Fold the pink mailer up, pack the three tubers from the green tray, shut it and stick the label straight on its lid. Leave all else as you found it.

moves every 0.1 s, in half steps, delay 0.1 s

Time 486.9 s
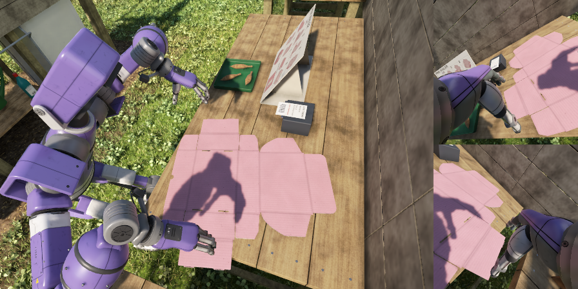C552 R461665295500600500600500495096t515488623i521606624m504606625r487607622e385657258 L457646414500600500400500505096t515512623i521394624m504394625r487393622e418621486

hold
R500496500 L500496500
R500488500e500488500 L500488500e506502496
R500476500e498476502 L498476500e509500493
R500464500e496464502 L498464500e509490493
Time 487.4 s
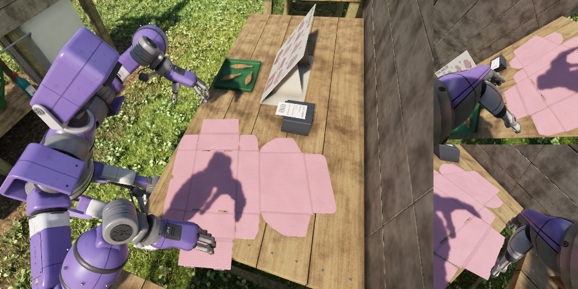C552 R461663295500600500600500495096t515488623i521606624m504606625r487607622e386656258 L457644414500600500400500505096t515512623i521394624m504394625r487393622e418621486

R500456500e498458502 L500456500e507478492
R500446500e502456504 L500448500500500498500e507472490
R500440500500500498500e506454504 L500442500e507468490
R500448500e504458504 L500448500e505468490
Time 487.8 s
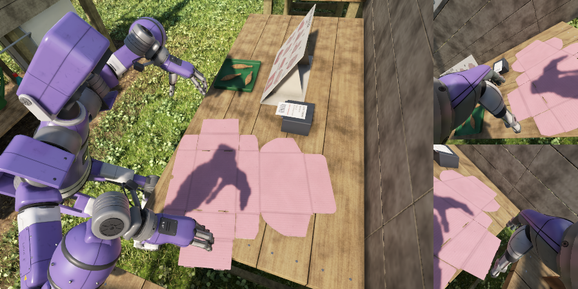C552 R461653295501600500600499495096t515488623i521606624m504606625r487607622e386648258 L456634414501600500400501505096t515512623i521394624m504394625r487393622e420617484

R500456500e500460502 L500456500e503468492
R500456500e502460502 L500456500e502468494
R500462500e500464502 L500462500e500470494
R500464500e500466504 L500464500e500472496
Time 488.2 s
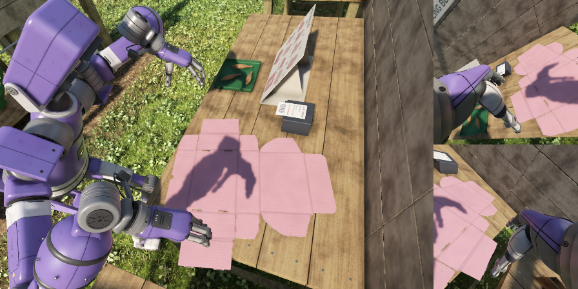C552 R460643295501600500600499495096t515488623i521606624m504606625r487607622e386639259 L456624414501600500400501505096t515512623i521394624m504394625r487393622e420611482

R500456500e502460504 L500456500e500466494
R500454500e500458502 L500454500e500464494
R500458500e500458502 L500458500e500466494
R500460500e500460504 L500460500e500468494
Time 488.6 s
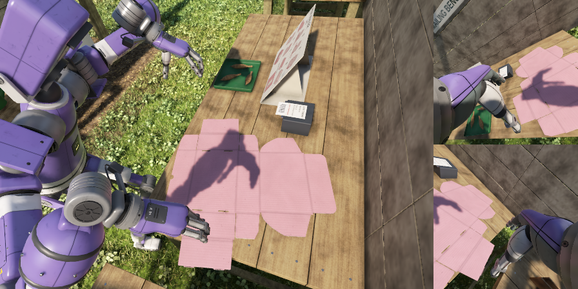C552 R460635295501600500600499495096t515488623i521606624m504606625r487607622e386631260 L456616414501600500400501505096t515512623i521394624m504394625r487393622e420604481

R500458500e498458504 L500458500e498464496
R500454500e498454504 L500454500e496460496
R500452500e498454504 L500452500e498460494
R500450500e498452504 L500452500e498462494
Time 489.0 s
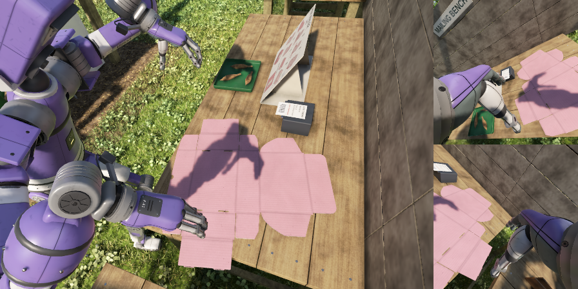C552 R460627295501600500600499495096t515488623i521606624m504606625r487607622e386622260 L456608414501600500400501505096t515512623i521394624m504394625r487393622e420597480

R500454500e496452504 L500454500e496462494
R500462500e494458504 L500460500e494466494
R500468500e492460503 L500468500e492472495
R500480500e490466503 L502480500e492480495
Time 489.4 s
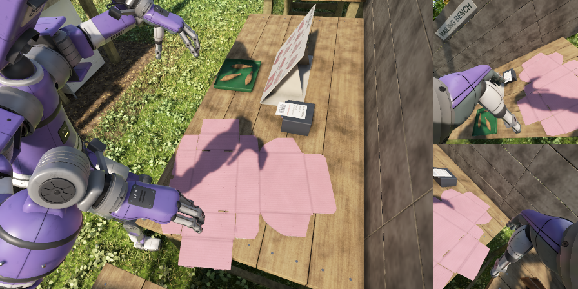C552 R460617295501600500600499495096t515488623i521606624m504606625r487607622e385613261 L456598414501600500400501505096t515512623i521394624m504394625r487393622e419589479

R500494500500500502500e494484504 L502494500500500502500e498496494
R500502500 L502500500e503504492
hold
hold
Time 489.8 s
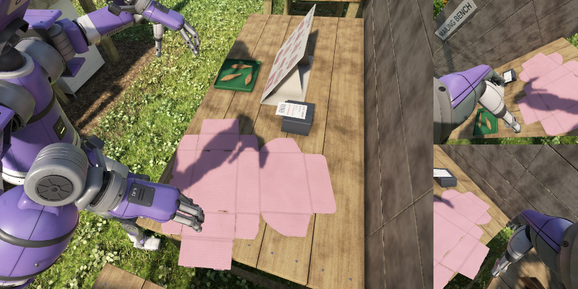C552 R461616295500600500600500495096t515488623i521606624m504606625r487607622e384609262 L457596414500600500400500505096t515512623i521394624m504394625r487393622e418588478

hold
hold
Lt507496501i500497499m500499500
Lt537473501i501491496m500491499r500496499
Lt558443487i503475486m500478495r498487495
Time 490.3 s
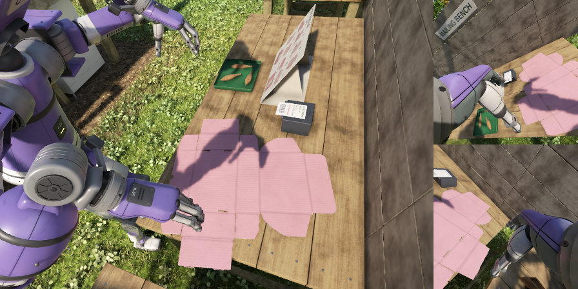C552 R461615295500600500600500495096t515488623i521606624m504606625r487607622e384609262 L457596414500600500400500505096t517511623i521394624m504394625r487393622e418588478

Lt550418467i505470479m500461483r496472485
Lt510413453i505473478m500465479r496470480
Lt485439464i503484485r497479484
Li501495494m500492492
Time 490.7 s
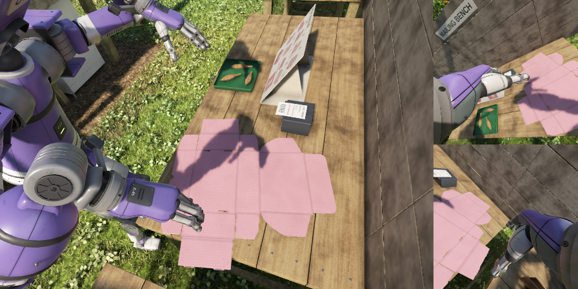C552 R460615295500600500600500495096t515488623i521606624m504606625r487607622e384609262 L457596414500600500400500505054t580429594i525366607m504355611r484366608e418588478

Lt488491496i501497497m501499499
Lt495503506i501508507m500524517r500512510
Lt491511513i502519515m501581518r503561521
L500500500t484517516i502525518m501606478r507599492
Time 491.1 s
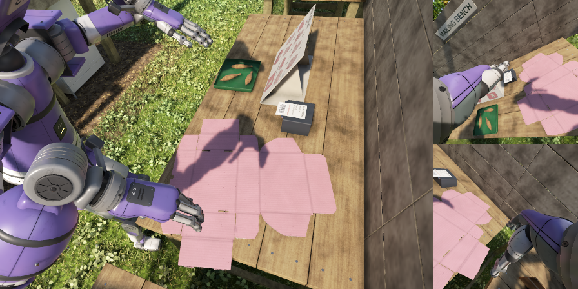C552 R460615295500600500600500495096t515488623i521606624m504606625r487607622e384609262 L457596414500600500400500505030t559399576i527359600m504349604r483358600e418588478

Lt478517511m501580443r507586449
Lt482512505i501510505m501531446r505541439
Lt489505502i500507503
Lt497503501m500499493
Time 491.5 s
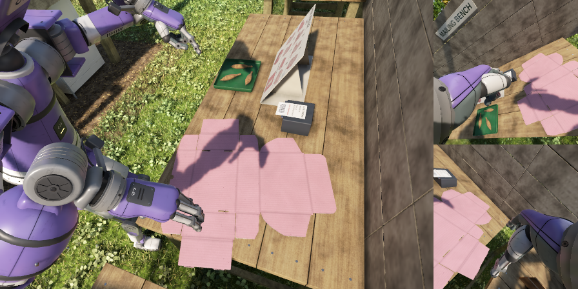C552 R460615295500600500600500495096t515488623i521606624m504606625r487607622e384609262 L457596414500600500400500505000t536419594i529385619m505460571r490464569e418588478

Lt500502501m500500497
R503510518500488500500 L512516503502508498500t501502500e487500515
R507524543500470498500 L529542510502520494500t500501500m500500499e470510530
R512538567500456498500 L547566517503528490500e462530536
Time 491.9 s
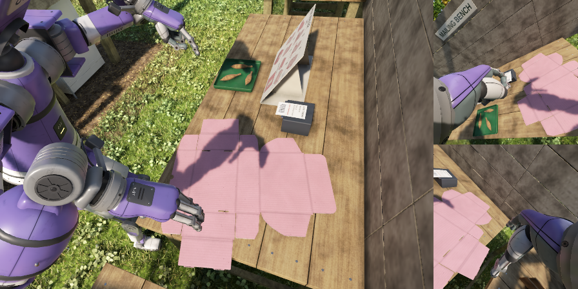C552 R461615295500600500600500495096t515488623i521606624m504606625r487607622e384609262 L457596414500600500400500505000t533421595i529390621m506460564r490462559e418588479

R515544577500448498500 L555576520503534488500
R515546581500444498500 L557580518505536488500
R515548581500442498500 L559584518505538488500
R515550585500440498500 L563588520505540486500
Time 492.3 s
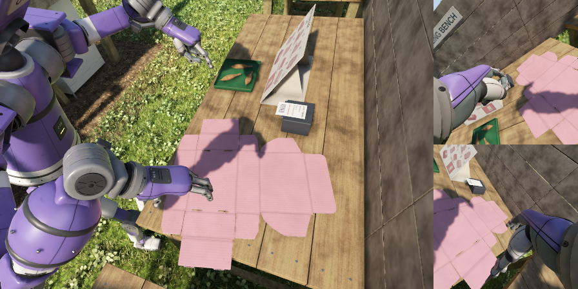C552 R464624311502600500595498532096t515488623i521606624m504606625r487607622e388615266 L468612417507600502404506529000t533422595i529390621m506460564r490462559e410595486

R516552587502440496500 L565592522505542486500
R518552589502438496500 L565592522505542484500
R516552587500440498500 L565590522505540484500
R516552589500438498500 L567592522505540486500
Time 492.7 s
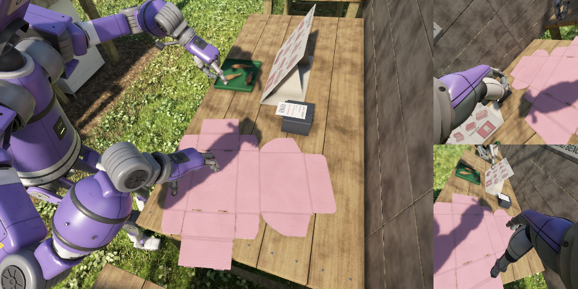C552 R467635329503600501573497569096t515488623i521606624m504606625r487607622e395622274 L481630421517599503417513555000t533422595i529390621m506460564r490462559e405603488

R516550587500438496500 L565592522503540486500
R516560587500440496500 L563594522503540486500
R515572585500440496500 L561598522505540486500
R511590571500450498500 L553602517505534488500
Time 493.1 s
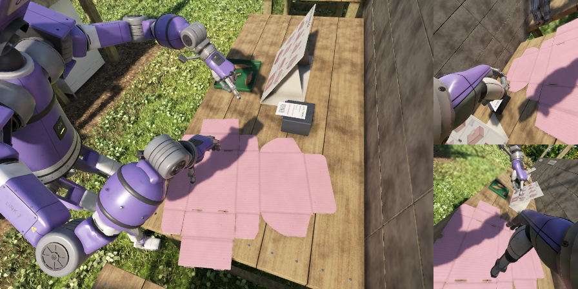C552 R470644345504600503541496591096t515488623i521606624m504606625r487607622e405626286 L493646425525597500435517574000t533422595i529390621m506460564r490462559e406610485

R509602549500466498500 L541606513505526490500
R504612524500482498500 L524608508503514492500
R501614508 L510610505502506496500
R500608500 L502604502502502498500
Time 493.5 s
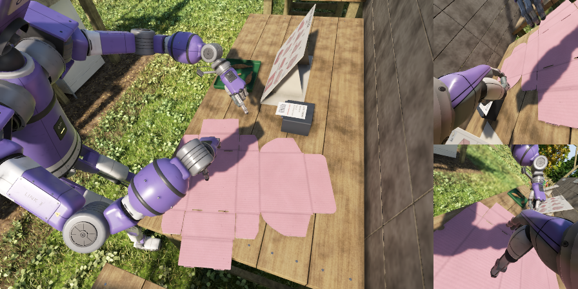C552 R473667358504600504510496599096t515488623i521606624m504606625r487607622e408632297 L504670428531595496454519587000t533422595i529390621m506460564r490462559e411620475

R500602498 L500596500
R500584500 L500580500e504528468
R498562500 L500564500
R500540500 L502542502
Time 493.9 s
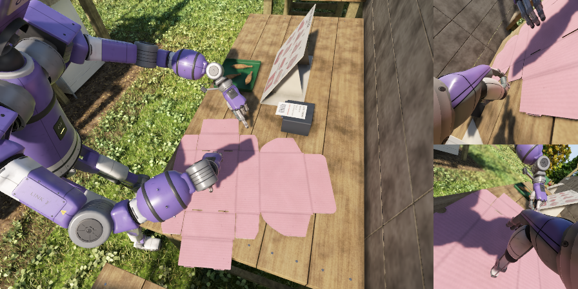C552 R473685358504600504510496599096t515488623i521606624m504606625r487607622e405638302 L504688428532595496455519587000t533422595i529390621m506460564r490462559e411628468

R500530500 L500530500
R500520500 L500516500
hold
L500500500
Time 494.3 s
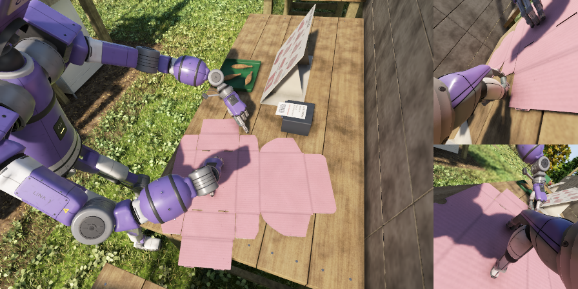C552 R473693359504600504510496599096t515487623i521606624m504606625r487607622e405640304 L504697429532595496455519587000t533422595i529390621m506460564r490462559e412631464

hold
hold
Rt501502501 L502502500
L502504500
L502506500
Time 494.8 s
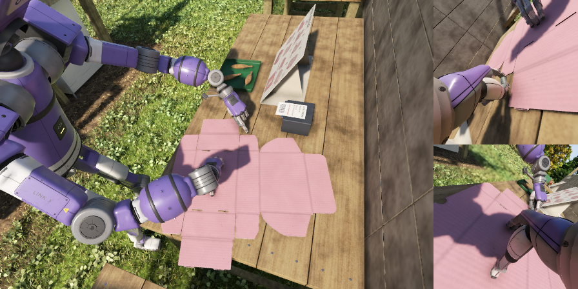C552 R473694359504600503510496599096t515487623i521606624m504606625r487607622e405640304 L504697429532595496455518587000t533422595i529390621m506460564r490462559e412631464

L500508500
R500500500500500500500 L500500500i500501500
Rt501502501
hold
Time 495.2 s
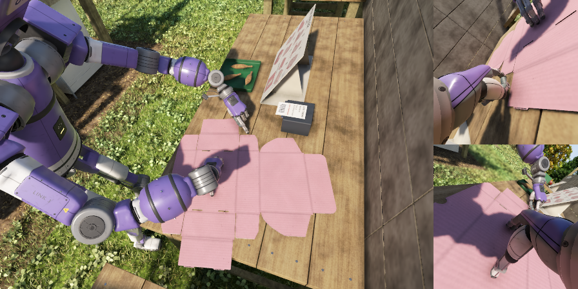C552 R473693359505600503510497599096t515487623i521606624m504606625r487607622e405640304 L504697429532595496455519587000t533422595i529389621m506460564r490462559e412631463

Rt501503501 Li500501501
hold
hold
R500504500
R500520500
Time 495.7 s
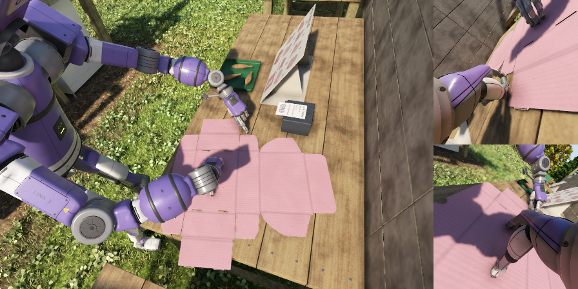C552 R473693359505600503510497599096t515488623i521606624m504606625r487607622e405640304 L504697429532595496455519587000t533422595i529390622m506460564r490462559e412631463

R500536500 L500502498
R498538498 L501504488
L504506476
Rt500507502m498503501 L506504474500498502500
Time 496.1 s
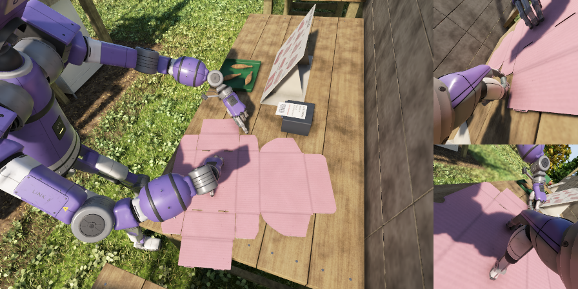C552 R473694359506600503510496599096t516484622i521606624m505604624r487607622e405640305 L503697427532595496455519587000t533422595i528390622m506460564r490462559e412631463

Rt499508502 L503504480
Rt499508503m498504502 Li502495498
Rt499509503 L505504490i503493497
Rt499510503m498505502 L505500490i504491496
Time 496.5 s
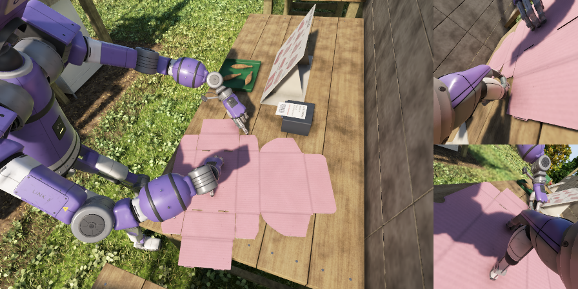C552 R473694359506600503510496599096t516484622i521606624m505604625r487607622e405640305 L503697425532595496454520587000t533422595i526397624m506460564r490462559e412632463

Rt499510503m497505501 L505492490
R498538496t499510503m497505501 L505480490i505490497
Rt499511503m497505501 L503470488504502500500i506488496
Rm496506501 L503464484i506487496
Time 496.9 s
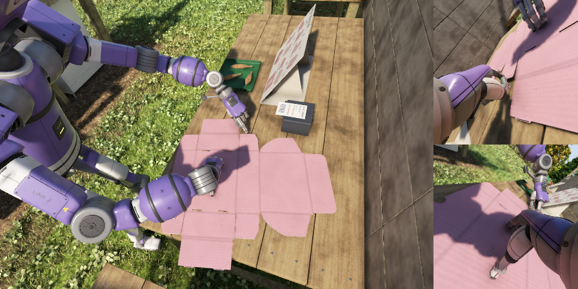C552 R473694359506600504510496599096t516485622i521606624m505605625r487607622e405640304 L503694425532595497454518587000t533422595i526398624m506460564r490462559e412631464

Rt499511503 L503462478
Rt498512503m496506500 L502468472496502502500i506488495
L502478468494504502500
Rt498513503 L503488460494504502500i507486494
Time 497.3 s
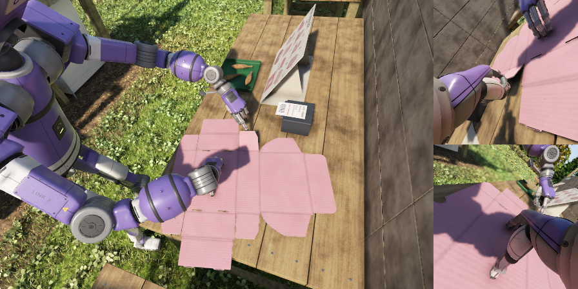C552 R473694359506600504510496599096t516486622i521606624m504606626r487607622e405640304 L503687423532595498453518587000t533422595i527398624m506460564r490462559e412628468

L501492452500504502500
Rt498514504 L496488436510500503500i508482494
Rt498516504m500501501 L489488423520498505500i510481493
Rt498518505m500499502 L484496411524496508500i512481492e532480476
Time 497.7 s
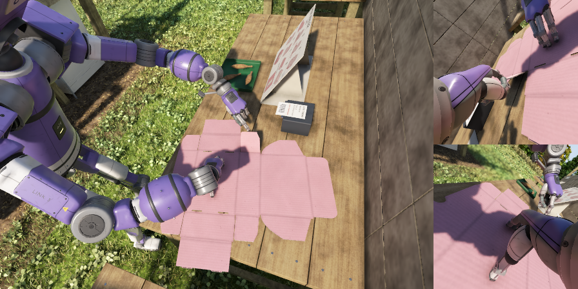C552 R473694359506600503511496599096t516483621i521606624m500610624r487607622e405640304 L503681415533594498452518586000t533422595i523395623m506460564r490462559e413626468

Rt497520505m501498502 L484516407526496508500i514485492
Rm502497502 L501514420518496501500i502502501
Rt497520505m502496502 L496526432i495508504
Rt496520505m503495502 L498542446i494509505
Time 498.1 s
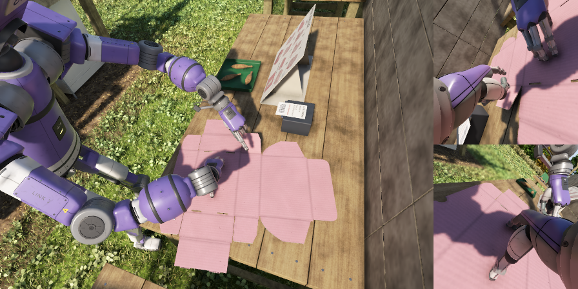C552 R473694358506600503511496599096t516483621i521606624m500611625r487607622e405640304 L500682400531595511449507586000t533422595i535379615m506460564r490462559e418625461

Rm503494502 L499550456i496507504
Rt495521505m504493502 L500548470i498504502
Rm504492502 L501536482i499503501
Rt495522505m505492502 L502522494
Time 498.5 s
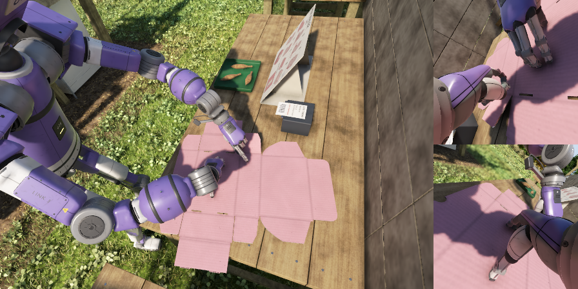C552 R473694358506600503512496599096t517483621i521606624m501611624r487607622e405640304 L499692390530595512449506586000t533422595i529389621m506460564r490462559e419629453

Rt494523505m505491502
Rt494524505m505490502
Rm506489503
Rt493525505m506488503
Rm506487503
Rt493526505 L506504500
Rt492526505m506486503 L508506501
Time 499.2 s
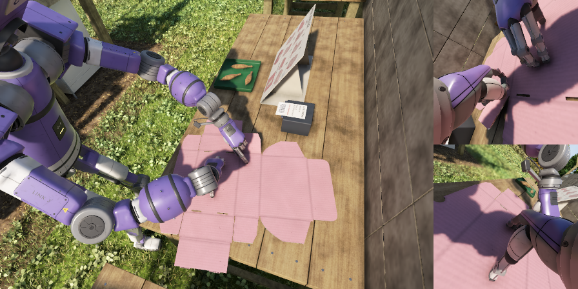C552 R474694358506600503512496599096t517482621i521606624m502611624r487607622e405640304 L499693390531594512449506586000t533422595i529390621m506460564r490462559e419630451

Rm506485503
Rt492527505
Rm503486503
hold
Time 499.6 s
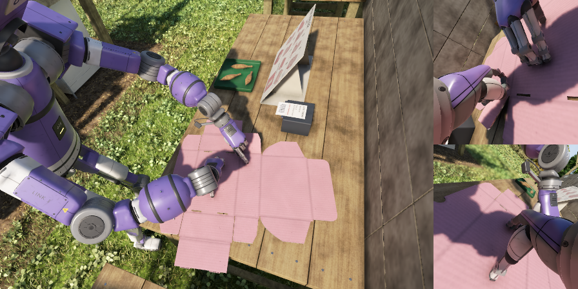C552 R474694359506600503512496599096t516483621i521606624m506607624r487607622e405640304 L500694390531594512449506586000t533422595i529390621m506460564r490462559e419630451

Rm502488503 L504484500
R494538500m501489503 L504446500
Rt494525505m501490504 L506412506
Rm500491503 L509398519498502502500e511454541
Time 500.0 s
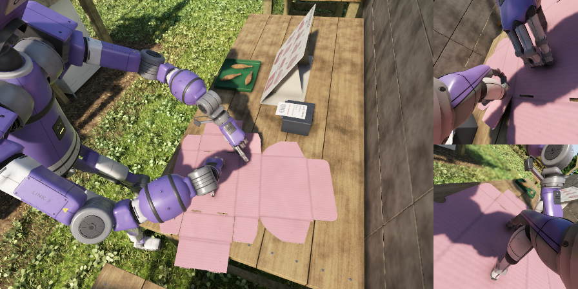C552 R473694359506600504512496599096t513485622i521606624m507604625r487607622e405640304 L499689390531594512450506586000t533422595i529390621m506460564r490462559e420629453

Rm500492503 L515418547494504502500e503454550
Rt496522504 L526460588490508501500
Rt497522504m499493502 L532496620486510501500
Rt498522504 L535510635484512501500
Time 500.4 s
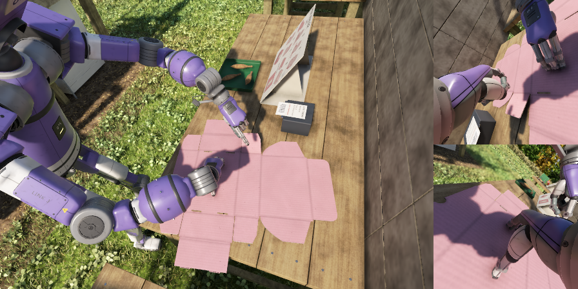C552 R473694359506600504512495599096t512487623i521606624m507604626r487607622e404640304 L502672399531595507452509587000t533422595i529390621m506460564r490462559e420621462

Rm498494502 L532530620486510501500
Rt499522504 L526568592490508499500
Rt500522505m498495502 L516594555494504500500
Rm498495502 L508586525498502500500
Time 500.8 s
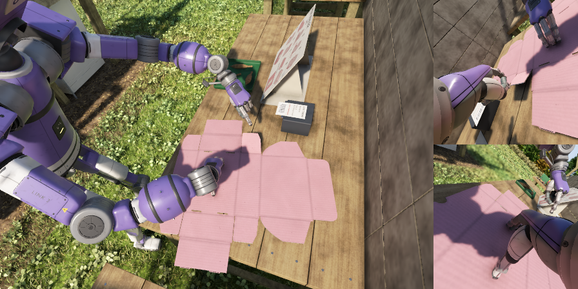C552 R473694359506600504511495599096t512487622i521606624m506604626r487607622e405640304 L507678423531595496458517589000t533422595i529390621m506460564r490462559e416623466

Rt501521505m497496502 L507566510
R496540500m497496502 L504546502
Rt502520505m497497502 L504530500
L504518498
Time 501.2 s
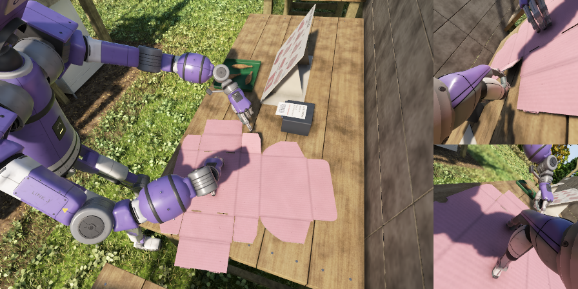C552 R473694359506600504510495599096t512488623i521606624m505604626r487607622e405640304 L508692426531595494459519589000t533422595i529390621m506460564r490462559e417628458

Rt503520505
Rm497498501
Rt504519504m496498501
L504504498
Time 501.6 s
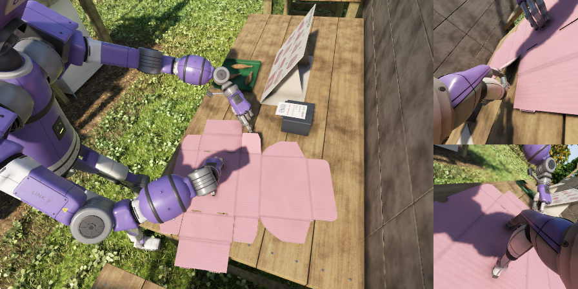C552 R473694359506600504510495599096t513488623i521606624m505604625r487607622e405640304 L508694426531595495459518589000t533422595i529390621m506460564r490462559e418629457

Rm496499501 L505506492498502500500
Rt505519504 L503506486496502500500
R498538500m496500502 L503506482
Rt506520505 L503500484
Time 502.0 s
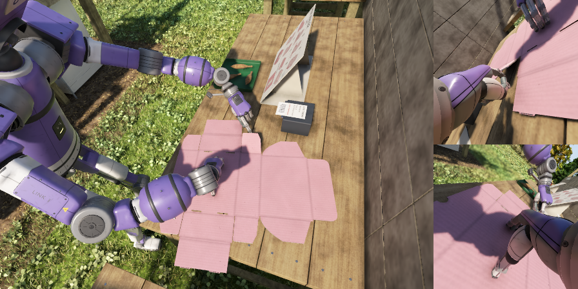C552 R473694359506600503509496600096t513487623i521606624m505604625r487607622e405640304 L508694424531595493460520589000t533422595i529390621m506460564r490462559e418629456

Rm496500502 L503490484
Rm496501502 L501480486
Rt506519504 L499474480
Rm495501501 L500472472
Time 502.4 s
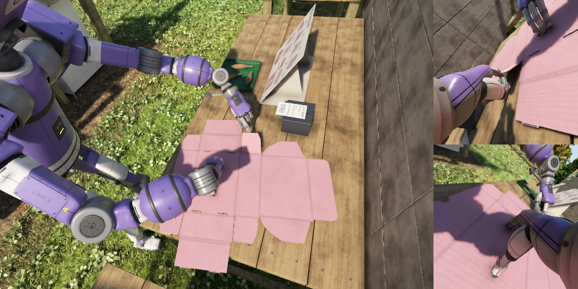C552 R473694358506600504509496600096t514489623i521606624m505605626r487607622e405640304 L508691420531595493460520589000t533422595i529391621m506460564r490462559e417629458

Rt507518504m495502501 L499468458e501484518
L497468448504498500500
L492476443514496503500i501499500
L490484437520494503500
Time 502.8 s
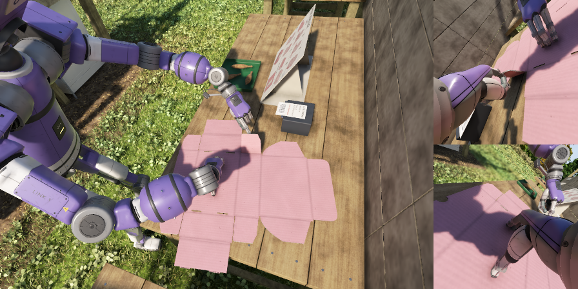C552 R473694359506600503509496600096t515488623i521606624m502607626r487607622e405640304 L506684412532595495459518589000t533422595i528391622m506460564r490462559e417626462

Rm498500501 L491490427522492501500i501499500
Rm499500501 L491502423518492501500
L491520423i501498499
Rt507519504 L494538435
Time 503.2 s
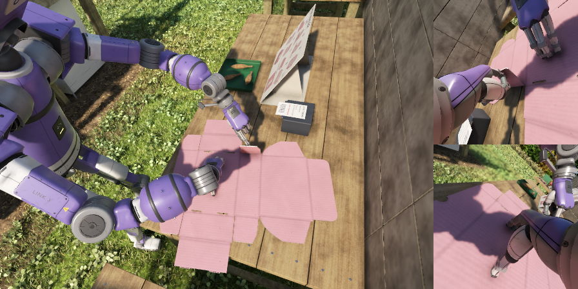C552 R474694359506600503509497600096t515488623i521606624m502607626r487607622e405640304 L503682398531595510454505589000t533422595i529391622m506460564r490462559e421622459

Rm499499501 L495550448
L496552462500500500500
Rt506518504m500499500 L499544478
Rm500499501 L501532488
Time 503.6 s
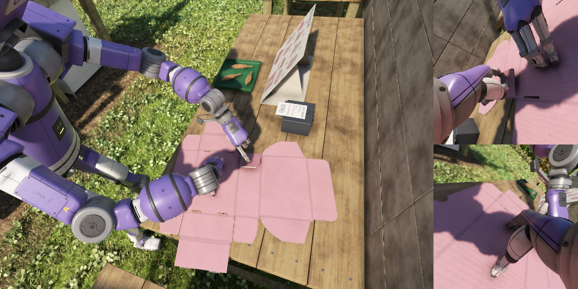C552 R474694358506600503509497600096t515488623i521606624m503607625r487607622e405640304 L502691388531595510454505589000t533422595i529389621m506460564r490462559e422627450

Rm500499501 L504518496
Li501500500
hold
Rm500498501 L502512500i502501500
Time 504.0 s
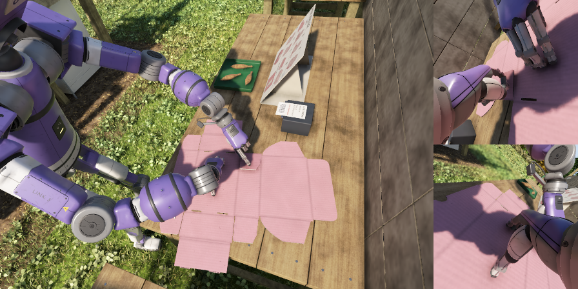C552 R474694359507600502510497599096t515488623i521606624m503607625r487607622e405640305 L502692387532594509454507589000t533422595i528389621m506460564r490462559e422628448

hold
Li502502501
R492538499m500498502 L504496502502500502500
R492540499 L505464508500502502500
Rm501498502 L509428521496504502500i502502501e507464541
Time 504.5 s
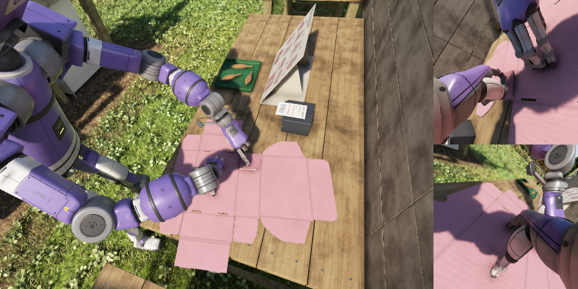C552 R474694359506600502510497599096t515488623i521606624m504607625r487607622e405640305 L501692387531595508454507589000t533422595i529390621m506460564r490462559e421628449

L508404539494504502500
Rm500497502 L488416555496508504500i499500500
L457444569498516506500
L429476580501524508500
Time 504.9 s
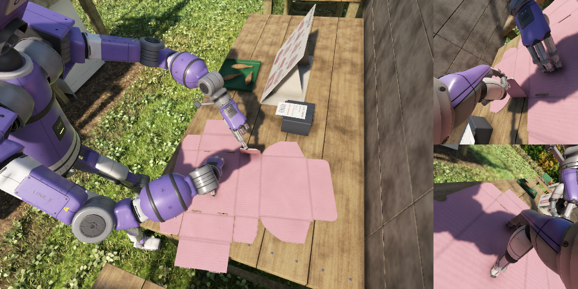C552 R474694359506600503510497599096t516488623i521606624m504607625r487607622e405640305 L500674395531595504458510590000t533422595i530391622m506460564r490462559e421621460

L412496583503526510500
Rm500497502 L408504582503528512500
L405516582503528512500
L406524582503526510500
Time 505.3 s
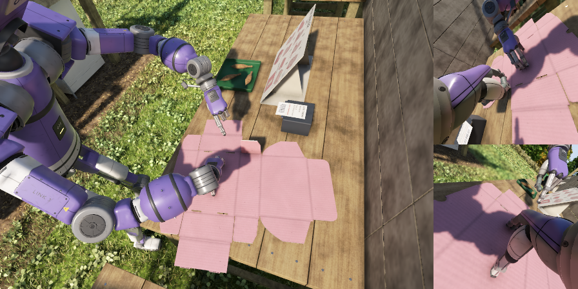C552 R474694359507600503510497599096t515488623i521606624m504607625r487607622e405640305 L482672412525597501475506597000t533422595i529391622m506460564r490462559e410617478

L406532582503524510500e432478560
Rt505518504 L413540577503522510500e439478550
Rm500496502 L415548575503520510500
Rt505517504 L428562561501518508500
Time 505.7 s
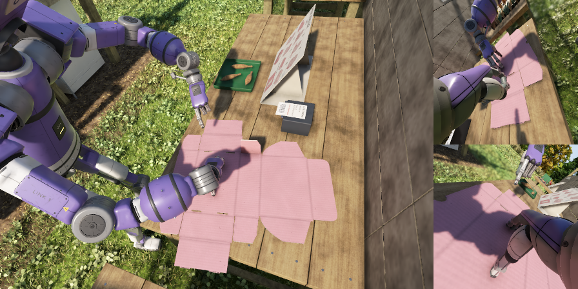C552 R474694359507600503510497599096t515487623i521606624m504607625r487607622e405640305 L462679428520598500491502600000t533422595i529391622m506460564r490462559e397613490

Rt505517504 L462576536502510504500
L485580515
Rt505517504 L498558504500502502500
Rt505517504 L502532502
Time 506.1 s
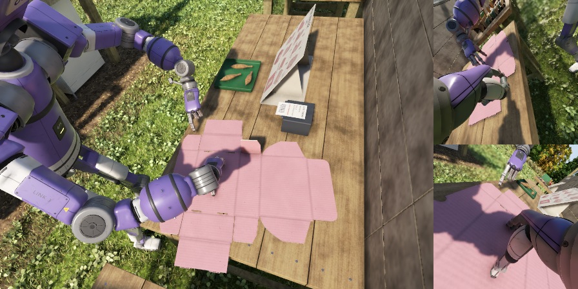C552 R474694359507600503510496599096t515487623i521606624m504607625r487607622e405640304 L454693435517598499497501600000t533422595i529391622m506460564r490462559e390615493

Rt505516504 L504514500
hold
hold
Rt504516504 L501504488
L499504480
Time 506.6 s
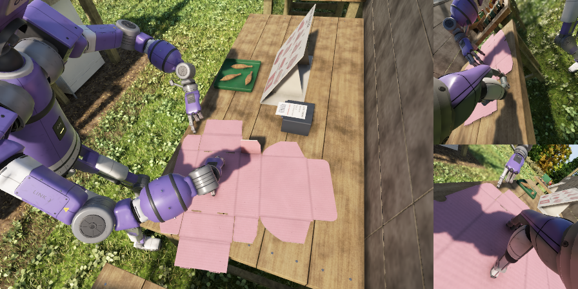C552 R474694359507600503510496599096t515487623i521606624m504606625r487607622e405640304 L454695435517598498498502600000t533422595i529390622m506460564r490462559e391617492

L499504478
Rt504516504 L501504484502498500500i500499499
L501506488
Rt504515504 L503504492
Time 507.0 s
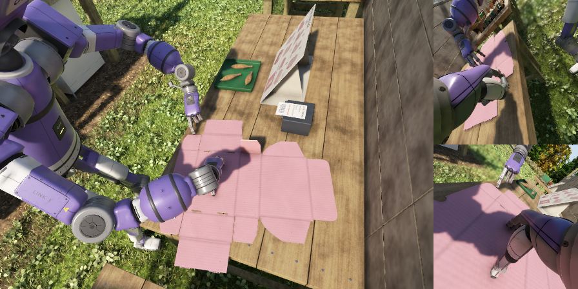C552 R474694359507600503510496599096t515487623i521606624m504606625r487607622e405640304 L453694432517598498498502600000t533422595i528395623m506460564r490462559e391618491

Rm501497501 L502500496
L502492496i501492497
L502480494504500500500i501491497
L503470490504500500500i502490497
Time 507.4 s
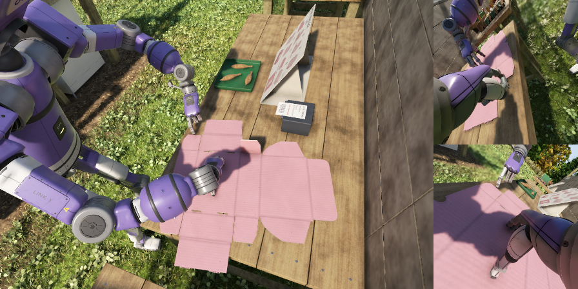C552 R474694359507600503510496599096t515486623i521606624m504606625r487607622e405640304 L453694431517599499497502600000t533422595i527397623m506460564r490462559e391617492

Rt504516504 L503464486i502490497
Rm501498502 L501464484i502489496
L503474488i502487496e504484504
Li502487495
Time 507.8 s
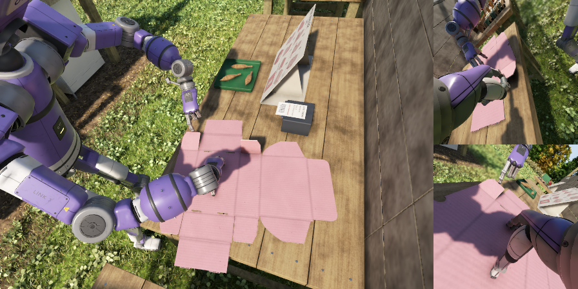C552 R474694359507600503510496599096t515486623i521606624m504606625r487607622e405640304 L453688430517598501497499600000t533422595i528397623m506460564r490462559e391614493

Rt504516504m500498502 Li502486495
Li502485494
L503502490i502484493
L501494484492502501500i502484493
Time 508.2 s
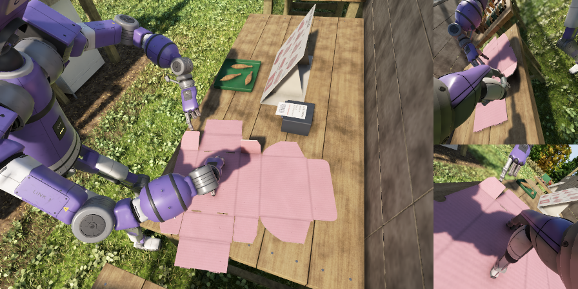C552 R474694359507600503510496599096t515487623i521606624m504606625r487607622e405640304 L453685430517598501497500600000t533422595i528394623m506460564r490462559e391613493

L502486476484502501500i502484493
L500486472478504501500i503482492
Rt504515504 L500492468474504498500i503481492
L504496470474504498500i501491495
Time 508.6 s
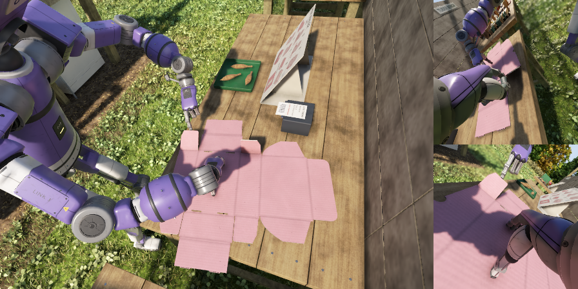C552 R474694359507600503510496599096t515487623i521606624m504606625r487607622e405640304 L453683427517598491499509600000t533422595i530385619m506460564r490462559e391613493

L504496474476504498500i500495497
L502502470i500499499
L498510464500500500500
L495508456516498503500i500501500
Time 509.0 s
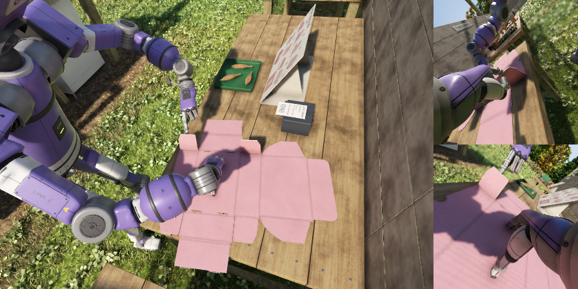C552 R474694359507600503510496599096t515487623i521606624m504606625r487607622e405640304 L452682420517595476502524597000t533422595i531376615m506460564r490462559e390617492

L493500453528496504500i499506503
Rt504515504 L493492449534494502500i499508504
L494492443536494500500e552490473
L494500443536492500500i499505502e557502462
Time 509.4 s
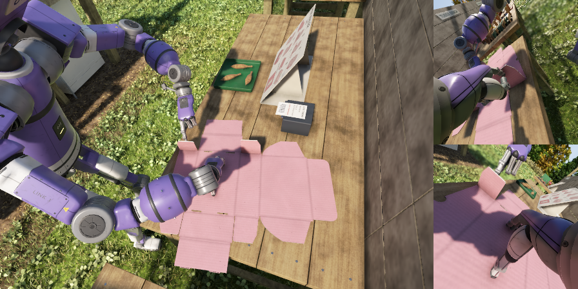C552 R474694359507600503510496599096t515487623i521606624m504606625r487607622e405640304 L450682411517598492499508600000t533422595i530383618m506460564r490462559e396616489

Rt504516504 L494512441534492500500i500502501e557514450
L495532448522494501500i500502501
L499544456i500502501
L498548472i499502501
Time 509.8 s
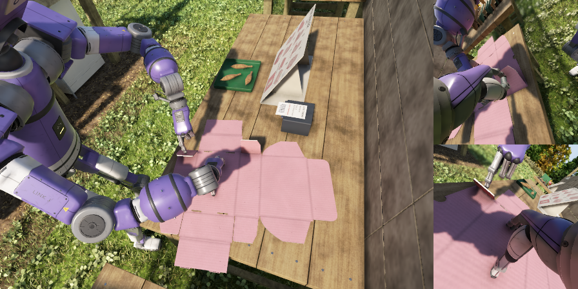C552 R474694359507600503510496599096t515487623i521606624m504606625r487607622e405640305 L448684401517598514495487599000t533422595i529388620m506460564r490462559e406618480

L501536484
L502522494i500501500
Rt504516504
hold
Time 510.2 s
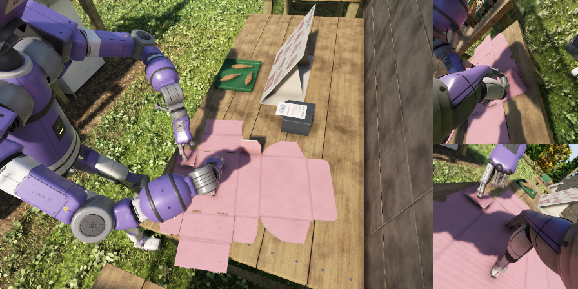C552 R474694359507600503510496599096t515487623i521606624m504606625r487607622e405640305 L448689396517598513495487599000t533422595i528393622m506460564r490462559e407622477

Li500497499
L504506502
L505476508502500500500
L509438519498502500500i501497500
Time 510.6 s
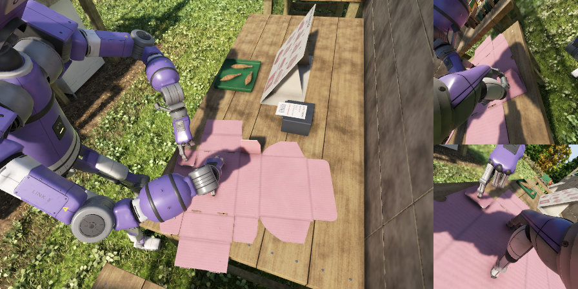C552 R474694359507600503510496599096t515487623i521606624m504606625r487607622e405640305 L447690396516598513495488599000t533422595i528392622m506460564r490462559e407622477

Rt504517504m501498501 L516406539494500500500i501499500
Rt504517504 L520406559492496501500
L541438585490486503500i500501500
L561476606488476503500
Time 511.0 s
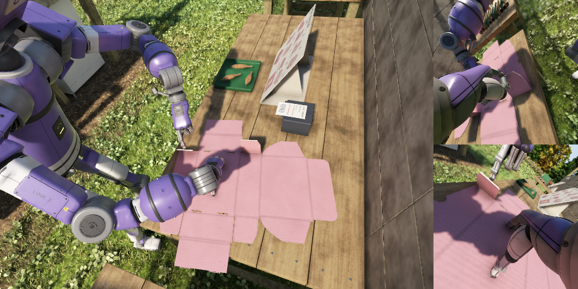C552 R474694359507600503510496599096t515487623i521606624m504607625r487607622e405640305 L449674403516598509494492600000t533422595i529390621m506460564r490462559e404614485

L573508617490472505500
L576518621490470505500
Rt504516504 L573530615490472505500e487494511
L571540615492474505500
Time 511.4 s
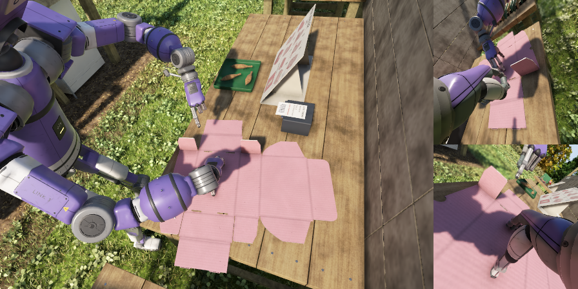C552 R474694359507600503510497599096t515487623i521606624m504607625r487607622e405640305 L462672426512599503477499597000t533422595i529390621m506460564r490462559e397609492

L569550613494476506500
L562560600494478504500
L546580571496484502500
L525590540498490502500
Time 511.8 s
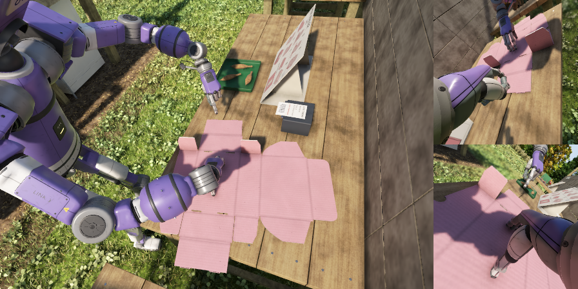C552 R474694359507600503510497599096t515487623i521606624m504607625r487607622e405640304 L476681448508600499460504592000t533422595i529390621m506460564r490462559e398612490

Rm500498502 L511578515
L506552502
Rt504516504 L504524498
hold
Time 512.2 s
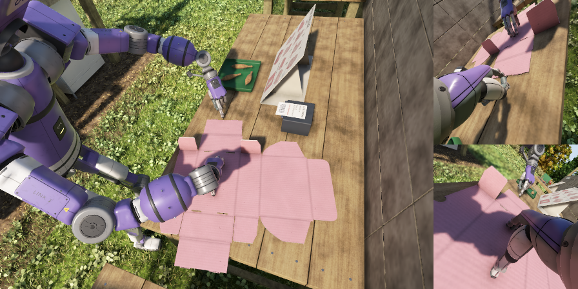C552 R474694359507600503510497599096t515487623i521606624m504607625r487607622e405640304 L479695453507600498456505590000t533422595i529390621m506460564r490462559e401620484

hold
hold
L503504490
Rt504515504 L501504480500500500500
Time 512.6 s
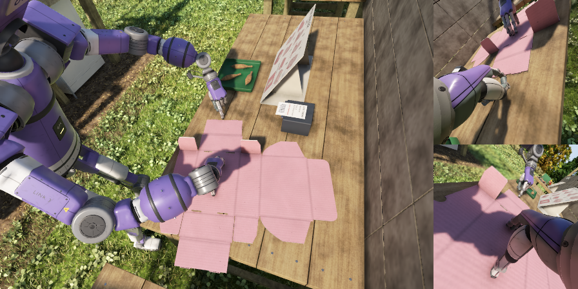C552 R474694359507600503510496599096t515487623i521606624m504607625r487607622e405640304 L479696453508600498456505590000t533422595i529390621m506460564r490462559e401621484

L499504478
L499504484
L501504486
L501504490i503496499
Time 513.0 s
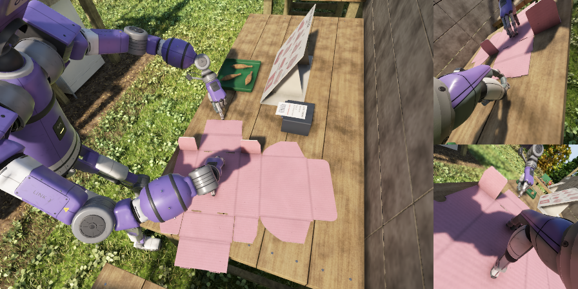C552 R474694359507600503510496599096t515487623i521606624m504606625r487607622e405640304 L478695450509600498456506589000t533422595i526395623m506460564r490462559e400621484

Rt504516504 L503498492
L501492492i505494498
L501482492e499482508
L501474490i506490496
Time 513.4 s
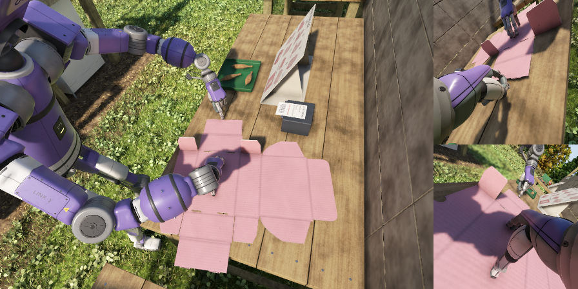C552 R474694359507600503510496599096t515487623i521606624m504606625r487607622e405640304 L478694450508600498455505589000t533422595i526396624m506460564r490462559e400620485

Rt504517504 L501466486i506489496
L501464482i506490496
L499468478494504502500
L500474474486504501500i506489496
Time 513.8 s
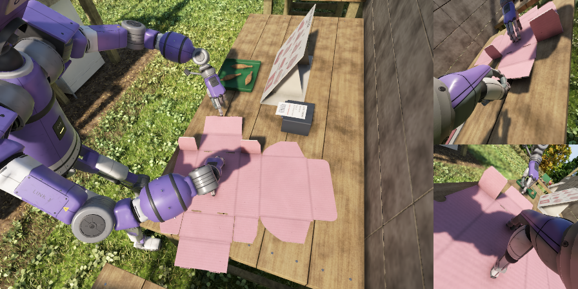C552 R474694359507600503510496599096t515487623i521606624m504606625r487607622e405640304 L478687449509600498455505589000t533422595i527396623m506460564r490462559e399616487

L498482470478506501500i506488495
L500490468474506500500i506487495
Rt504516504 L498498466474506500500i506487494
L498506464476506502500i505486494
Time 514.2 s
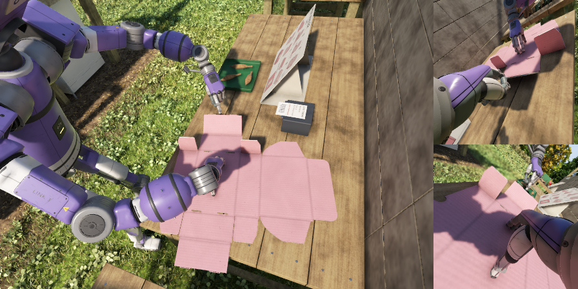C552 R474694359507600503510496599096t515487623i521606624m504606625r487607622e405640304 L478682444509598483457519588000t533422595i530392622m506460564r490462559e398617488

L500520466482506501500
L502534470490504501500i502494497
L501550480i497506503
Rt504515503m501498502 L501566482498500502500i495510505
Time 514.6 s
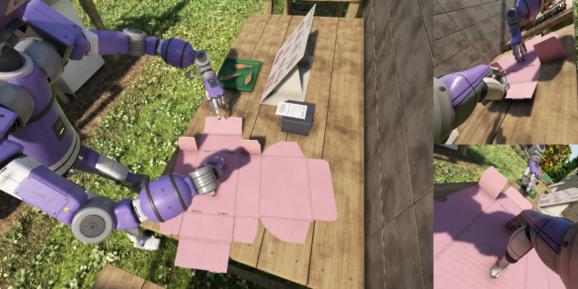C552 R474694359507600503510496599096t515487623i521606624m504606625r487607622e405640304 L477686437508595471460529587000t533422595i534379616m506460564r490462559e399622484

L501568484e510530471
L499562480500500500500e510526473
Rt504514503 L499540478
Rt504513503 L500520476i500501500
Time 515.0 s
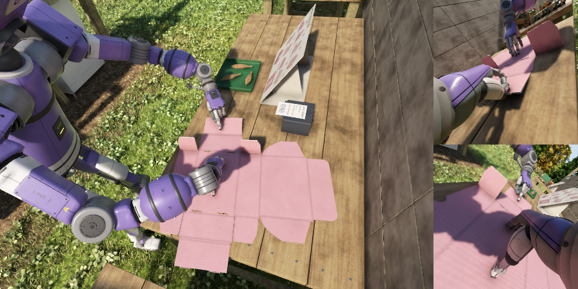C552 R474694359507600503510496599096t515487622i521606624m504606625r487607622e405640304 L476697434508595471460530586000t533422595i529389621m506460564r490462559e401628478

Rt504511503 L500500476
Rt504509502 L500492474
L500482474
Rm500499501 L500474472
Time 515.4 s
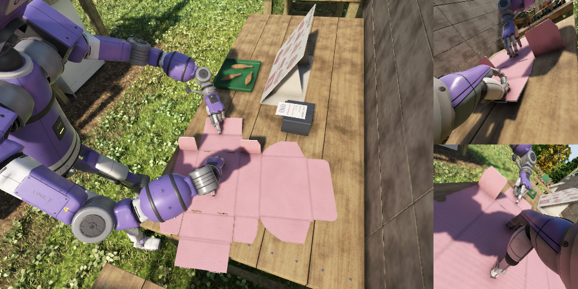C552 R474694359507600503510496599096t515486622i521606624m504606626r487607622e405640305 L476698429508595471460530587000t533422595i529390621m506460564r490462559e401629478

L500466474502500500500
L500458472504500500500
Rt503509502 L498454466506498500500
Rt503508502 L497454460508498501500e509462519
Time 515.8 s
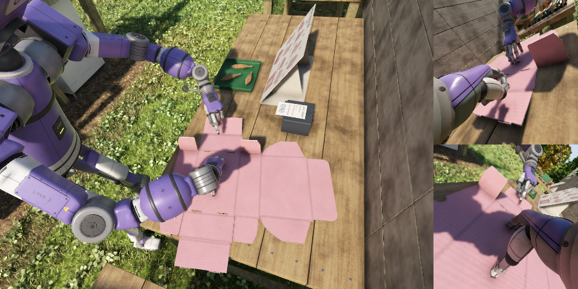C552 R474694359507600503510496599096t515487622i521606624m504607625r487607622e405640305 L475690422508596473460528587000t533422595i529390621m506460564r490462559e400626481

L495454452510498501500
L495460452512500501500
L498478468508500503500
Rt504508501 L503492486
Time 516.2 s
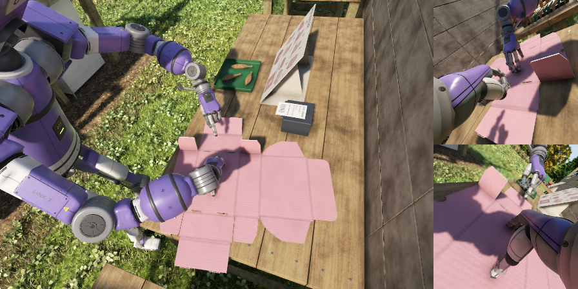C552 R474694359507600503510496599096t515486622i521606624m504606625r487607622e405640305 L473681413509598480459521589000t533422595i529390621m506460564r490462559e403618484

Rt504507501
L504502500500500500500
hold
Rt503506501m500498501
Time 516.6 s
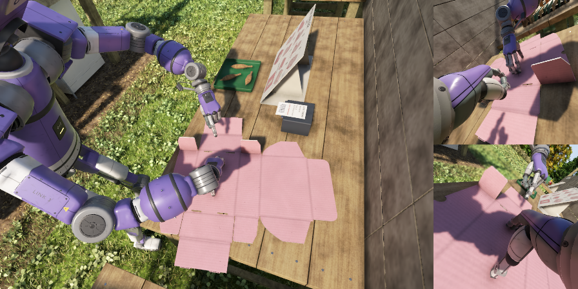C552 R474694359507600503510497599096t515486622i521606624m504607625r487607622e405640305 L473680412508598481458521589000t533422595i529390621m506460564r490462559e404617483

Rt503505501
hold
hold
Rm500499502
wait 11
Rm500500502
hold
hold
hold
hold
hold
hold
hold
hold
hold
Rm500501501
hold
hold
hold
hold
hold
hold
Rm500501500
hold
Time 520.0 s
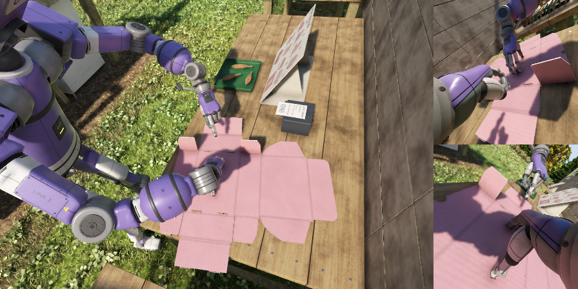C552 R474694359507600503510496599096t515486621i521606624m504606626r487607622e405640305 L473680412508598481458521589000t533422595i529390621m506460564r490462559e404617483

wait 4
Rm500501502
hold
hold
hold
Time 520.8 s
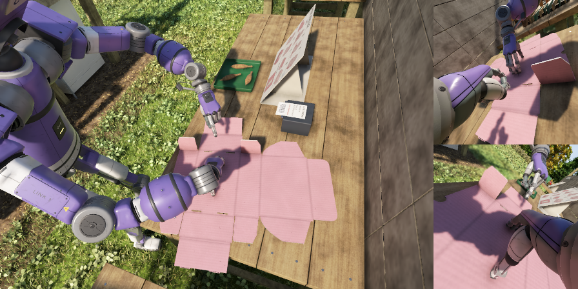C552 R474694359506600503510497599096t515486621i521606624m504606625r487607622e405640305 L473680412508598481458521589000t533422595i529390621m506460564r490462559e404617483

L508502535
L514502569
L516500593498500500500
L518500599
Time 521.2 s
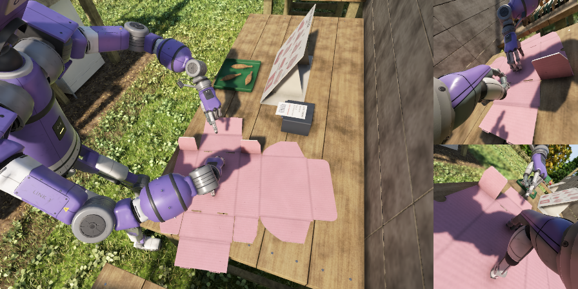C552 R474694359507600503510496599096t515486622i521606624m504606625r487607622e405640305 L474680419508598481458521589000t533422595i529390621m506460564r490462559e402617485

L519502605498500502500e487492513
L519506605498500502500
L518526595494500500500
Rt504506501 L515552581492500499500
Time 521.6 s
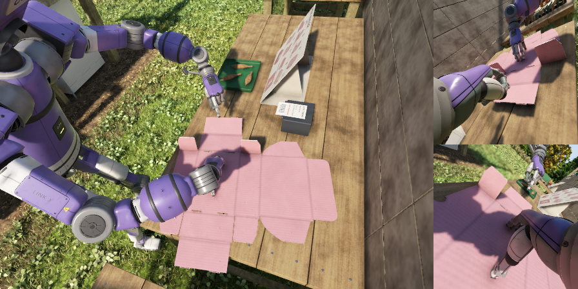C552 R474694359507600503510496599096t515486622i521606624m504606625r487607622e405640304 L477680440508597479458522588000t533422595i529390621m506460564r490462559e399616488

L512574557490502501500
Rm501501501 L510580533490502501500
L505576510
L502558496498500500500
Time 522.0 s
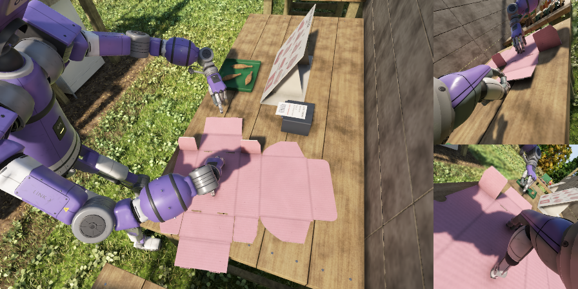C552 R474694359507600503510497599096t515486621i521606624m504607625r487607622e405640304 L479692452508596472459529587000t533422595i529390621m506460564r490462559e403624479

Rm500501501 L501532486
L499512480
L501496480498500500500
L501488484492500499500
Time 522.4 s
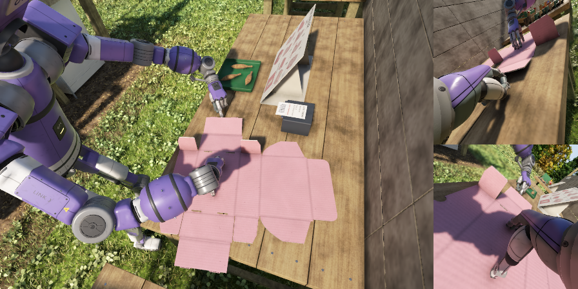C552 R474694359506600503510497599096t515486621i521606624m504607625r487607622e405640304 L479699450508595470460530586000t533422595i529390621m506460564r490462559e405628474

Rm500500501 L503482484488500501500
L503478482486502501500
L502478476484504499500e502496500
L502480472482504499500i500499500
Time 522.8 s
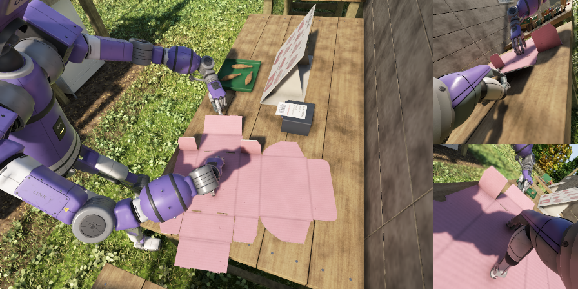C552 R474694359506600503510497599096t515486621i521606624m504607625r487607622e405640304 L478695446508593464460536584000t533422595i529391622m506460564r490462559e404628475

L500482470486502501500
L500486468490502501500i501498499
L500496470498500500500
L498510470506500500500
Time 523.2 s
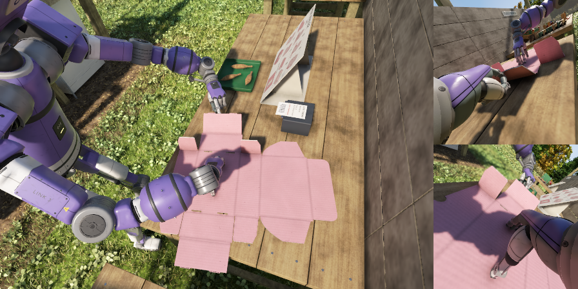C552 R474694359506600503510497599096t515486621i521606624m504607625r487607622e405640305 L478691440507589454462545581000t533422595i528391622m506460564r490462559e404628476

L498526476514498501500
L499536480520496501500
L499532484520496501500
Rm499499501 L499520484516498501500
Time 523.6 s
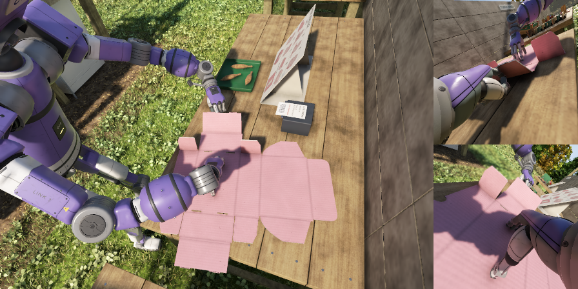C552 R474694359506600503510497599096t515486621i521606624m504607625r487607622e405640305 L477695435508592462460538584000t533422595i529390621m506460564r490462559e402629477

L499496484510500501500
L501476482
Rm500499502 L501462480
L500458476
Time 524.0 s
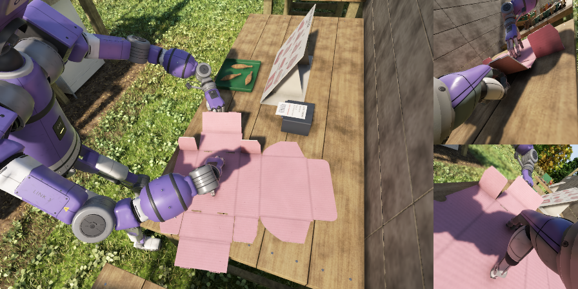C552 R474694359506600502510497599096t515486621i521606624m504607625r487607622e405640305 L476695432508595469460531586000t533422595i529390621m506460564r490462559e400627480

L500454472502500500500i500499500e496470524
L498456466504500500500e501466520
L499458460506500500500
L497460456508498501500i501497499
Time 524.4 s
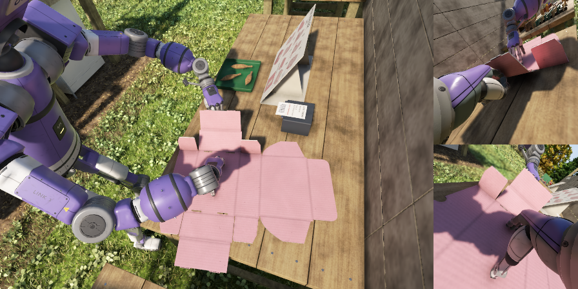C552 R474694359506600503510497599096t515486621i521606624m504607625r487607622e405640304 L475686427508595471459530586000t533422595i528392622m506460564r490462559e400621484

L495466454508498501500
L495472452508500501500i501496498
L497480452510500503500
L497484456510500503500
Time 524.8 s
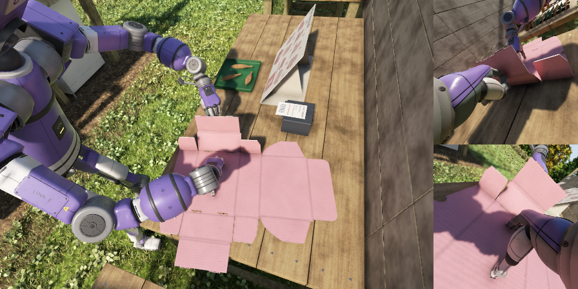C552 R474694359507600503510497599096t515486621i521606624m504607625r487607622e405640305 L474678418509597476459525588000t533422595i528391622m506460564r490462559e401616486

L500492472i502497499
hold
hold
L504502500500500500500
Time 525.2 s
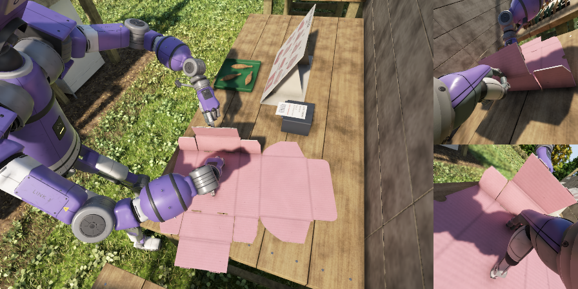C552 R474694359507600503510497599096t515486621i521606624m504607625r487607622e405640305 L473675412508598481458521588000t533422595i529389621m506460564r490462559e404614485

Li500499500
hold
hold
L504504500i500498499
Li500499499
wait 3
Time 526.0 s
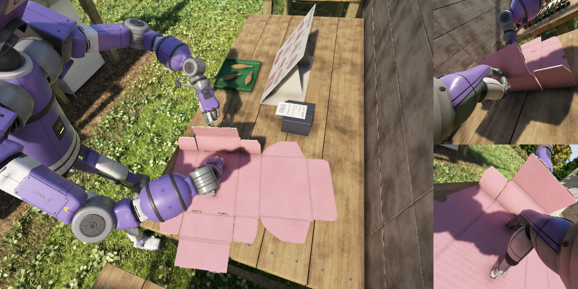C552 R474694359507600503510497599096t515486621i521606624m504607625r487607622e405640305 L473675412508598481458521588000t533422595i529389621m506460564r490462559e404614485

hold
Rm500499501 L504502502
L506494524506498500500i499500500
R492536499 L511484549512498501500
R490518499 L512470565516498501500
R492496499 L512458569518498501500e490458523
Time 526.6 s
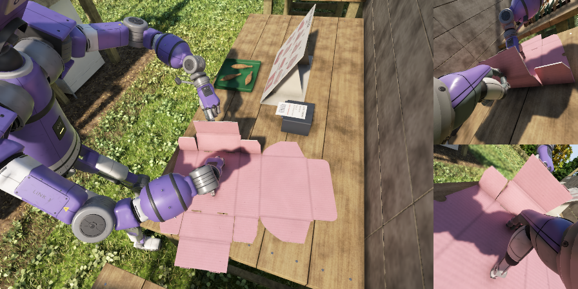C552 R474694359506600503510497599096t515486621i521606624m504607625r487607622e405640305 L473674417508598485458518589000t533422595i528390621m506460564r490462559e403612486

R492472499 L512426559520500501500i501500500e495446522
R496448500m501498501 L512404539520506501500e505448510
R500420498t498498501m500500499 L516416493516524501500e533468484
R502406496t497497501 L523448453510542503500
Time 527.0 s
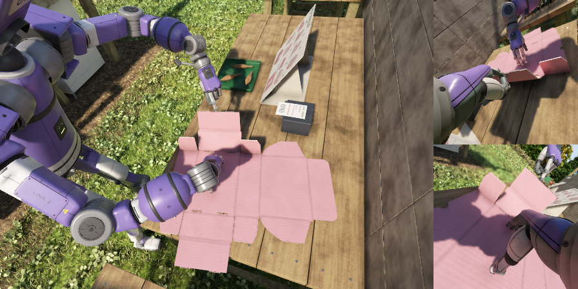C552 R473688359505600503510497599096t519491622i521606624m504606626r487607622e405639302 L476660429508600497458506591000t533422595i529390621m506460564r490462559e402603490

R505398478500506498500t497497500m500501499 L529472430506554504500
R507404452502514496500 L529480428502554504500
R509430420503524492500 L525486429500550502500
R513456397503530488500 L520490437500544502500
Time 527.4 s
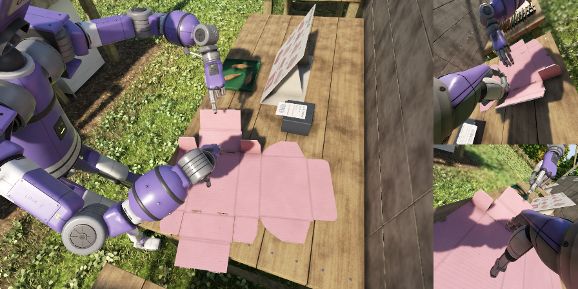C552 R474668354507600503514496599096t516488623i521606624m504606625r487607622e406633295 L481651418506600500491501600000t533422595i529390621m506460564r490462559e416602479

R515472389503532488500 L513496461500528502500
R517476389503532488500 L505500484
R515480397503530488500
R512482411503526488500
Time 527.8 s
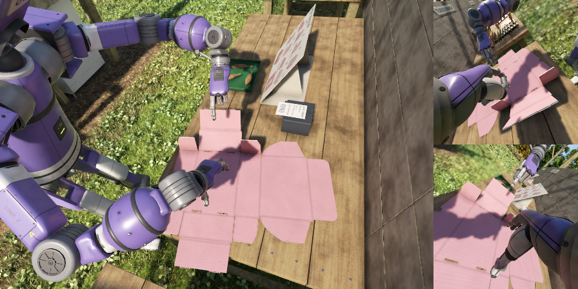C552 R477660332516599503535492593096t515488623i521606624m504606625r487607622e397631282 L484650409505600499512501599000t533422595i529390621m506460564r490462559e424602468

R507490446500516494500
R504498476
hold
R500502502500500500500
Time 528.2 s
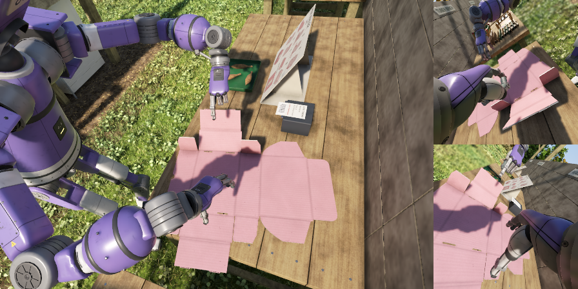C552 R479657320521598501546489588096t515488623i521606624m504606625r487607622e391629277 L484650409505600499512501599000t533422595i529390621m506460564r490462559e424602468

R500502502
hold
L498502500
R500504502
L498500500
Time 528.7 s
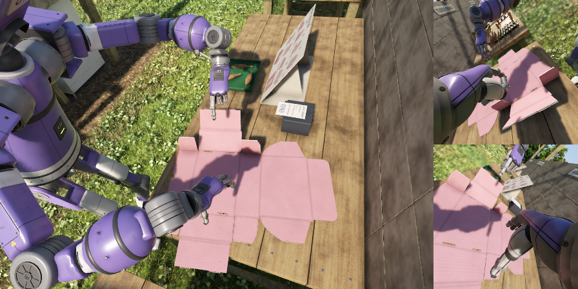C552 R479657320521598501546489588096t515488623i521606624m504606625r487607622e391629277 L484650409505600499511501599000t533422595i529390621m506460564r490462559e424602468

hold
hold
hold
Lt500502502i499500501m500500501
Lt499516516i497501501m500501512r500502505
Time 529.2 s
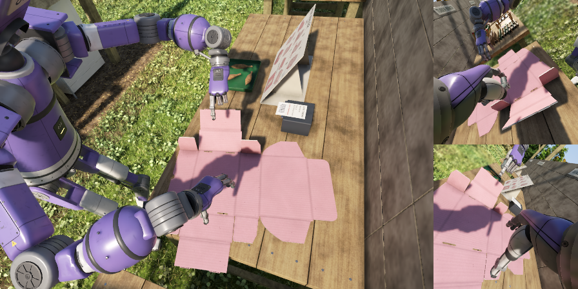C552 R479658320521598501546489588096t515488623i521606624m504606625r487607622e391629277 L483650409505600499511501599000t533422595i529390621m506460564r490462559e424602469

Lt494542529i495503502m499490540r499502527
Lt487567528i494504502m499459556r498480555
Lt487566515i495504502m498436546r497444556
Lt488550501i497502501m499445521r498431533
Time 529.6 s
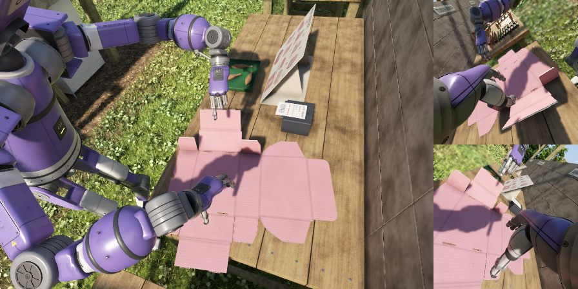C552 R479658320521598501546489588096t515488623i521606624m504606625r487607622e391629277 L483650409505600499511501599024t528460623i524392623m505451605r490464589e424602469

Lt493528496
Lm500490499
Lr500493499
Lr500497499
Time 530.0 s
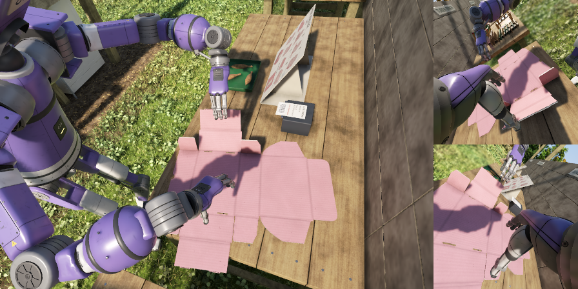C552 R479658320521598501546489588096t515488623i521606624m504606625r487607622e391629277 L483650409505600499511501599096t516511623i521394624m504395626r488396622e424602469

Rt505503501i500502499m500501500 Lm500499500
Rt533523502i501509496m500508499r500503499
Rt556553489i503525486m500520496r499512496
Rt553580469i505535476m500538484r497525488
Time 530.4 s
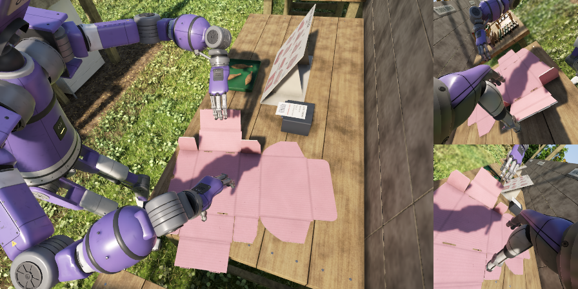C552 R479658320521598501546489588096t537500625i521609623m504611625r487609621e391629277 L483650409505600499511501599096t515512623i521394624m504394625r488394621e424602469

Rt516588454i505528477m501536480r496527484
Rt485566461m501519487r497519487
Rt476535480i501505494m500509491r498510492
Rt488509496i500500499m500503497r499504496
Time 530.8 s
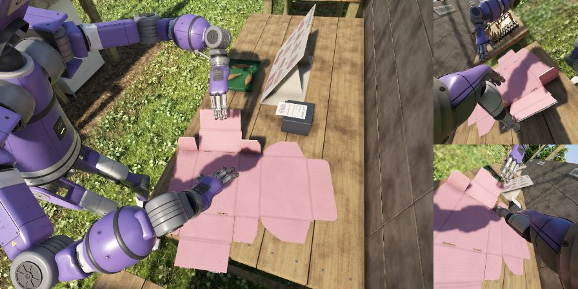C552 R479658320521598501546489588033t566596578i527640601m505649607r484638605e391629277 L483650409505600499511501599096t515512623i521394624m504394625r488394621e424602469

Rt495498506i501497502m500479514r500492506
Rt492490513i502485512m500420518r503451519
Rt484484515i503478515m501393479r506408497
Rt478484512i502481512m501420442r506412451
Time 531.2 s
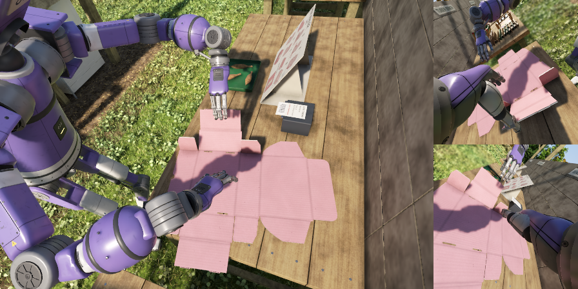C552 R479658320521598501546489588002t554595586i528628612m504596626r485608620e391629277 L483650409505600499511501599096t515512623i521394624m504394625r488394621e424602469

Rt482487508i501490505r503451439
Rt490494501i500497501r501490460
Rt497498498m500501493
Rt500498499r500500496
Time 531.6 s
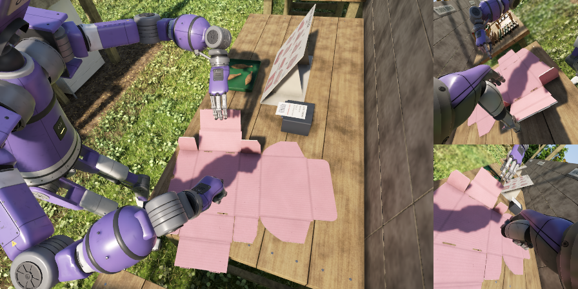C552 R479658320521598501546489588000t533580595i528608623m505540566r490537561e391629277 L483650409505600499511501599096t515512623i521394624m504394625r488394621e424602469

Rt500499499i501502498
Rt500498500i501502498
R503502490500502498500i501503498 L497502488
R508504464500508496500i500504497 L491504451e509498485
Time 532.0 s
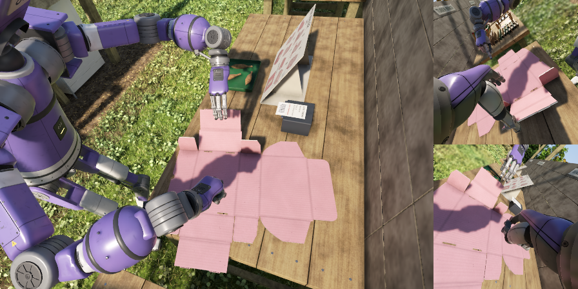C552 R479658320521598501546489588000t533578594i529606624m505541564r490537559e391629277 L483650409505600499511501599096t515512623i521394624m504394625r488394621e424602469

R514506439500512494500i500504497 L486508413500502500500e518502469
R517508423500516494500i500504497 L481508389e525506456
R519512417502518494500i501504497 L478512382498504502500e526510446
R522510413503520492500i501504497 L476508376496504502500e528508436
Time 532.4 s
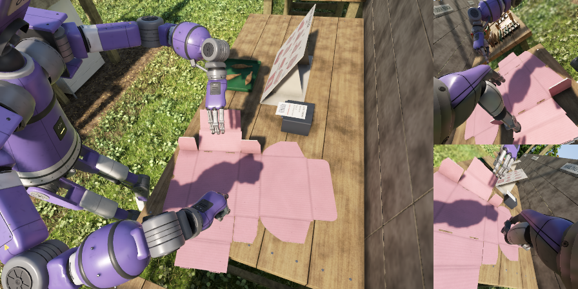C552 R481659307525597499554487583000t533578594i528606624m505541564r490537559e388629274 L480651391504600499512501599096t515512623i521394624m504394625r488394621e427603463

R520516411501520490500i501504497 L476518374e527514430
R517534417501518492500i500504497 L479538384498502502500e521524427
R517550427501516492500i500504497 L482562405e510534433
R513574455i500504497 L490588441498502500500e499544450
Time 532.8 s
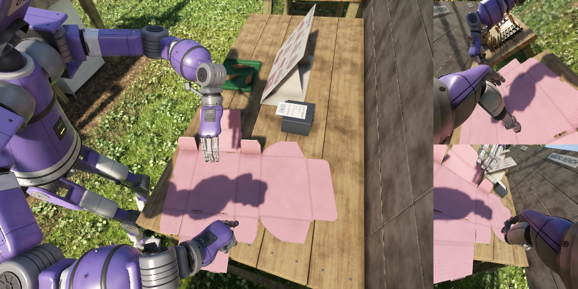C552 R485663291530595497562483576000t533578594i528606624m505541564r490537559e385629272 L476655369503600497514503599096t515512623i521394624m504394625r488393621e432606449

R505588478498504498500i501504497 L496606476e490552465
R502594494i501504497 L498614494e484556471
R500586498i501504497 L500606500e482552471
R500580500i500504497 L500592500e484544473
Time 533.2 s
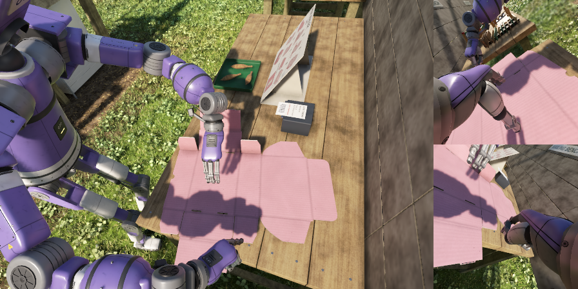C552 R487682285532595496565481574000t533578594i528606624m505541564r490537559e386633276 L474678361503600496515503599096t515512623i521394624m504394625r488393621e431616439

R500568500i500504497 L500576500e488534475
R500554502i500504497 L500558500e489524479
R500536500i501504497 L500540502
R500526500i501504497 L500528500
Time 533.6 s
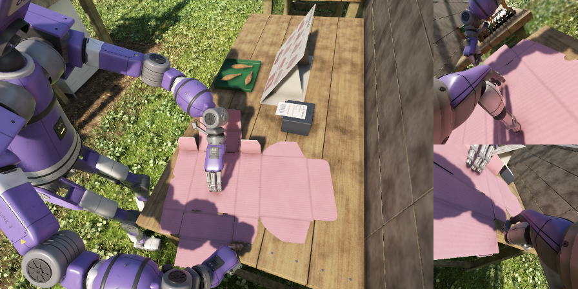C552 R487694285532595496565481574000t533578594i528606624m505541564r490537559e388638282 L474692361503600496515503599096t515512623i521394624m504394625r488393621e428623434

R500518500i501504497 L500524500
Ri501503497 L500524504
Ri501503497 Lt499497501
Ri501502497
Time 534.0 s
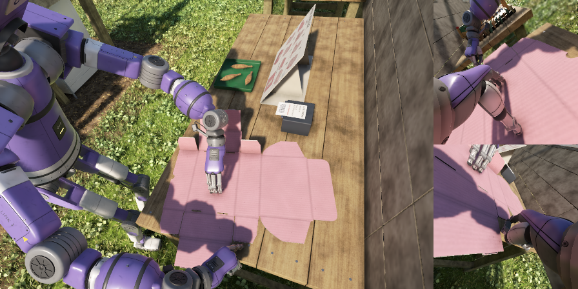C552 R487697285532595496565481573000t533578594i528609622m505541564r490537559e389638284 L474694360504600496515504599096t516515622i521394624m504395625r488393621e427624431

Lt499496501
Ri501500499 Lt498495501m499498500
Lm499498501
Lt498494502m499498501
Ri501499500 Lm499498501
Ri501499501 Lt498493501
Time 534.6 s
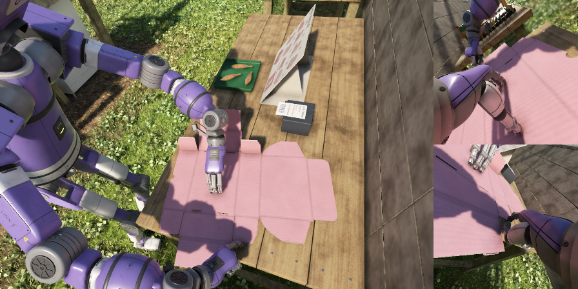C552 R487698285532595496565481573000t533578594i529611619m505541564r490537559e389639284 L474694360504600496515503599096t516514622i521394624m505394625r488393621e428624432

Lt498493501
Ri500498501 Lt497492501
Ri500498501 Lt497492502
Ri500498501 Lm498499501
Lt497494501
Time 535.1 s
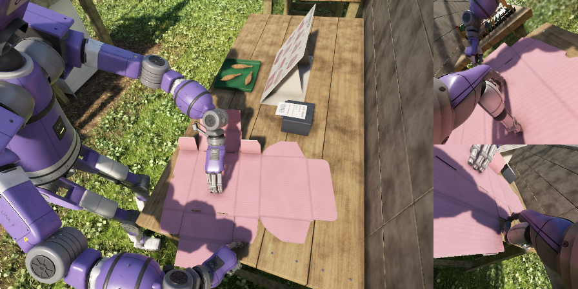C552 R487697285532595496565481574000t533578594i529610620m505541564r490537559e389639284 L474694361504600496515503599096t516514622i521394624m505393625r488393621e428624432

Ri500498501 Lt496494501
Ri499498502 Lt496493501m498499501
hold
Ri500499501
Lm498500501
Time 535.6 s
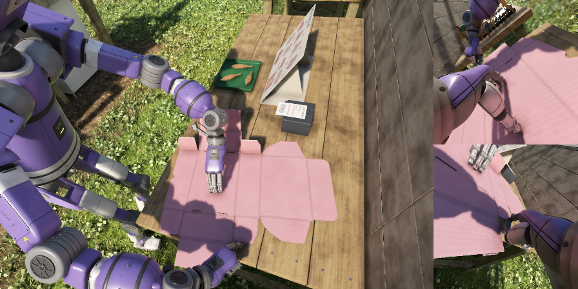C552 R486697285532595496565481574000t533578594i529610622m505541564r490537559e389639284 L474694361504600496515503599096t516513622i521394624m504393625r488393621e428624432

Ri501500500
Ri500499500
R504504504i500499500 L500528502t496493501m498501501
R505504514 L500534502
R507504520 L498538502t495493501
R509504517
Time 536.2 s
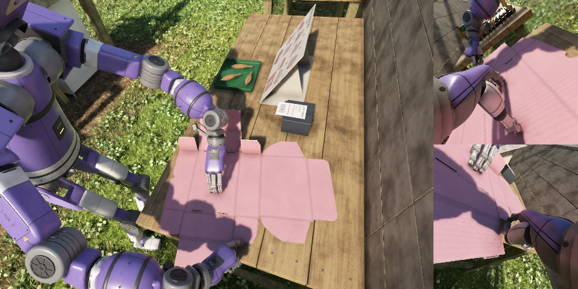C552 R487697287532595496565481573000t533578594i528608622m505541564r490537559e389639284 L474694361504600496515503599096t516514622i521394624m505393625r488393621e428624431

R507504514
Lt495492502
R506502506500500502500 Lm497500501
R506496506i504506498 Lt494491502
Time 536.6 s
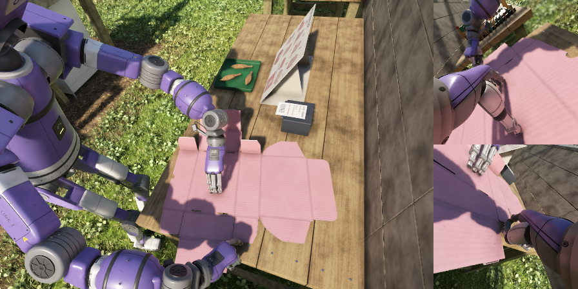C552 R487697288532594496566481573000t533578594i526603623m505541564r490537559e388639284 L474694360504600496515504599096t516515621i521394624m504395625r488393621e428624431

R505486508
R505474508498500502500i505507498 Lt494491501m497498501
R505468510498500502500i505508497
R507464514i506509497 Lt494492501m497498502
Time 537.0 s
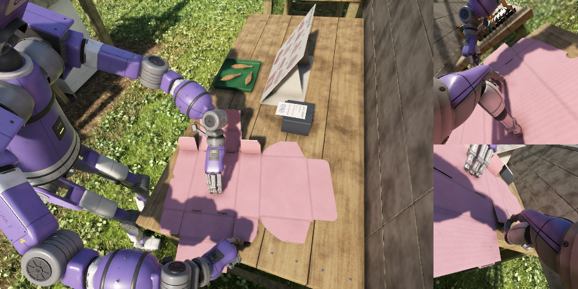C552 R487694288532595495566482572000t533578594i526602624m505541564r490537559e387639282 L474694360504600496515504599096t515515622i521394624m504395625r488393621e428624431

R507466518504496500500i505510496 Lt492492501m497498502
R509472523510494497500i506511496 Lt493492501
R510480527518490495500i506512496
R514488529522488493500i506513495
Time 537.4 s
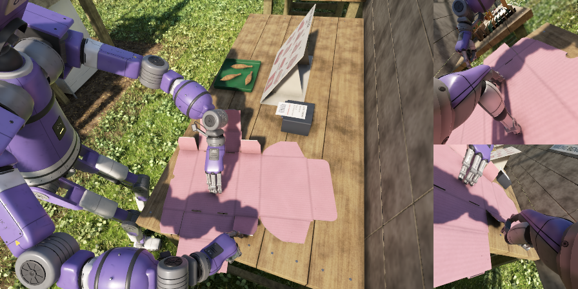C552 R488685291534594498565478573000t533578594i527604623m505541564r490537559e386637280 L474694360504600496515504599096t515515622i521394624m504394625r488393621e428624432

R516496533524486494500i506513494
R516504533526486494500i506511494
R516508533522488493500i504506497 Lm498498501
R516504531518490493500i503503498
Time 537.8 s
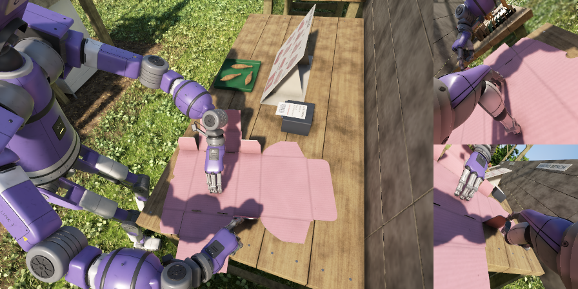C552 R490683298538590519557461572000t533578594i533618617m505541564r490537559e389639284 L474694361504600496515504599096t515514622i521394624m504394625r488393621e427624432

R512504533508496499500i501501499 Lm498498501
R510504535492504505500i500499500
R506506538477510509500i496493504e481500485
R503506540471512510500i495493504 Lm497497501
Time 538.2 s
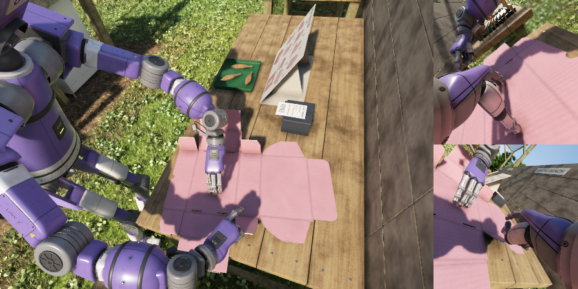C552 R491683305538590520557460572000t533578594i534620616m505541564r490537559e391640287 L474694361504600496514503599096t515514622i521394624m504394625r488393621e428624432

R503510544471512510500i496492504
R505510546471512510500
R507510547469512510500
R507510547469512510500i500499501
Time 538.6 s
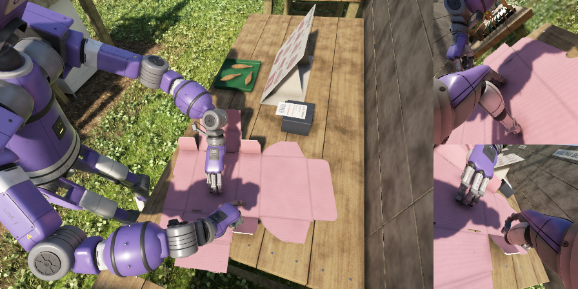C552 R491685314532595497565480574000t533578594i529611621m505541564r490537559e389639285 L474694361504600496514503599096t515514622i521394624m504394625r488393621e427624432

R507520543475512508500
R508530537486508505500
R506538524 L500538504
R507538516
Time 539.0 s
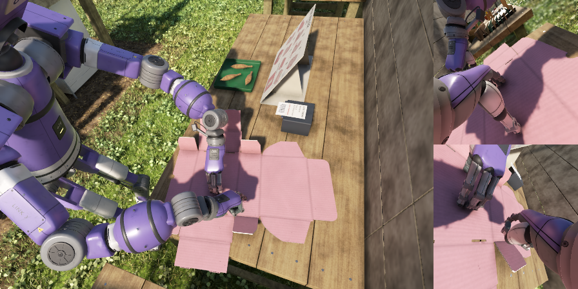C552 R491689322527594481570494571000t533578594i529610622m505541564r490537559e393641290 L474694361504600496515504599096t515514622i521394624m504394625r488393621e427624431

R505532510500500502500 Lt493493501
hold
hold
R504504498500500500500
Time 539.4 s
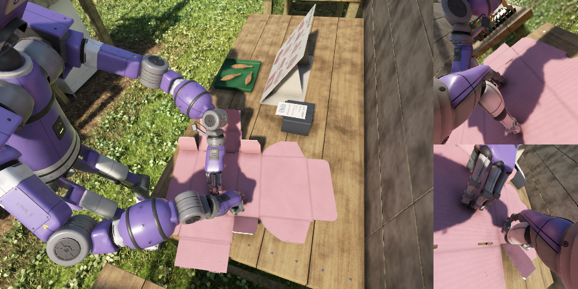C552 R491693324527595481570494571000t533578594i529610622m505541564r490537559e393643293 L474694361504600496515504599096t515514622i521394624m504394625r488393621e427624431

Lt492492501
Lm497497500
hold
R506504498
R508504497
R510506497 Lt493493501
hold
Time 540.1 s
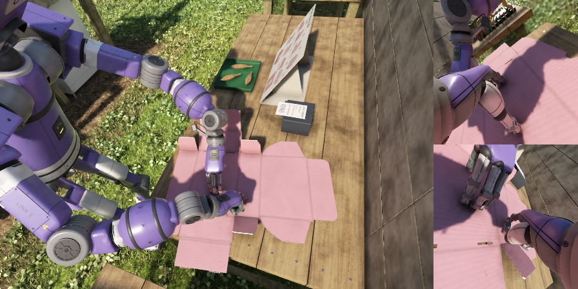C552 R492693323527594481570494571000t533578594i529610622m505541564r490537559e394643293 L474694361504600496514503599096t515514622i521394624m504394625r488393621e427624431

hold
Lm496497501
hold
Lt494492501
R504504498
hold
hold
Lt495493501
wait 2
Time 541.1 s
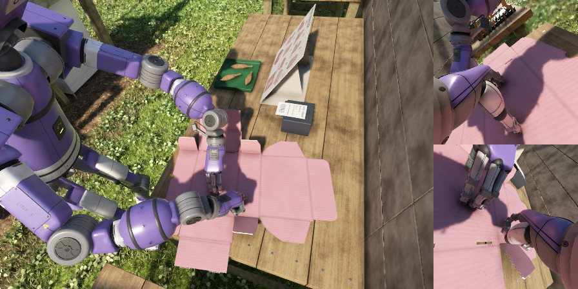C552 R492693323527594481570494571000t533578594i529610622m505541564r490537559e394642293 L474694361504600496515503599096t515514622i521394624m504393625r488393621e428624431

Lt495492501
Lm497497501
Lt496493501
Lt496493501
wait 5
Lm496498501
hold
Lm496498502
hold
hold
Lt496493501
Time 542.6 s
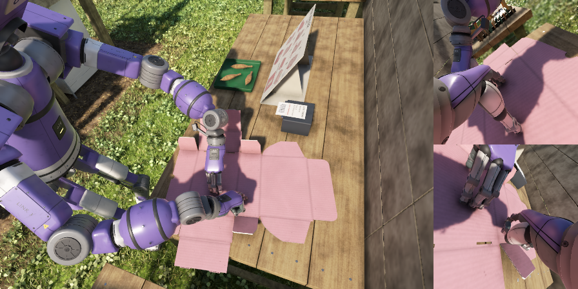C552 R492693323527594481570494571000t533578594i529610622m505541564r490537559e394642293 L474694361504600496515504599096t516514622i521394624m504393626r488393621e427624431

hold
Lm496498500
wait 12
Lm497499500
hold
hold
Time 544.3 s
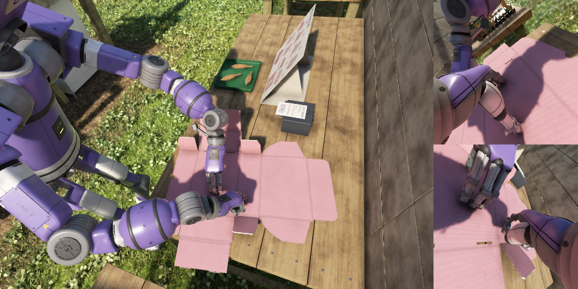C552 R492693323527594481570494571000t533578594i529610622m505541564r490537559e394642293 L474694361504600496515503599096t516514622i521394624m504393625r488393621e428624431

hold
hold
Lm496499501
Lm496499502
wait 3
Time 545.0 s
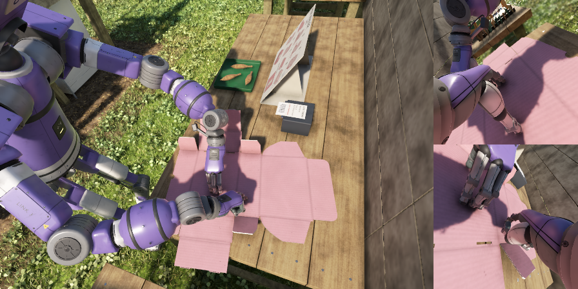C552 R492693323527594481570494571000t533578594i529610622m505541564r490537559e394642293 L474694361504600496515503599096t516514622i521394624m504393625r488393621e428624431

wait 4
R501476478504498500500 L500536504
R499450456508496499500
R498434438510496497500
R495440430512496497500
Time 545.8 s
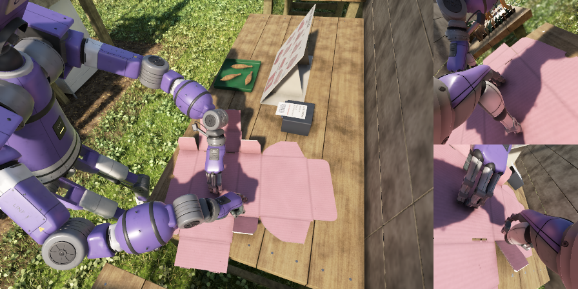C552 R492688319528595484569492572000t533578594i529610622m505541564r490537559e393640289 L474694361504600496515503599096t516514622i521394624m504393625r488393621e428624431

R494458413514494497500
R493482397516494497500
R493508393516494495500
R494522399516494495500 Lm497500501
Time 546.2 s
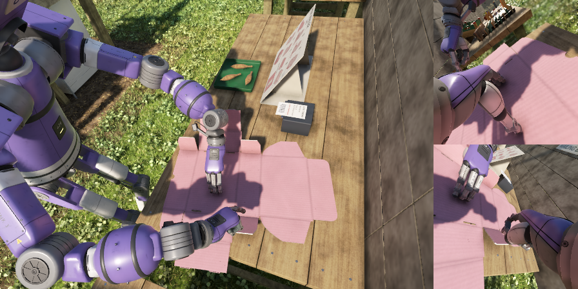C552 R489678303531595494566483573000t533578594i529610622m505541564r490537559e388635279 L474694361504600496515503599096t516514622i521394624m504393625r488393621e428624431

R499544430514494497500
R502562462512494497500
R504564494508496499500
R507552510504498498500
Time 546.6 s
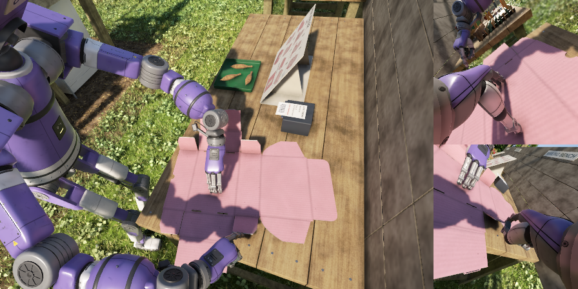C552 R488685288534594505562473573000t533578594i529610622m505541564r490537559e388635280 L474694361504600496515503599096t516514622i521394624m504393625r488393621e428624431

R509526519
R509504521
R506488524
R506480526i500501499
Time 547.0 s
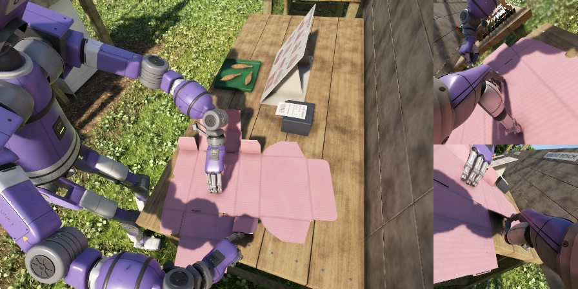C552 R488691291535593507561471573000t533578594i529610622m505541564r490537559e390637283 L474694361504600496515503599096t516514622i521394624m504393625r488393621e428624431

R508476531
R510478535496502502500i500500499
R507482541490504505500
R507486549481508509500
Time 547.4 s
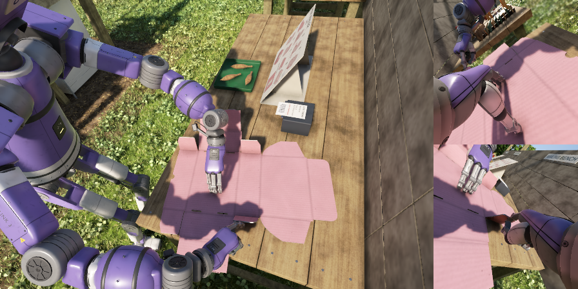C552 R489686298535593506562472573000t533578594i529610621m505541564r490537559e388637282 L474694361504600496515503599096t516514622i521394624m504393625r488393621e428624431

R508488563475510510500i500499500 Lm497500502
R511492573473510508500i500499501
R511506573478510507500
R513522571486508505500
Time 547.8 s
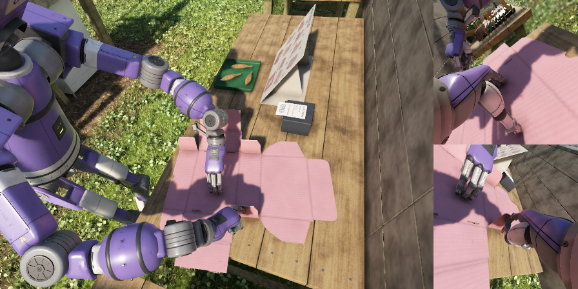C552 R490683309529595489568488573000t533578594i528608621m505541564r490537559e390636282 L474694361504600496515503599096t516514622i521394624m504393625r488393621e428624431

R512540559492504503500i501503499
R511550545i501504499
R506548528i501504499
R505540514i501503499
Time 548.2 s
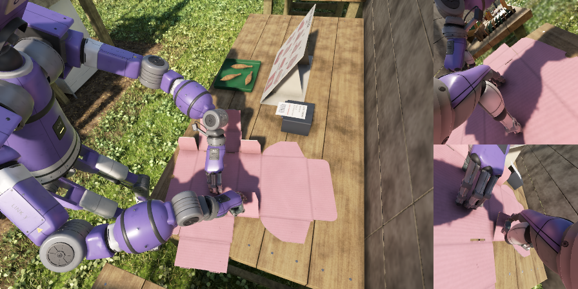C552 R492689321527594481570495571000t533578594i528609622m505541564r490537559e394640290 L474694361504600496515504599096t516514622i521394624m504393626r488393621e428624431

R506524504
R504514500500500502500 Lm497500500
hold
Ri502500500
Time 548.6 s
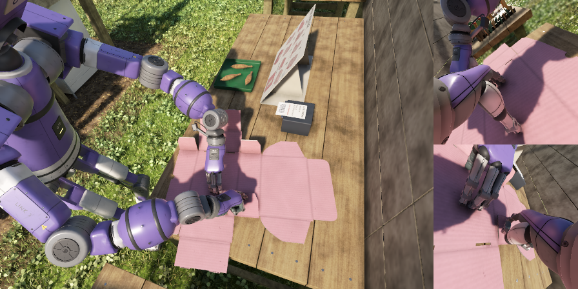C552 R492692324528594482570493571000t533578594i528612621m505541564r490537559e394642292 L474694361504600496515504599096t516514622i521394624m504394626r488393621e427624431

Ri502499500
Ri503499500
hold
R502512498i503499500
Ri503498501 Lm497501502
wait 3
Ri503497501
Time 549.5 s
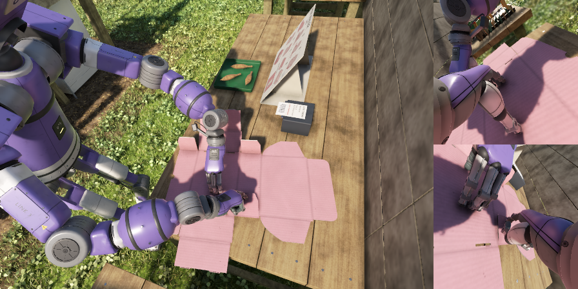C552 R492692324528594482571493570000t533578594i529611621m505541564r490537559e394642292 L474694361504600496515503599096t516514622i521394624m504394625r488393621e428624431

hold
hold
Ri504497501
hold
hold
Ri504496501
hold
Ri503496501
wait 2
R501474490500498504500i503496501
R499436480504496502500 L500534504
R493402459506492498500 L500526504
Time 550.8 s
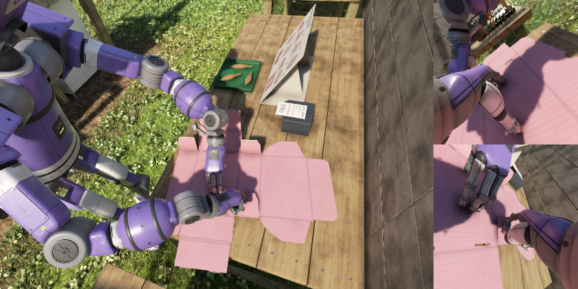C552 R492689323527595483570493571000t533578594i531608622m505541564r490537559e394641291 L474694361504600496515503599096t516514622i521394624m504393625r488393621e428624431

R474404444508488501500i498502500 L502516502
R436436434508482505500i497503499 L500514498
R400476433508474507500 L501514492
R380500434507470509500 L499514490
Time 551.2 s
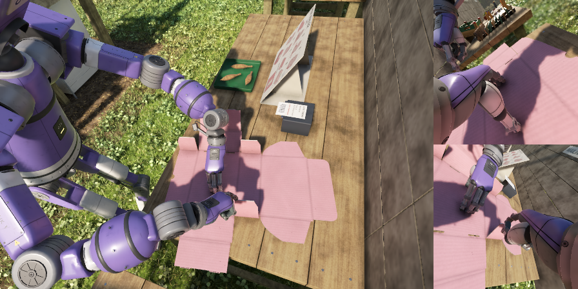C552 R483672312528595490563489577000t533578594i529609622m505541564r490537559e388634278 L475694361503600496515503599096t515512622i521394624m503393626r488393621e428624432

R372508434505468508500 L499516488m498501501
R376518438505470508500 L497516488
R378528438506472506500 L497516490m499498500
R378538436506474506500 L497516490m500496500
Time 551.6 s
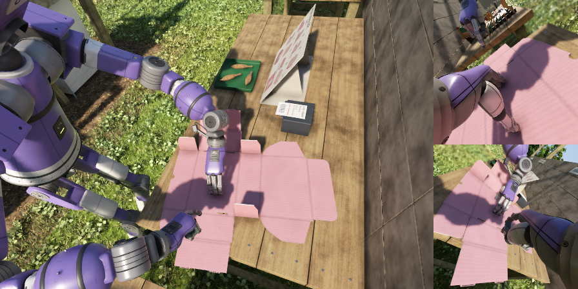C552 R457674300525597500546489588000t533578594i529610621m505541564r490537559e368625264 L475693359504600495515504599096t513512622i521394624m502397627r488393621e428624430

R386546440506476506500 L497516490t500495501
R403560450508478507500e449476489 Lt501495501m501495499
R424574459510482503500 Lm501494499
R462578475510490501500 L494516496500500502500m501494499
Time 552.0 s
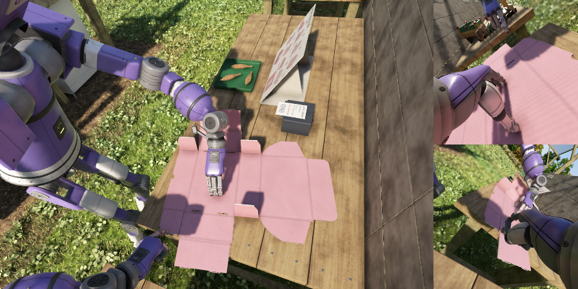C552 R434684290522597508531485594000t533578594i529610621m505541564r490537559e352615258 L475693358504600496515503599096t513512622i521394624m503395626r488393621e428624429

R487574489510496499500 Lt502495501
R500548498
R500522500
R500504498 Lt503495501
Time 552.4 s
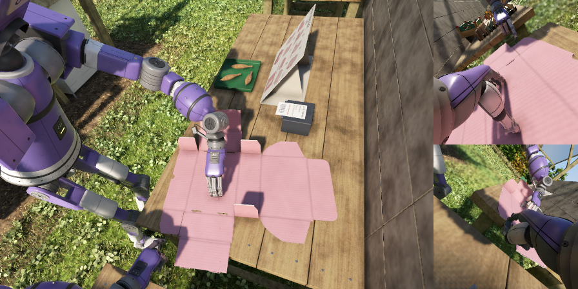C552 R431696288523596514528480594000t533578594i529610621m505541564r490537559e351625263 L475694357504600496515503599096t513512622i521394624m504392625r488393621e428624429

Lm500499500
hold
Lt504495501m501500500
R500500500
R498500500
R498500500 L494514500m500501500
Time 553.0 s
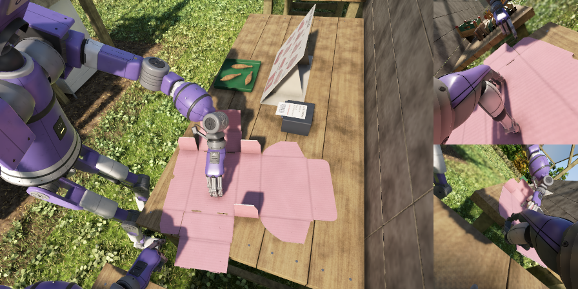C552 R431696288522596514528480594000t533578594i529610621m505541564r490537559e351625263 L475694357504600497515503599096t513512622i521394624m504392625r488393621e428624429

Lt504495501
Lt505495501
Lm501502501
hold
Lt506495501m501503501
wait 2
Lm500504501
Lt506495501
hold
Lt507495501m500505501
L494514500
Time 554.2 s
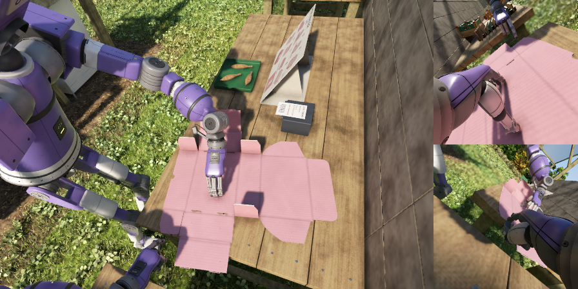C552 R431696288522596514528480594000t533578594i529610621m505541564r490537559e350625262 L475694357504600497515503599096t514512622i521394624m504392625r488393621e428624429

hold
hold
hold
Lm501505501
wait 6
Lm500505502
Lt506496502
hold
hold
R497508512490502505500 L496528504t506495501m501504501
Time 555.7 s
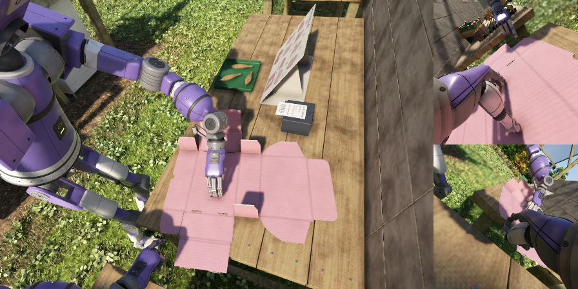C552 R431696288522596514528480594000t533578594i529610621m505541564r490537559e350625262 L475693357504600496515503599096t515513622i521394624m504395626r488393621e428624428

R494514526479504509500 L496538504
R496510532475504508500 L494540506
R502502528480502507500 Lm499502500
R508496525488502503500 Lt504494502
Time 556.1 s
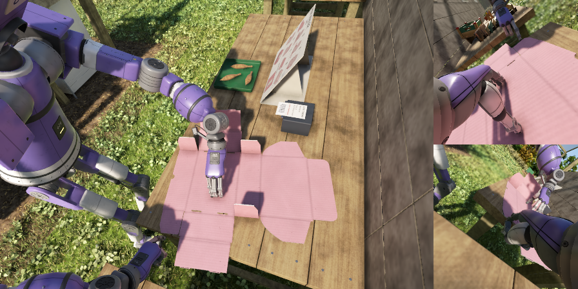C552 R429698292518598502531492595000t533578594i529610621m505541564r490537559e351622261 L475694356504600496515504599096t516514622i521394624m505396625r488393621e428624427

R509496523494502502500 Lt504493502m499501501
R505494516i500501500 Lt504493502
R505492510i500507498 Lm499499502
R506490506i501508498 Lt504492502m499498502
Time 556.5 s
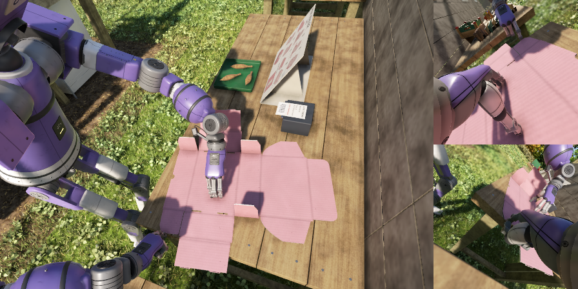C552 R430697295517599496532499595000t533578594i528603623m505541564r490537559e352620260 L475694356504600496515503599096t516515621i521394624m505397624r488393621e428624427

R506488504i501511497 Lt503493502
R506486504i501513496 Lm499498502
R506484504i501514495 Lm499497502
R506478506i501514494e505478490
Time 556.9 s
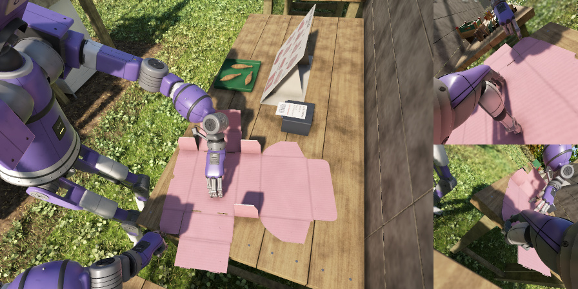C552 R430695296517599495532499595000t533578594i528602624m505541564r490537559e352618259 L475694356504600496515504599096t516515622i521394624m505396625r488393621e428624427

R505472508i501515494
R505468512i501516494 Lt502494501m498496501
R505468516504500500500 Lm498495501
R505480514
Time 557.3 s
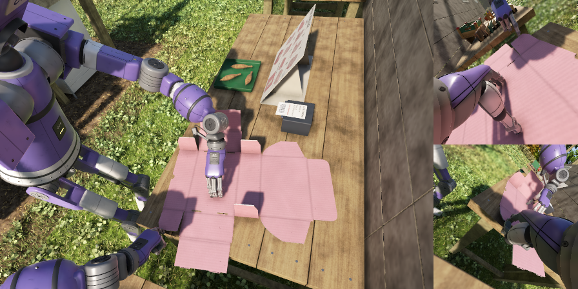C552 R430689296517598495532499595000t533578594i528604623m505541564r490537559e353613257 L475694356504600495515504599096t516514622i521394624m505396626r488393621e428625428

R505494508504500500500i501515494 Lm498495501
Lm498495500
Ri501515493 Lm498494500
Ri501515493
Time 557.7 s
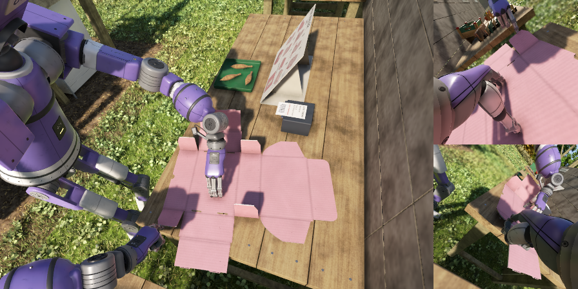C552 R430686297517598498531497595000t533578594i528606623m505541564r490537559e353611256 L475694356504600496515504599096t515514622i521394624m504395626r488393621e428625428

Ri501515493
Ri502516492 Lm498493500
Ri502517492
hold
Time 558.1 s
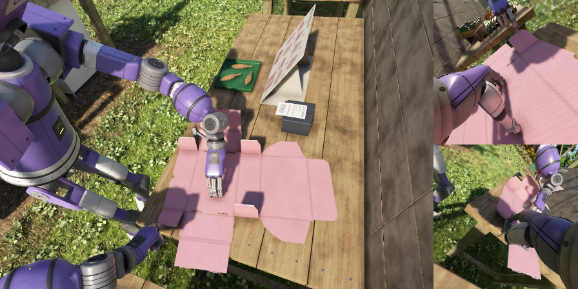C552 R430686297517598498531496595000t533578594i529608622m505541564r490537559e353611256 L475694357504600496515504599096t515514622i521394624m504395626r488393621e428624428

Ri501515493
Ri500508495 Lm499494500
Ri500504497
R506500502502500498500i500501499 Lt502495501
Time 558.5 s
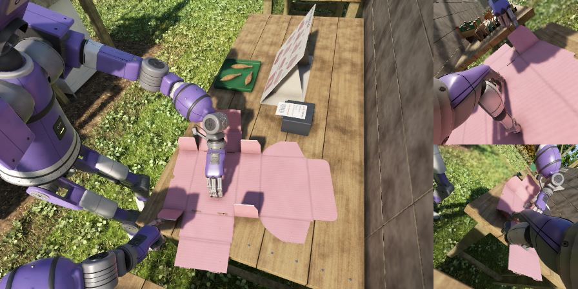C552 R430686298517599498531496595000t533578594i530623615m505541564r490537559e353612257 L475694357504600496515503599096t515513622i521394624m504393625r488393621e428624428

R507498509512498497500i500497502 L494538506
R507496514518496495500i500496503 L494536506t501495501
R507496520518496495500i499495503 Lm499495499
R508490529i499496502
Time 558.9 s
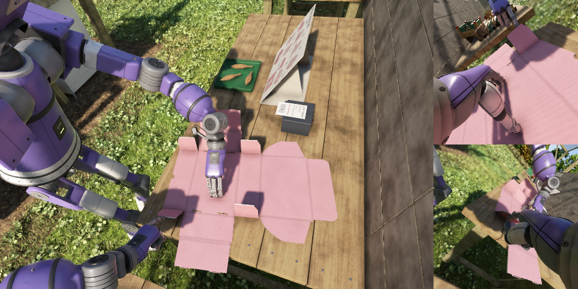C552 R431686300519598505530490595000t533578594i530622616m505541564r490537559e352614257 L475694357504600496515503599096t515513622i521394624m504393625r488393621e428624428

R508486535500502500500i499495502 Lm499497500
R510484539488502503500
R507484545482502507500i500496502 Lm499499501
R509484551477504509500i500496502 Lm499500501
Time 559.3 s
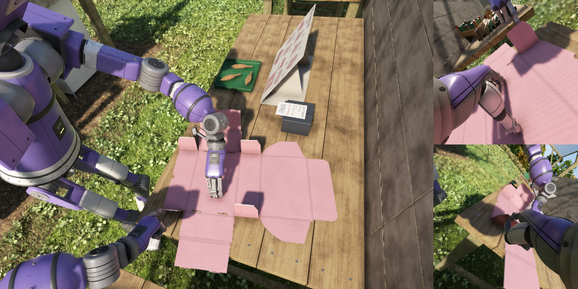C552 R432683307520598506530489595000t533578594i529615619m505541564r490537559e353615258 L475694357504600497515503599096t515513622i521394624m503391625r488393621e428624428

R510486561473506510500i500495502
R512496565473506510500i500496502 Lm500501501
R514512567478506507500i500497501
R514528563486504505500 Lm500502501
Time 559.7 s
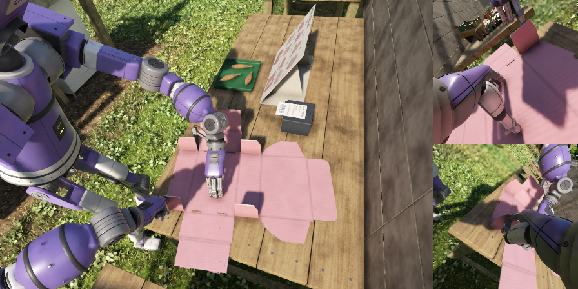C552 R433680318513598488533507594000t533578594i528608622m505541564r490537559e361621261 L475694357504600497515503599096t515514622i521394624m503391625r488393621e428624428

R511542553i500501500
R508548539i500503499 Lm500503501
R504544524
R505530512 Lm500504501
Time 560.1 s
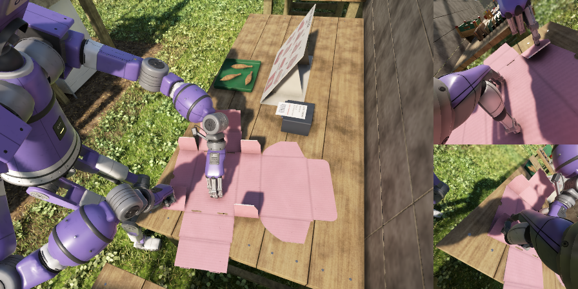C552 R435687329511598481534514593000t533578594i528607623m505541564r490537559e367633269 L475694356504600497515503599096t515514622i521394624m504391625r488393621e428624428

R504516504i501503499 Lt501494502m500504502
hold
Ri501506498 Lm501505502
Ri501507498 Lt501493502m501504502
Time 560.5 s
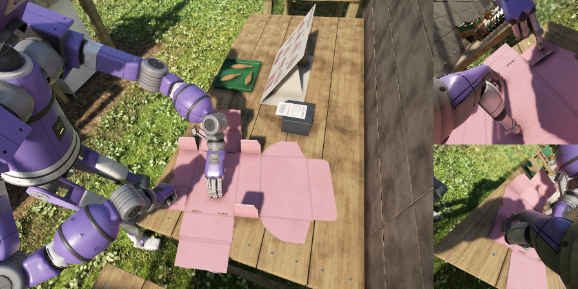C552 R435689331512598483534512593000t533578594i528605623m505541564r490537559e367635270 L475694356504600496515503599096t515515621i521394624m503392625r488393621e428624427

Ri501507497
Ri501508497
hold
Ri501509497 Lm501505502
hold
Ri502510496 Lm502505502
Ri502511496 Lm502506502
Ri502511495
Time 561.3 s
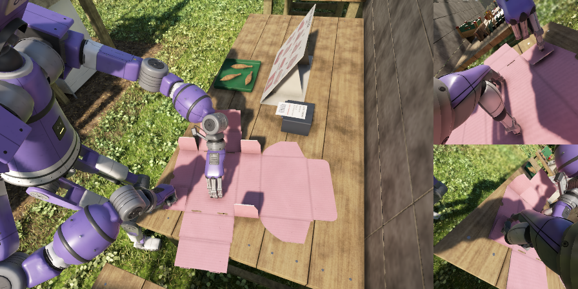C552 R435689331512598483534512593000t533578594i528607622m505541564r490537559e367635270 L475694356504600496515503599096t515515622i521394624m504392625r488393621e428625428

Ri502510496
hold
Ri501505498
Ri501504498 Lm501507502
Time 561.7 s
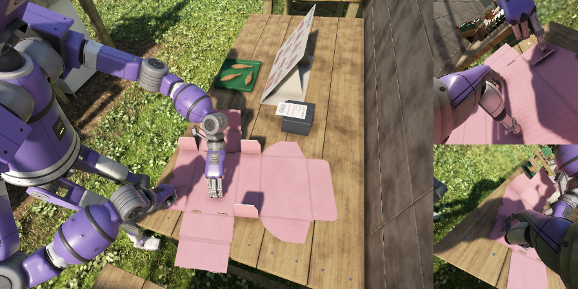C552 R435690331512598483534512593000t533578594i529615619m505541564r490537559e367635270 L475694356504600496514503599096t515515622i521394624m504392625r488393621e428625428

Ri501503498
Ri501502499
Ri501501500
Ri501500500 Lm501508502
Ri501500500 Lt500493501
hold
Ri501498501
hold
Ri501497501 Lm501509503
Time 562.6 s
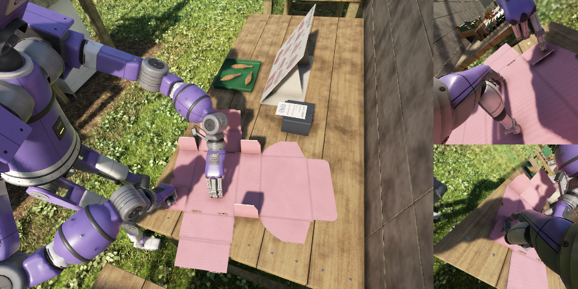C552 R435690331512598483534512593000t533578594i529614620m505541564r490537559e367635270 L475694356504600496514503599096t515515621i521394624m504392625r488393621e428624428

hold
Ri501496501 Lm501510503
Ri501495502 Lm501510502
Ri501494502
Ri501493502
Lm501511502
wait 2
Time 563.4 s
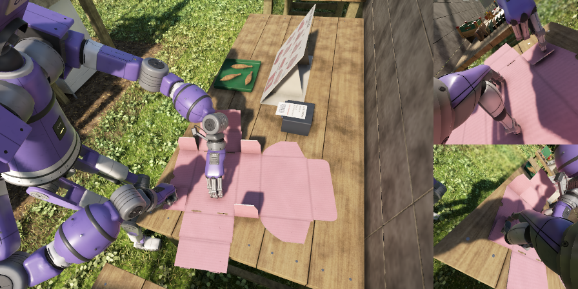C552 R435690331512598484534511593000t533578594i529613620m505541564r490537559e367635270 L475694356504600496514504599096t515515621i521394624m504392625r488393621e428625428

hold
hold
Ri501493503 Lm501512502
Lt499493502
Ri500492503
Ri500491504
Ri500490504
Lm502511502
Lt500491502
Lt500492502
hold
Ri500490503
hold
hold
Ri500489503
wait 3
R501476486496498500500 L495538510
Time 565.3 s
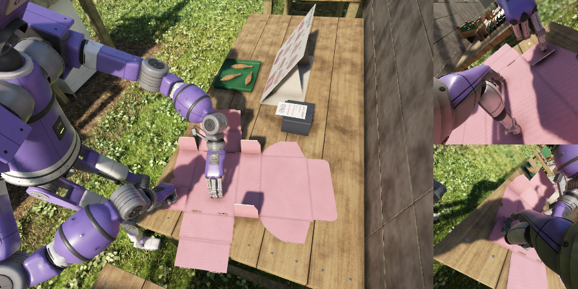C552 R435689332512598484534511593000t533578594i529609622m505541564r490537559e367635270 L475694356504600496514504599096t515516621i521394624m504393625r488393621e428625428

R501442478500498500500
R502412464504500498500i500500501 L495540512
R503412448508502499500i500507498
R513438419512510499500i500508497 Lt498492501
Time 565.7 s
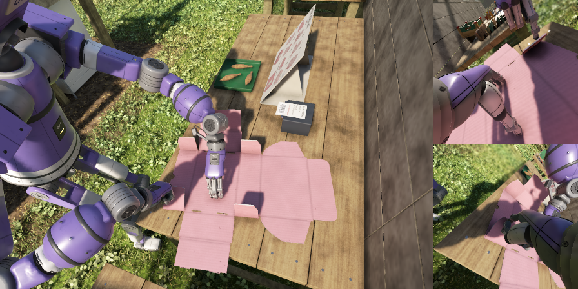C552 R435679328513598485534510594000t533578594i529601624m505541564r490537559e366628265 L475694356504600495514504599096t516516621i521394624m505394625r488393621e428625427

R527472394518518501500i500506498
R536502380518524503500i500503499
R542514376518526501500
R542526378518524501500
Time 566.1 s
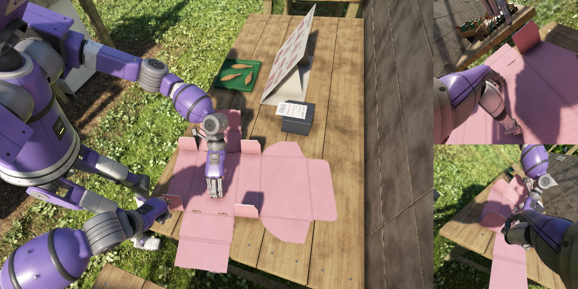C552 R438671308512599495544500590000t533578594i529610621m505541564r490537559e359612257 L475694356504600496514504599096t515516621i521394624m505393625r488393621e428625427

R540534380516524501500 Lm500512502
R538544382516522503500 Lt497491502
R535550388514520501500
R535562400514518501500
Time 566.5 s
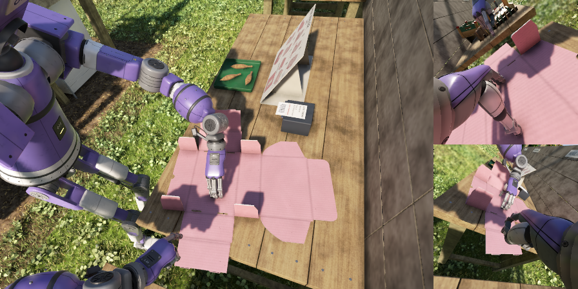C552 R445677284511599505558489581000t533578594i529610621m505541564r490537559e358615258 L475694356504600496514504599096t515516621i521394624m504393625r488393621e428625427

R530570416512514501500 Lm501512503
R519578449510508501500
R511580479508504499500
R506578498508500499500 Lm500512503
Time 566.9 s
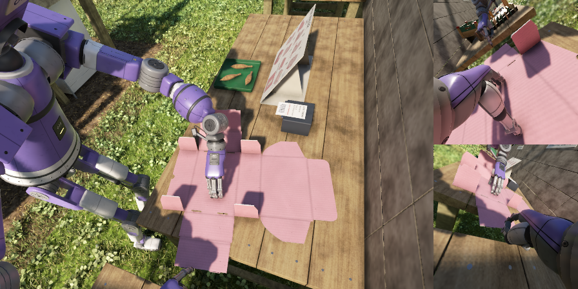C552 R450690267513598514566481573000t533578594i529610621m505541564r490537559e366627265 L475694356504600496514504599096t515516621i521394624m504393625r488393621e428625427

R502574498506498498500t499498503
R496574498
R508508495500500502500m500498504 L508506495500500502500m502513502
R508508495502500504500m500497506 Lm503513502
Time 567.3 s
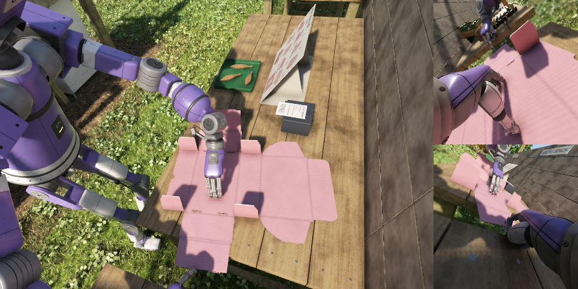C552 R452694267518596520564473572000t533583588i529610621m505543559r490537559e371632269 L474694357505600496514504599096t512514622i521394624m502393626r488393621e427624427

Rt499494507 Lt501495501
R500512500t499494508 Lt501497501m499507501
Rt499493508 L500510504502500500500m499504500
Rt499492508 Lt502499500m499501500
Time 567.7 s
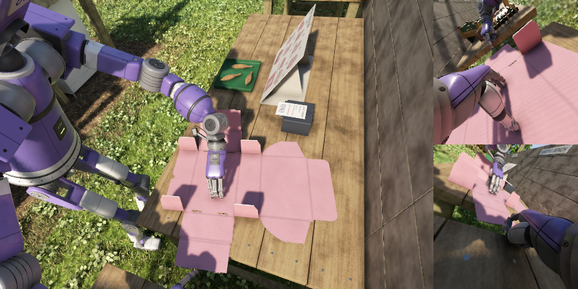C552 R453694267518596520565473571000t532581591i529610621m505539564r490537559e370632268 L475693355505600495514504599096t513509623i521394624m505402627r488393621e428625427

Rt499492508 Lm499499500
Rt499491509 Lt503499500m499497500
Rm500501499 Lt503499501m499496500
Rt499491509 Lm498495500
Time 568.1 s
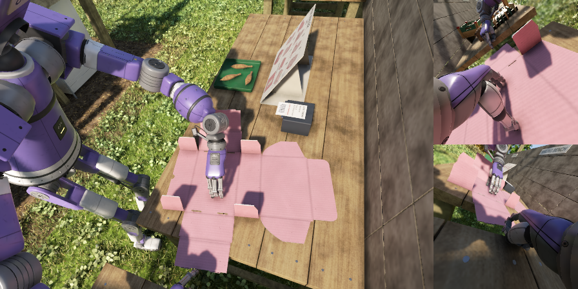C552 R454694267517596520565473571000t532580593i529610621m505540565r490537559e371631269 L475693356505600496514503599096t513509622i521394624m505401626r488393621e428624427

Lt504500500m498494499
Lt504500500m499494499
Rt499491509
Rt499490509
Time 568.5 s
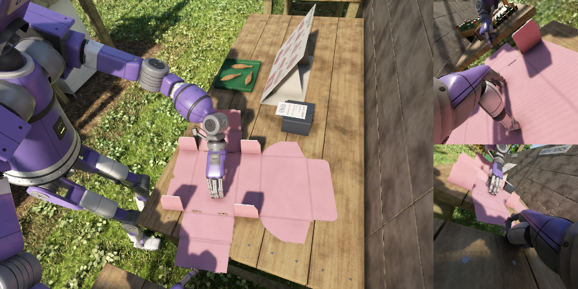C552 R454693267517596521565473571000t532579593i529610621m505540564r490537559e371631269 L475693355505600497514503599096t514509623i521394624m503394626r488393621e428624427

Lt505500501m501500500
hold
hold
Rt499490509 Lt505500500
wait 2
Rt499490509
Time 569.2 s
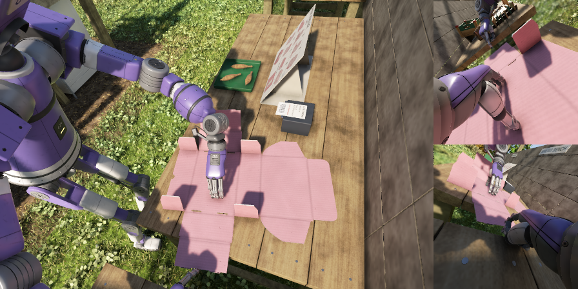C552 R454693267517596520565473571000t533579594i529610621m505540564r490537559e371631269 L476693356505600497514502599096t516509623i521394624m504393625r488393621e428624427

Lt504499500
Rt499489509
hold
hold
hold
Rt500490509 Lm500501499
hold
hold
Lm500499500
hold
Rt499490510
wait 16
Rt498490509
hold
hold
hold
Rt499490509
hold
hold
hold
hold
hold
Lt503499500
hold
hold
hold
hold
hold
hold
Rt500490508
Rt500491508
R494504494
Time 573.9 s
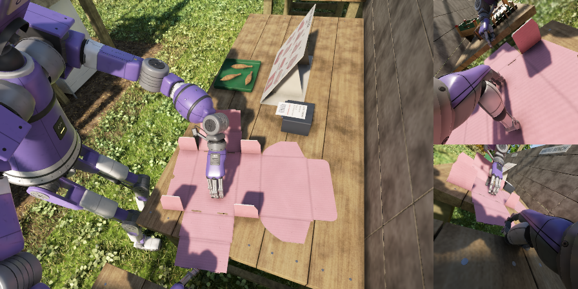C552 R454693267517596520565474571000t533578594i529610621m505540564r490537559e371631269 L475693356505600497514502599096t515509622i521394624m504393625r488393621e428624427

R494484496 L498506500
R494460498 L498490500
R496442506 L498468500
R482448533494498500500t500504497e450462471 L500452502t500501501m500500501
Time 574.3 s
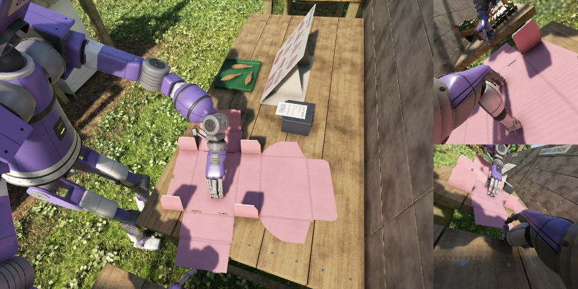C552 R453688267517597520565474571000t533570602i529610621m505540564r490537559e368630267 L475692355504600497514502599096t518509622i521394624m504393625r488393621e428624427

R459472574484496503500t500508494 L500452502t497503500
R441494604480496505500t500508493 L498466500t497503500
R436506618480496505500 L498486500t498502500
R436510618480496505500
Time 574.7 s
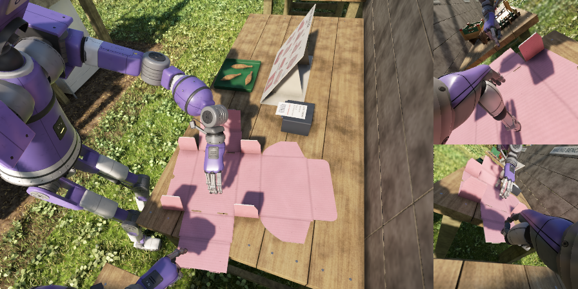C552 R444683282514599509564484575000t532577596i529610621m505540564r490537559e356620260 L475684355504600496514503599096t516511623i521394624m504393626r488393621e429620431

R436512620480494505500
R447526607484494505500
R464546586490498503500
R484554559496500502500
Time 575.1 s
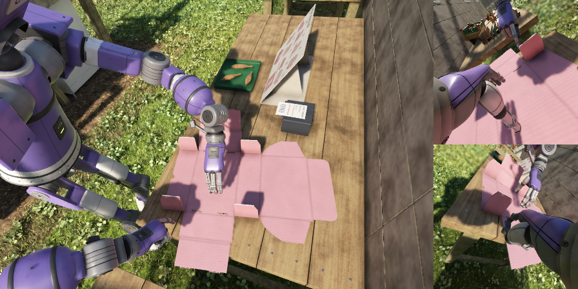C552 R433687304511599496562497578000t532578595i529610621m505540564r490537559e352612257 L475684356504600496514503599096t515512623i521394624m504393626r488393621e429620432

R495552548
R501534540
R501518540
R501506542
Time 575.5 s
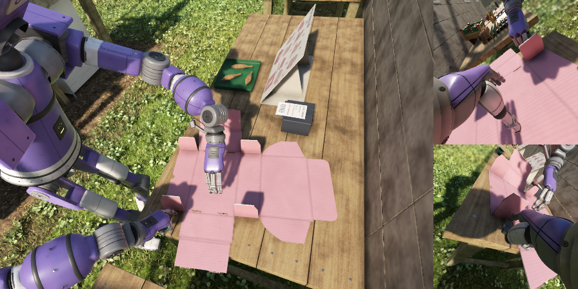C552 R432695314511599495562497578000t532578595i528610621m505540564r490537559e352625263 L475684356504600496514503599096t515512623i521394624m504393626r488393621e429620432

R501506546
R499506550
R499506550
R499506548
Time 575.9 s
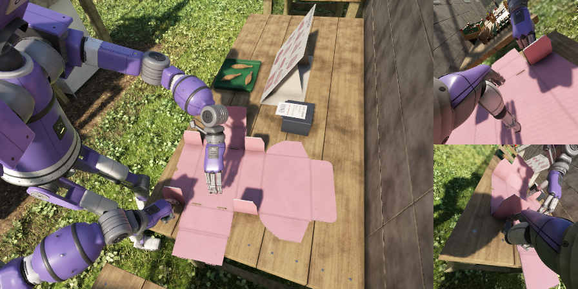C552 R433695324511599496562496578000t532578595i528610621m505540564r490537559e352631267 L475684356504600496514503599096t515512623i521394624m504393626r488393621e429620431

R499506548
R499506546i502499501
R499506542
R500506530
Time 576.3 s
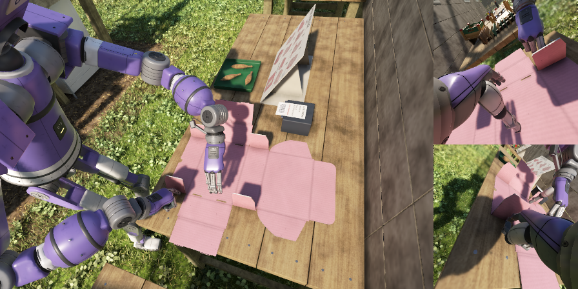C552 R433695332511599496562496578000t532578595i528610621m505540564r490537559e354638272 L475684356504600496514503599096t515512623i521394624m504393626r488393621e429620431

R499506514i503500500
R499496488i502499500
R501482458i502499500
R510454437
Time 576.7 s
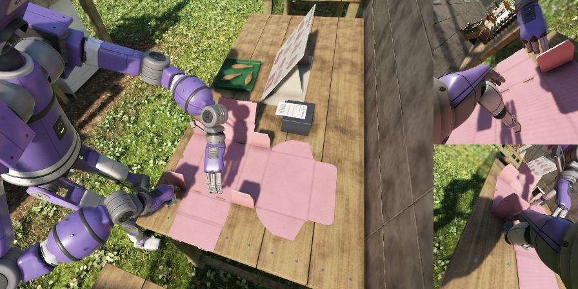C552 R433695334511599496562497578000t532578595i530610622m505540564r490537559e355640274 L475684356504600496514503599096t515512623i521394624m504393626r488393621e429620431

R517422429i499500500
R525408421
R532416416500502500500 L500500500
R540444404504506502500
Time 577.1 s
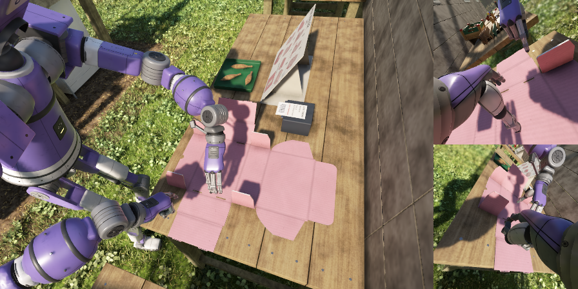C552 R437679319511599495562497578000t532578595i529609622m505540564r490537559e356626264 L475684356504600496514503599096t515512623i521394624m504393626r488393621e429620432

R549478395506512504500e507464482
R551504391508514505500e510494499
R551514395508514505500
R549516401506512504500
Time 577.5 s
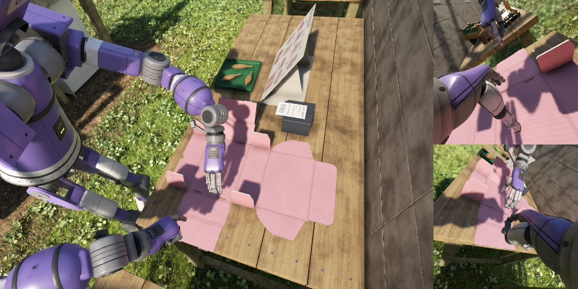C552 R446675298508600499568495573000t532578595i529609622m505540564r490537559e357617259 L475684356504600496514503599096t515512623i521394624m504393626r488393621e429620432

R546518407506512504500
R532514434504508502500
R516506469
R502502494498502500500
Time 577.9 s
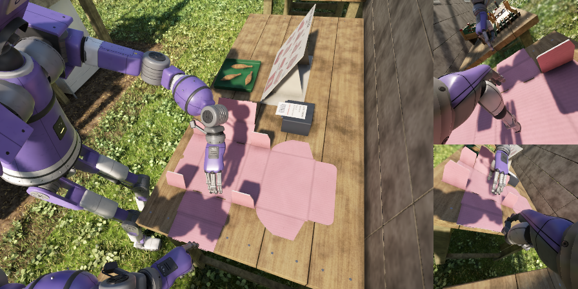C552 R454678282506600503573494568000t532578595i529609622m505540564r490537559e363621261 L475684355504600496514503599096t515512623i521394624m504393626r488393621e429620431

hold
hold
hold
hold
hold
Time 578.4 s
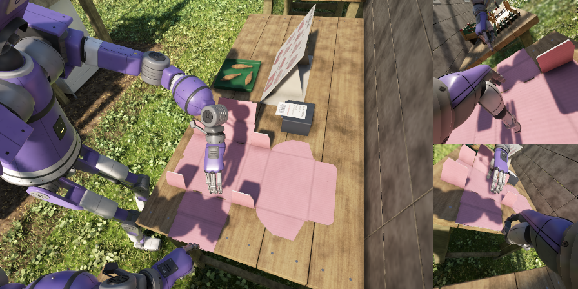C552 R454678282506600502573495568000t532578595i529609622m505540564r490537559e363621261 L475684356504600496514503599096t515512623i521394624m504393626r488393621e429620431

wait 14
B500501499
B501505495
B502511489
B504518482
B505524476
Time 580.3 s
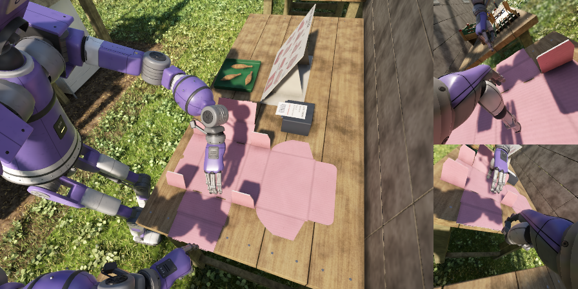C552 R453678282506600502574495567000t532578595i529609622m505540564r490537559e362621263 L475684355504600496515503599096t515512623i521394624m504393626r488393621e430620432

B507529470
B508532466
B509534464
B509536462
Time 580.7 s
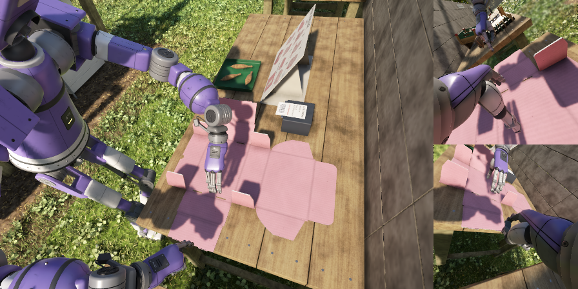C552 R448678284506600501579495561000t532578595i529609622m505540564r490537559e356621273 L476684356504600496523503597096t515512623i521394624m504393626r488393621e438620436

B508536463
B508536463
B508533465
B507529469
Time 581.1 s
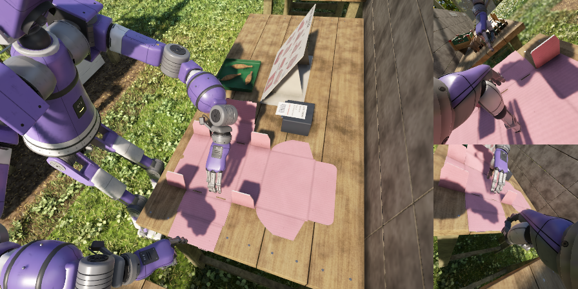C552 R442678288506600501586495552000t532578595i529609622m505540564r490537559e348621287 L477684356503600496534503594096t515512623i521394624m504393626r488393621e448620440

B506524474
B504519480
B503513486
B501507493
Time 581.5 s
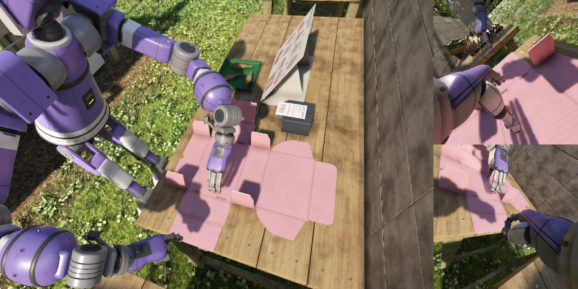C552 R438678291506600500589495545000t532578595i529609622m505540564r490537559e344621297 L479684356503600495541503591096t515512623i521394624m504393626r488393621e455620442

hold
hold
hold
hold
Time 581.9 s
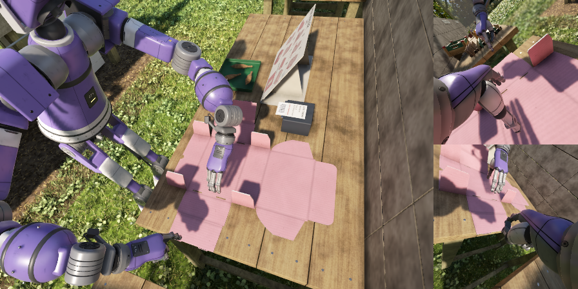C552 R437678292506600500590495544000t532578595i529609622m505540564r490537559e344621299 L479684356503600495542503591096t515512623i521394624m504393626r488393621e456620442

hold
hold
hold
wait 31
R500504500500502500500 L500500506
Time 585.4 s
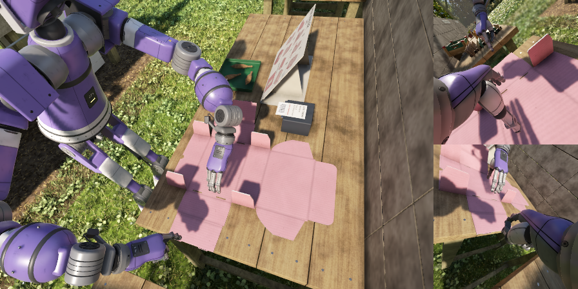C552 R437678292506600500590495544000t532578595i529609622m505540564r490537559e344621299 L479684356503600495542503591096t515512623i521394624m504393626r488393621e456620442

R498520502502508500500 L502504532500496500500
R496538504504514500500 L506510563500492502500
R496552506506520500500 L506514587500488504500
R496554506506522498500 L506514587498488504500
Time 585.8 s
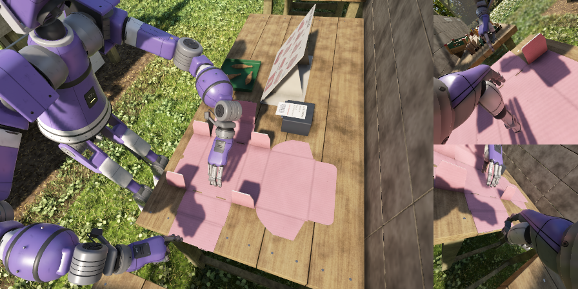C552 R436683292506600502593494537000t532578595i529609622m505540564r490537559e343623300 L479685365503600495539503592096t515512623i521394624m504393626r488393621e457621449

R496550504504516498500 L504526562
R496540500502510500500 L502536526500498500500
R500534498 L500538506
R500532500 L500534500e497508490
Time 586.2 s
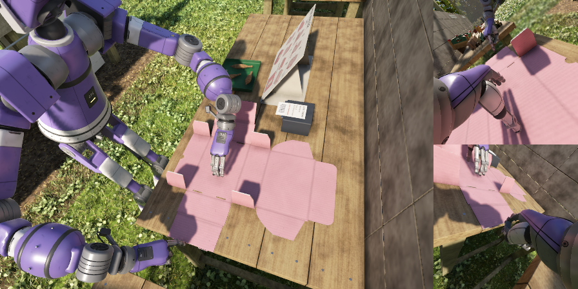C552 R436692293506600504596493528000t532578595i529609622m505540564r490537559e342628303 L480690375502600494534505594096t515512623i521394624m504393626r488393621e456624462

R500528502 L500530500
R500524502 L500522500
R502516500 L500522502
L500522504500500502500
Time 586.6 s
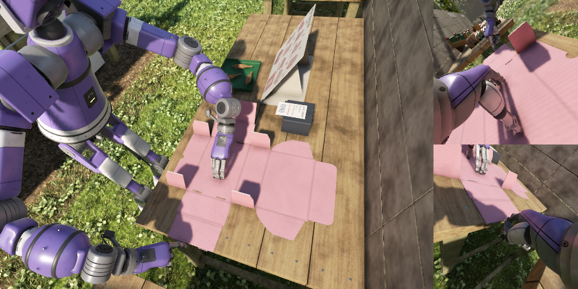C552 R435698293506600504596493527000t532578595i529609622m505540564r490537559e343631304 L480694375503600495534504594096t516515622i521394624m504394625r488393621e456625460

R502502498 Lt499496501
Lt498496501m499500500
Lt498495501
Lt498495502
Lt498494502
Lt498493502
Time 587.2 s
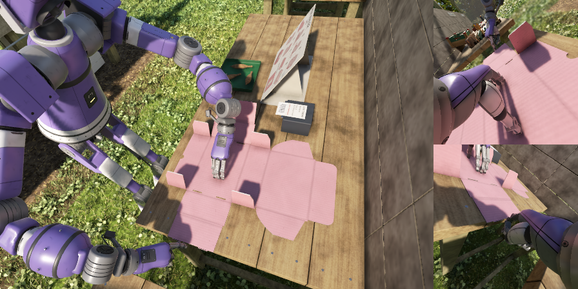C552 R435699293506600504596493527000t532578595i529609622m505540564r490537559e344631305 L480694375502600495534504594096t516515622i521394624m504394625r488393621e456625459

Lt498493502m499500501
hold
Lt498492502
Lt498492502
Lt498491502
R504500500
R506502504504498498500 L500530504t498490502
R509504509506498496500 L500536504t498489502m498501501
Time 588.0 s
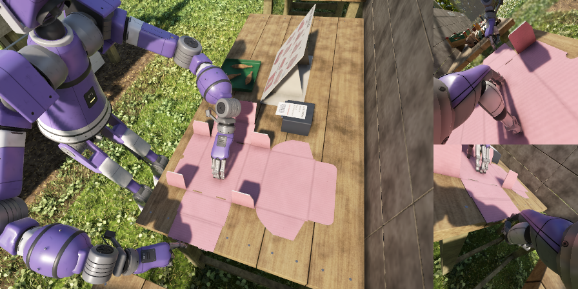C552 R435699293506600504596493527000t532578595i529609622m505540564r490537559e344631305 L480694375502600496534503594096t516514622i521394624m504393625r488393621e456625459

R508500507506500496500 L500538506t497489502
R506492502506498496500 Lt497490502
R506486498508494495500i501503499 Lt496492501
R508484497510490493500 Lt496493501
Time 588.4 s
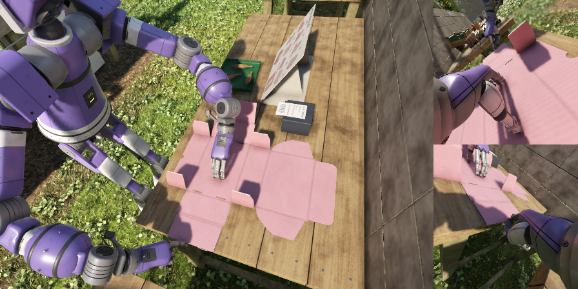C552 R436698294509599508596489528000t532578595i527607623m505540564r490537559e344632305 L480694375503600496534503594096t516514622i521394624m505393625r488393621e456625459

R510484499515484489500i502504498 Lm497502502
R514484501517480485500 Lt495493501
R518486505519478481500i503504498
R521488511519476479500i504505498
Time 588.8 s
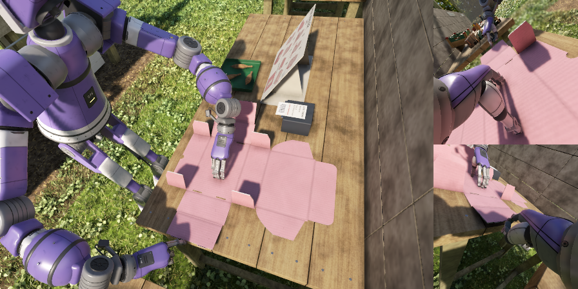C552 R437694294516597518591479535000t532578595i527607622m505540564r490537559e347634306 L480694375503600495534503594096t516515622i521394624m504393625r488393621e456625459

R523492518519476479500
R525494520517478481500i504505498
R524494526513480485500 Lt495492501
R524492530505484488500 Lm497502502
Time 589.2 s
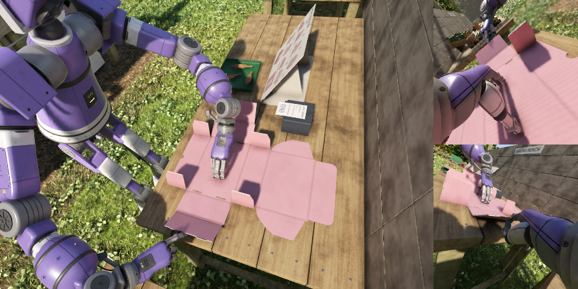C552 R441691297526590534581460544000t532578595i528610621m505540564r490537559e356638309 L480694375503600495534504594096t516515622i521394624m504393625r488393621e456625459

R520498525496490494500
R515512523492494501500i500500499 Lt494492501
R511526521486498507500i499500500
R511534519483502511500i499499500
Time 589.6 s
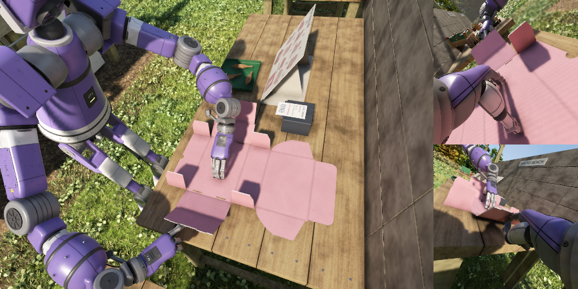C552 R444691303528589536575456550000t532578595i531612620m505540564r490537559e359640311 L480694375503600495534504594096t516515622i521394624m504393625r488393621e456625459

R509532517483504511500i499500500
R509518515486502507500i499499501
R507496514
R509476515496500502500e485486487
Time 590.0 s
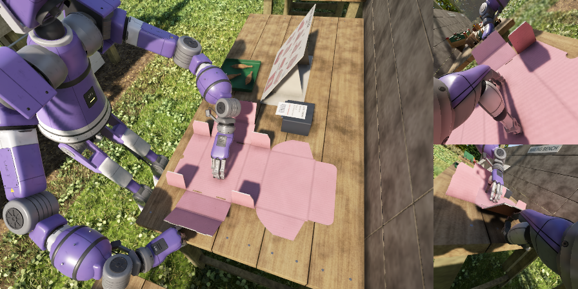C552 R445697306522594525578467554000t532578595i529611620m505540564r490537559e356641311 L480694375502600495534504594096t515515621i521394624m504393625r488393621e456625459

R511464515i500499500 Lt494492501m497503501
R513458519
R512456525500500502500
R514456531498500502500
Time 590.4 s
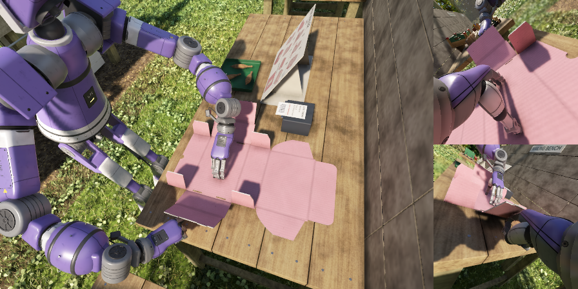C552 R447690310522595523578469554000t532578595i529609621m505540564r490537559e353638309 L480694375503600495534504594096t515515621i521394624m504393625r488393621e455625459

R516458535496502504500 Lt493492501
R518462537494502504500i500501500
R519466541492502505500
R521470545492500505500
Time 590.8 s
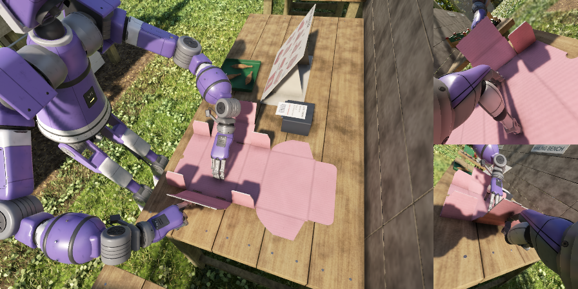C552 R449681317520596520579472554000t532578595i529609622m505540564r490537559e351635306 L480694375503600495534503594096t515515621i521394624m504393625r488393621e456625459

R521478545492500505500
R519486539494500504500i501503499
R512492525
R507498509 Lm498504502
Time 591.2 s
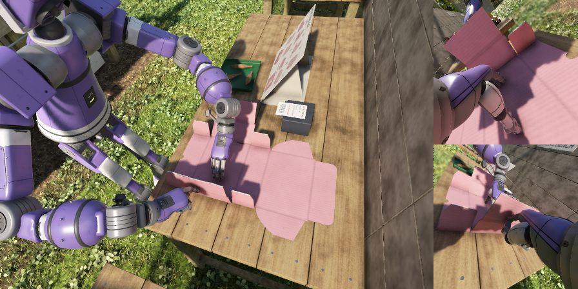C552 R452676326517598514580479555000t532578595i528608622m505540564r490537559e354633305 L480694375503600495534503594096t515515621i521394624m504393625r488393621e456625459

Ri501503499
R504504498500500500500
Ri501503498
Ri501503498
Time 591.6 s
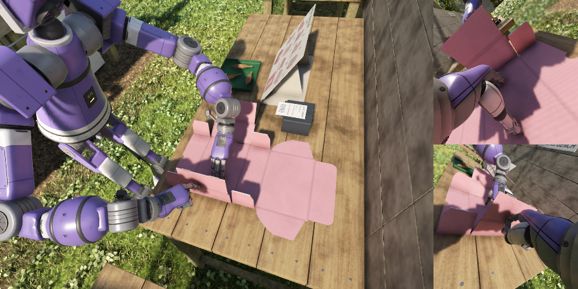C552 R452675327517598514580479556000t532578595i529610622m505540564r490537559e354633305 L480694375503600495534504594096t515515621i521394624m504393625r488393621e455625459

hold
Ri501502499
R506504498
R508504499500500502500
R508504499i500501500
hold
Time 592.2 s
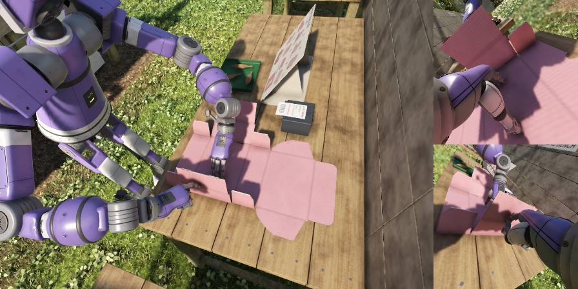C552 R453675327516598513580479555000t532578595i529611621m505540564r490537559e354633305 L480694375503600495534504594096t515515621i521394624m504393625r488393621e455625459

Lt493492501
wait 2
Ri500501500 Lm498504502
Lm498504503
hold
Lt492492501
hold
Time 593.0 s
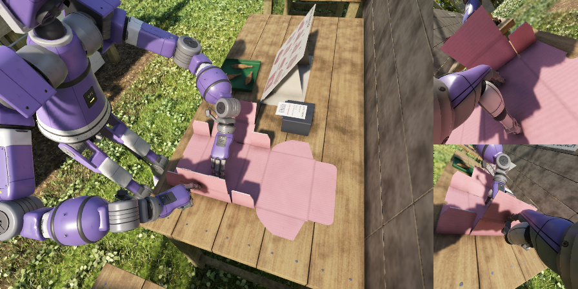C552 R453675327516598513581479555000t532578595i529610622m505540564r490537559e354633305 L480694375502600495534504594096t515515621i521394624m504393626r488393621e455625459

hold
R498496476496500504500 Lm498504501
R489486455492502505500
R484476439488502507500i500501499
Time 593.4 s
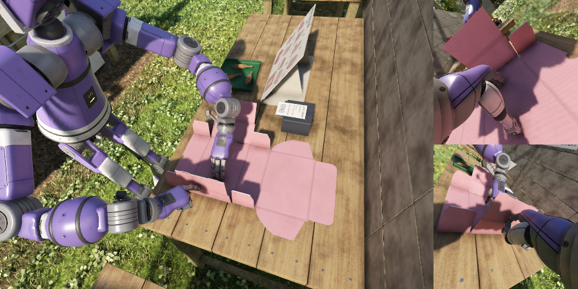C552 R452674324515598511581481556000t532578595i529610621m505540564r490537559e354633305 L480694375502600495533504594096t515515621i521394624m504394626r488393621e455626459

R482468439488502507500
R484444443485502509500i500500499
R485422457485500509500
R484414495483486511500i500499500
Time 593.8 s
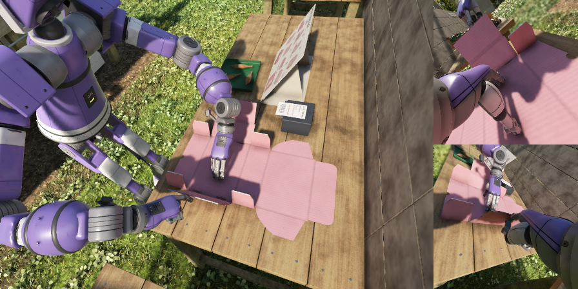C552 R447665313510599501583491556000t532578595i529610621m505540564r490537559e351625300 L480694375502600495533504594096t515516621i521394624m504394625r488393621e455625459

R480426535483470509500i500500501
R480448567485458509500
R479470583490452507500
R480480589491450507500 Lm498503501
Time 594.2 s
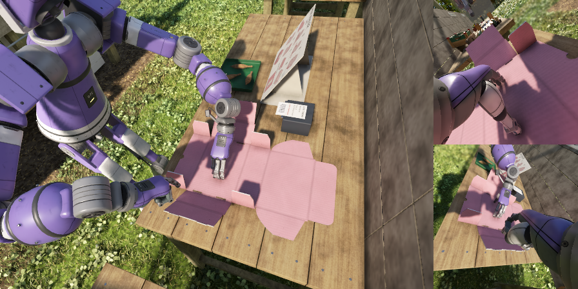C552 R442651320505600492569502572000t532578595i529610621m505540564r490537559e354618296 L480694375502600495533504594096t515515621i521394624m504394625r488393621e455625459

R480484587494452506500 Lt493491501
R483486579494456506500
R485486569496462506500
R491492544498476504500
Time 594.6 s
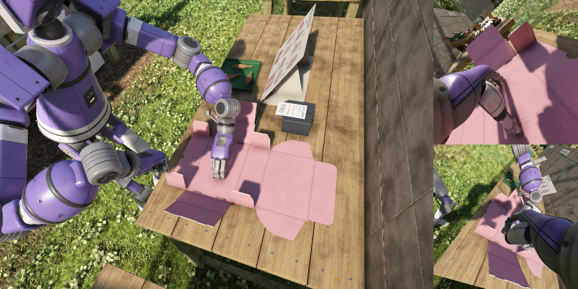C552 R438648336505599488545508589000t532578595i529610622m505540564r490537559e362620297 L480694375503600495533504594096t515515621i521394624m504393625r488393621e456625459

R499498516500490502500 Lt494492501
hold
hold
hold
Lt494492501m498504502
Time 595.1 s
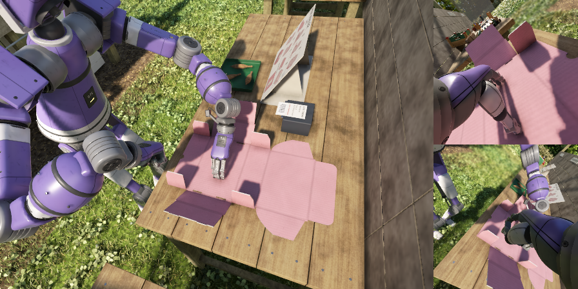C552 R436646342505599487534510593000t532578595i529610622m505540564r490537559e365621298 L480694375503600496534503594096t515515621i521394624m504393625r488393621e456625459

hold
R508502499
hold
Lt495492501
R504504496 Lm497505502
Lm497505503
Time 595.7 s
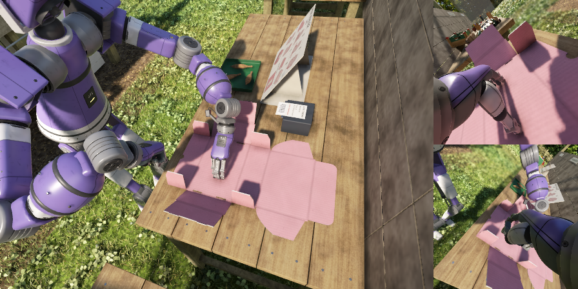C552 R436646342505599487534510593000t532578595i529610622m505540564r490537559e366621298 L480694375503600495534503594096t515515621i521394624m504393625r488393621e456625459

hold
hold
hold
hold
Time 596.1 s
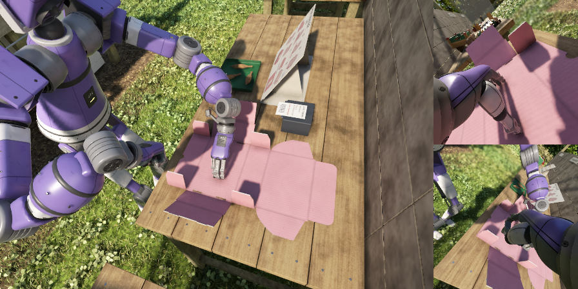C552 R436646342505599487534510593000t532578595i529610622m505540564r490537559e365621298 L480694375503600495534504594096t515515621i521394624m504393626r488393621e455625459

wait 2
Rt500495506i499499500m500499503
Rt498476522i497498502m500499520r501496511 Lm498505501
Rt490439532i494497502m499522550r499506541
Rt488427523i494496502m499554555r498542561 Lt495492501
Rt487441508m499564537r499569548
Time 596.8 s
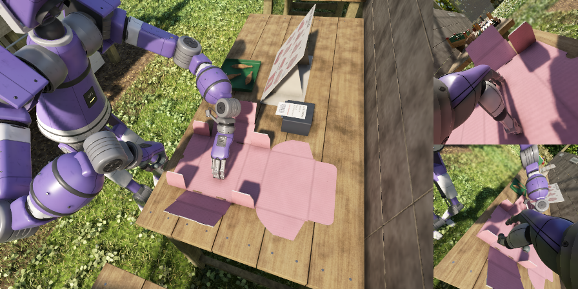C552 R436646342505599487534510593023t528540624i524608623m505547602r487535587e365621298 L480694375503600495534504594096t515515621i521394624m504393625r488393621e455625459

Rt490463497r500556521
Rt494481496m500521500r497528502
Rr499513498
hold
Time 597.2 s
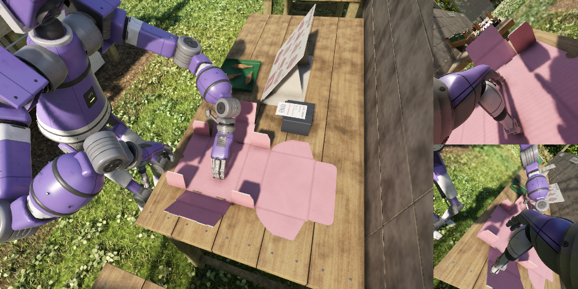C552 R436646342505599487534510593096t516490624i521606624m504605626r488599623e365621298 L480694375503600495534504594096t516515621i521394624m504393625r488393621e455625459

Rr500506499 Lm497506502
R506506500t500503501i500493501m500497500r500498500
R511526515t500508501i500487501m500491500r500491500
R518550529t500511501i500485501m500488500r500488500
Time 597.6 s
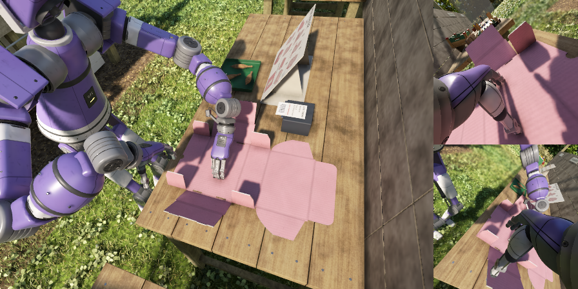C552 R436647342505599487534510593096t515489623i521601625m504605625r488604622e366621298 L480694375503600495534504594096t515515621i521394624m504393625r488393621e455625459

R523566540500500502500t500512500i500487500m500488500r500489500 Lt496492502
R525568542t499512500i500487500m500488500r500488500
R523568542t499512500i500488500m500488500r500488500 Lm498506502
R520562537t500514500i500487500m500488500r500489500
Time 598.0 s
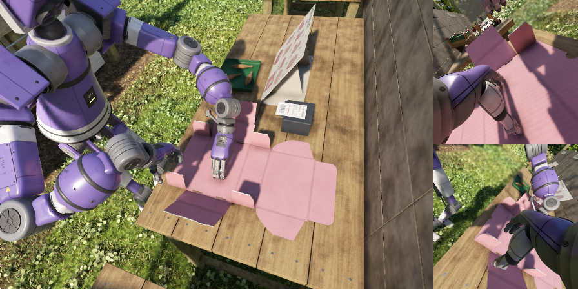C552 R440659350504599487534511593066t515505624i521583625m504589625r488588622e369627302 L480694375502600495534504594096t516516621i521394624m504394625r488393621e455625459

R515542523t500512500i500488500m500488500r500488500
R510516507500502500500t500511500i500489500m500488500r500488500
R504504498t500510500i500495500m500488500r500488500
Rt500509500i500496500m500495500r500495500 Lm498505502
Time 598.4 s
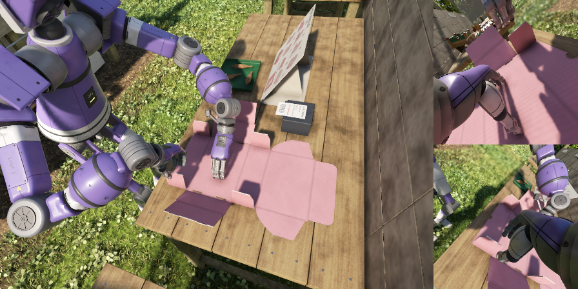C552 R442666355504599487535511593036t515519624i521568625m504573625r488573622e371632306 L480694375503600495534504594096t516516621i521394624m504394625r488393621e455625459

Rt500503500m500495500r500495500 Lm498504502
Rt500503500
Ri500498500m500498500
Rt501509498i499495499m500497499
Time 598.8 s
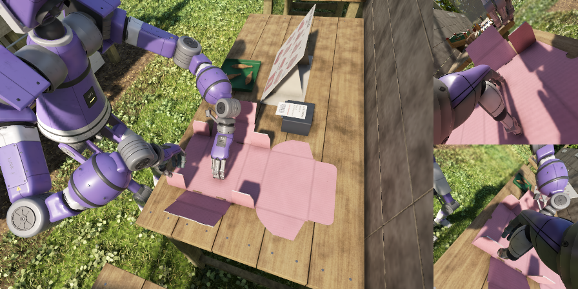C552 R442666355504599487535511593026t515525624i521566625m504567625r488567622e371632306 L480694375503600495534504594096t516515621i521394624m504394625r488393621e455625459

Rt500502500i500499500m500499500
Ri500502500
hold
hold
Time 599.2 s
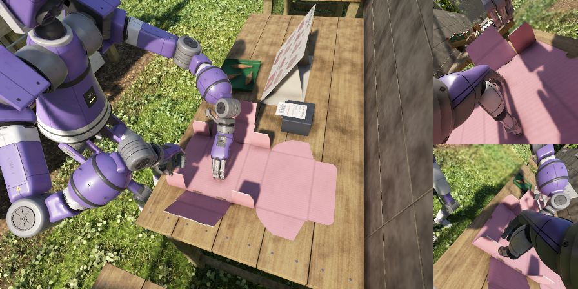C552 R442666355504599487535511593022t515528624i521565625m504566625r488567622e371632306 L480694375503600495534504594096t515515622i521394624m504394625r488393621e455625459

Lt496492501
hold
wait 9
R506520498t500501500m500499500r500498500
R506538498r500496500 L500540504
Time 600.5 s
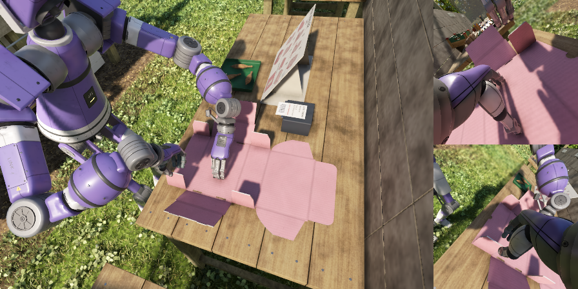C552 R442666355505599487535511593023t515528624i521566625m504566625r488567622e371632306 L480694375503600495534504594096t516515621i521394624m504393625r488393621e455625459

R504550500t501508498i500496499m500498499
R504550500500498500500t500502500i500498500m500498500 Lt496492501
R504550500t500503499m500499500
R506546498t500508498i500496499m500497499r500497500
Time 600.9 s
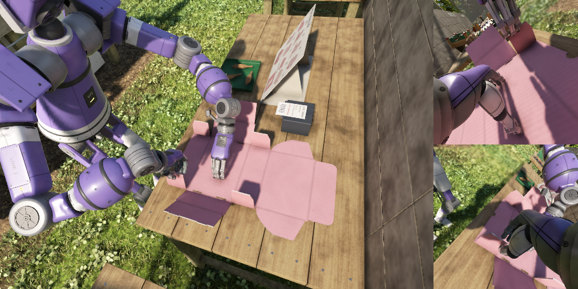C552 R442675355504599487534511593016t515532624i521564625m504564625r488563622e369635308 L480694375503600495534504594096t516516621i521394624m504394625r488393621e455625459

R504530498t500502500i500497500m500496500r500495500
Rt500500501i500497500r500495500
Rt500499502i500498501m500497501r500494500 Lm497504501
Rt500501501i500497500m500496500r500495500 Lm497504502
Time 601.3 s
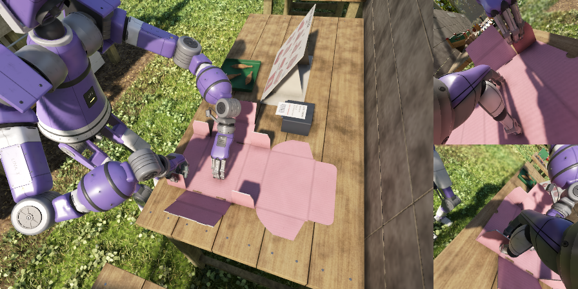C552 R442680355505599487534511593011t515535624i521561625m504560625r488558622e368636309 L480694375503600495534504594096t516516621i521394624m504394625r488393621e455625459

Rt500504500i500496500m500495500r500494500 Lt496491502
Rt500505500i500496500m500495500
Rt500505500i500496500m500495500
Rt500499500i500496500m500495500
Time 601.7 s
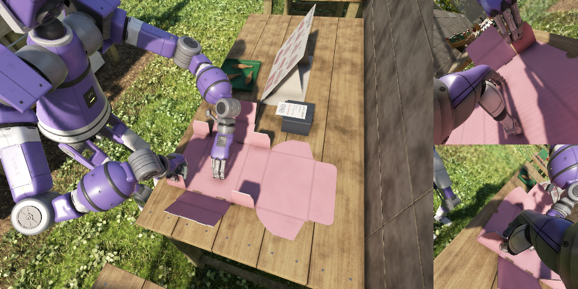C552 R442680355505599487534511593003t515538625i521556625m504554625r488552622e368636309 L480694375503600495534504594096t516516621i521394624m504394625r488393621e455625459

Ri500495500m500500499 Lt496490502
Rt500505499i500498500m500499499
Rt501518494i499495497m500497498r500497499
Rt503528489i499490495m500493497r500496498
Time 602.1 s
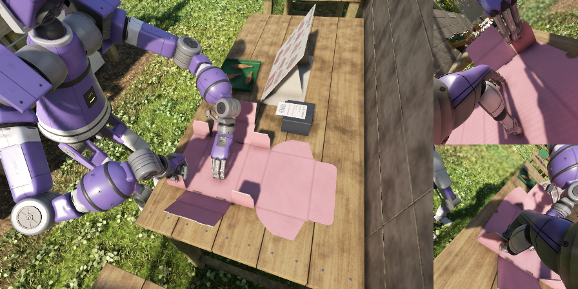C552 R442680355505599487534511593000t515538625i521553626m504553625r488552622e368636309 L480694375503600495534504594096t516516621i521394624m504394625r488393621e455625459

Rt503531485i499485492m500490495r501494497 Lm496503501
R506502498t503529486
R518498493
R531494488i496486493m502490495r501496498
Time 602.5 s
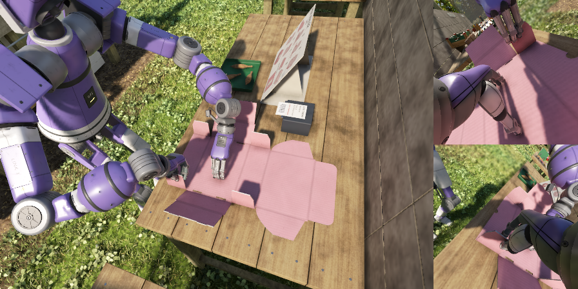C552 R442680355505599487534511593000t516540624i524552624m503553625r488550621e368636309 L480694375503600495534504594096t516516621i521394624m504394625r488393621e455625459

R539494481 Lm497503502
R541498479
R544500477 Lm499503502
R546506477m500488493
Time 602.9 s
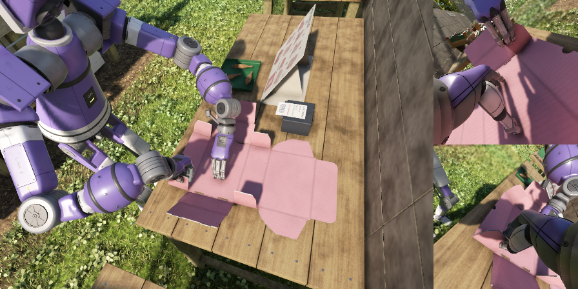C552 R448679352504599487534511594000t517541624i522553624m505554626r488550621e373636310 L480694374503600495534503594096t515515621i521394624m500393625r487394621e456625459

R546512477t500527487m500487493
R543520479
R541526481 Lt498492501m502504502
R539532484 Lt498493501
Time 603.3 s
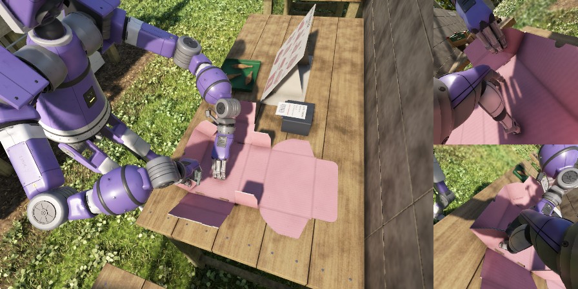C552 R455680348504599488534510594000t518541624i522552624m504554626r488551622e378636311 L481694374504600495533503594096t514514621i521394624m500393625r487394621e456625459

R535538486 Lm503504502
R531544488t499527487i498487494m501486492 L495540508
R525546488 Lm504504501
R519546491 L495536508
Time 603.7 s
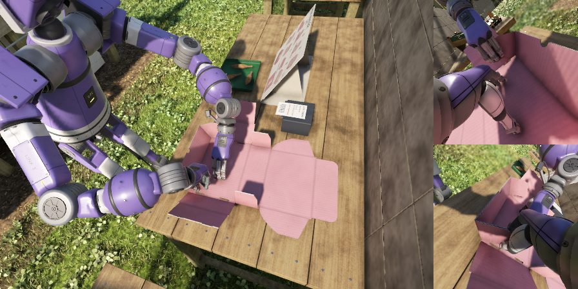C552 R461686346504599488534510594000t516540624i521552624m504554626r487551622e383636314 L481694374504600495533503594096t514514621i521394624m500393625r487394621e456625459

R510536495 L493516508t498493501m505505501
L493492510m505505502
L496470506m506506502
L498448500498500502500t501489504i500507502m502504501r500504500
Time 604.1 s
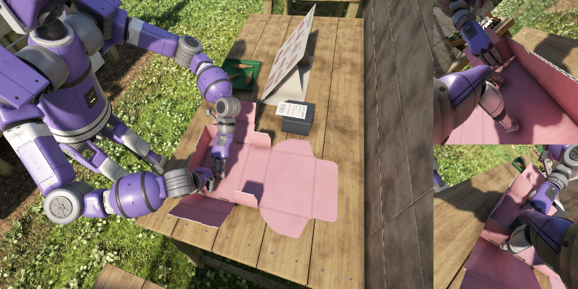C552 R463690345504599488534510594000t515540624i520552624m503554626r488550621e384638316 L480693376502600496534503594096t513509622i521394624m505396626r488393621e456625460

L498426498500490502500t502486503i500513502m499506499r500509500
Ri500488495m502485491 L496414496500476502500t502484502i500515501m497508499r500513500e520454533
L495414492504454502500t502491500i500511500m498509499r500513500
L487426489506434504500t501494499i500509499m499511499r500513500
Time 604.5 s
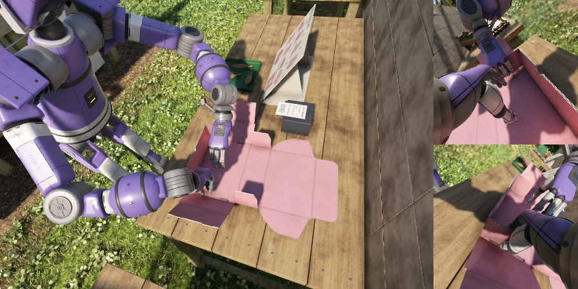C552 R463690345504599487534510593000t515540624i521551624m501553626r488550621e384638316 L480677375502600496523503597071t515493625i521409626m504404626r488405621e459619466

L481438489506424506500t500501499i500503499m500511499r500506500
L475452488505424508500t500499500i500504500m500505500r500505500
L467468490507422509500t500501500i500501500r500503500
Rt501529487m504485491r500498499 L459482489507424509500t500490499i500507500m500501500
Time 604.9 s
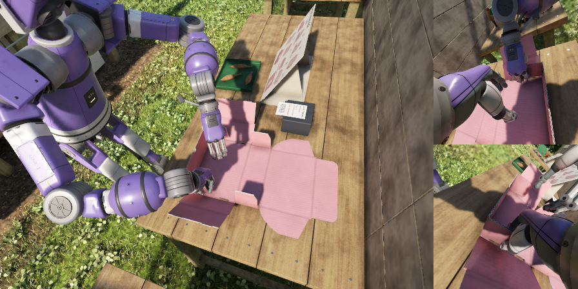C552 R463690345504599487534510593000t515540624i522551624m501553625r488549621e384638316 L475665373499600501471499596061t515491625i521415625m504415625r488415621e461611470

L452494493509424509500t500499500i500502500m500502500
L450500495509426509500t500495500i500504500m500503500
L450502495509428509500t500503500i500498500
Rm499486492 L452502495509432509500t500502500m500501500e494518437
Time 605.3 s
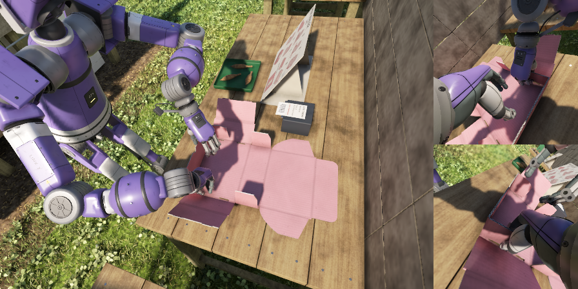C552 R464690345505599487534510593000t515540624i522551624m506553625r487549621e384638316 L465663372492600505427491568053t515486625i521419625m504417625r488416621e461615463

L456502495509436509500e492514437
L460502495507444509500e490516443
Rm496488493 L476504496506466506500
L490504499504486502500
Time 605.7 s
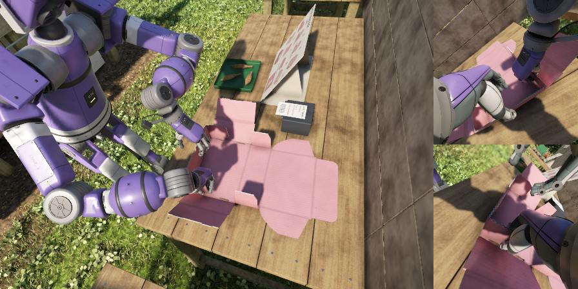C552 R464690345505599487534510593000t515540624i522551624m509553625r487549621e384637316 L456663371484599505406483531056t515489624i521417625m504417625r488416621e459618451

hold
Ri498489495m498486492
L500506498
L500532494500498500500
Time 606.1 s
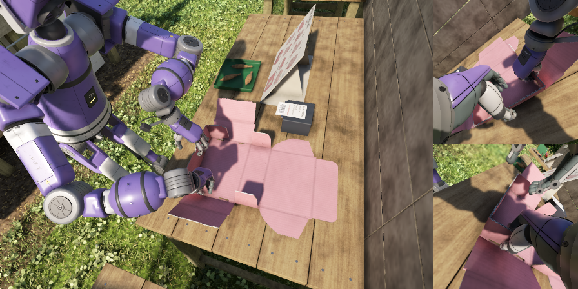C552 R464690345505599487534510593000t515540624i522551624m506553625r487549621e384638316 L456663371484599505406483528056t515489624i521417625m504417625r488416621e458619449

L501560490498494502500
L505572490
Rt502529486m499485491 L510568493500498500500
L514564493e488518497
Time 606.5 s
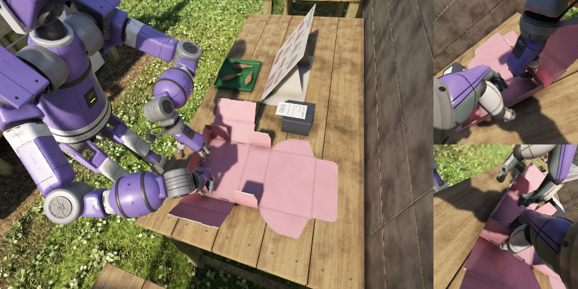C552 R464690345505599487534510593000t515540624i522551624m506553625r487549621e384638316 L456674370483598504405482526056t515489624i521417625m504417625r488416621e456624449

L516560493e490514497
L516558495e490516497
L516552495e490516497
L510540497
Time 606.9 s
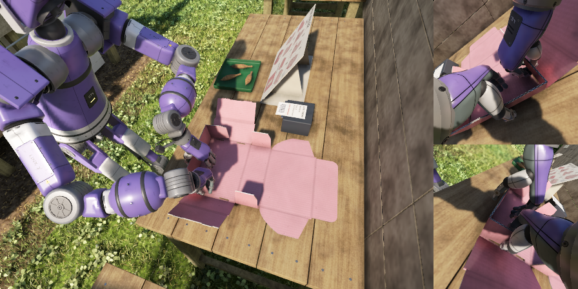C552 R464690345505599487534510593000t515540624i522551624m507553625r487549621e384638316 L460687368483598505405482526056t515489624i521417625m504417625r488416621e453627448

L504526498
Rt503529486 L502524502
L504526502
L506524502t501495500
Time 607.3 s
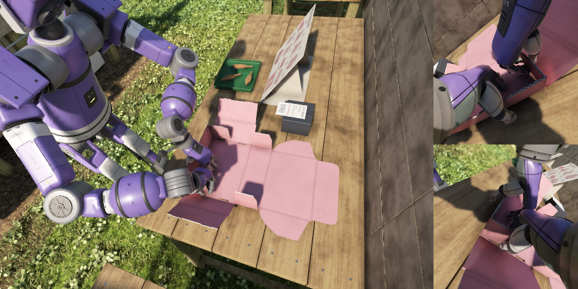C552 R464690345505599487534510593000t515540624i522552624m507553625r487549621e384638316 L460691368483598504405483526060t514493624i521417625m504417625r488416621e452630447

L504522502
Lt501494501
L502522504t501493501
Rt504529486i498490496m498484490r501497499 Li501498501m500498501
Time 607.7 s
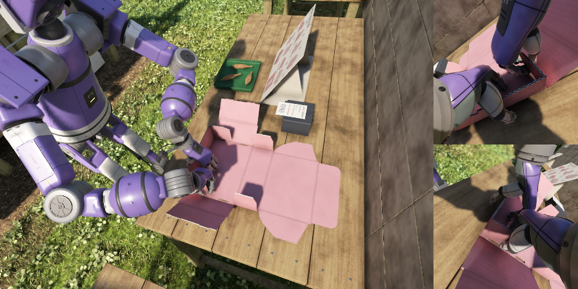C552 R464690345505599487534510593000t515540624i522552624m507553625r487549621e384638316 L460692367484599503405484526059t514493624i520419625m504418625r488416621e452630448

Lt502492501
R502502498 Li501497501
Lm500497501
Lt501494500
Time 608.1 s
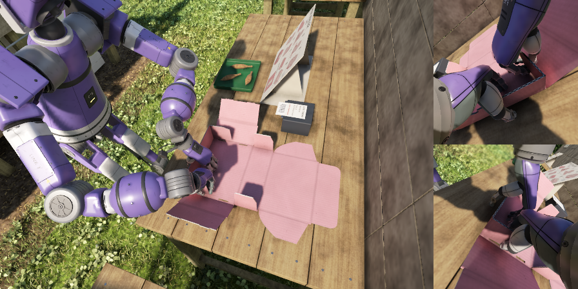C552 R464691345504599487534511593000t515540624i521552624m506553625r487549622e385638316 L460692367485599503405485526056t515489624i520419625m504418625r488416621e452630448

Li501496500
R502502498
Lm500496500
R502502498500500500500
Lt501497501i502495501
Rt504528487i499490496r501497499
Rt502514495i499495498m499492496r500499499 Lt500497501i502495500m500497501
Rt500499500i499500500m500501500r500501500 Li502494500
Ri500501500
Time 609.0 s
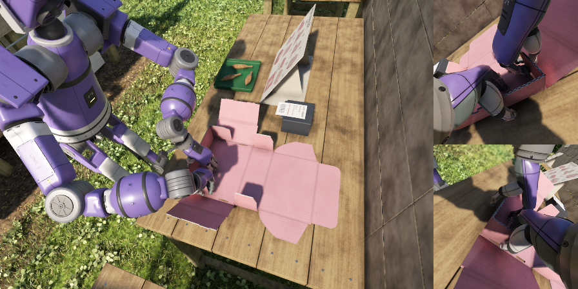C552 R464691345504599487534511593000t516540624i521552625m506553625r488549622e385638317 L460692368485599503405485526056t515489625i521419626m504416625r488416621e452630448

Rt500499500i500502500m501502500r500502500 Lt500497500m500499501
Rt500499500i501502500m500502500r500502500 Li501494500
Rt500497500i500503500m500503500r500504500
Rt500494499i500507500m499505499r500509500
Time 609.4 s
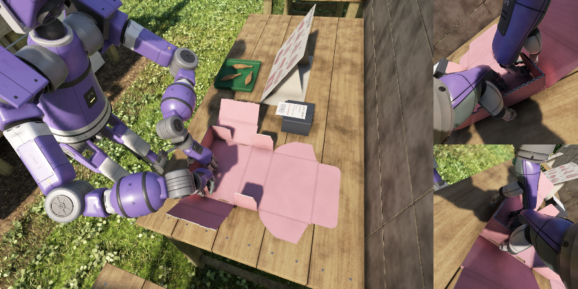C552 R464691345504599487534511593003t515538625i521555625m507556626r487552622e385638316 L461692367485599503405485526056t515489625i522418625m504417625r488416621e452630448

Rt500495500m499505500r500509499 Li500494500
Rm498503500r501508499 Lt501498500
Rr500504500
R500484500t500495500i500505501m499505500r500505500 Li500493500
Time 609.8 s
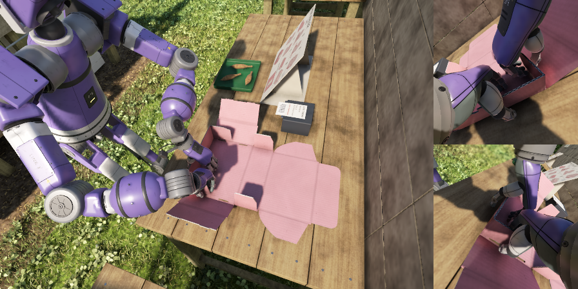C552 R464691345504599487534511593014t515532625i521561625m505561625r487561621e385638316 L461692367485599503405484526056t515488625i522418625m504417625r488416621e452630448

R498454500
R498428500r500503500 Lm501499501
R500418500
R512416497500500498500 Lt500499500i499493500
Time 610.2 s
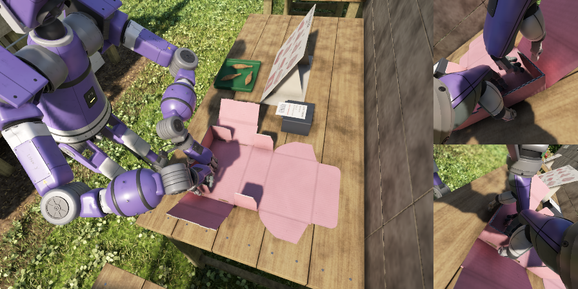C552 R463682345505599487534511593023t515528625i521566626m504566625r487566621e384635314 L461692367485599503405484526056t515488625i522418625m504417625r488416621e452630448

R527414490498500496500 Li499492500
R555434484493498490500
R586462475489498481500
R604484471487498477500
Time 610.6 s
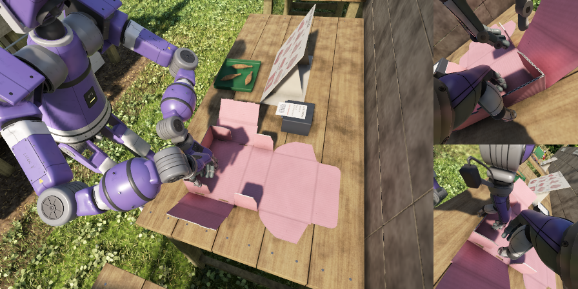C552 R466667344507599486534511593024t515527625i521566626m504566625r487567621e390630312 L461692367485599503405484526057t515489624i521418625m504417625r488416621e452630448

R608492469485498477500
R602502473485498479500
R588516476487500481500
R559520482491500485500 Li499491500
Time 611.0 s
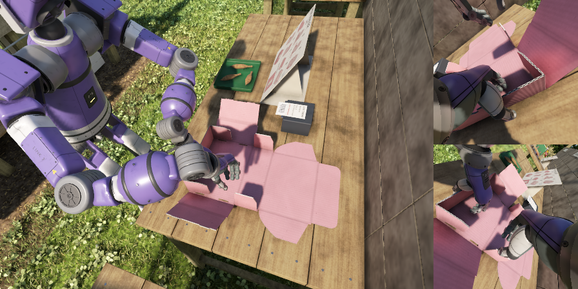C552 R489663337523594476535515593024t515527625i521566626m504566625r487567621e402625318 L461692367485599503405485526057t515489624i521418625m504417625r488416621e452630448

R529514490
Lm501499502
hold
hold
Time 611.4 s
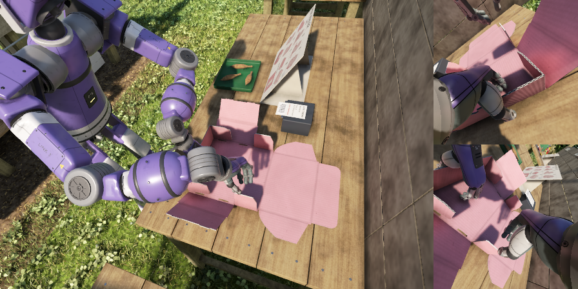C552 R497665335529592472536516592024t515527625i521566626m504566625r487567621e406624321 L461691367485599503405485526057t515489624i521417626m504417625r488416621e452630448

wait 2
R500504498 Lm500498501
hold
Lt501499500m500497501
hold
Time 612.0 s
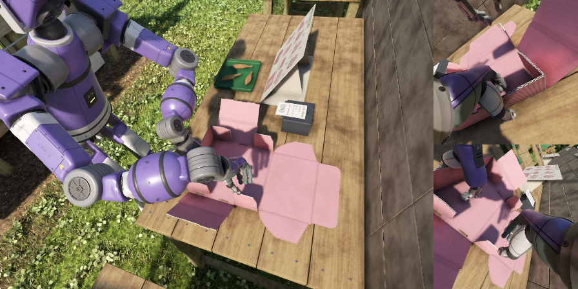C552 R497665335529591472536516592024t515527625i521566626m504566625r487567621e405624321 L461691367485599503405485526057t515489624i520416626m504418626r488416621e452630448

hold
R501522492500504498500t500504500i500496500m500497500r500497500 Li501493500
R499544486500508498500t500505499i500497499m500499500r500496500 Lt501498500
R499554488502508500500t501512497i499493498m500497499 Li501494499m500497500
R500548494t500501500i500499500m500499500
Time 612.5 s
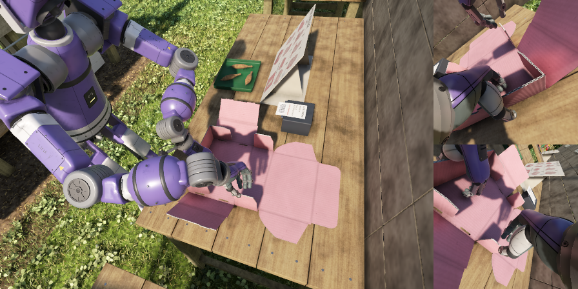C552 R496670333529591471539516591017t515531624i521563625m504565625r487564621e404626321 L461691367485599503405485526057t515489624i521416626m504417626r488416621e452630448

R502546500t500504499i500497499m500498499
R502542500t500508498i500495499m500497499 Lm500497501
R504526500t500498500i500501500m499500500
Rt500501500i500500501m500499500 Lt500498500i501496501
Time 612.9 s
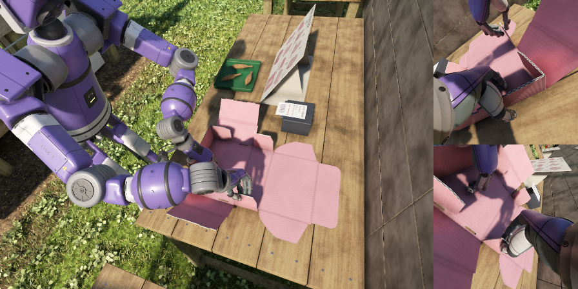C552 R496679333529591472540515590006t516539622i521558624m504562624r487563621e403629323 L461692367485599503405484526058t515490624i521416625m504417625r488416621e452630448

Rt499492502i500504501m500500501
Rt499498502i500500501m500499501r500498500
Rt500501501i500496500m500496500r500496500
Rm500495500r500496500
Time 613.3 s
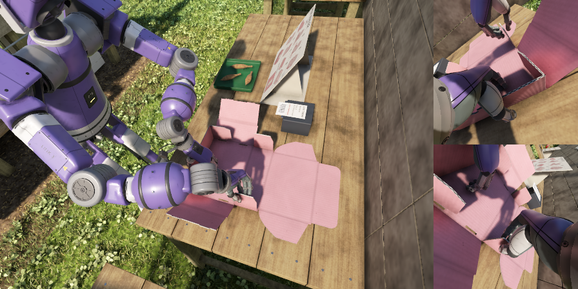C552 R496679333529591472540515590013t515533624i521561625m504562625r487562621e403630323 L461692367485599503405485526057t515489624i521416625m504417625r488416621e452630448

Rt500505500i500495500m500495500r500496500 Li501496501
Rt500504500i500496500m500495500r500496500 Lt500498501
Rt500504500i500495500m500495500r500495500 Li501497501m499497501
R500502498t500505500i500495500m500495500r500495500
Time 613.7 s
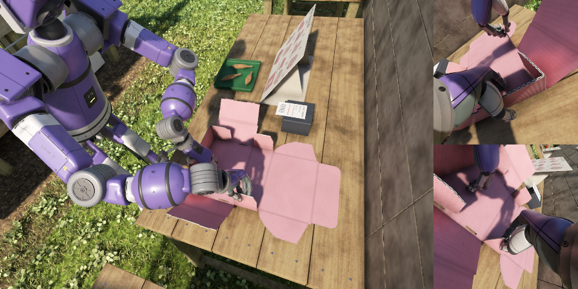C552 R496679333529591472540515590002t515538625i521555626m504555625r487556621e403630323 L461691367485599503405485526058t515489624i521417626m504417625r488416621e452630448

R486500503498500494500t500506498i500497499m500499499r500494500
R469498508495500490500t502518493i499492496m500497498
R457500511495500486500t504528486i499487493m500494496r501496498 Lt500498500i501496500
R457502511495500486500t506530485i499486493r501495498
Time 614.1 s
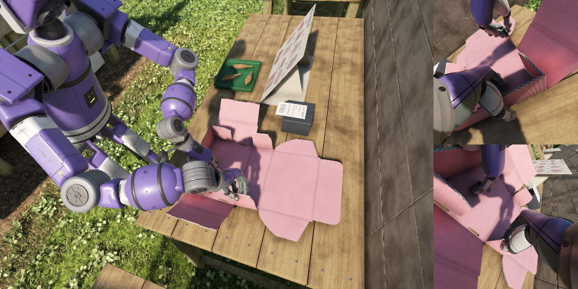C552 R492678334534589469541516590000t513539624i521553625m504553625r487553622e398632321 L461691367485599502405485526057t515489625i521417626m504417626r488416621e452630448

R455508513497500488500t506530486i498484493m501492497
R453514513497500488500m501493497r501496498
R455520513497500488500t507529486r501495498
R457524513495502488500t509530486 Lm500497501
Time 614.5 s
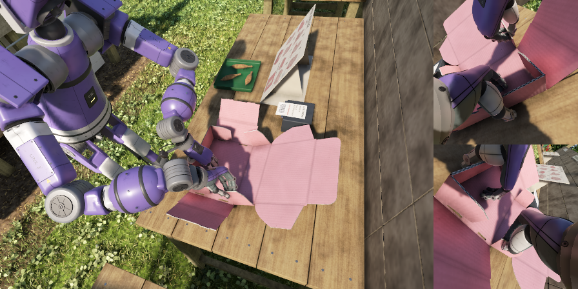C552 R484679336544583466542514590000t511540624i516553625m504553625r487552622e386637316 L461692367485599503405485526057t515489625i521417626m504417625r488416621e452630448

R461532514495502488500t510530486r500497499 Li501496500
R463538512497500488500
R467542510497500490500
R471548508497500490500
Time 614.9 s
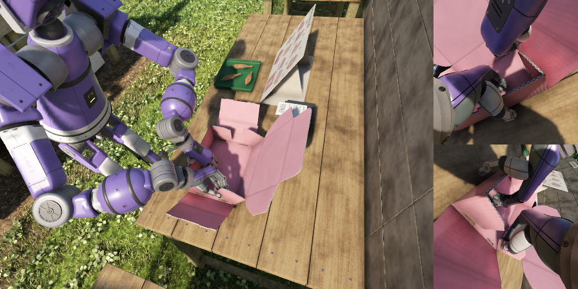C552 R478684339552577463543513589000t513540624i517552625m504552624r487552622e375641315 L461692367485599503405485526057t515489625i521417626m504417625r488416621e452630448

R478552507497502490500i503483492r501496498
R482554503497502490500 Lt500498499
R490544501496502494500 Li501496499
R496536498t506530485i500484493m500495498r500498499
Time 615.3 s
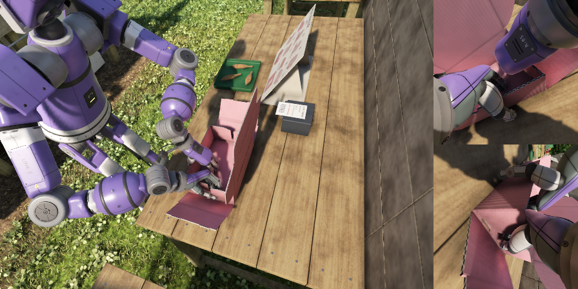C552 R474691341559571461545512589000t515540624i520552625m504552624r487551621e367645317 L461692367485599503405485526057t515489624i521417625m504417625r488416621e452630448

Rt504529486m501493497r501498499 Lm500498501
R496530494500500502500 Lt500500501i501497500
hold
Lt500501501i500498501
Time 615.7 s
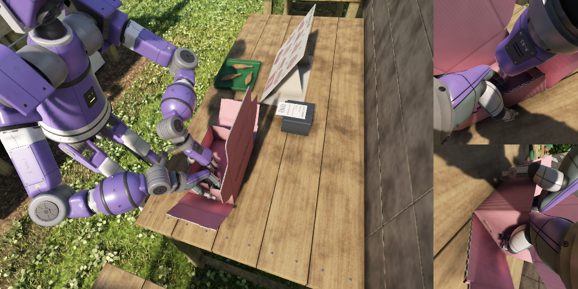C552 R474692341559571461545511589000t515540624i522552625m505552624r488551621e367645318 L461692367485599503405485526057t515488624i522416624m504417625r488416621e452630447

L500520504
L502510500504504504500i500499501
L504498498504508504500t500499500
L498478502
L488452505i500500501
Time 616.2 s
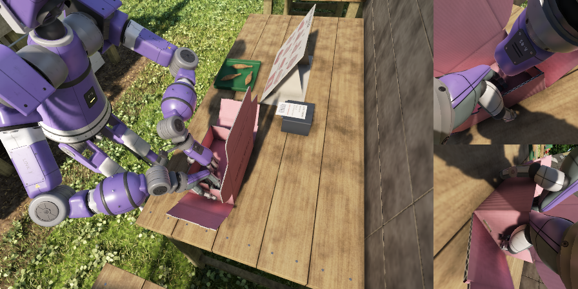C552 R474692341559571461545511589000t515540624i522552625m505552624r488551621e367645318 L461691367484599505406484529059t515490625i522415626m504416626r488416621e452630447

L482424507i499502500m500501500
L484404505500502502500m500502499e522462503
L492392505500504502500e528452504
L503386512500508500500t500503500i500498500m500498500r500498500e529446512
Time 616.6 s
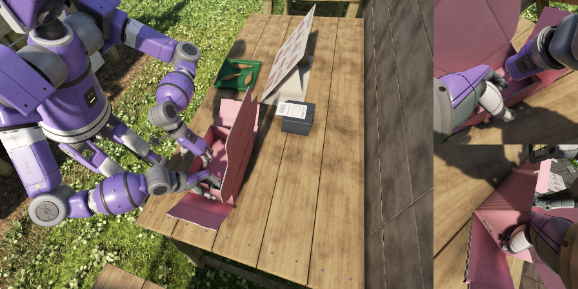C552 R474692341559571461545511589000t515540624i522552625m505552624r488551621e367645318 L457674369484599504406483530057t515489625i521417626m504416626r488416621e455625449

L519406539496524494500m500498500e526452558
L536434568491542487500m500498500r500498500e519458609
L546462589489552483500e507464647
L546474591489554483500e488464652
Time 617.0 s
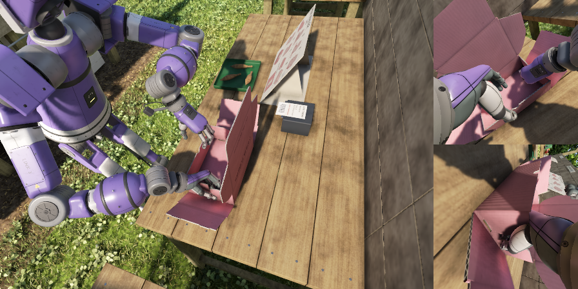C552 R474692341559571461545511589000t515540624i522552625m505552624r488551621e367645318 L462657379491600503413491549062t515492625i521415626m504415626r488414621e460615460

L546478589489556483500e472462655
L546478591487558483500e454458649
L546482591487558485500e443454639
L548482589487554485500t500498500i500501500m500503500r500503500e438450618
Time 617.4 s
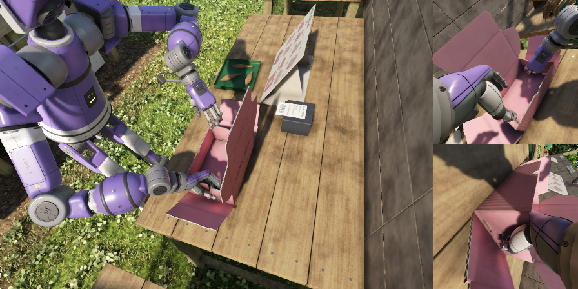C552 R474692341559571461545511589000t515540624i522552625m505552624r488551621e367645318 L472652397503600495440506580062t515492625i521415626m504414625r488414621e456608491

L547488581487550485500t500496500i500503500m500505500r500505500
L545496573487546487500t500496500
L542502565485542489500t500496500i500504500
L540508557485536491500t500497500i500501500m500502500
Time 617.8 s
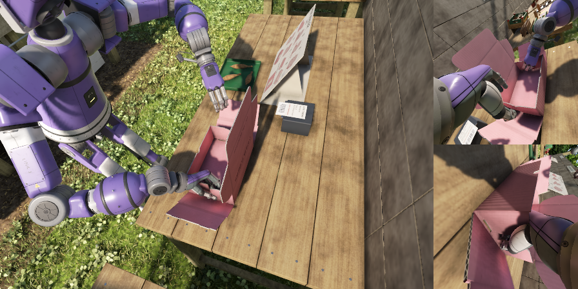C552 R474692341559571461545511589000t515540624i522552625m505552624r488551621e367645318 L481650413509598484471518594055t515488625i521417626m504419626r488419621e444599511

L541516555485534491500t500500499m500501500
L543522555483538491500t500497500i500503500m500501500e484534507
L546530559479542491500t499500500i500501500m500499500e490552495
L550536561475544490500t500500501
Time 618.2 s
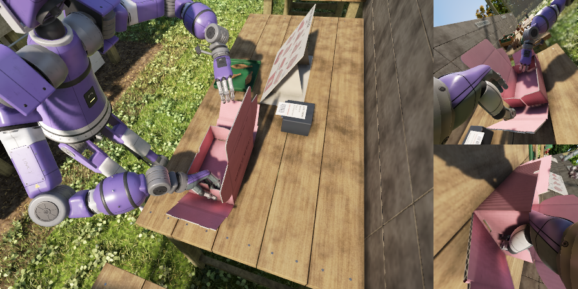C552 R474692341559571461545511589000t515540624i522552625m505552624r488551621e367645318 L489653425510595470497531595051t515486624i521420626m504420626r488419621e439600516

L556538564473546490500t500501500
L556538562475544490500
L549534553478538493500
L543530545482534493500
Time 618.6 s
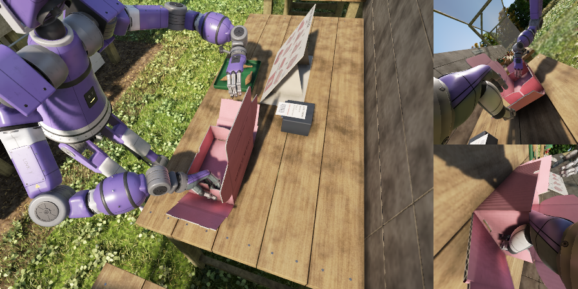C552 R474692341559571461545511589000t515540624i522552625m505552624r488551621e367645318 L500660438503587450528547584052t515486625i521420626m504419626r488419621e442612509

L528520528488524495500
L513510509m500501500
hold
hold
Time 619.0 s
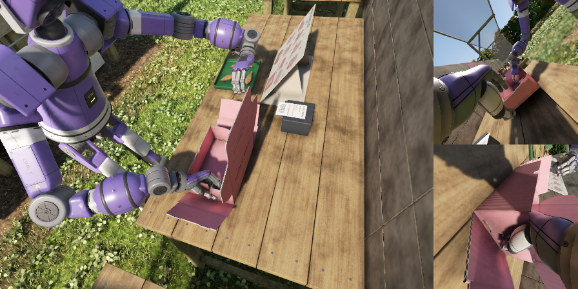C552 R474692341559571461545511589000t515540624i522552625m505552624r488551621e367645318 L504663443498582443540553575052t515487624i521420626m504420626r488419621e450616496

hold
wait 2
L504500496
hold
hold
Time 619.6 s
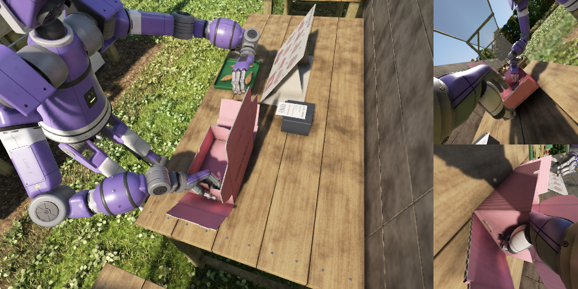C552 R474692341559571461545511589000t515540624i522552625m505552624r488551621e367645318 L504663442498583444540552575052t515487624i521420626m504420626r488419621e450616496

hold
L500530498498490500500
R497528492 L496558500498482502500
L492580501496476504500
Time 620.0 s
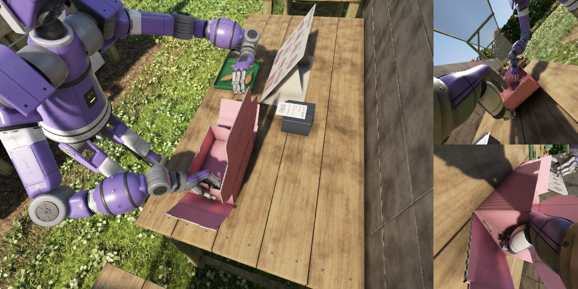C552 R474692341559571461545511589000t515540624i522552625m505552624r488551621e367645318 L504664442499582443538553576052t515487624i521420626m504420626r488419621e449617496

L492580499496474502500t500503500i500498500m500497500r500498500
L489572485494480502500r500497500
L488552473494488502500e477542488
L489528459494500502500r500499500
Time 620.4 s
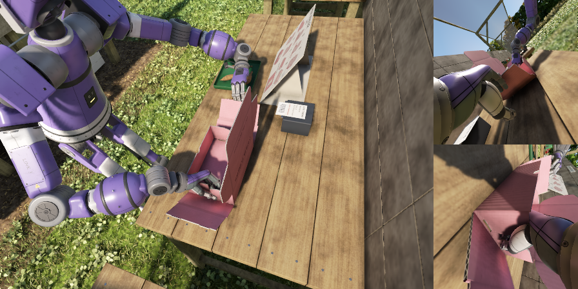C552 R474692341559571461545511589000t515540624i522552625m505552624r488551621e367645317 L502679442507581441525556579055t515488624i521418626m504418626r488418621e443625498

L489506451494508500500
L489492447494514500500
L487490447494514502500t500501500i500498500m500498500r500499500
L488490445492512501500
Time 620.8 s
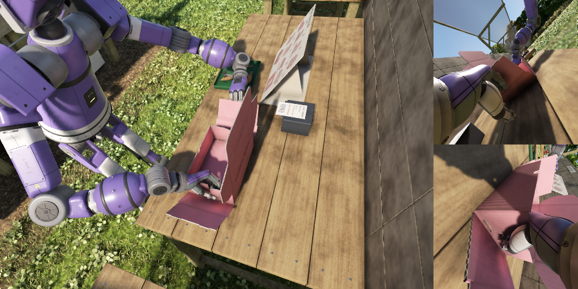C552 R474692341559571461545511589000t515540624i522552625m505552624r488551621e367645318 L499682433505578437527559576057t515489624i521418626m504417626r488417621e443630493

L487490447490510503500
L485490447486508503500
L487490447486506503500
L487492447488508503500
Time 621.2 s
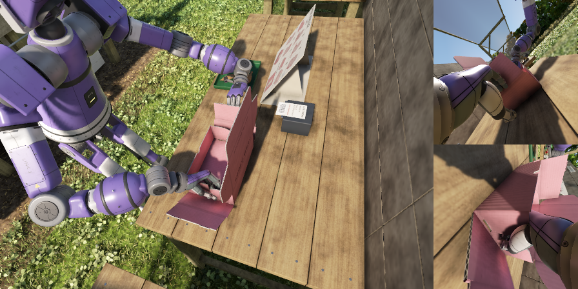C552 R474692341559571461545511589000t515540624i522552625m505552624r488551621e367645318 L496680423499574432531564570059t515490624i521416626m504416625r488416621e444632487

L486494443492510503500
L488494445496510502500e512500473
L488494445500510500500t500502500i500495500m500499500r500498500e514498477
L488492443502510498500i501492500
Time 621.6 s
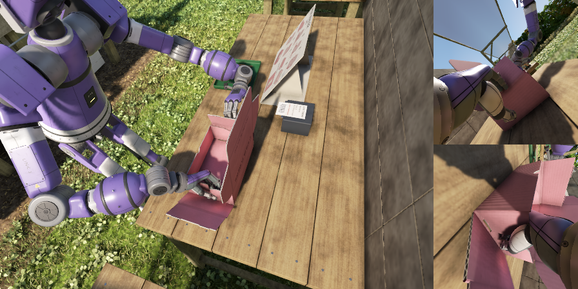C552 R474692341559571461545511589000t515540624i522552625m505552624r488551621e367645318 L493677412493568427534570562057t515490624i521420626m504415625r488416621e445634482

L488494441506506498500i501487500m500496500
L490492443510502497500i501482500
L493494447514500495500t500499500i500477501m500495501r500501500
L493502453523498491500i500472502m500496501
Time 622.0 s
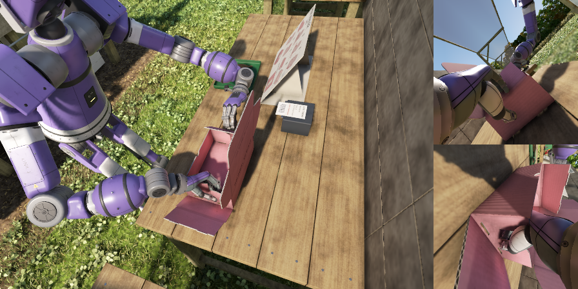C552 R474692340560570461544511589000t515539624i522552625m505551624r488550620e366644317 L491675405490570429537569562051t515492624i521432623m504418624r488414621e447633480

L493510459531494488500t500497500i500476504m500501501r500503500
L490520467533492484500t500497500i500477504m500503500r500504500
L490530473533490480500t500497500i500482505m500503500r500503500e502482524
L489544477531490480500t500494500i500484505m500505500r500505500e503484520
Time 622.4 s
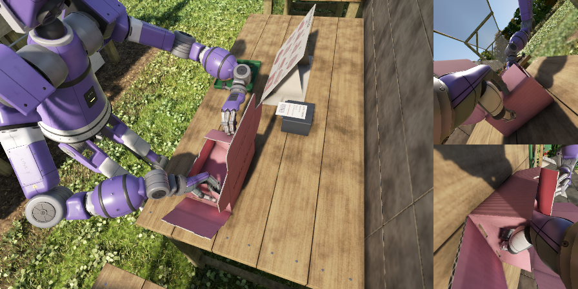C552 R474692339561570462544510589000t515539624i522553626m505550624r488549620e366644316 L491674400499582443541552575047t515489624i521438620m504416625r488417621e447630484

L493554484529490480500t500492500i501487506m500507500r500507500
L495568490525492480500t500494500m500510500r500505500
L498580496525492480500t500493500i501485508m500506500r500506500
R506504496500500500500 L508504499498502506500t500501500i501477509m500499500r500499500
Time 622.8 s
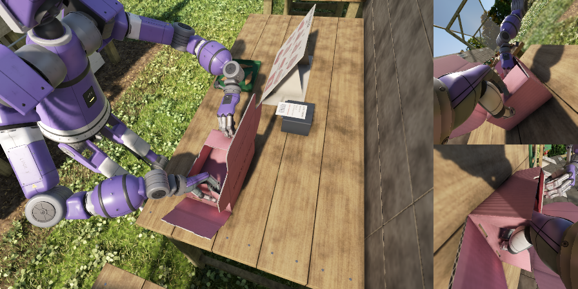C552 R474692339561570462544510589000t515539624i522553626m505550624r488549620e367644317 L490674398514589457542534584033t515482624i520443617m504424625r488423621e448624489

Li501472511
Li502470508
Li501483501
Li501493500
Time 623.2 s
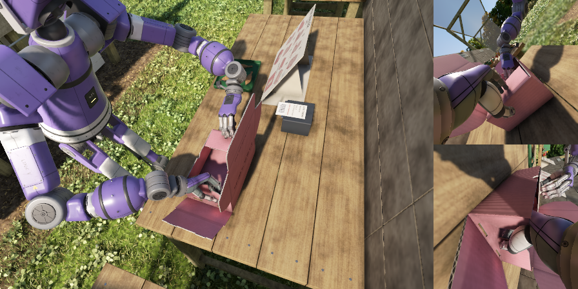C552 R475692338561570463544509589000t516540624i522553626m505551624r488549620e366644316 L491674397511589456542536583047t515483625i521417626m504423625r488423621e449626488

R502508502 Li500499500
Li500504500
R500508502 Li500506500
Li500508499
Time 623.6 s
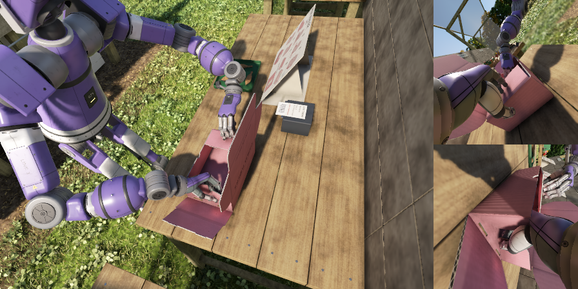C552 R475691338561569462544510589000t516540624i522553626m505551624r488549620e366644316 L491674397512589456542536584051t515483624i522411626m504423625r488423621e448625489

Li500509499
Li500509499
Li500508500
Rt502529486 Li499507500
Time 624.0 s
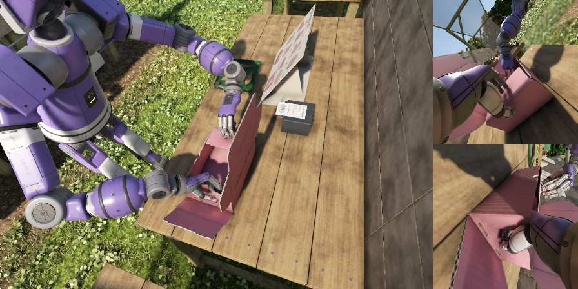C552 R475691338561569462544510589000t516540624i522553626m505551624r488549620e366644316 L491674397512589456542536584047t515483624i522419625m504423625r488423621e448625489

Li499506500
hold
hold
hold
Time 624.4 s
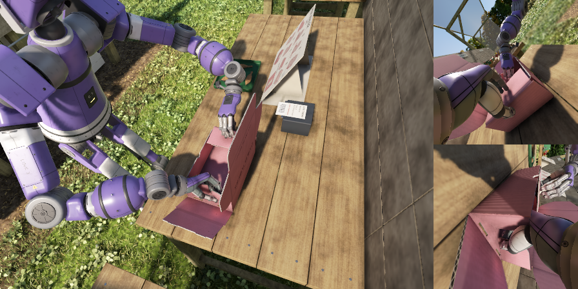C552 R475691338561569462544510589000t516540624i522553626m505551624r488549620e366644316 L491674397512589456542536584044t515483624i521424625m504423625r488423621e448625489

hold
R500522502498508506500 L503506492496502504500t500505500i500496500m500495500r500495500
R502534502495512508500 L503508484491506507500t500507500i500492500m500493500r500493500
R498534498495510508500 L503512478489508511500i500490500
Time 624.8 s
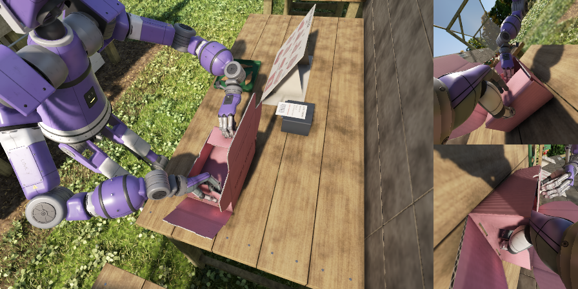C552 R475691338561570462545510589000t516540624i522553626m505551624r488549620e366645317 L491674397511589456542536584044t515483624i521425625m504423625r488422621e448626488

R494534494 L506512476489508509500t500501500i500495500m500499500r500499500
R493534490 L505518478498504502500
R489534487 L501524484510500493500t500498500i500502500m500503500r500503500
R487534483 L499528490517496487500t500498500i500505500m500505500r500505500
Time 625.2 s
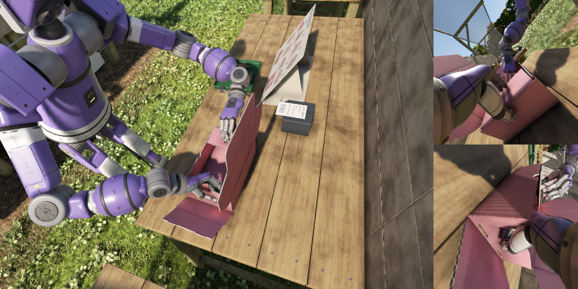C552 R475692339559570460547510587000t515540624i521553626m505551624r488549620e367645318 L491676394503586449543545578060t515491624i521416625m504417625r488417621e449629481

R487534483 L498530494519494481500i501500500m500507500r500507500e503486514
R487534483 L500530498519492481500i501500500m500501500r500504500
R487534483 L504530502517492481500t501492500i500503500m500500499
L504532504515492481500
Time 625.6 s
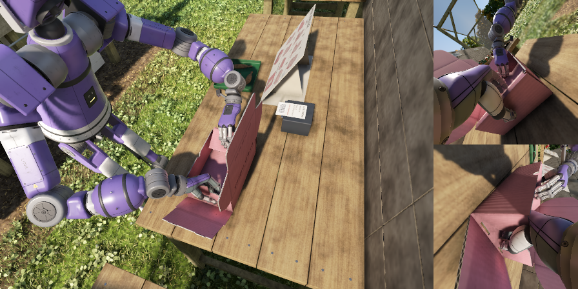C552 R474692337557571459548511587000t514540624i521553626m505551624r488550620e366645317 L491682392516591461545529585056t515490624i521416625m504422625r488423621e450627483

L504532504513494483500m500501500
L502522502509496489500t500495499i500506500m500503500r500502500
Lt500496499i500506500m500504500r500504500
R491534489 Lt500496499i500506500m500504500r500504500
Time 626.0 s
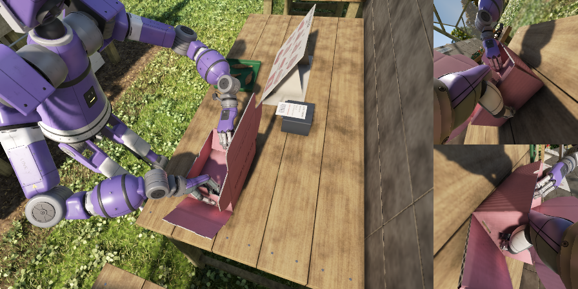C552 R473692336557571458549512587000t514540624i522553626m505552624r488551620e366644317 L491687394527591469543517589046t516482624i521419625m504422625r488424621e449626484

Lt500497500i500506500m500504500r500504500
Lt500497500m500504500
Lt500496500i500506500m500504500r500503500
Lt500495499i500507499m500504499r500503500
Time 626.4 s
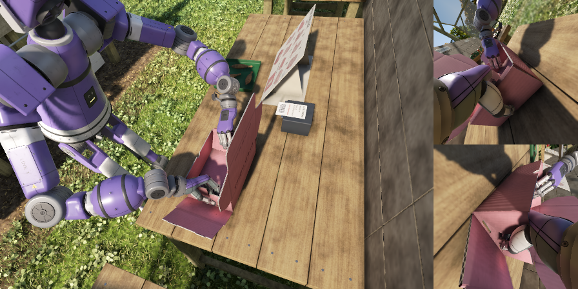C552 R473692336556571458549512586000t514540624i522553626m505552624r488551620e366644317 L491687394528591470543516589038t516478624i521423626m504426625r488429621e449626485

Lt500493499i500508499m500505499
Lt500492499i500508499m500505500r500502500
Lt500491499i500507499m500505500r500502500
Lt500489498i500507499m500505500r500503500
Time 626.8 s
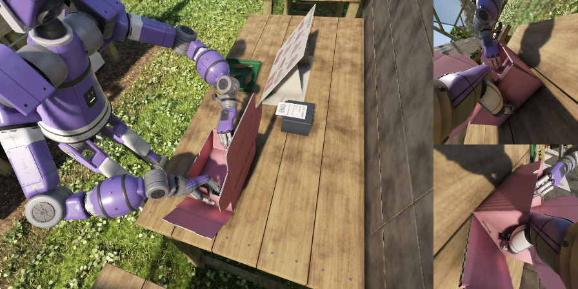C552 R473692336556571458549512586000t514540624i522553626m505552624r488551620e366644317 L491687394528591470543516589031t516475624i521427625m504430625r488432621e449626485

Lt501488498i500507499m500505499r500503500
Lt501488497i500507499m500505499r500503500
Lt501486497
Lt501486496i500505499
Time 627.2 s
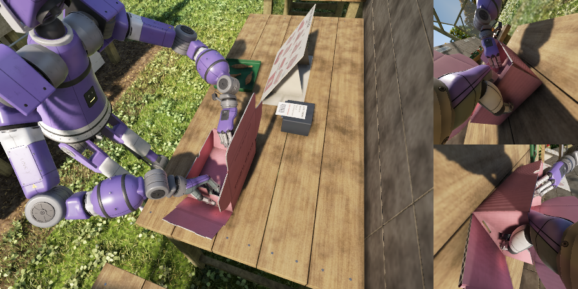C552 R473692336556571458549512586000t514540624i522553626m505552624r488551620e366644317 L492687394528591470543516589025t516473624i521432625m504434625r488435621e449626485

Lt501484496i500506499m500504499r500503500
Lt501487497i500505499
Lt501490498i500503500
Lt500493498i500499500m500501500
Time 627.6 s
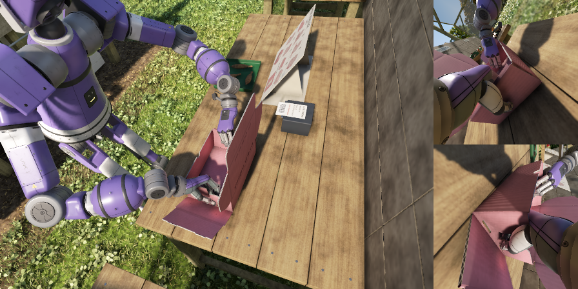C552 R473692336556571458549512586000t514540624i522553626m505552624r488551620e366644317 L492688395528591470543516589018t516470624i521436625m504437624r488438621e449626485

Lt500496499i500498500m500499500
L500506494504498494500t501488497i499502500m500501500
R493534491498502502500 L502516498511494485500t502478493i499508498m501504499
L504520504514492475500t502474490i499511497m501506498r500503499
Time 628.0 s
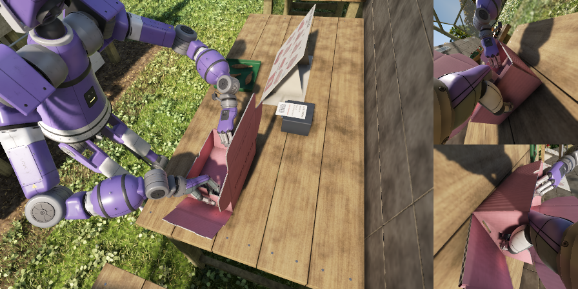C552 R473692336556571458549512586000t514540624i522553626m505552624r488551620e366644317 L492688394530591471543514589021t516471624i521435625m504436625r488438622e450626485

L504518506512492471500t503476490i500512496m500508497r500504499
L500512502508492476500t503481492m500507497
L500508498503496488500t503484494i500509497m500507498r500503499
Lm500508498r501504499
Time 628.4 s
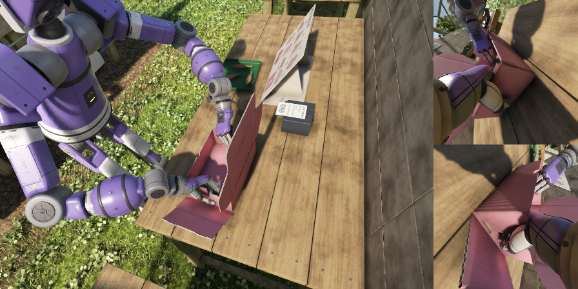C552 R473692336556571458549512586000t514540624i522552626m505552624r488551620e366644317 L493689396547586480539500592004t515460620i521441623m504440623r487440621e449623488

Lt503482493i500510497
Lm500509497
hold
L502510500
L502514500500500498500t503484494i499508498m501508497
L502518500498500494500t503486495i499507498m501507497
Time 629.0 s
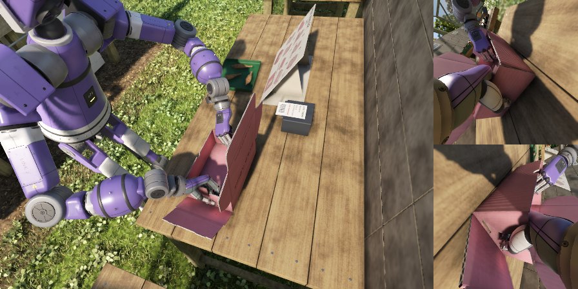C552 R473692336556571458549512586000t514540624i522552626m505552624r488551620e366645317 L493689396548585480539500592004t515460621i521442624m503441625r488441621e449623489

L502524500t503488496i499505499r500503499
L502530500500498498500t503489497m501506498
L504534500i500504499m500505498
L502536502t502489496i500506498m500504499r500501500
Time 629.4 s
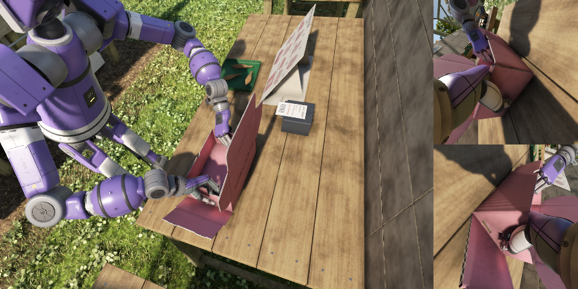C552 R473692336556571458549512586000t514540624i522552626m505552624r488551620e366644317 L493690396551583479538500592004t515462622i520442624m504442624r488442621e448625489

L502540504i500505498m500503499
L502544504
L504546504
L504548506502502498500t502489496i500504499r500502499
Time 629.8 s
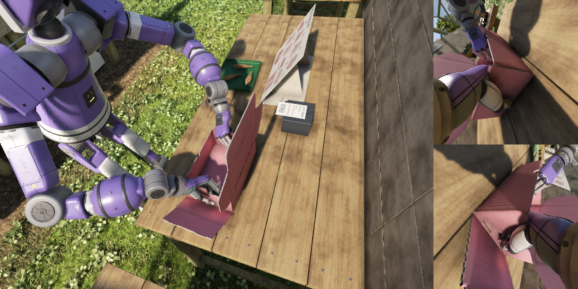C552 R473692336556571458549512586000t514540624i522552626m505552624r488551620e366644317 L493691396551584479537500593005t514463622i520443623m504443624r488442621e448625488

L502548506i500503499
hold
Lr500501500
hold
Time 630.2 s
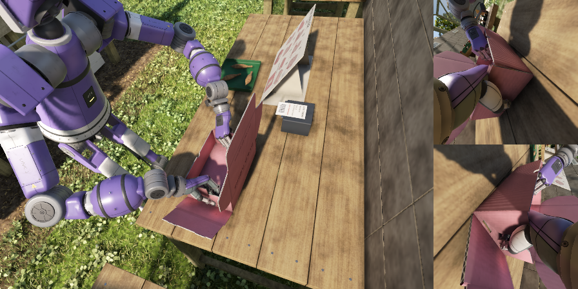C552 R473692336556571458549512586000t514540624i522552625m505552624r488551620e366644317 L493692396550584481537500593005t513463622i520444623m504443624r488442621e449625487

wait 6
Lt504481493i500507497m500505498r500502499
Lt505477491i500509497m500506498r500503499
Lt505476490i500510496
Lm501507498
Li499510496
hold
hold
L504548506t504482493i500507498m500505498r500502500
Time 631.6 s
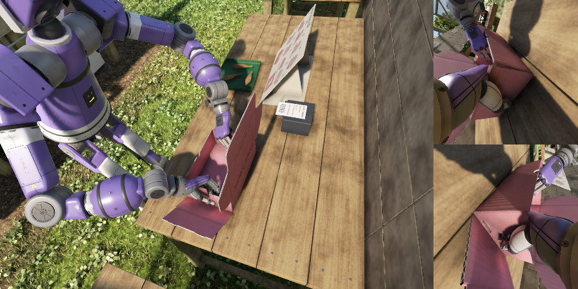C552 R473692336556571458549512586000t514540624i522552625m505552624r488551620e366644317 L493692396550585481537499593004t514463623i520444623m505444624r488443621e449625487

Lt503486495i500504498m500503498r500501500
Lt503489497i500503499m500502499
Lt503491498i500501500
Lt502493498i500501500m500501500
Lt502493498i501500500
Lt502494498
Lt502495499i500499500
hold
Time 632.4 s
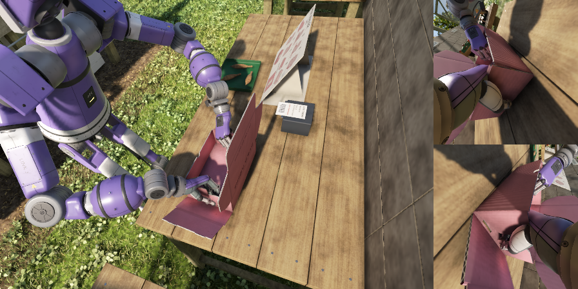C552 R473692336556571458549512586000t514540624i522552625m505552624r488551620e366644317 L493692395550585482537499593006t514465623i521443624m504443624r487443621e449625487

hold
Lt502495499
hold
L503548510
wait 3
R494534496496502500500 L503536510m500501500
L501524510t501495499e495502510
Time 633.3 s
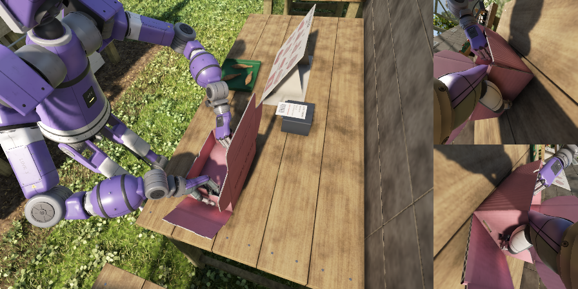C552 R473692336556571458549512586000t514540624i522552625m505552624r488551620e366644317 L493692395550585482536499593008t515466624i521443624m504443624r487443621e449625487

R494534496496502498500 L503512508t501495499
R494534494494500494500 L501504508
R494534494495500492500 L502498506i500501500r500501500
R494536494493500491500 L502494504m500503499
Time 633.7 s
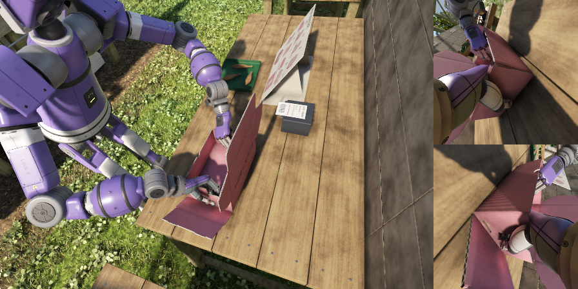C552 R473692336556570457550512586000t514540624i522552625m505552624r488551621e365645317 L493692396550585482537498593007t515464624i521442624m504442625r487442622e450624488

R496536494493500491500 Li500502500
Li500503499m500504498r501503499
R497536492495500490500
L504502502t499497499m500505498
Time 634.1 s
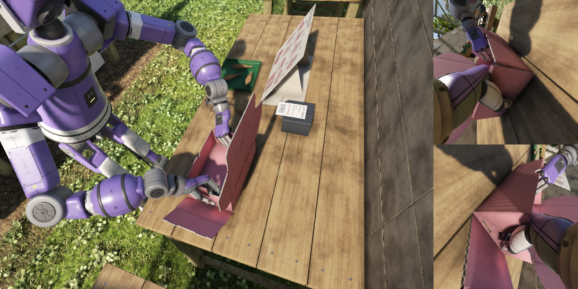C552 R473692336557570456550512585000t514540624i522552625m505552624r488551621e365645317 L493690396551584481538498593007t516463624i521441625m504442626r487442622e449624489

Li500503500
R497536492493500491500 Lm500504499
hold
hold
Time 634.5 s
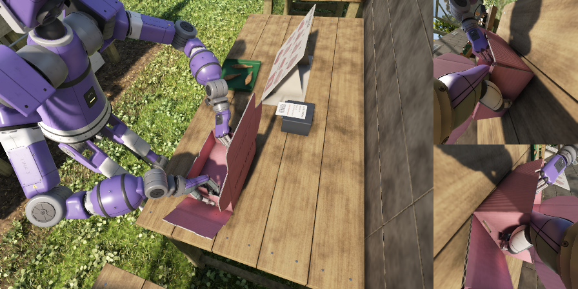C552 R473692336557570456550512585000t515540624i522552625m505552624r488551621e365645317 L493690396551584480538499592006t515463624i521442625m504442626r488442622e449624489

L502504502t500494498i500504498r500503499
L502506502t500487496i499508497m500507497r500504498
L502510502t501482493i499511496m500509496
L502514502t501482493i499511496r500504498
L502520502t501481493i500511496m501509496
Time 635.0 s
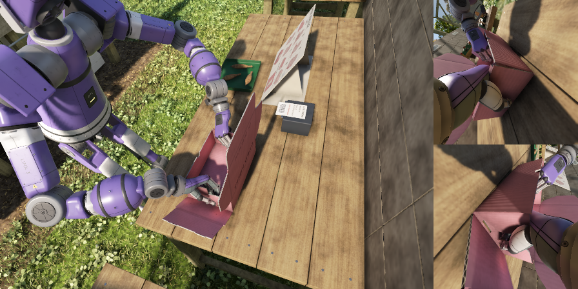C552 R473692336557570456550512585000t515540624i522552625m505552624r488551621e365645318 L493691396551583480538499592004t515462623i521443625m504443626r488443622e449624489

L502526502
L502532504
L502540504t503480492m500507497r501502499
L502544504
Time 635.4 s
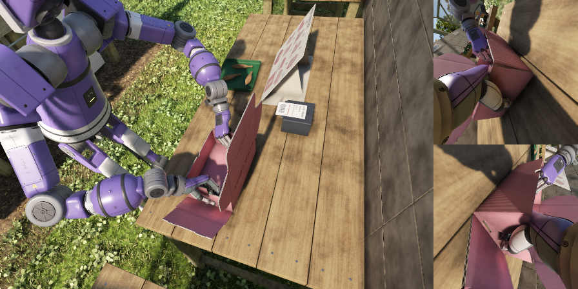C552 R473692336557570456551512585000t515540624i522552625m505552624r488551621e365645318 L493691396551583479538500593004t514463624i521444624m504444625r487443621e449624488

L502548504
L502550506
L502550506
hold
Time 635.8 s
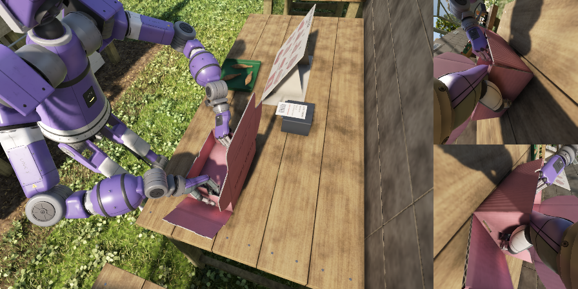C552 R473692336557570456551512585000t514540624i522552625m505552624r488551621e365645318 L493691396551584480537500593004t514464624i521445624m503444625r488444621e449625488

hold
hold
R498522498496500496500t502516494i499492496m500497498r500499500
R498506502500500502500t500501500i500499500m500499500r500499500
R498482502504500504500t500499500i500501500m500501500r500501500
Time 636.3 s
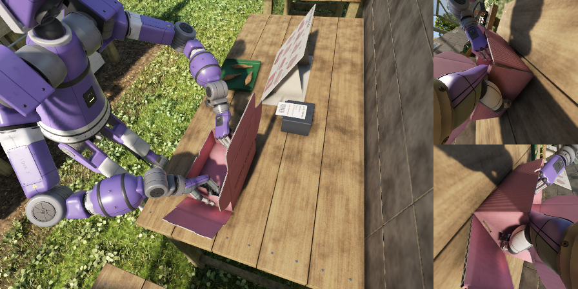C552 R473692336556570456551513585000t514539624i522552625m505552624r488551621e365645318 L493692395550584481537499593004t513464624i521445624m503444625r488444621e449625488

R498456502507496509500
R502430504515494515500i500501500m500501500r500502500
R504414504521492523500t501500500i500502500m500502500r500502500
R511400511528492532500t501494499i500509500m500508500r500508500
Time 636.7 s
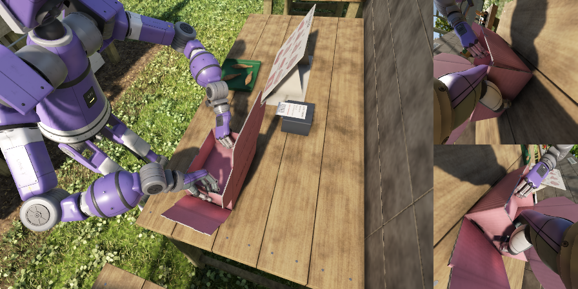C552 R471681337549579464547511588002t514537625i522554626m505554624r488553621e367641313 L493692396550584480537500593004t513464624i521445624m503445625r488444621e449625488

R523394522534490536500t501486499i499512499m500512500r500510500
R541414551532492536500t500483500i499517500m499514501r500514500
R557446580526496532500t500483500i499518500m499515501r500516501
R570478603516500527500t500483500i500519500m499516501r500519501
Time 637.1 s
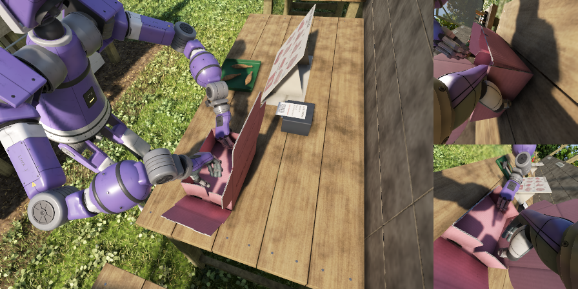C552 R475663345531594485540502592031t515523624i521569625m505567625r488566621e382632310 L493692395550584480537499593004t513464624i521445624m503445625r488444621e449625488

R571500607511502521500t500483500i500518500m500519500r499521500
R569510607509502519500t500482500i500518500m500521500r500517501
R567512605507504516500t500488500r500515500
R562518594505504514500
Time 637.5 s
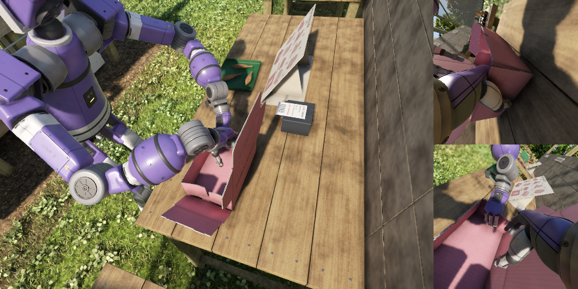C552 R488662367516598493541500591076t515501625i521593626m504591626r488590622e404630324 L493692395550584480537499593004t513464624i521445624m503445625r488444621e449625488

R553526580505502510500
R535536546504500506500
R517540517502500502500
R506530500
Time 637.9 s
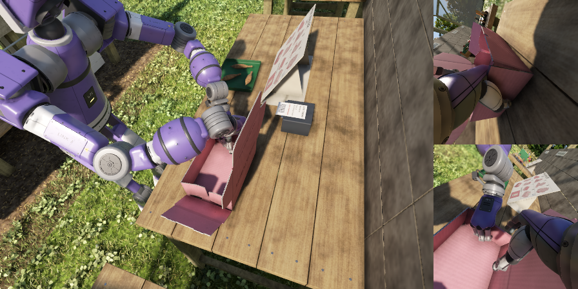C552 R497667381509600495542501591083t515498624i521596625m504596625r488597622e416627339 L493692395550584480537500593004t513464624i521445624m503445625r488444621e449625488

hold
hold
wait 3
R506506500
hold
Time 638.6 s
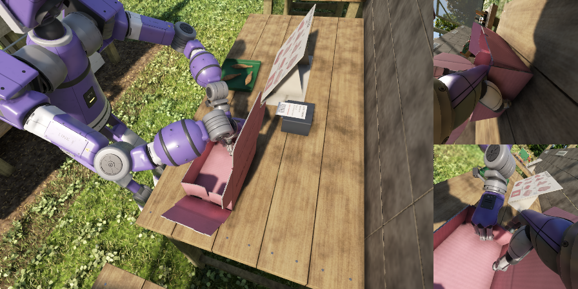C552 R496669381509599495542500591083t515498624i521596625m504596625r488597622e415628340 L493692395550584480537500593004t513464624i521445624m503445625r488444621e449625488

hold
hold
R491480481501502492500t500505500i500494500m500495500r500496500 L501538508502502496500
R474456462499502484500t500511500i500489500m500489500r500490500 L501534508t504480492i499507497
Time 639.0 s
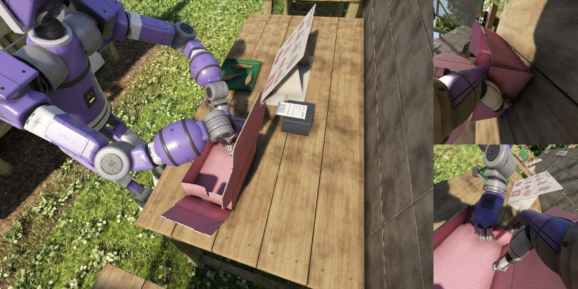C552 R497669381509599495542500591083t515498624i521596625m504596625r488597622e415628340 L493692395550584480537499593004t513464624i521445624m503445625r488444621e449625488

R456448435501500480500t500512500i500488500m500488500r500489500 L501530508504500494500
R447454420503496482500t500503500i500499500m500499500r500493500 L502526506506498494500
R442468404503496484500t500509500i500495500m500498500r500496500 L502522506506498494500
R437476392505494486500t500502500i500498500m500498500 L502520506504498494500
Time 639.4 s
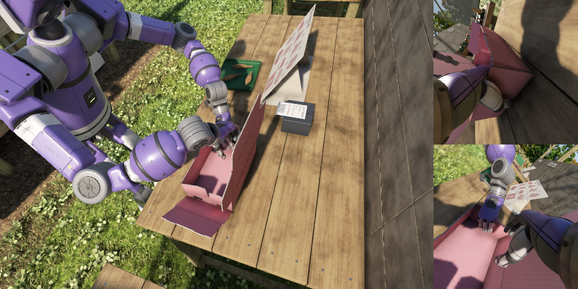C552 R487659367523597496541494591063t515508625i521586626m504587626r488586622e404632326 L493692396552584484536495593004t513463623i521445624m503444625r488444621e449625487

R432484381505494486500t500505500i500496500 Lt504482493r500501500
R432484379507494486500t500500499r500498500
R432490377509492487500t500501500r500497500
R432496375515492489500t500508499i500495499m500497499
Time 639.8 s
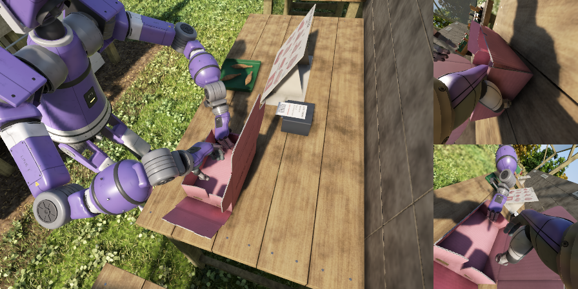C552 R473654343534594501537486592055t515513624i521582626m504584626r488583622e385632311 L493692396553584485536494593004t513463623i521444624m503444625r488443621e449625487

R438508378522492493500t500502500i500499500m500499500 Lm501506498
R440518376530492498500t500508500i500496500m500497500
R442526378534490500500t500496500i500501500m500499500
R443528386536490500500
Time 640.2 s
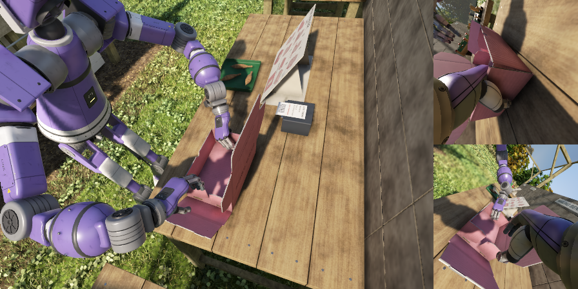C552 R460655319538590519530469590047t515518624i521579625m504581625r488581622e368630304 L493692396553583485536494593004t513463623i521444624m504444625r488443621e449625487

R449528394534492500500t500495500
R456526407528492500500
R474518442518494501500
R491510481
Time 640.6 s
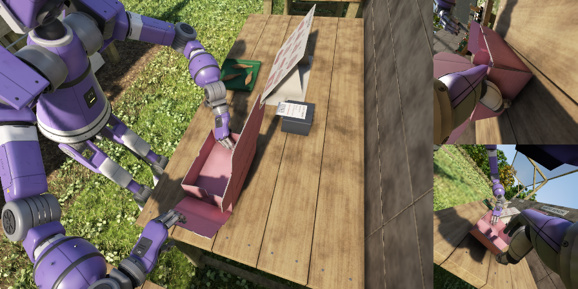C552 R449660299538583540524449583052t515513624i521580625m504581625r488581622e371627303 L493692396553583485536494593004t513463623i521444624m504444625r488443621e449625487

R502504500500500502500
hold
hold
hold
hold
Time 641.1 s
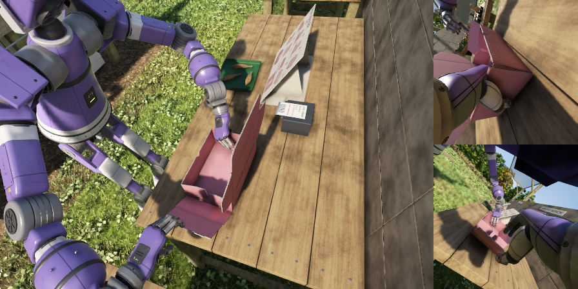C552 R448660298538583541524448582052t515513624i521580625m504581625r488581622e374626303 L493692396553583485536494593004t513463623i521444624m504444625r488443621e449625487

R502502502
R500500502
R500500502
hold
hold
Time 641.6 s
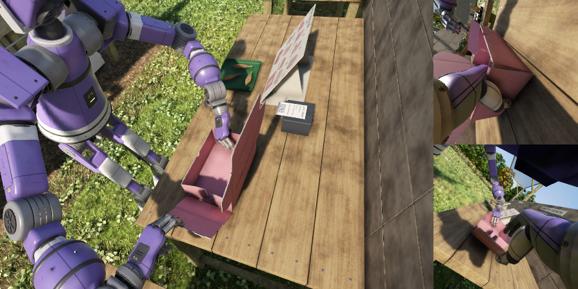C552 R448660298537583541524448582052t515513624i521580625m504581625r488581622e373626303 L493692396553584485536494593004t513463623i521444624m504444625r488443621e449625487

hold
R502528498496502504500t500502500i500499500r500497500
R500554496490504505500t500507500i500497500m500498500
R498574496486506507500t500502500i500498500
R498576496486506507500i500500501m499500500
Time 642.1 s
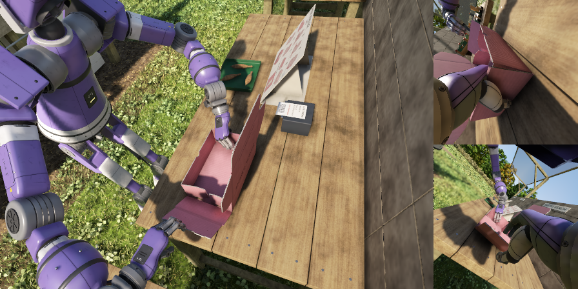C552 R448667298536586537527453584047t515517624i521579625m504580625r488579622e373627303 L493692396553584485536494593004t513463623i521444624m504444625r488443621e449625487

R502574504490506505500t500497500i500502500m500502500r500501500
R509562515t500496500i500503500m500503500r499503500
R516544533504502498500t500495500i500504500m500505501r500505500
R521522545510500495500m500506501
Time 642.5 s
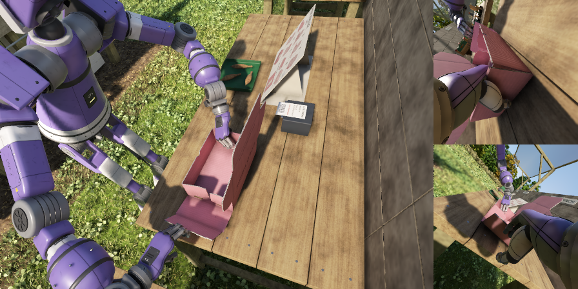C552 R448680298536588531531457585050t515514624i521580625m504578624r488580622e373631306 L493692396553583486535494593004t513464623i521445624m504444625r488444621e449625487

R523504550516498493500m500506501
R523500550518498493500m501505501
R523500550519498491500e509514517
R523500550519498491500t500498500i500502500m501503500r500501500
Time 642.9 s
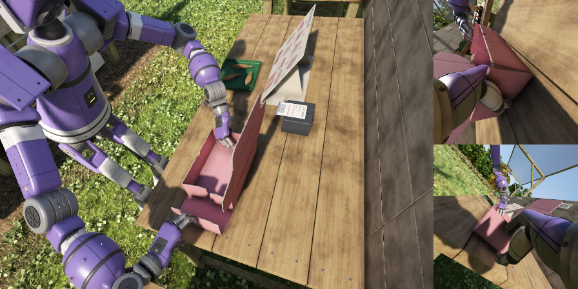C552 R453680308540582541528446579057t515511624i521583626m504585625r488583622e375635310 L493692396553583485535494593004t513464623i521445624m504444625r488444621e449625487

R523498550517498491500
R525494548516496493500m500501500
R525492548514496493500m500499500
R525492546512496493500m500498500
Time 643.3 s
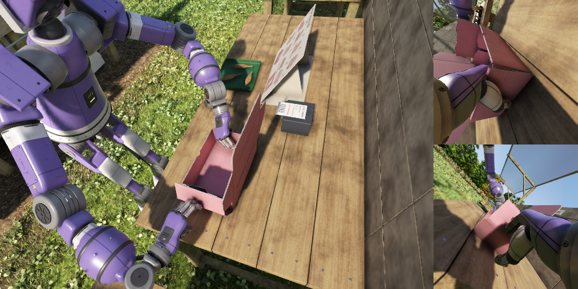C552 R457679318544573552522435573060t515510624i521584626m504587625r488584622e378638314 L493692396553583485535494593004t513464623i521445624m504444625r488444621e449625487

R523494548510496495500
R523494548508494497500
R523494548504492498500
R525494546500492500500
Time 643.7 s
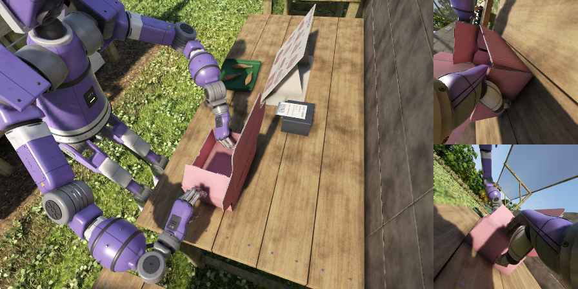C552 R462677328544568558517429569060t515509624i521584626m505585625r488584622e381641318 L493692396553583486535494593004t513464623i521445624m504444625r488444621e449625487

R523492544498494502500
R523494544496496502500
R514498527
R507502510
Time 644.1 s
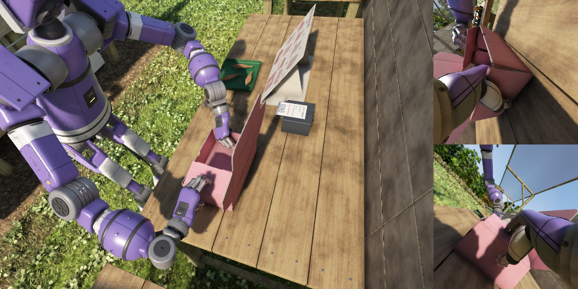C552 R466675337542569559515430570060t515509624i521585626m505585625r488584622e383642320 L493692396553583485535494593004t513464623i521445624m504444625r488444621e449625487

hold
Ri501500499
R504502502t500498500i501501499m499501500r500502500
R510498507496500502500
R515494513492500503500t501500500i500499500m500499500r500500499
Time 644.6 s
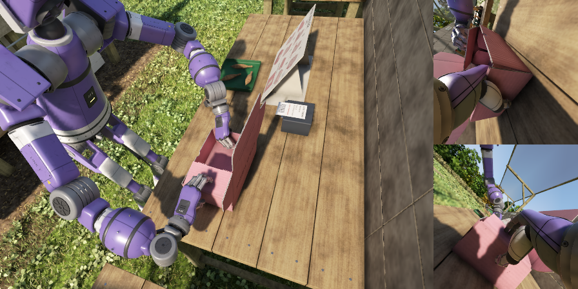C552 R466675338542569559515431571062t515509624i521586625m504585625r488585622e383642321 L493692396553583485535494593004t513464623i521445624m504444625r488444621e449625487

R521494517488502505500t500501500i500498501
R521496517484504507500r500499500e497496492
R517504515475506508500t500501500i500498501e487496485
R509512511469506510500i499496500m500497500r500497500
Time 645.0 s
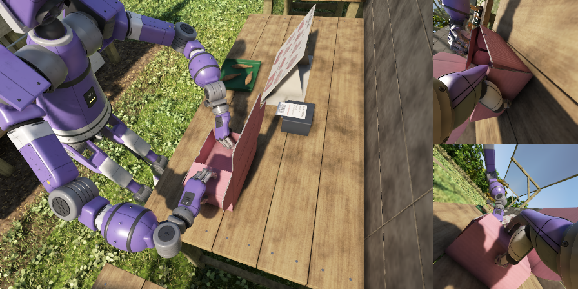C552 R470674340539576551519439577062t515508624i522585625m504584625r488585621e383642320 L493692396553583486535494593004t513464623i521445624m504444625r488444621e449625487

R505522510465508510500t500506500i499497500m500498500r500494500
R503526508466508506500t500509500i499496500
R502528504468508502500t500509500i500496500m500499500r500496500
R500530502470508500500i500495500m500498500
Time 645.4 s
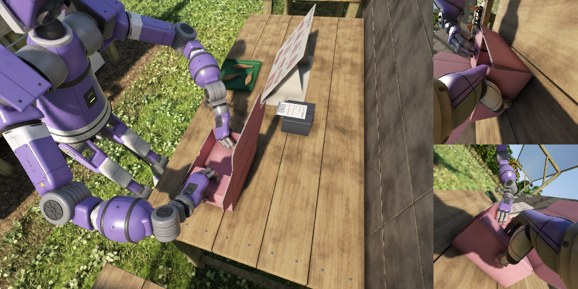C552 R470678341537588529526460588056t515511624i521583625m504582625r488579622e379641317 L493692396553583486535494593004t513464623i521445624m504444625r488444621e449625487

R500532500474508498500t501506500i500495500m500497500r500498500
R498532500476506498500t501506500i500494500r500497500
R498532498478506499500t501505500m500497500r500497500
R498532496476508496500t501506499i500495499m500497499r500497500
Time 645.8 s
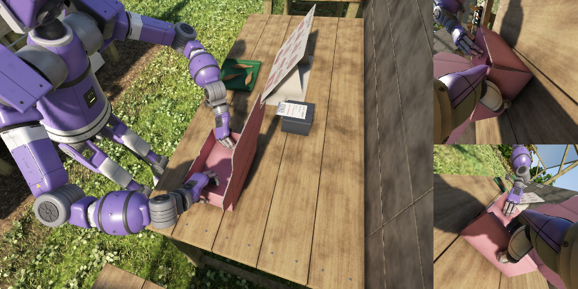C552 R470684341539591511530476592047t515517624i521579625m504579626r488576622e375642316 L493692396553583485535494593004t513464623i521445624m504444625r488444621e449625487

R496532494472510494500i500495499m500496499r500497500
R495528492470510492500t500505500i500494500m500496500r500496500
R495522492471510490500t500506500i500496500m500497500
R495512490473510488500t500507499i500495500m500497500r500497500
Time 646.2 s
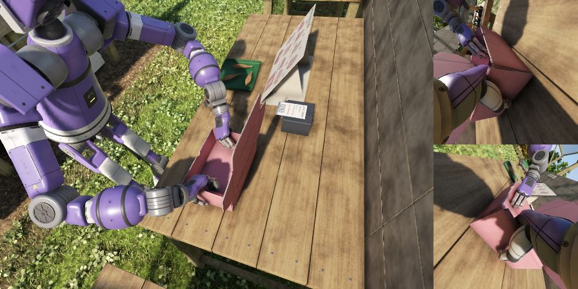C552 R469689339542590493535490593038t516522624i521575625m504575625r488573622e370643316 L493692396553583485535494593004t513464623i521445624m504444625r488444621e449625487

R497504492483506491500t500508498i500494499m500496499r499497500
Rt500508498i500493499m500495499r499497500
Rt500507499i500493499r500497500
R502502500t501506499i500492499m500496500r500497500 L502502500500500500500
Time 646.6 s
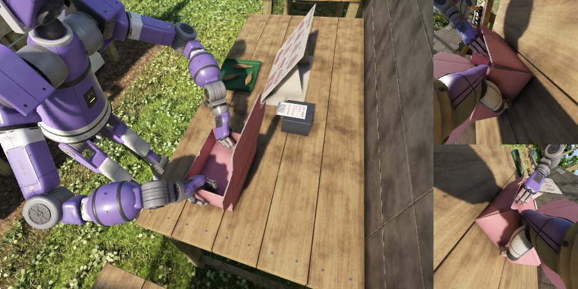C552 R468690337547586480539500592024t516532622i521571625m504570624r487569622e366643316 L494692396553583485535494593004t513464623i521445624m504444625r488444621e449625487

Rt501506499i500491499m500496500r500497500
Rt501507498i500491498m500495499r500497500
Rt501510497i500491498m500496499r500497500
Rt501511497i499490498m500496499
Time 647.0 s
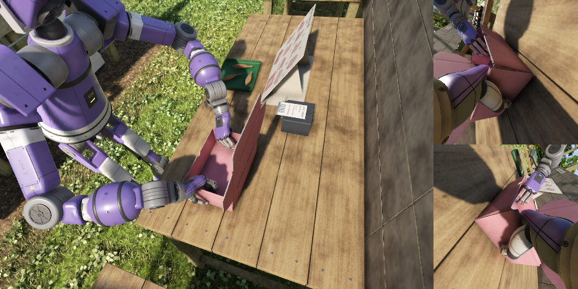C552 R468690337547586480539500592018t516534622i521568625m504567624r487565622e366644316 L494692396553584486535494593004t514464623i521445624m504444625r488444621e449625487

R500500500t501512497r500498500
Rt501513496i499490497m500495499r500498500
R500500500t502515495i500489497m500495499r500497500
R500500498t502516495i500488497m500494499r501496499
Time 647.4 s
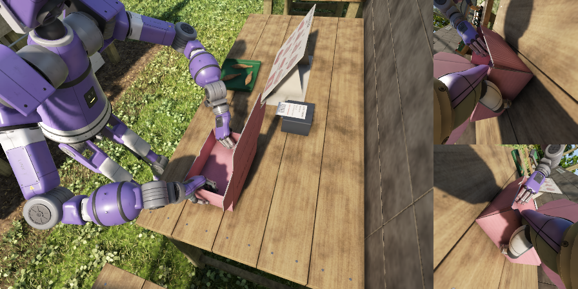C552 R468690337547586480539500592014t515536622i520566625m504565624r487563622e366643315 L494692396553583486535494593004t514464623i521445624m504444625r488444621e449625487

Rt502517494i500488497r501496499
Rt503518493i499487496m500494498r500495498
Rt503519492i499486496m500493498
Rt503520492m500492498
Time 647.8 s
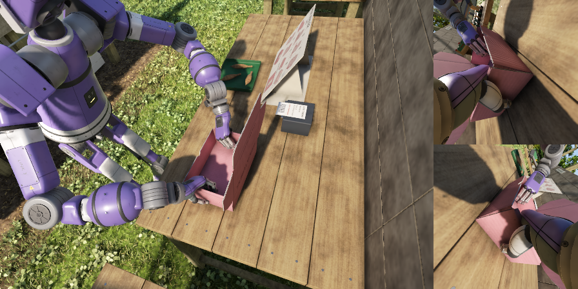C552 R468690337547586480539500592012t515537622i521564625m504564625r488562622e366643315 L494692396553583486535494593004t514464623i521445624m504444625r488444621e449625487

Rt503521491i500486495
Rt504522490i500485495m500492497r501496499
Rt504523490
hold
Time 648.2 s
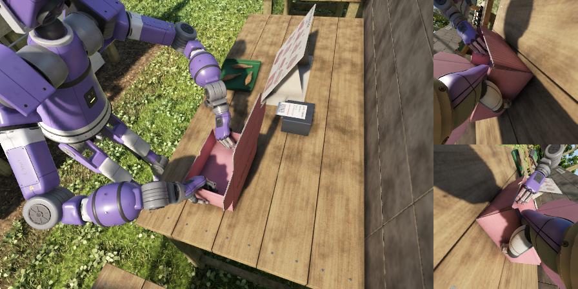C552 R468690337547586480539500592009t515538622i521562625m504562625r487561621e366643315 L494692396553583486535494593004t514464623i521445624m504444625r488444621e449625487

hold
R500504500498500496500
R500508500497500492500
R500510500 Lt502482494m500506497
R500514500
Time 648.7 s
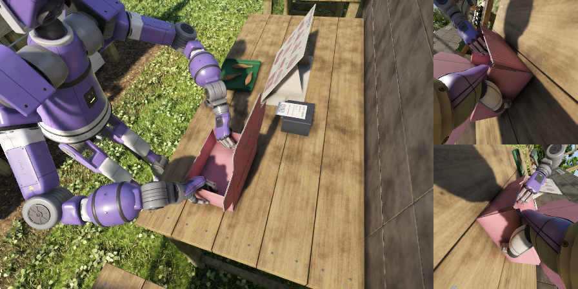C552 R468690337549585479539500592009t515538622i521562625m504562625r488561622e365644316 L494692396553583486535494593004t514464623i521445624m504444625r488444621e449625487

R502518500
R500522502
R500526502
R500530500t503521491i499486495m500493497r500497499
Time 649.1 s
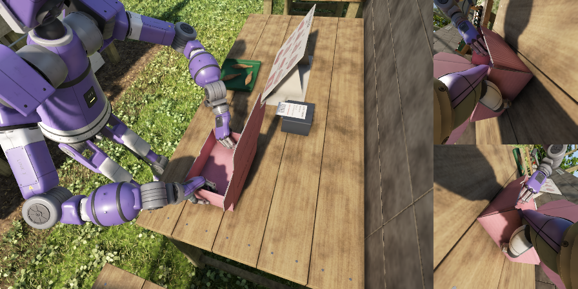C552 R468691337550584478539500592007t515539622i521560625m504560624r488560621e365644316 L494692396553583486535493593004t513464624i521445624m504444625r488444621e449625487

R500534500
R500538502
R500540500500498498500i499490496r500498499
R500542500
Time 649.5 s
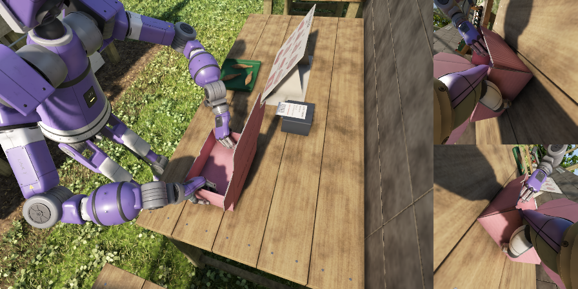C552 R468691337549584478540500592004t514539622i521557624m504558623r488559621e365644316 L493692396553583486535493593004t513464624i521445624m504444625r488444621e449625487

R500542500
hold
hold
hold
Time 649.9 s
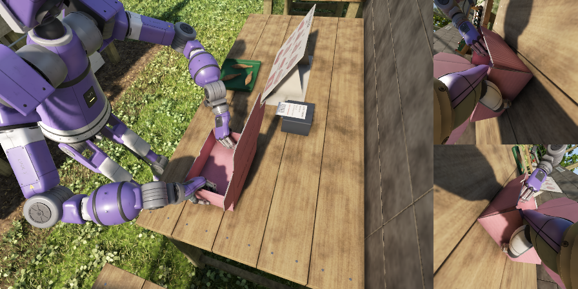C552 R468691337548585478541500591004t513538622i521557624m504558623r487558620e366644316 L493692396553583486535493593004t513464624i521445624m504444625r488444621e449625487

hold
hold
hold
hold
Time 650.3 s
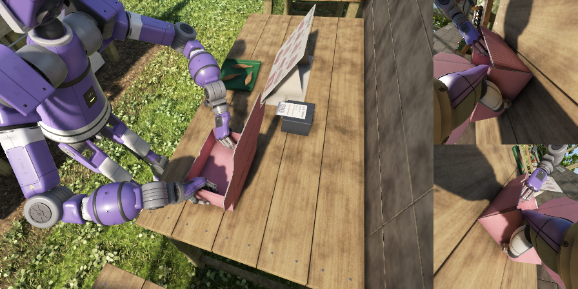C552 R468692337548585478541500591004t513538622i521557624m504558623r487558620e366644316 L493692396553583486535493593004t513464624i521445624m504444625r488444621e449625487

R500540500t505520492i500491497m501497499
R500542500500494496500t504517493i500493497m501498499r500499500
R500544500t504515495i499494498
Rt504514495i499496498m500499500
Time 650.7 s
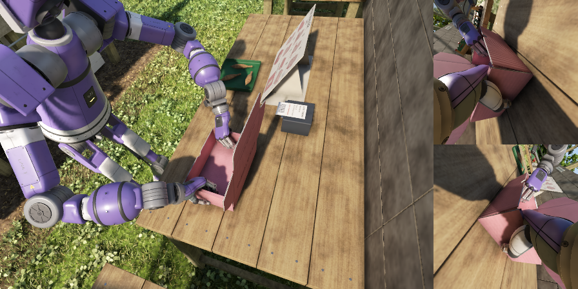C552 R469692337548585478541500591004t513538622i521556624m504558623r487558620e366644316 L493692396553583486535493593004t513464624i521445624m504444625r488444621e449625487

Rt504513496
Rt504512496i500497499
R500542498
Rt504512496i500498499
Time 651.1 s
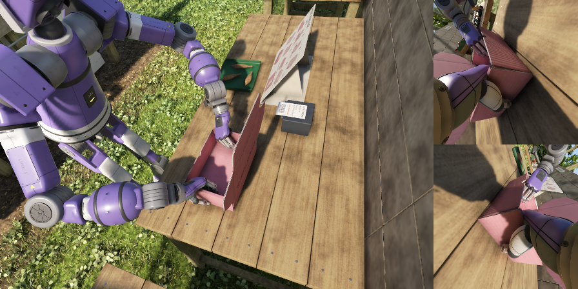C552 R469692337548585479540500591005t513536623i520556623m504557623r487558620e366644316 L493692396553583486535493593004t513464624i521445624m504444625r488444621e449625487

Rm500501500
Rt503511497
Rt504514496i500496499m500499500
Rt505523491i500492497m500496499r500499500
Rt505524490i500491497 Lt503481493
Rt505526489i499489496m500495498r500498500
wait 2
R498534496i500490496r501498499
R498528496
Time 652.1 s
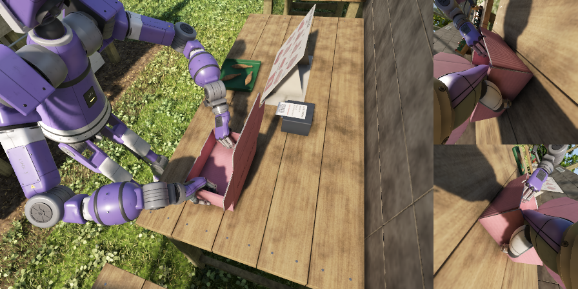C552 R469692337548585479540500591004t513536623i520555623m504556623r487557621e366644317 L493692396553583486535493593004t513464624i521445624m504444625r488444621e449625487

R498522494
R498516494
R498512494
R498510494
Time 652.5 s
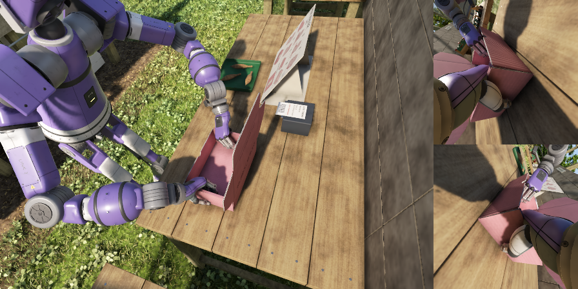C552 R469692337548585478540501592004t513537623i520556624m504557624r488557621e366644316 L493692396553584486535493593004t513464624i521445624m504444625r488444621e449625487

hold
hold
hold
R498504498500496496500t503519493i500492497m500497499r500499500
R500498500t503514495i500495498m500498499
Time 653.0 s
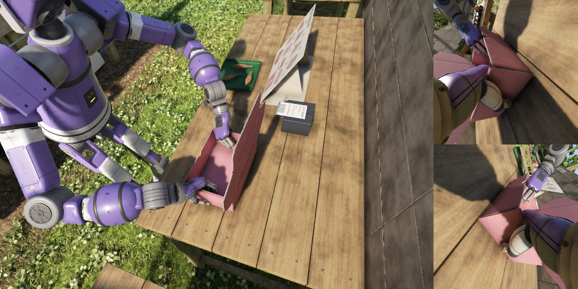C552 R469692337548585478540501592004t514537623i521556624m504557624r488557621e366644316 L494692396553583486535493593004t513464624i521445624m504444625r488444621e449625487

R502492502t502510497i500497499m500499500
R502488502t502508497i500498499r500499500
R500490502t500504499i500501500m500501500r499500500
Rt500503499
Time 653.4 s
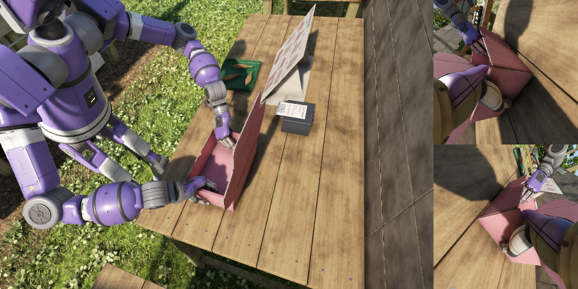C552 R469690337549584478539501592006t515536624i521556624m504557624r488557621e366644316 L494692396553583486535494593004t513464624i521444624m504444625r488444621e449625487

Rt499503499
Ri500501500m500501500
Rt499503499
Rt501503499
hold
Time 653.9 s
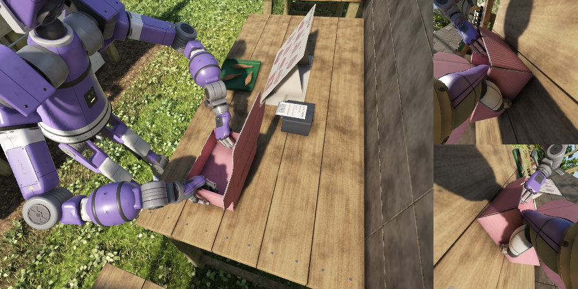C552 R469690337550584479539500592009t515535624i521559624m504559624r487558621e365644316 L494692396553583486535494593004t513464624i521445624m504444625r488444621e449625488

hold
R498500502 Lt502481492
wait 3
R498498500t500502500i500501501m500501501r500501500 L500502500t501490497i500504499m500503499
R498496500t500496500i500506501m500506501r500507501 L500500500t500500501i500501500m500501500r500500501
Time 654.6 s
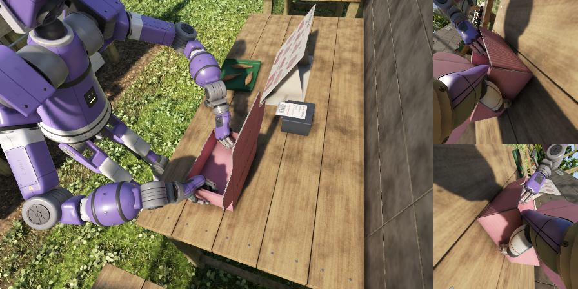C552 R469690337550584479539500592009t515535624i521559624m504559624r487558621e365644315 L494692396553584486535494593004t513464623i521444624m504444625r488444621e449625487

Rt500489501i500512501m500511501r500512500 Lt500501500i500499500m500499500r500499500
R500494500t500487500i500512500m500512500r501512500 L500494500500500500500t500501500i500498500m500498500r500498500
R500470500503502508500t500490500r501509500 L502470500499498508500t500501499i500497500m500497500r500497499
R502440500509504515500 L504438498501498518500t500502500i500497500m500497500r500496500
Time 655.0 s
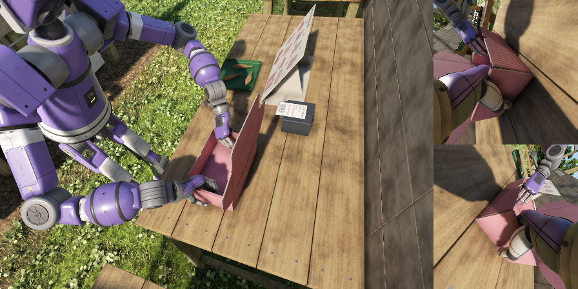C552 R468688337550584479539500592031t515524624i521571625m504570625r487570622e365643315 L494691396553584486535494593009t513467624i521442624m503442626r488442621e449625488

R504418498513506521500r500502500 L504418498500496524500t501508500i500491501m500490500r500491500
R504410496513508523500 L504408500502496528500t501512501i500486501m500488500r500487501
R504404496512510525500 L504404504502494530500t501510500i500489501m500489500
R494406496514510527500 L503404512502494532500t501505500
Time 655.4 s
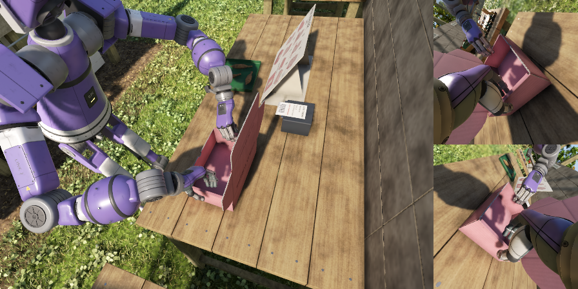C552 R468672337536592484543498590036t515521624i521572625m504573625r488573622e370638311 L494674396538592488533499594029t514475625i521431625m503431626r488431622e453618488

R465422484516516529500 L501430548502488528500t501502500
R432442470516524527500 L500458588503484522500e482464561
R408460460516528527500 L496482618501480518500r499499500
R400474459514528525500 L496494626501478514500
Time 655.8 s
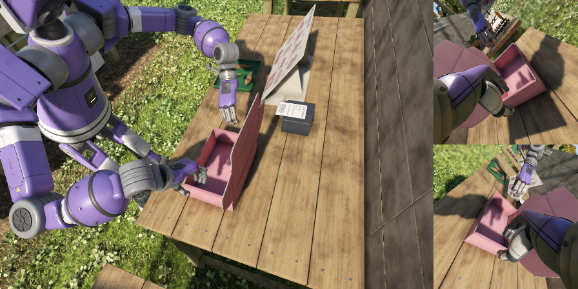C552 R458657333516598492555498583036t515521624i521572625m504573625r488573622e372631306 L494662409521597492524503597036t515479624i521428625m503428626r488428622e453610494

R404482460515528523500 L498502630501478512500
R416486465513524519500 L498504628501478512500
R447492479507514512500 L496504630503478512500
L497504632503478512500
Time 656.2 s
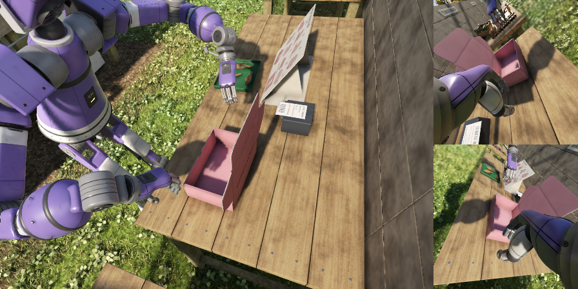C552 R439653326501600500570499572036t515521624i521572625m504573625r488573622e355624299 L493662436514599495508504600036t515479624i521428625m503427626r487427622e442605512

L498504630503480512500
L497504632503480512500
R500500498 L496502630501478512500
L496502630501478510500t500502500i500497500m501498500r500498500
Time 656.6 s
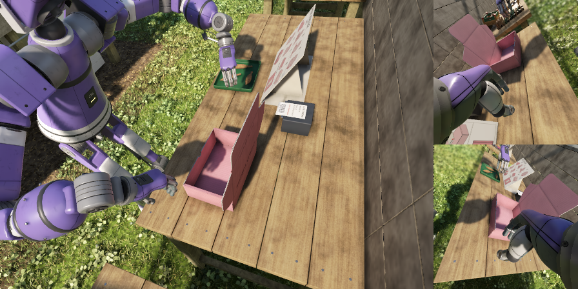C552 R438653325500600500570500571036t515521624i521572625m504573625r488573622e353622298 L492662463506600498493502600036t515479624i521428625m503427626r487427622e431597523

L498506628501478508500t500505500i500494500m501495500r500495500
L498510626502480506500i500495500
L496514620502480504500
L495514616502480502500
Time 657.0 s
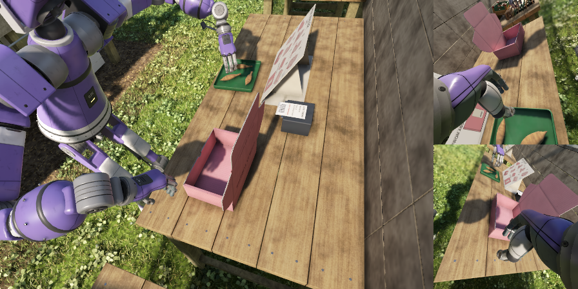C552 R438653325500600500570500571036t515521624i521572625m504573625r488573622e353622298 L491663489501600499478501598045t515483625i521423626m504423626r487422622e423591528

L495514608502482502500
L496514594502484500500
L498510560
hold
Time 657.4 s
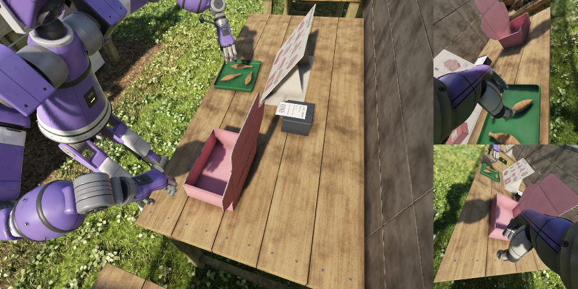C552 R438653325500600500570500571036t515521624i521572625m504573625r488573622e353622298 L490666508500600500467500594046t515484624i521422626m504423626r487422622e419588530

L500500502500500500500
hold
L500500500
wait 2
L500500500
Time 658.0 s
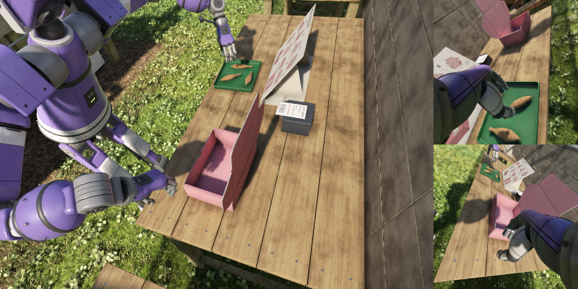C552 R438653325500600500570500571036t515521624i521572625m504573625r488573622e353622298 L490666511500600500466500594046t515484624i521422626m504423626r487422622e419588530

R500500498 L498500502
hold
hold
hold
L505532488500502500500
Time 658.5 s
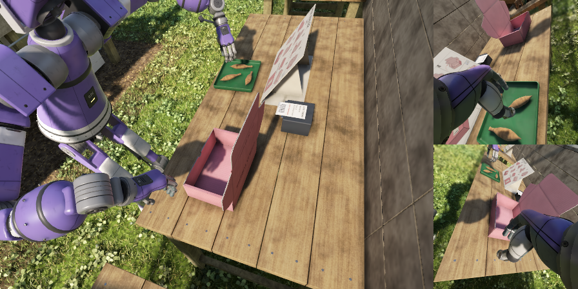C552 R438653325500600500570500571036t515521624i521572625m504573625r488573622e353622298 L490666511500600500466500594046t515484624i521422626m504423626r487422622e419588530

L508564476500506502500
L510584473500508502500
L510580477e533544478
L505568486
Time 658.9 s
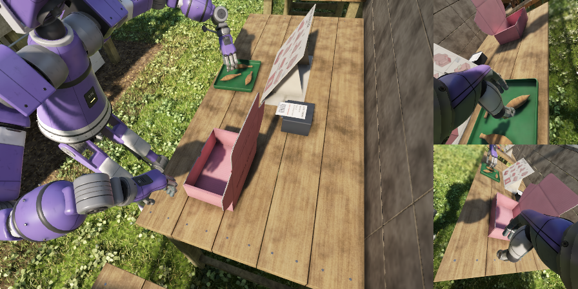C552 R438653325500600500570500571036t515521624i521572625m504573625r488573622e353622298 L492679507499600500469500595046t515484624i521422626m504423626r487422622e423594528

L502556494502502498500t500496500i500503500m500503500r500503500
L498548500t501495500i500502500m500502500r500504500
L500542498500500500500t501490499i500505499m500503499
L500526500t500498500i500502500
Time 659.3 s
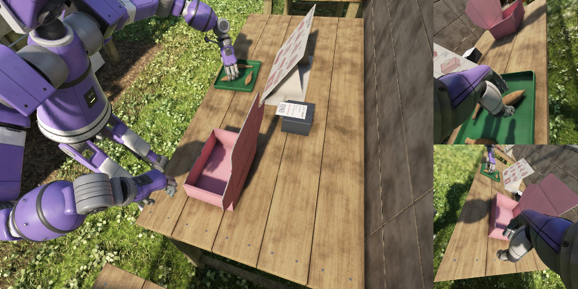C552 R438653325500600500570500571036t515521624i521572625m504573625r488573622e353622298 L492690506500600500470500595040t515480624i521424626m504425626r487425622e428601524

Lt500502500m500501500
hold
Lt500498500i500503500m500502500r500504500
Lt500496500i500505500m500505500r500506500
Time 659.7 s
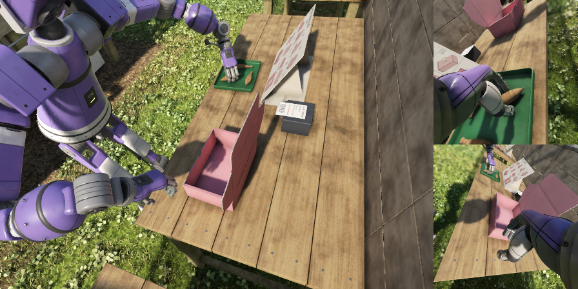C552 R438653325500600500570500571036t515521624i521572625m504573625r488573622e353622298 L492693506500600500470500595038t515480624i521426626m504426625r487426622e429603523

Lt500495500i500505500r500506500
Lt500496500i500505500m500505500r500506500
Lt500496500i500505500m500505500r500506500
Lt500496500i500505500m500505500r500506500
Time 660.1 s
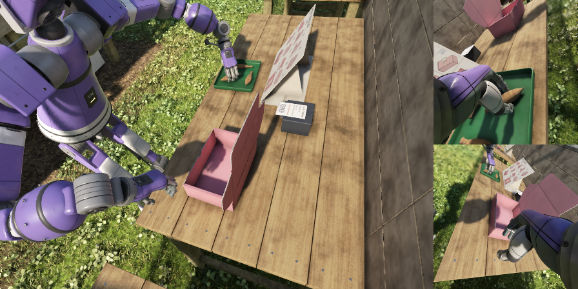C552 R438653325500600500570500571036t515521624i521572625m504573625r488573622e353622298 L492692506500600500470500595027t515474624i521433626m504432625r487434622e428603523

Lt500501500i500501500m500505500r500506500
Lt500496499i500502499m500500499r500502500
Lt500489497i500505498m500500499r501501499
Lt501483496i500508498m500501499
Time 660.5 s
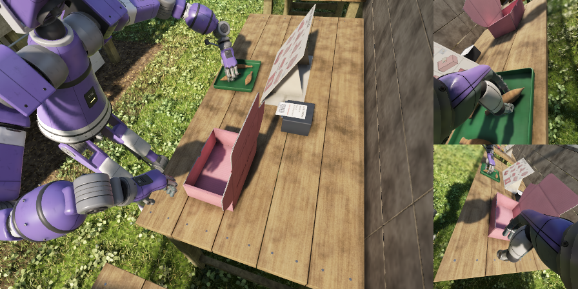C552 R438653325500600500570500571036t515521624i521572625m504573625r488573622e353622298 L492692506500600500470500595025t516475625i521435625m504434625r487439622e428603523

L500498500t500485496m500503499r500502499
L500488500i499508498m500504499
L500474500i499509498r500503499
L500454500
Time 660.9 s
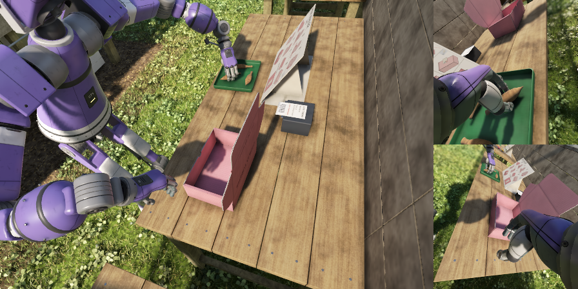C552 R438653325500600500570500571036t515521624i521572625m504573625r488573622e353622298 L492691506500600500470500595022t516472624i521435625m504434625r487438622e428603523

L500442500
L502456500
L500482500
hold
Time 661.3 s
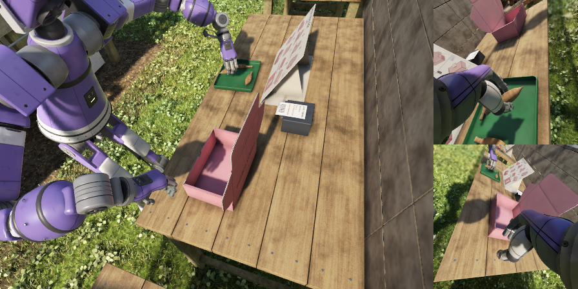C552 R438653325500600500570500571036t515521624i521572625m504573625r488573622e353622298 L492682506500600500470500595022t516472624i521435626m504434625r487438622e425597526

hold
L500466500t499488497m500503499
L500432498t499489497i500507498
L501408490500502500500t499490498m500502500r501502500
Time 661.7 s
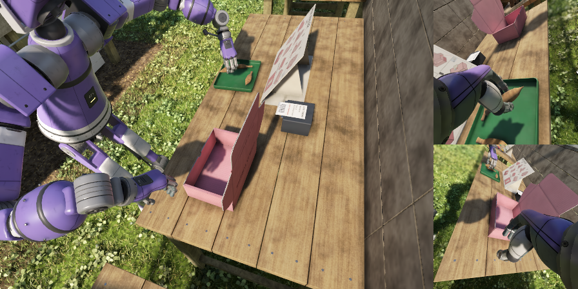C552 R438653325500600500570500571036t515521624i521572625m504573625r488573622e353622298 L492678506500600500470500595022t516472624i521435626m504434625r487438622e425596526

L500412474t499489497m500502499
L500428440500504500500t500487497i500508498m500503499
L498450404500508500500r500503499
L496474379500510500500t500486496
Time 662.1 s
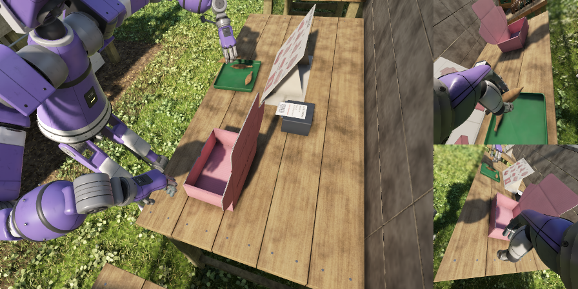C552 R438653325500600500570500571036t515521624i521572625m504573625r488573622e353622298 L492661497500600500472500596022t515473624i521436625m504434625r488438622e420589529

L498490370498510500500
L499498366498510500500
L497500368498512502500
L497498368500512500500e550532467
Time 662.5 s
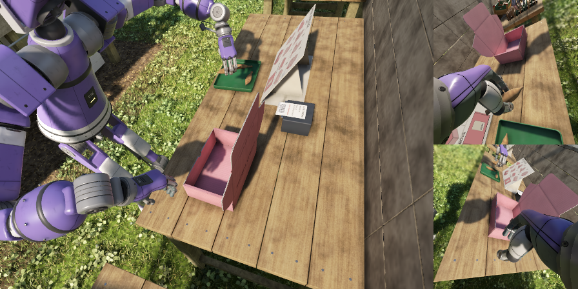C552 R438653325500600500570500571036t515521624i521572625m504573625r488573622e353622298 L491659471500600500479500598022t515472624i522435626m504434625r487438622e425592527

L497498364500512500500e555534459
L497498366498510500500e557536452
L495500363498510500500e562536442
L497500364500510500500e565534432
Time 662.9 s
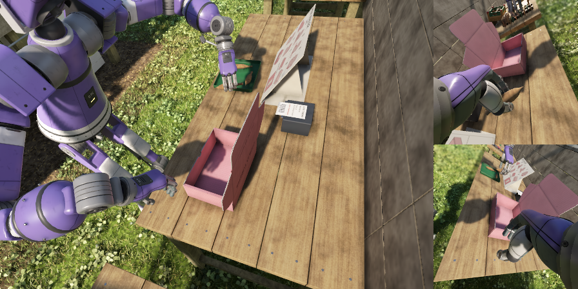C552 R438653325500600500570500571036t515521624i521572625m504573625r488573622e353622298 L490659443499600500487500599022t515472624i522435626m504434625r487438622e436599519

L497498368500510500500e563532424
L497500368498512500500e562528416
L496500369498510500500
L497500368500510500500
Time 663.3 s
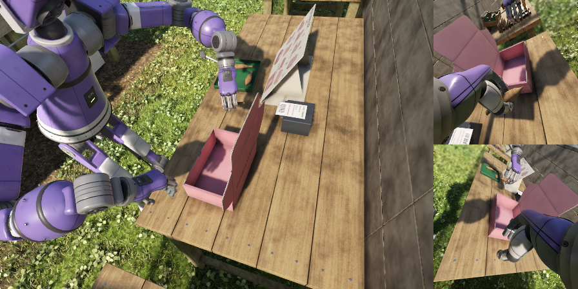C552 R438653325500600500570500571036t515521624i521572625m504573625r488573622e353622298 L489659415499600500495500600022t515472624i522435626m504434625r487438622e449606503

L496500371500510498500
L498510384498510498500
L496522400498508500500
L497530418500506500500
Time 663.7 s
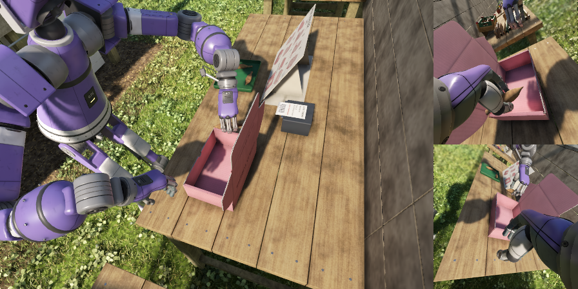C552 R438653325500600500570500571036t515521624i521572625m504573625r488573622e353622298 L488660390499600500502500600022t515472624i522435626m504434625r487438622e458610482

L499534430500506498500e510512433
L499522460
L499508488
hold
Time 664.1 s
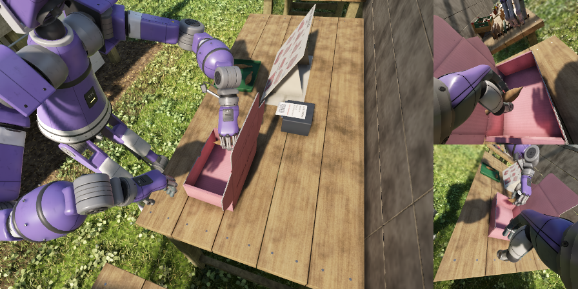C552 R438653325500600500570500571036t515521624i521572625m504573625r488573622e353622298 L488666378500600500505500600022t515472624i522435626m504434625r487438622e460613469

L500500502
hold
hold
L502526500
L502552502
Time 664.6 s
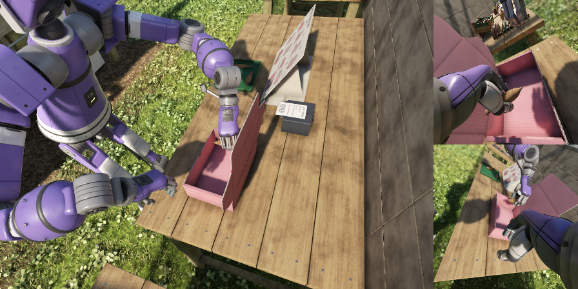C552 R438653325500600500570500571036t515521624i521572625m504573625r488573622e353622298 L488666378500600500505500600022t515472624i522435626m504434625r487438622e460613469

L500572502
L500570500
L498568500
L500562500
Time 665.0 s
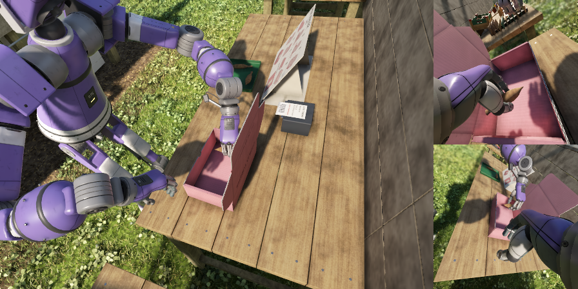C552 R438653325500600500570500571036t515521624i521572625m504573625r488573622e353622298 L488678379500600500505500600022t515472624i522435626m504434625r487438622e458619467

L500550500
L500540500
L500528500
L500524500t500490497i499506498m500502499
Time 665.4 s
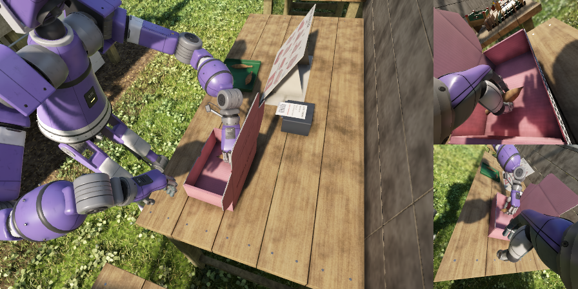C552 R438653325500600500570500571036t515521624i521572625m504573625r488573622e353622298 L488689379500600500505500600022t515472624i522435626m504434625r487438622e456624464

L500512500t500497500i500502500m500501500r500501500
L500502500t500501500i500499500m500499500r500499500
Lt500501500i500499500m500498500r500498500
Lt500501500i500498500m500498500r500498500
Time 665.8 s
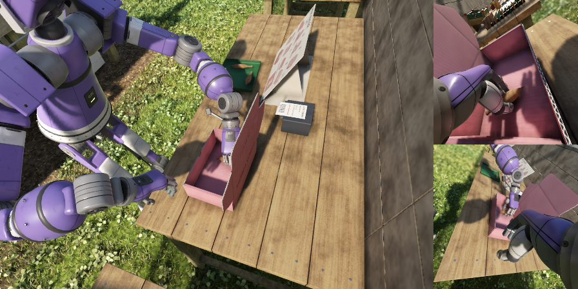C552 R438653325500600500570500571036t515521624i521572625m504573625r488573622e353622298 L488692379500600500505500600024t515474625i521435626m504434625r487437622e455626463

Lt500502500i500497500m500497500r500497500
Lt500505500i500493500m500495500r500493500
Lm500495500r500491500
hold
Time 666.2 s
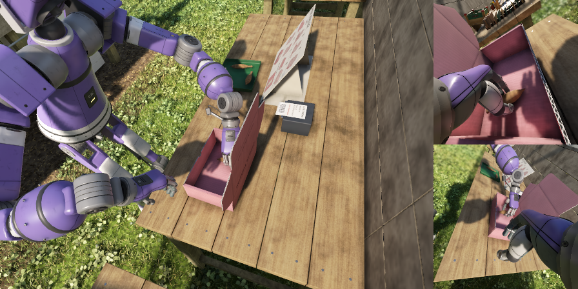C552 R438653325500600500570500571036t515521624i521572625m504573625r488573622e353622298 L488692379500600500505500600031t515476624i521431626m504430625r487433622e455626463

hold
L500466500r500499499e511480511
L500432500e519464519
L502406500e521454523
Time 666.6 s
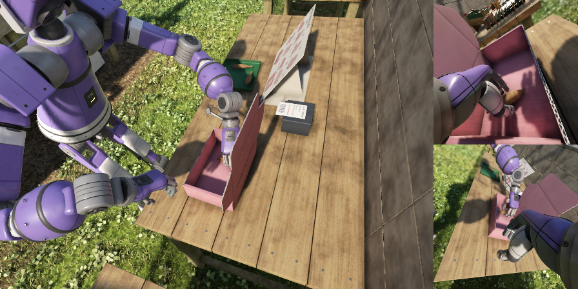C552 R438653325500600500570500571036t515521624i521572625m504573625r488573622e353622298 L488690379500600500505500600037t515479624i521427626m504427625r487427622e456624464

L500404502
L501400508500498502500
L505400522500492502500t500502500i500498500m500498500r500498500
L510430559500482500500t500505500i500496500m500495500r500495500
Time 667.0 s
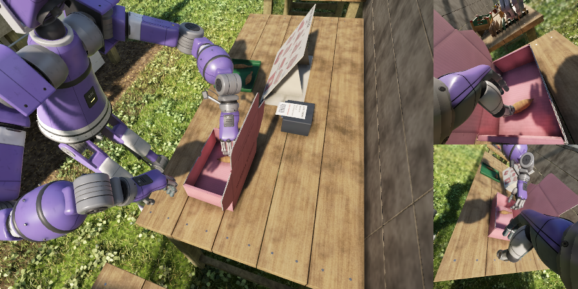C552 R438653325500600500570500571036t515521624i521572625m504573625r488573622e353622298 L488673379500600500505500600038t515480624i521427626m504427625r487426621e460615469

L518460597500472500500t500504500
L520488624500464502500e469478612
L524498632500460502500e459476614
L521506634500460500500e451476607
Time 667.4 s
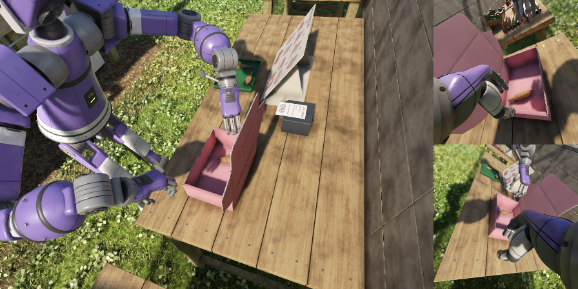C552 R438653325500600500570500571036t515521624i521572625m504573625r488573622e353622298 L491660396500600500487500599046t515483624i521423626m504422625r487422621e457610486

L521506634500460500500
L521506634502462500500
L524506632502462502500
L524506632500460502500
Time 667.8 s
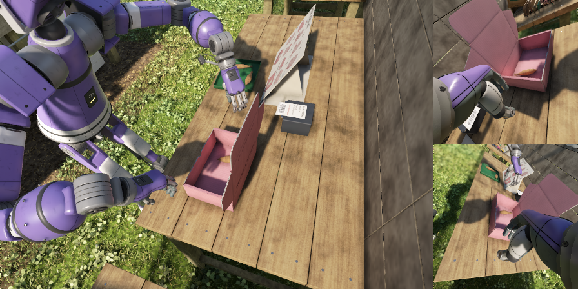C552 R438653325500600500570500571036t515521624i521572625m504573625r488573622e353622298 L496661424500600500459500591046t515484624i521423626m504422625r487422621e446605507

L524504632500460500500
L521504634502460500500
L522504630502462500500
L524506630500462500500
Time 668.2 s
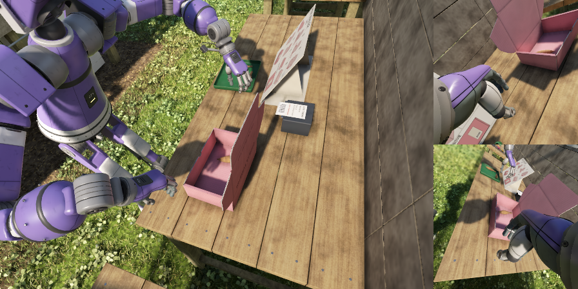C552 R438653325500600500570500571036t515521624i521572625m504573625r488573622e353622298 L501662451500600500435500576046t515484624i521423626m504422625r487422621e434598520

L524506632500460500500
L520508626500462500500
L520514620502464500500
L517528603502468500500
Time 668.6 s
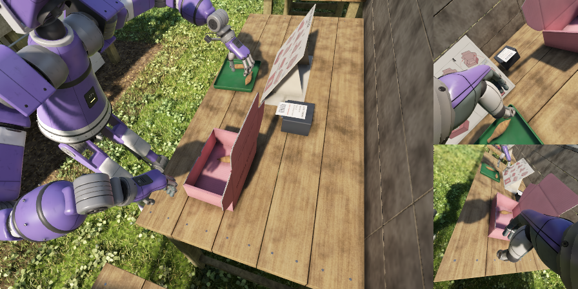C552 R438653325500600500570500571036t515521624i521572625m504573625r488573622e353622298 L506663478500600499417500555046t515484624i521423626m504422625r487422621e425592527

L516542591502472500500
L511550573500478500500
L510548557500482500500
L506532534
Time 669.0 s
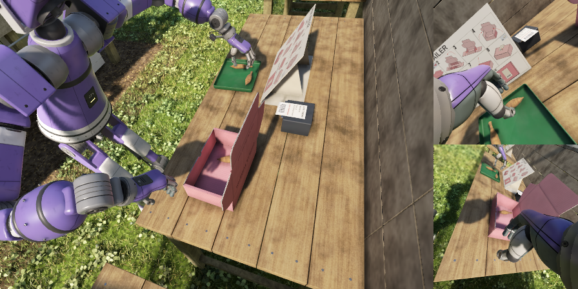C552 R438653325500600500570500571036t515521624i521572625m504573625r488573622e353622298 L509670497499600500407500538046t515484624i521423626m504422625r487422621e423592528

L501514512
L500502500502500498500
hold
hold
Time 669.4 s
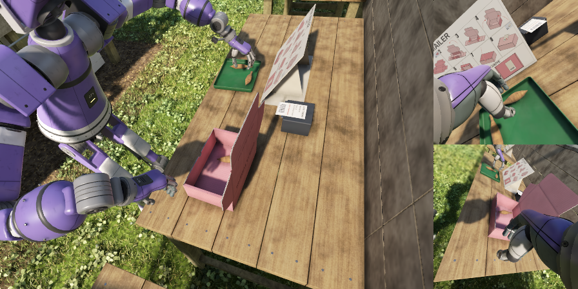C552 R438653325500600500570500571036t515521624i521572625m504573625r488573622e353622298 L510675501500600500406500533046t515484624i521423626m504422625r487422621e424593528

L516520495500502500500
L531542488500504500500e534532476
L529554486500504500500
L518546493
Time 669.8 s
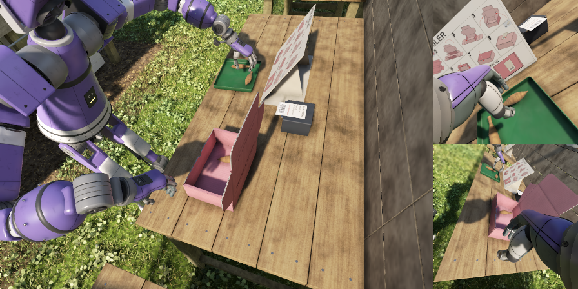C552 R438653325500600500570500571036t515521624i521572625m504573625r488573622e353622298 L513679500500600500406500535046t515484624i521423626m504422625r487422621e427597525

L506546498500502500500
L502540500t500497500i500503500m500503500r500502500
L502536500t500496500m500501500r500504500
L500534500t500491499i500505499m500502500
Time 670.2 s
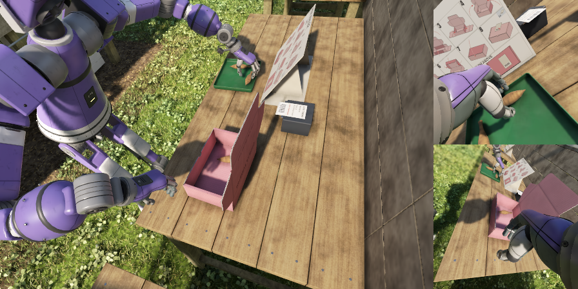C552 R438653325500600500570500571036t515521624i521572625m504573625r488573622e353622298 L515688499500600500407500536045t515483624i521423626m504422625r487422621e431602522

L500520500t500499500i500502500
Lm500500501
L498510500t500498500i500505500m500503501r500505500
Lt500496500i500506500
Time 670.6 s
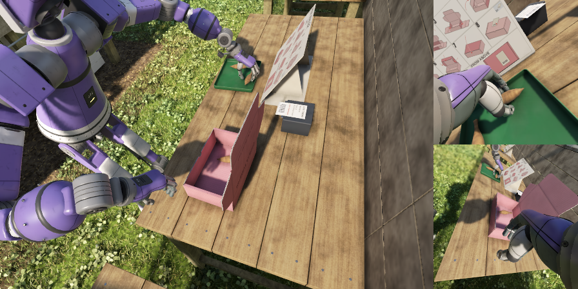C552 R438653325500600500570500571036t515521624i521572625m504573625r488573622e353622298 L515691499501600500407501536037t515479624i521427626m504427624r487425621e431605520

Li500506500m500504501r500504500
Lt500496500i500506500m500504500r500504500
Lt500497500i500506500m500505500r500504500
Lt500496500i500506500m500505500r500504500
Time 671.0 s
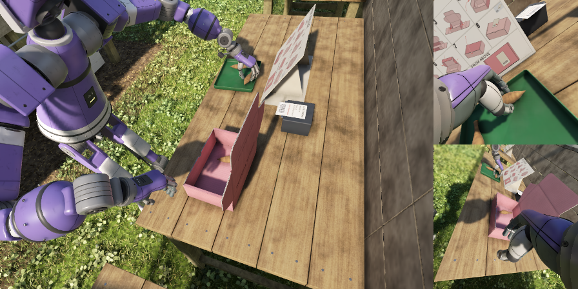C552 R438653325500600500570500571036t515521624i521572625m504573625r488573622e353622298 L516691499502600500407502536028t515475624i521434626m504429625r487431621e431605520

Lt500501500i500501499m500504500r500504500
Lt500497499i499504499m500499500r500507500
Lt501491498i499505498m500500499
Lt501486497i499508498m500502499
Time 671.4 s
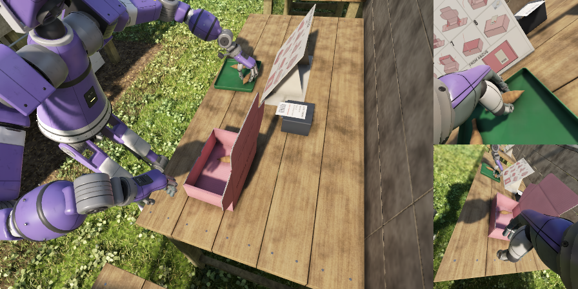C552 R438653325500600500570500571036t515521624i521572625m504573625r488573622e353622298 L515693499500600500407500536025t515475625i521436626m504434625r487436621e432605520

L500494500t501485496i500509497r501502499
L500482500t500485496
L500464500m500502499
L500444500
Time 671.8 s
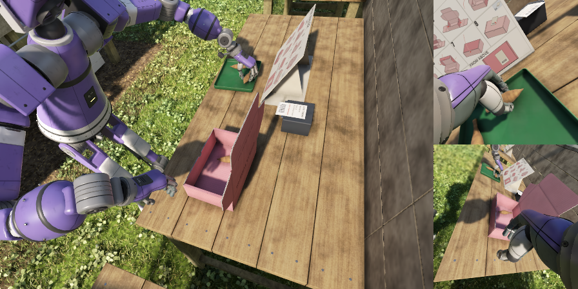C552 R438653325500600500570500571036t515521624i521572625m504573625r488573622e353622298 L515691499500600500407500536021t516473624i521437625m504435624r487438622e431604521

L500446500
L500468502
L500492500
hold
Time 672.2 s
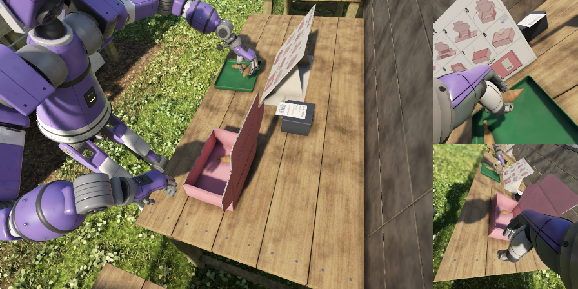C552 R438653325500600500570500571036t515521624i521572625m504573625r488573622e353622298 L515682499500600500407500536021t516473624i521437625m504435624r488438621e429599523

hold
L500466500t500488497i499508498m500501500r500502499
L500434498t499489497
L499410492500502500500i500507498r500501500
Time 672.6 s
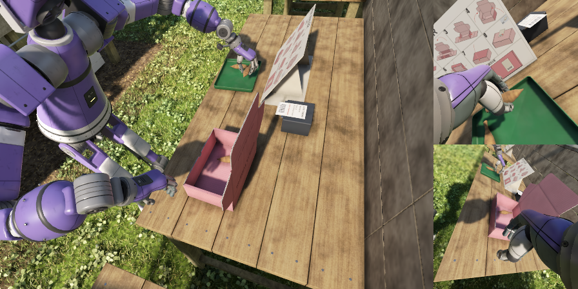C552 R438653325500600500570500571036t515521624i521572625m504573625r488573622e353622298 L515680499500600500407500536021t516473624i521437625m504435624r488438621e429599524

L493414478500506500500t500488497i500508498
L488424445500516500500t500487497i500509498
L480448412500524502500m500502499r500503499
L473472386500530502500t500486496
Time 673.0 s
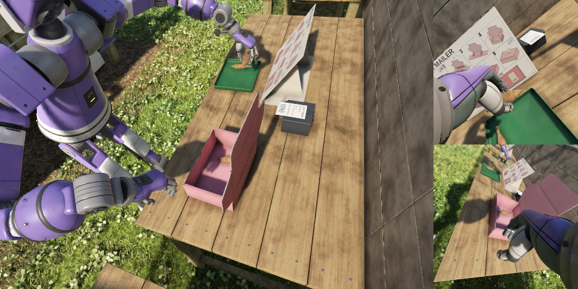C552 R438653325500600500570500571036t515521624i521572625m504573625r488573622e353622298 L514663494500600500408500540022t515473624i521437626m504435625r487437622e425592527

L472488376500534500500
L470500372500534500500e531516480
L470500370498534500500
L470498372498534500500
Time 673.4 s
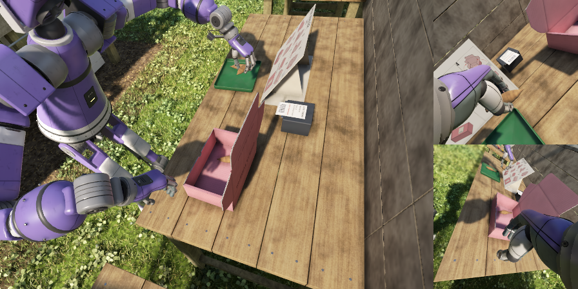C552 R438653325500600500570500571036t515521624i521572625m504573625r488573622e353622298 L508659470500600501420500560021t515473624i521437626m504435624r487437622e429594524

L470500372498536502500
L472500374500534502500
L470498372500534500500
L470498372500534500500e554524441
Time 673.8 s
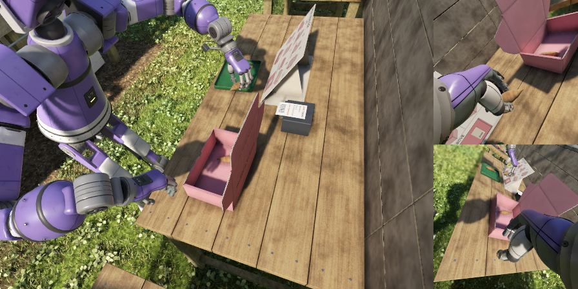C552 R438653325500600500570500571036t515521624i521572625m504573625r488573622e353622298 L502659443499600500437500578021t515473624i521437626m504435624r487437622e438600517

L470498372498536500500e556522434
L470498372498536500500e555522425
L470500374500534500500
L470498372500534500500
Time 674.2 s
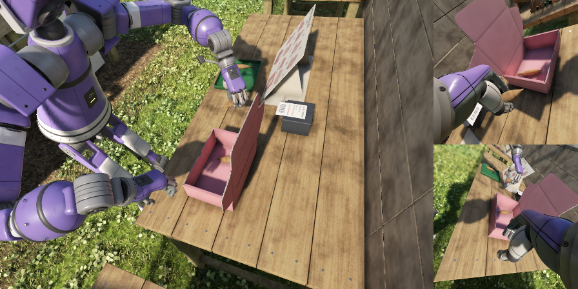C552 R438653325500600500570500571036t515521624i521572625m504573625r488573622e353622298 L495659417500600500458500591021t515473624i521437626m504435624r487437622e449605503

L470500374500534500500
L470500374498534500500
L472502378498532500500e533510396
L475512394500528500500
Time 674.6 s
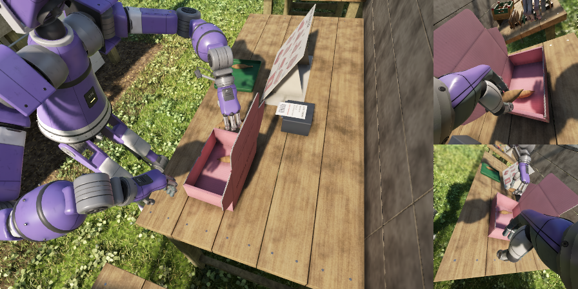C552 R438653325500600500570500571036t515521624i521572625m504573625r488573622e353622298 L489659391500600500482500598021t515473624i521437626m504435624r487437622e458610483

L478522406500524500500
L481532421498522500500
L484532437498518498500
L490522461
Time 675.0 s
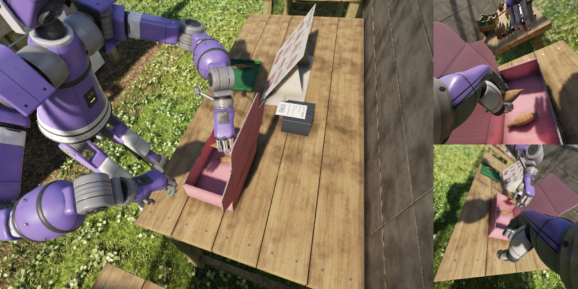C552 R438653325500600500570500571036t515521624i521572625m504573625r488573622e353622298 L484663371499600500500500600021t515473624i521437626m504435624r487437622e461613464

hold
hold
hold
hold
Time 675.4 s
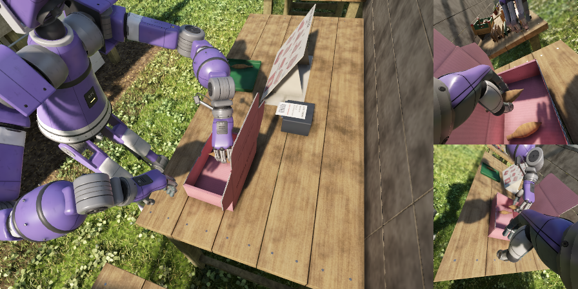C552 R438653325500600500570500571036t515521624i521572625m504573625r488573622e353622298 L483665366500600500505500600021t515473624i521437626m504435624r487437622e461614459

L500526500
L500552500
L500570500
L500570498e487526487
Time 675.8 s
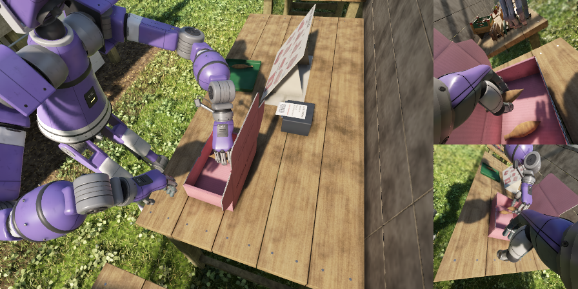C552 R438653325500600500570500571036t515521624i521572625m504573625r488573622e353622298 L483669366500600500504500600021t515473624i521437626m504435624r487437622e460617458

L500568500e489524487
L500562500
L500550500
L500536500500500500500
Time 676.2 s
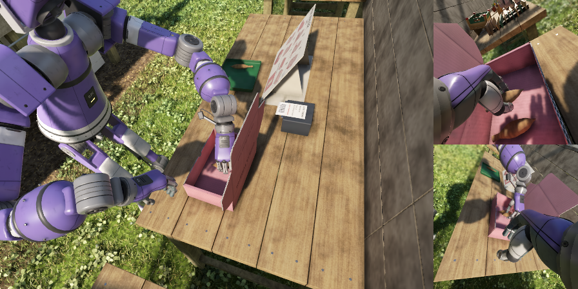C552 R438653325500600500570500571036t515521624i521572625m504573625r488573622e353622298 L483685366500600500505500600021t515473624i521437626m504435624r487437622e457622456

L500530500
L500524500t500490498i499507498
L500512500t500497499i500502499m500501500r500501500
L500502500t500501500i500499500m500499500r500499500
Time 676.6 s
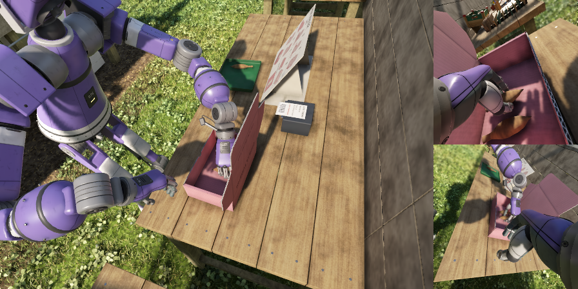C552 R438653325500600500570500571036t515521624i521572625m504573625r488573622e353622298 L483691366500600500505500600021t515473624i521437626m504435624r487437622e455625454

Lt500501500m500498500r500498500
Lt500501500i500498500m500497500r500497500
Lt500502500i500497500m500497500r500497500
Lt500505500i500493500m500494500r500493500
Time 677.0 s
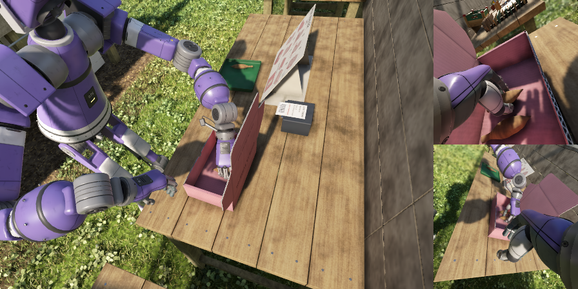C552 R438653325500600500570500571036t515521624i521572625m504573625r488573622e353622298 L483692366500600500505500600026t515475624i521435626m504433624r487435622e455626454

Lt500506500i500491499r500492500
Lt500503500i500494499
Lm500499501
hold
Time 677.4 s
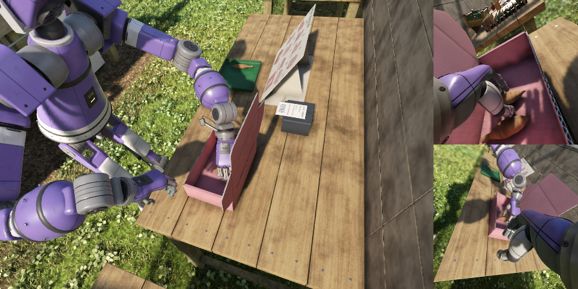C552 R438653325500600500570500571036t515521624i521572625m504573625r488573622e353622298 L483692366500600500505500600038t515480624i521427625m504427624r487427622e455626454

L500494500
L500466500
L500432500
L502408500
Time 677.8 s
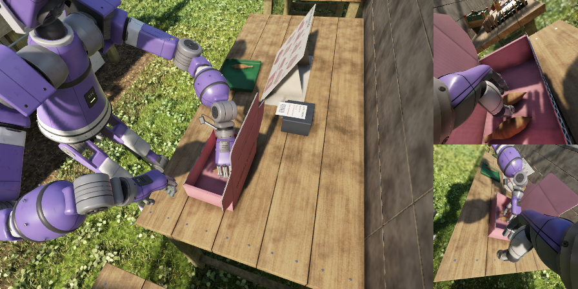C552 R438653325500600500570500571036t515521624i521572625m504573625r488573622e353622298 L483689366500600500505500600038t515480624i521426625m504427625r487426622e456625454

L500404502t500503500i500498500m500497500r501497500e523452520
L501398510500494500500t500504500i500496500m500495500r501495500
L502400526500486500500t500504500
L508430561500468502500r500498500
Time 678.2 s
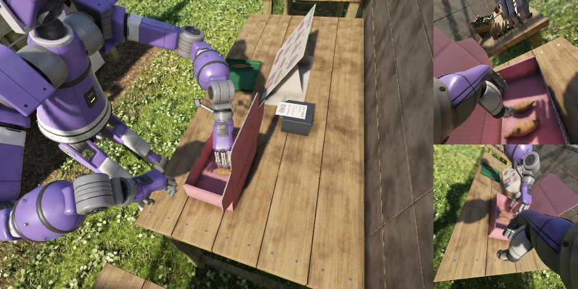C552 R438653325500600500570500571036t515521624i521572625m504573625r488573622e353622298 L483667367501600500502500600044t515482624i521424625m504424625r488423622e460615459

L514462591500450502500
L517488611500440502500
L517498613500440500500
L517504613502438500500e466490598
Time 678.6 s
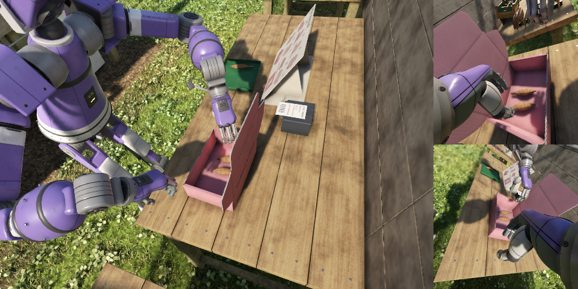C552 R438653325500600500570500571036t515521624i521572625m504573625r488573622e353622298 L486659386500600499468501595046t515484624i521422625m504422625r488422622e459611478

L517504613502438502500e464488590
L517504611500438502500e461490580
L517506611500438500500e457490573
L517502611500438500500
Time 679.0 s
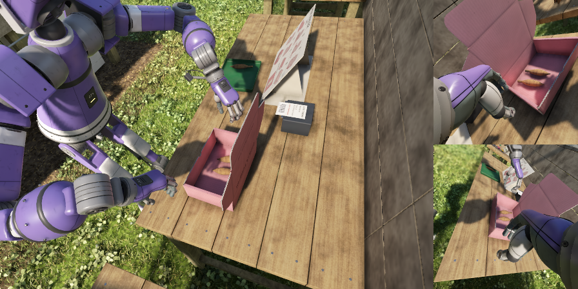C552 R438653325500600500570500571036t515521624i521572625m504573625r488573622e353622298 L490660409500600500430500571046t515484624i521422625m504422625r488422622e452609497

L517504611502440502500
L519504613502438502500
L519504613500438500500
L517504613500438500500
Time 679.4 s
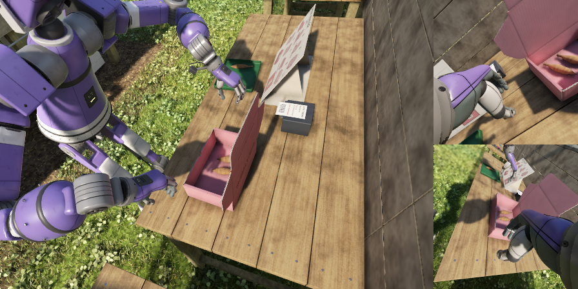C552 R438653325500600500570500571036t515521624i521572625m504573625r488573622e353622298 L494661432500600500406500535046t515484624i521422625m504422625r488422622e443606510

L517502613502438500500
L517502611502438500500
L519502613502438500500
L517504613500438500500
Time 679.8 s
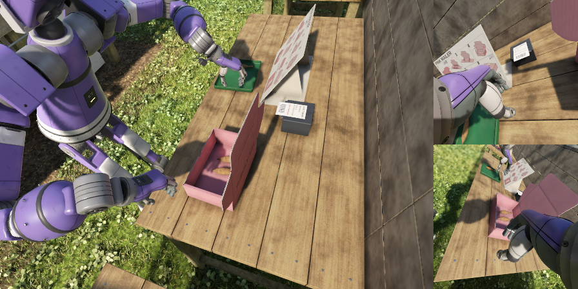C552 R438653325500600500570500571036t515521624i521572625m504573625r488573622e353622298 L497661455500600500400500492046t515484624i521422625m504422625r488422622e436602518

L517504611500440500500
L517504611502440500500
L517504613502438500500e489482511
L517502611502438500500
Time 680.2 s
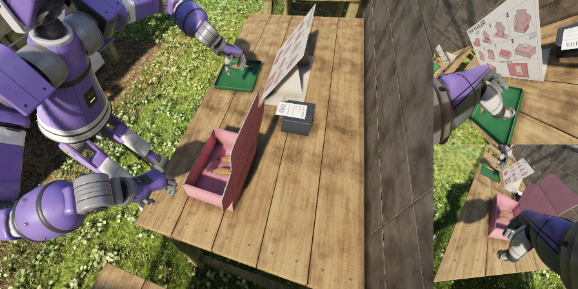C552 R438653325500600500570500571036t515521624i521572625m504573625r488573622e353622298 L501662479500600500413500450046t515484624i521422625m504422625r488422622e431599522

L519502613500438500500
L517506611500440500500
L515512607502442500500
L516526597502446500500
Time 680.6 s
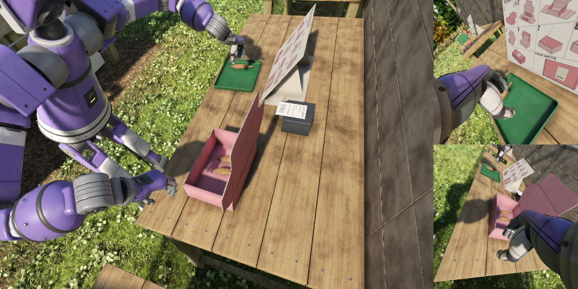C552 R438653325500600500570500571036t515521624i521572625m504573625r488573622e353622298 L505663502500600499442500418046t515484624i521422625m504422625r488422622e430596524

L515540585502450500500
L511550573502456500500
L508548557500466500500
L504532532500480500500
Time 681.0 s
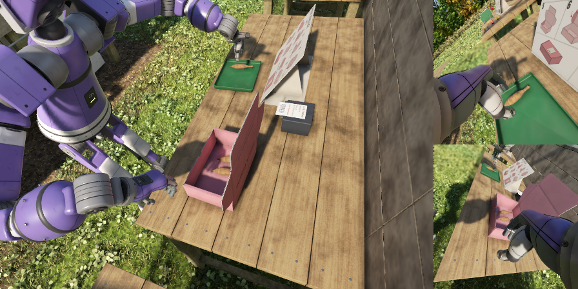C552 R438653325500600500570500571036t515521624i521572625m504573625r488573622e353622298 L508671519500600500474500404046t515484624i521422625m504422625r488422622e432601521

L501512512
hold
hold
L505522514502496498500
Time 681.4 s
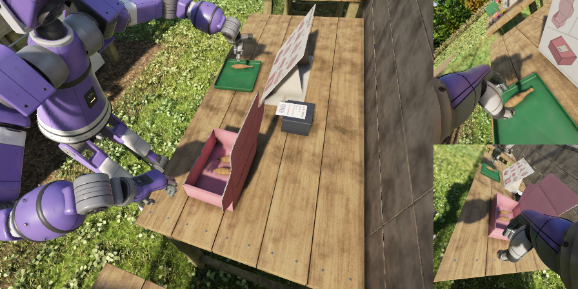C552 R438653325500600500570500571036t515521624i521572625m504573625r488573622e353622298 L508674522500600500479500402046t515484624i521422625m504422625r488422622e434603519

L510544529502492498500
L510554529
L507550518500496500500e513518483
L503544508
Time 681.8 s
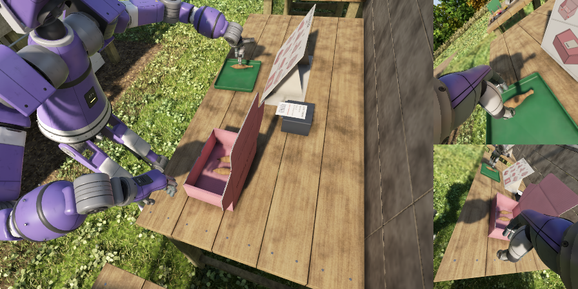C552 R438653325500600500570500571036t515521624i521572625m504573625r488573622e353622298 L510682526500600500483500401046t515484624i521422625m504422625r488422622e436606517

L502540502t500497500i500502500m500503500r500503500
L500538500i500501500m500501500r500504500
L500534500t500492499i499504500m500502499
L500520500t500501500i499500500m500501500
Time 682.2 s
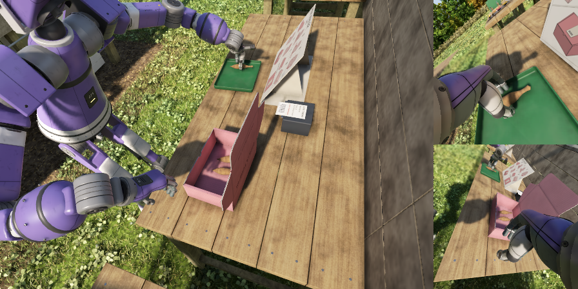C552 R438653325500600500570500571036t515521624i521572625m504573625r488573622e353622298 L510691527500600500484500401042t515481624i521424625m504424625r488425622e438610514

Lt500496500i500503500m500502500
Lt500502500i500501500
Lt500497500i500502500r500504500
Lt500499500i500501500m500502500r500503500
Lt500497500i500504500m500505500r500505500
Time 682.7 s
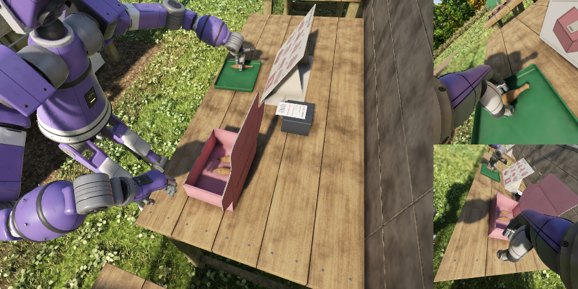C552 R438653325500600500570500571036t515521624i521572625m504573625r488573622e353622298 L510692527500600500484501401038t515479624i521426625m504426625r488427622e438612513

Lt500497500i500504500r500505500
Lt500497500i500504500m500505500r500505500
Lt500497500i500504500m500505500r500506500
Lt500497500i500504500m500505500r500506500
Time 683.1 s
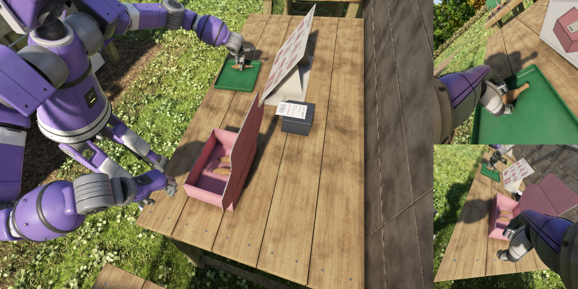C552 R438653325500600500570500571036t515521624i521572625m504573625r488573622e353622298 L510692527500600501484501401029t515475624i521431625m504432625r488433622e438612513

Lt500497500i500504500m500505500r500506500
Lt500502500i500504500m500501500r500501500
Li500504500m500499500
Lt500496500i500501500m500501500r500502499
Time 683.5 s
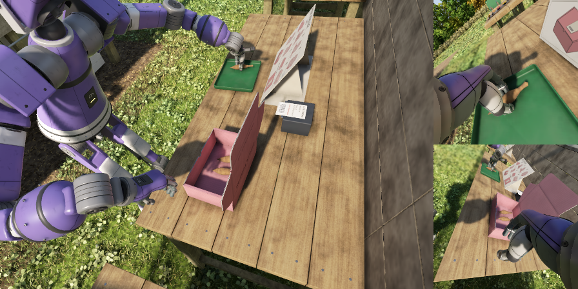C552 R438653325500600500570500571036t515521624i521572625m504573625r488573622e353622298 L510692527500600501484501401026t516476624i521435625m504435626r488438622e438611513

Lt500489498i500502499m500503499
Lt501484496i500504498m500505498
Lt501485496i500507498m500505498r500502499
L500498500i500508498
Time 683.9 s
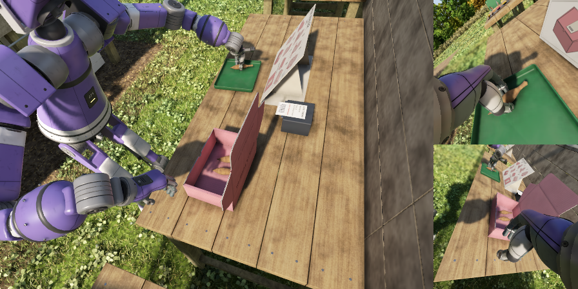C552 R438653325500600500570500571036t515521624i521572625m504573625r488573622e353622298 L510692527500600500484501401022t516473624i521435625m504436625r487438622e438611513

L500488500t499487497m500506498r500503499
L500474500r500502499
L500454500
L500442500
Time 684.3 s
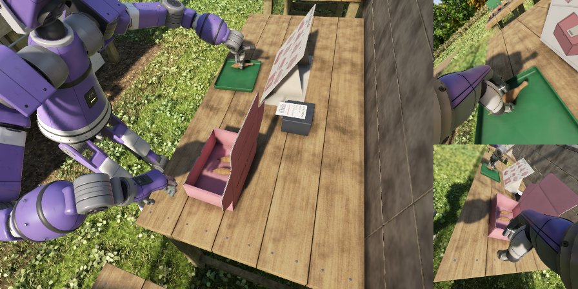C552 R438653325500600500570500571036t515521624i521572625m504573625r488573622e353622298 L510690527500600501484501401022t516473624i521436625m504436625r487439621e438610514

L500456500
hold
L500498500
hold
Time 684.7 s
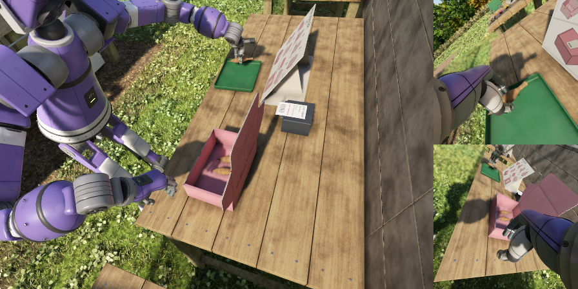C552 R438653325500600500570500571036t515521624i521572625m504573625r488573622e353622298 L510682527500600501484501401022t516473624i521436625m504436625r487439621e436607516

L500494500i500506499m501504499r501501500
L500466500t499488497
L500432498t499489498i500505499
L497410486500506500500t499491498i499504498m500504498
L494410470500516500500i499505498
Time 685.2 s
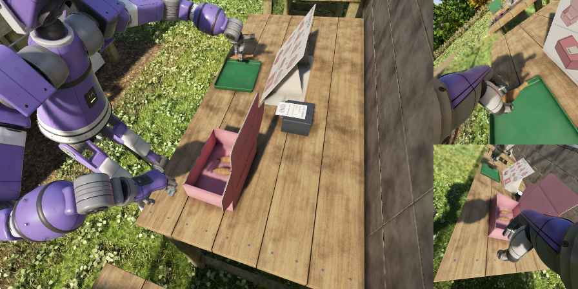C552 R438653325500600500570500571036t515521624i521572625m504573625r488573622e353622298 L510675527500600501484501401022t516473624i521436626m504436626r488438622e435604518

L488428435500532500500t500486496i499507498m500505498
L482454405500548500500
L480476380500558502500t500485496i500508498m500506498
L478492376500562502500
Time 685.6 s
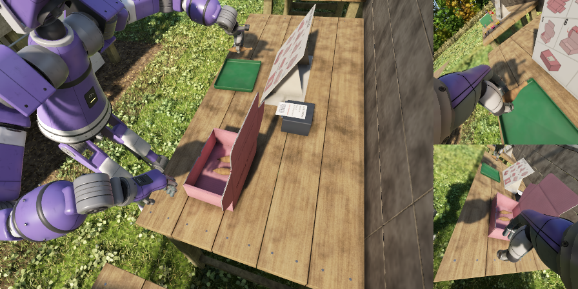C552 R438653325500600500570500571036t515521624i521572625m504573625r488573622e353622298 L508660515501600501463501407022t516473624i520436625m504436625r488438622e431597523

L478502376500562502500e500496500
L476502372498564502500e504500496
L478500372498562500500e510504493
L476502372498564502500
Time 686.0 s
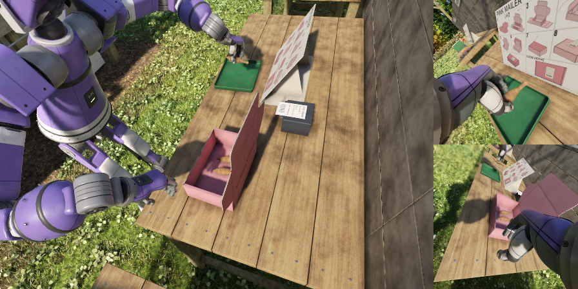C552 R438653325500600500570500571036t515521624i521572625m504573625r488573622e353622298 L503659490501600501427501431022t516473624i521436625m504436625r488438622e430596523

L478500374500562500500
L478500372500564500500
L478502372498564500500
L480500378498562502500
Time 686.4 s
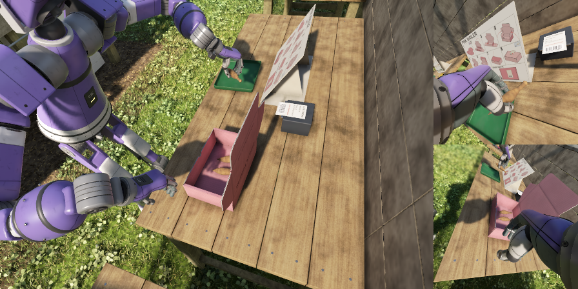C552 R438653325500600500570500571036t515521624i521572625m504573625r488573622e353622298 L498659463501600501404501471022t516473624i521436625m504436625r488438622e434600519

L476500372500562502500
L476498370500564500500e541522455
L478500376498562500500e539520452
L478500376498562500500e542518447
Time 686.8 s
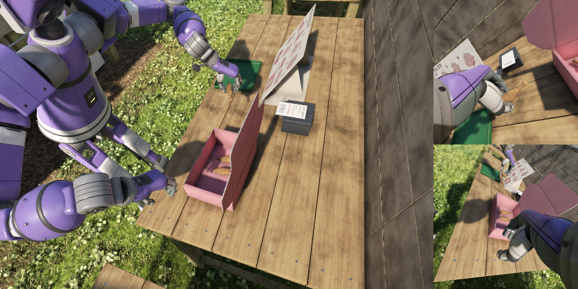C552 R438653325500600500570500571036t515521624i521572625m504573625r488573622e353622298 L493659437501600501401500515022t516473624i521436625m504436625r488438622e442606512

L478502376500562502500
L478498374500564500500
L478500372500564500500
L478500374498562500500
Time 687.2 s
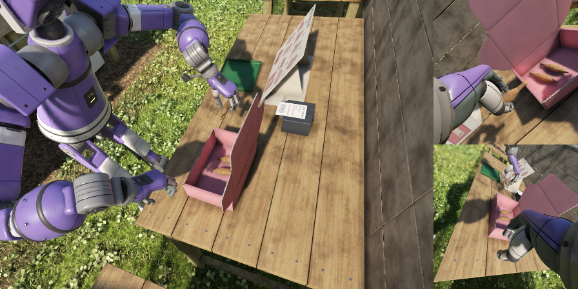C552 R438653325500600500570500571036t515521624i521572625m504573625r488573622e353622298 L488659412500600501417500556022t516473624i521436625m504436625r488438622e450610499

L478500374498562502500e540504410
L476500374500562500500e538498404
L478500378500562500500
L478502378500562500500
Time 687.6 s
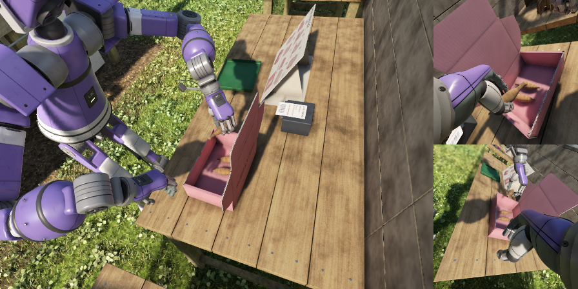C552 R438653325500600500570500571036t515521624i521572625m504573625r488573622e353622298 L484659389500600501445500583022t516473624i521436625m504436625r488438622e458611481

L481510387498556500500
L483520399498552500500
L484532413498544500500
L487534429500536500500
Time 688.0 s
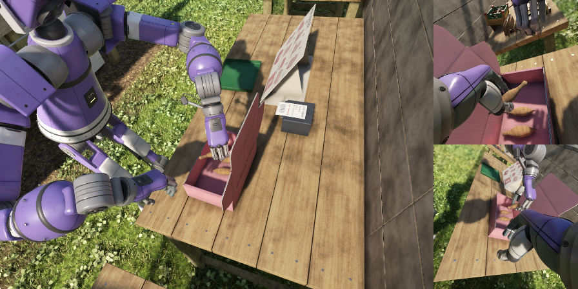C552 R438653325500600500570500571036t515521624i521572625m504573625r488573622e353622298 L479661365500600501483499599022t516473624i521436625m504436625r488438622e462612459

L493524459500522498500
L499508486
hold
L500500502
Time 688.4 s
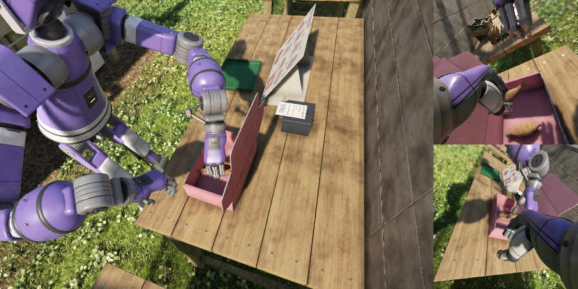C552 R438653325500600500570500571036t515521624i521572625m504573625r488573622e353622298 L477666352501600501505499600022t516473624i521436625m504436625r488438622e460614447

L500504500
L500526500t499486496
L500552502
L500568502e486526493
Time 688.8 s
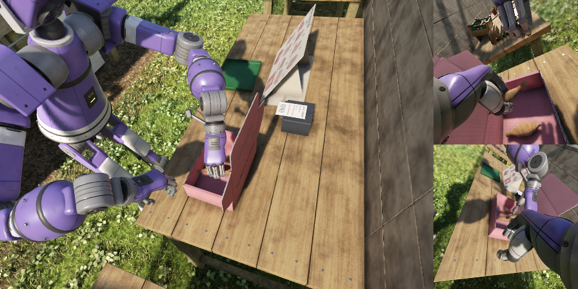C552 R438653325500600500570500571036t515521624i521572625m504573625r488573622e353622298 L477668353501600501505499600022t516473624i521436625m504436625r488438622e460615447

L500570500e487526489
L500568500e485526487
L500564502
L500550500
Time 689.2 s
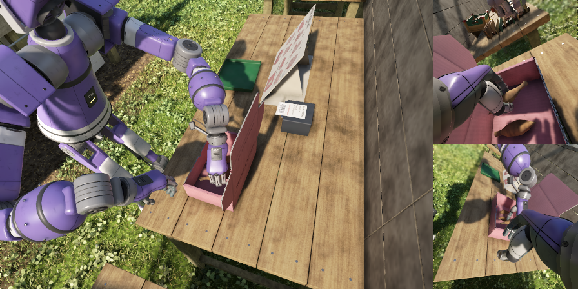C552 R438653325500600500570500571036t515521624i521572625m504573625r488573622e353622298 L477682353500600501505499600022t516473624i521436625m504436625r488438622e457621445

L500540500
L500530500
L500522500t499489498i500506499m500504499r500501500
L500512500t500496499i500502499m500501499
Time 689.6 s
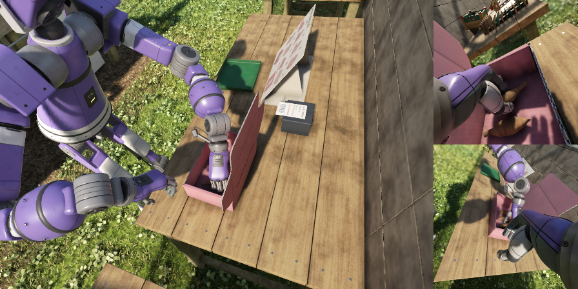C552 R438653325500600500570500571036t515521624i521572625m504573625r488573622e353622298 L477691353501600501505499600022t516473624i521436625m504436625r488438622e454625443

L500502500t500501500i500499500m500499500r500499500
Lt500501500i500498500
Lt500501500i500498500m500498500r500498500
Lt500502500i500497500m500497500r500497500
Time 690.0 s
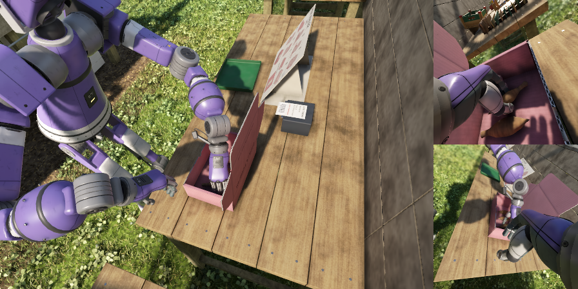C552 R438653325500600500570500571036t515521624i521572625m504573625r488573622e353622298 L477693353501600501505499600025t516475624i521435625m504435626r488437622e453626442

Lt500506500i500494500m500493500r500492500
Li500494500m500493500r500490500
Lt500503500
Li500498500
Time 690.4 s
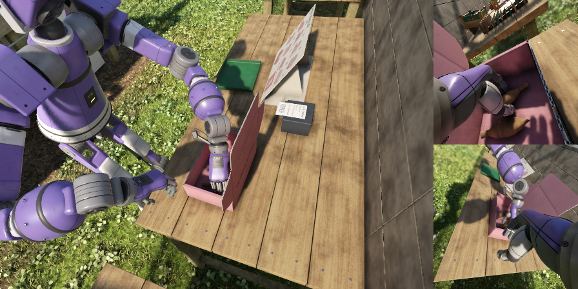C552 R438653325500600500570500571036t515521624i521572625m504573625r488573622e353622298 L477693353501600501505499600036t515479624i521429625m504428626r488430622e453626443

R504496500500502500500t500503500i500498500m500497500r500496500 L500492500
R516484503504510498500t500502500i500499500m500499500 L500466500
R530470506508518497500t500506500i500498500m500499500 L502436500
R538460506508522497500t500499500i500500501 L502418500
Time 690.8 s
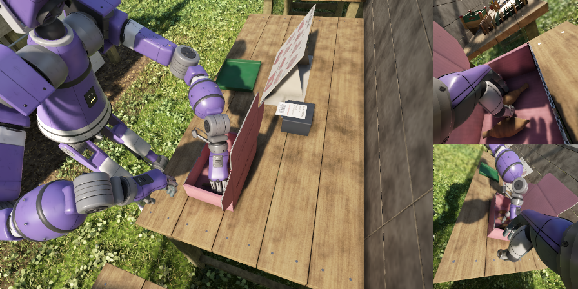C552 R439652325500600501572499569033t515523624i521571625m504571625r488570622e354622298 L477690353501600501505499600038t515480624i521427625m504426626r488426622e454624443

R540456507508524497500t500503500i500498500m500498500 L502408500e525456518
R542456507510526497500t499500500i500498500 L502404502500498502500e525452520
R542456509510526495500t500503500m500499500 L505406514498494506500t500496500i500503500m500504500r500504500e522456527
R546454509510526495500t500505499i500497499m500499499 L516412539489484513500i500501500m500501500r500505500
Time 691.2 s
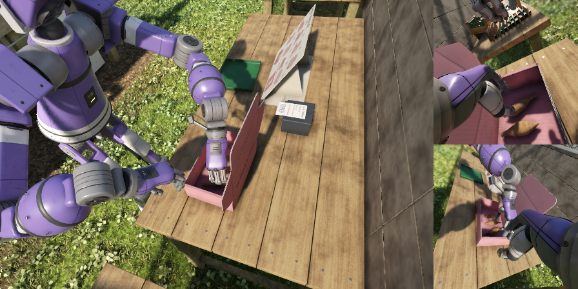C552 R448643327503600507583493556029t515525624i521570625m504570625r488569622e360623299 L477672353501600500504500600038t515480624i521427625m504426626r488426622e459616447

R546452509510526495500t500499500i500499500m500499500 L528426566483474521500t500492498i500504499m500502499
R548452509510528495500t500498500 L538452591478464529500t500499500i500501500m500501500
R548450509510530495500 L544472601474458532500t500496500i500503500m500503500
R548450509512530495500i500501500 L543486603474456532500t499501501i500500501e472516616
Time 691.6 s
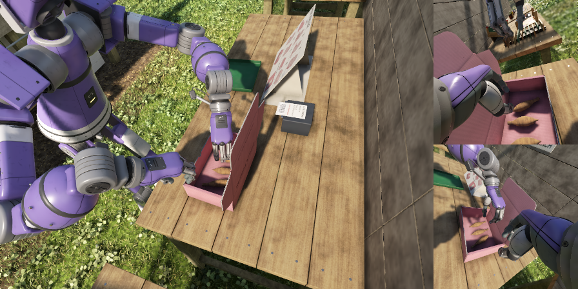C552 R457633329509599514591486538027t515526624i521568625m504569625r488569622e367623300 L482656365489599489487510599029t516474623i521430625m504429625r488431622e461613463

R548450509512528495500 L541488603474458530500t500497500i500501500e467510608
R548450509510528495500 L541488603474458530500t500501500e461508602
R548450509510528495500 L543490605474456532500t500501500e454508595
R548450509510528495500 L541490605474456532500e452504585
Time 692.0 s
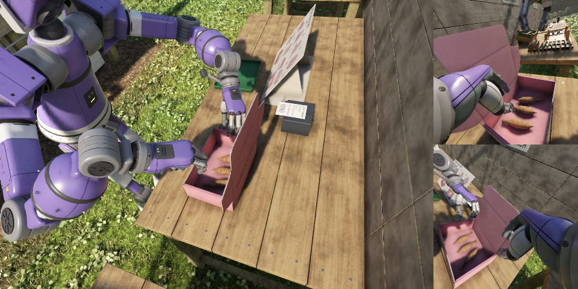C552 R467623331516597520597481517029t515525624i521569625m504569625r488569622e377622301 L490653385475590465454521587027t515473624i521431625m504431625r488431622e454616487

R546450509510528495500 L539488603474458532500e451500577
R546450509510528495500 L539490603474458532500e449498571
R544452509510528495500 L538490599474458530500e452494561
R546454509510528495500 L538490601474458530500e452492557
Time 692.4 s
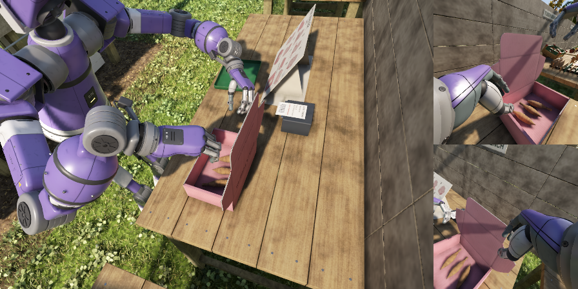C552 R476614332522595523597477499029t515525624i521569625m504568625r488569622e387620304 L498650403470577443429521567028t515474624i521431625m504431625r488431622e445616503

R543456511510526497500 L536492599474458530500e457490549
R542458509510526497500 L534492594476460529500
R540456509508524495500 L532490590476462529500
R536462508508522497500 L529492582478466527500
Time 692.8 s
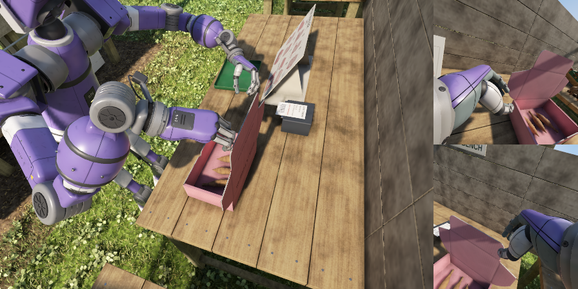C552 R487602335531592525594475476029t515525624i521569625m504568625r488569622e397616308 L507647425477556420407512535028t515474624i521431625m504431625r488431622e435614514

R532464506508520497500 L525494572480468523500
R520480503 L515496543489480513500
R508494503500504498500
hold
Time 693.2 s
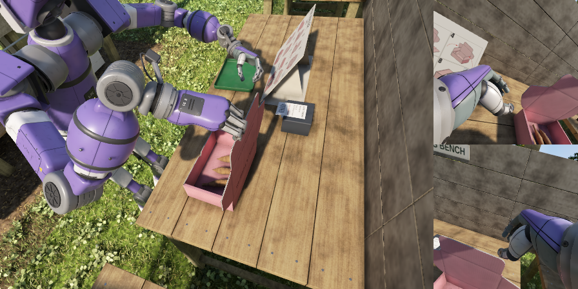C552 R493596336536590526589475463029t515525624i521569625m504568625r488569622e404612312 L512645439487542410401500514028t515474624i521431625m504431625r488431622e430612519

hold
R503540514
R508574525
R507564520
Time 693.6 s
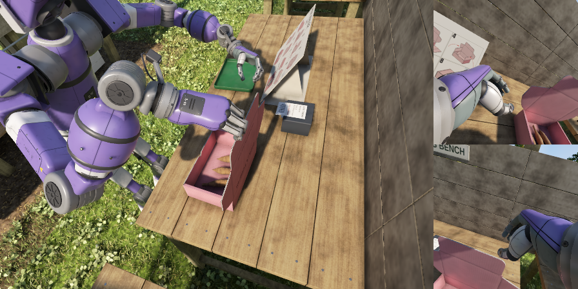C552 R494598337536590525589474462029t515525624i521569625m504568625r488569622e404613312 L512645439488542410401500514028t515474624i521431625m504431625r488431622e430612519

R503522508500500498500
hold
hold
R502518506t500501500i500498500m500498500r500497500
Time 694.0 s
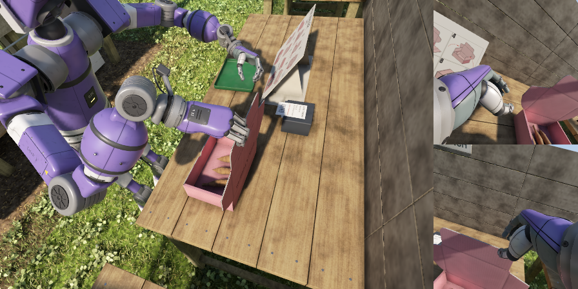C552 R495606339537589525589474462029t515525624i521569625m504568625r488569622e402619314 L512645439487542410401500514028t515474624i521431625m504431625r488431622e430612519

R505534514t500504500i500496500m500496500r500496500
R507544518t500500501i499500500m501500500
R507542518t501507498i500496499m500498499
R505542516t500501500i500498500m500499500
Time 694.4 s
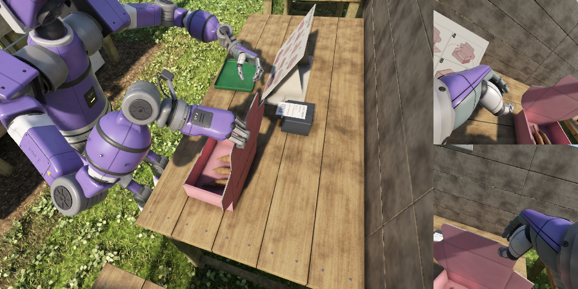C552 R495612342537590525589474462024t515527624i521566625m504566625r488566622e401622315 L512645439487542410401500514028t515474624i521431625m504431625r488431622e430612519

R505538514t500504499i500498500r500496500
R503524508t501510498i500495499m500497500
R502510502t500502500i500497500m500496500r500496500
Rt499500501i500497500m500496500r500495500
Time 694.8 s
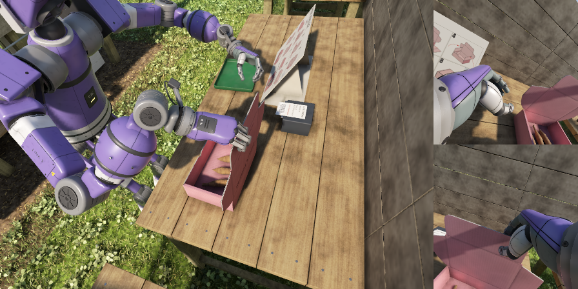C552 R497619345537590525589474462017t516532623i521564625m504565625r488562622e400626317 L512645439487542410401500514028t515474624i521431625m504431625r488431622e430612519

Rt499498502i500498501m500496500r500495500
Rt499501501i500497500m500496500r500495500
Rt500503500i500496500m500496500r500495500
Rt500505500i500495500m500496500r500495500
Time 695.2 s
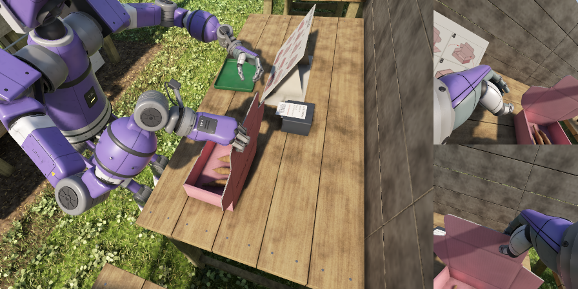C552 R497619344537590525589474462011t515533624i521560625m504559625r488557622e400626317 L512645439487542410401500514028t515474624i521431625m504431625r488431622e430612519

Rm500495500r500495500
Rt500504500i500495500m500495500
Rt500505500i500495500m500495500
Rt500504498i500498499m500499499r500498499
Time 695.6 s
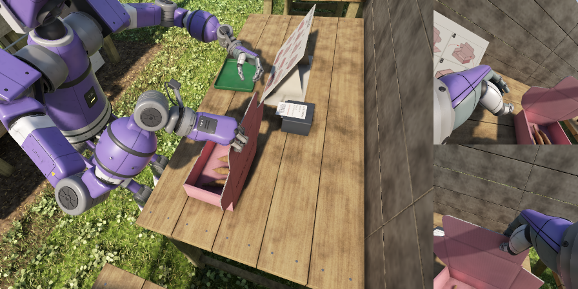C552 R497619344537589525589474462002t515537625i521555625m504554625r488552622e400626317 L512645439487542410401500514028t515474624i521431625m504431625r488431622e430612519

Rt502516494i499493496m500497498r500497498
Rt503526488i499487493m501495496r501495498
R498500500498502494500t503528487i499485493m501493496
R486504505486502463500
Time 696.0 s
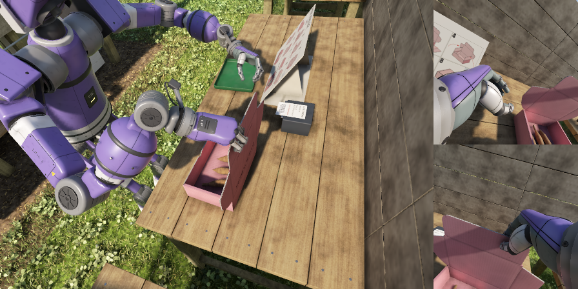C552 R497619344537590525589474463000t515540624i521553625m504552625r487551622e400626317 L512645439487542410401500514028t515474624i521431625m504431625r488431622e430612519

R473508510472502430500r501495498
R461514518464500413500
R457518519465500418500i499483493
R461522519474500438500
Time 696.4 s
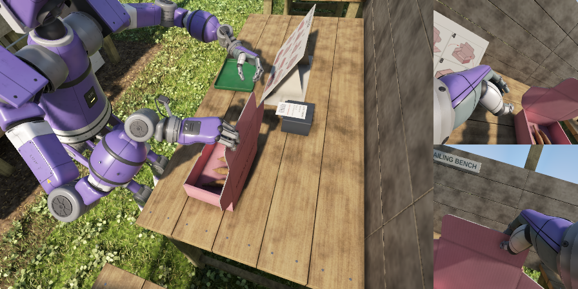C552 R493620345569571511571436469000t516541623i521555625m505552624r488550622e384639318 L512645439487542410401500514028t515474624i521431625m504431625r488431622e430612519

R467526516483500459500
R473526512486500469500
R477530511488500473500
R479536509490500475500t498526487i492483491m500494497
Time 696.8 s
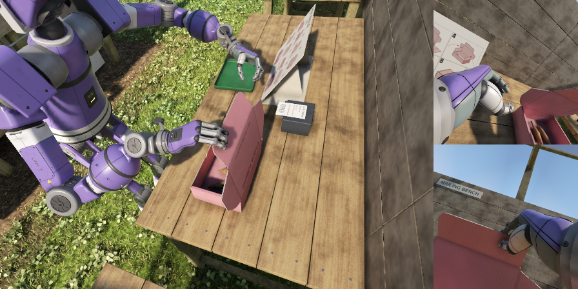C552 R487623349589546503546413480000t519540624i528554625m505552624r488550622e368653330 L512645439487542410401500514028t515474624i521431625m504431625r488431622e430612519

R486542507491502477500
R492548505491502481500
R498554504491502483500t497524489i491481491r501493497
R502554500493500484500
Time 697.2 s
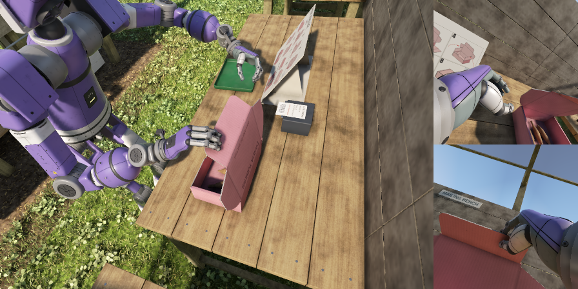C552 R483627350595532501531406486000t519541623i528553625m505553625r488552622e360662348 L512645439487542410401500514028t515474624i521431625m504431625r488431622e430612519

R504548498495500486500t499519492i493485493m500494497r501493497
R504522496500502500500t501508497i501496498m500498499r500497499
R504494496509502515500t502501499i507502500m500501500r500499500
R508468495516500529500t502501499i509503501r500500499
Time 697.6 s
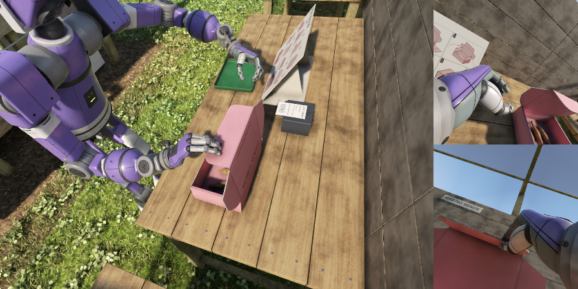C552 R483634351598521499521403492000t516538624i519551624m504553625r488554623e360664365 L512645439487542410401500514028t515474624i521431625m504431625r488431622e430612519

R510458495520500537500t501500499i505503500m500502500r501501499
R509456493517500541500t501499499i502503500m500502500r501502499
R503456492517500543500t499495500i501506500m500507500r500507499
R489452491517500541500t498488501i497512501m500512500r500511499
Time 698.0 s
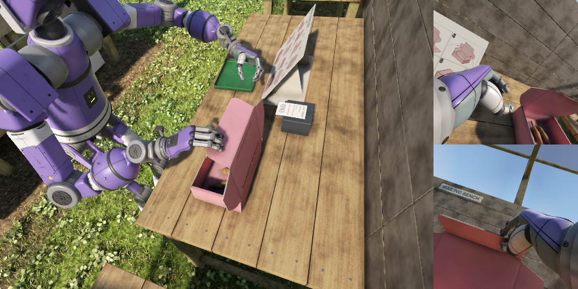C552 R484627350590543502543412481003t518538623i528555624m504556625r488556623e363656333 L512645438487542410401500514028t515474624i521431625m504431625r488431622e430612519

R473448486516498537500t498488501i496513501m500512500r500514499
R448452467510498527500t498491501r500509500
R432466443505500514500i496504500 L500500500
R427494419504500506500i496501500e400438429
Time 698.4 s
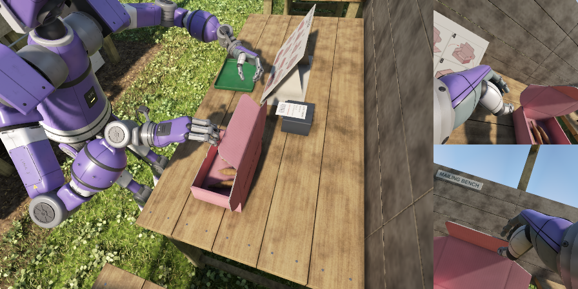C552 R480619348578562508562426473026t516527624i525568625m504568625r488568621e369642314 L512645439487542410401500514028t515474624i521431625m504431625r488431622e430612519

R434520402502500502500e374432440
R441536394504500502500e370430460
R447540390508500503500t500501500i500499500m500499501r500499500
R471548398524498508500
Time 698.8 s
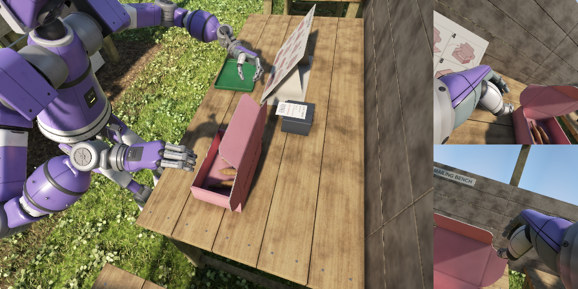C552 R464620328575566510565430471031t515524625i521570625m504569625r488570622e345628303 L512645439487542410401500514028t515474624i521431625m504431625r488431622e430612519

R498552412541498513500i500499500m500499500
R521550429553498515500
R533546448555498516500 L500500496
R537538462549498515500 L491494477
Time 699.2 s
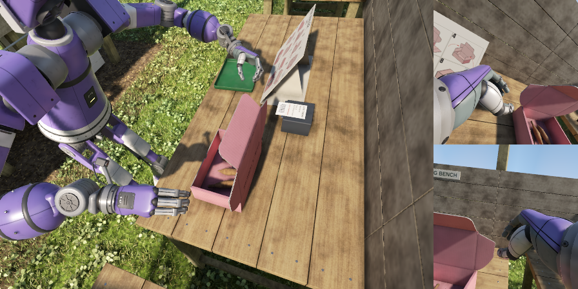C552 R461630310570566528571444456029t516524625i521569625m504568625r488569622e337616298 L512645439487542410401500514028t515474624i521431625m504431625r488431622e430612519

R534534470543498515500 L481488457
R528528476537498512500e543460481 L485486451
R521522481530498508500e535468486 L505492460
R515518485522500507500e527480492 L524500471
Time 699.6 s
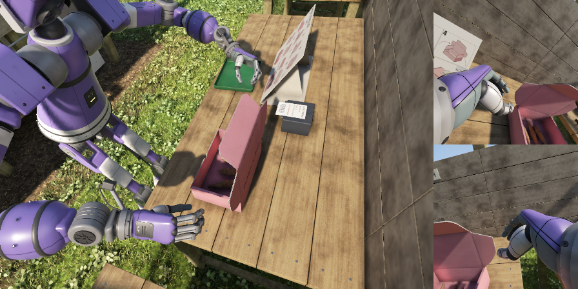C552 R468637304563560550576467443029t516525625i521569625m504568625r488569622e346606293 L510643432488542410401500514028t515474624i521431625m504431625r488431622e431610519

R513514485518502507500e520492497 L532502476
R515514489518500505500e520508501 L532504476500502500500
R515514491518498505500 L532502476
R519520491524498508500 L538506468
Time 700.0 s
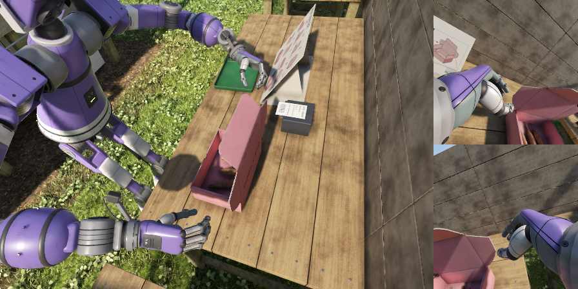C552 R471639301561555558577479439029t516525625i521569625m504568625r488569622e351604292 L515643426487542410401500514028t515474624i521431625m504431625r488431622e436613514

R529526490533498510500 L553506451
R538530502537498510500 L552508433e552512435
R538520529526498506500 L525506427
R527506542510500503500 L496500442
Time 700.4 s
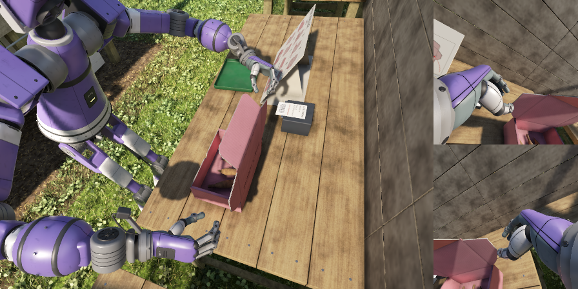C552 R476644301556545569579497438029t516525625i521569625m504568625r488569622e357614294 L524645416486542410401500515028t515474624i521431625m504431625r488431622e444617503

R512500531 L488498469
L495498492
hold
hold
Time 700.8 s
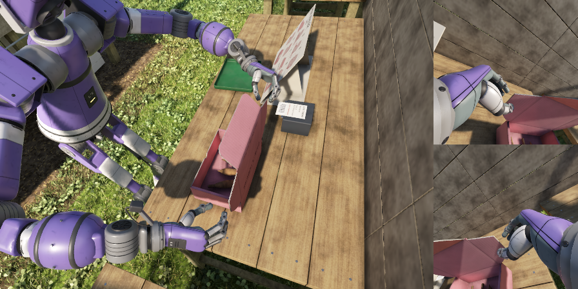C552 R480645307556542571579500438029t516525625i521569625m504568625r488569622e361614295 L524645409487542410401500515028t515474624i521431625m504431625r488431622e447616500

L500500500
Lt500499500i500501500m500502500r500502500
R512500505500498500500 L503500490500496498500i500499500m500501500r500504500
R529498512500496500500t499503500i500498500m500499500r500498500 L505500478500494498500t501492498i500504499m500502499
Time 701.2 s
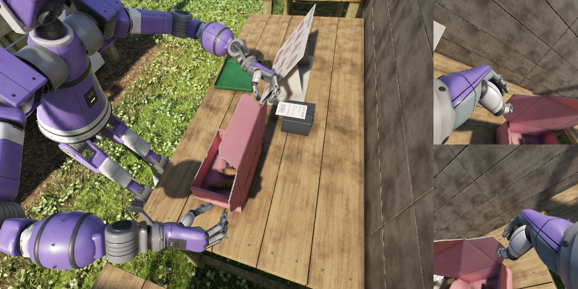C552 R480645306556542571579500438029t516525625i521569625m504568625r488569622e361614295 L524645409487542410401500514027t515474624i521432625m504432625r488432622e447616500

R539498521500496500500t500504499i500499500r500496500 L502500468500494500500t500497500i500503500m500503500
R538498525500496500500t500511498i500495499m500497500 L494502468t500495499m500502500
R530500532t500502500i500497500 L490500469t499503501i500498501m500500501
R521500539t500506498i500496499 L488500469t500499500i500501500m500501500
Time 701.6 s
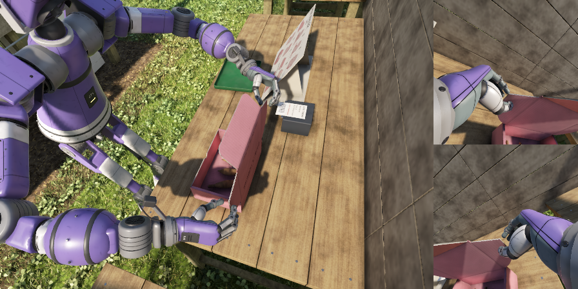C552 R487645310554542573580500440022t515529624i521567625m504567625r488566622e367616296 L524645403490542410401500511020t515470624i521434625m504435625r488435622e449614498

R515498541t500497501i500501501e516482497 L488500469t501492498i500505499m500503499
R514500537t500498500i500500501m500499500r500498500e516480495 L488500471t500499501i500503500m500502500r500502500
R508500525t500500501i500497500m500495500r500495500e512486497 L493500482t499499501i500503500m500505500r500505500
Rt500503500i500494499e506494498 Lt499500502i500503501r500505500
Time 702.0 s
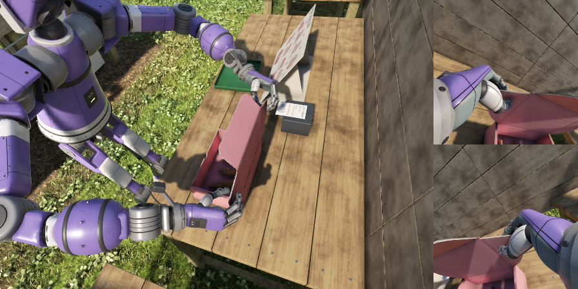C552 R491644318554542573581500441019t515531624i521565626m504565625r488565622e372613296 L521645397490542410401500511013t516465623i521437625m504437625r488435622e452610496

Ri500494500m500495500r500495500 Lt500496500i500504500m500505500r500505500
Rt500503500i500496500m500495500r500495500 L500500500t500495500i500505500m500505500r500506500
Rt500503500i500496500m500495500r500494500 Lt500494500i500505500m500505500r500506500
Ri500495500m500495500r500500499 Li500505500m500505500r500506500
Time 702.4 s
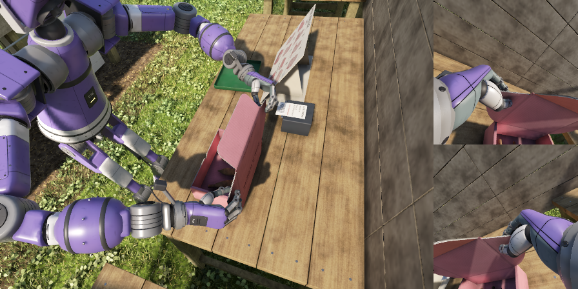C552 R491645319554542573581500441009t515534624i521558625m504558625r488559622e372612296 L521645396490542410401500511006t515464625i521442625m504443625r488442622e453609496

Rt499503500i500495500m500495500 Lt500500499i500505500m500505500r500500499
Rt499503500i500495500m500495500 Lt500501499i500506500m500505500
Rt500503501i500496500m500500499 Lt501487496i500504498m500502498r500503499
Rt501506498i500496498m500498498 Lt502476492i499508495m501503497r500503499
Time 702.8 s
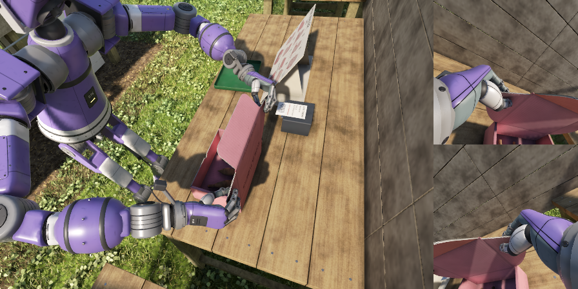C552 R491645319554542573581500441002t515536624i521553626m504554626r488559621e372612296 L521645396490542410401500511002t515464625i521447626m504447626r488443622e453609496

Rt502515494i499492496m500495497r500499500 Lt503470488i499510494m501505496r500503499
Rt503523489i499487493m500491496r500498499 Lt503474489i499512494m501508496r501505498
hold
Ri498487494m501491496 L500500500e496508500
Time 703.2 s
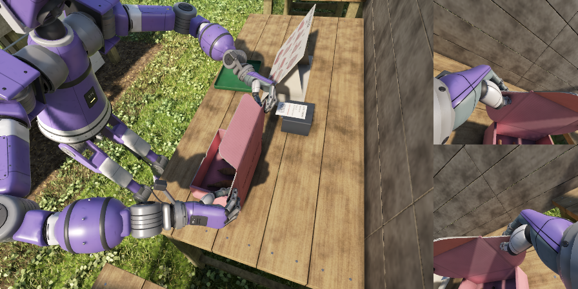C552 R491645319553542573581500441000t515540623i522551625m504554625r488558621e372612296 L521645396490542410401500511000t515459624i520447625m504445625r488443622e453609496

Le492520499
Le488530499
Ri499486494 Le486536497
Le484538495
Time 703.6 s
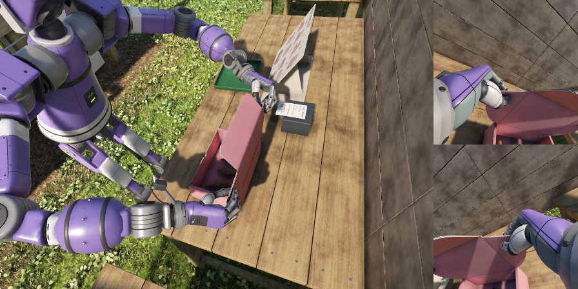C552 R491645319554542573581500441000t515540623i520552625m504553625r488558620e372612296 L521645396490542410401500511000t515459624i520447625m504446625r488444622e451613495

Le484538493
Le486532493
R500500500e498516506
Re495528510 L502500502
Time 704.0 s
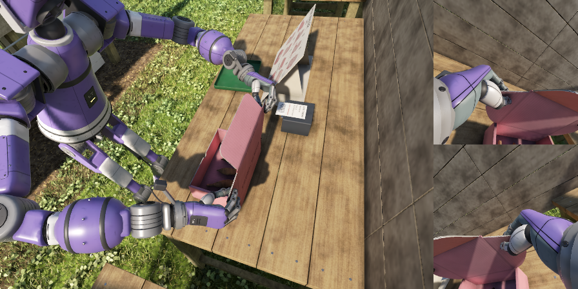C552 R491645319554542573581500441000t515540623i520552625m504553625r488558620e372612296 L521645396490542410401500511000t515459624i520447625m504446625r488444622e448620494

Re495534512
Re495534514
Re495536516
R498502500500506500500e491526511 L498502502502494500500e496504504
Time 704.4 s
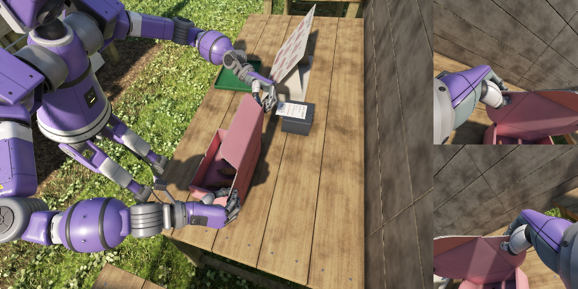C552 R491645319553542573581500441000t515540623i520552625m504553625r488558620e371619298 L521645396490542410401500511000t515459624i520447625m504446625r488444622e448621494

R496502502500514500500e486518505 L492502501500484500500e486516507
R492502505500522500500 L488502501500478500500e474538502
R491502507500526500500e478546523 L488502501500474502500e464560492
R491502507500526500500e481568539 L490502499500474502500e457572477
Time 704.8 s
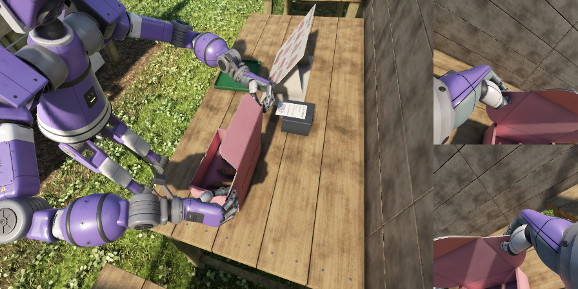C552 R490645320561542567574500432000t515540623i520551625m504553625r488558620e369623300 L520645396500543410400501500000t515459624i520447625m504446625r488444622e445624495

R489502513500534498500e483598571 L484502497498466500500t502477490i500512495r500506497e441596456
R483504519502548498500e485620605 L474504498496452500500e418616431
R472506524504554494500 L464506500494444500500e407614414
R470508528505552492500 L460508499490446497500e408596410
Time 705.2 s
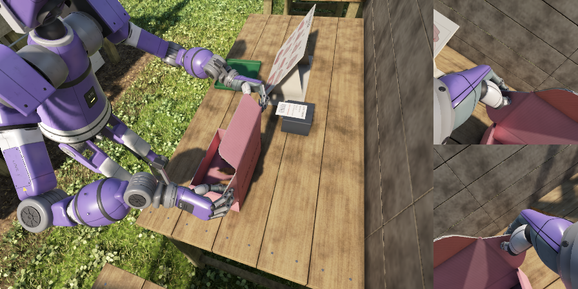C552 R488645321578541548553500415000t515540623i520551625m504554626r488559621e365641313 L517645396525541412404501473000t515459624i522448625m504446625r487443622e434642487

R474510532505546490500 L460510495488454495500e411572412
R478512537505540490500 L461512489488460495500
R481512539505532490500e497542610 L463512486490466495500e429540423
R487514541505528488500e498530590 L465512480488470495500t503477490i498510495m500509495e442528436
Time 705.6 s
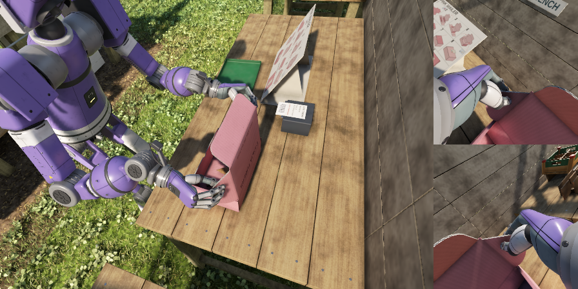C552 R482646326591534522524499403000t515540623i520551625m504554626r488559621e363658338 L510646397552534422417501445000t515459624i522448625m504446625r487443622e416658471

R491514544505524490500e497520570 L465512476490476495500e457516453
R493516548503520492500e498512556 L466514474492480497500e466510462
R493518548500518494500e499508546 L466518474496480498500i500512495r501503499e474508470
R493522546500520496500e501506540 L465522476496480498500e480506473
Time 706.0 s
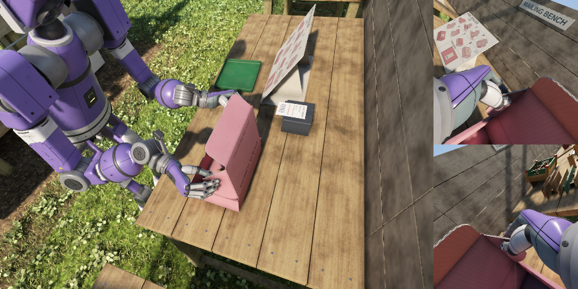C552 R479647332596527506507500400000t516540623i520552625m504553625r488557620e362662353 L504647394566527430427501431000t515459624i520447625m503447624r487447620e406662461

R487526539502514496500e491504521 L463526484496486498500e484504495
R480532529502502498500t501521491i500486494m500493497e475500490 L464532492496498500500e492502526
R476540523502492500500e462498475 L466538500498506500500t500477490i498512495e491500544
R477546521500490500500e457498481 L466544502500510502500
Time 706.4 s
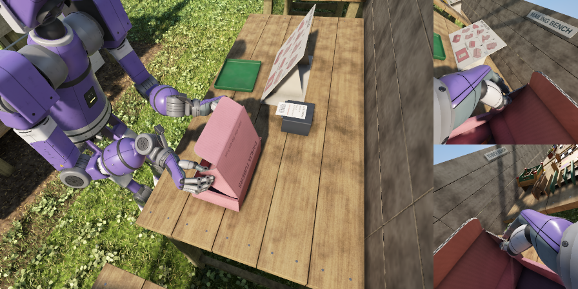C552 R475651336597524497497500400000t516539623i522553625m504553625r488557620e359663357 L498651394573524436434501425000t517459624i522445625m503446625r488448620e403663461

R479548519500488500500 L470548502500512502500i498514494
R481550517502484502500 L474550502500516504500t501478490i499516493m501510495
R489538513 L482540501i499515494e476500525
R497524510 L488524495502510504500t501478491i498513495e483500509
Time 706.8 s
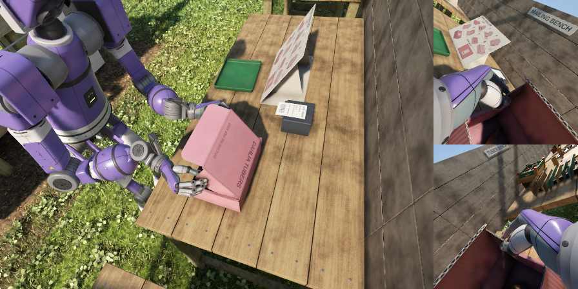C552 R469659339597523503504500400000t516539623i523553626m504553626r488557620e350663354 L492659397570523432430501429000t516459624i523445625m503445625r488447620e398663469

hold
R506510506500494504500 L499508490i497516494
hold
Rt500520492i497486494 Li499517492r500501500
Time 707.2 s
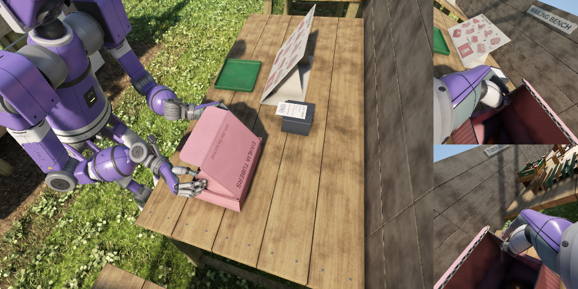C552 R468660339597523504504499400000t516539623i523553626m504553626r488557620e348662354 L491660397569523432429502429000t515459624i520444626m503445625r488447620e396663470

Rt500510497i498493498m500496498
Rt500500499i501500500m500501500 Li499516493
Rt500499500i501501500r500501500
Rt500499500i500501500m500502500r500502500 L499506490
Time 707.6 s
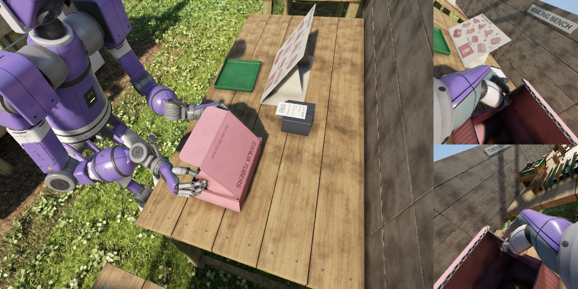C552 R468661339597523504504499400002t516537624i523555626m504554626r488557620e348662353 L491661397569523432429501429000t516459624i522444625m503445625r488447621e396663470

Rt500498500i500501499m500502500r500503500
R506502506t500497500i500502499m500503500r500504500
Rt499495500i500508499m500508499r500505501
Ri499506499
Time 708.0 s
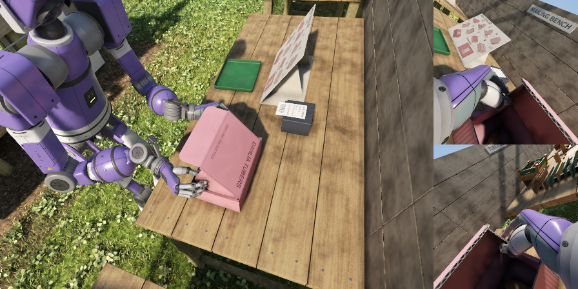C552 R469661339597524505506500400007t516535624i524558626m504557626r488560620e348662353 L491661397569523432429502429000t516459624i521444625m503445625r488447621e396663470

Rt499498501i497505499r500501501
Rt499498501r500500501
R486500505t500496500i499503500m500503500r500503500 Li499517493m502511494
R463500512t500496500i500502501
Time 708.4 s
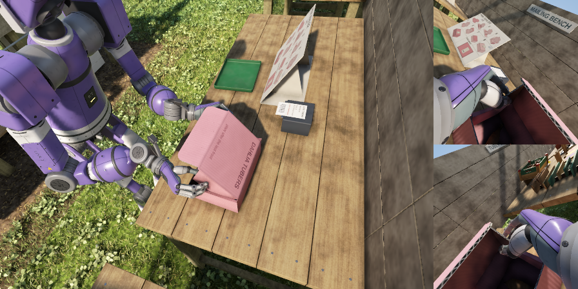C552 R469661340597524506506500400018t515531624i521565625m504564625r488564622e348662353 L491661396569523431429501430000t515459624i521445625m503445625r488447621e396663470

R439496508500498502500e441490490
R428492493498494506500
R426484461489486509500t500493500i500506500m500506501r500506500
R435470422477472513500t500488500i500511500m500512501r500511500e418424368
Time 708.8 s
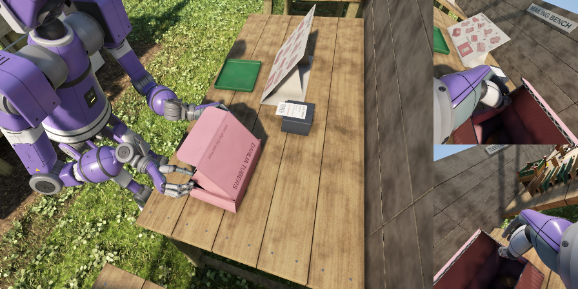C552 R456660340596527509509499400024t515527624i521567626m504566625r488567621e337660351 L491661396569523431429501430000t516459624i522445625m505446625r488447621e396663470

R460454411473456516500e439390326
R493436427475440520500m500506500r500506500e476360312
R517428449478434525500e513338324
R530426472474444530500e544334351
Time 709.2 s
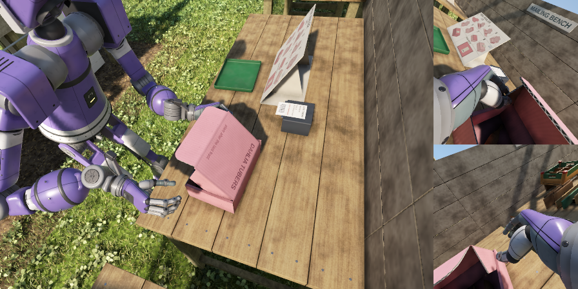C552 R449652327587539529537486408046t515517624i521577626m504578626r488577621e325640320 L491661396568523431429501430000t516459624i522445625m505446625r488447621e396663470

R533432488470458532500e563350392
R532440504466464532500e563384428
R535442524459462521500e563440462
R537448550455454511500e567488482
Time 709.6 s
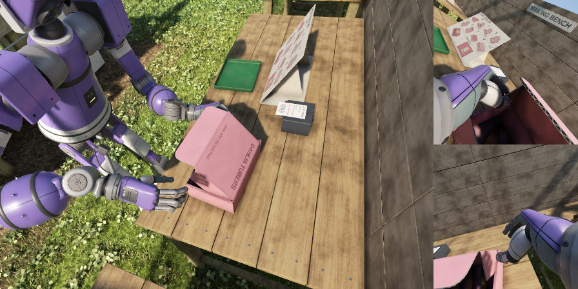C552 R454639324563564545569481430047t515516624i521577626m504578626r488578621e336610296 L491661396568523431429501430000t516459624i522446625m505446625r488447621e396663470

R542450571458442505500
R543456581460434501500
R542458593460428495500
R539468603462428492500
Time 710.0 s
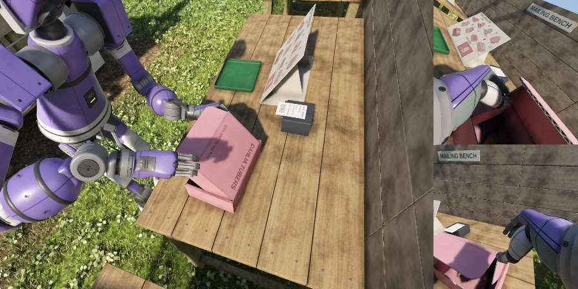C552 R463629339540582542591468475047t515516624i521577626m504578626r488578621e351610293 L491661396568524431429501430000t516459624i522446625m505446625r488447621e396663470

R534480618465428484500
R528492628469430476500
R524502632472432472500
R522506632472434470500
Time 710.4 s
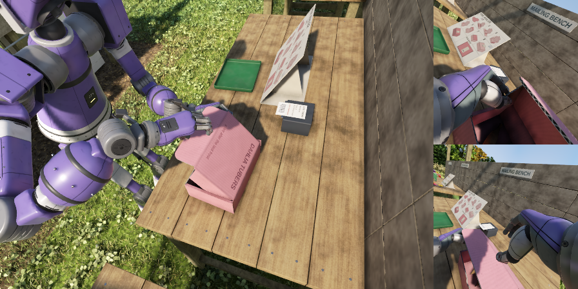C552 R469626363530587539585458530047t515516624i521577626m504578626r488578621e372614296 L491661396568524431429501430000t516459624i522446625m505446625r488447621e396663470

R520516618476442474500
R516528599481452479500
R508540557489472487500
R503546520496488494500
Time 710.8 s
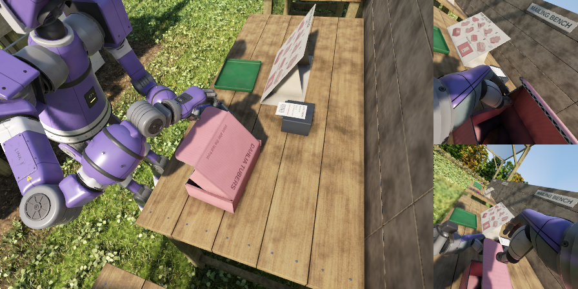C552 R472629384530588536562453564047t515516624i521577626m504578626r488578621e390619305 L491661396568524431429501430000t516459624i522446625m505446625r488447621e396663470

R500546502
R500540500
R502522500
hold
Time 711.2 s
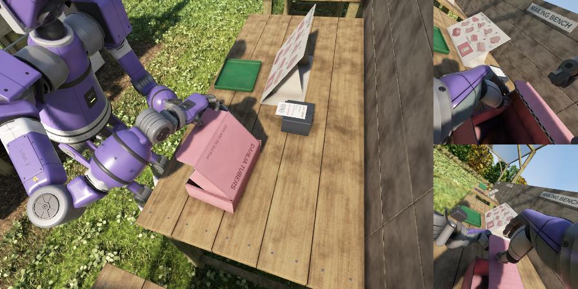C552 R473638387530588536557453568047t515516624i521577626m504578626r488578621e389623307 L491661396568524431429501430000t516459624i522446625m505446625r488447621e396663470

hold
R500502498500502500500
R502510498502508498500
R504520496504516496500 Lt500483493i499512495m500508496
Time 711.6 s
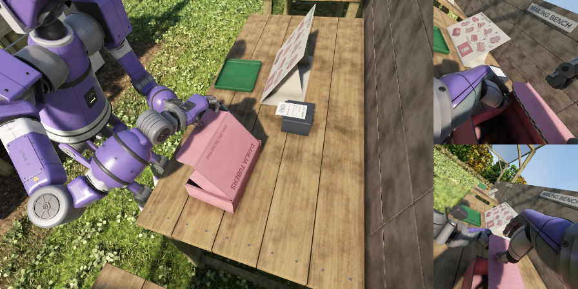C552 R473638387531588536557453567046t516516624i521577626m504578626r488578621e389624307 L491661396568524431429501430000t516459624i522446625m505446625r488447621e396663470

R504524496504522494500 Lt500494498i499504499m500503499
R504522496504522494500 Lt500501500i500499500m500499500r500499500
R502514498504514496500t498499501e484516505 Lt500501500r500498500
Lt500502500i500498500m500498500r500497500
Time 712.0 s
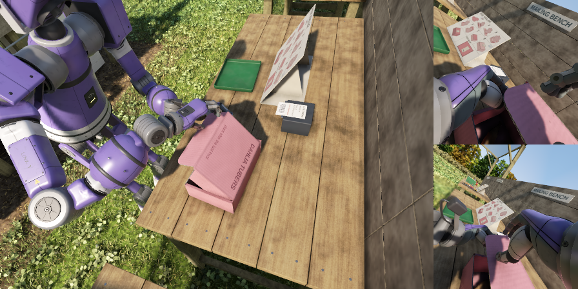C552 R474642386538586534564449557046t516516624i521577626m504578626r488578621e385629309 L491661396568524431428501430002t516461625i522444626m505445625r488447621e396663470

Rt498499500 Lt500502500i500498500m500498500r500497500
Lt500506500i500495500m500494500r500494500
Lt500509500i499491499m499491499r500491501
Lm499492500
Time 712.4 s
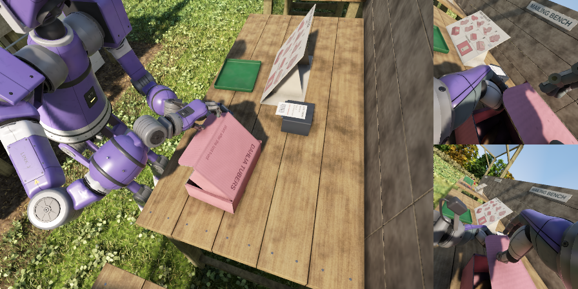C552 R474643386539586534565448556046t515517624i521577626m504578626r488578621e384629309 L491662396567524430428500431010t516465625i522440626m505440625r488441621e396663470

Lt499505500i499497500m499497500
Lr500498500
Rt499498500
L498500502t500501500i500499500m500499500r500498500
L479500513
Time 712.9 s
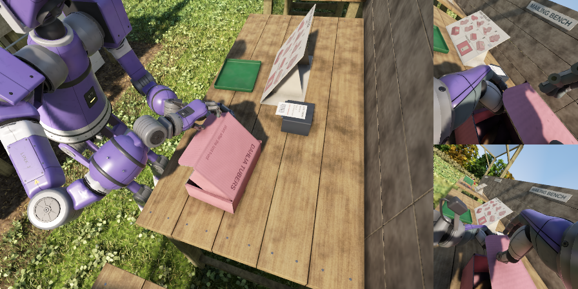C552 R474643386539586534565448556046t515517624i521577626m504578626r488578621e384629309 L491661396567524430428500431021t515471625i521435625m504435625r488435621e396663470

L460498527
L451494545508502503500e466490554
L460488562518504505500e481482573
L487482583538508506500e516468597
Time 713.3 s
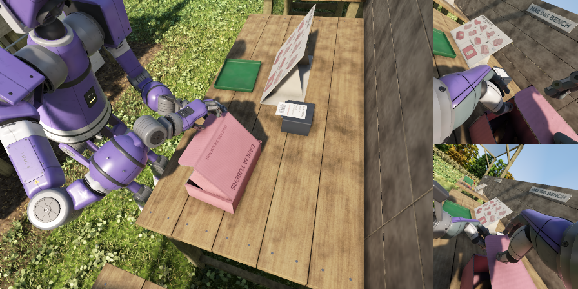C552 R474643386539586534565448556046t515517624i521577626m504578626r488578621e384629309 L483661402566528430427502431023t515472625i521434625m504434625r488434621e391662476

Rt499497500 L514478597554516505500t500503500i500498500m500498500r500497500e551448618
R502502500 L537474583558532500500t500508500i500492500m500492500r500492500e582422632
L545478555552544499500t500514500i500487500m500487500r500489500e596400624
L550478531557538518500t500517500i500484500m500485501r500488500
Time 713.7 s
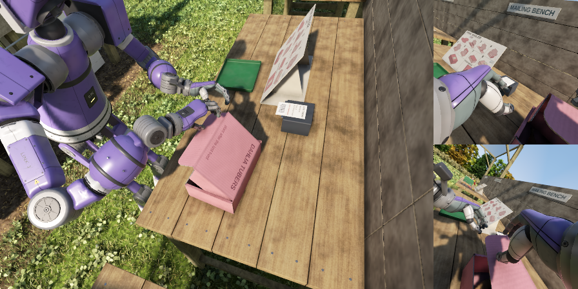C552 R474643386539586534565448556046t515516624i521577626m504578626r488578621e384629309 L486657420555552435417523448033t515477625i521429625m504429625r488428622e399652499

L549480517568524538500t500518500i500483500m500483501r500486501e629430516
L546482509573524543500t500518500i500483500m500482500r500484500e612464469
L546484503570538535500t500517500i500484500m500483500r500483499e599464464
L550488497559550524500r500486499
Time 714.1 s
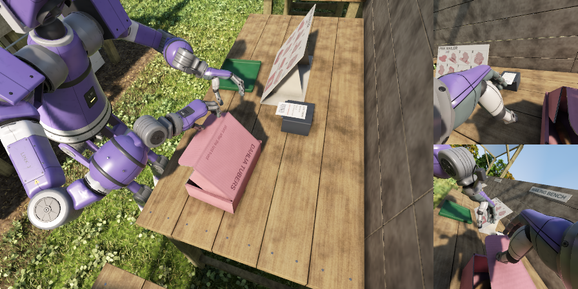C552 R474643386539586534565448556046t516516624i521577626m504578626r488578621e384629309 L495655424527587459404520478077t515499625i521407626m504407626r488410622e423637506

Rt498497501 L557492486549560517500
L556500472539568515500i500499500
L559502460531574512500m500499499
Rt498497500 L557506452525576510500
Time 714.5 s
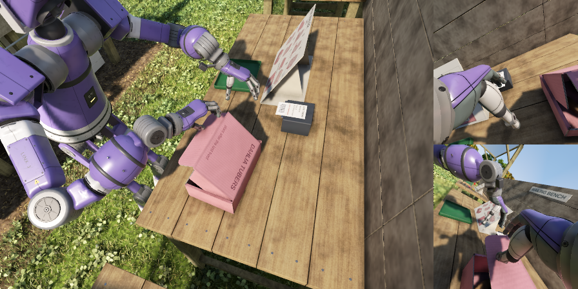C552 R474643386539586534565448556046t515516625i521577626m504578626r488578621e384629309 L505654421504599485404508525093t515507624i521399626m504399626r488399621e440628499

L558508448524578508500
L552514441520578501500
L543522431510578495500
L533532418501578488500
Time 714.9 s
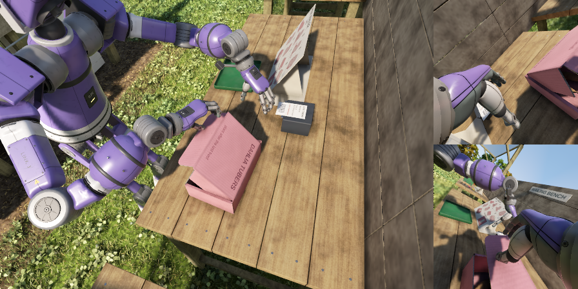C552 R474643386539586534565448556047t515516625i521577626m504578626r488578621e384629309 L516656411496600501431496572093t515507624i521399626m504399625r488399621e452621485

L526538407493578482500
L520544405487574479500
L516550409485570479500
Rt498497499 L509558424487556481500
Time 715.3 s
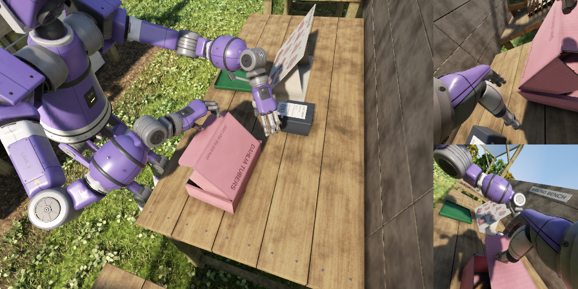C552 R474643386539586534565449556047t515516625i521577626m504578626r488578621e384629309 L521663395505600497472504596093t515507624i521399626m504399625r488399621e457621466

L497564454493532488500
L487568481496512494500
L482564493
L482548499
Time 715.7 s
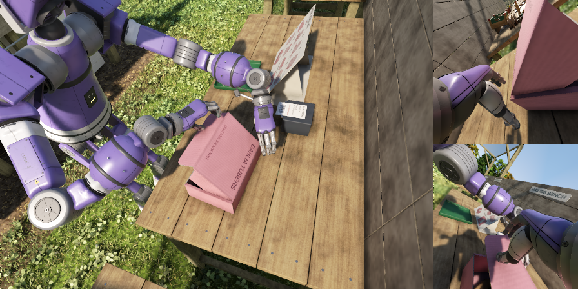C552 R474643386539586534565448556047t515516624i521577626m504578626r488578621e384629309 L520677383511599488499513599093t515507624i521399626m504399625r488399621e457622452

L482526503
L486510507502500500500
hold
Rt498498501 L496502502
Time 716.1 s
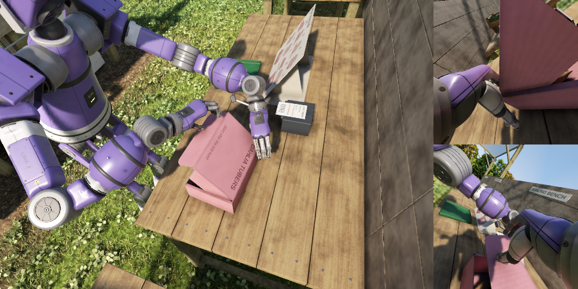C552 R474643386539586534565448556047t515515624i521577626m504578626r488578621e384629309 L517681383512599488499512599093t515507624i521399626m504399625r488399621e454627453

hold
hold
hold
R500520500505514492500t499494500i500503500m500503500r500503500 L500500500
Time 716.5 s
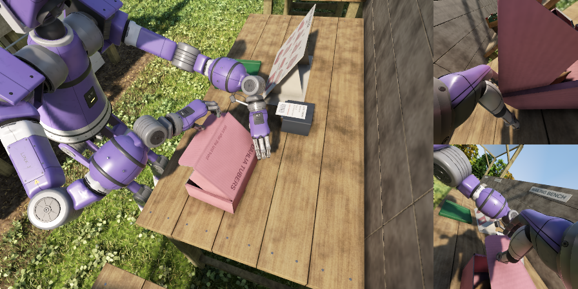C552 R474643386539586534565448556047t515516625i521577626m504578626r488578621e384629309 L517682383512599488499512599093t515507624i520399625m504399625r488399621e454627454

R498538500511530485500
R498546498513534483500t498492500i500504500m500504500r500504500
R504544494511534483500t498494500 Li501501500
R511544491507530484500t497493500i500503500m500503500r500503500
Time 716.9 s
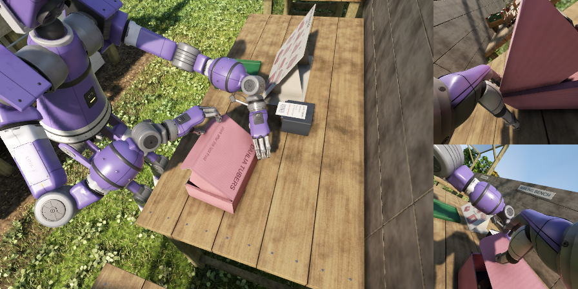C552 R474649386552579531569439540055t516511625i521581626m504581626r488582621e376640315 L517681384512599488499512599093t515507624i520399625m504399625r488399621e454627454

R515544489507526484500i500503500r500503500
R517538487505522486500m500502500
R515536487503520486500t496498499 Li502500500
R511532491t495500499
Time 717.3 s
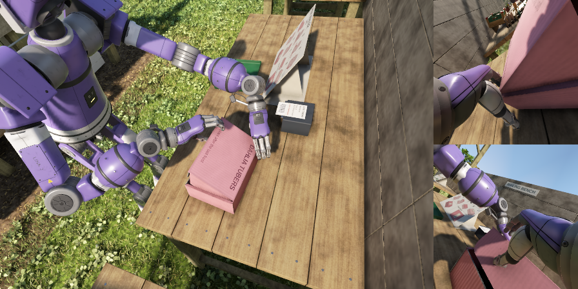C552 R477656383564573525568431525063t517505625i521584626m504584626r488585621e367653328 L517681384512599488499512599093t515507624i521399625m504399625r488399621e454627454

R504532494500506496500t495501499
R502528496t495503500
R500530498t496503500
R502524500t498503500m500499500r500498500
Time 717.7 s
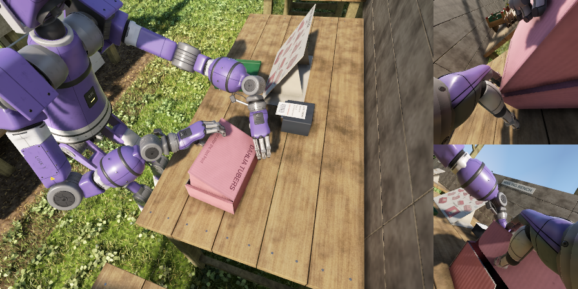C552 R477662383567571522568430522064t515506624i521585626m504584626r488585621e363657335 L517681384512599488499512599093t515507624i521399625m504399625r488399621e454627454

R502518500t500507500i500497500m500498500r500494500
R502514498t501511500i500494500m500497499
R502514498
Rt500509500m500498500r500498500
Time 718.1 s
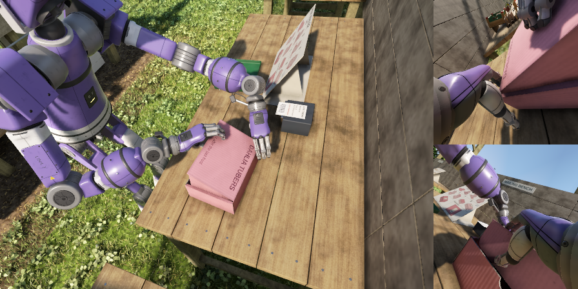C552 R477665383567571522567429522059t516509624i521585626m504582625r488580621e362657336 L517681383512599488499512599093t515507624i521399625m504399625r488399621e454627454

Rt499505500i499495500
Rt498502500i499496500m500500501
Rt498501500i500497500m500501500
R502502500t499501500i500498500
R492494501495498508500t500501500i500499500m500500499
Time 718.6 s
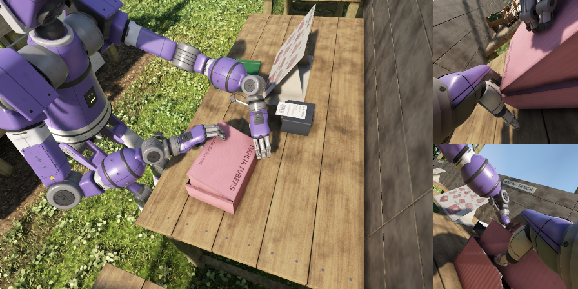C552 R477666383567571522567429522058t516510624i521585625m504582625r488578621e361657336 L517681384512599488499512599093t515507624i521399625m504399625r488399621e454627454

R480486503493494518500t500499500i500501500m500501500r500501500
R476490502492496524500i500501500r500502500
R478502503490498525500t498499500i500502500m500502500r500503500 Li500500501
R482522505493498522500t499497500i500502500m500503500r500503500
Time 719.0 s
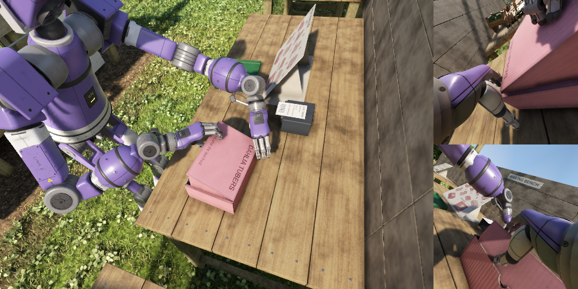C552 R473665383558579520575439526062t517509625i521588625m504583625r488580621e363655331 L517682383511599488499512599093t515507624i522399625m504399625r488399621e454627454

R486536507495498514500t500495500i500503500m500505500r500506500 Li499500500
R488548507497500508500t499496500m500506500r500509500
R490552507t499498500m501505500
R494548504
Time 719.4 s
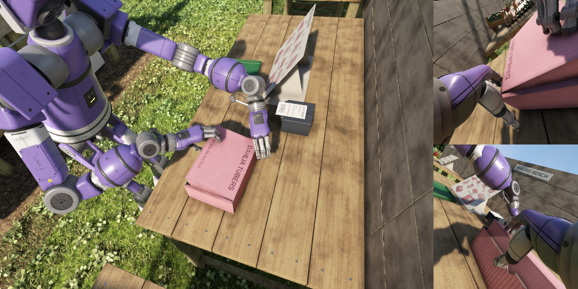C552 R470672384550585518580447528072t516504625i521592625m503590625r488588621e363655331 L517682383512599488499512599093t515507624i521399626m504399625r488399621e454627454

R496538502t499500500i501500500
R498528502
R500518502m500498501
R500510502
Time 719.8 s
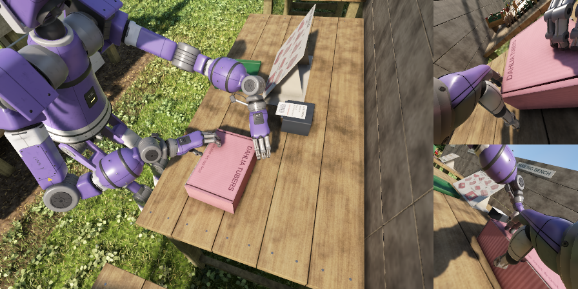C552 R469679384550585518580447528074t515504625i521593625m504593625r488590621e360656333 L517681383512599488499512599093t515507624i521399625m504399625r488399621e454627454

Rm500497501
Ri499498500m500496500
Ri499497500
R500500500m501495500 L502496500
R498480502 L506474500
R494458502m501495500 L512446503
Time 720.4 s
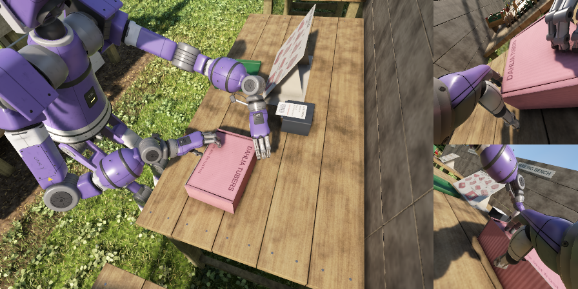C552 R469679384550584518580447528072t515504625i521590625m504592625r488590621e360656334 L517681383512599488499512599093t515507624i521399625m504399625r488399621e454627454

R494438502m500498500 L514426507498500500500
R492434499t500502500i500496500m499497500r500497500 L515422511494496498500t500498500i500503500m500504500r500503500
R487430489498496504500t500508500i500491500m499492500r500491500 L516430533486482493500t500492500i500508500m500509500r500509500e498500566
R478430473495492508500t500511500i500487500m500488500r500488500 L514442555477468488500t500489500i500512500m500513500r500513500e479522603
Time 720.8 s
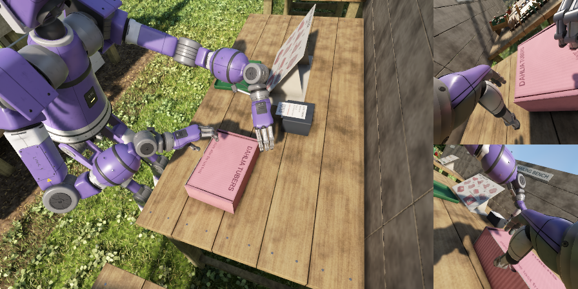C552 R468669385550585518580447528068t515504625i521589625m504587626r488589621e361655331 L519668385512598487498514599092t515507625i521400626m504400625r488399621e457623457

R469448446491488513500t500511500i500488500m500488500r500488500 L507470571469460484500t500490500i500511500m500513501r500513500e454542615
R463466421489484517500t500510500i500488500m500487500r500488500 L503490572467456482500t500490500i500511500m500512501r500512500
R460478403487480521500t500510500i500489500m500494500r500489500 L501500574465454480500t500489500i500511500m500512500r500512500
R458486399486478523500t500510500i500495500m500494500r500495500 L501504572465454480500t500490500i500511500m500512500r500512500
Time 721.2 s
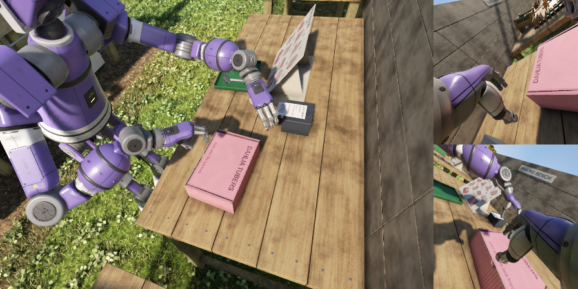C552 R461658375541590516582456537041t515517625i521574625m504572626r488574621e363644316 L522660397528592474476533591064t515494625i521414626m504415626r488415621e449630479

R458490399484478523500t500503500i500496500r500496500 L501504574463454480500t500491500i500512500m500513500r500512500
R458490399484480523500t500504500 L501502572463456480500t500491500i500511500m500505500r500505500
R458490401486480523500t500503499i500497500m500498499 L501502570465456480500t500490500i500506500m500506500r500505500
R460488403486480523500t500509498i500495499m500497499 L502504568465456482500t500499499m500503499
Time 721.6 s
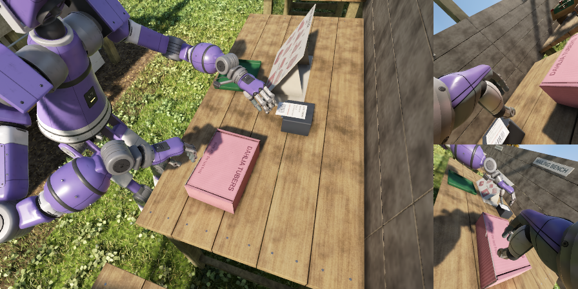C552 R452656355525596511580473553027t515524625i521567625m504567626r488567621e357622298 L524659411549579464456558569038t515482625i521429626m504430626r488429621e433639492

R462490409489480521500t500502500i501500500m500500499 L502506566467456482500t501491498i500507499m500506499
R464490413489482521500m500501500 L504506566469456482500t500496500i500502500m500501500
R465492418489482519500 L502508562471458484500t500492499i500504499m500501500
R469494428489484517500i500501500 L502508554475464486500t500501501i500498500m500498500
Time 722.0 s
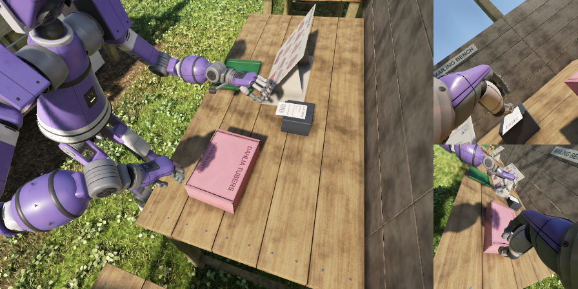C552 R443654335509600505575490565021t515529624i521565625m504566625r488567621e352609293 L525658425569563465449577538024t515474624i521435625m504434625r488432621e415654486

R481496457493490512500 L502508532487478491500t500501500i500498500m500499500
L501504514494490496500
hold
hold
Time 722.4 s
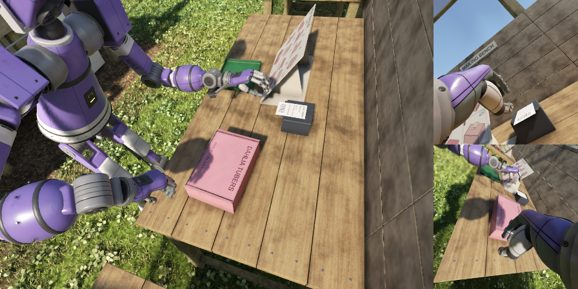C552 R438653325500600500570500571023t515528624i521566625m504566625r488567621e351606292 L526659432579554470450584519025t515473624i521433625m504433625r488432621e407659477

hold
hold
R500500500 L498534500
L500566500502498502500
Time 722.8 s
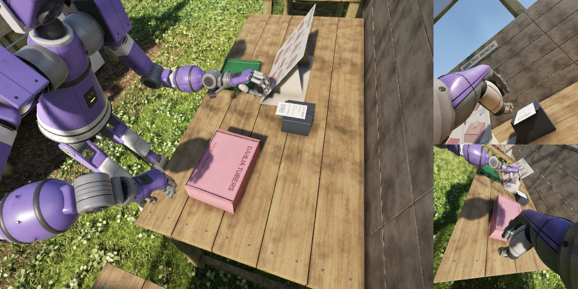C552 R438653325500600500570500571023t515528624i521566625m504566625r488567621e351606292 L526659432579554470450584519025t515474624i521433625m504433625r488432621e407659477

L508578499
L518564493
L529550490
L533534488
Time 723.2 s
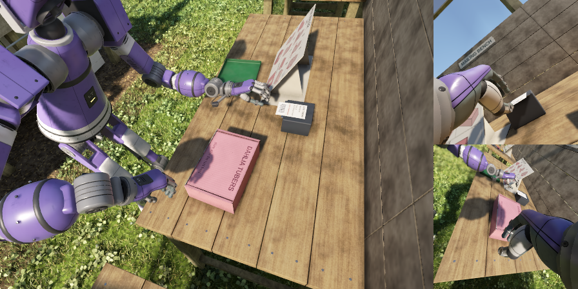C552 R438653325500600500570500571023t515528624i521566625m504566625r488567621e351606292 L527672432579555472449584519026t515474624i521433625m504433625r488432621e409658478

L523516491
L508506497
hold
L500500500
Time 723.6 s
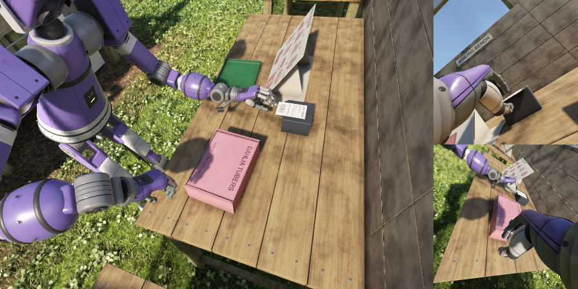C552 R438653325500600500570500571023t515528624i521566625m504566625r488567621e351606292 L532677430579555472449584519026t515474624i521433625m504433625r488432621e415657477

L504500498
L516502493
L529504488498502500500t500498500i500502500m500503500r500502500
L535504486t500497500m500501500r500503500
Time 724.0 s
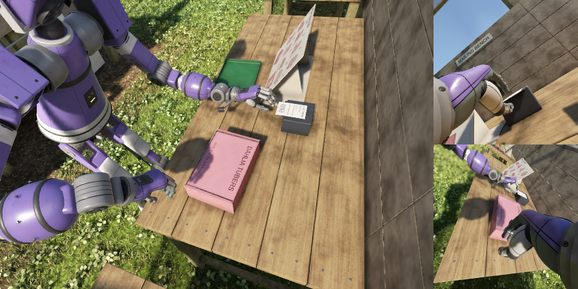C552 R438653325500600500570500571023t515528624i521566625m504566625r488567621e351606292 L533677430579555472449584519026t515474624i521433625m504433625r488432621e416656476

L535502488t501490498i500505499m500503499
L531502488t499500500i500501500m500501500
L527502490t500495499i500503499m500503499
L516502493t499504502i500499501m500500501
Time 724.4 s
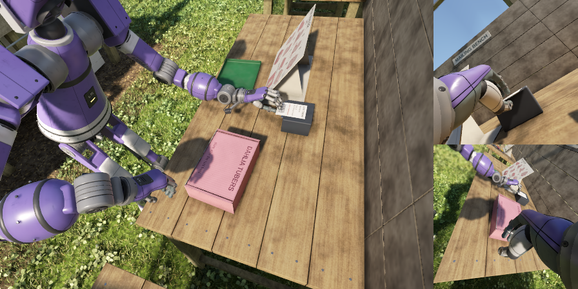C552 R438653325500600500570500571023t515528624i521566625m504566625r488567621e351606292 L540678427578554470449584519016t516467623i521437625m504435625r488435621e425653474

Lt500503501
Lt500503501
Lt500497500i500503500m500503500r500502500
Lt500494500i500506500m500506500r500504500
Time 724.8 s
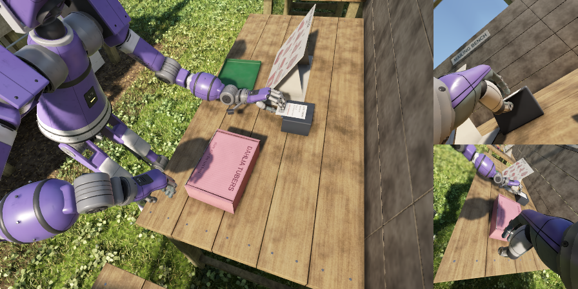C552 R438653325500600500570500571023t515528624i521566625m504566625r488567621e351606292 L542678426578555470449584519020t515471625i521436626m504436626r488435621e427652473

Li500506500r500504500
Lt500495500i500506500m500506500r500505500
Lt500495500i500506500m500506500r500505500
Lt500495500i500507500m500506500r500505500
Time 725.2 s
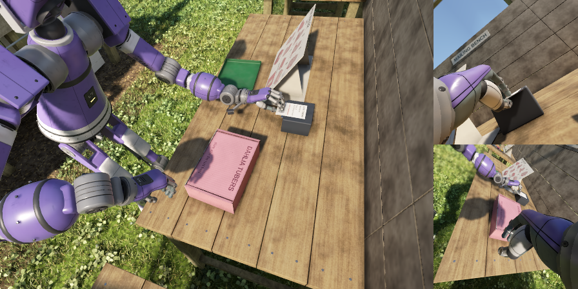C552 R438653325500600500570500571023t515528624i521566625m504566625r488567621e351606292 L542678426578555470449584519006t515464625i521443626m504443626r488440621e427652473

Lt500495500i500501499m500501499r500505500
Lt501494498i499505498m500503498r500508500
Lt502483493i499511495m500506496r500508500
Lt503475488i498518492m501510495r500507498
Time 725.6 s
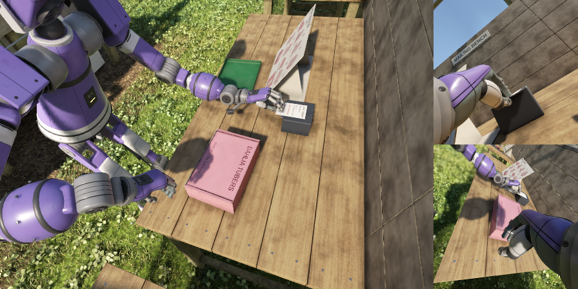C552 R438653325500600500570500571023t515528624i521566625m504566625r488567621e351606292 L542678426579554470449584519002t515461625i521445626m504444626r488447622e427652473

L500502500t503475488i499518492m501510496
L500498500r501507497
L498492502
L496484500
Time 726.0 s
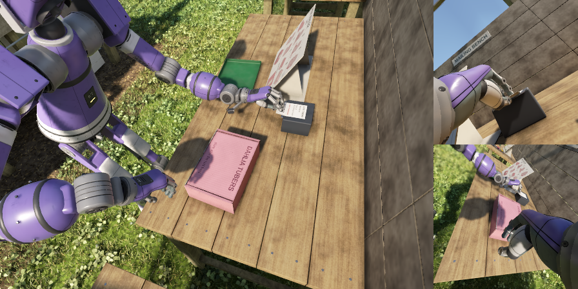C552 R438653325500600500570500571023t515528624i521566625m504566625r488567621e351606292 L542676426579554470450584519000t516459624i528449625m505448625r487449622e427652473

L494472502t502475488m500505497
L488454503500500498500
L486438507498500494500t502483493m500505498
L486428505497500492500t501498499i498502499m500502499r500499500
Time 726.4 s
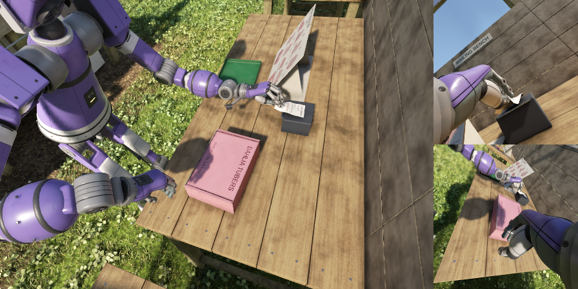C552 R438653325500600500570500571023t515528624i521566625m504566625r488567621e351606292 L541669426579554470450584519000t515453622i525454623m505446625r488454620e424653473

L486426505497500492500t502505502i503494502m500502500r500497501
L486430505497500492500t502506501i503494502m500501499r499496501
L488436505499500492500
L494462502498500496500t501502500r500499500
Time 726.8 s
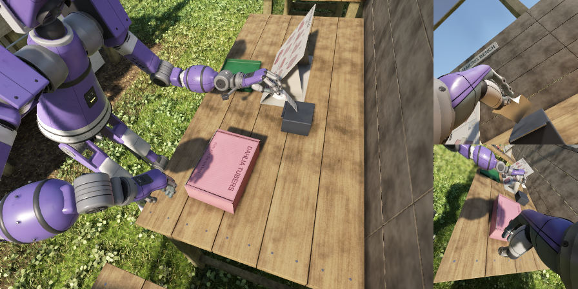C552 R438653325500600500570500571023t515528624i521566625m504566625r488567621e351606292 L538654428582548469455588517000t516459623i528449624m504447625r487451621e419656474

L498484500t500502500i499497500m500498500r500496500
Lt500502501r500494500
L500500500i498498500
Lt499502501i496499501r500499501
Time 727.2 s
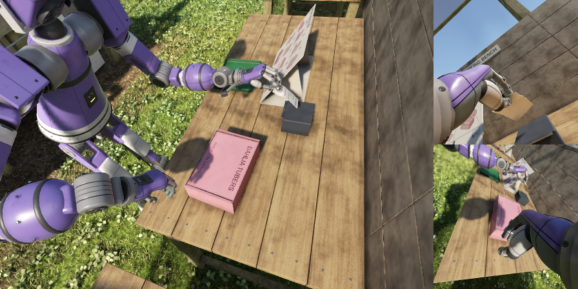C552 R438653325500600500570500571023t515528624i521566625m504566625r488567621e351606292 L537650428582547469456588516000t516461623i527447624m504446624r487447621e418656473

Lt500498499i494501500r500505501
Lt500498499
Lt500500501i498499500m500499501r500498500
hold
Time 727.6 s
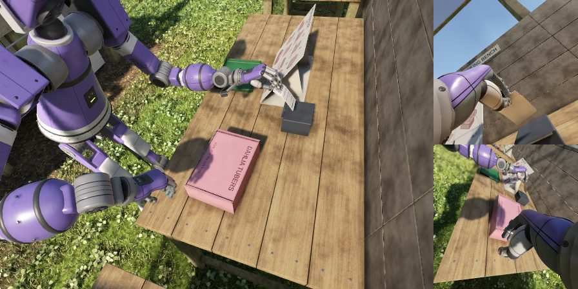C552 R438653325500600500570500571023t515528624i521566625m504566625r488567621e351606292 L537651428583547469456588516000t516461623i521446625m504445625r487449622e418656473

hold
Lt499501500
hold
hold
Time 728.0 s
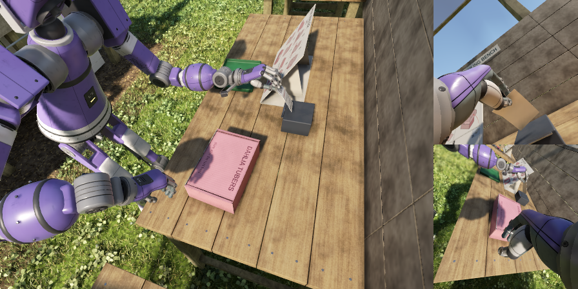C552 R438653325500600500570500571023t515528624i521566625m504566625r488567621e351606292 L537651428583547469456588516003t515462625i521445625m504444625r487444622e418656473

hold
hold
Lt500499500e503498510
Le503498510
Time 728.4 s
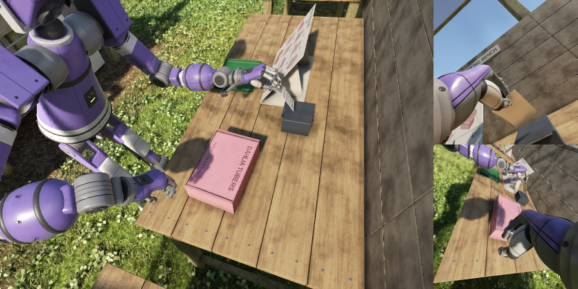C552 R438653325500600500570500571023t515528624i521566625m504566625r488567621e351606292 L537651428583547469456588516003t514463624i521445625m504444625r487444622e418656473

Rt500501500 Lt501499500e503496510
R508502501498498498500t500505500i500496500m500496500r500496500 L481494479e493502512
R520504499 L457486451500502498500e481506509
R530506500498496498500t500505500i500496500m500496500r500496500 L433474423e470512504
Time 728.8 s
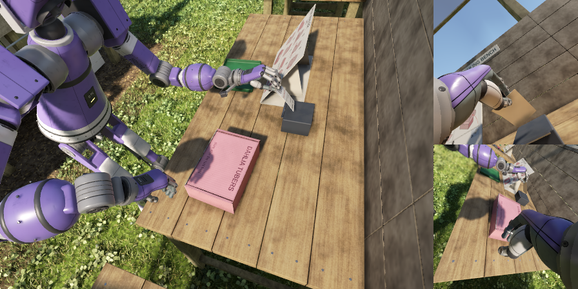C552 R439653325501600500570500572018t515531625i521564625m504564625r488565621e352607292 L536651426582548468455588517002t515462625i521445625m504444625r487444622e418656474

R532506498498494496500t500502499i500499500m500500501r500496500 L412460402e462514496
R532510500498494496500t500508498i499496499m500498500 L397458387496500494500e455520483
R532506498498496496500t499500500i500498500m500497500 L401454389494502494500e460518471
R534508500496496496500t500504499i500498499m500498499 L414470402498504498500
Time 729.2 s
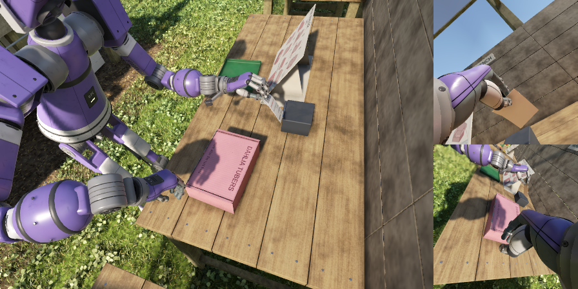C552 R446654325503600499567499574009t515537623i521560625m504562625r488560621e358611293 L520645409582546467457589517002t515462625i521445625m504444625r487444622e413659473

R536508500496494496500t500496501i500502501m500499500 L420474407500504498500e471514460
R536508500496494496500t500498501i500500501 L418474405500504498500e488508471
R534508498498494496500 L418474405498504498500e503502480
R536506498498494496500 L418472405498504498500e521496485
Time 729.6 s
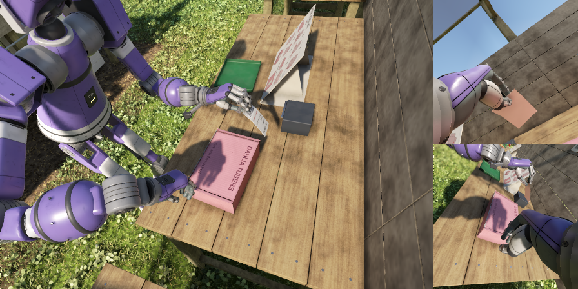C552 R453656325506600497564499577011t515534624i521560626m504560625r488560621e364614295 L503639389582545465458589518002t515462625i521445625m504444625r487444622e407661466

R536506500498496496500 L420474407500504500500e535490482
R536506500496496496500 L420476407500506500500t499500500e544488475
R534508500496496496500 L423482413e523494457
R532508498498494496500 L437512428500504498500e493504457
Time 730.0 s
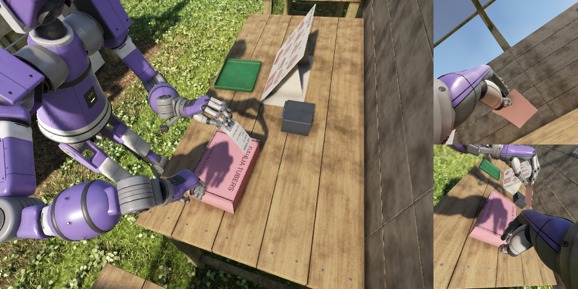C552 R461658325508600495561498579010t515534625i521560626m504560625r488560621e371617297 L487634370582544463459590518002t515462625i521445625m504444625r487444622e413660461

R532506498498494494500 L455546449e474508472
R530508500498496496500 L478572474e474508494
R532506502496496496500 L491576489e482504505
R522504501 L498556498
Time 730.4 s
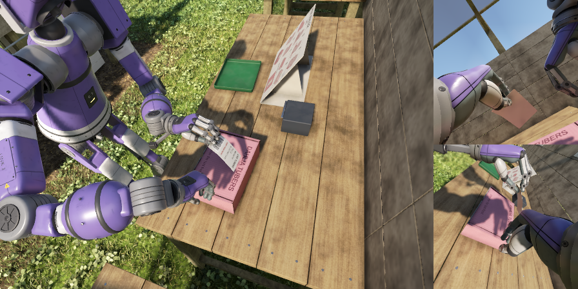C552 R468659324512599495559498581010t515534625i521559626m504560625r488560621e377619300 L478643361582544462460590518002t514462625i521445625m504444625r487444622e410661455

Lt501500500
L500506500
L500500500
hold
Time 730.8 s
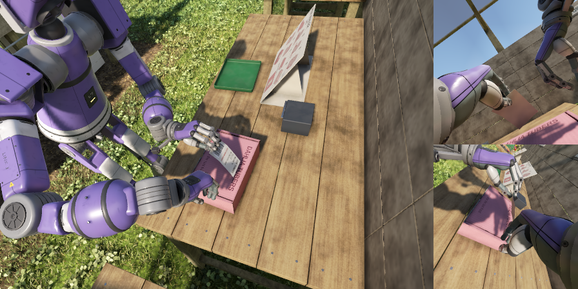C552 R470659324512599494558498582010t515534625i521559626m504560625r488560621e380619301 L478649361581544462460590519002t515462625i521445625m504444625r487444622e408661456

Lt500500499
hold
hold
hold
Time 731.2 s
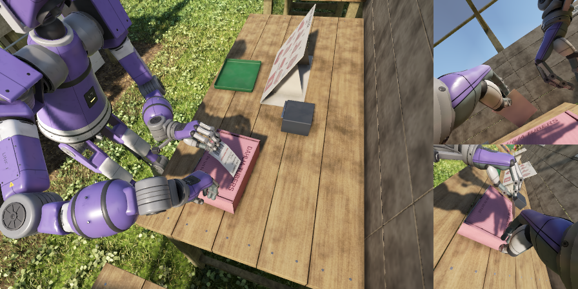C552 R470659324512599494558498582010t515534625i521559626m504560625r488560621e380619301 L478649361581544462460590519002t515462624i521445625m504444625r487444622e408661456

hold
Lt500500501
L496510500512502495500
L486530497533508484500
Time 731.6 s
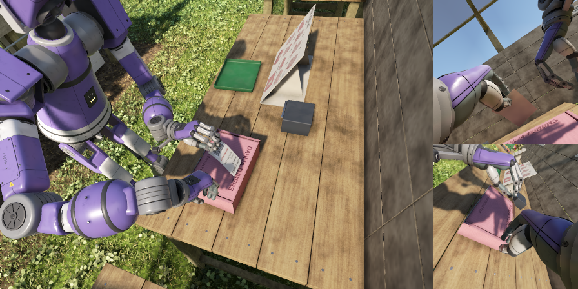C552 R470659324512599494558498582010t515534625i521559626m504560625r488560621e380619301 L478649361581544462461590519003t515462624i521445625m504444625r487444622e408661456

L484536497537508482500
L490524497523506489500t499500500
hold
L500500500
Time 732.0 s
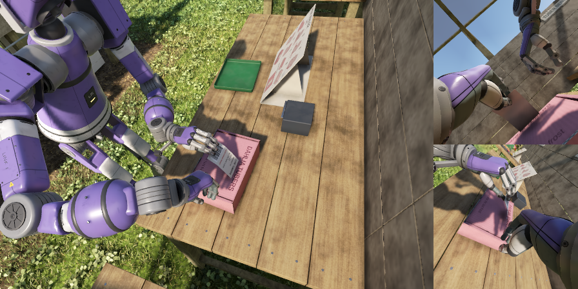C552 R470659324512599494558498582010t515534625i521559626m504560625r488560621e380619301 L476654361584543467470588538002t515462625i521445625m504444625r487444622e410661459

L500500500500500500500
hold
L500500500
Lt500501500
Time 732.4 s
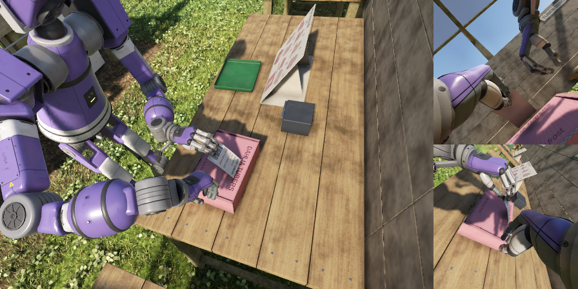C552 R470659324512599494558498582010t515534625i521559626m504560625r488560621e380619301 L476654360584543467470588538002t514462624i521445625m504444625r487444622e410661459

hold
Lt501500500
hold
hold
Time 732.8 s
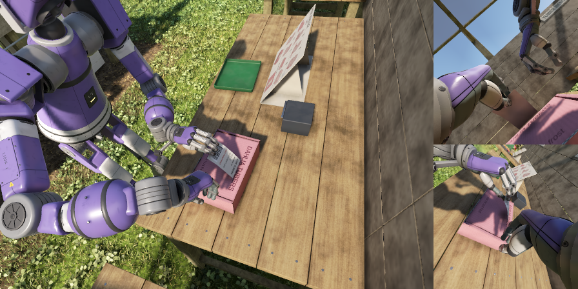C552 R470659324512599494558498582010t515534625i521559626m504560625r488560621e380619301 L476654361584543467470588538003t515463625i521445625m504444625r487444622e410661459

L504504496
L510510493
L512512493502502500500
L506512496
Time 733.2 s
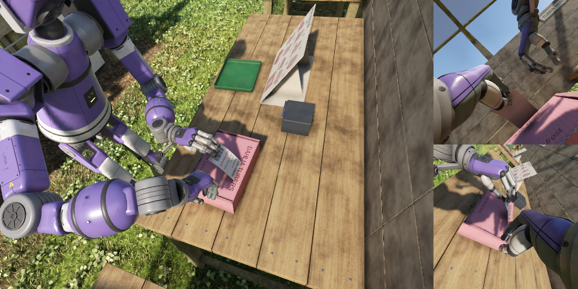C552 R470659324512599494558498582010t515534625i521559626m504560625r488560621e380619301 L477655360584543467470588538003t515462624i521445625m504444625r487444622e410661459

R517504521502496502500 L496516504
R541510553502490504500 L484522507
R563514580503486508500 L479528511
R574516595503484510500 L479532511
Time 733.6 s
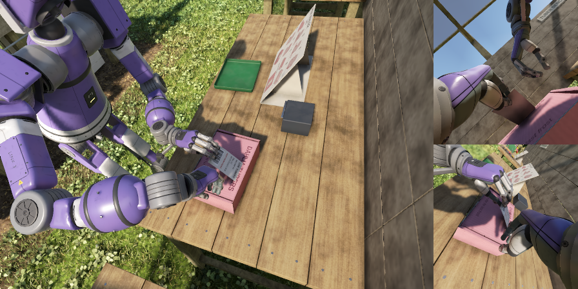C552 R475661331511599495554498584010t515534625i521559626m504560625r488560621e385620303 L476659360584543466471587539003t515462624i521445625m504444625r487444622e410661459

R578518599503484510500 L479534511
R576522599503484510500 L482534507
R557532578501488508500 L486534507
R531544550502492504500 L490536505t499500500
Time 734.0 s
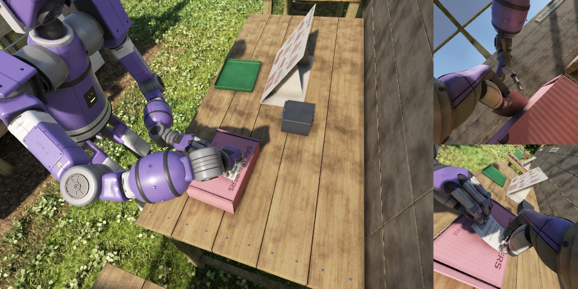C552 R490665351503600499544499590010t515534625i521559626m504560625r488560621e406620319 L472666362584543466471587539003t515462624i521445625m504444625r487444622e407662462

R509546521 L492528503
R500534506
R498520498
R500516498 Lt501499499
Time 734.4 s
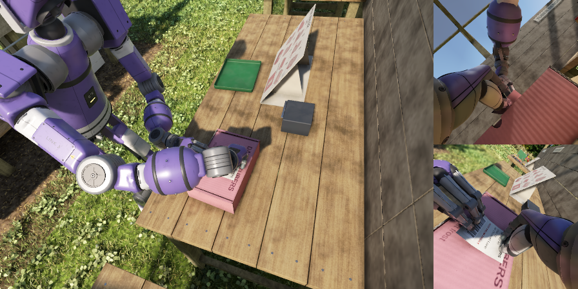C552 R492672356502600500542499591010t515534625i521559626m504560625r488560621e412622327 L470670363584543466471587539003t514462625i521445625m504444625r487444622e406662462

R494518500e494502494
R486518505e487508487
R475518508
R467518514i500501500 Lt501500500
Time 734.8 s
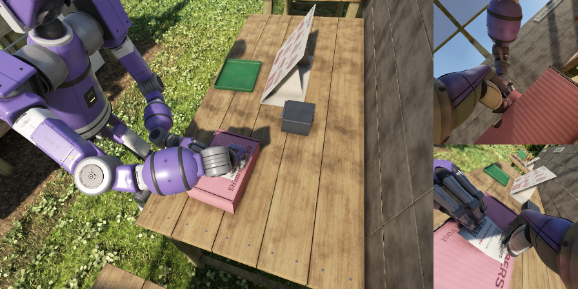C552 R491672356503600499542500591010t512534624i521559625m504560625r488560621e411622326 L470670363584543466471587539002t515462624i521445625m504444625r487444622e406662462

R465518514t505499500
R467518512t506499500i500502500
R474520506t506498500 Lt500500501
R482524505t506498501i501504501
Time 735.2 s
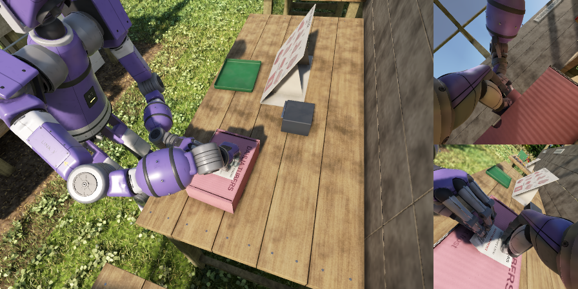C552 R486673359503600499543499591008t512536623i521557625m504559625r488560621e406624322 L470670363584543466471587539002t515461624i521445625m504444625r487444622e406662462

R488524501t507497502
Rt504500500i500501500r500495500
Rt504504499i500498499m500499499
hold
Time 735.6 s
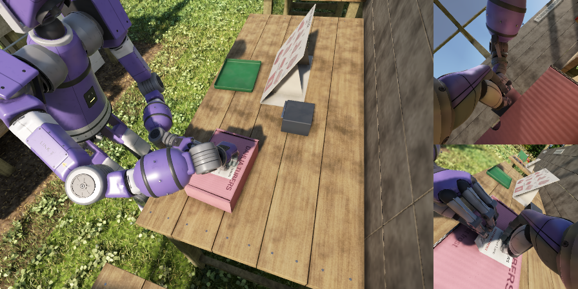C552 R485673359503600499542499591008t512536623i521558624m504559625r488557621e405625321 L470670363584543466471587539001t515460624i521444625m504444625r487444622e406662462

Ri500498500m500499500 Lt501503501
Rt504504500 Lt501509501i500494500m500494500r500494500
L502496498t501511500i500493500
L500494500t501511500i500494500
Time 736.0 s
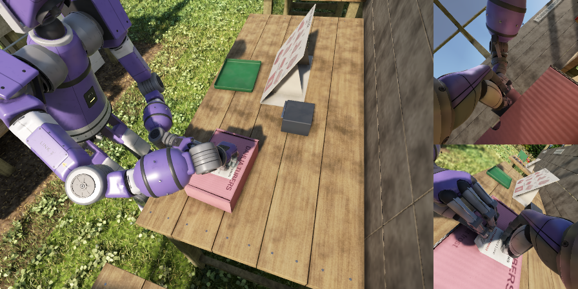C552 R485673359503600500543499590007t511536623i521558624m504558625r488555621e405625321 L470670363584543466471587539007t515463624i521441625m504441625r487441622e406662462

L496496502t501508500i500498500
L492496505t500504500
L483496509t499501500i500501500
Rt504503500i500499500 L475496512t498500500
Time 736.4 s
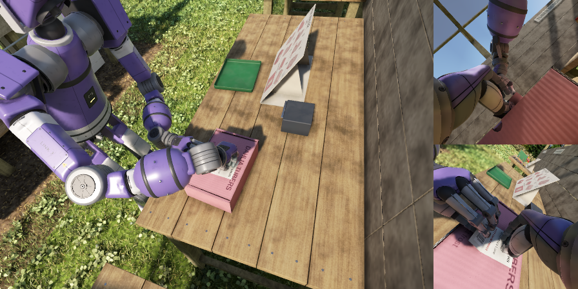C552 R485673359503600500542499591007t512536623i521558625m504558625r488555621e405625321 L469669363584543466471587539020t517473625i521438625m504438625r487438622e406662463

Rt503502500m500501500 L469496514t498498500
Rt501501500i500499500 L463496514t498497499e485502521
Rt498500500 L459496515500500500500t498495499
Rt496498500i500501500 L465494512t498493498
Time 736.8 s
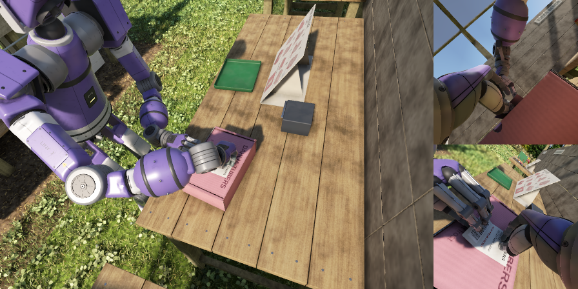C552 R484673360502600501542499591005t519538623i521558625m504559624r488555621e405625321 L465669366584543467471587539021t515474625i521439625m504438625r487438622e403662466

L482496507t500496499
Rt496499500 Lt501498500
Rt497501500i500499500
Rm500499500
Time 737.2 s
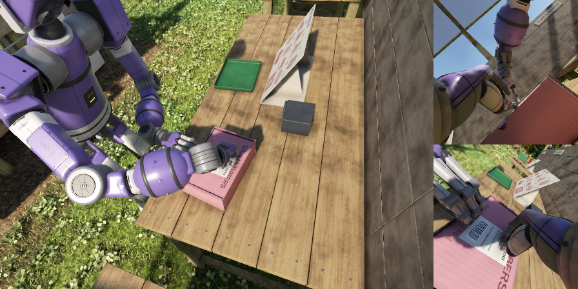C552 R485673360503600501542498591005t519538623i521558624m504559624r488555621e405625322 L460668368584543467471587539015t515468624i521439625m504438625r487438622e401662468

hold
Rt497501500
L506502498
hold
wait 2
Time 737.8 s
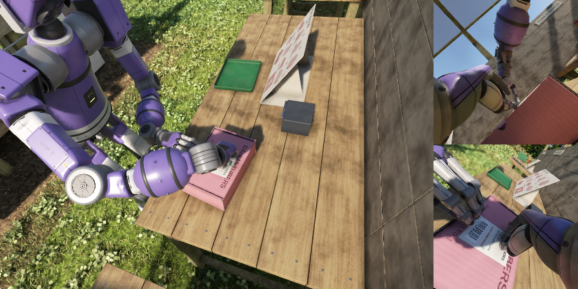C552 R485673360503600501542498591003t517540622i521557624m504558624r488555621e405626321 L461668368584543467471587539014t515468624i521439625m504438625r487438622e401662468

R484524501 L502480528
R469522508496504502500 L506460559
R455522515 L513450581
R449520521498504504500i500499500r500502500 L520452589
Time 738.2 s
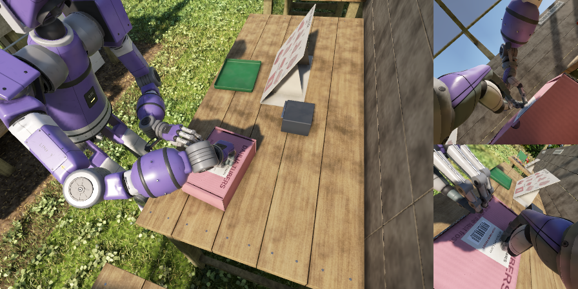C552 R482673361503600500544499590000t514541622i521555623m504557624r488555621e403626320 L461663375584543466471587539014t515468624i521439625m504438625r487438622e401661474

R446518523500504502500m500501501r500505500 L534460594
R448518525500506502500t502497501i500502501 L548470591e529456586
R446516525500506504500 L556476592e533448584
R450514525500504504500t502496501i500503501m500502501 L556478590e529444580
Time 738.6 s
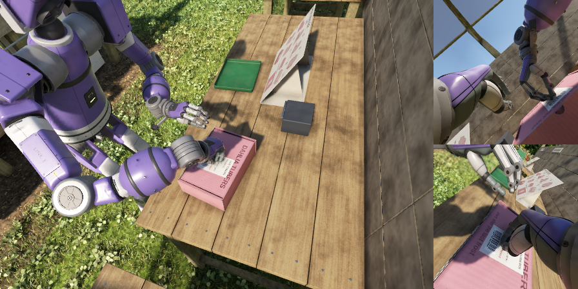C552 R473673366503600499547499588000t513541621i521554623m504556624r488559621e396629316 L469655394584543466471587539014t515468624i521439625m504438625r487438622e404655492

R465514516t502493502i500506502m500505501r500503500 L551480583e521446572
R484512505500502502500t502487502i500512502m500509501r500508500 L545482575e518446561
R515512487t502483503i500514502m500512502r500510500 L527488546
R542512475t502483502i501516502m500510501r500509500 L513496519
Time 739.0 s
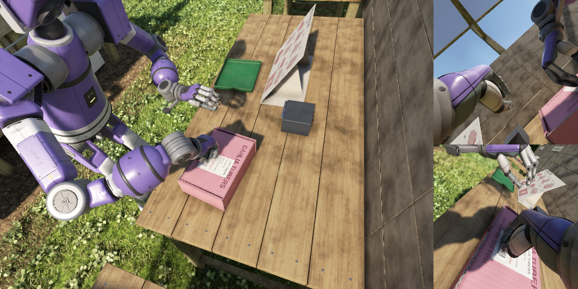C552 R468673369503600499549499587008t514537622i521558624m504562624r488565621e392631314 L479651411584543466471587539014t515468624i521439625m504438625r487438622e409643507

R558512464t500484502i501515501m500510501
R565512458t497486501i500512501m500509501
R563512460t496489501i500509501
R561510462t494492501
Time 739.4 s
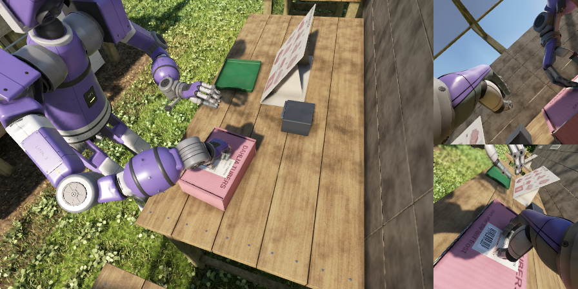C552 R480673363502600500549499587037t519521624i522574625m504573625r488572621e399628318 L479651412584543466471587539014t515468624i521439625m504438625r487438622e410641509

R544490471t496504500i499500500m500501500
R524466477t498515498i499493499m500496499
R493444478t501524495i499487498m500493499e496474472
R464438470t502524493i500486497m500492498 L498500500
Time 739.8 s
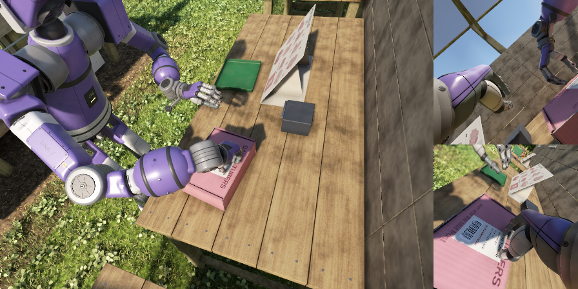C552 R487670358502600499549500587036t515523624i521575625m504574625r488572621e405624321 L480651412584543467471587539014t515468624i521439625m504438626r487438622e410641509

R431450453t499492502i500502501m500502501
R410460440t499483504i500506502m500503501
R400472433
R398474435
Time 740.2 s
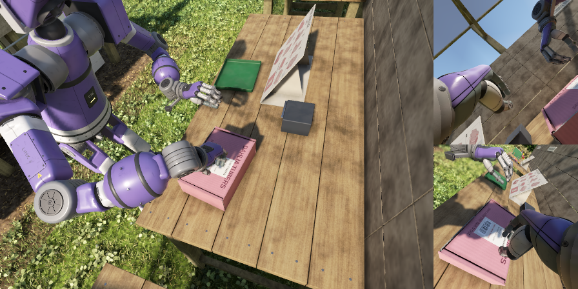C552 R472658347503600499549500587029t515527624i521570625m504571625r488572621e394621309 L480651411584543466471587539014t515468624i521439625m504438625r487438622e410641509

R400476437
R404476440
R413478444
R423478451
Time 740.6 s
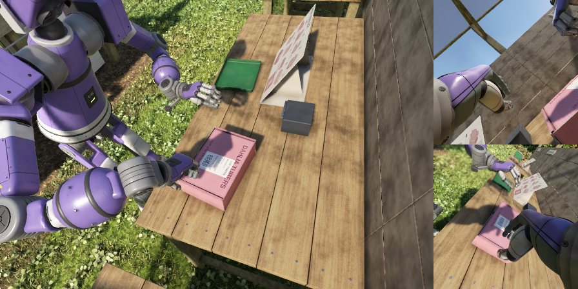C552 R452653335503600499549500587033t515523624i521571625m504571625r488572621e374617298 L480651412584543466471587539014t515468624i521439625m504438625r487438622e410641509

R452488471
R483496489
hold
hold
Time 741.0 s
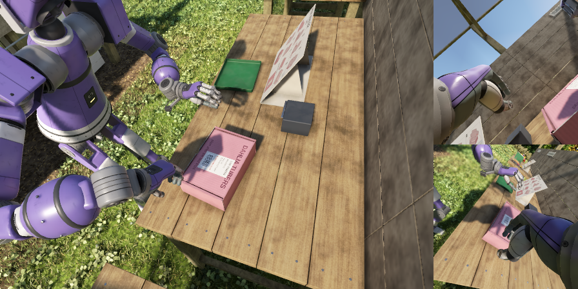C552 R444650330502600499549500587033t515523624i521571625m504571625r488572621e363612294 L480651412584543467471587539014t515468624i521439625m504438625r487438622e410641509

hold
hold
L498500500
L498500502
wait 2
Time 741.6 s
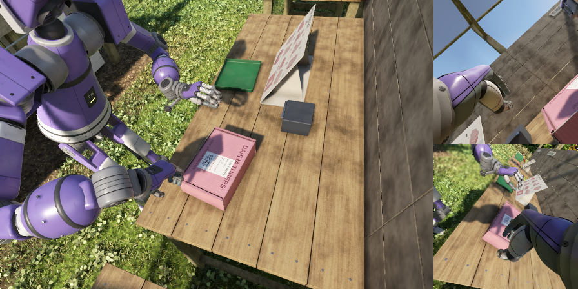C552 R444650330502600499549500587033t515523624i521571625m504571625r488572621e363612294 L479651412584543467471587539014t515468624i521439625m504438625r487438622e409641509

hold
hold
hold
hold
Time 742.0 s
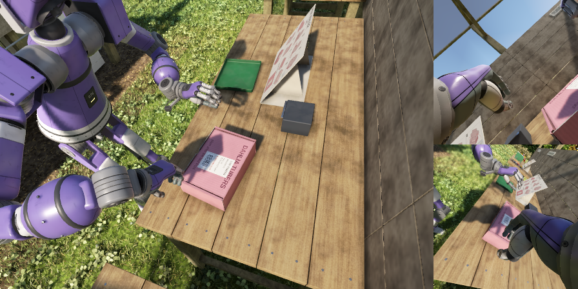C552 R444650330502600499549500587033t515523624i521571625m504571625r488572621e363612294 L479651412584543467471587539014t515468624i521439625m504438625r487438622e409641509

hold
hold
hold
hold
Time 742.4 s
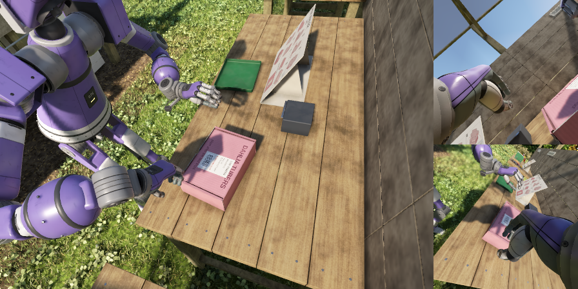C552 R444650330502600499549500587033t515523624i521571625m504571625r488572621e363612294 L479651412584543467471587539014t515468624i521439625m504438625r487438622e409641509

done
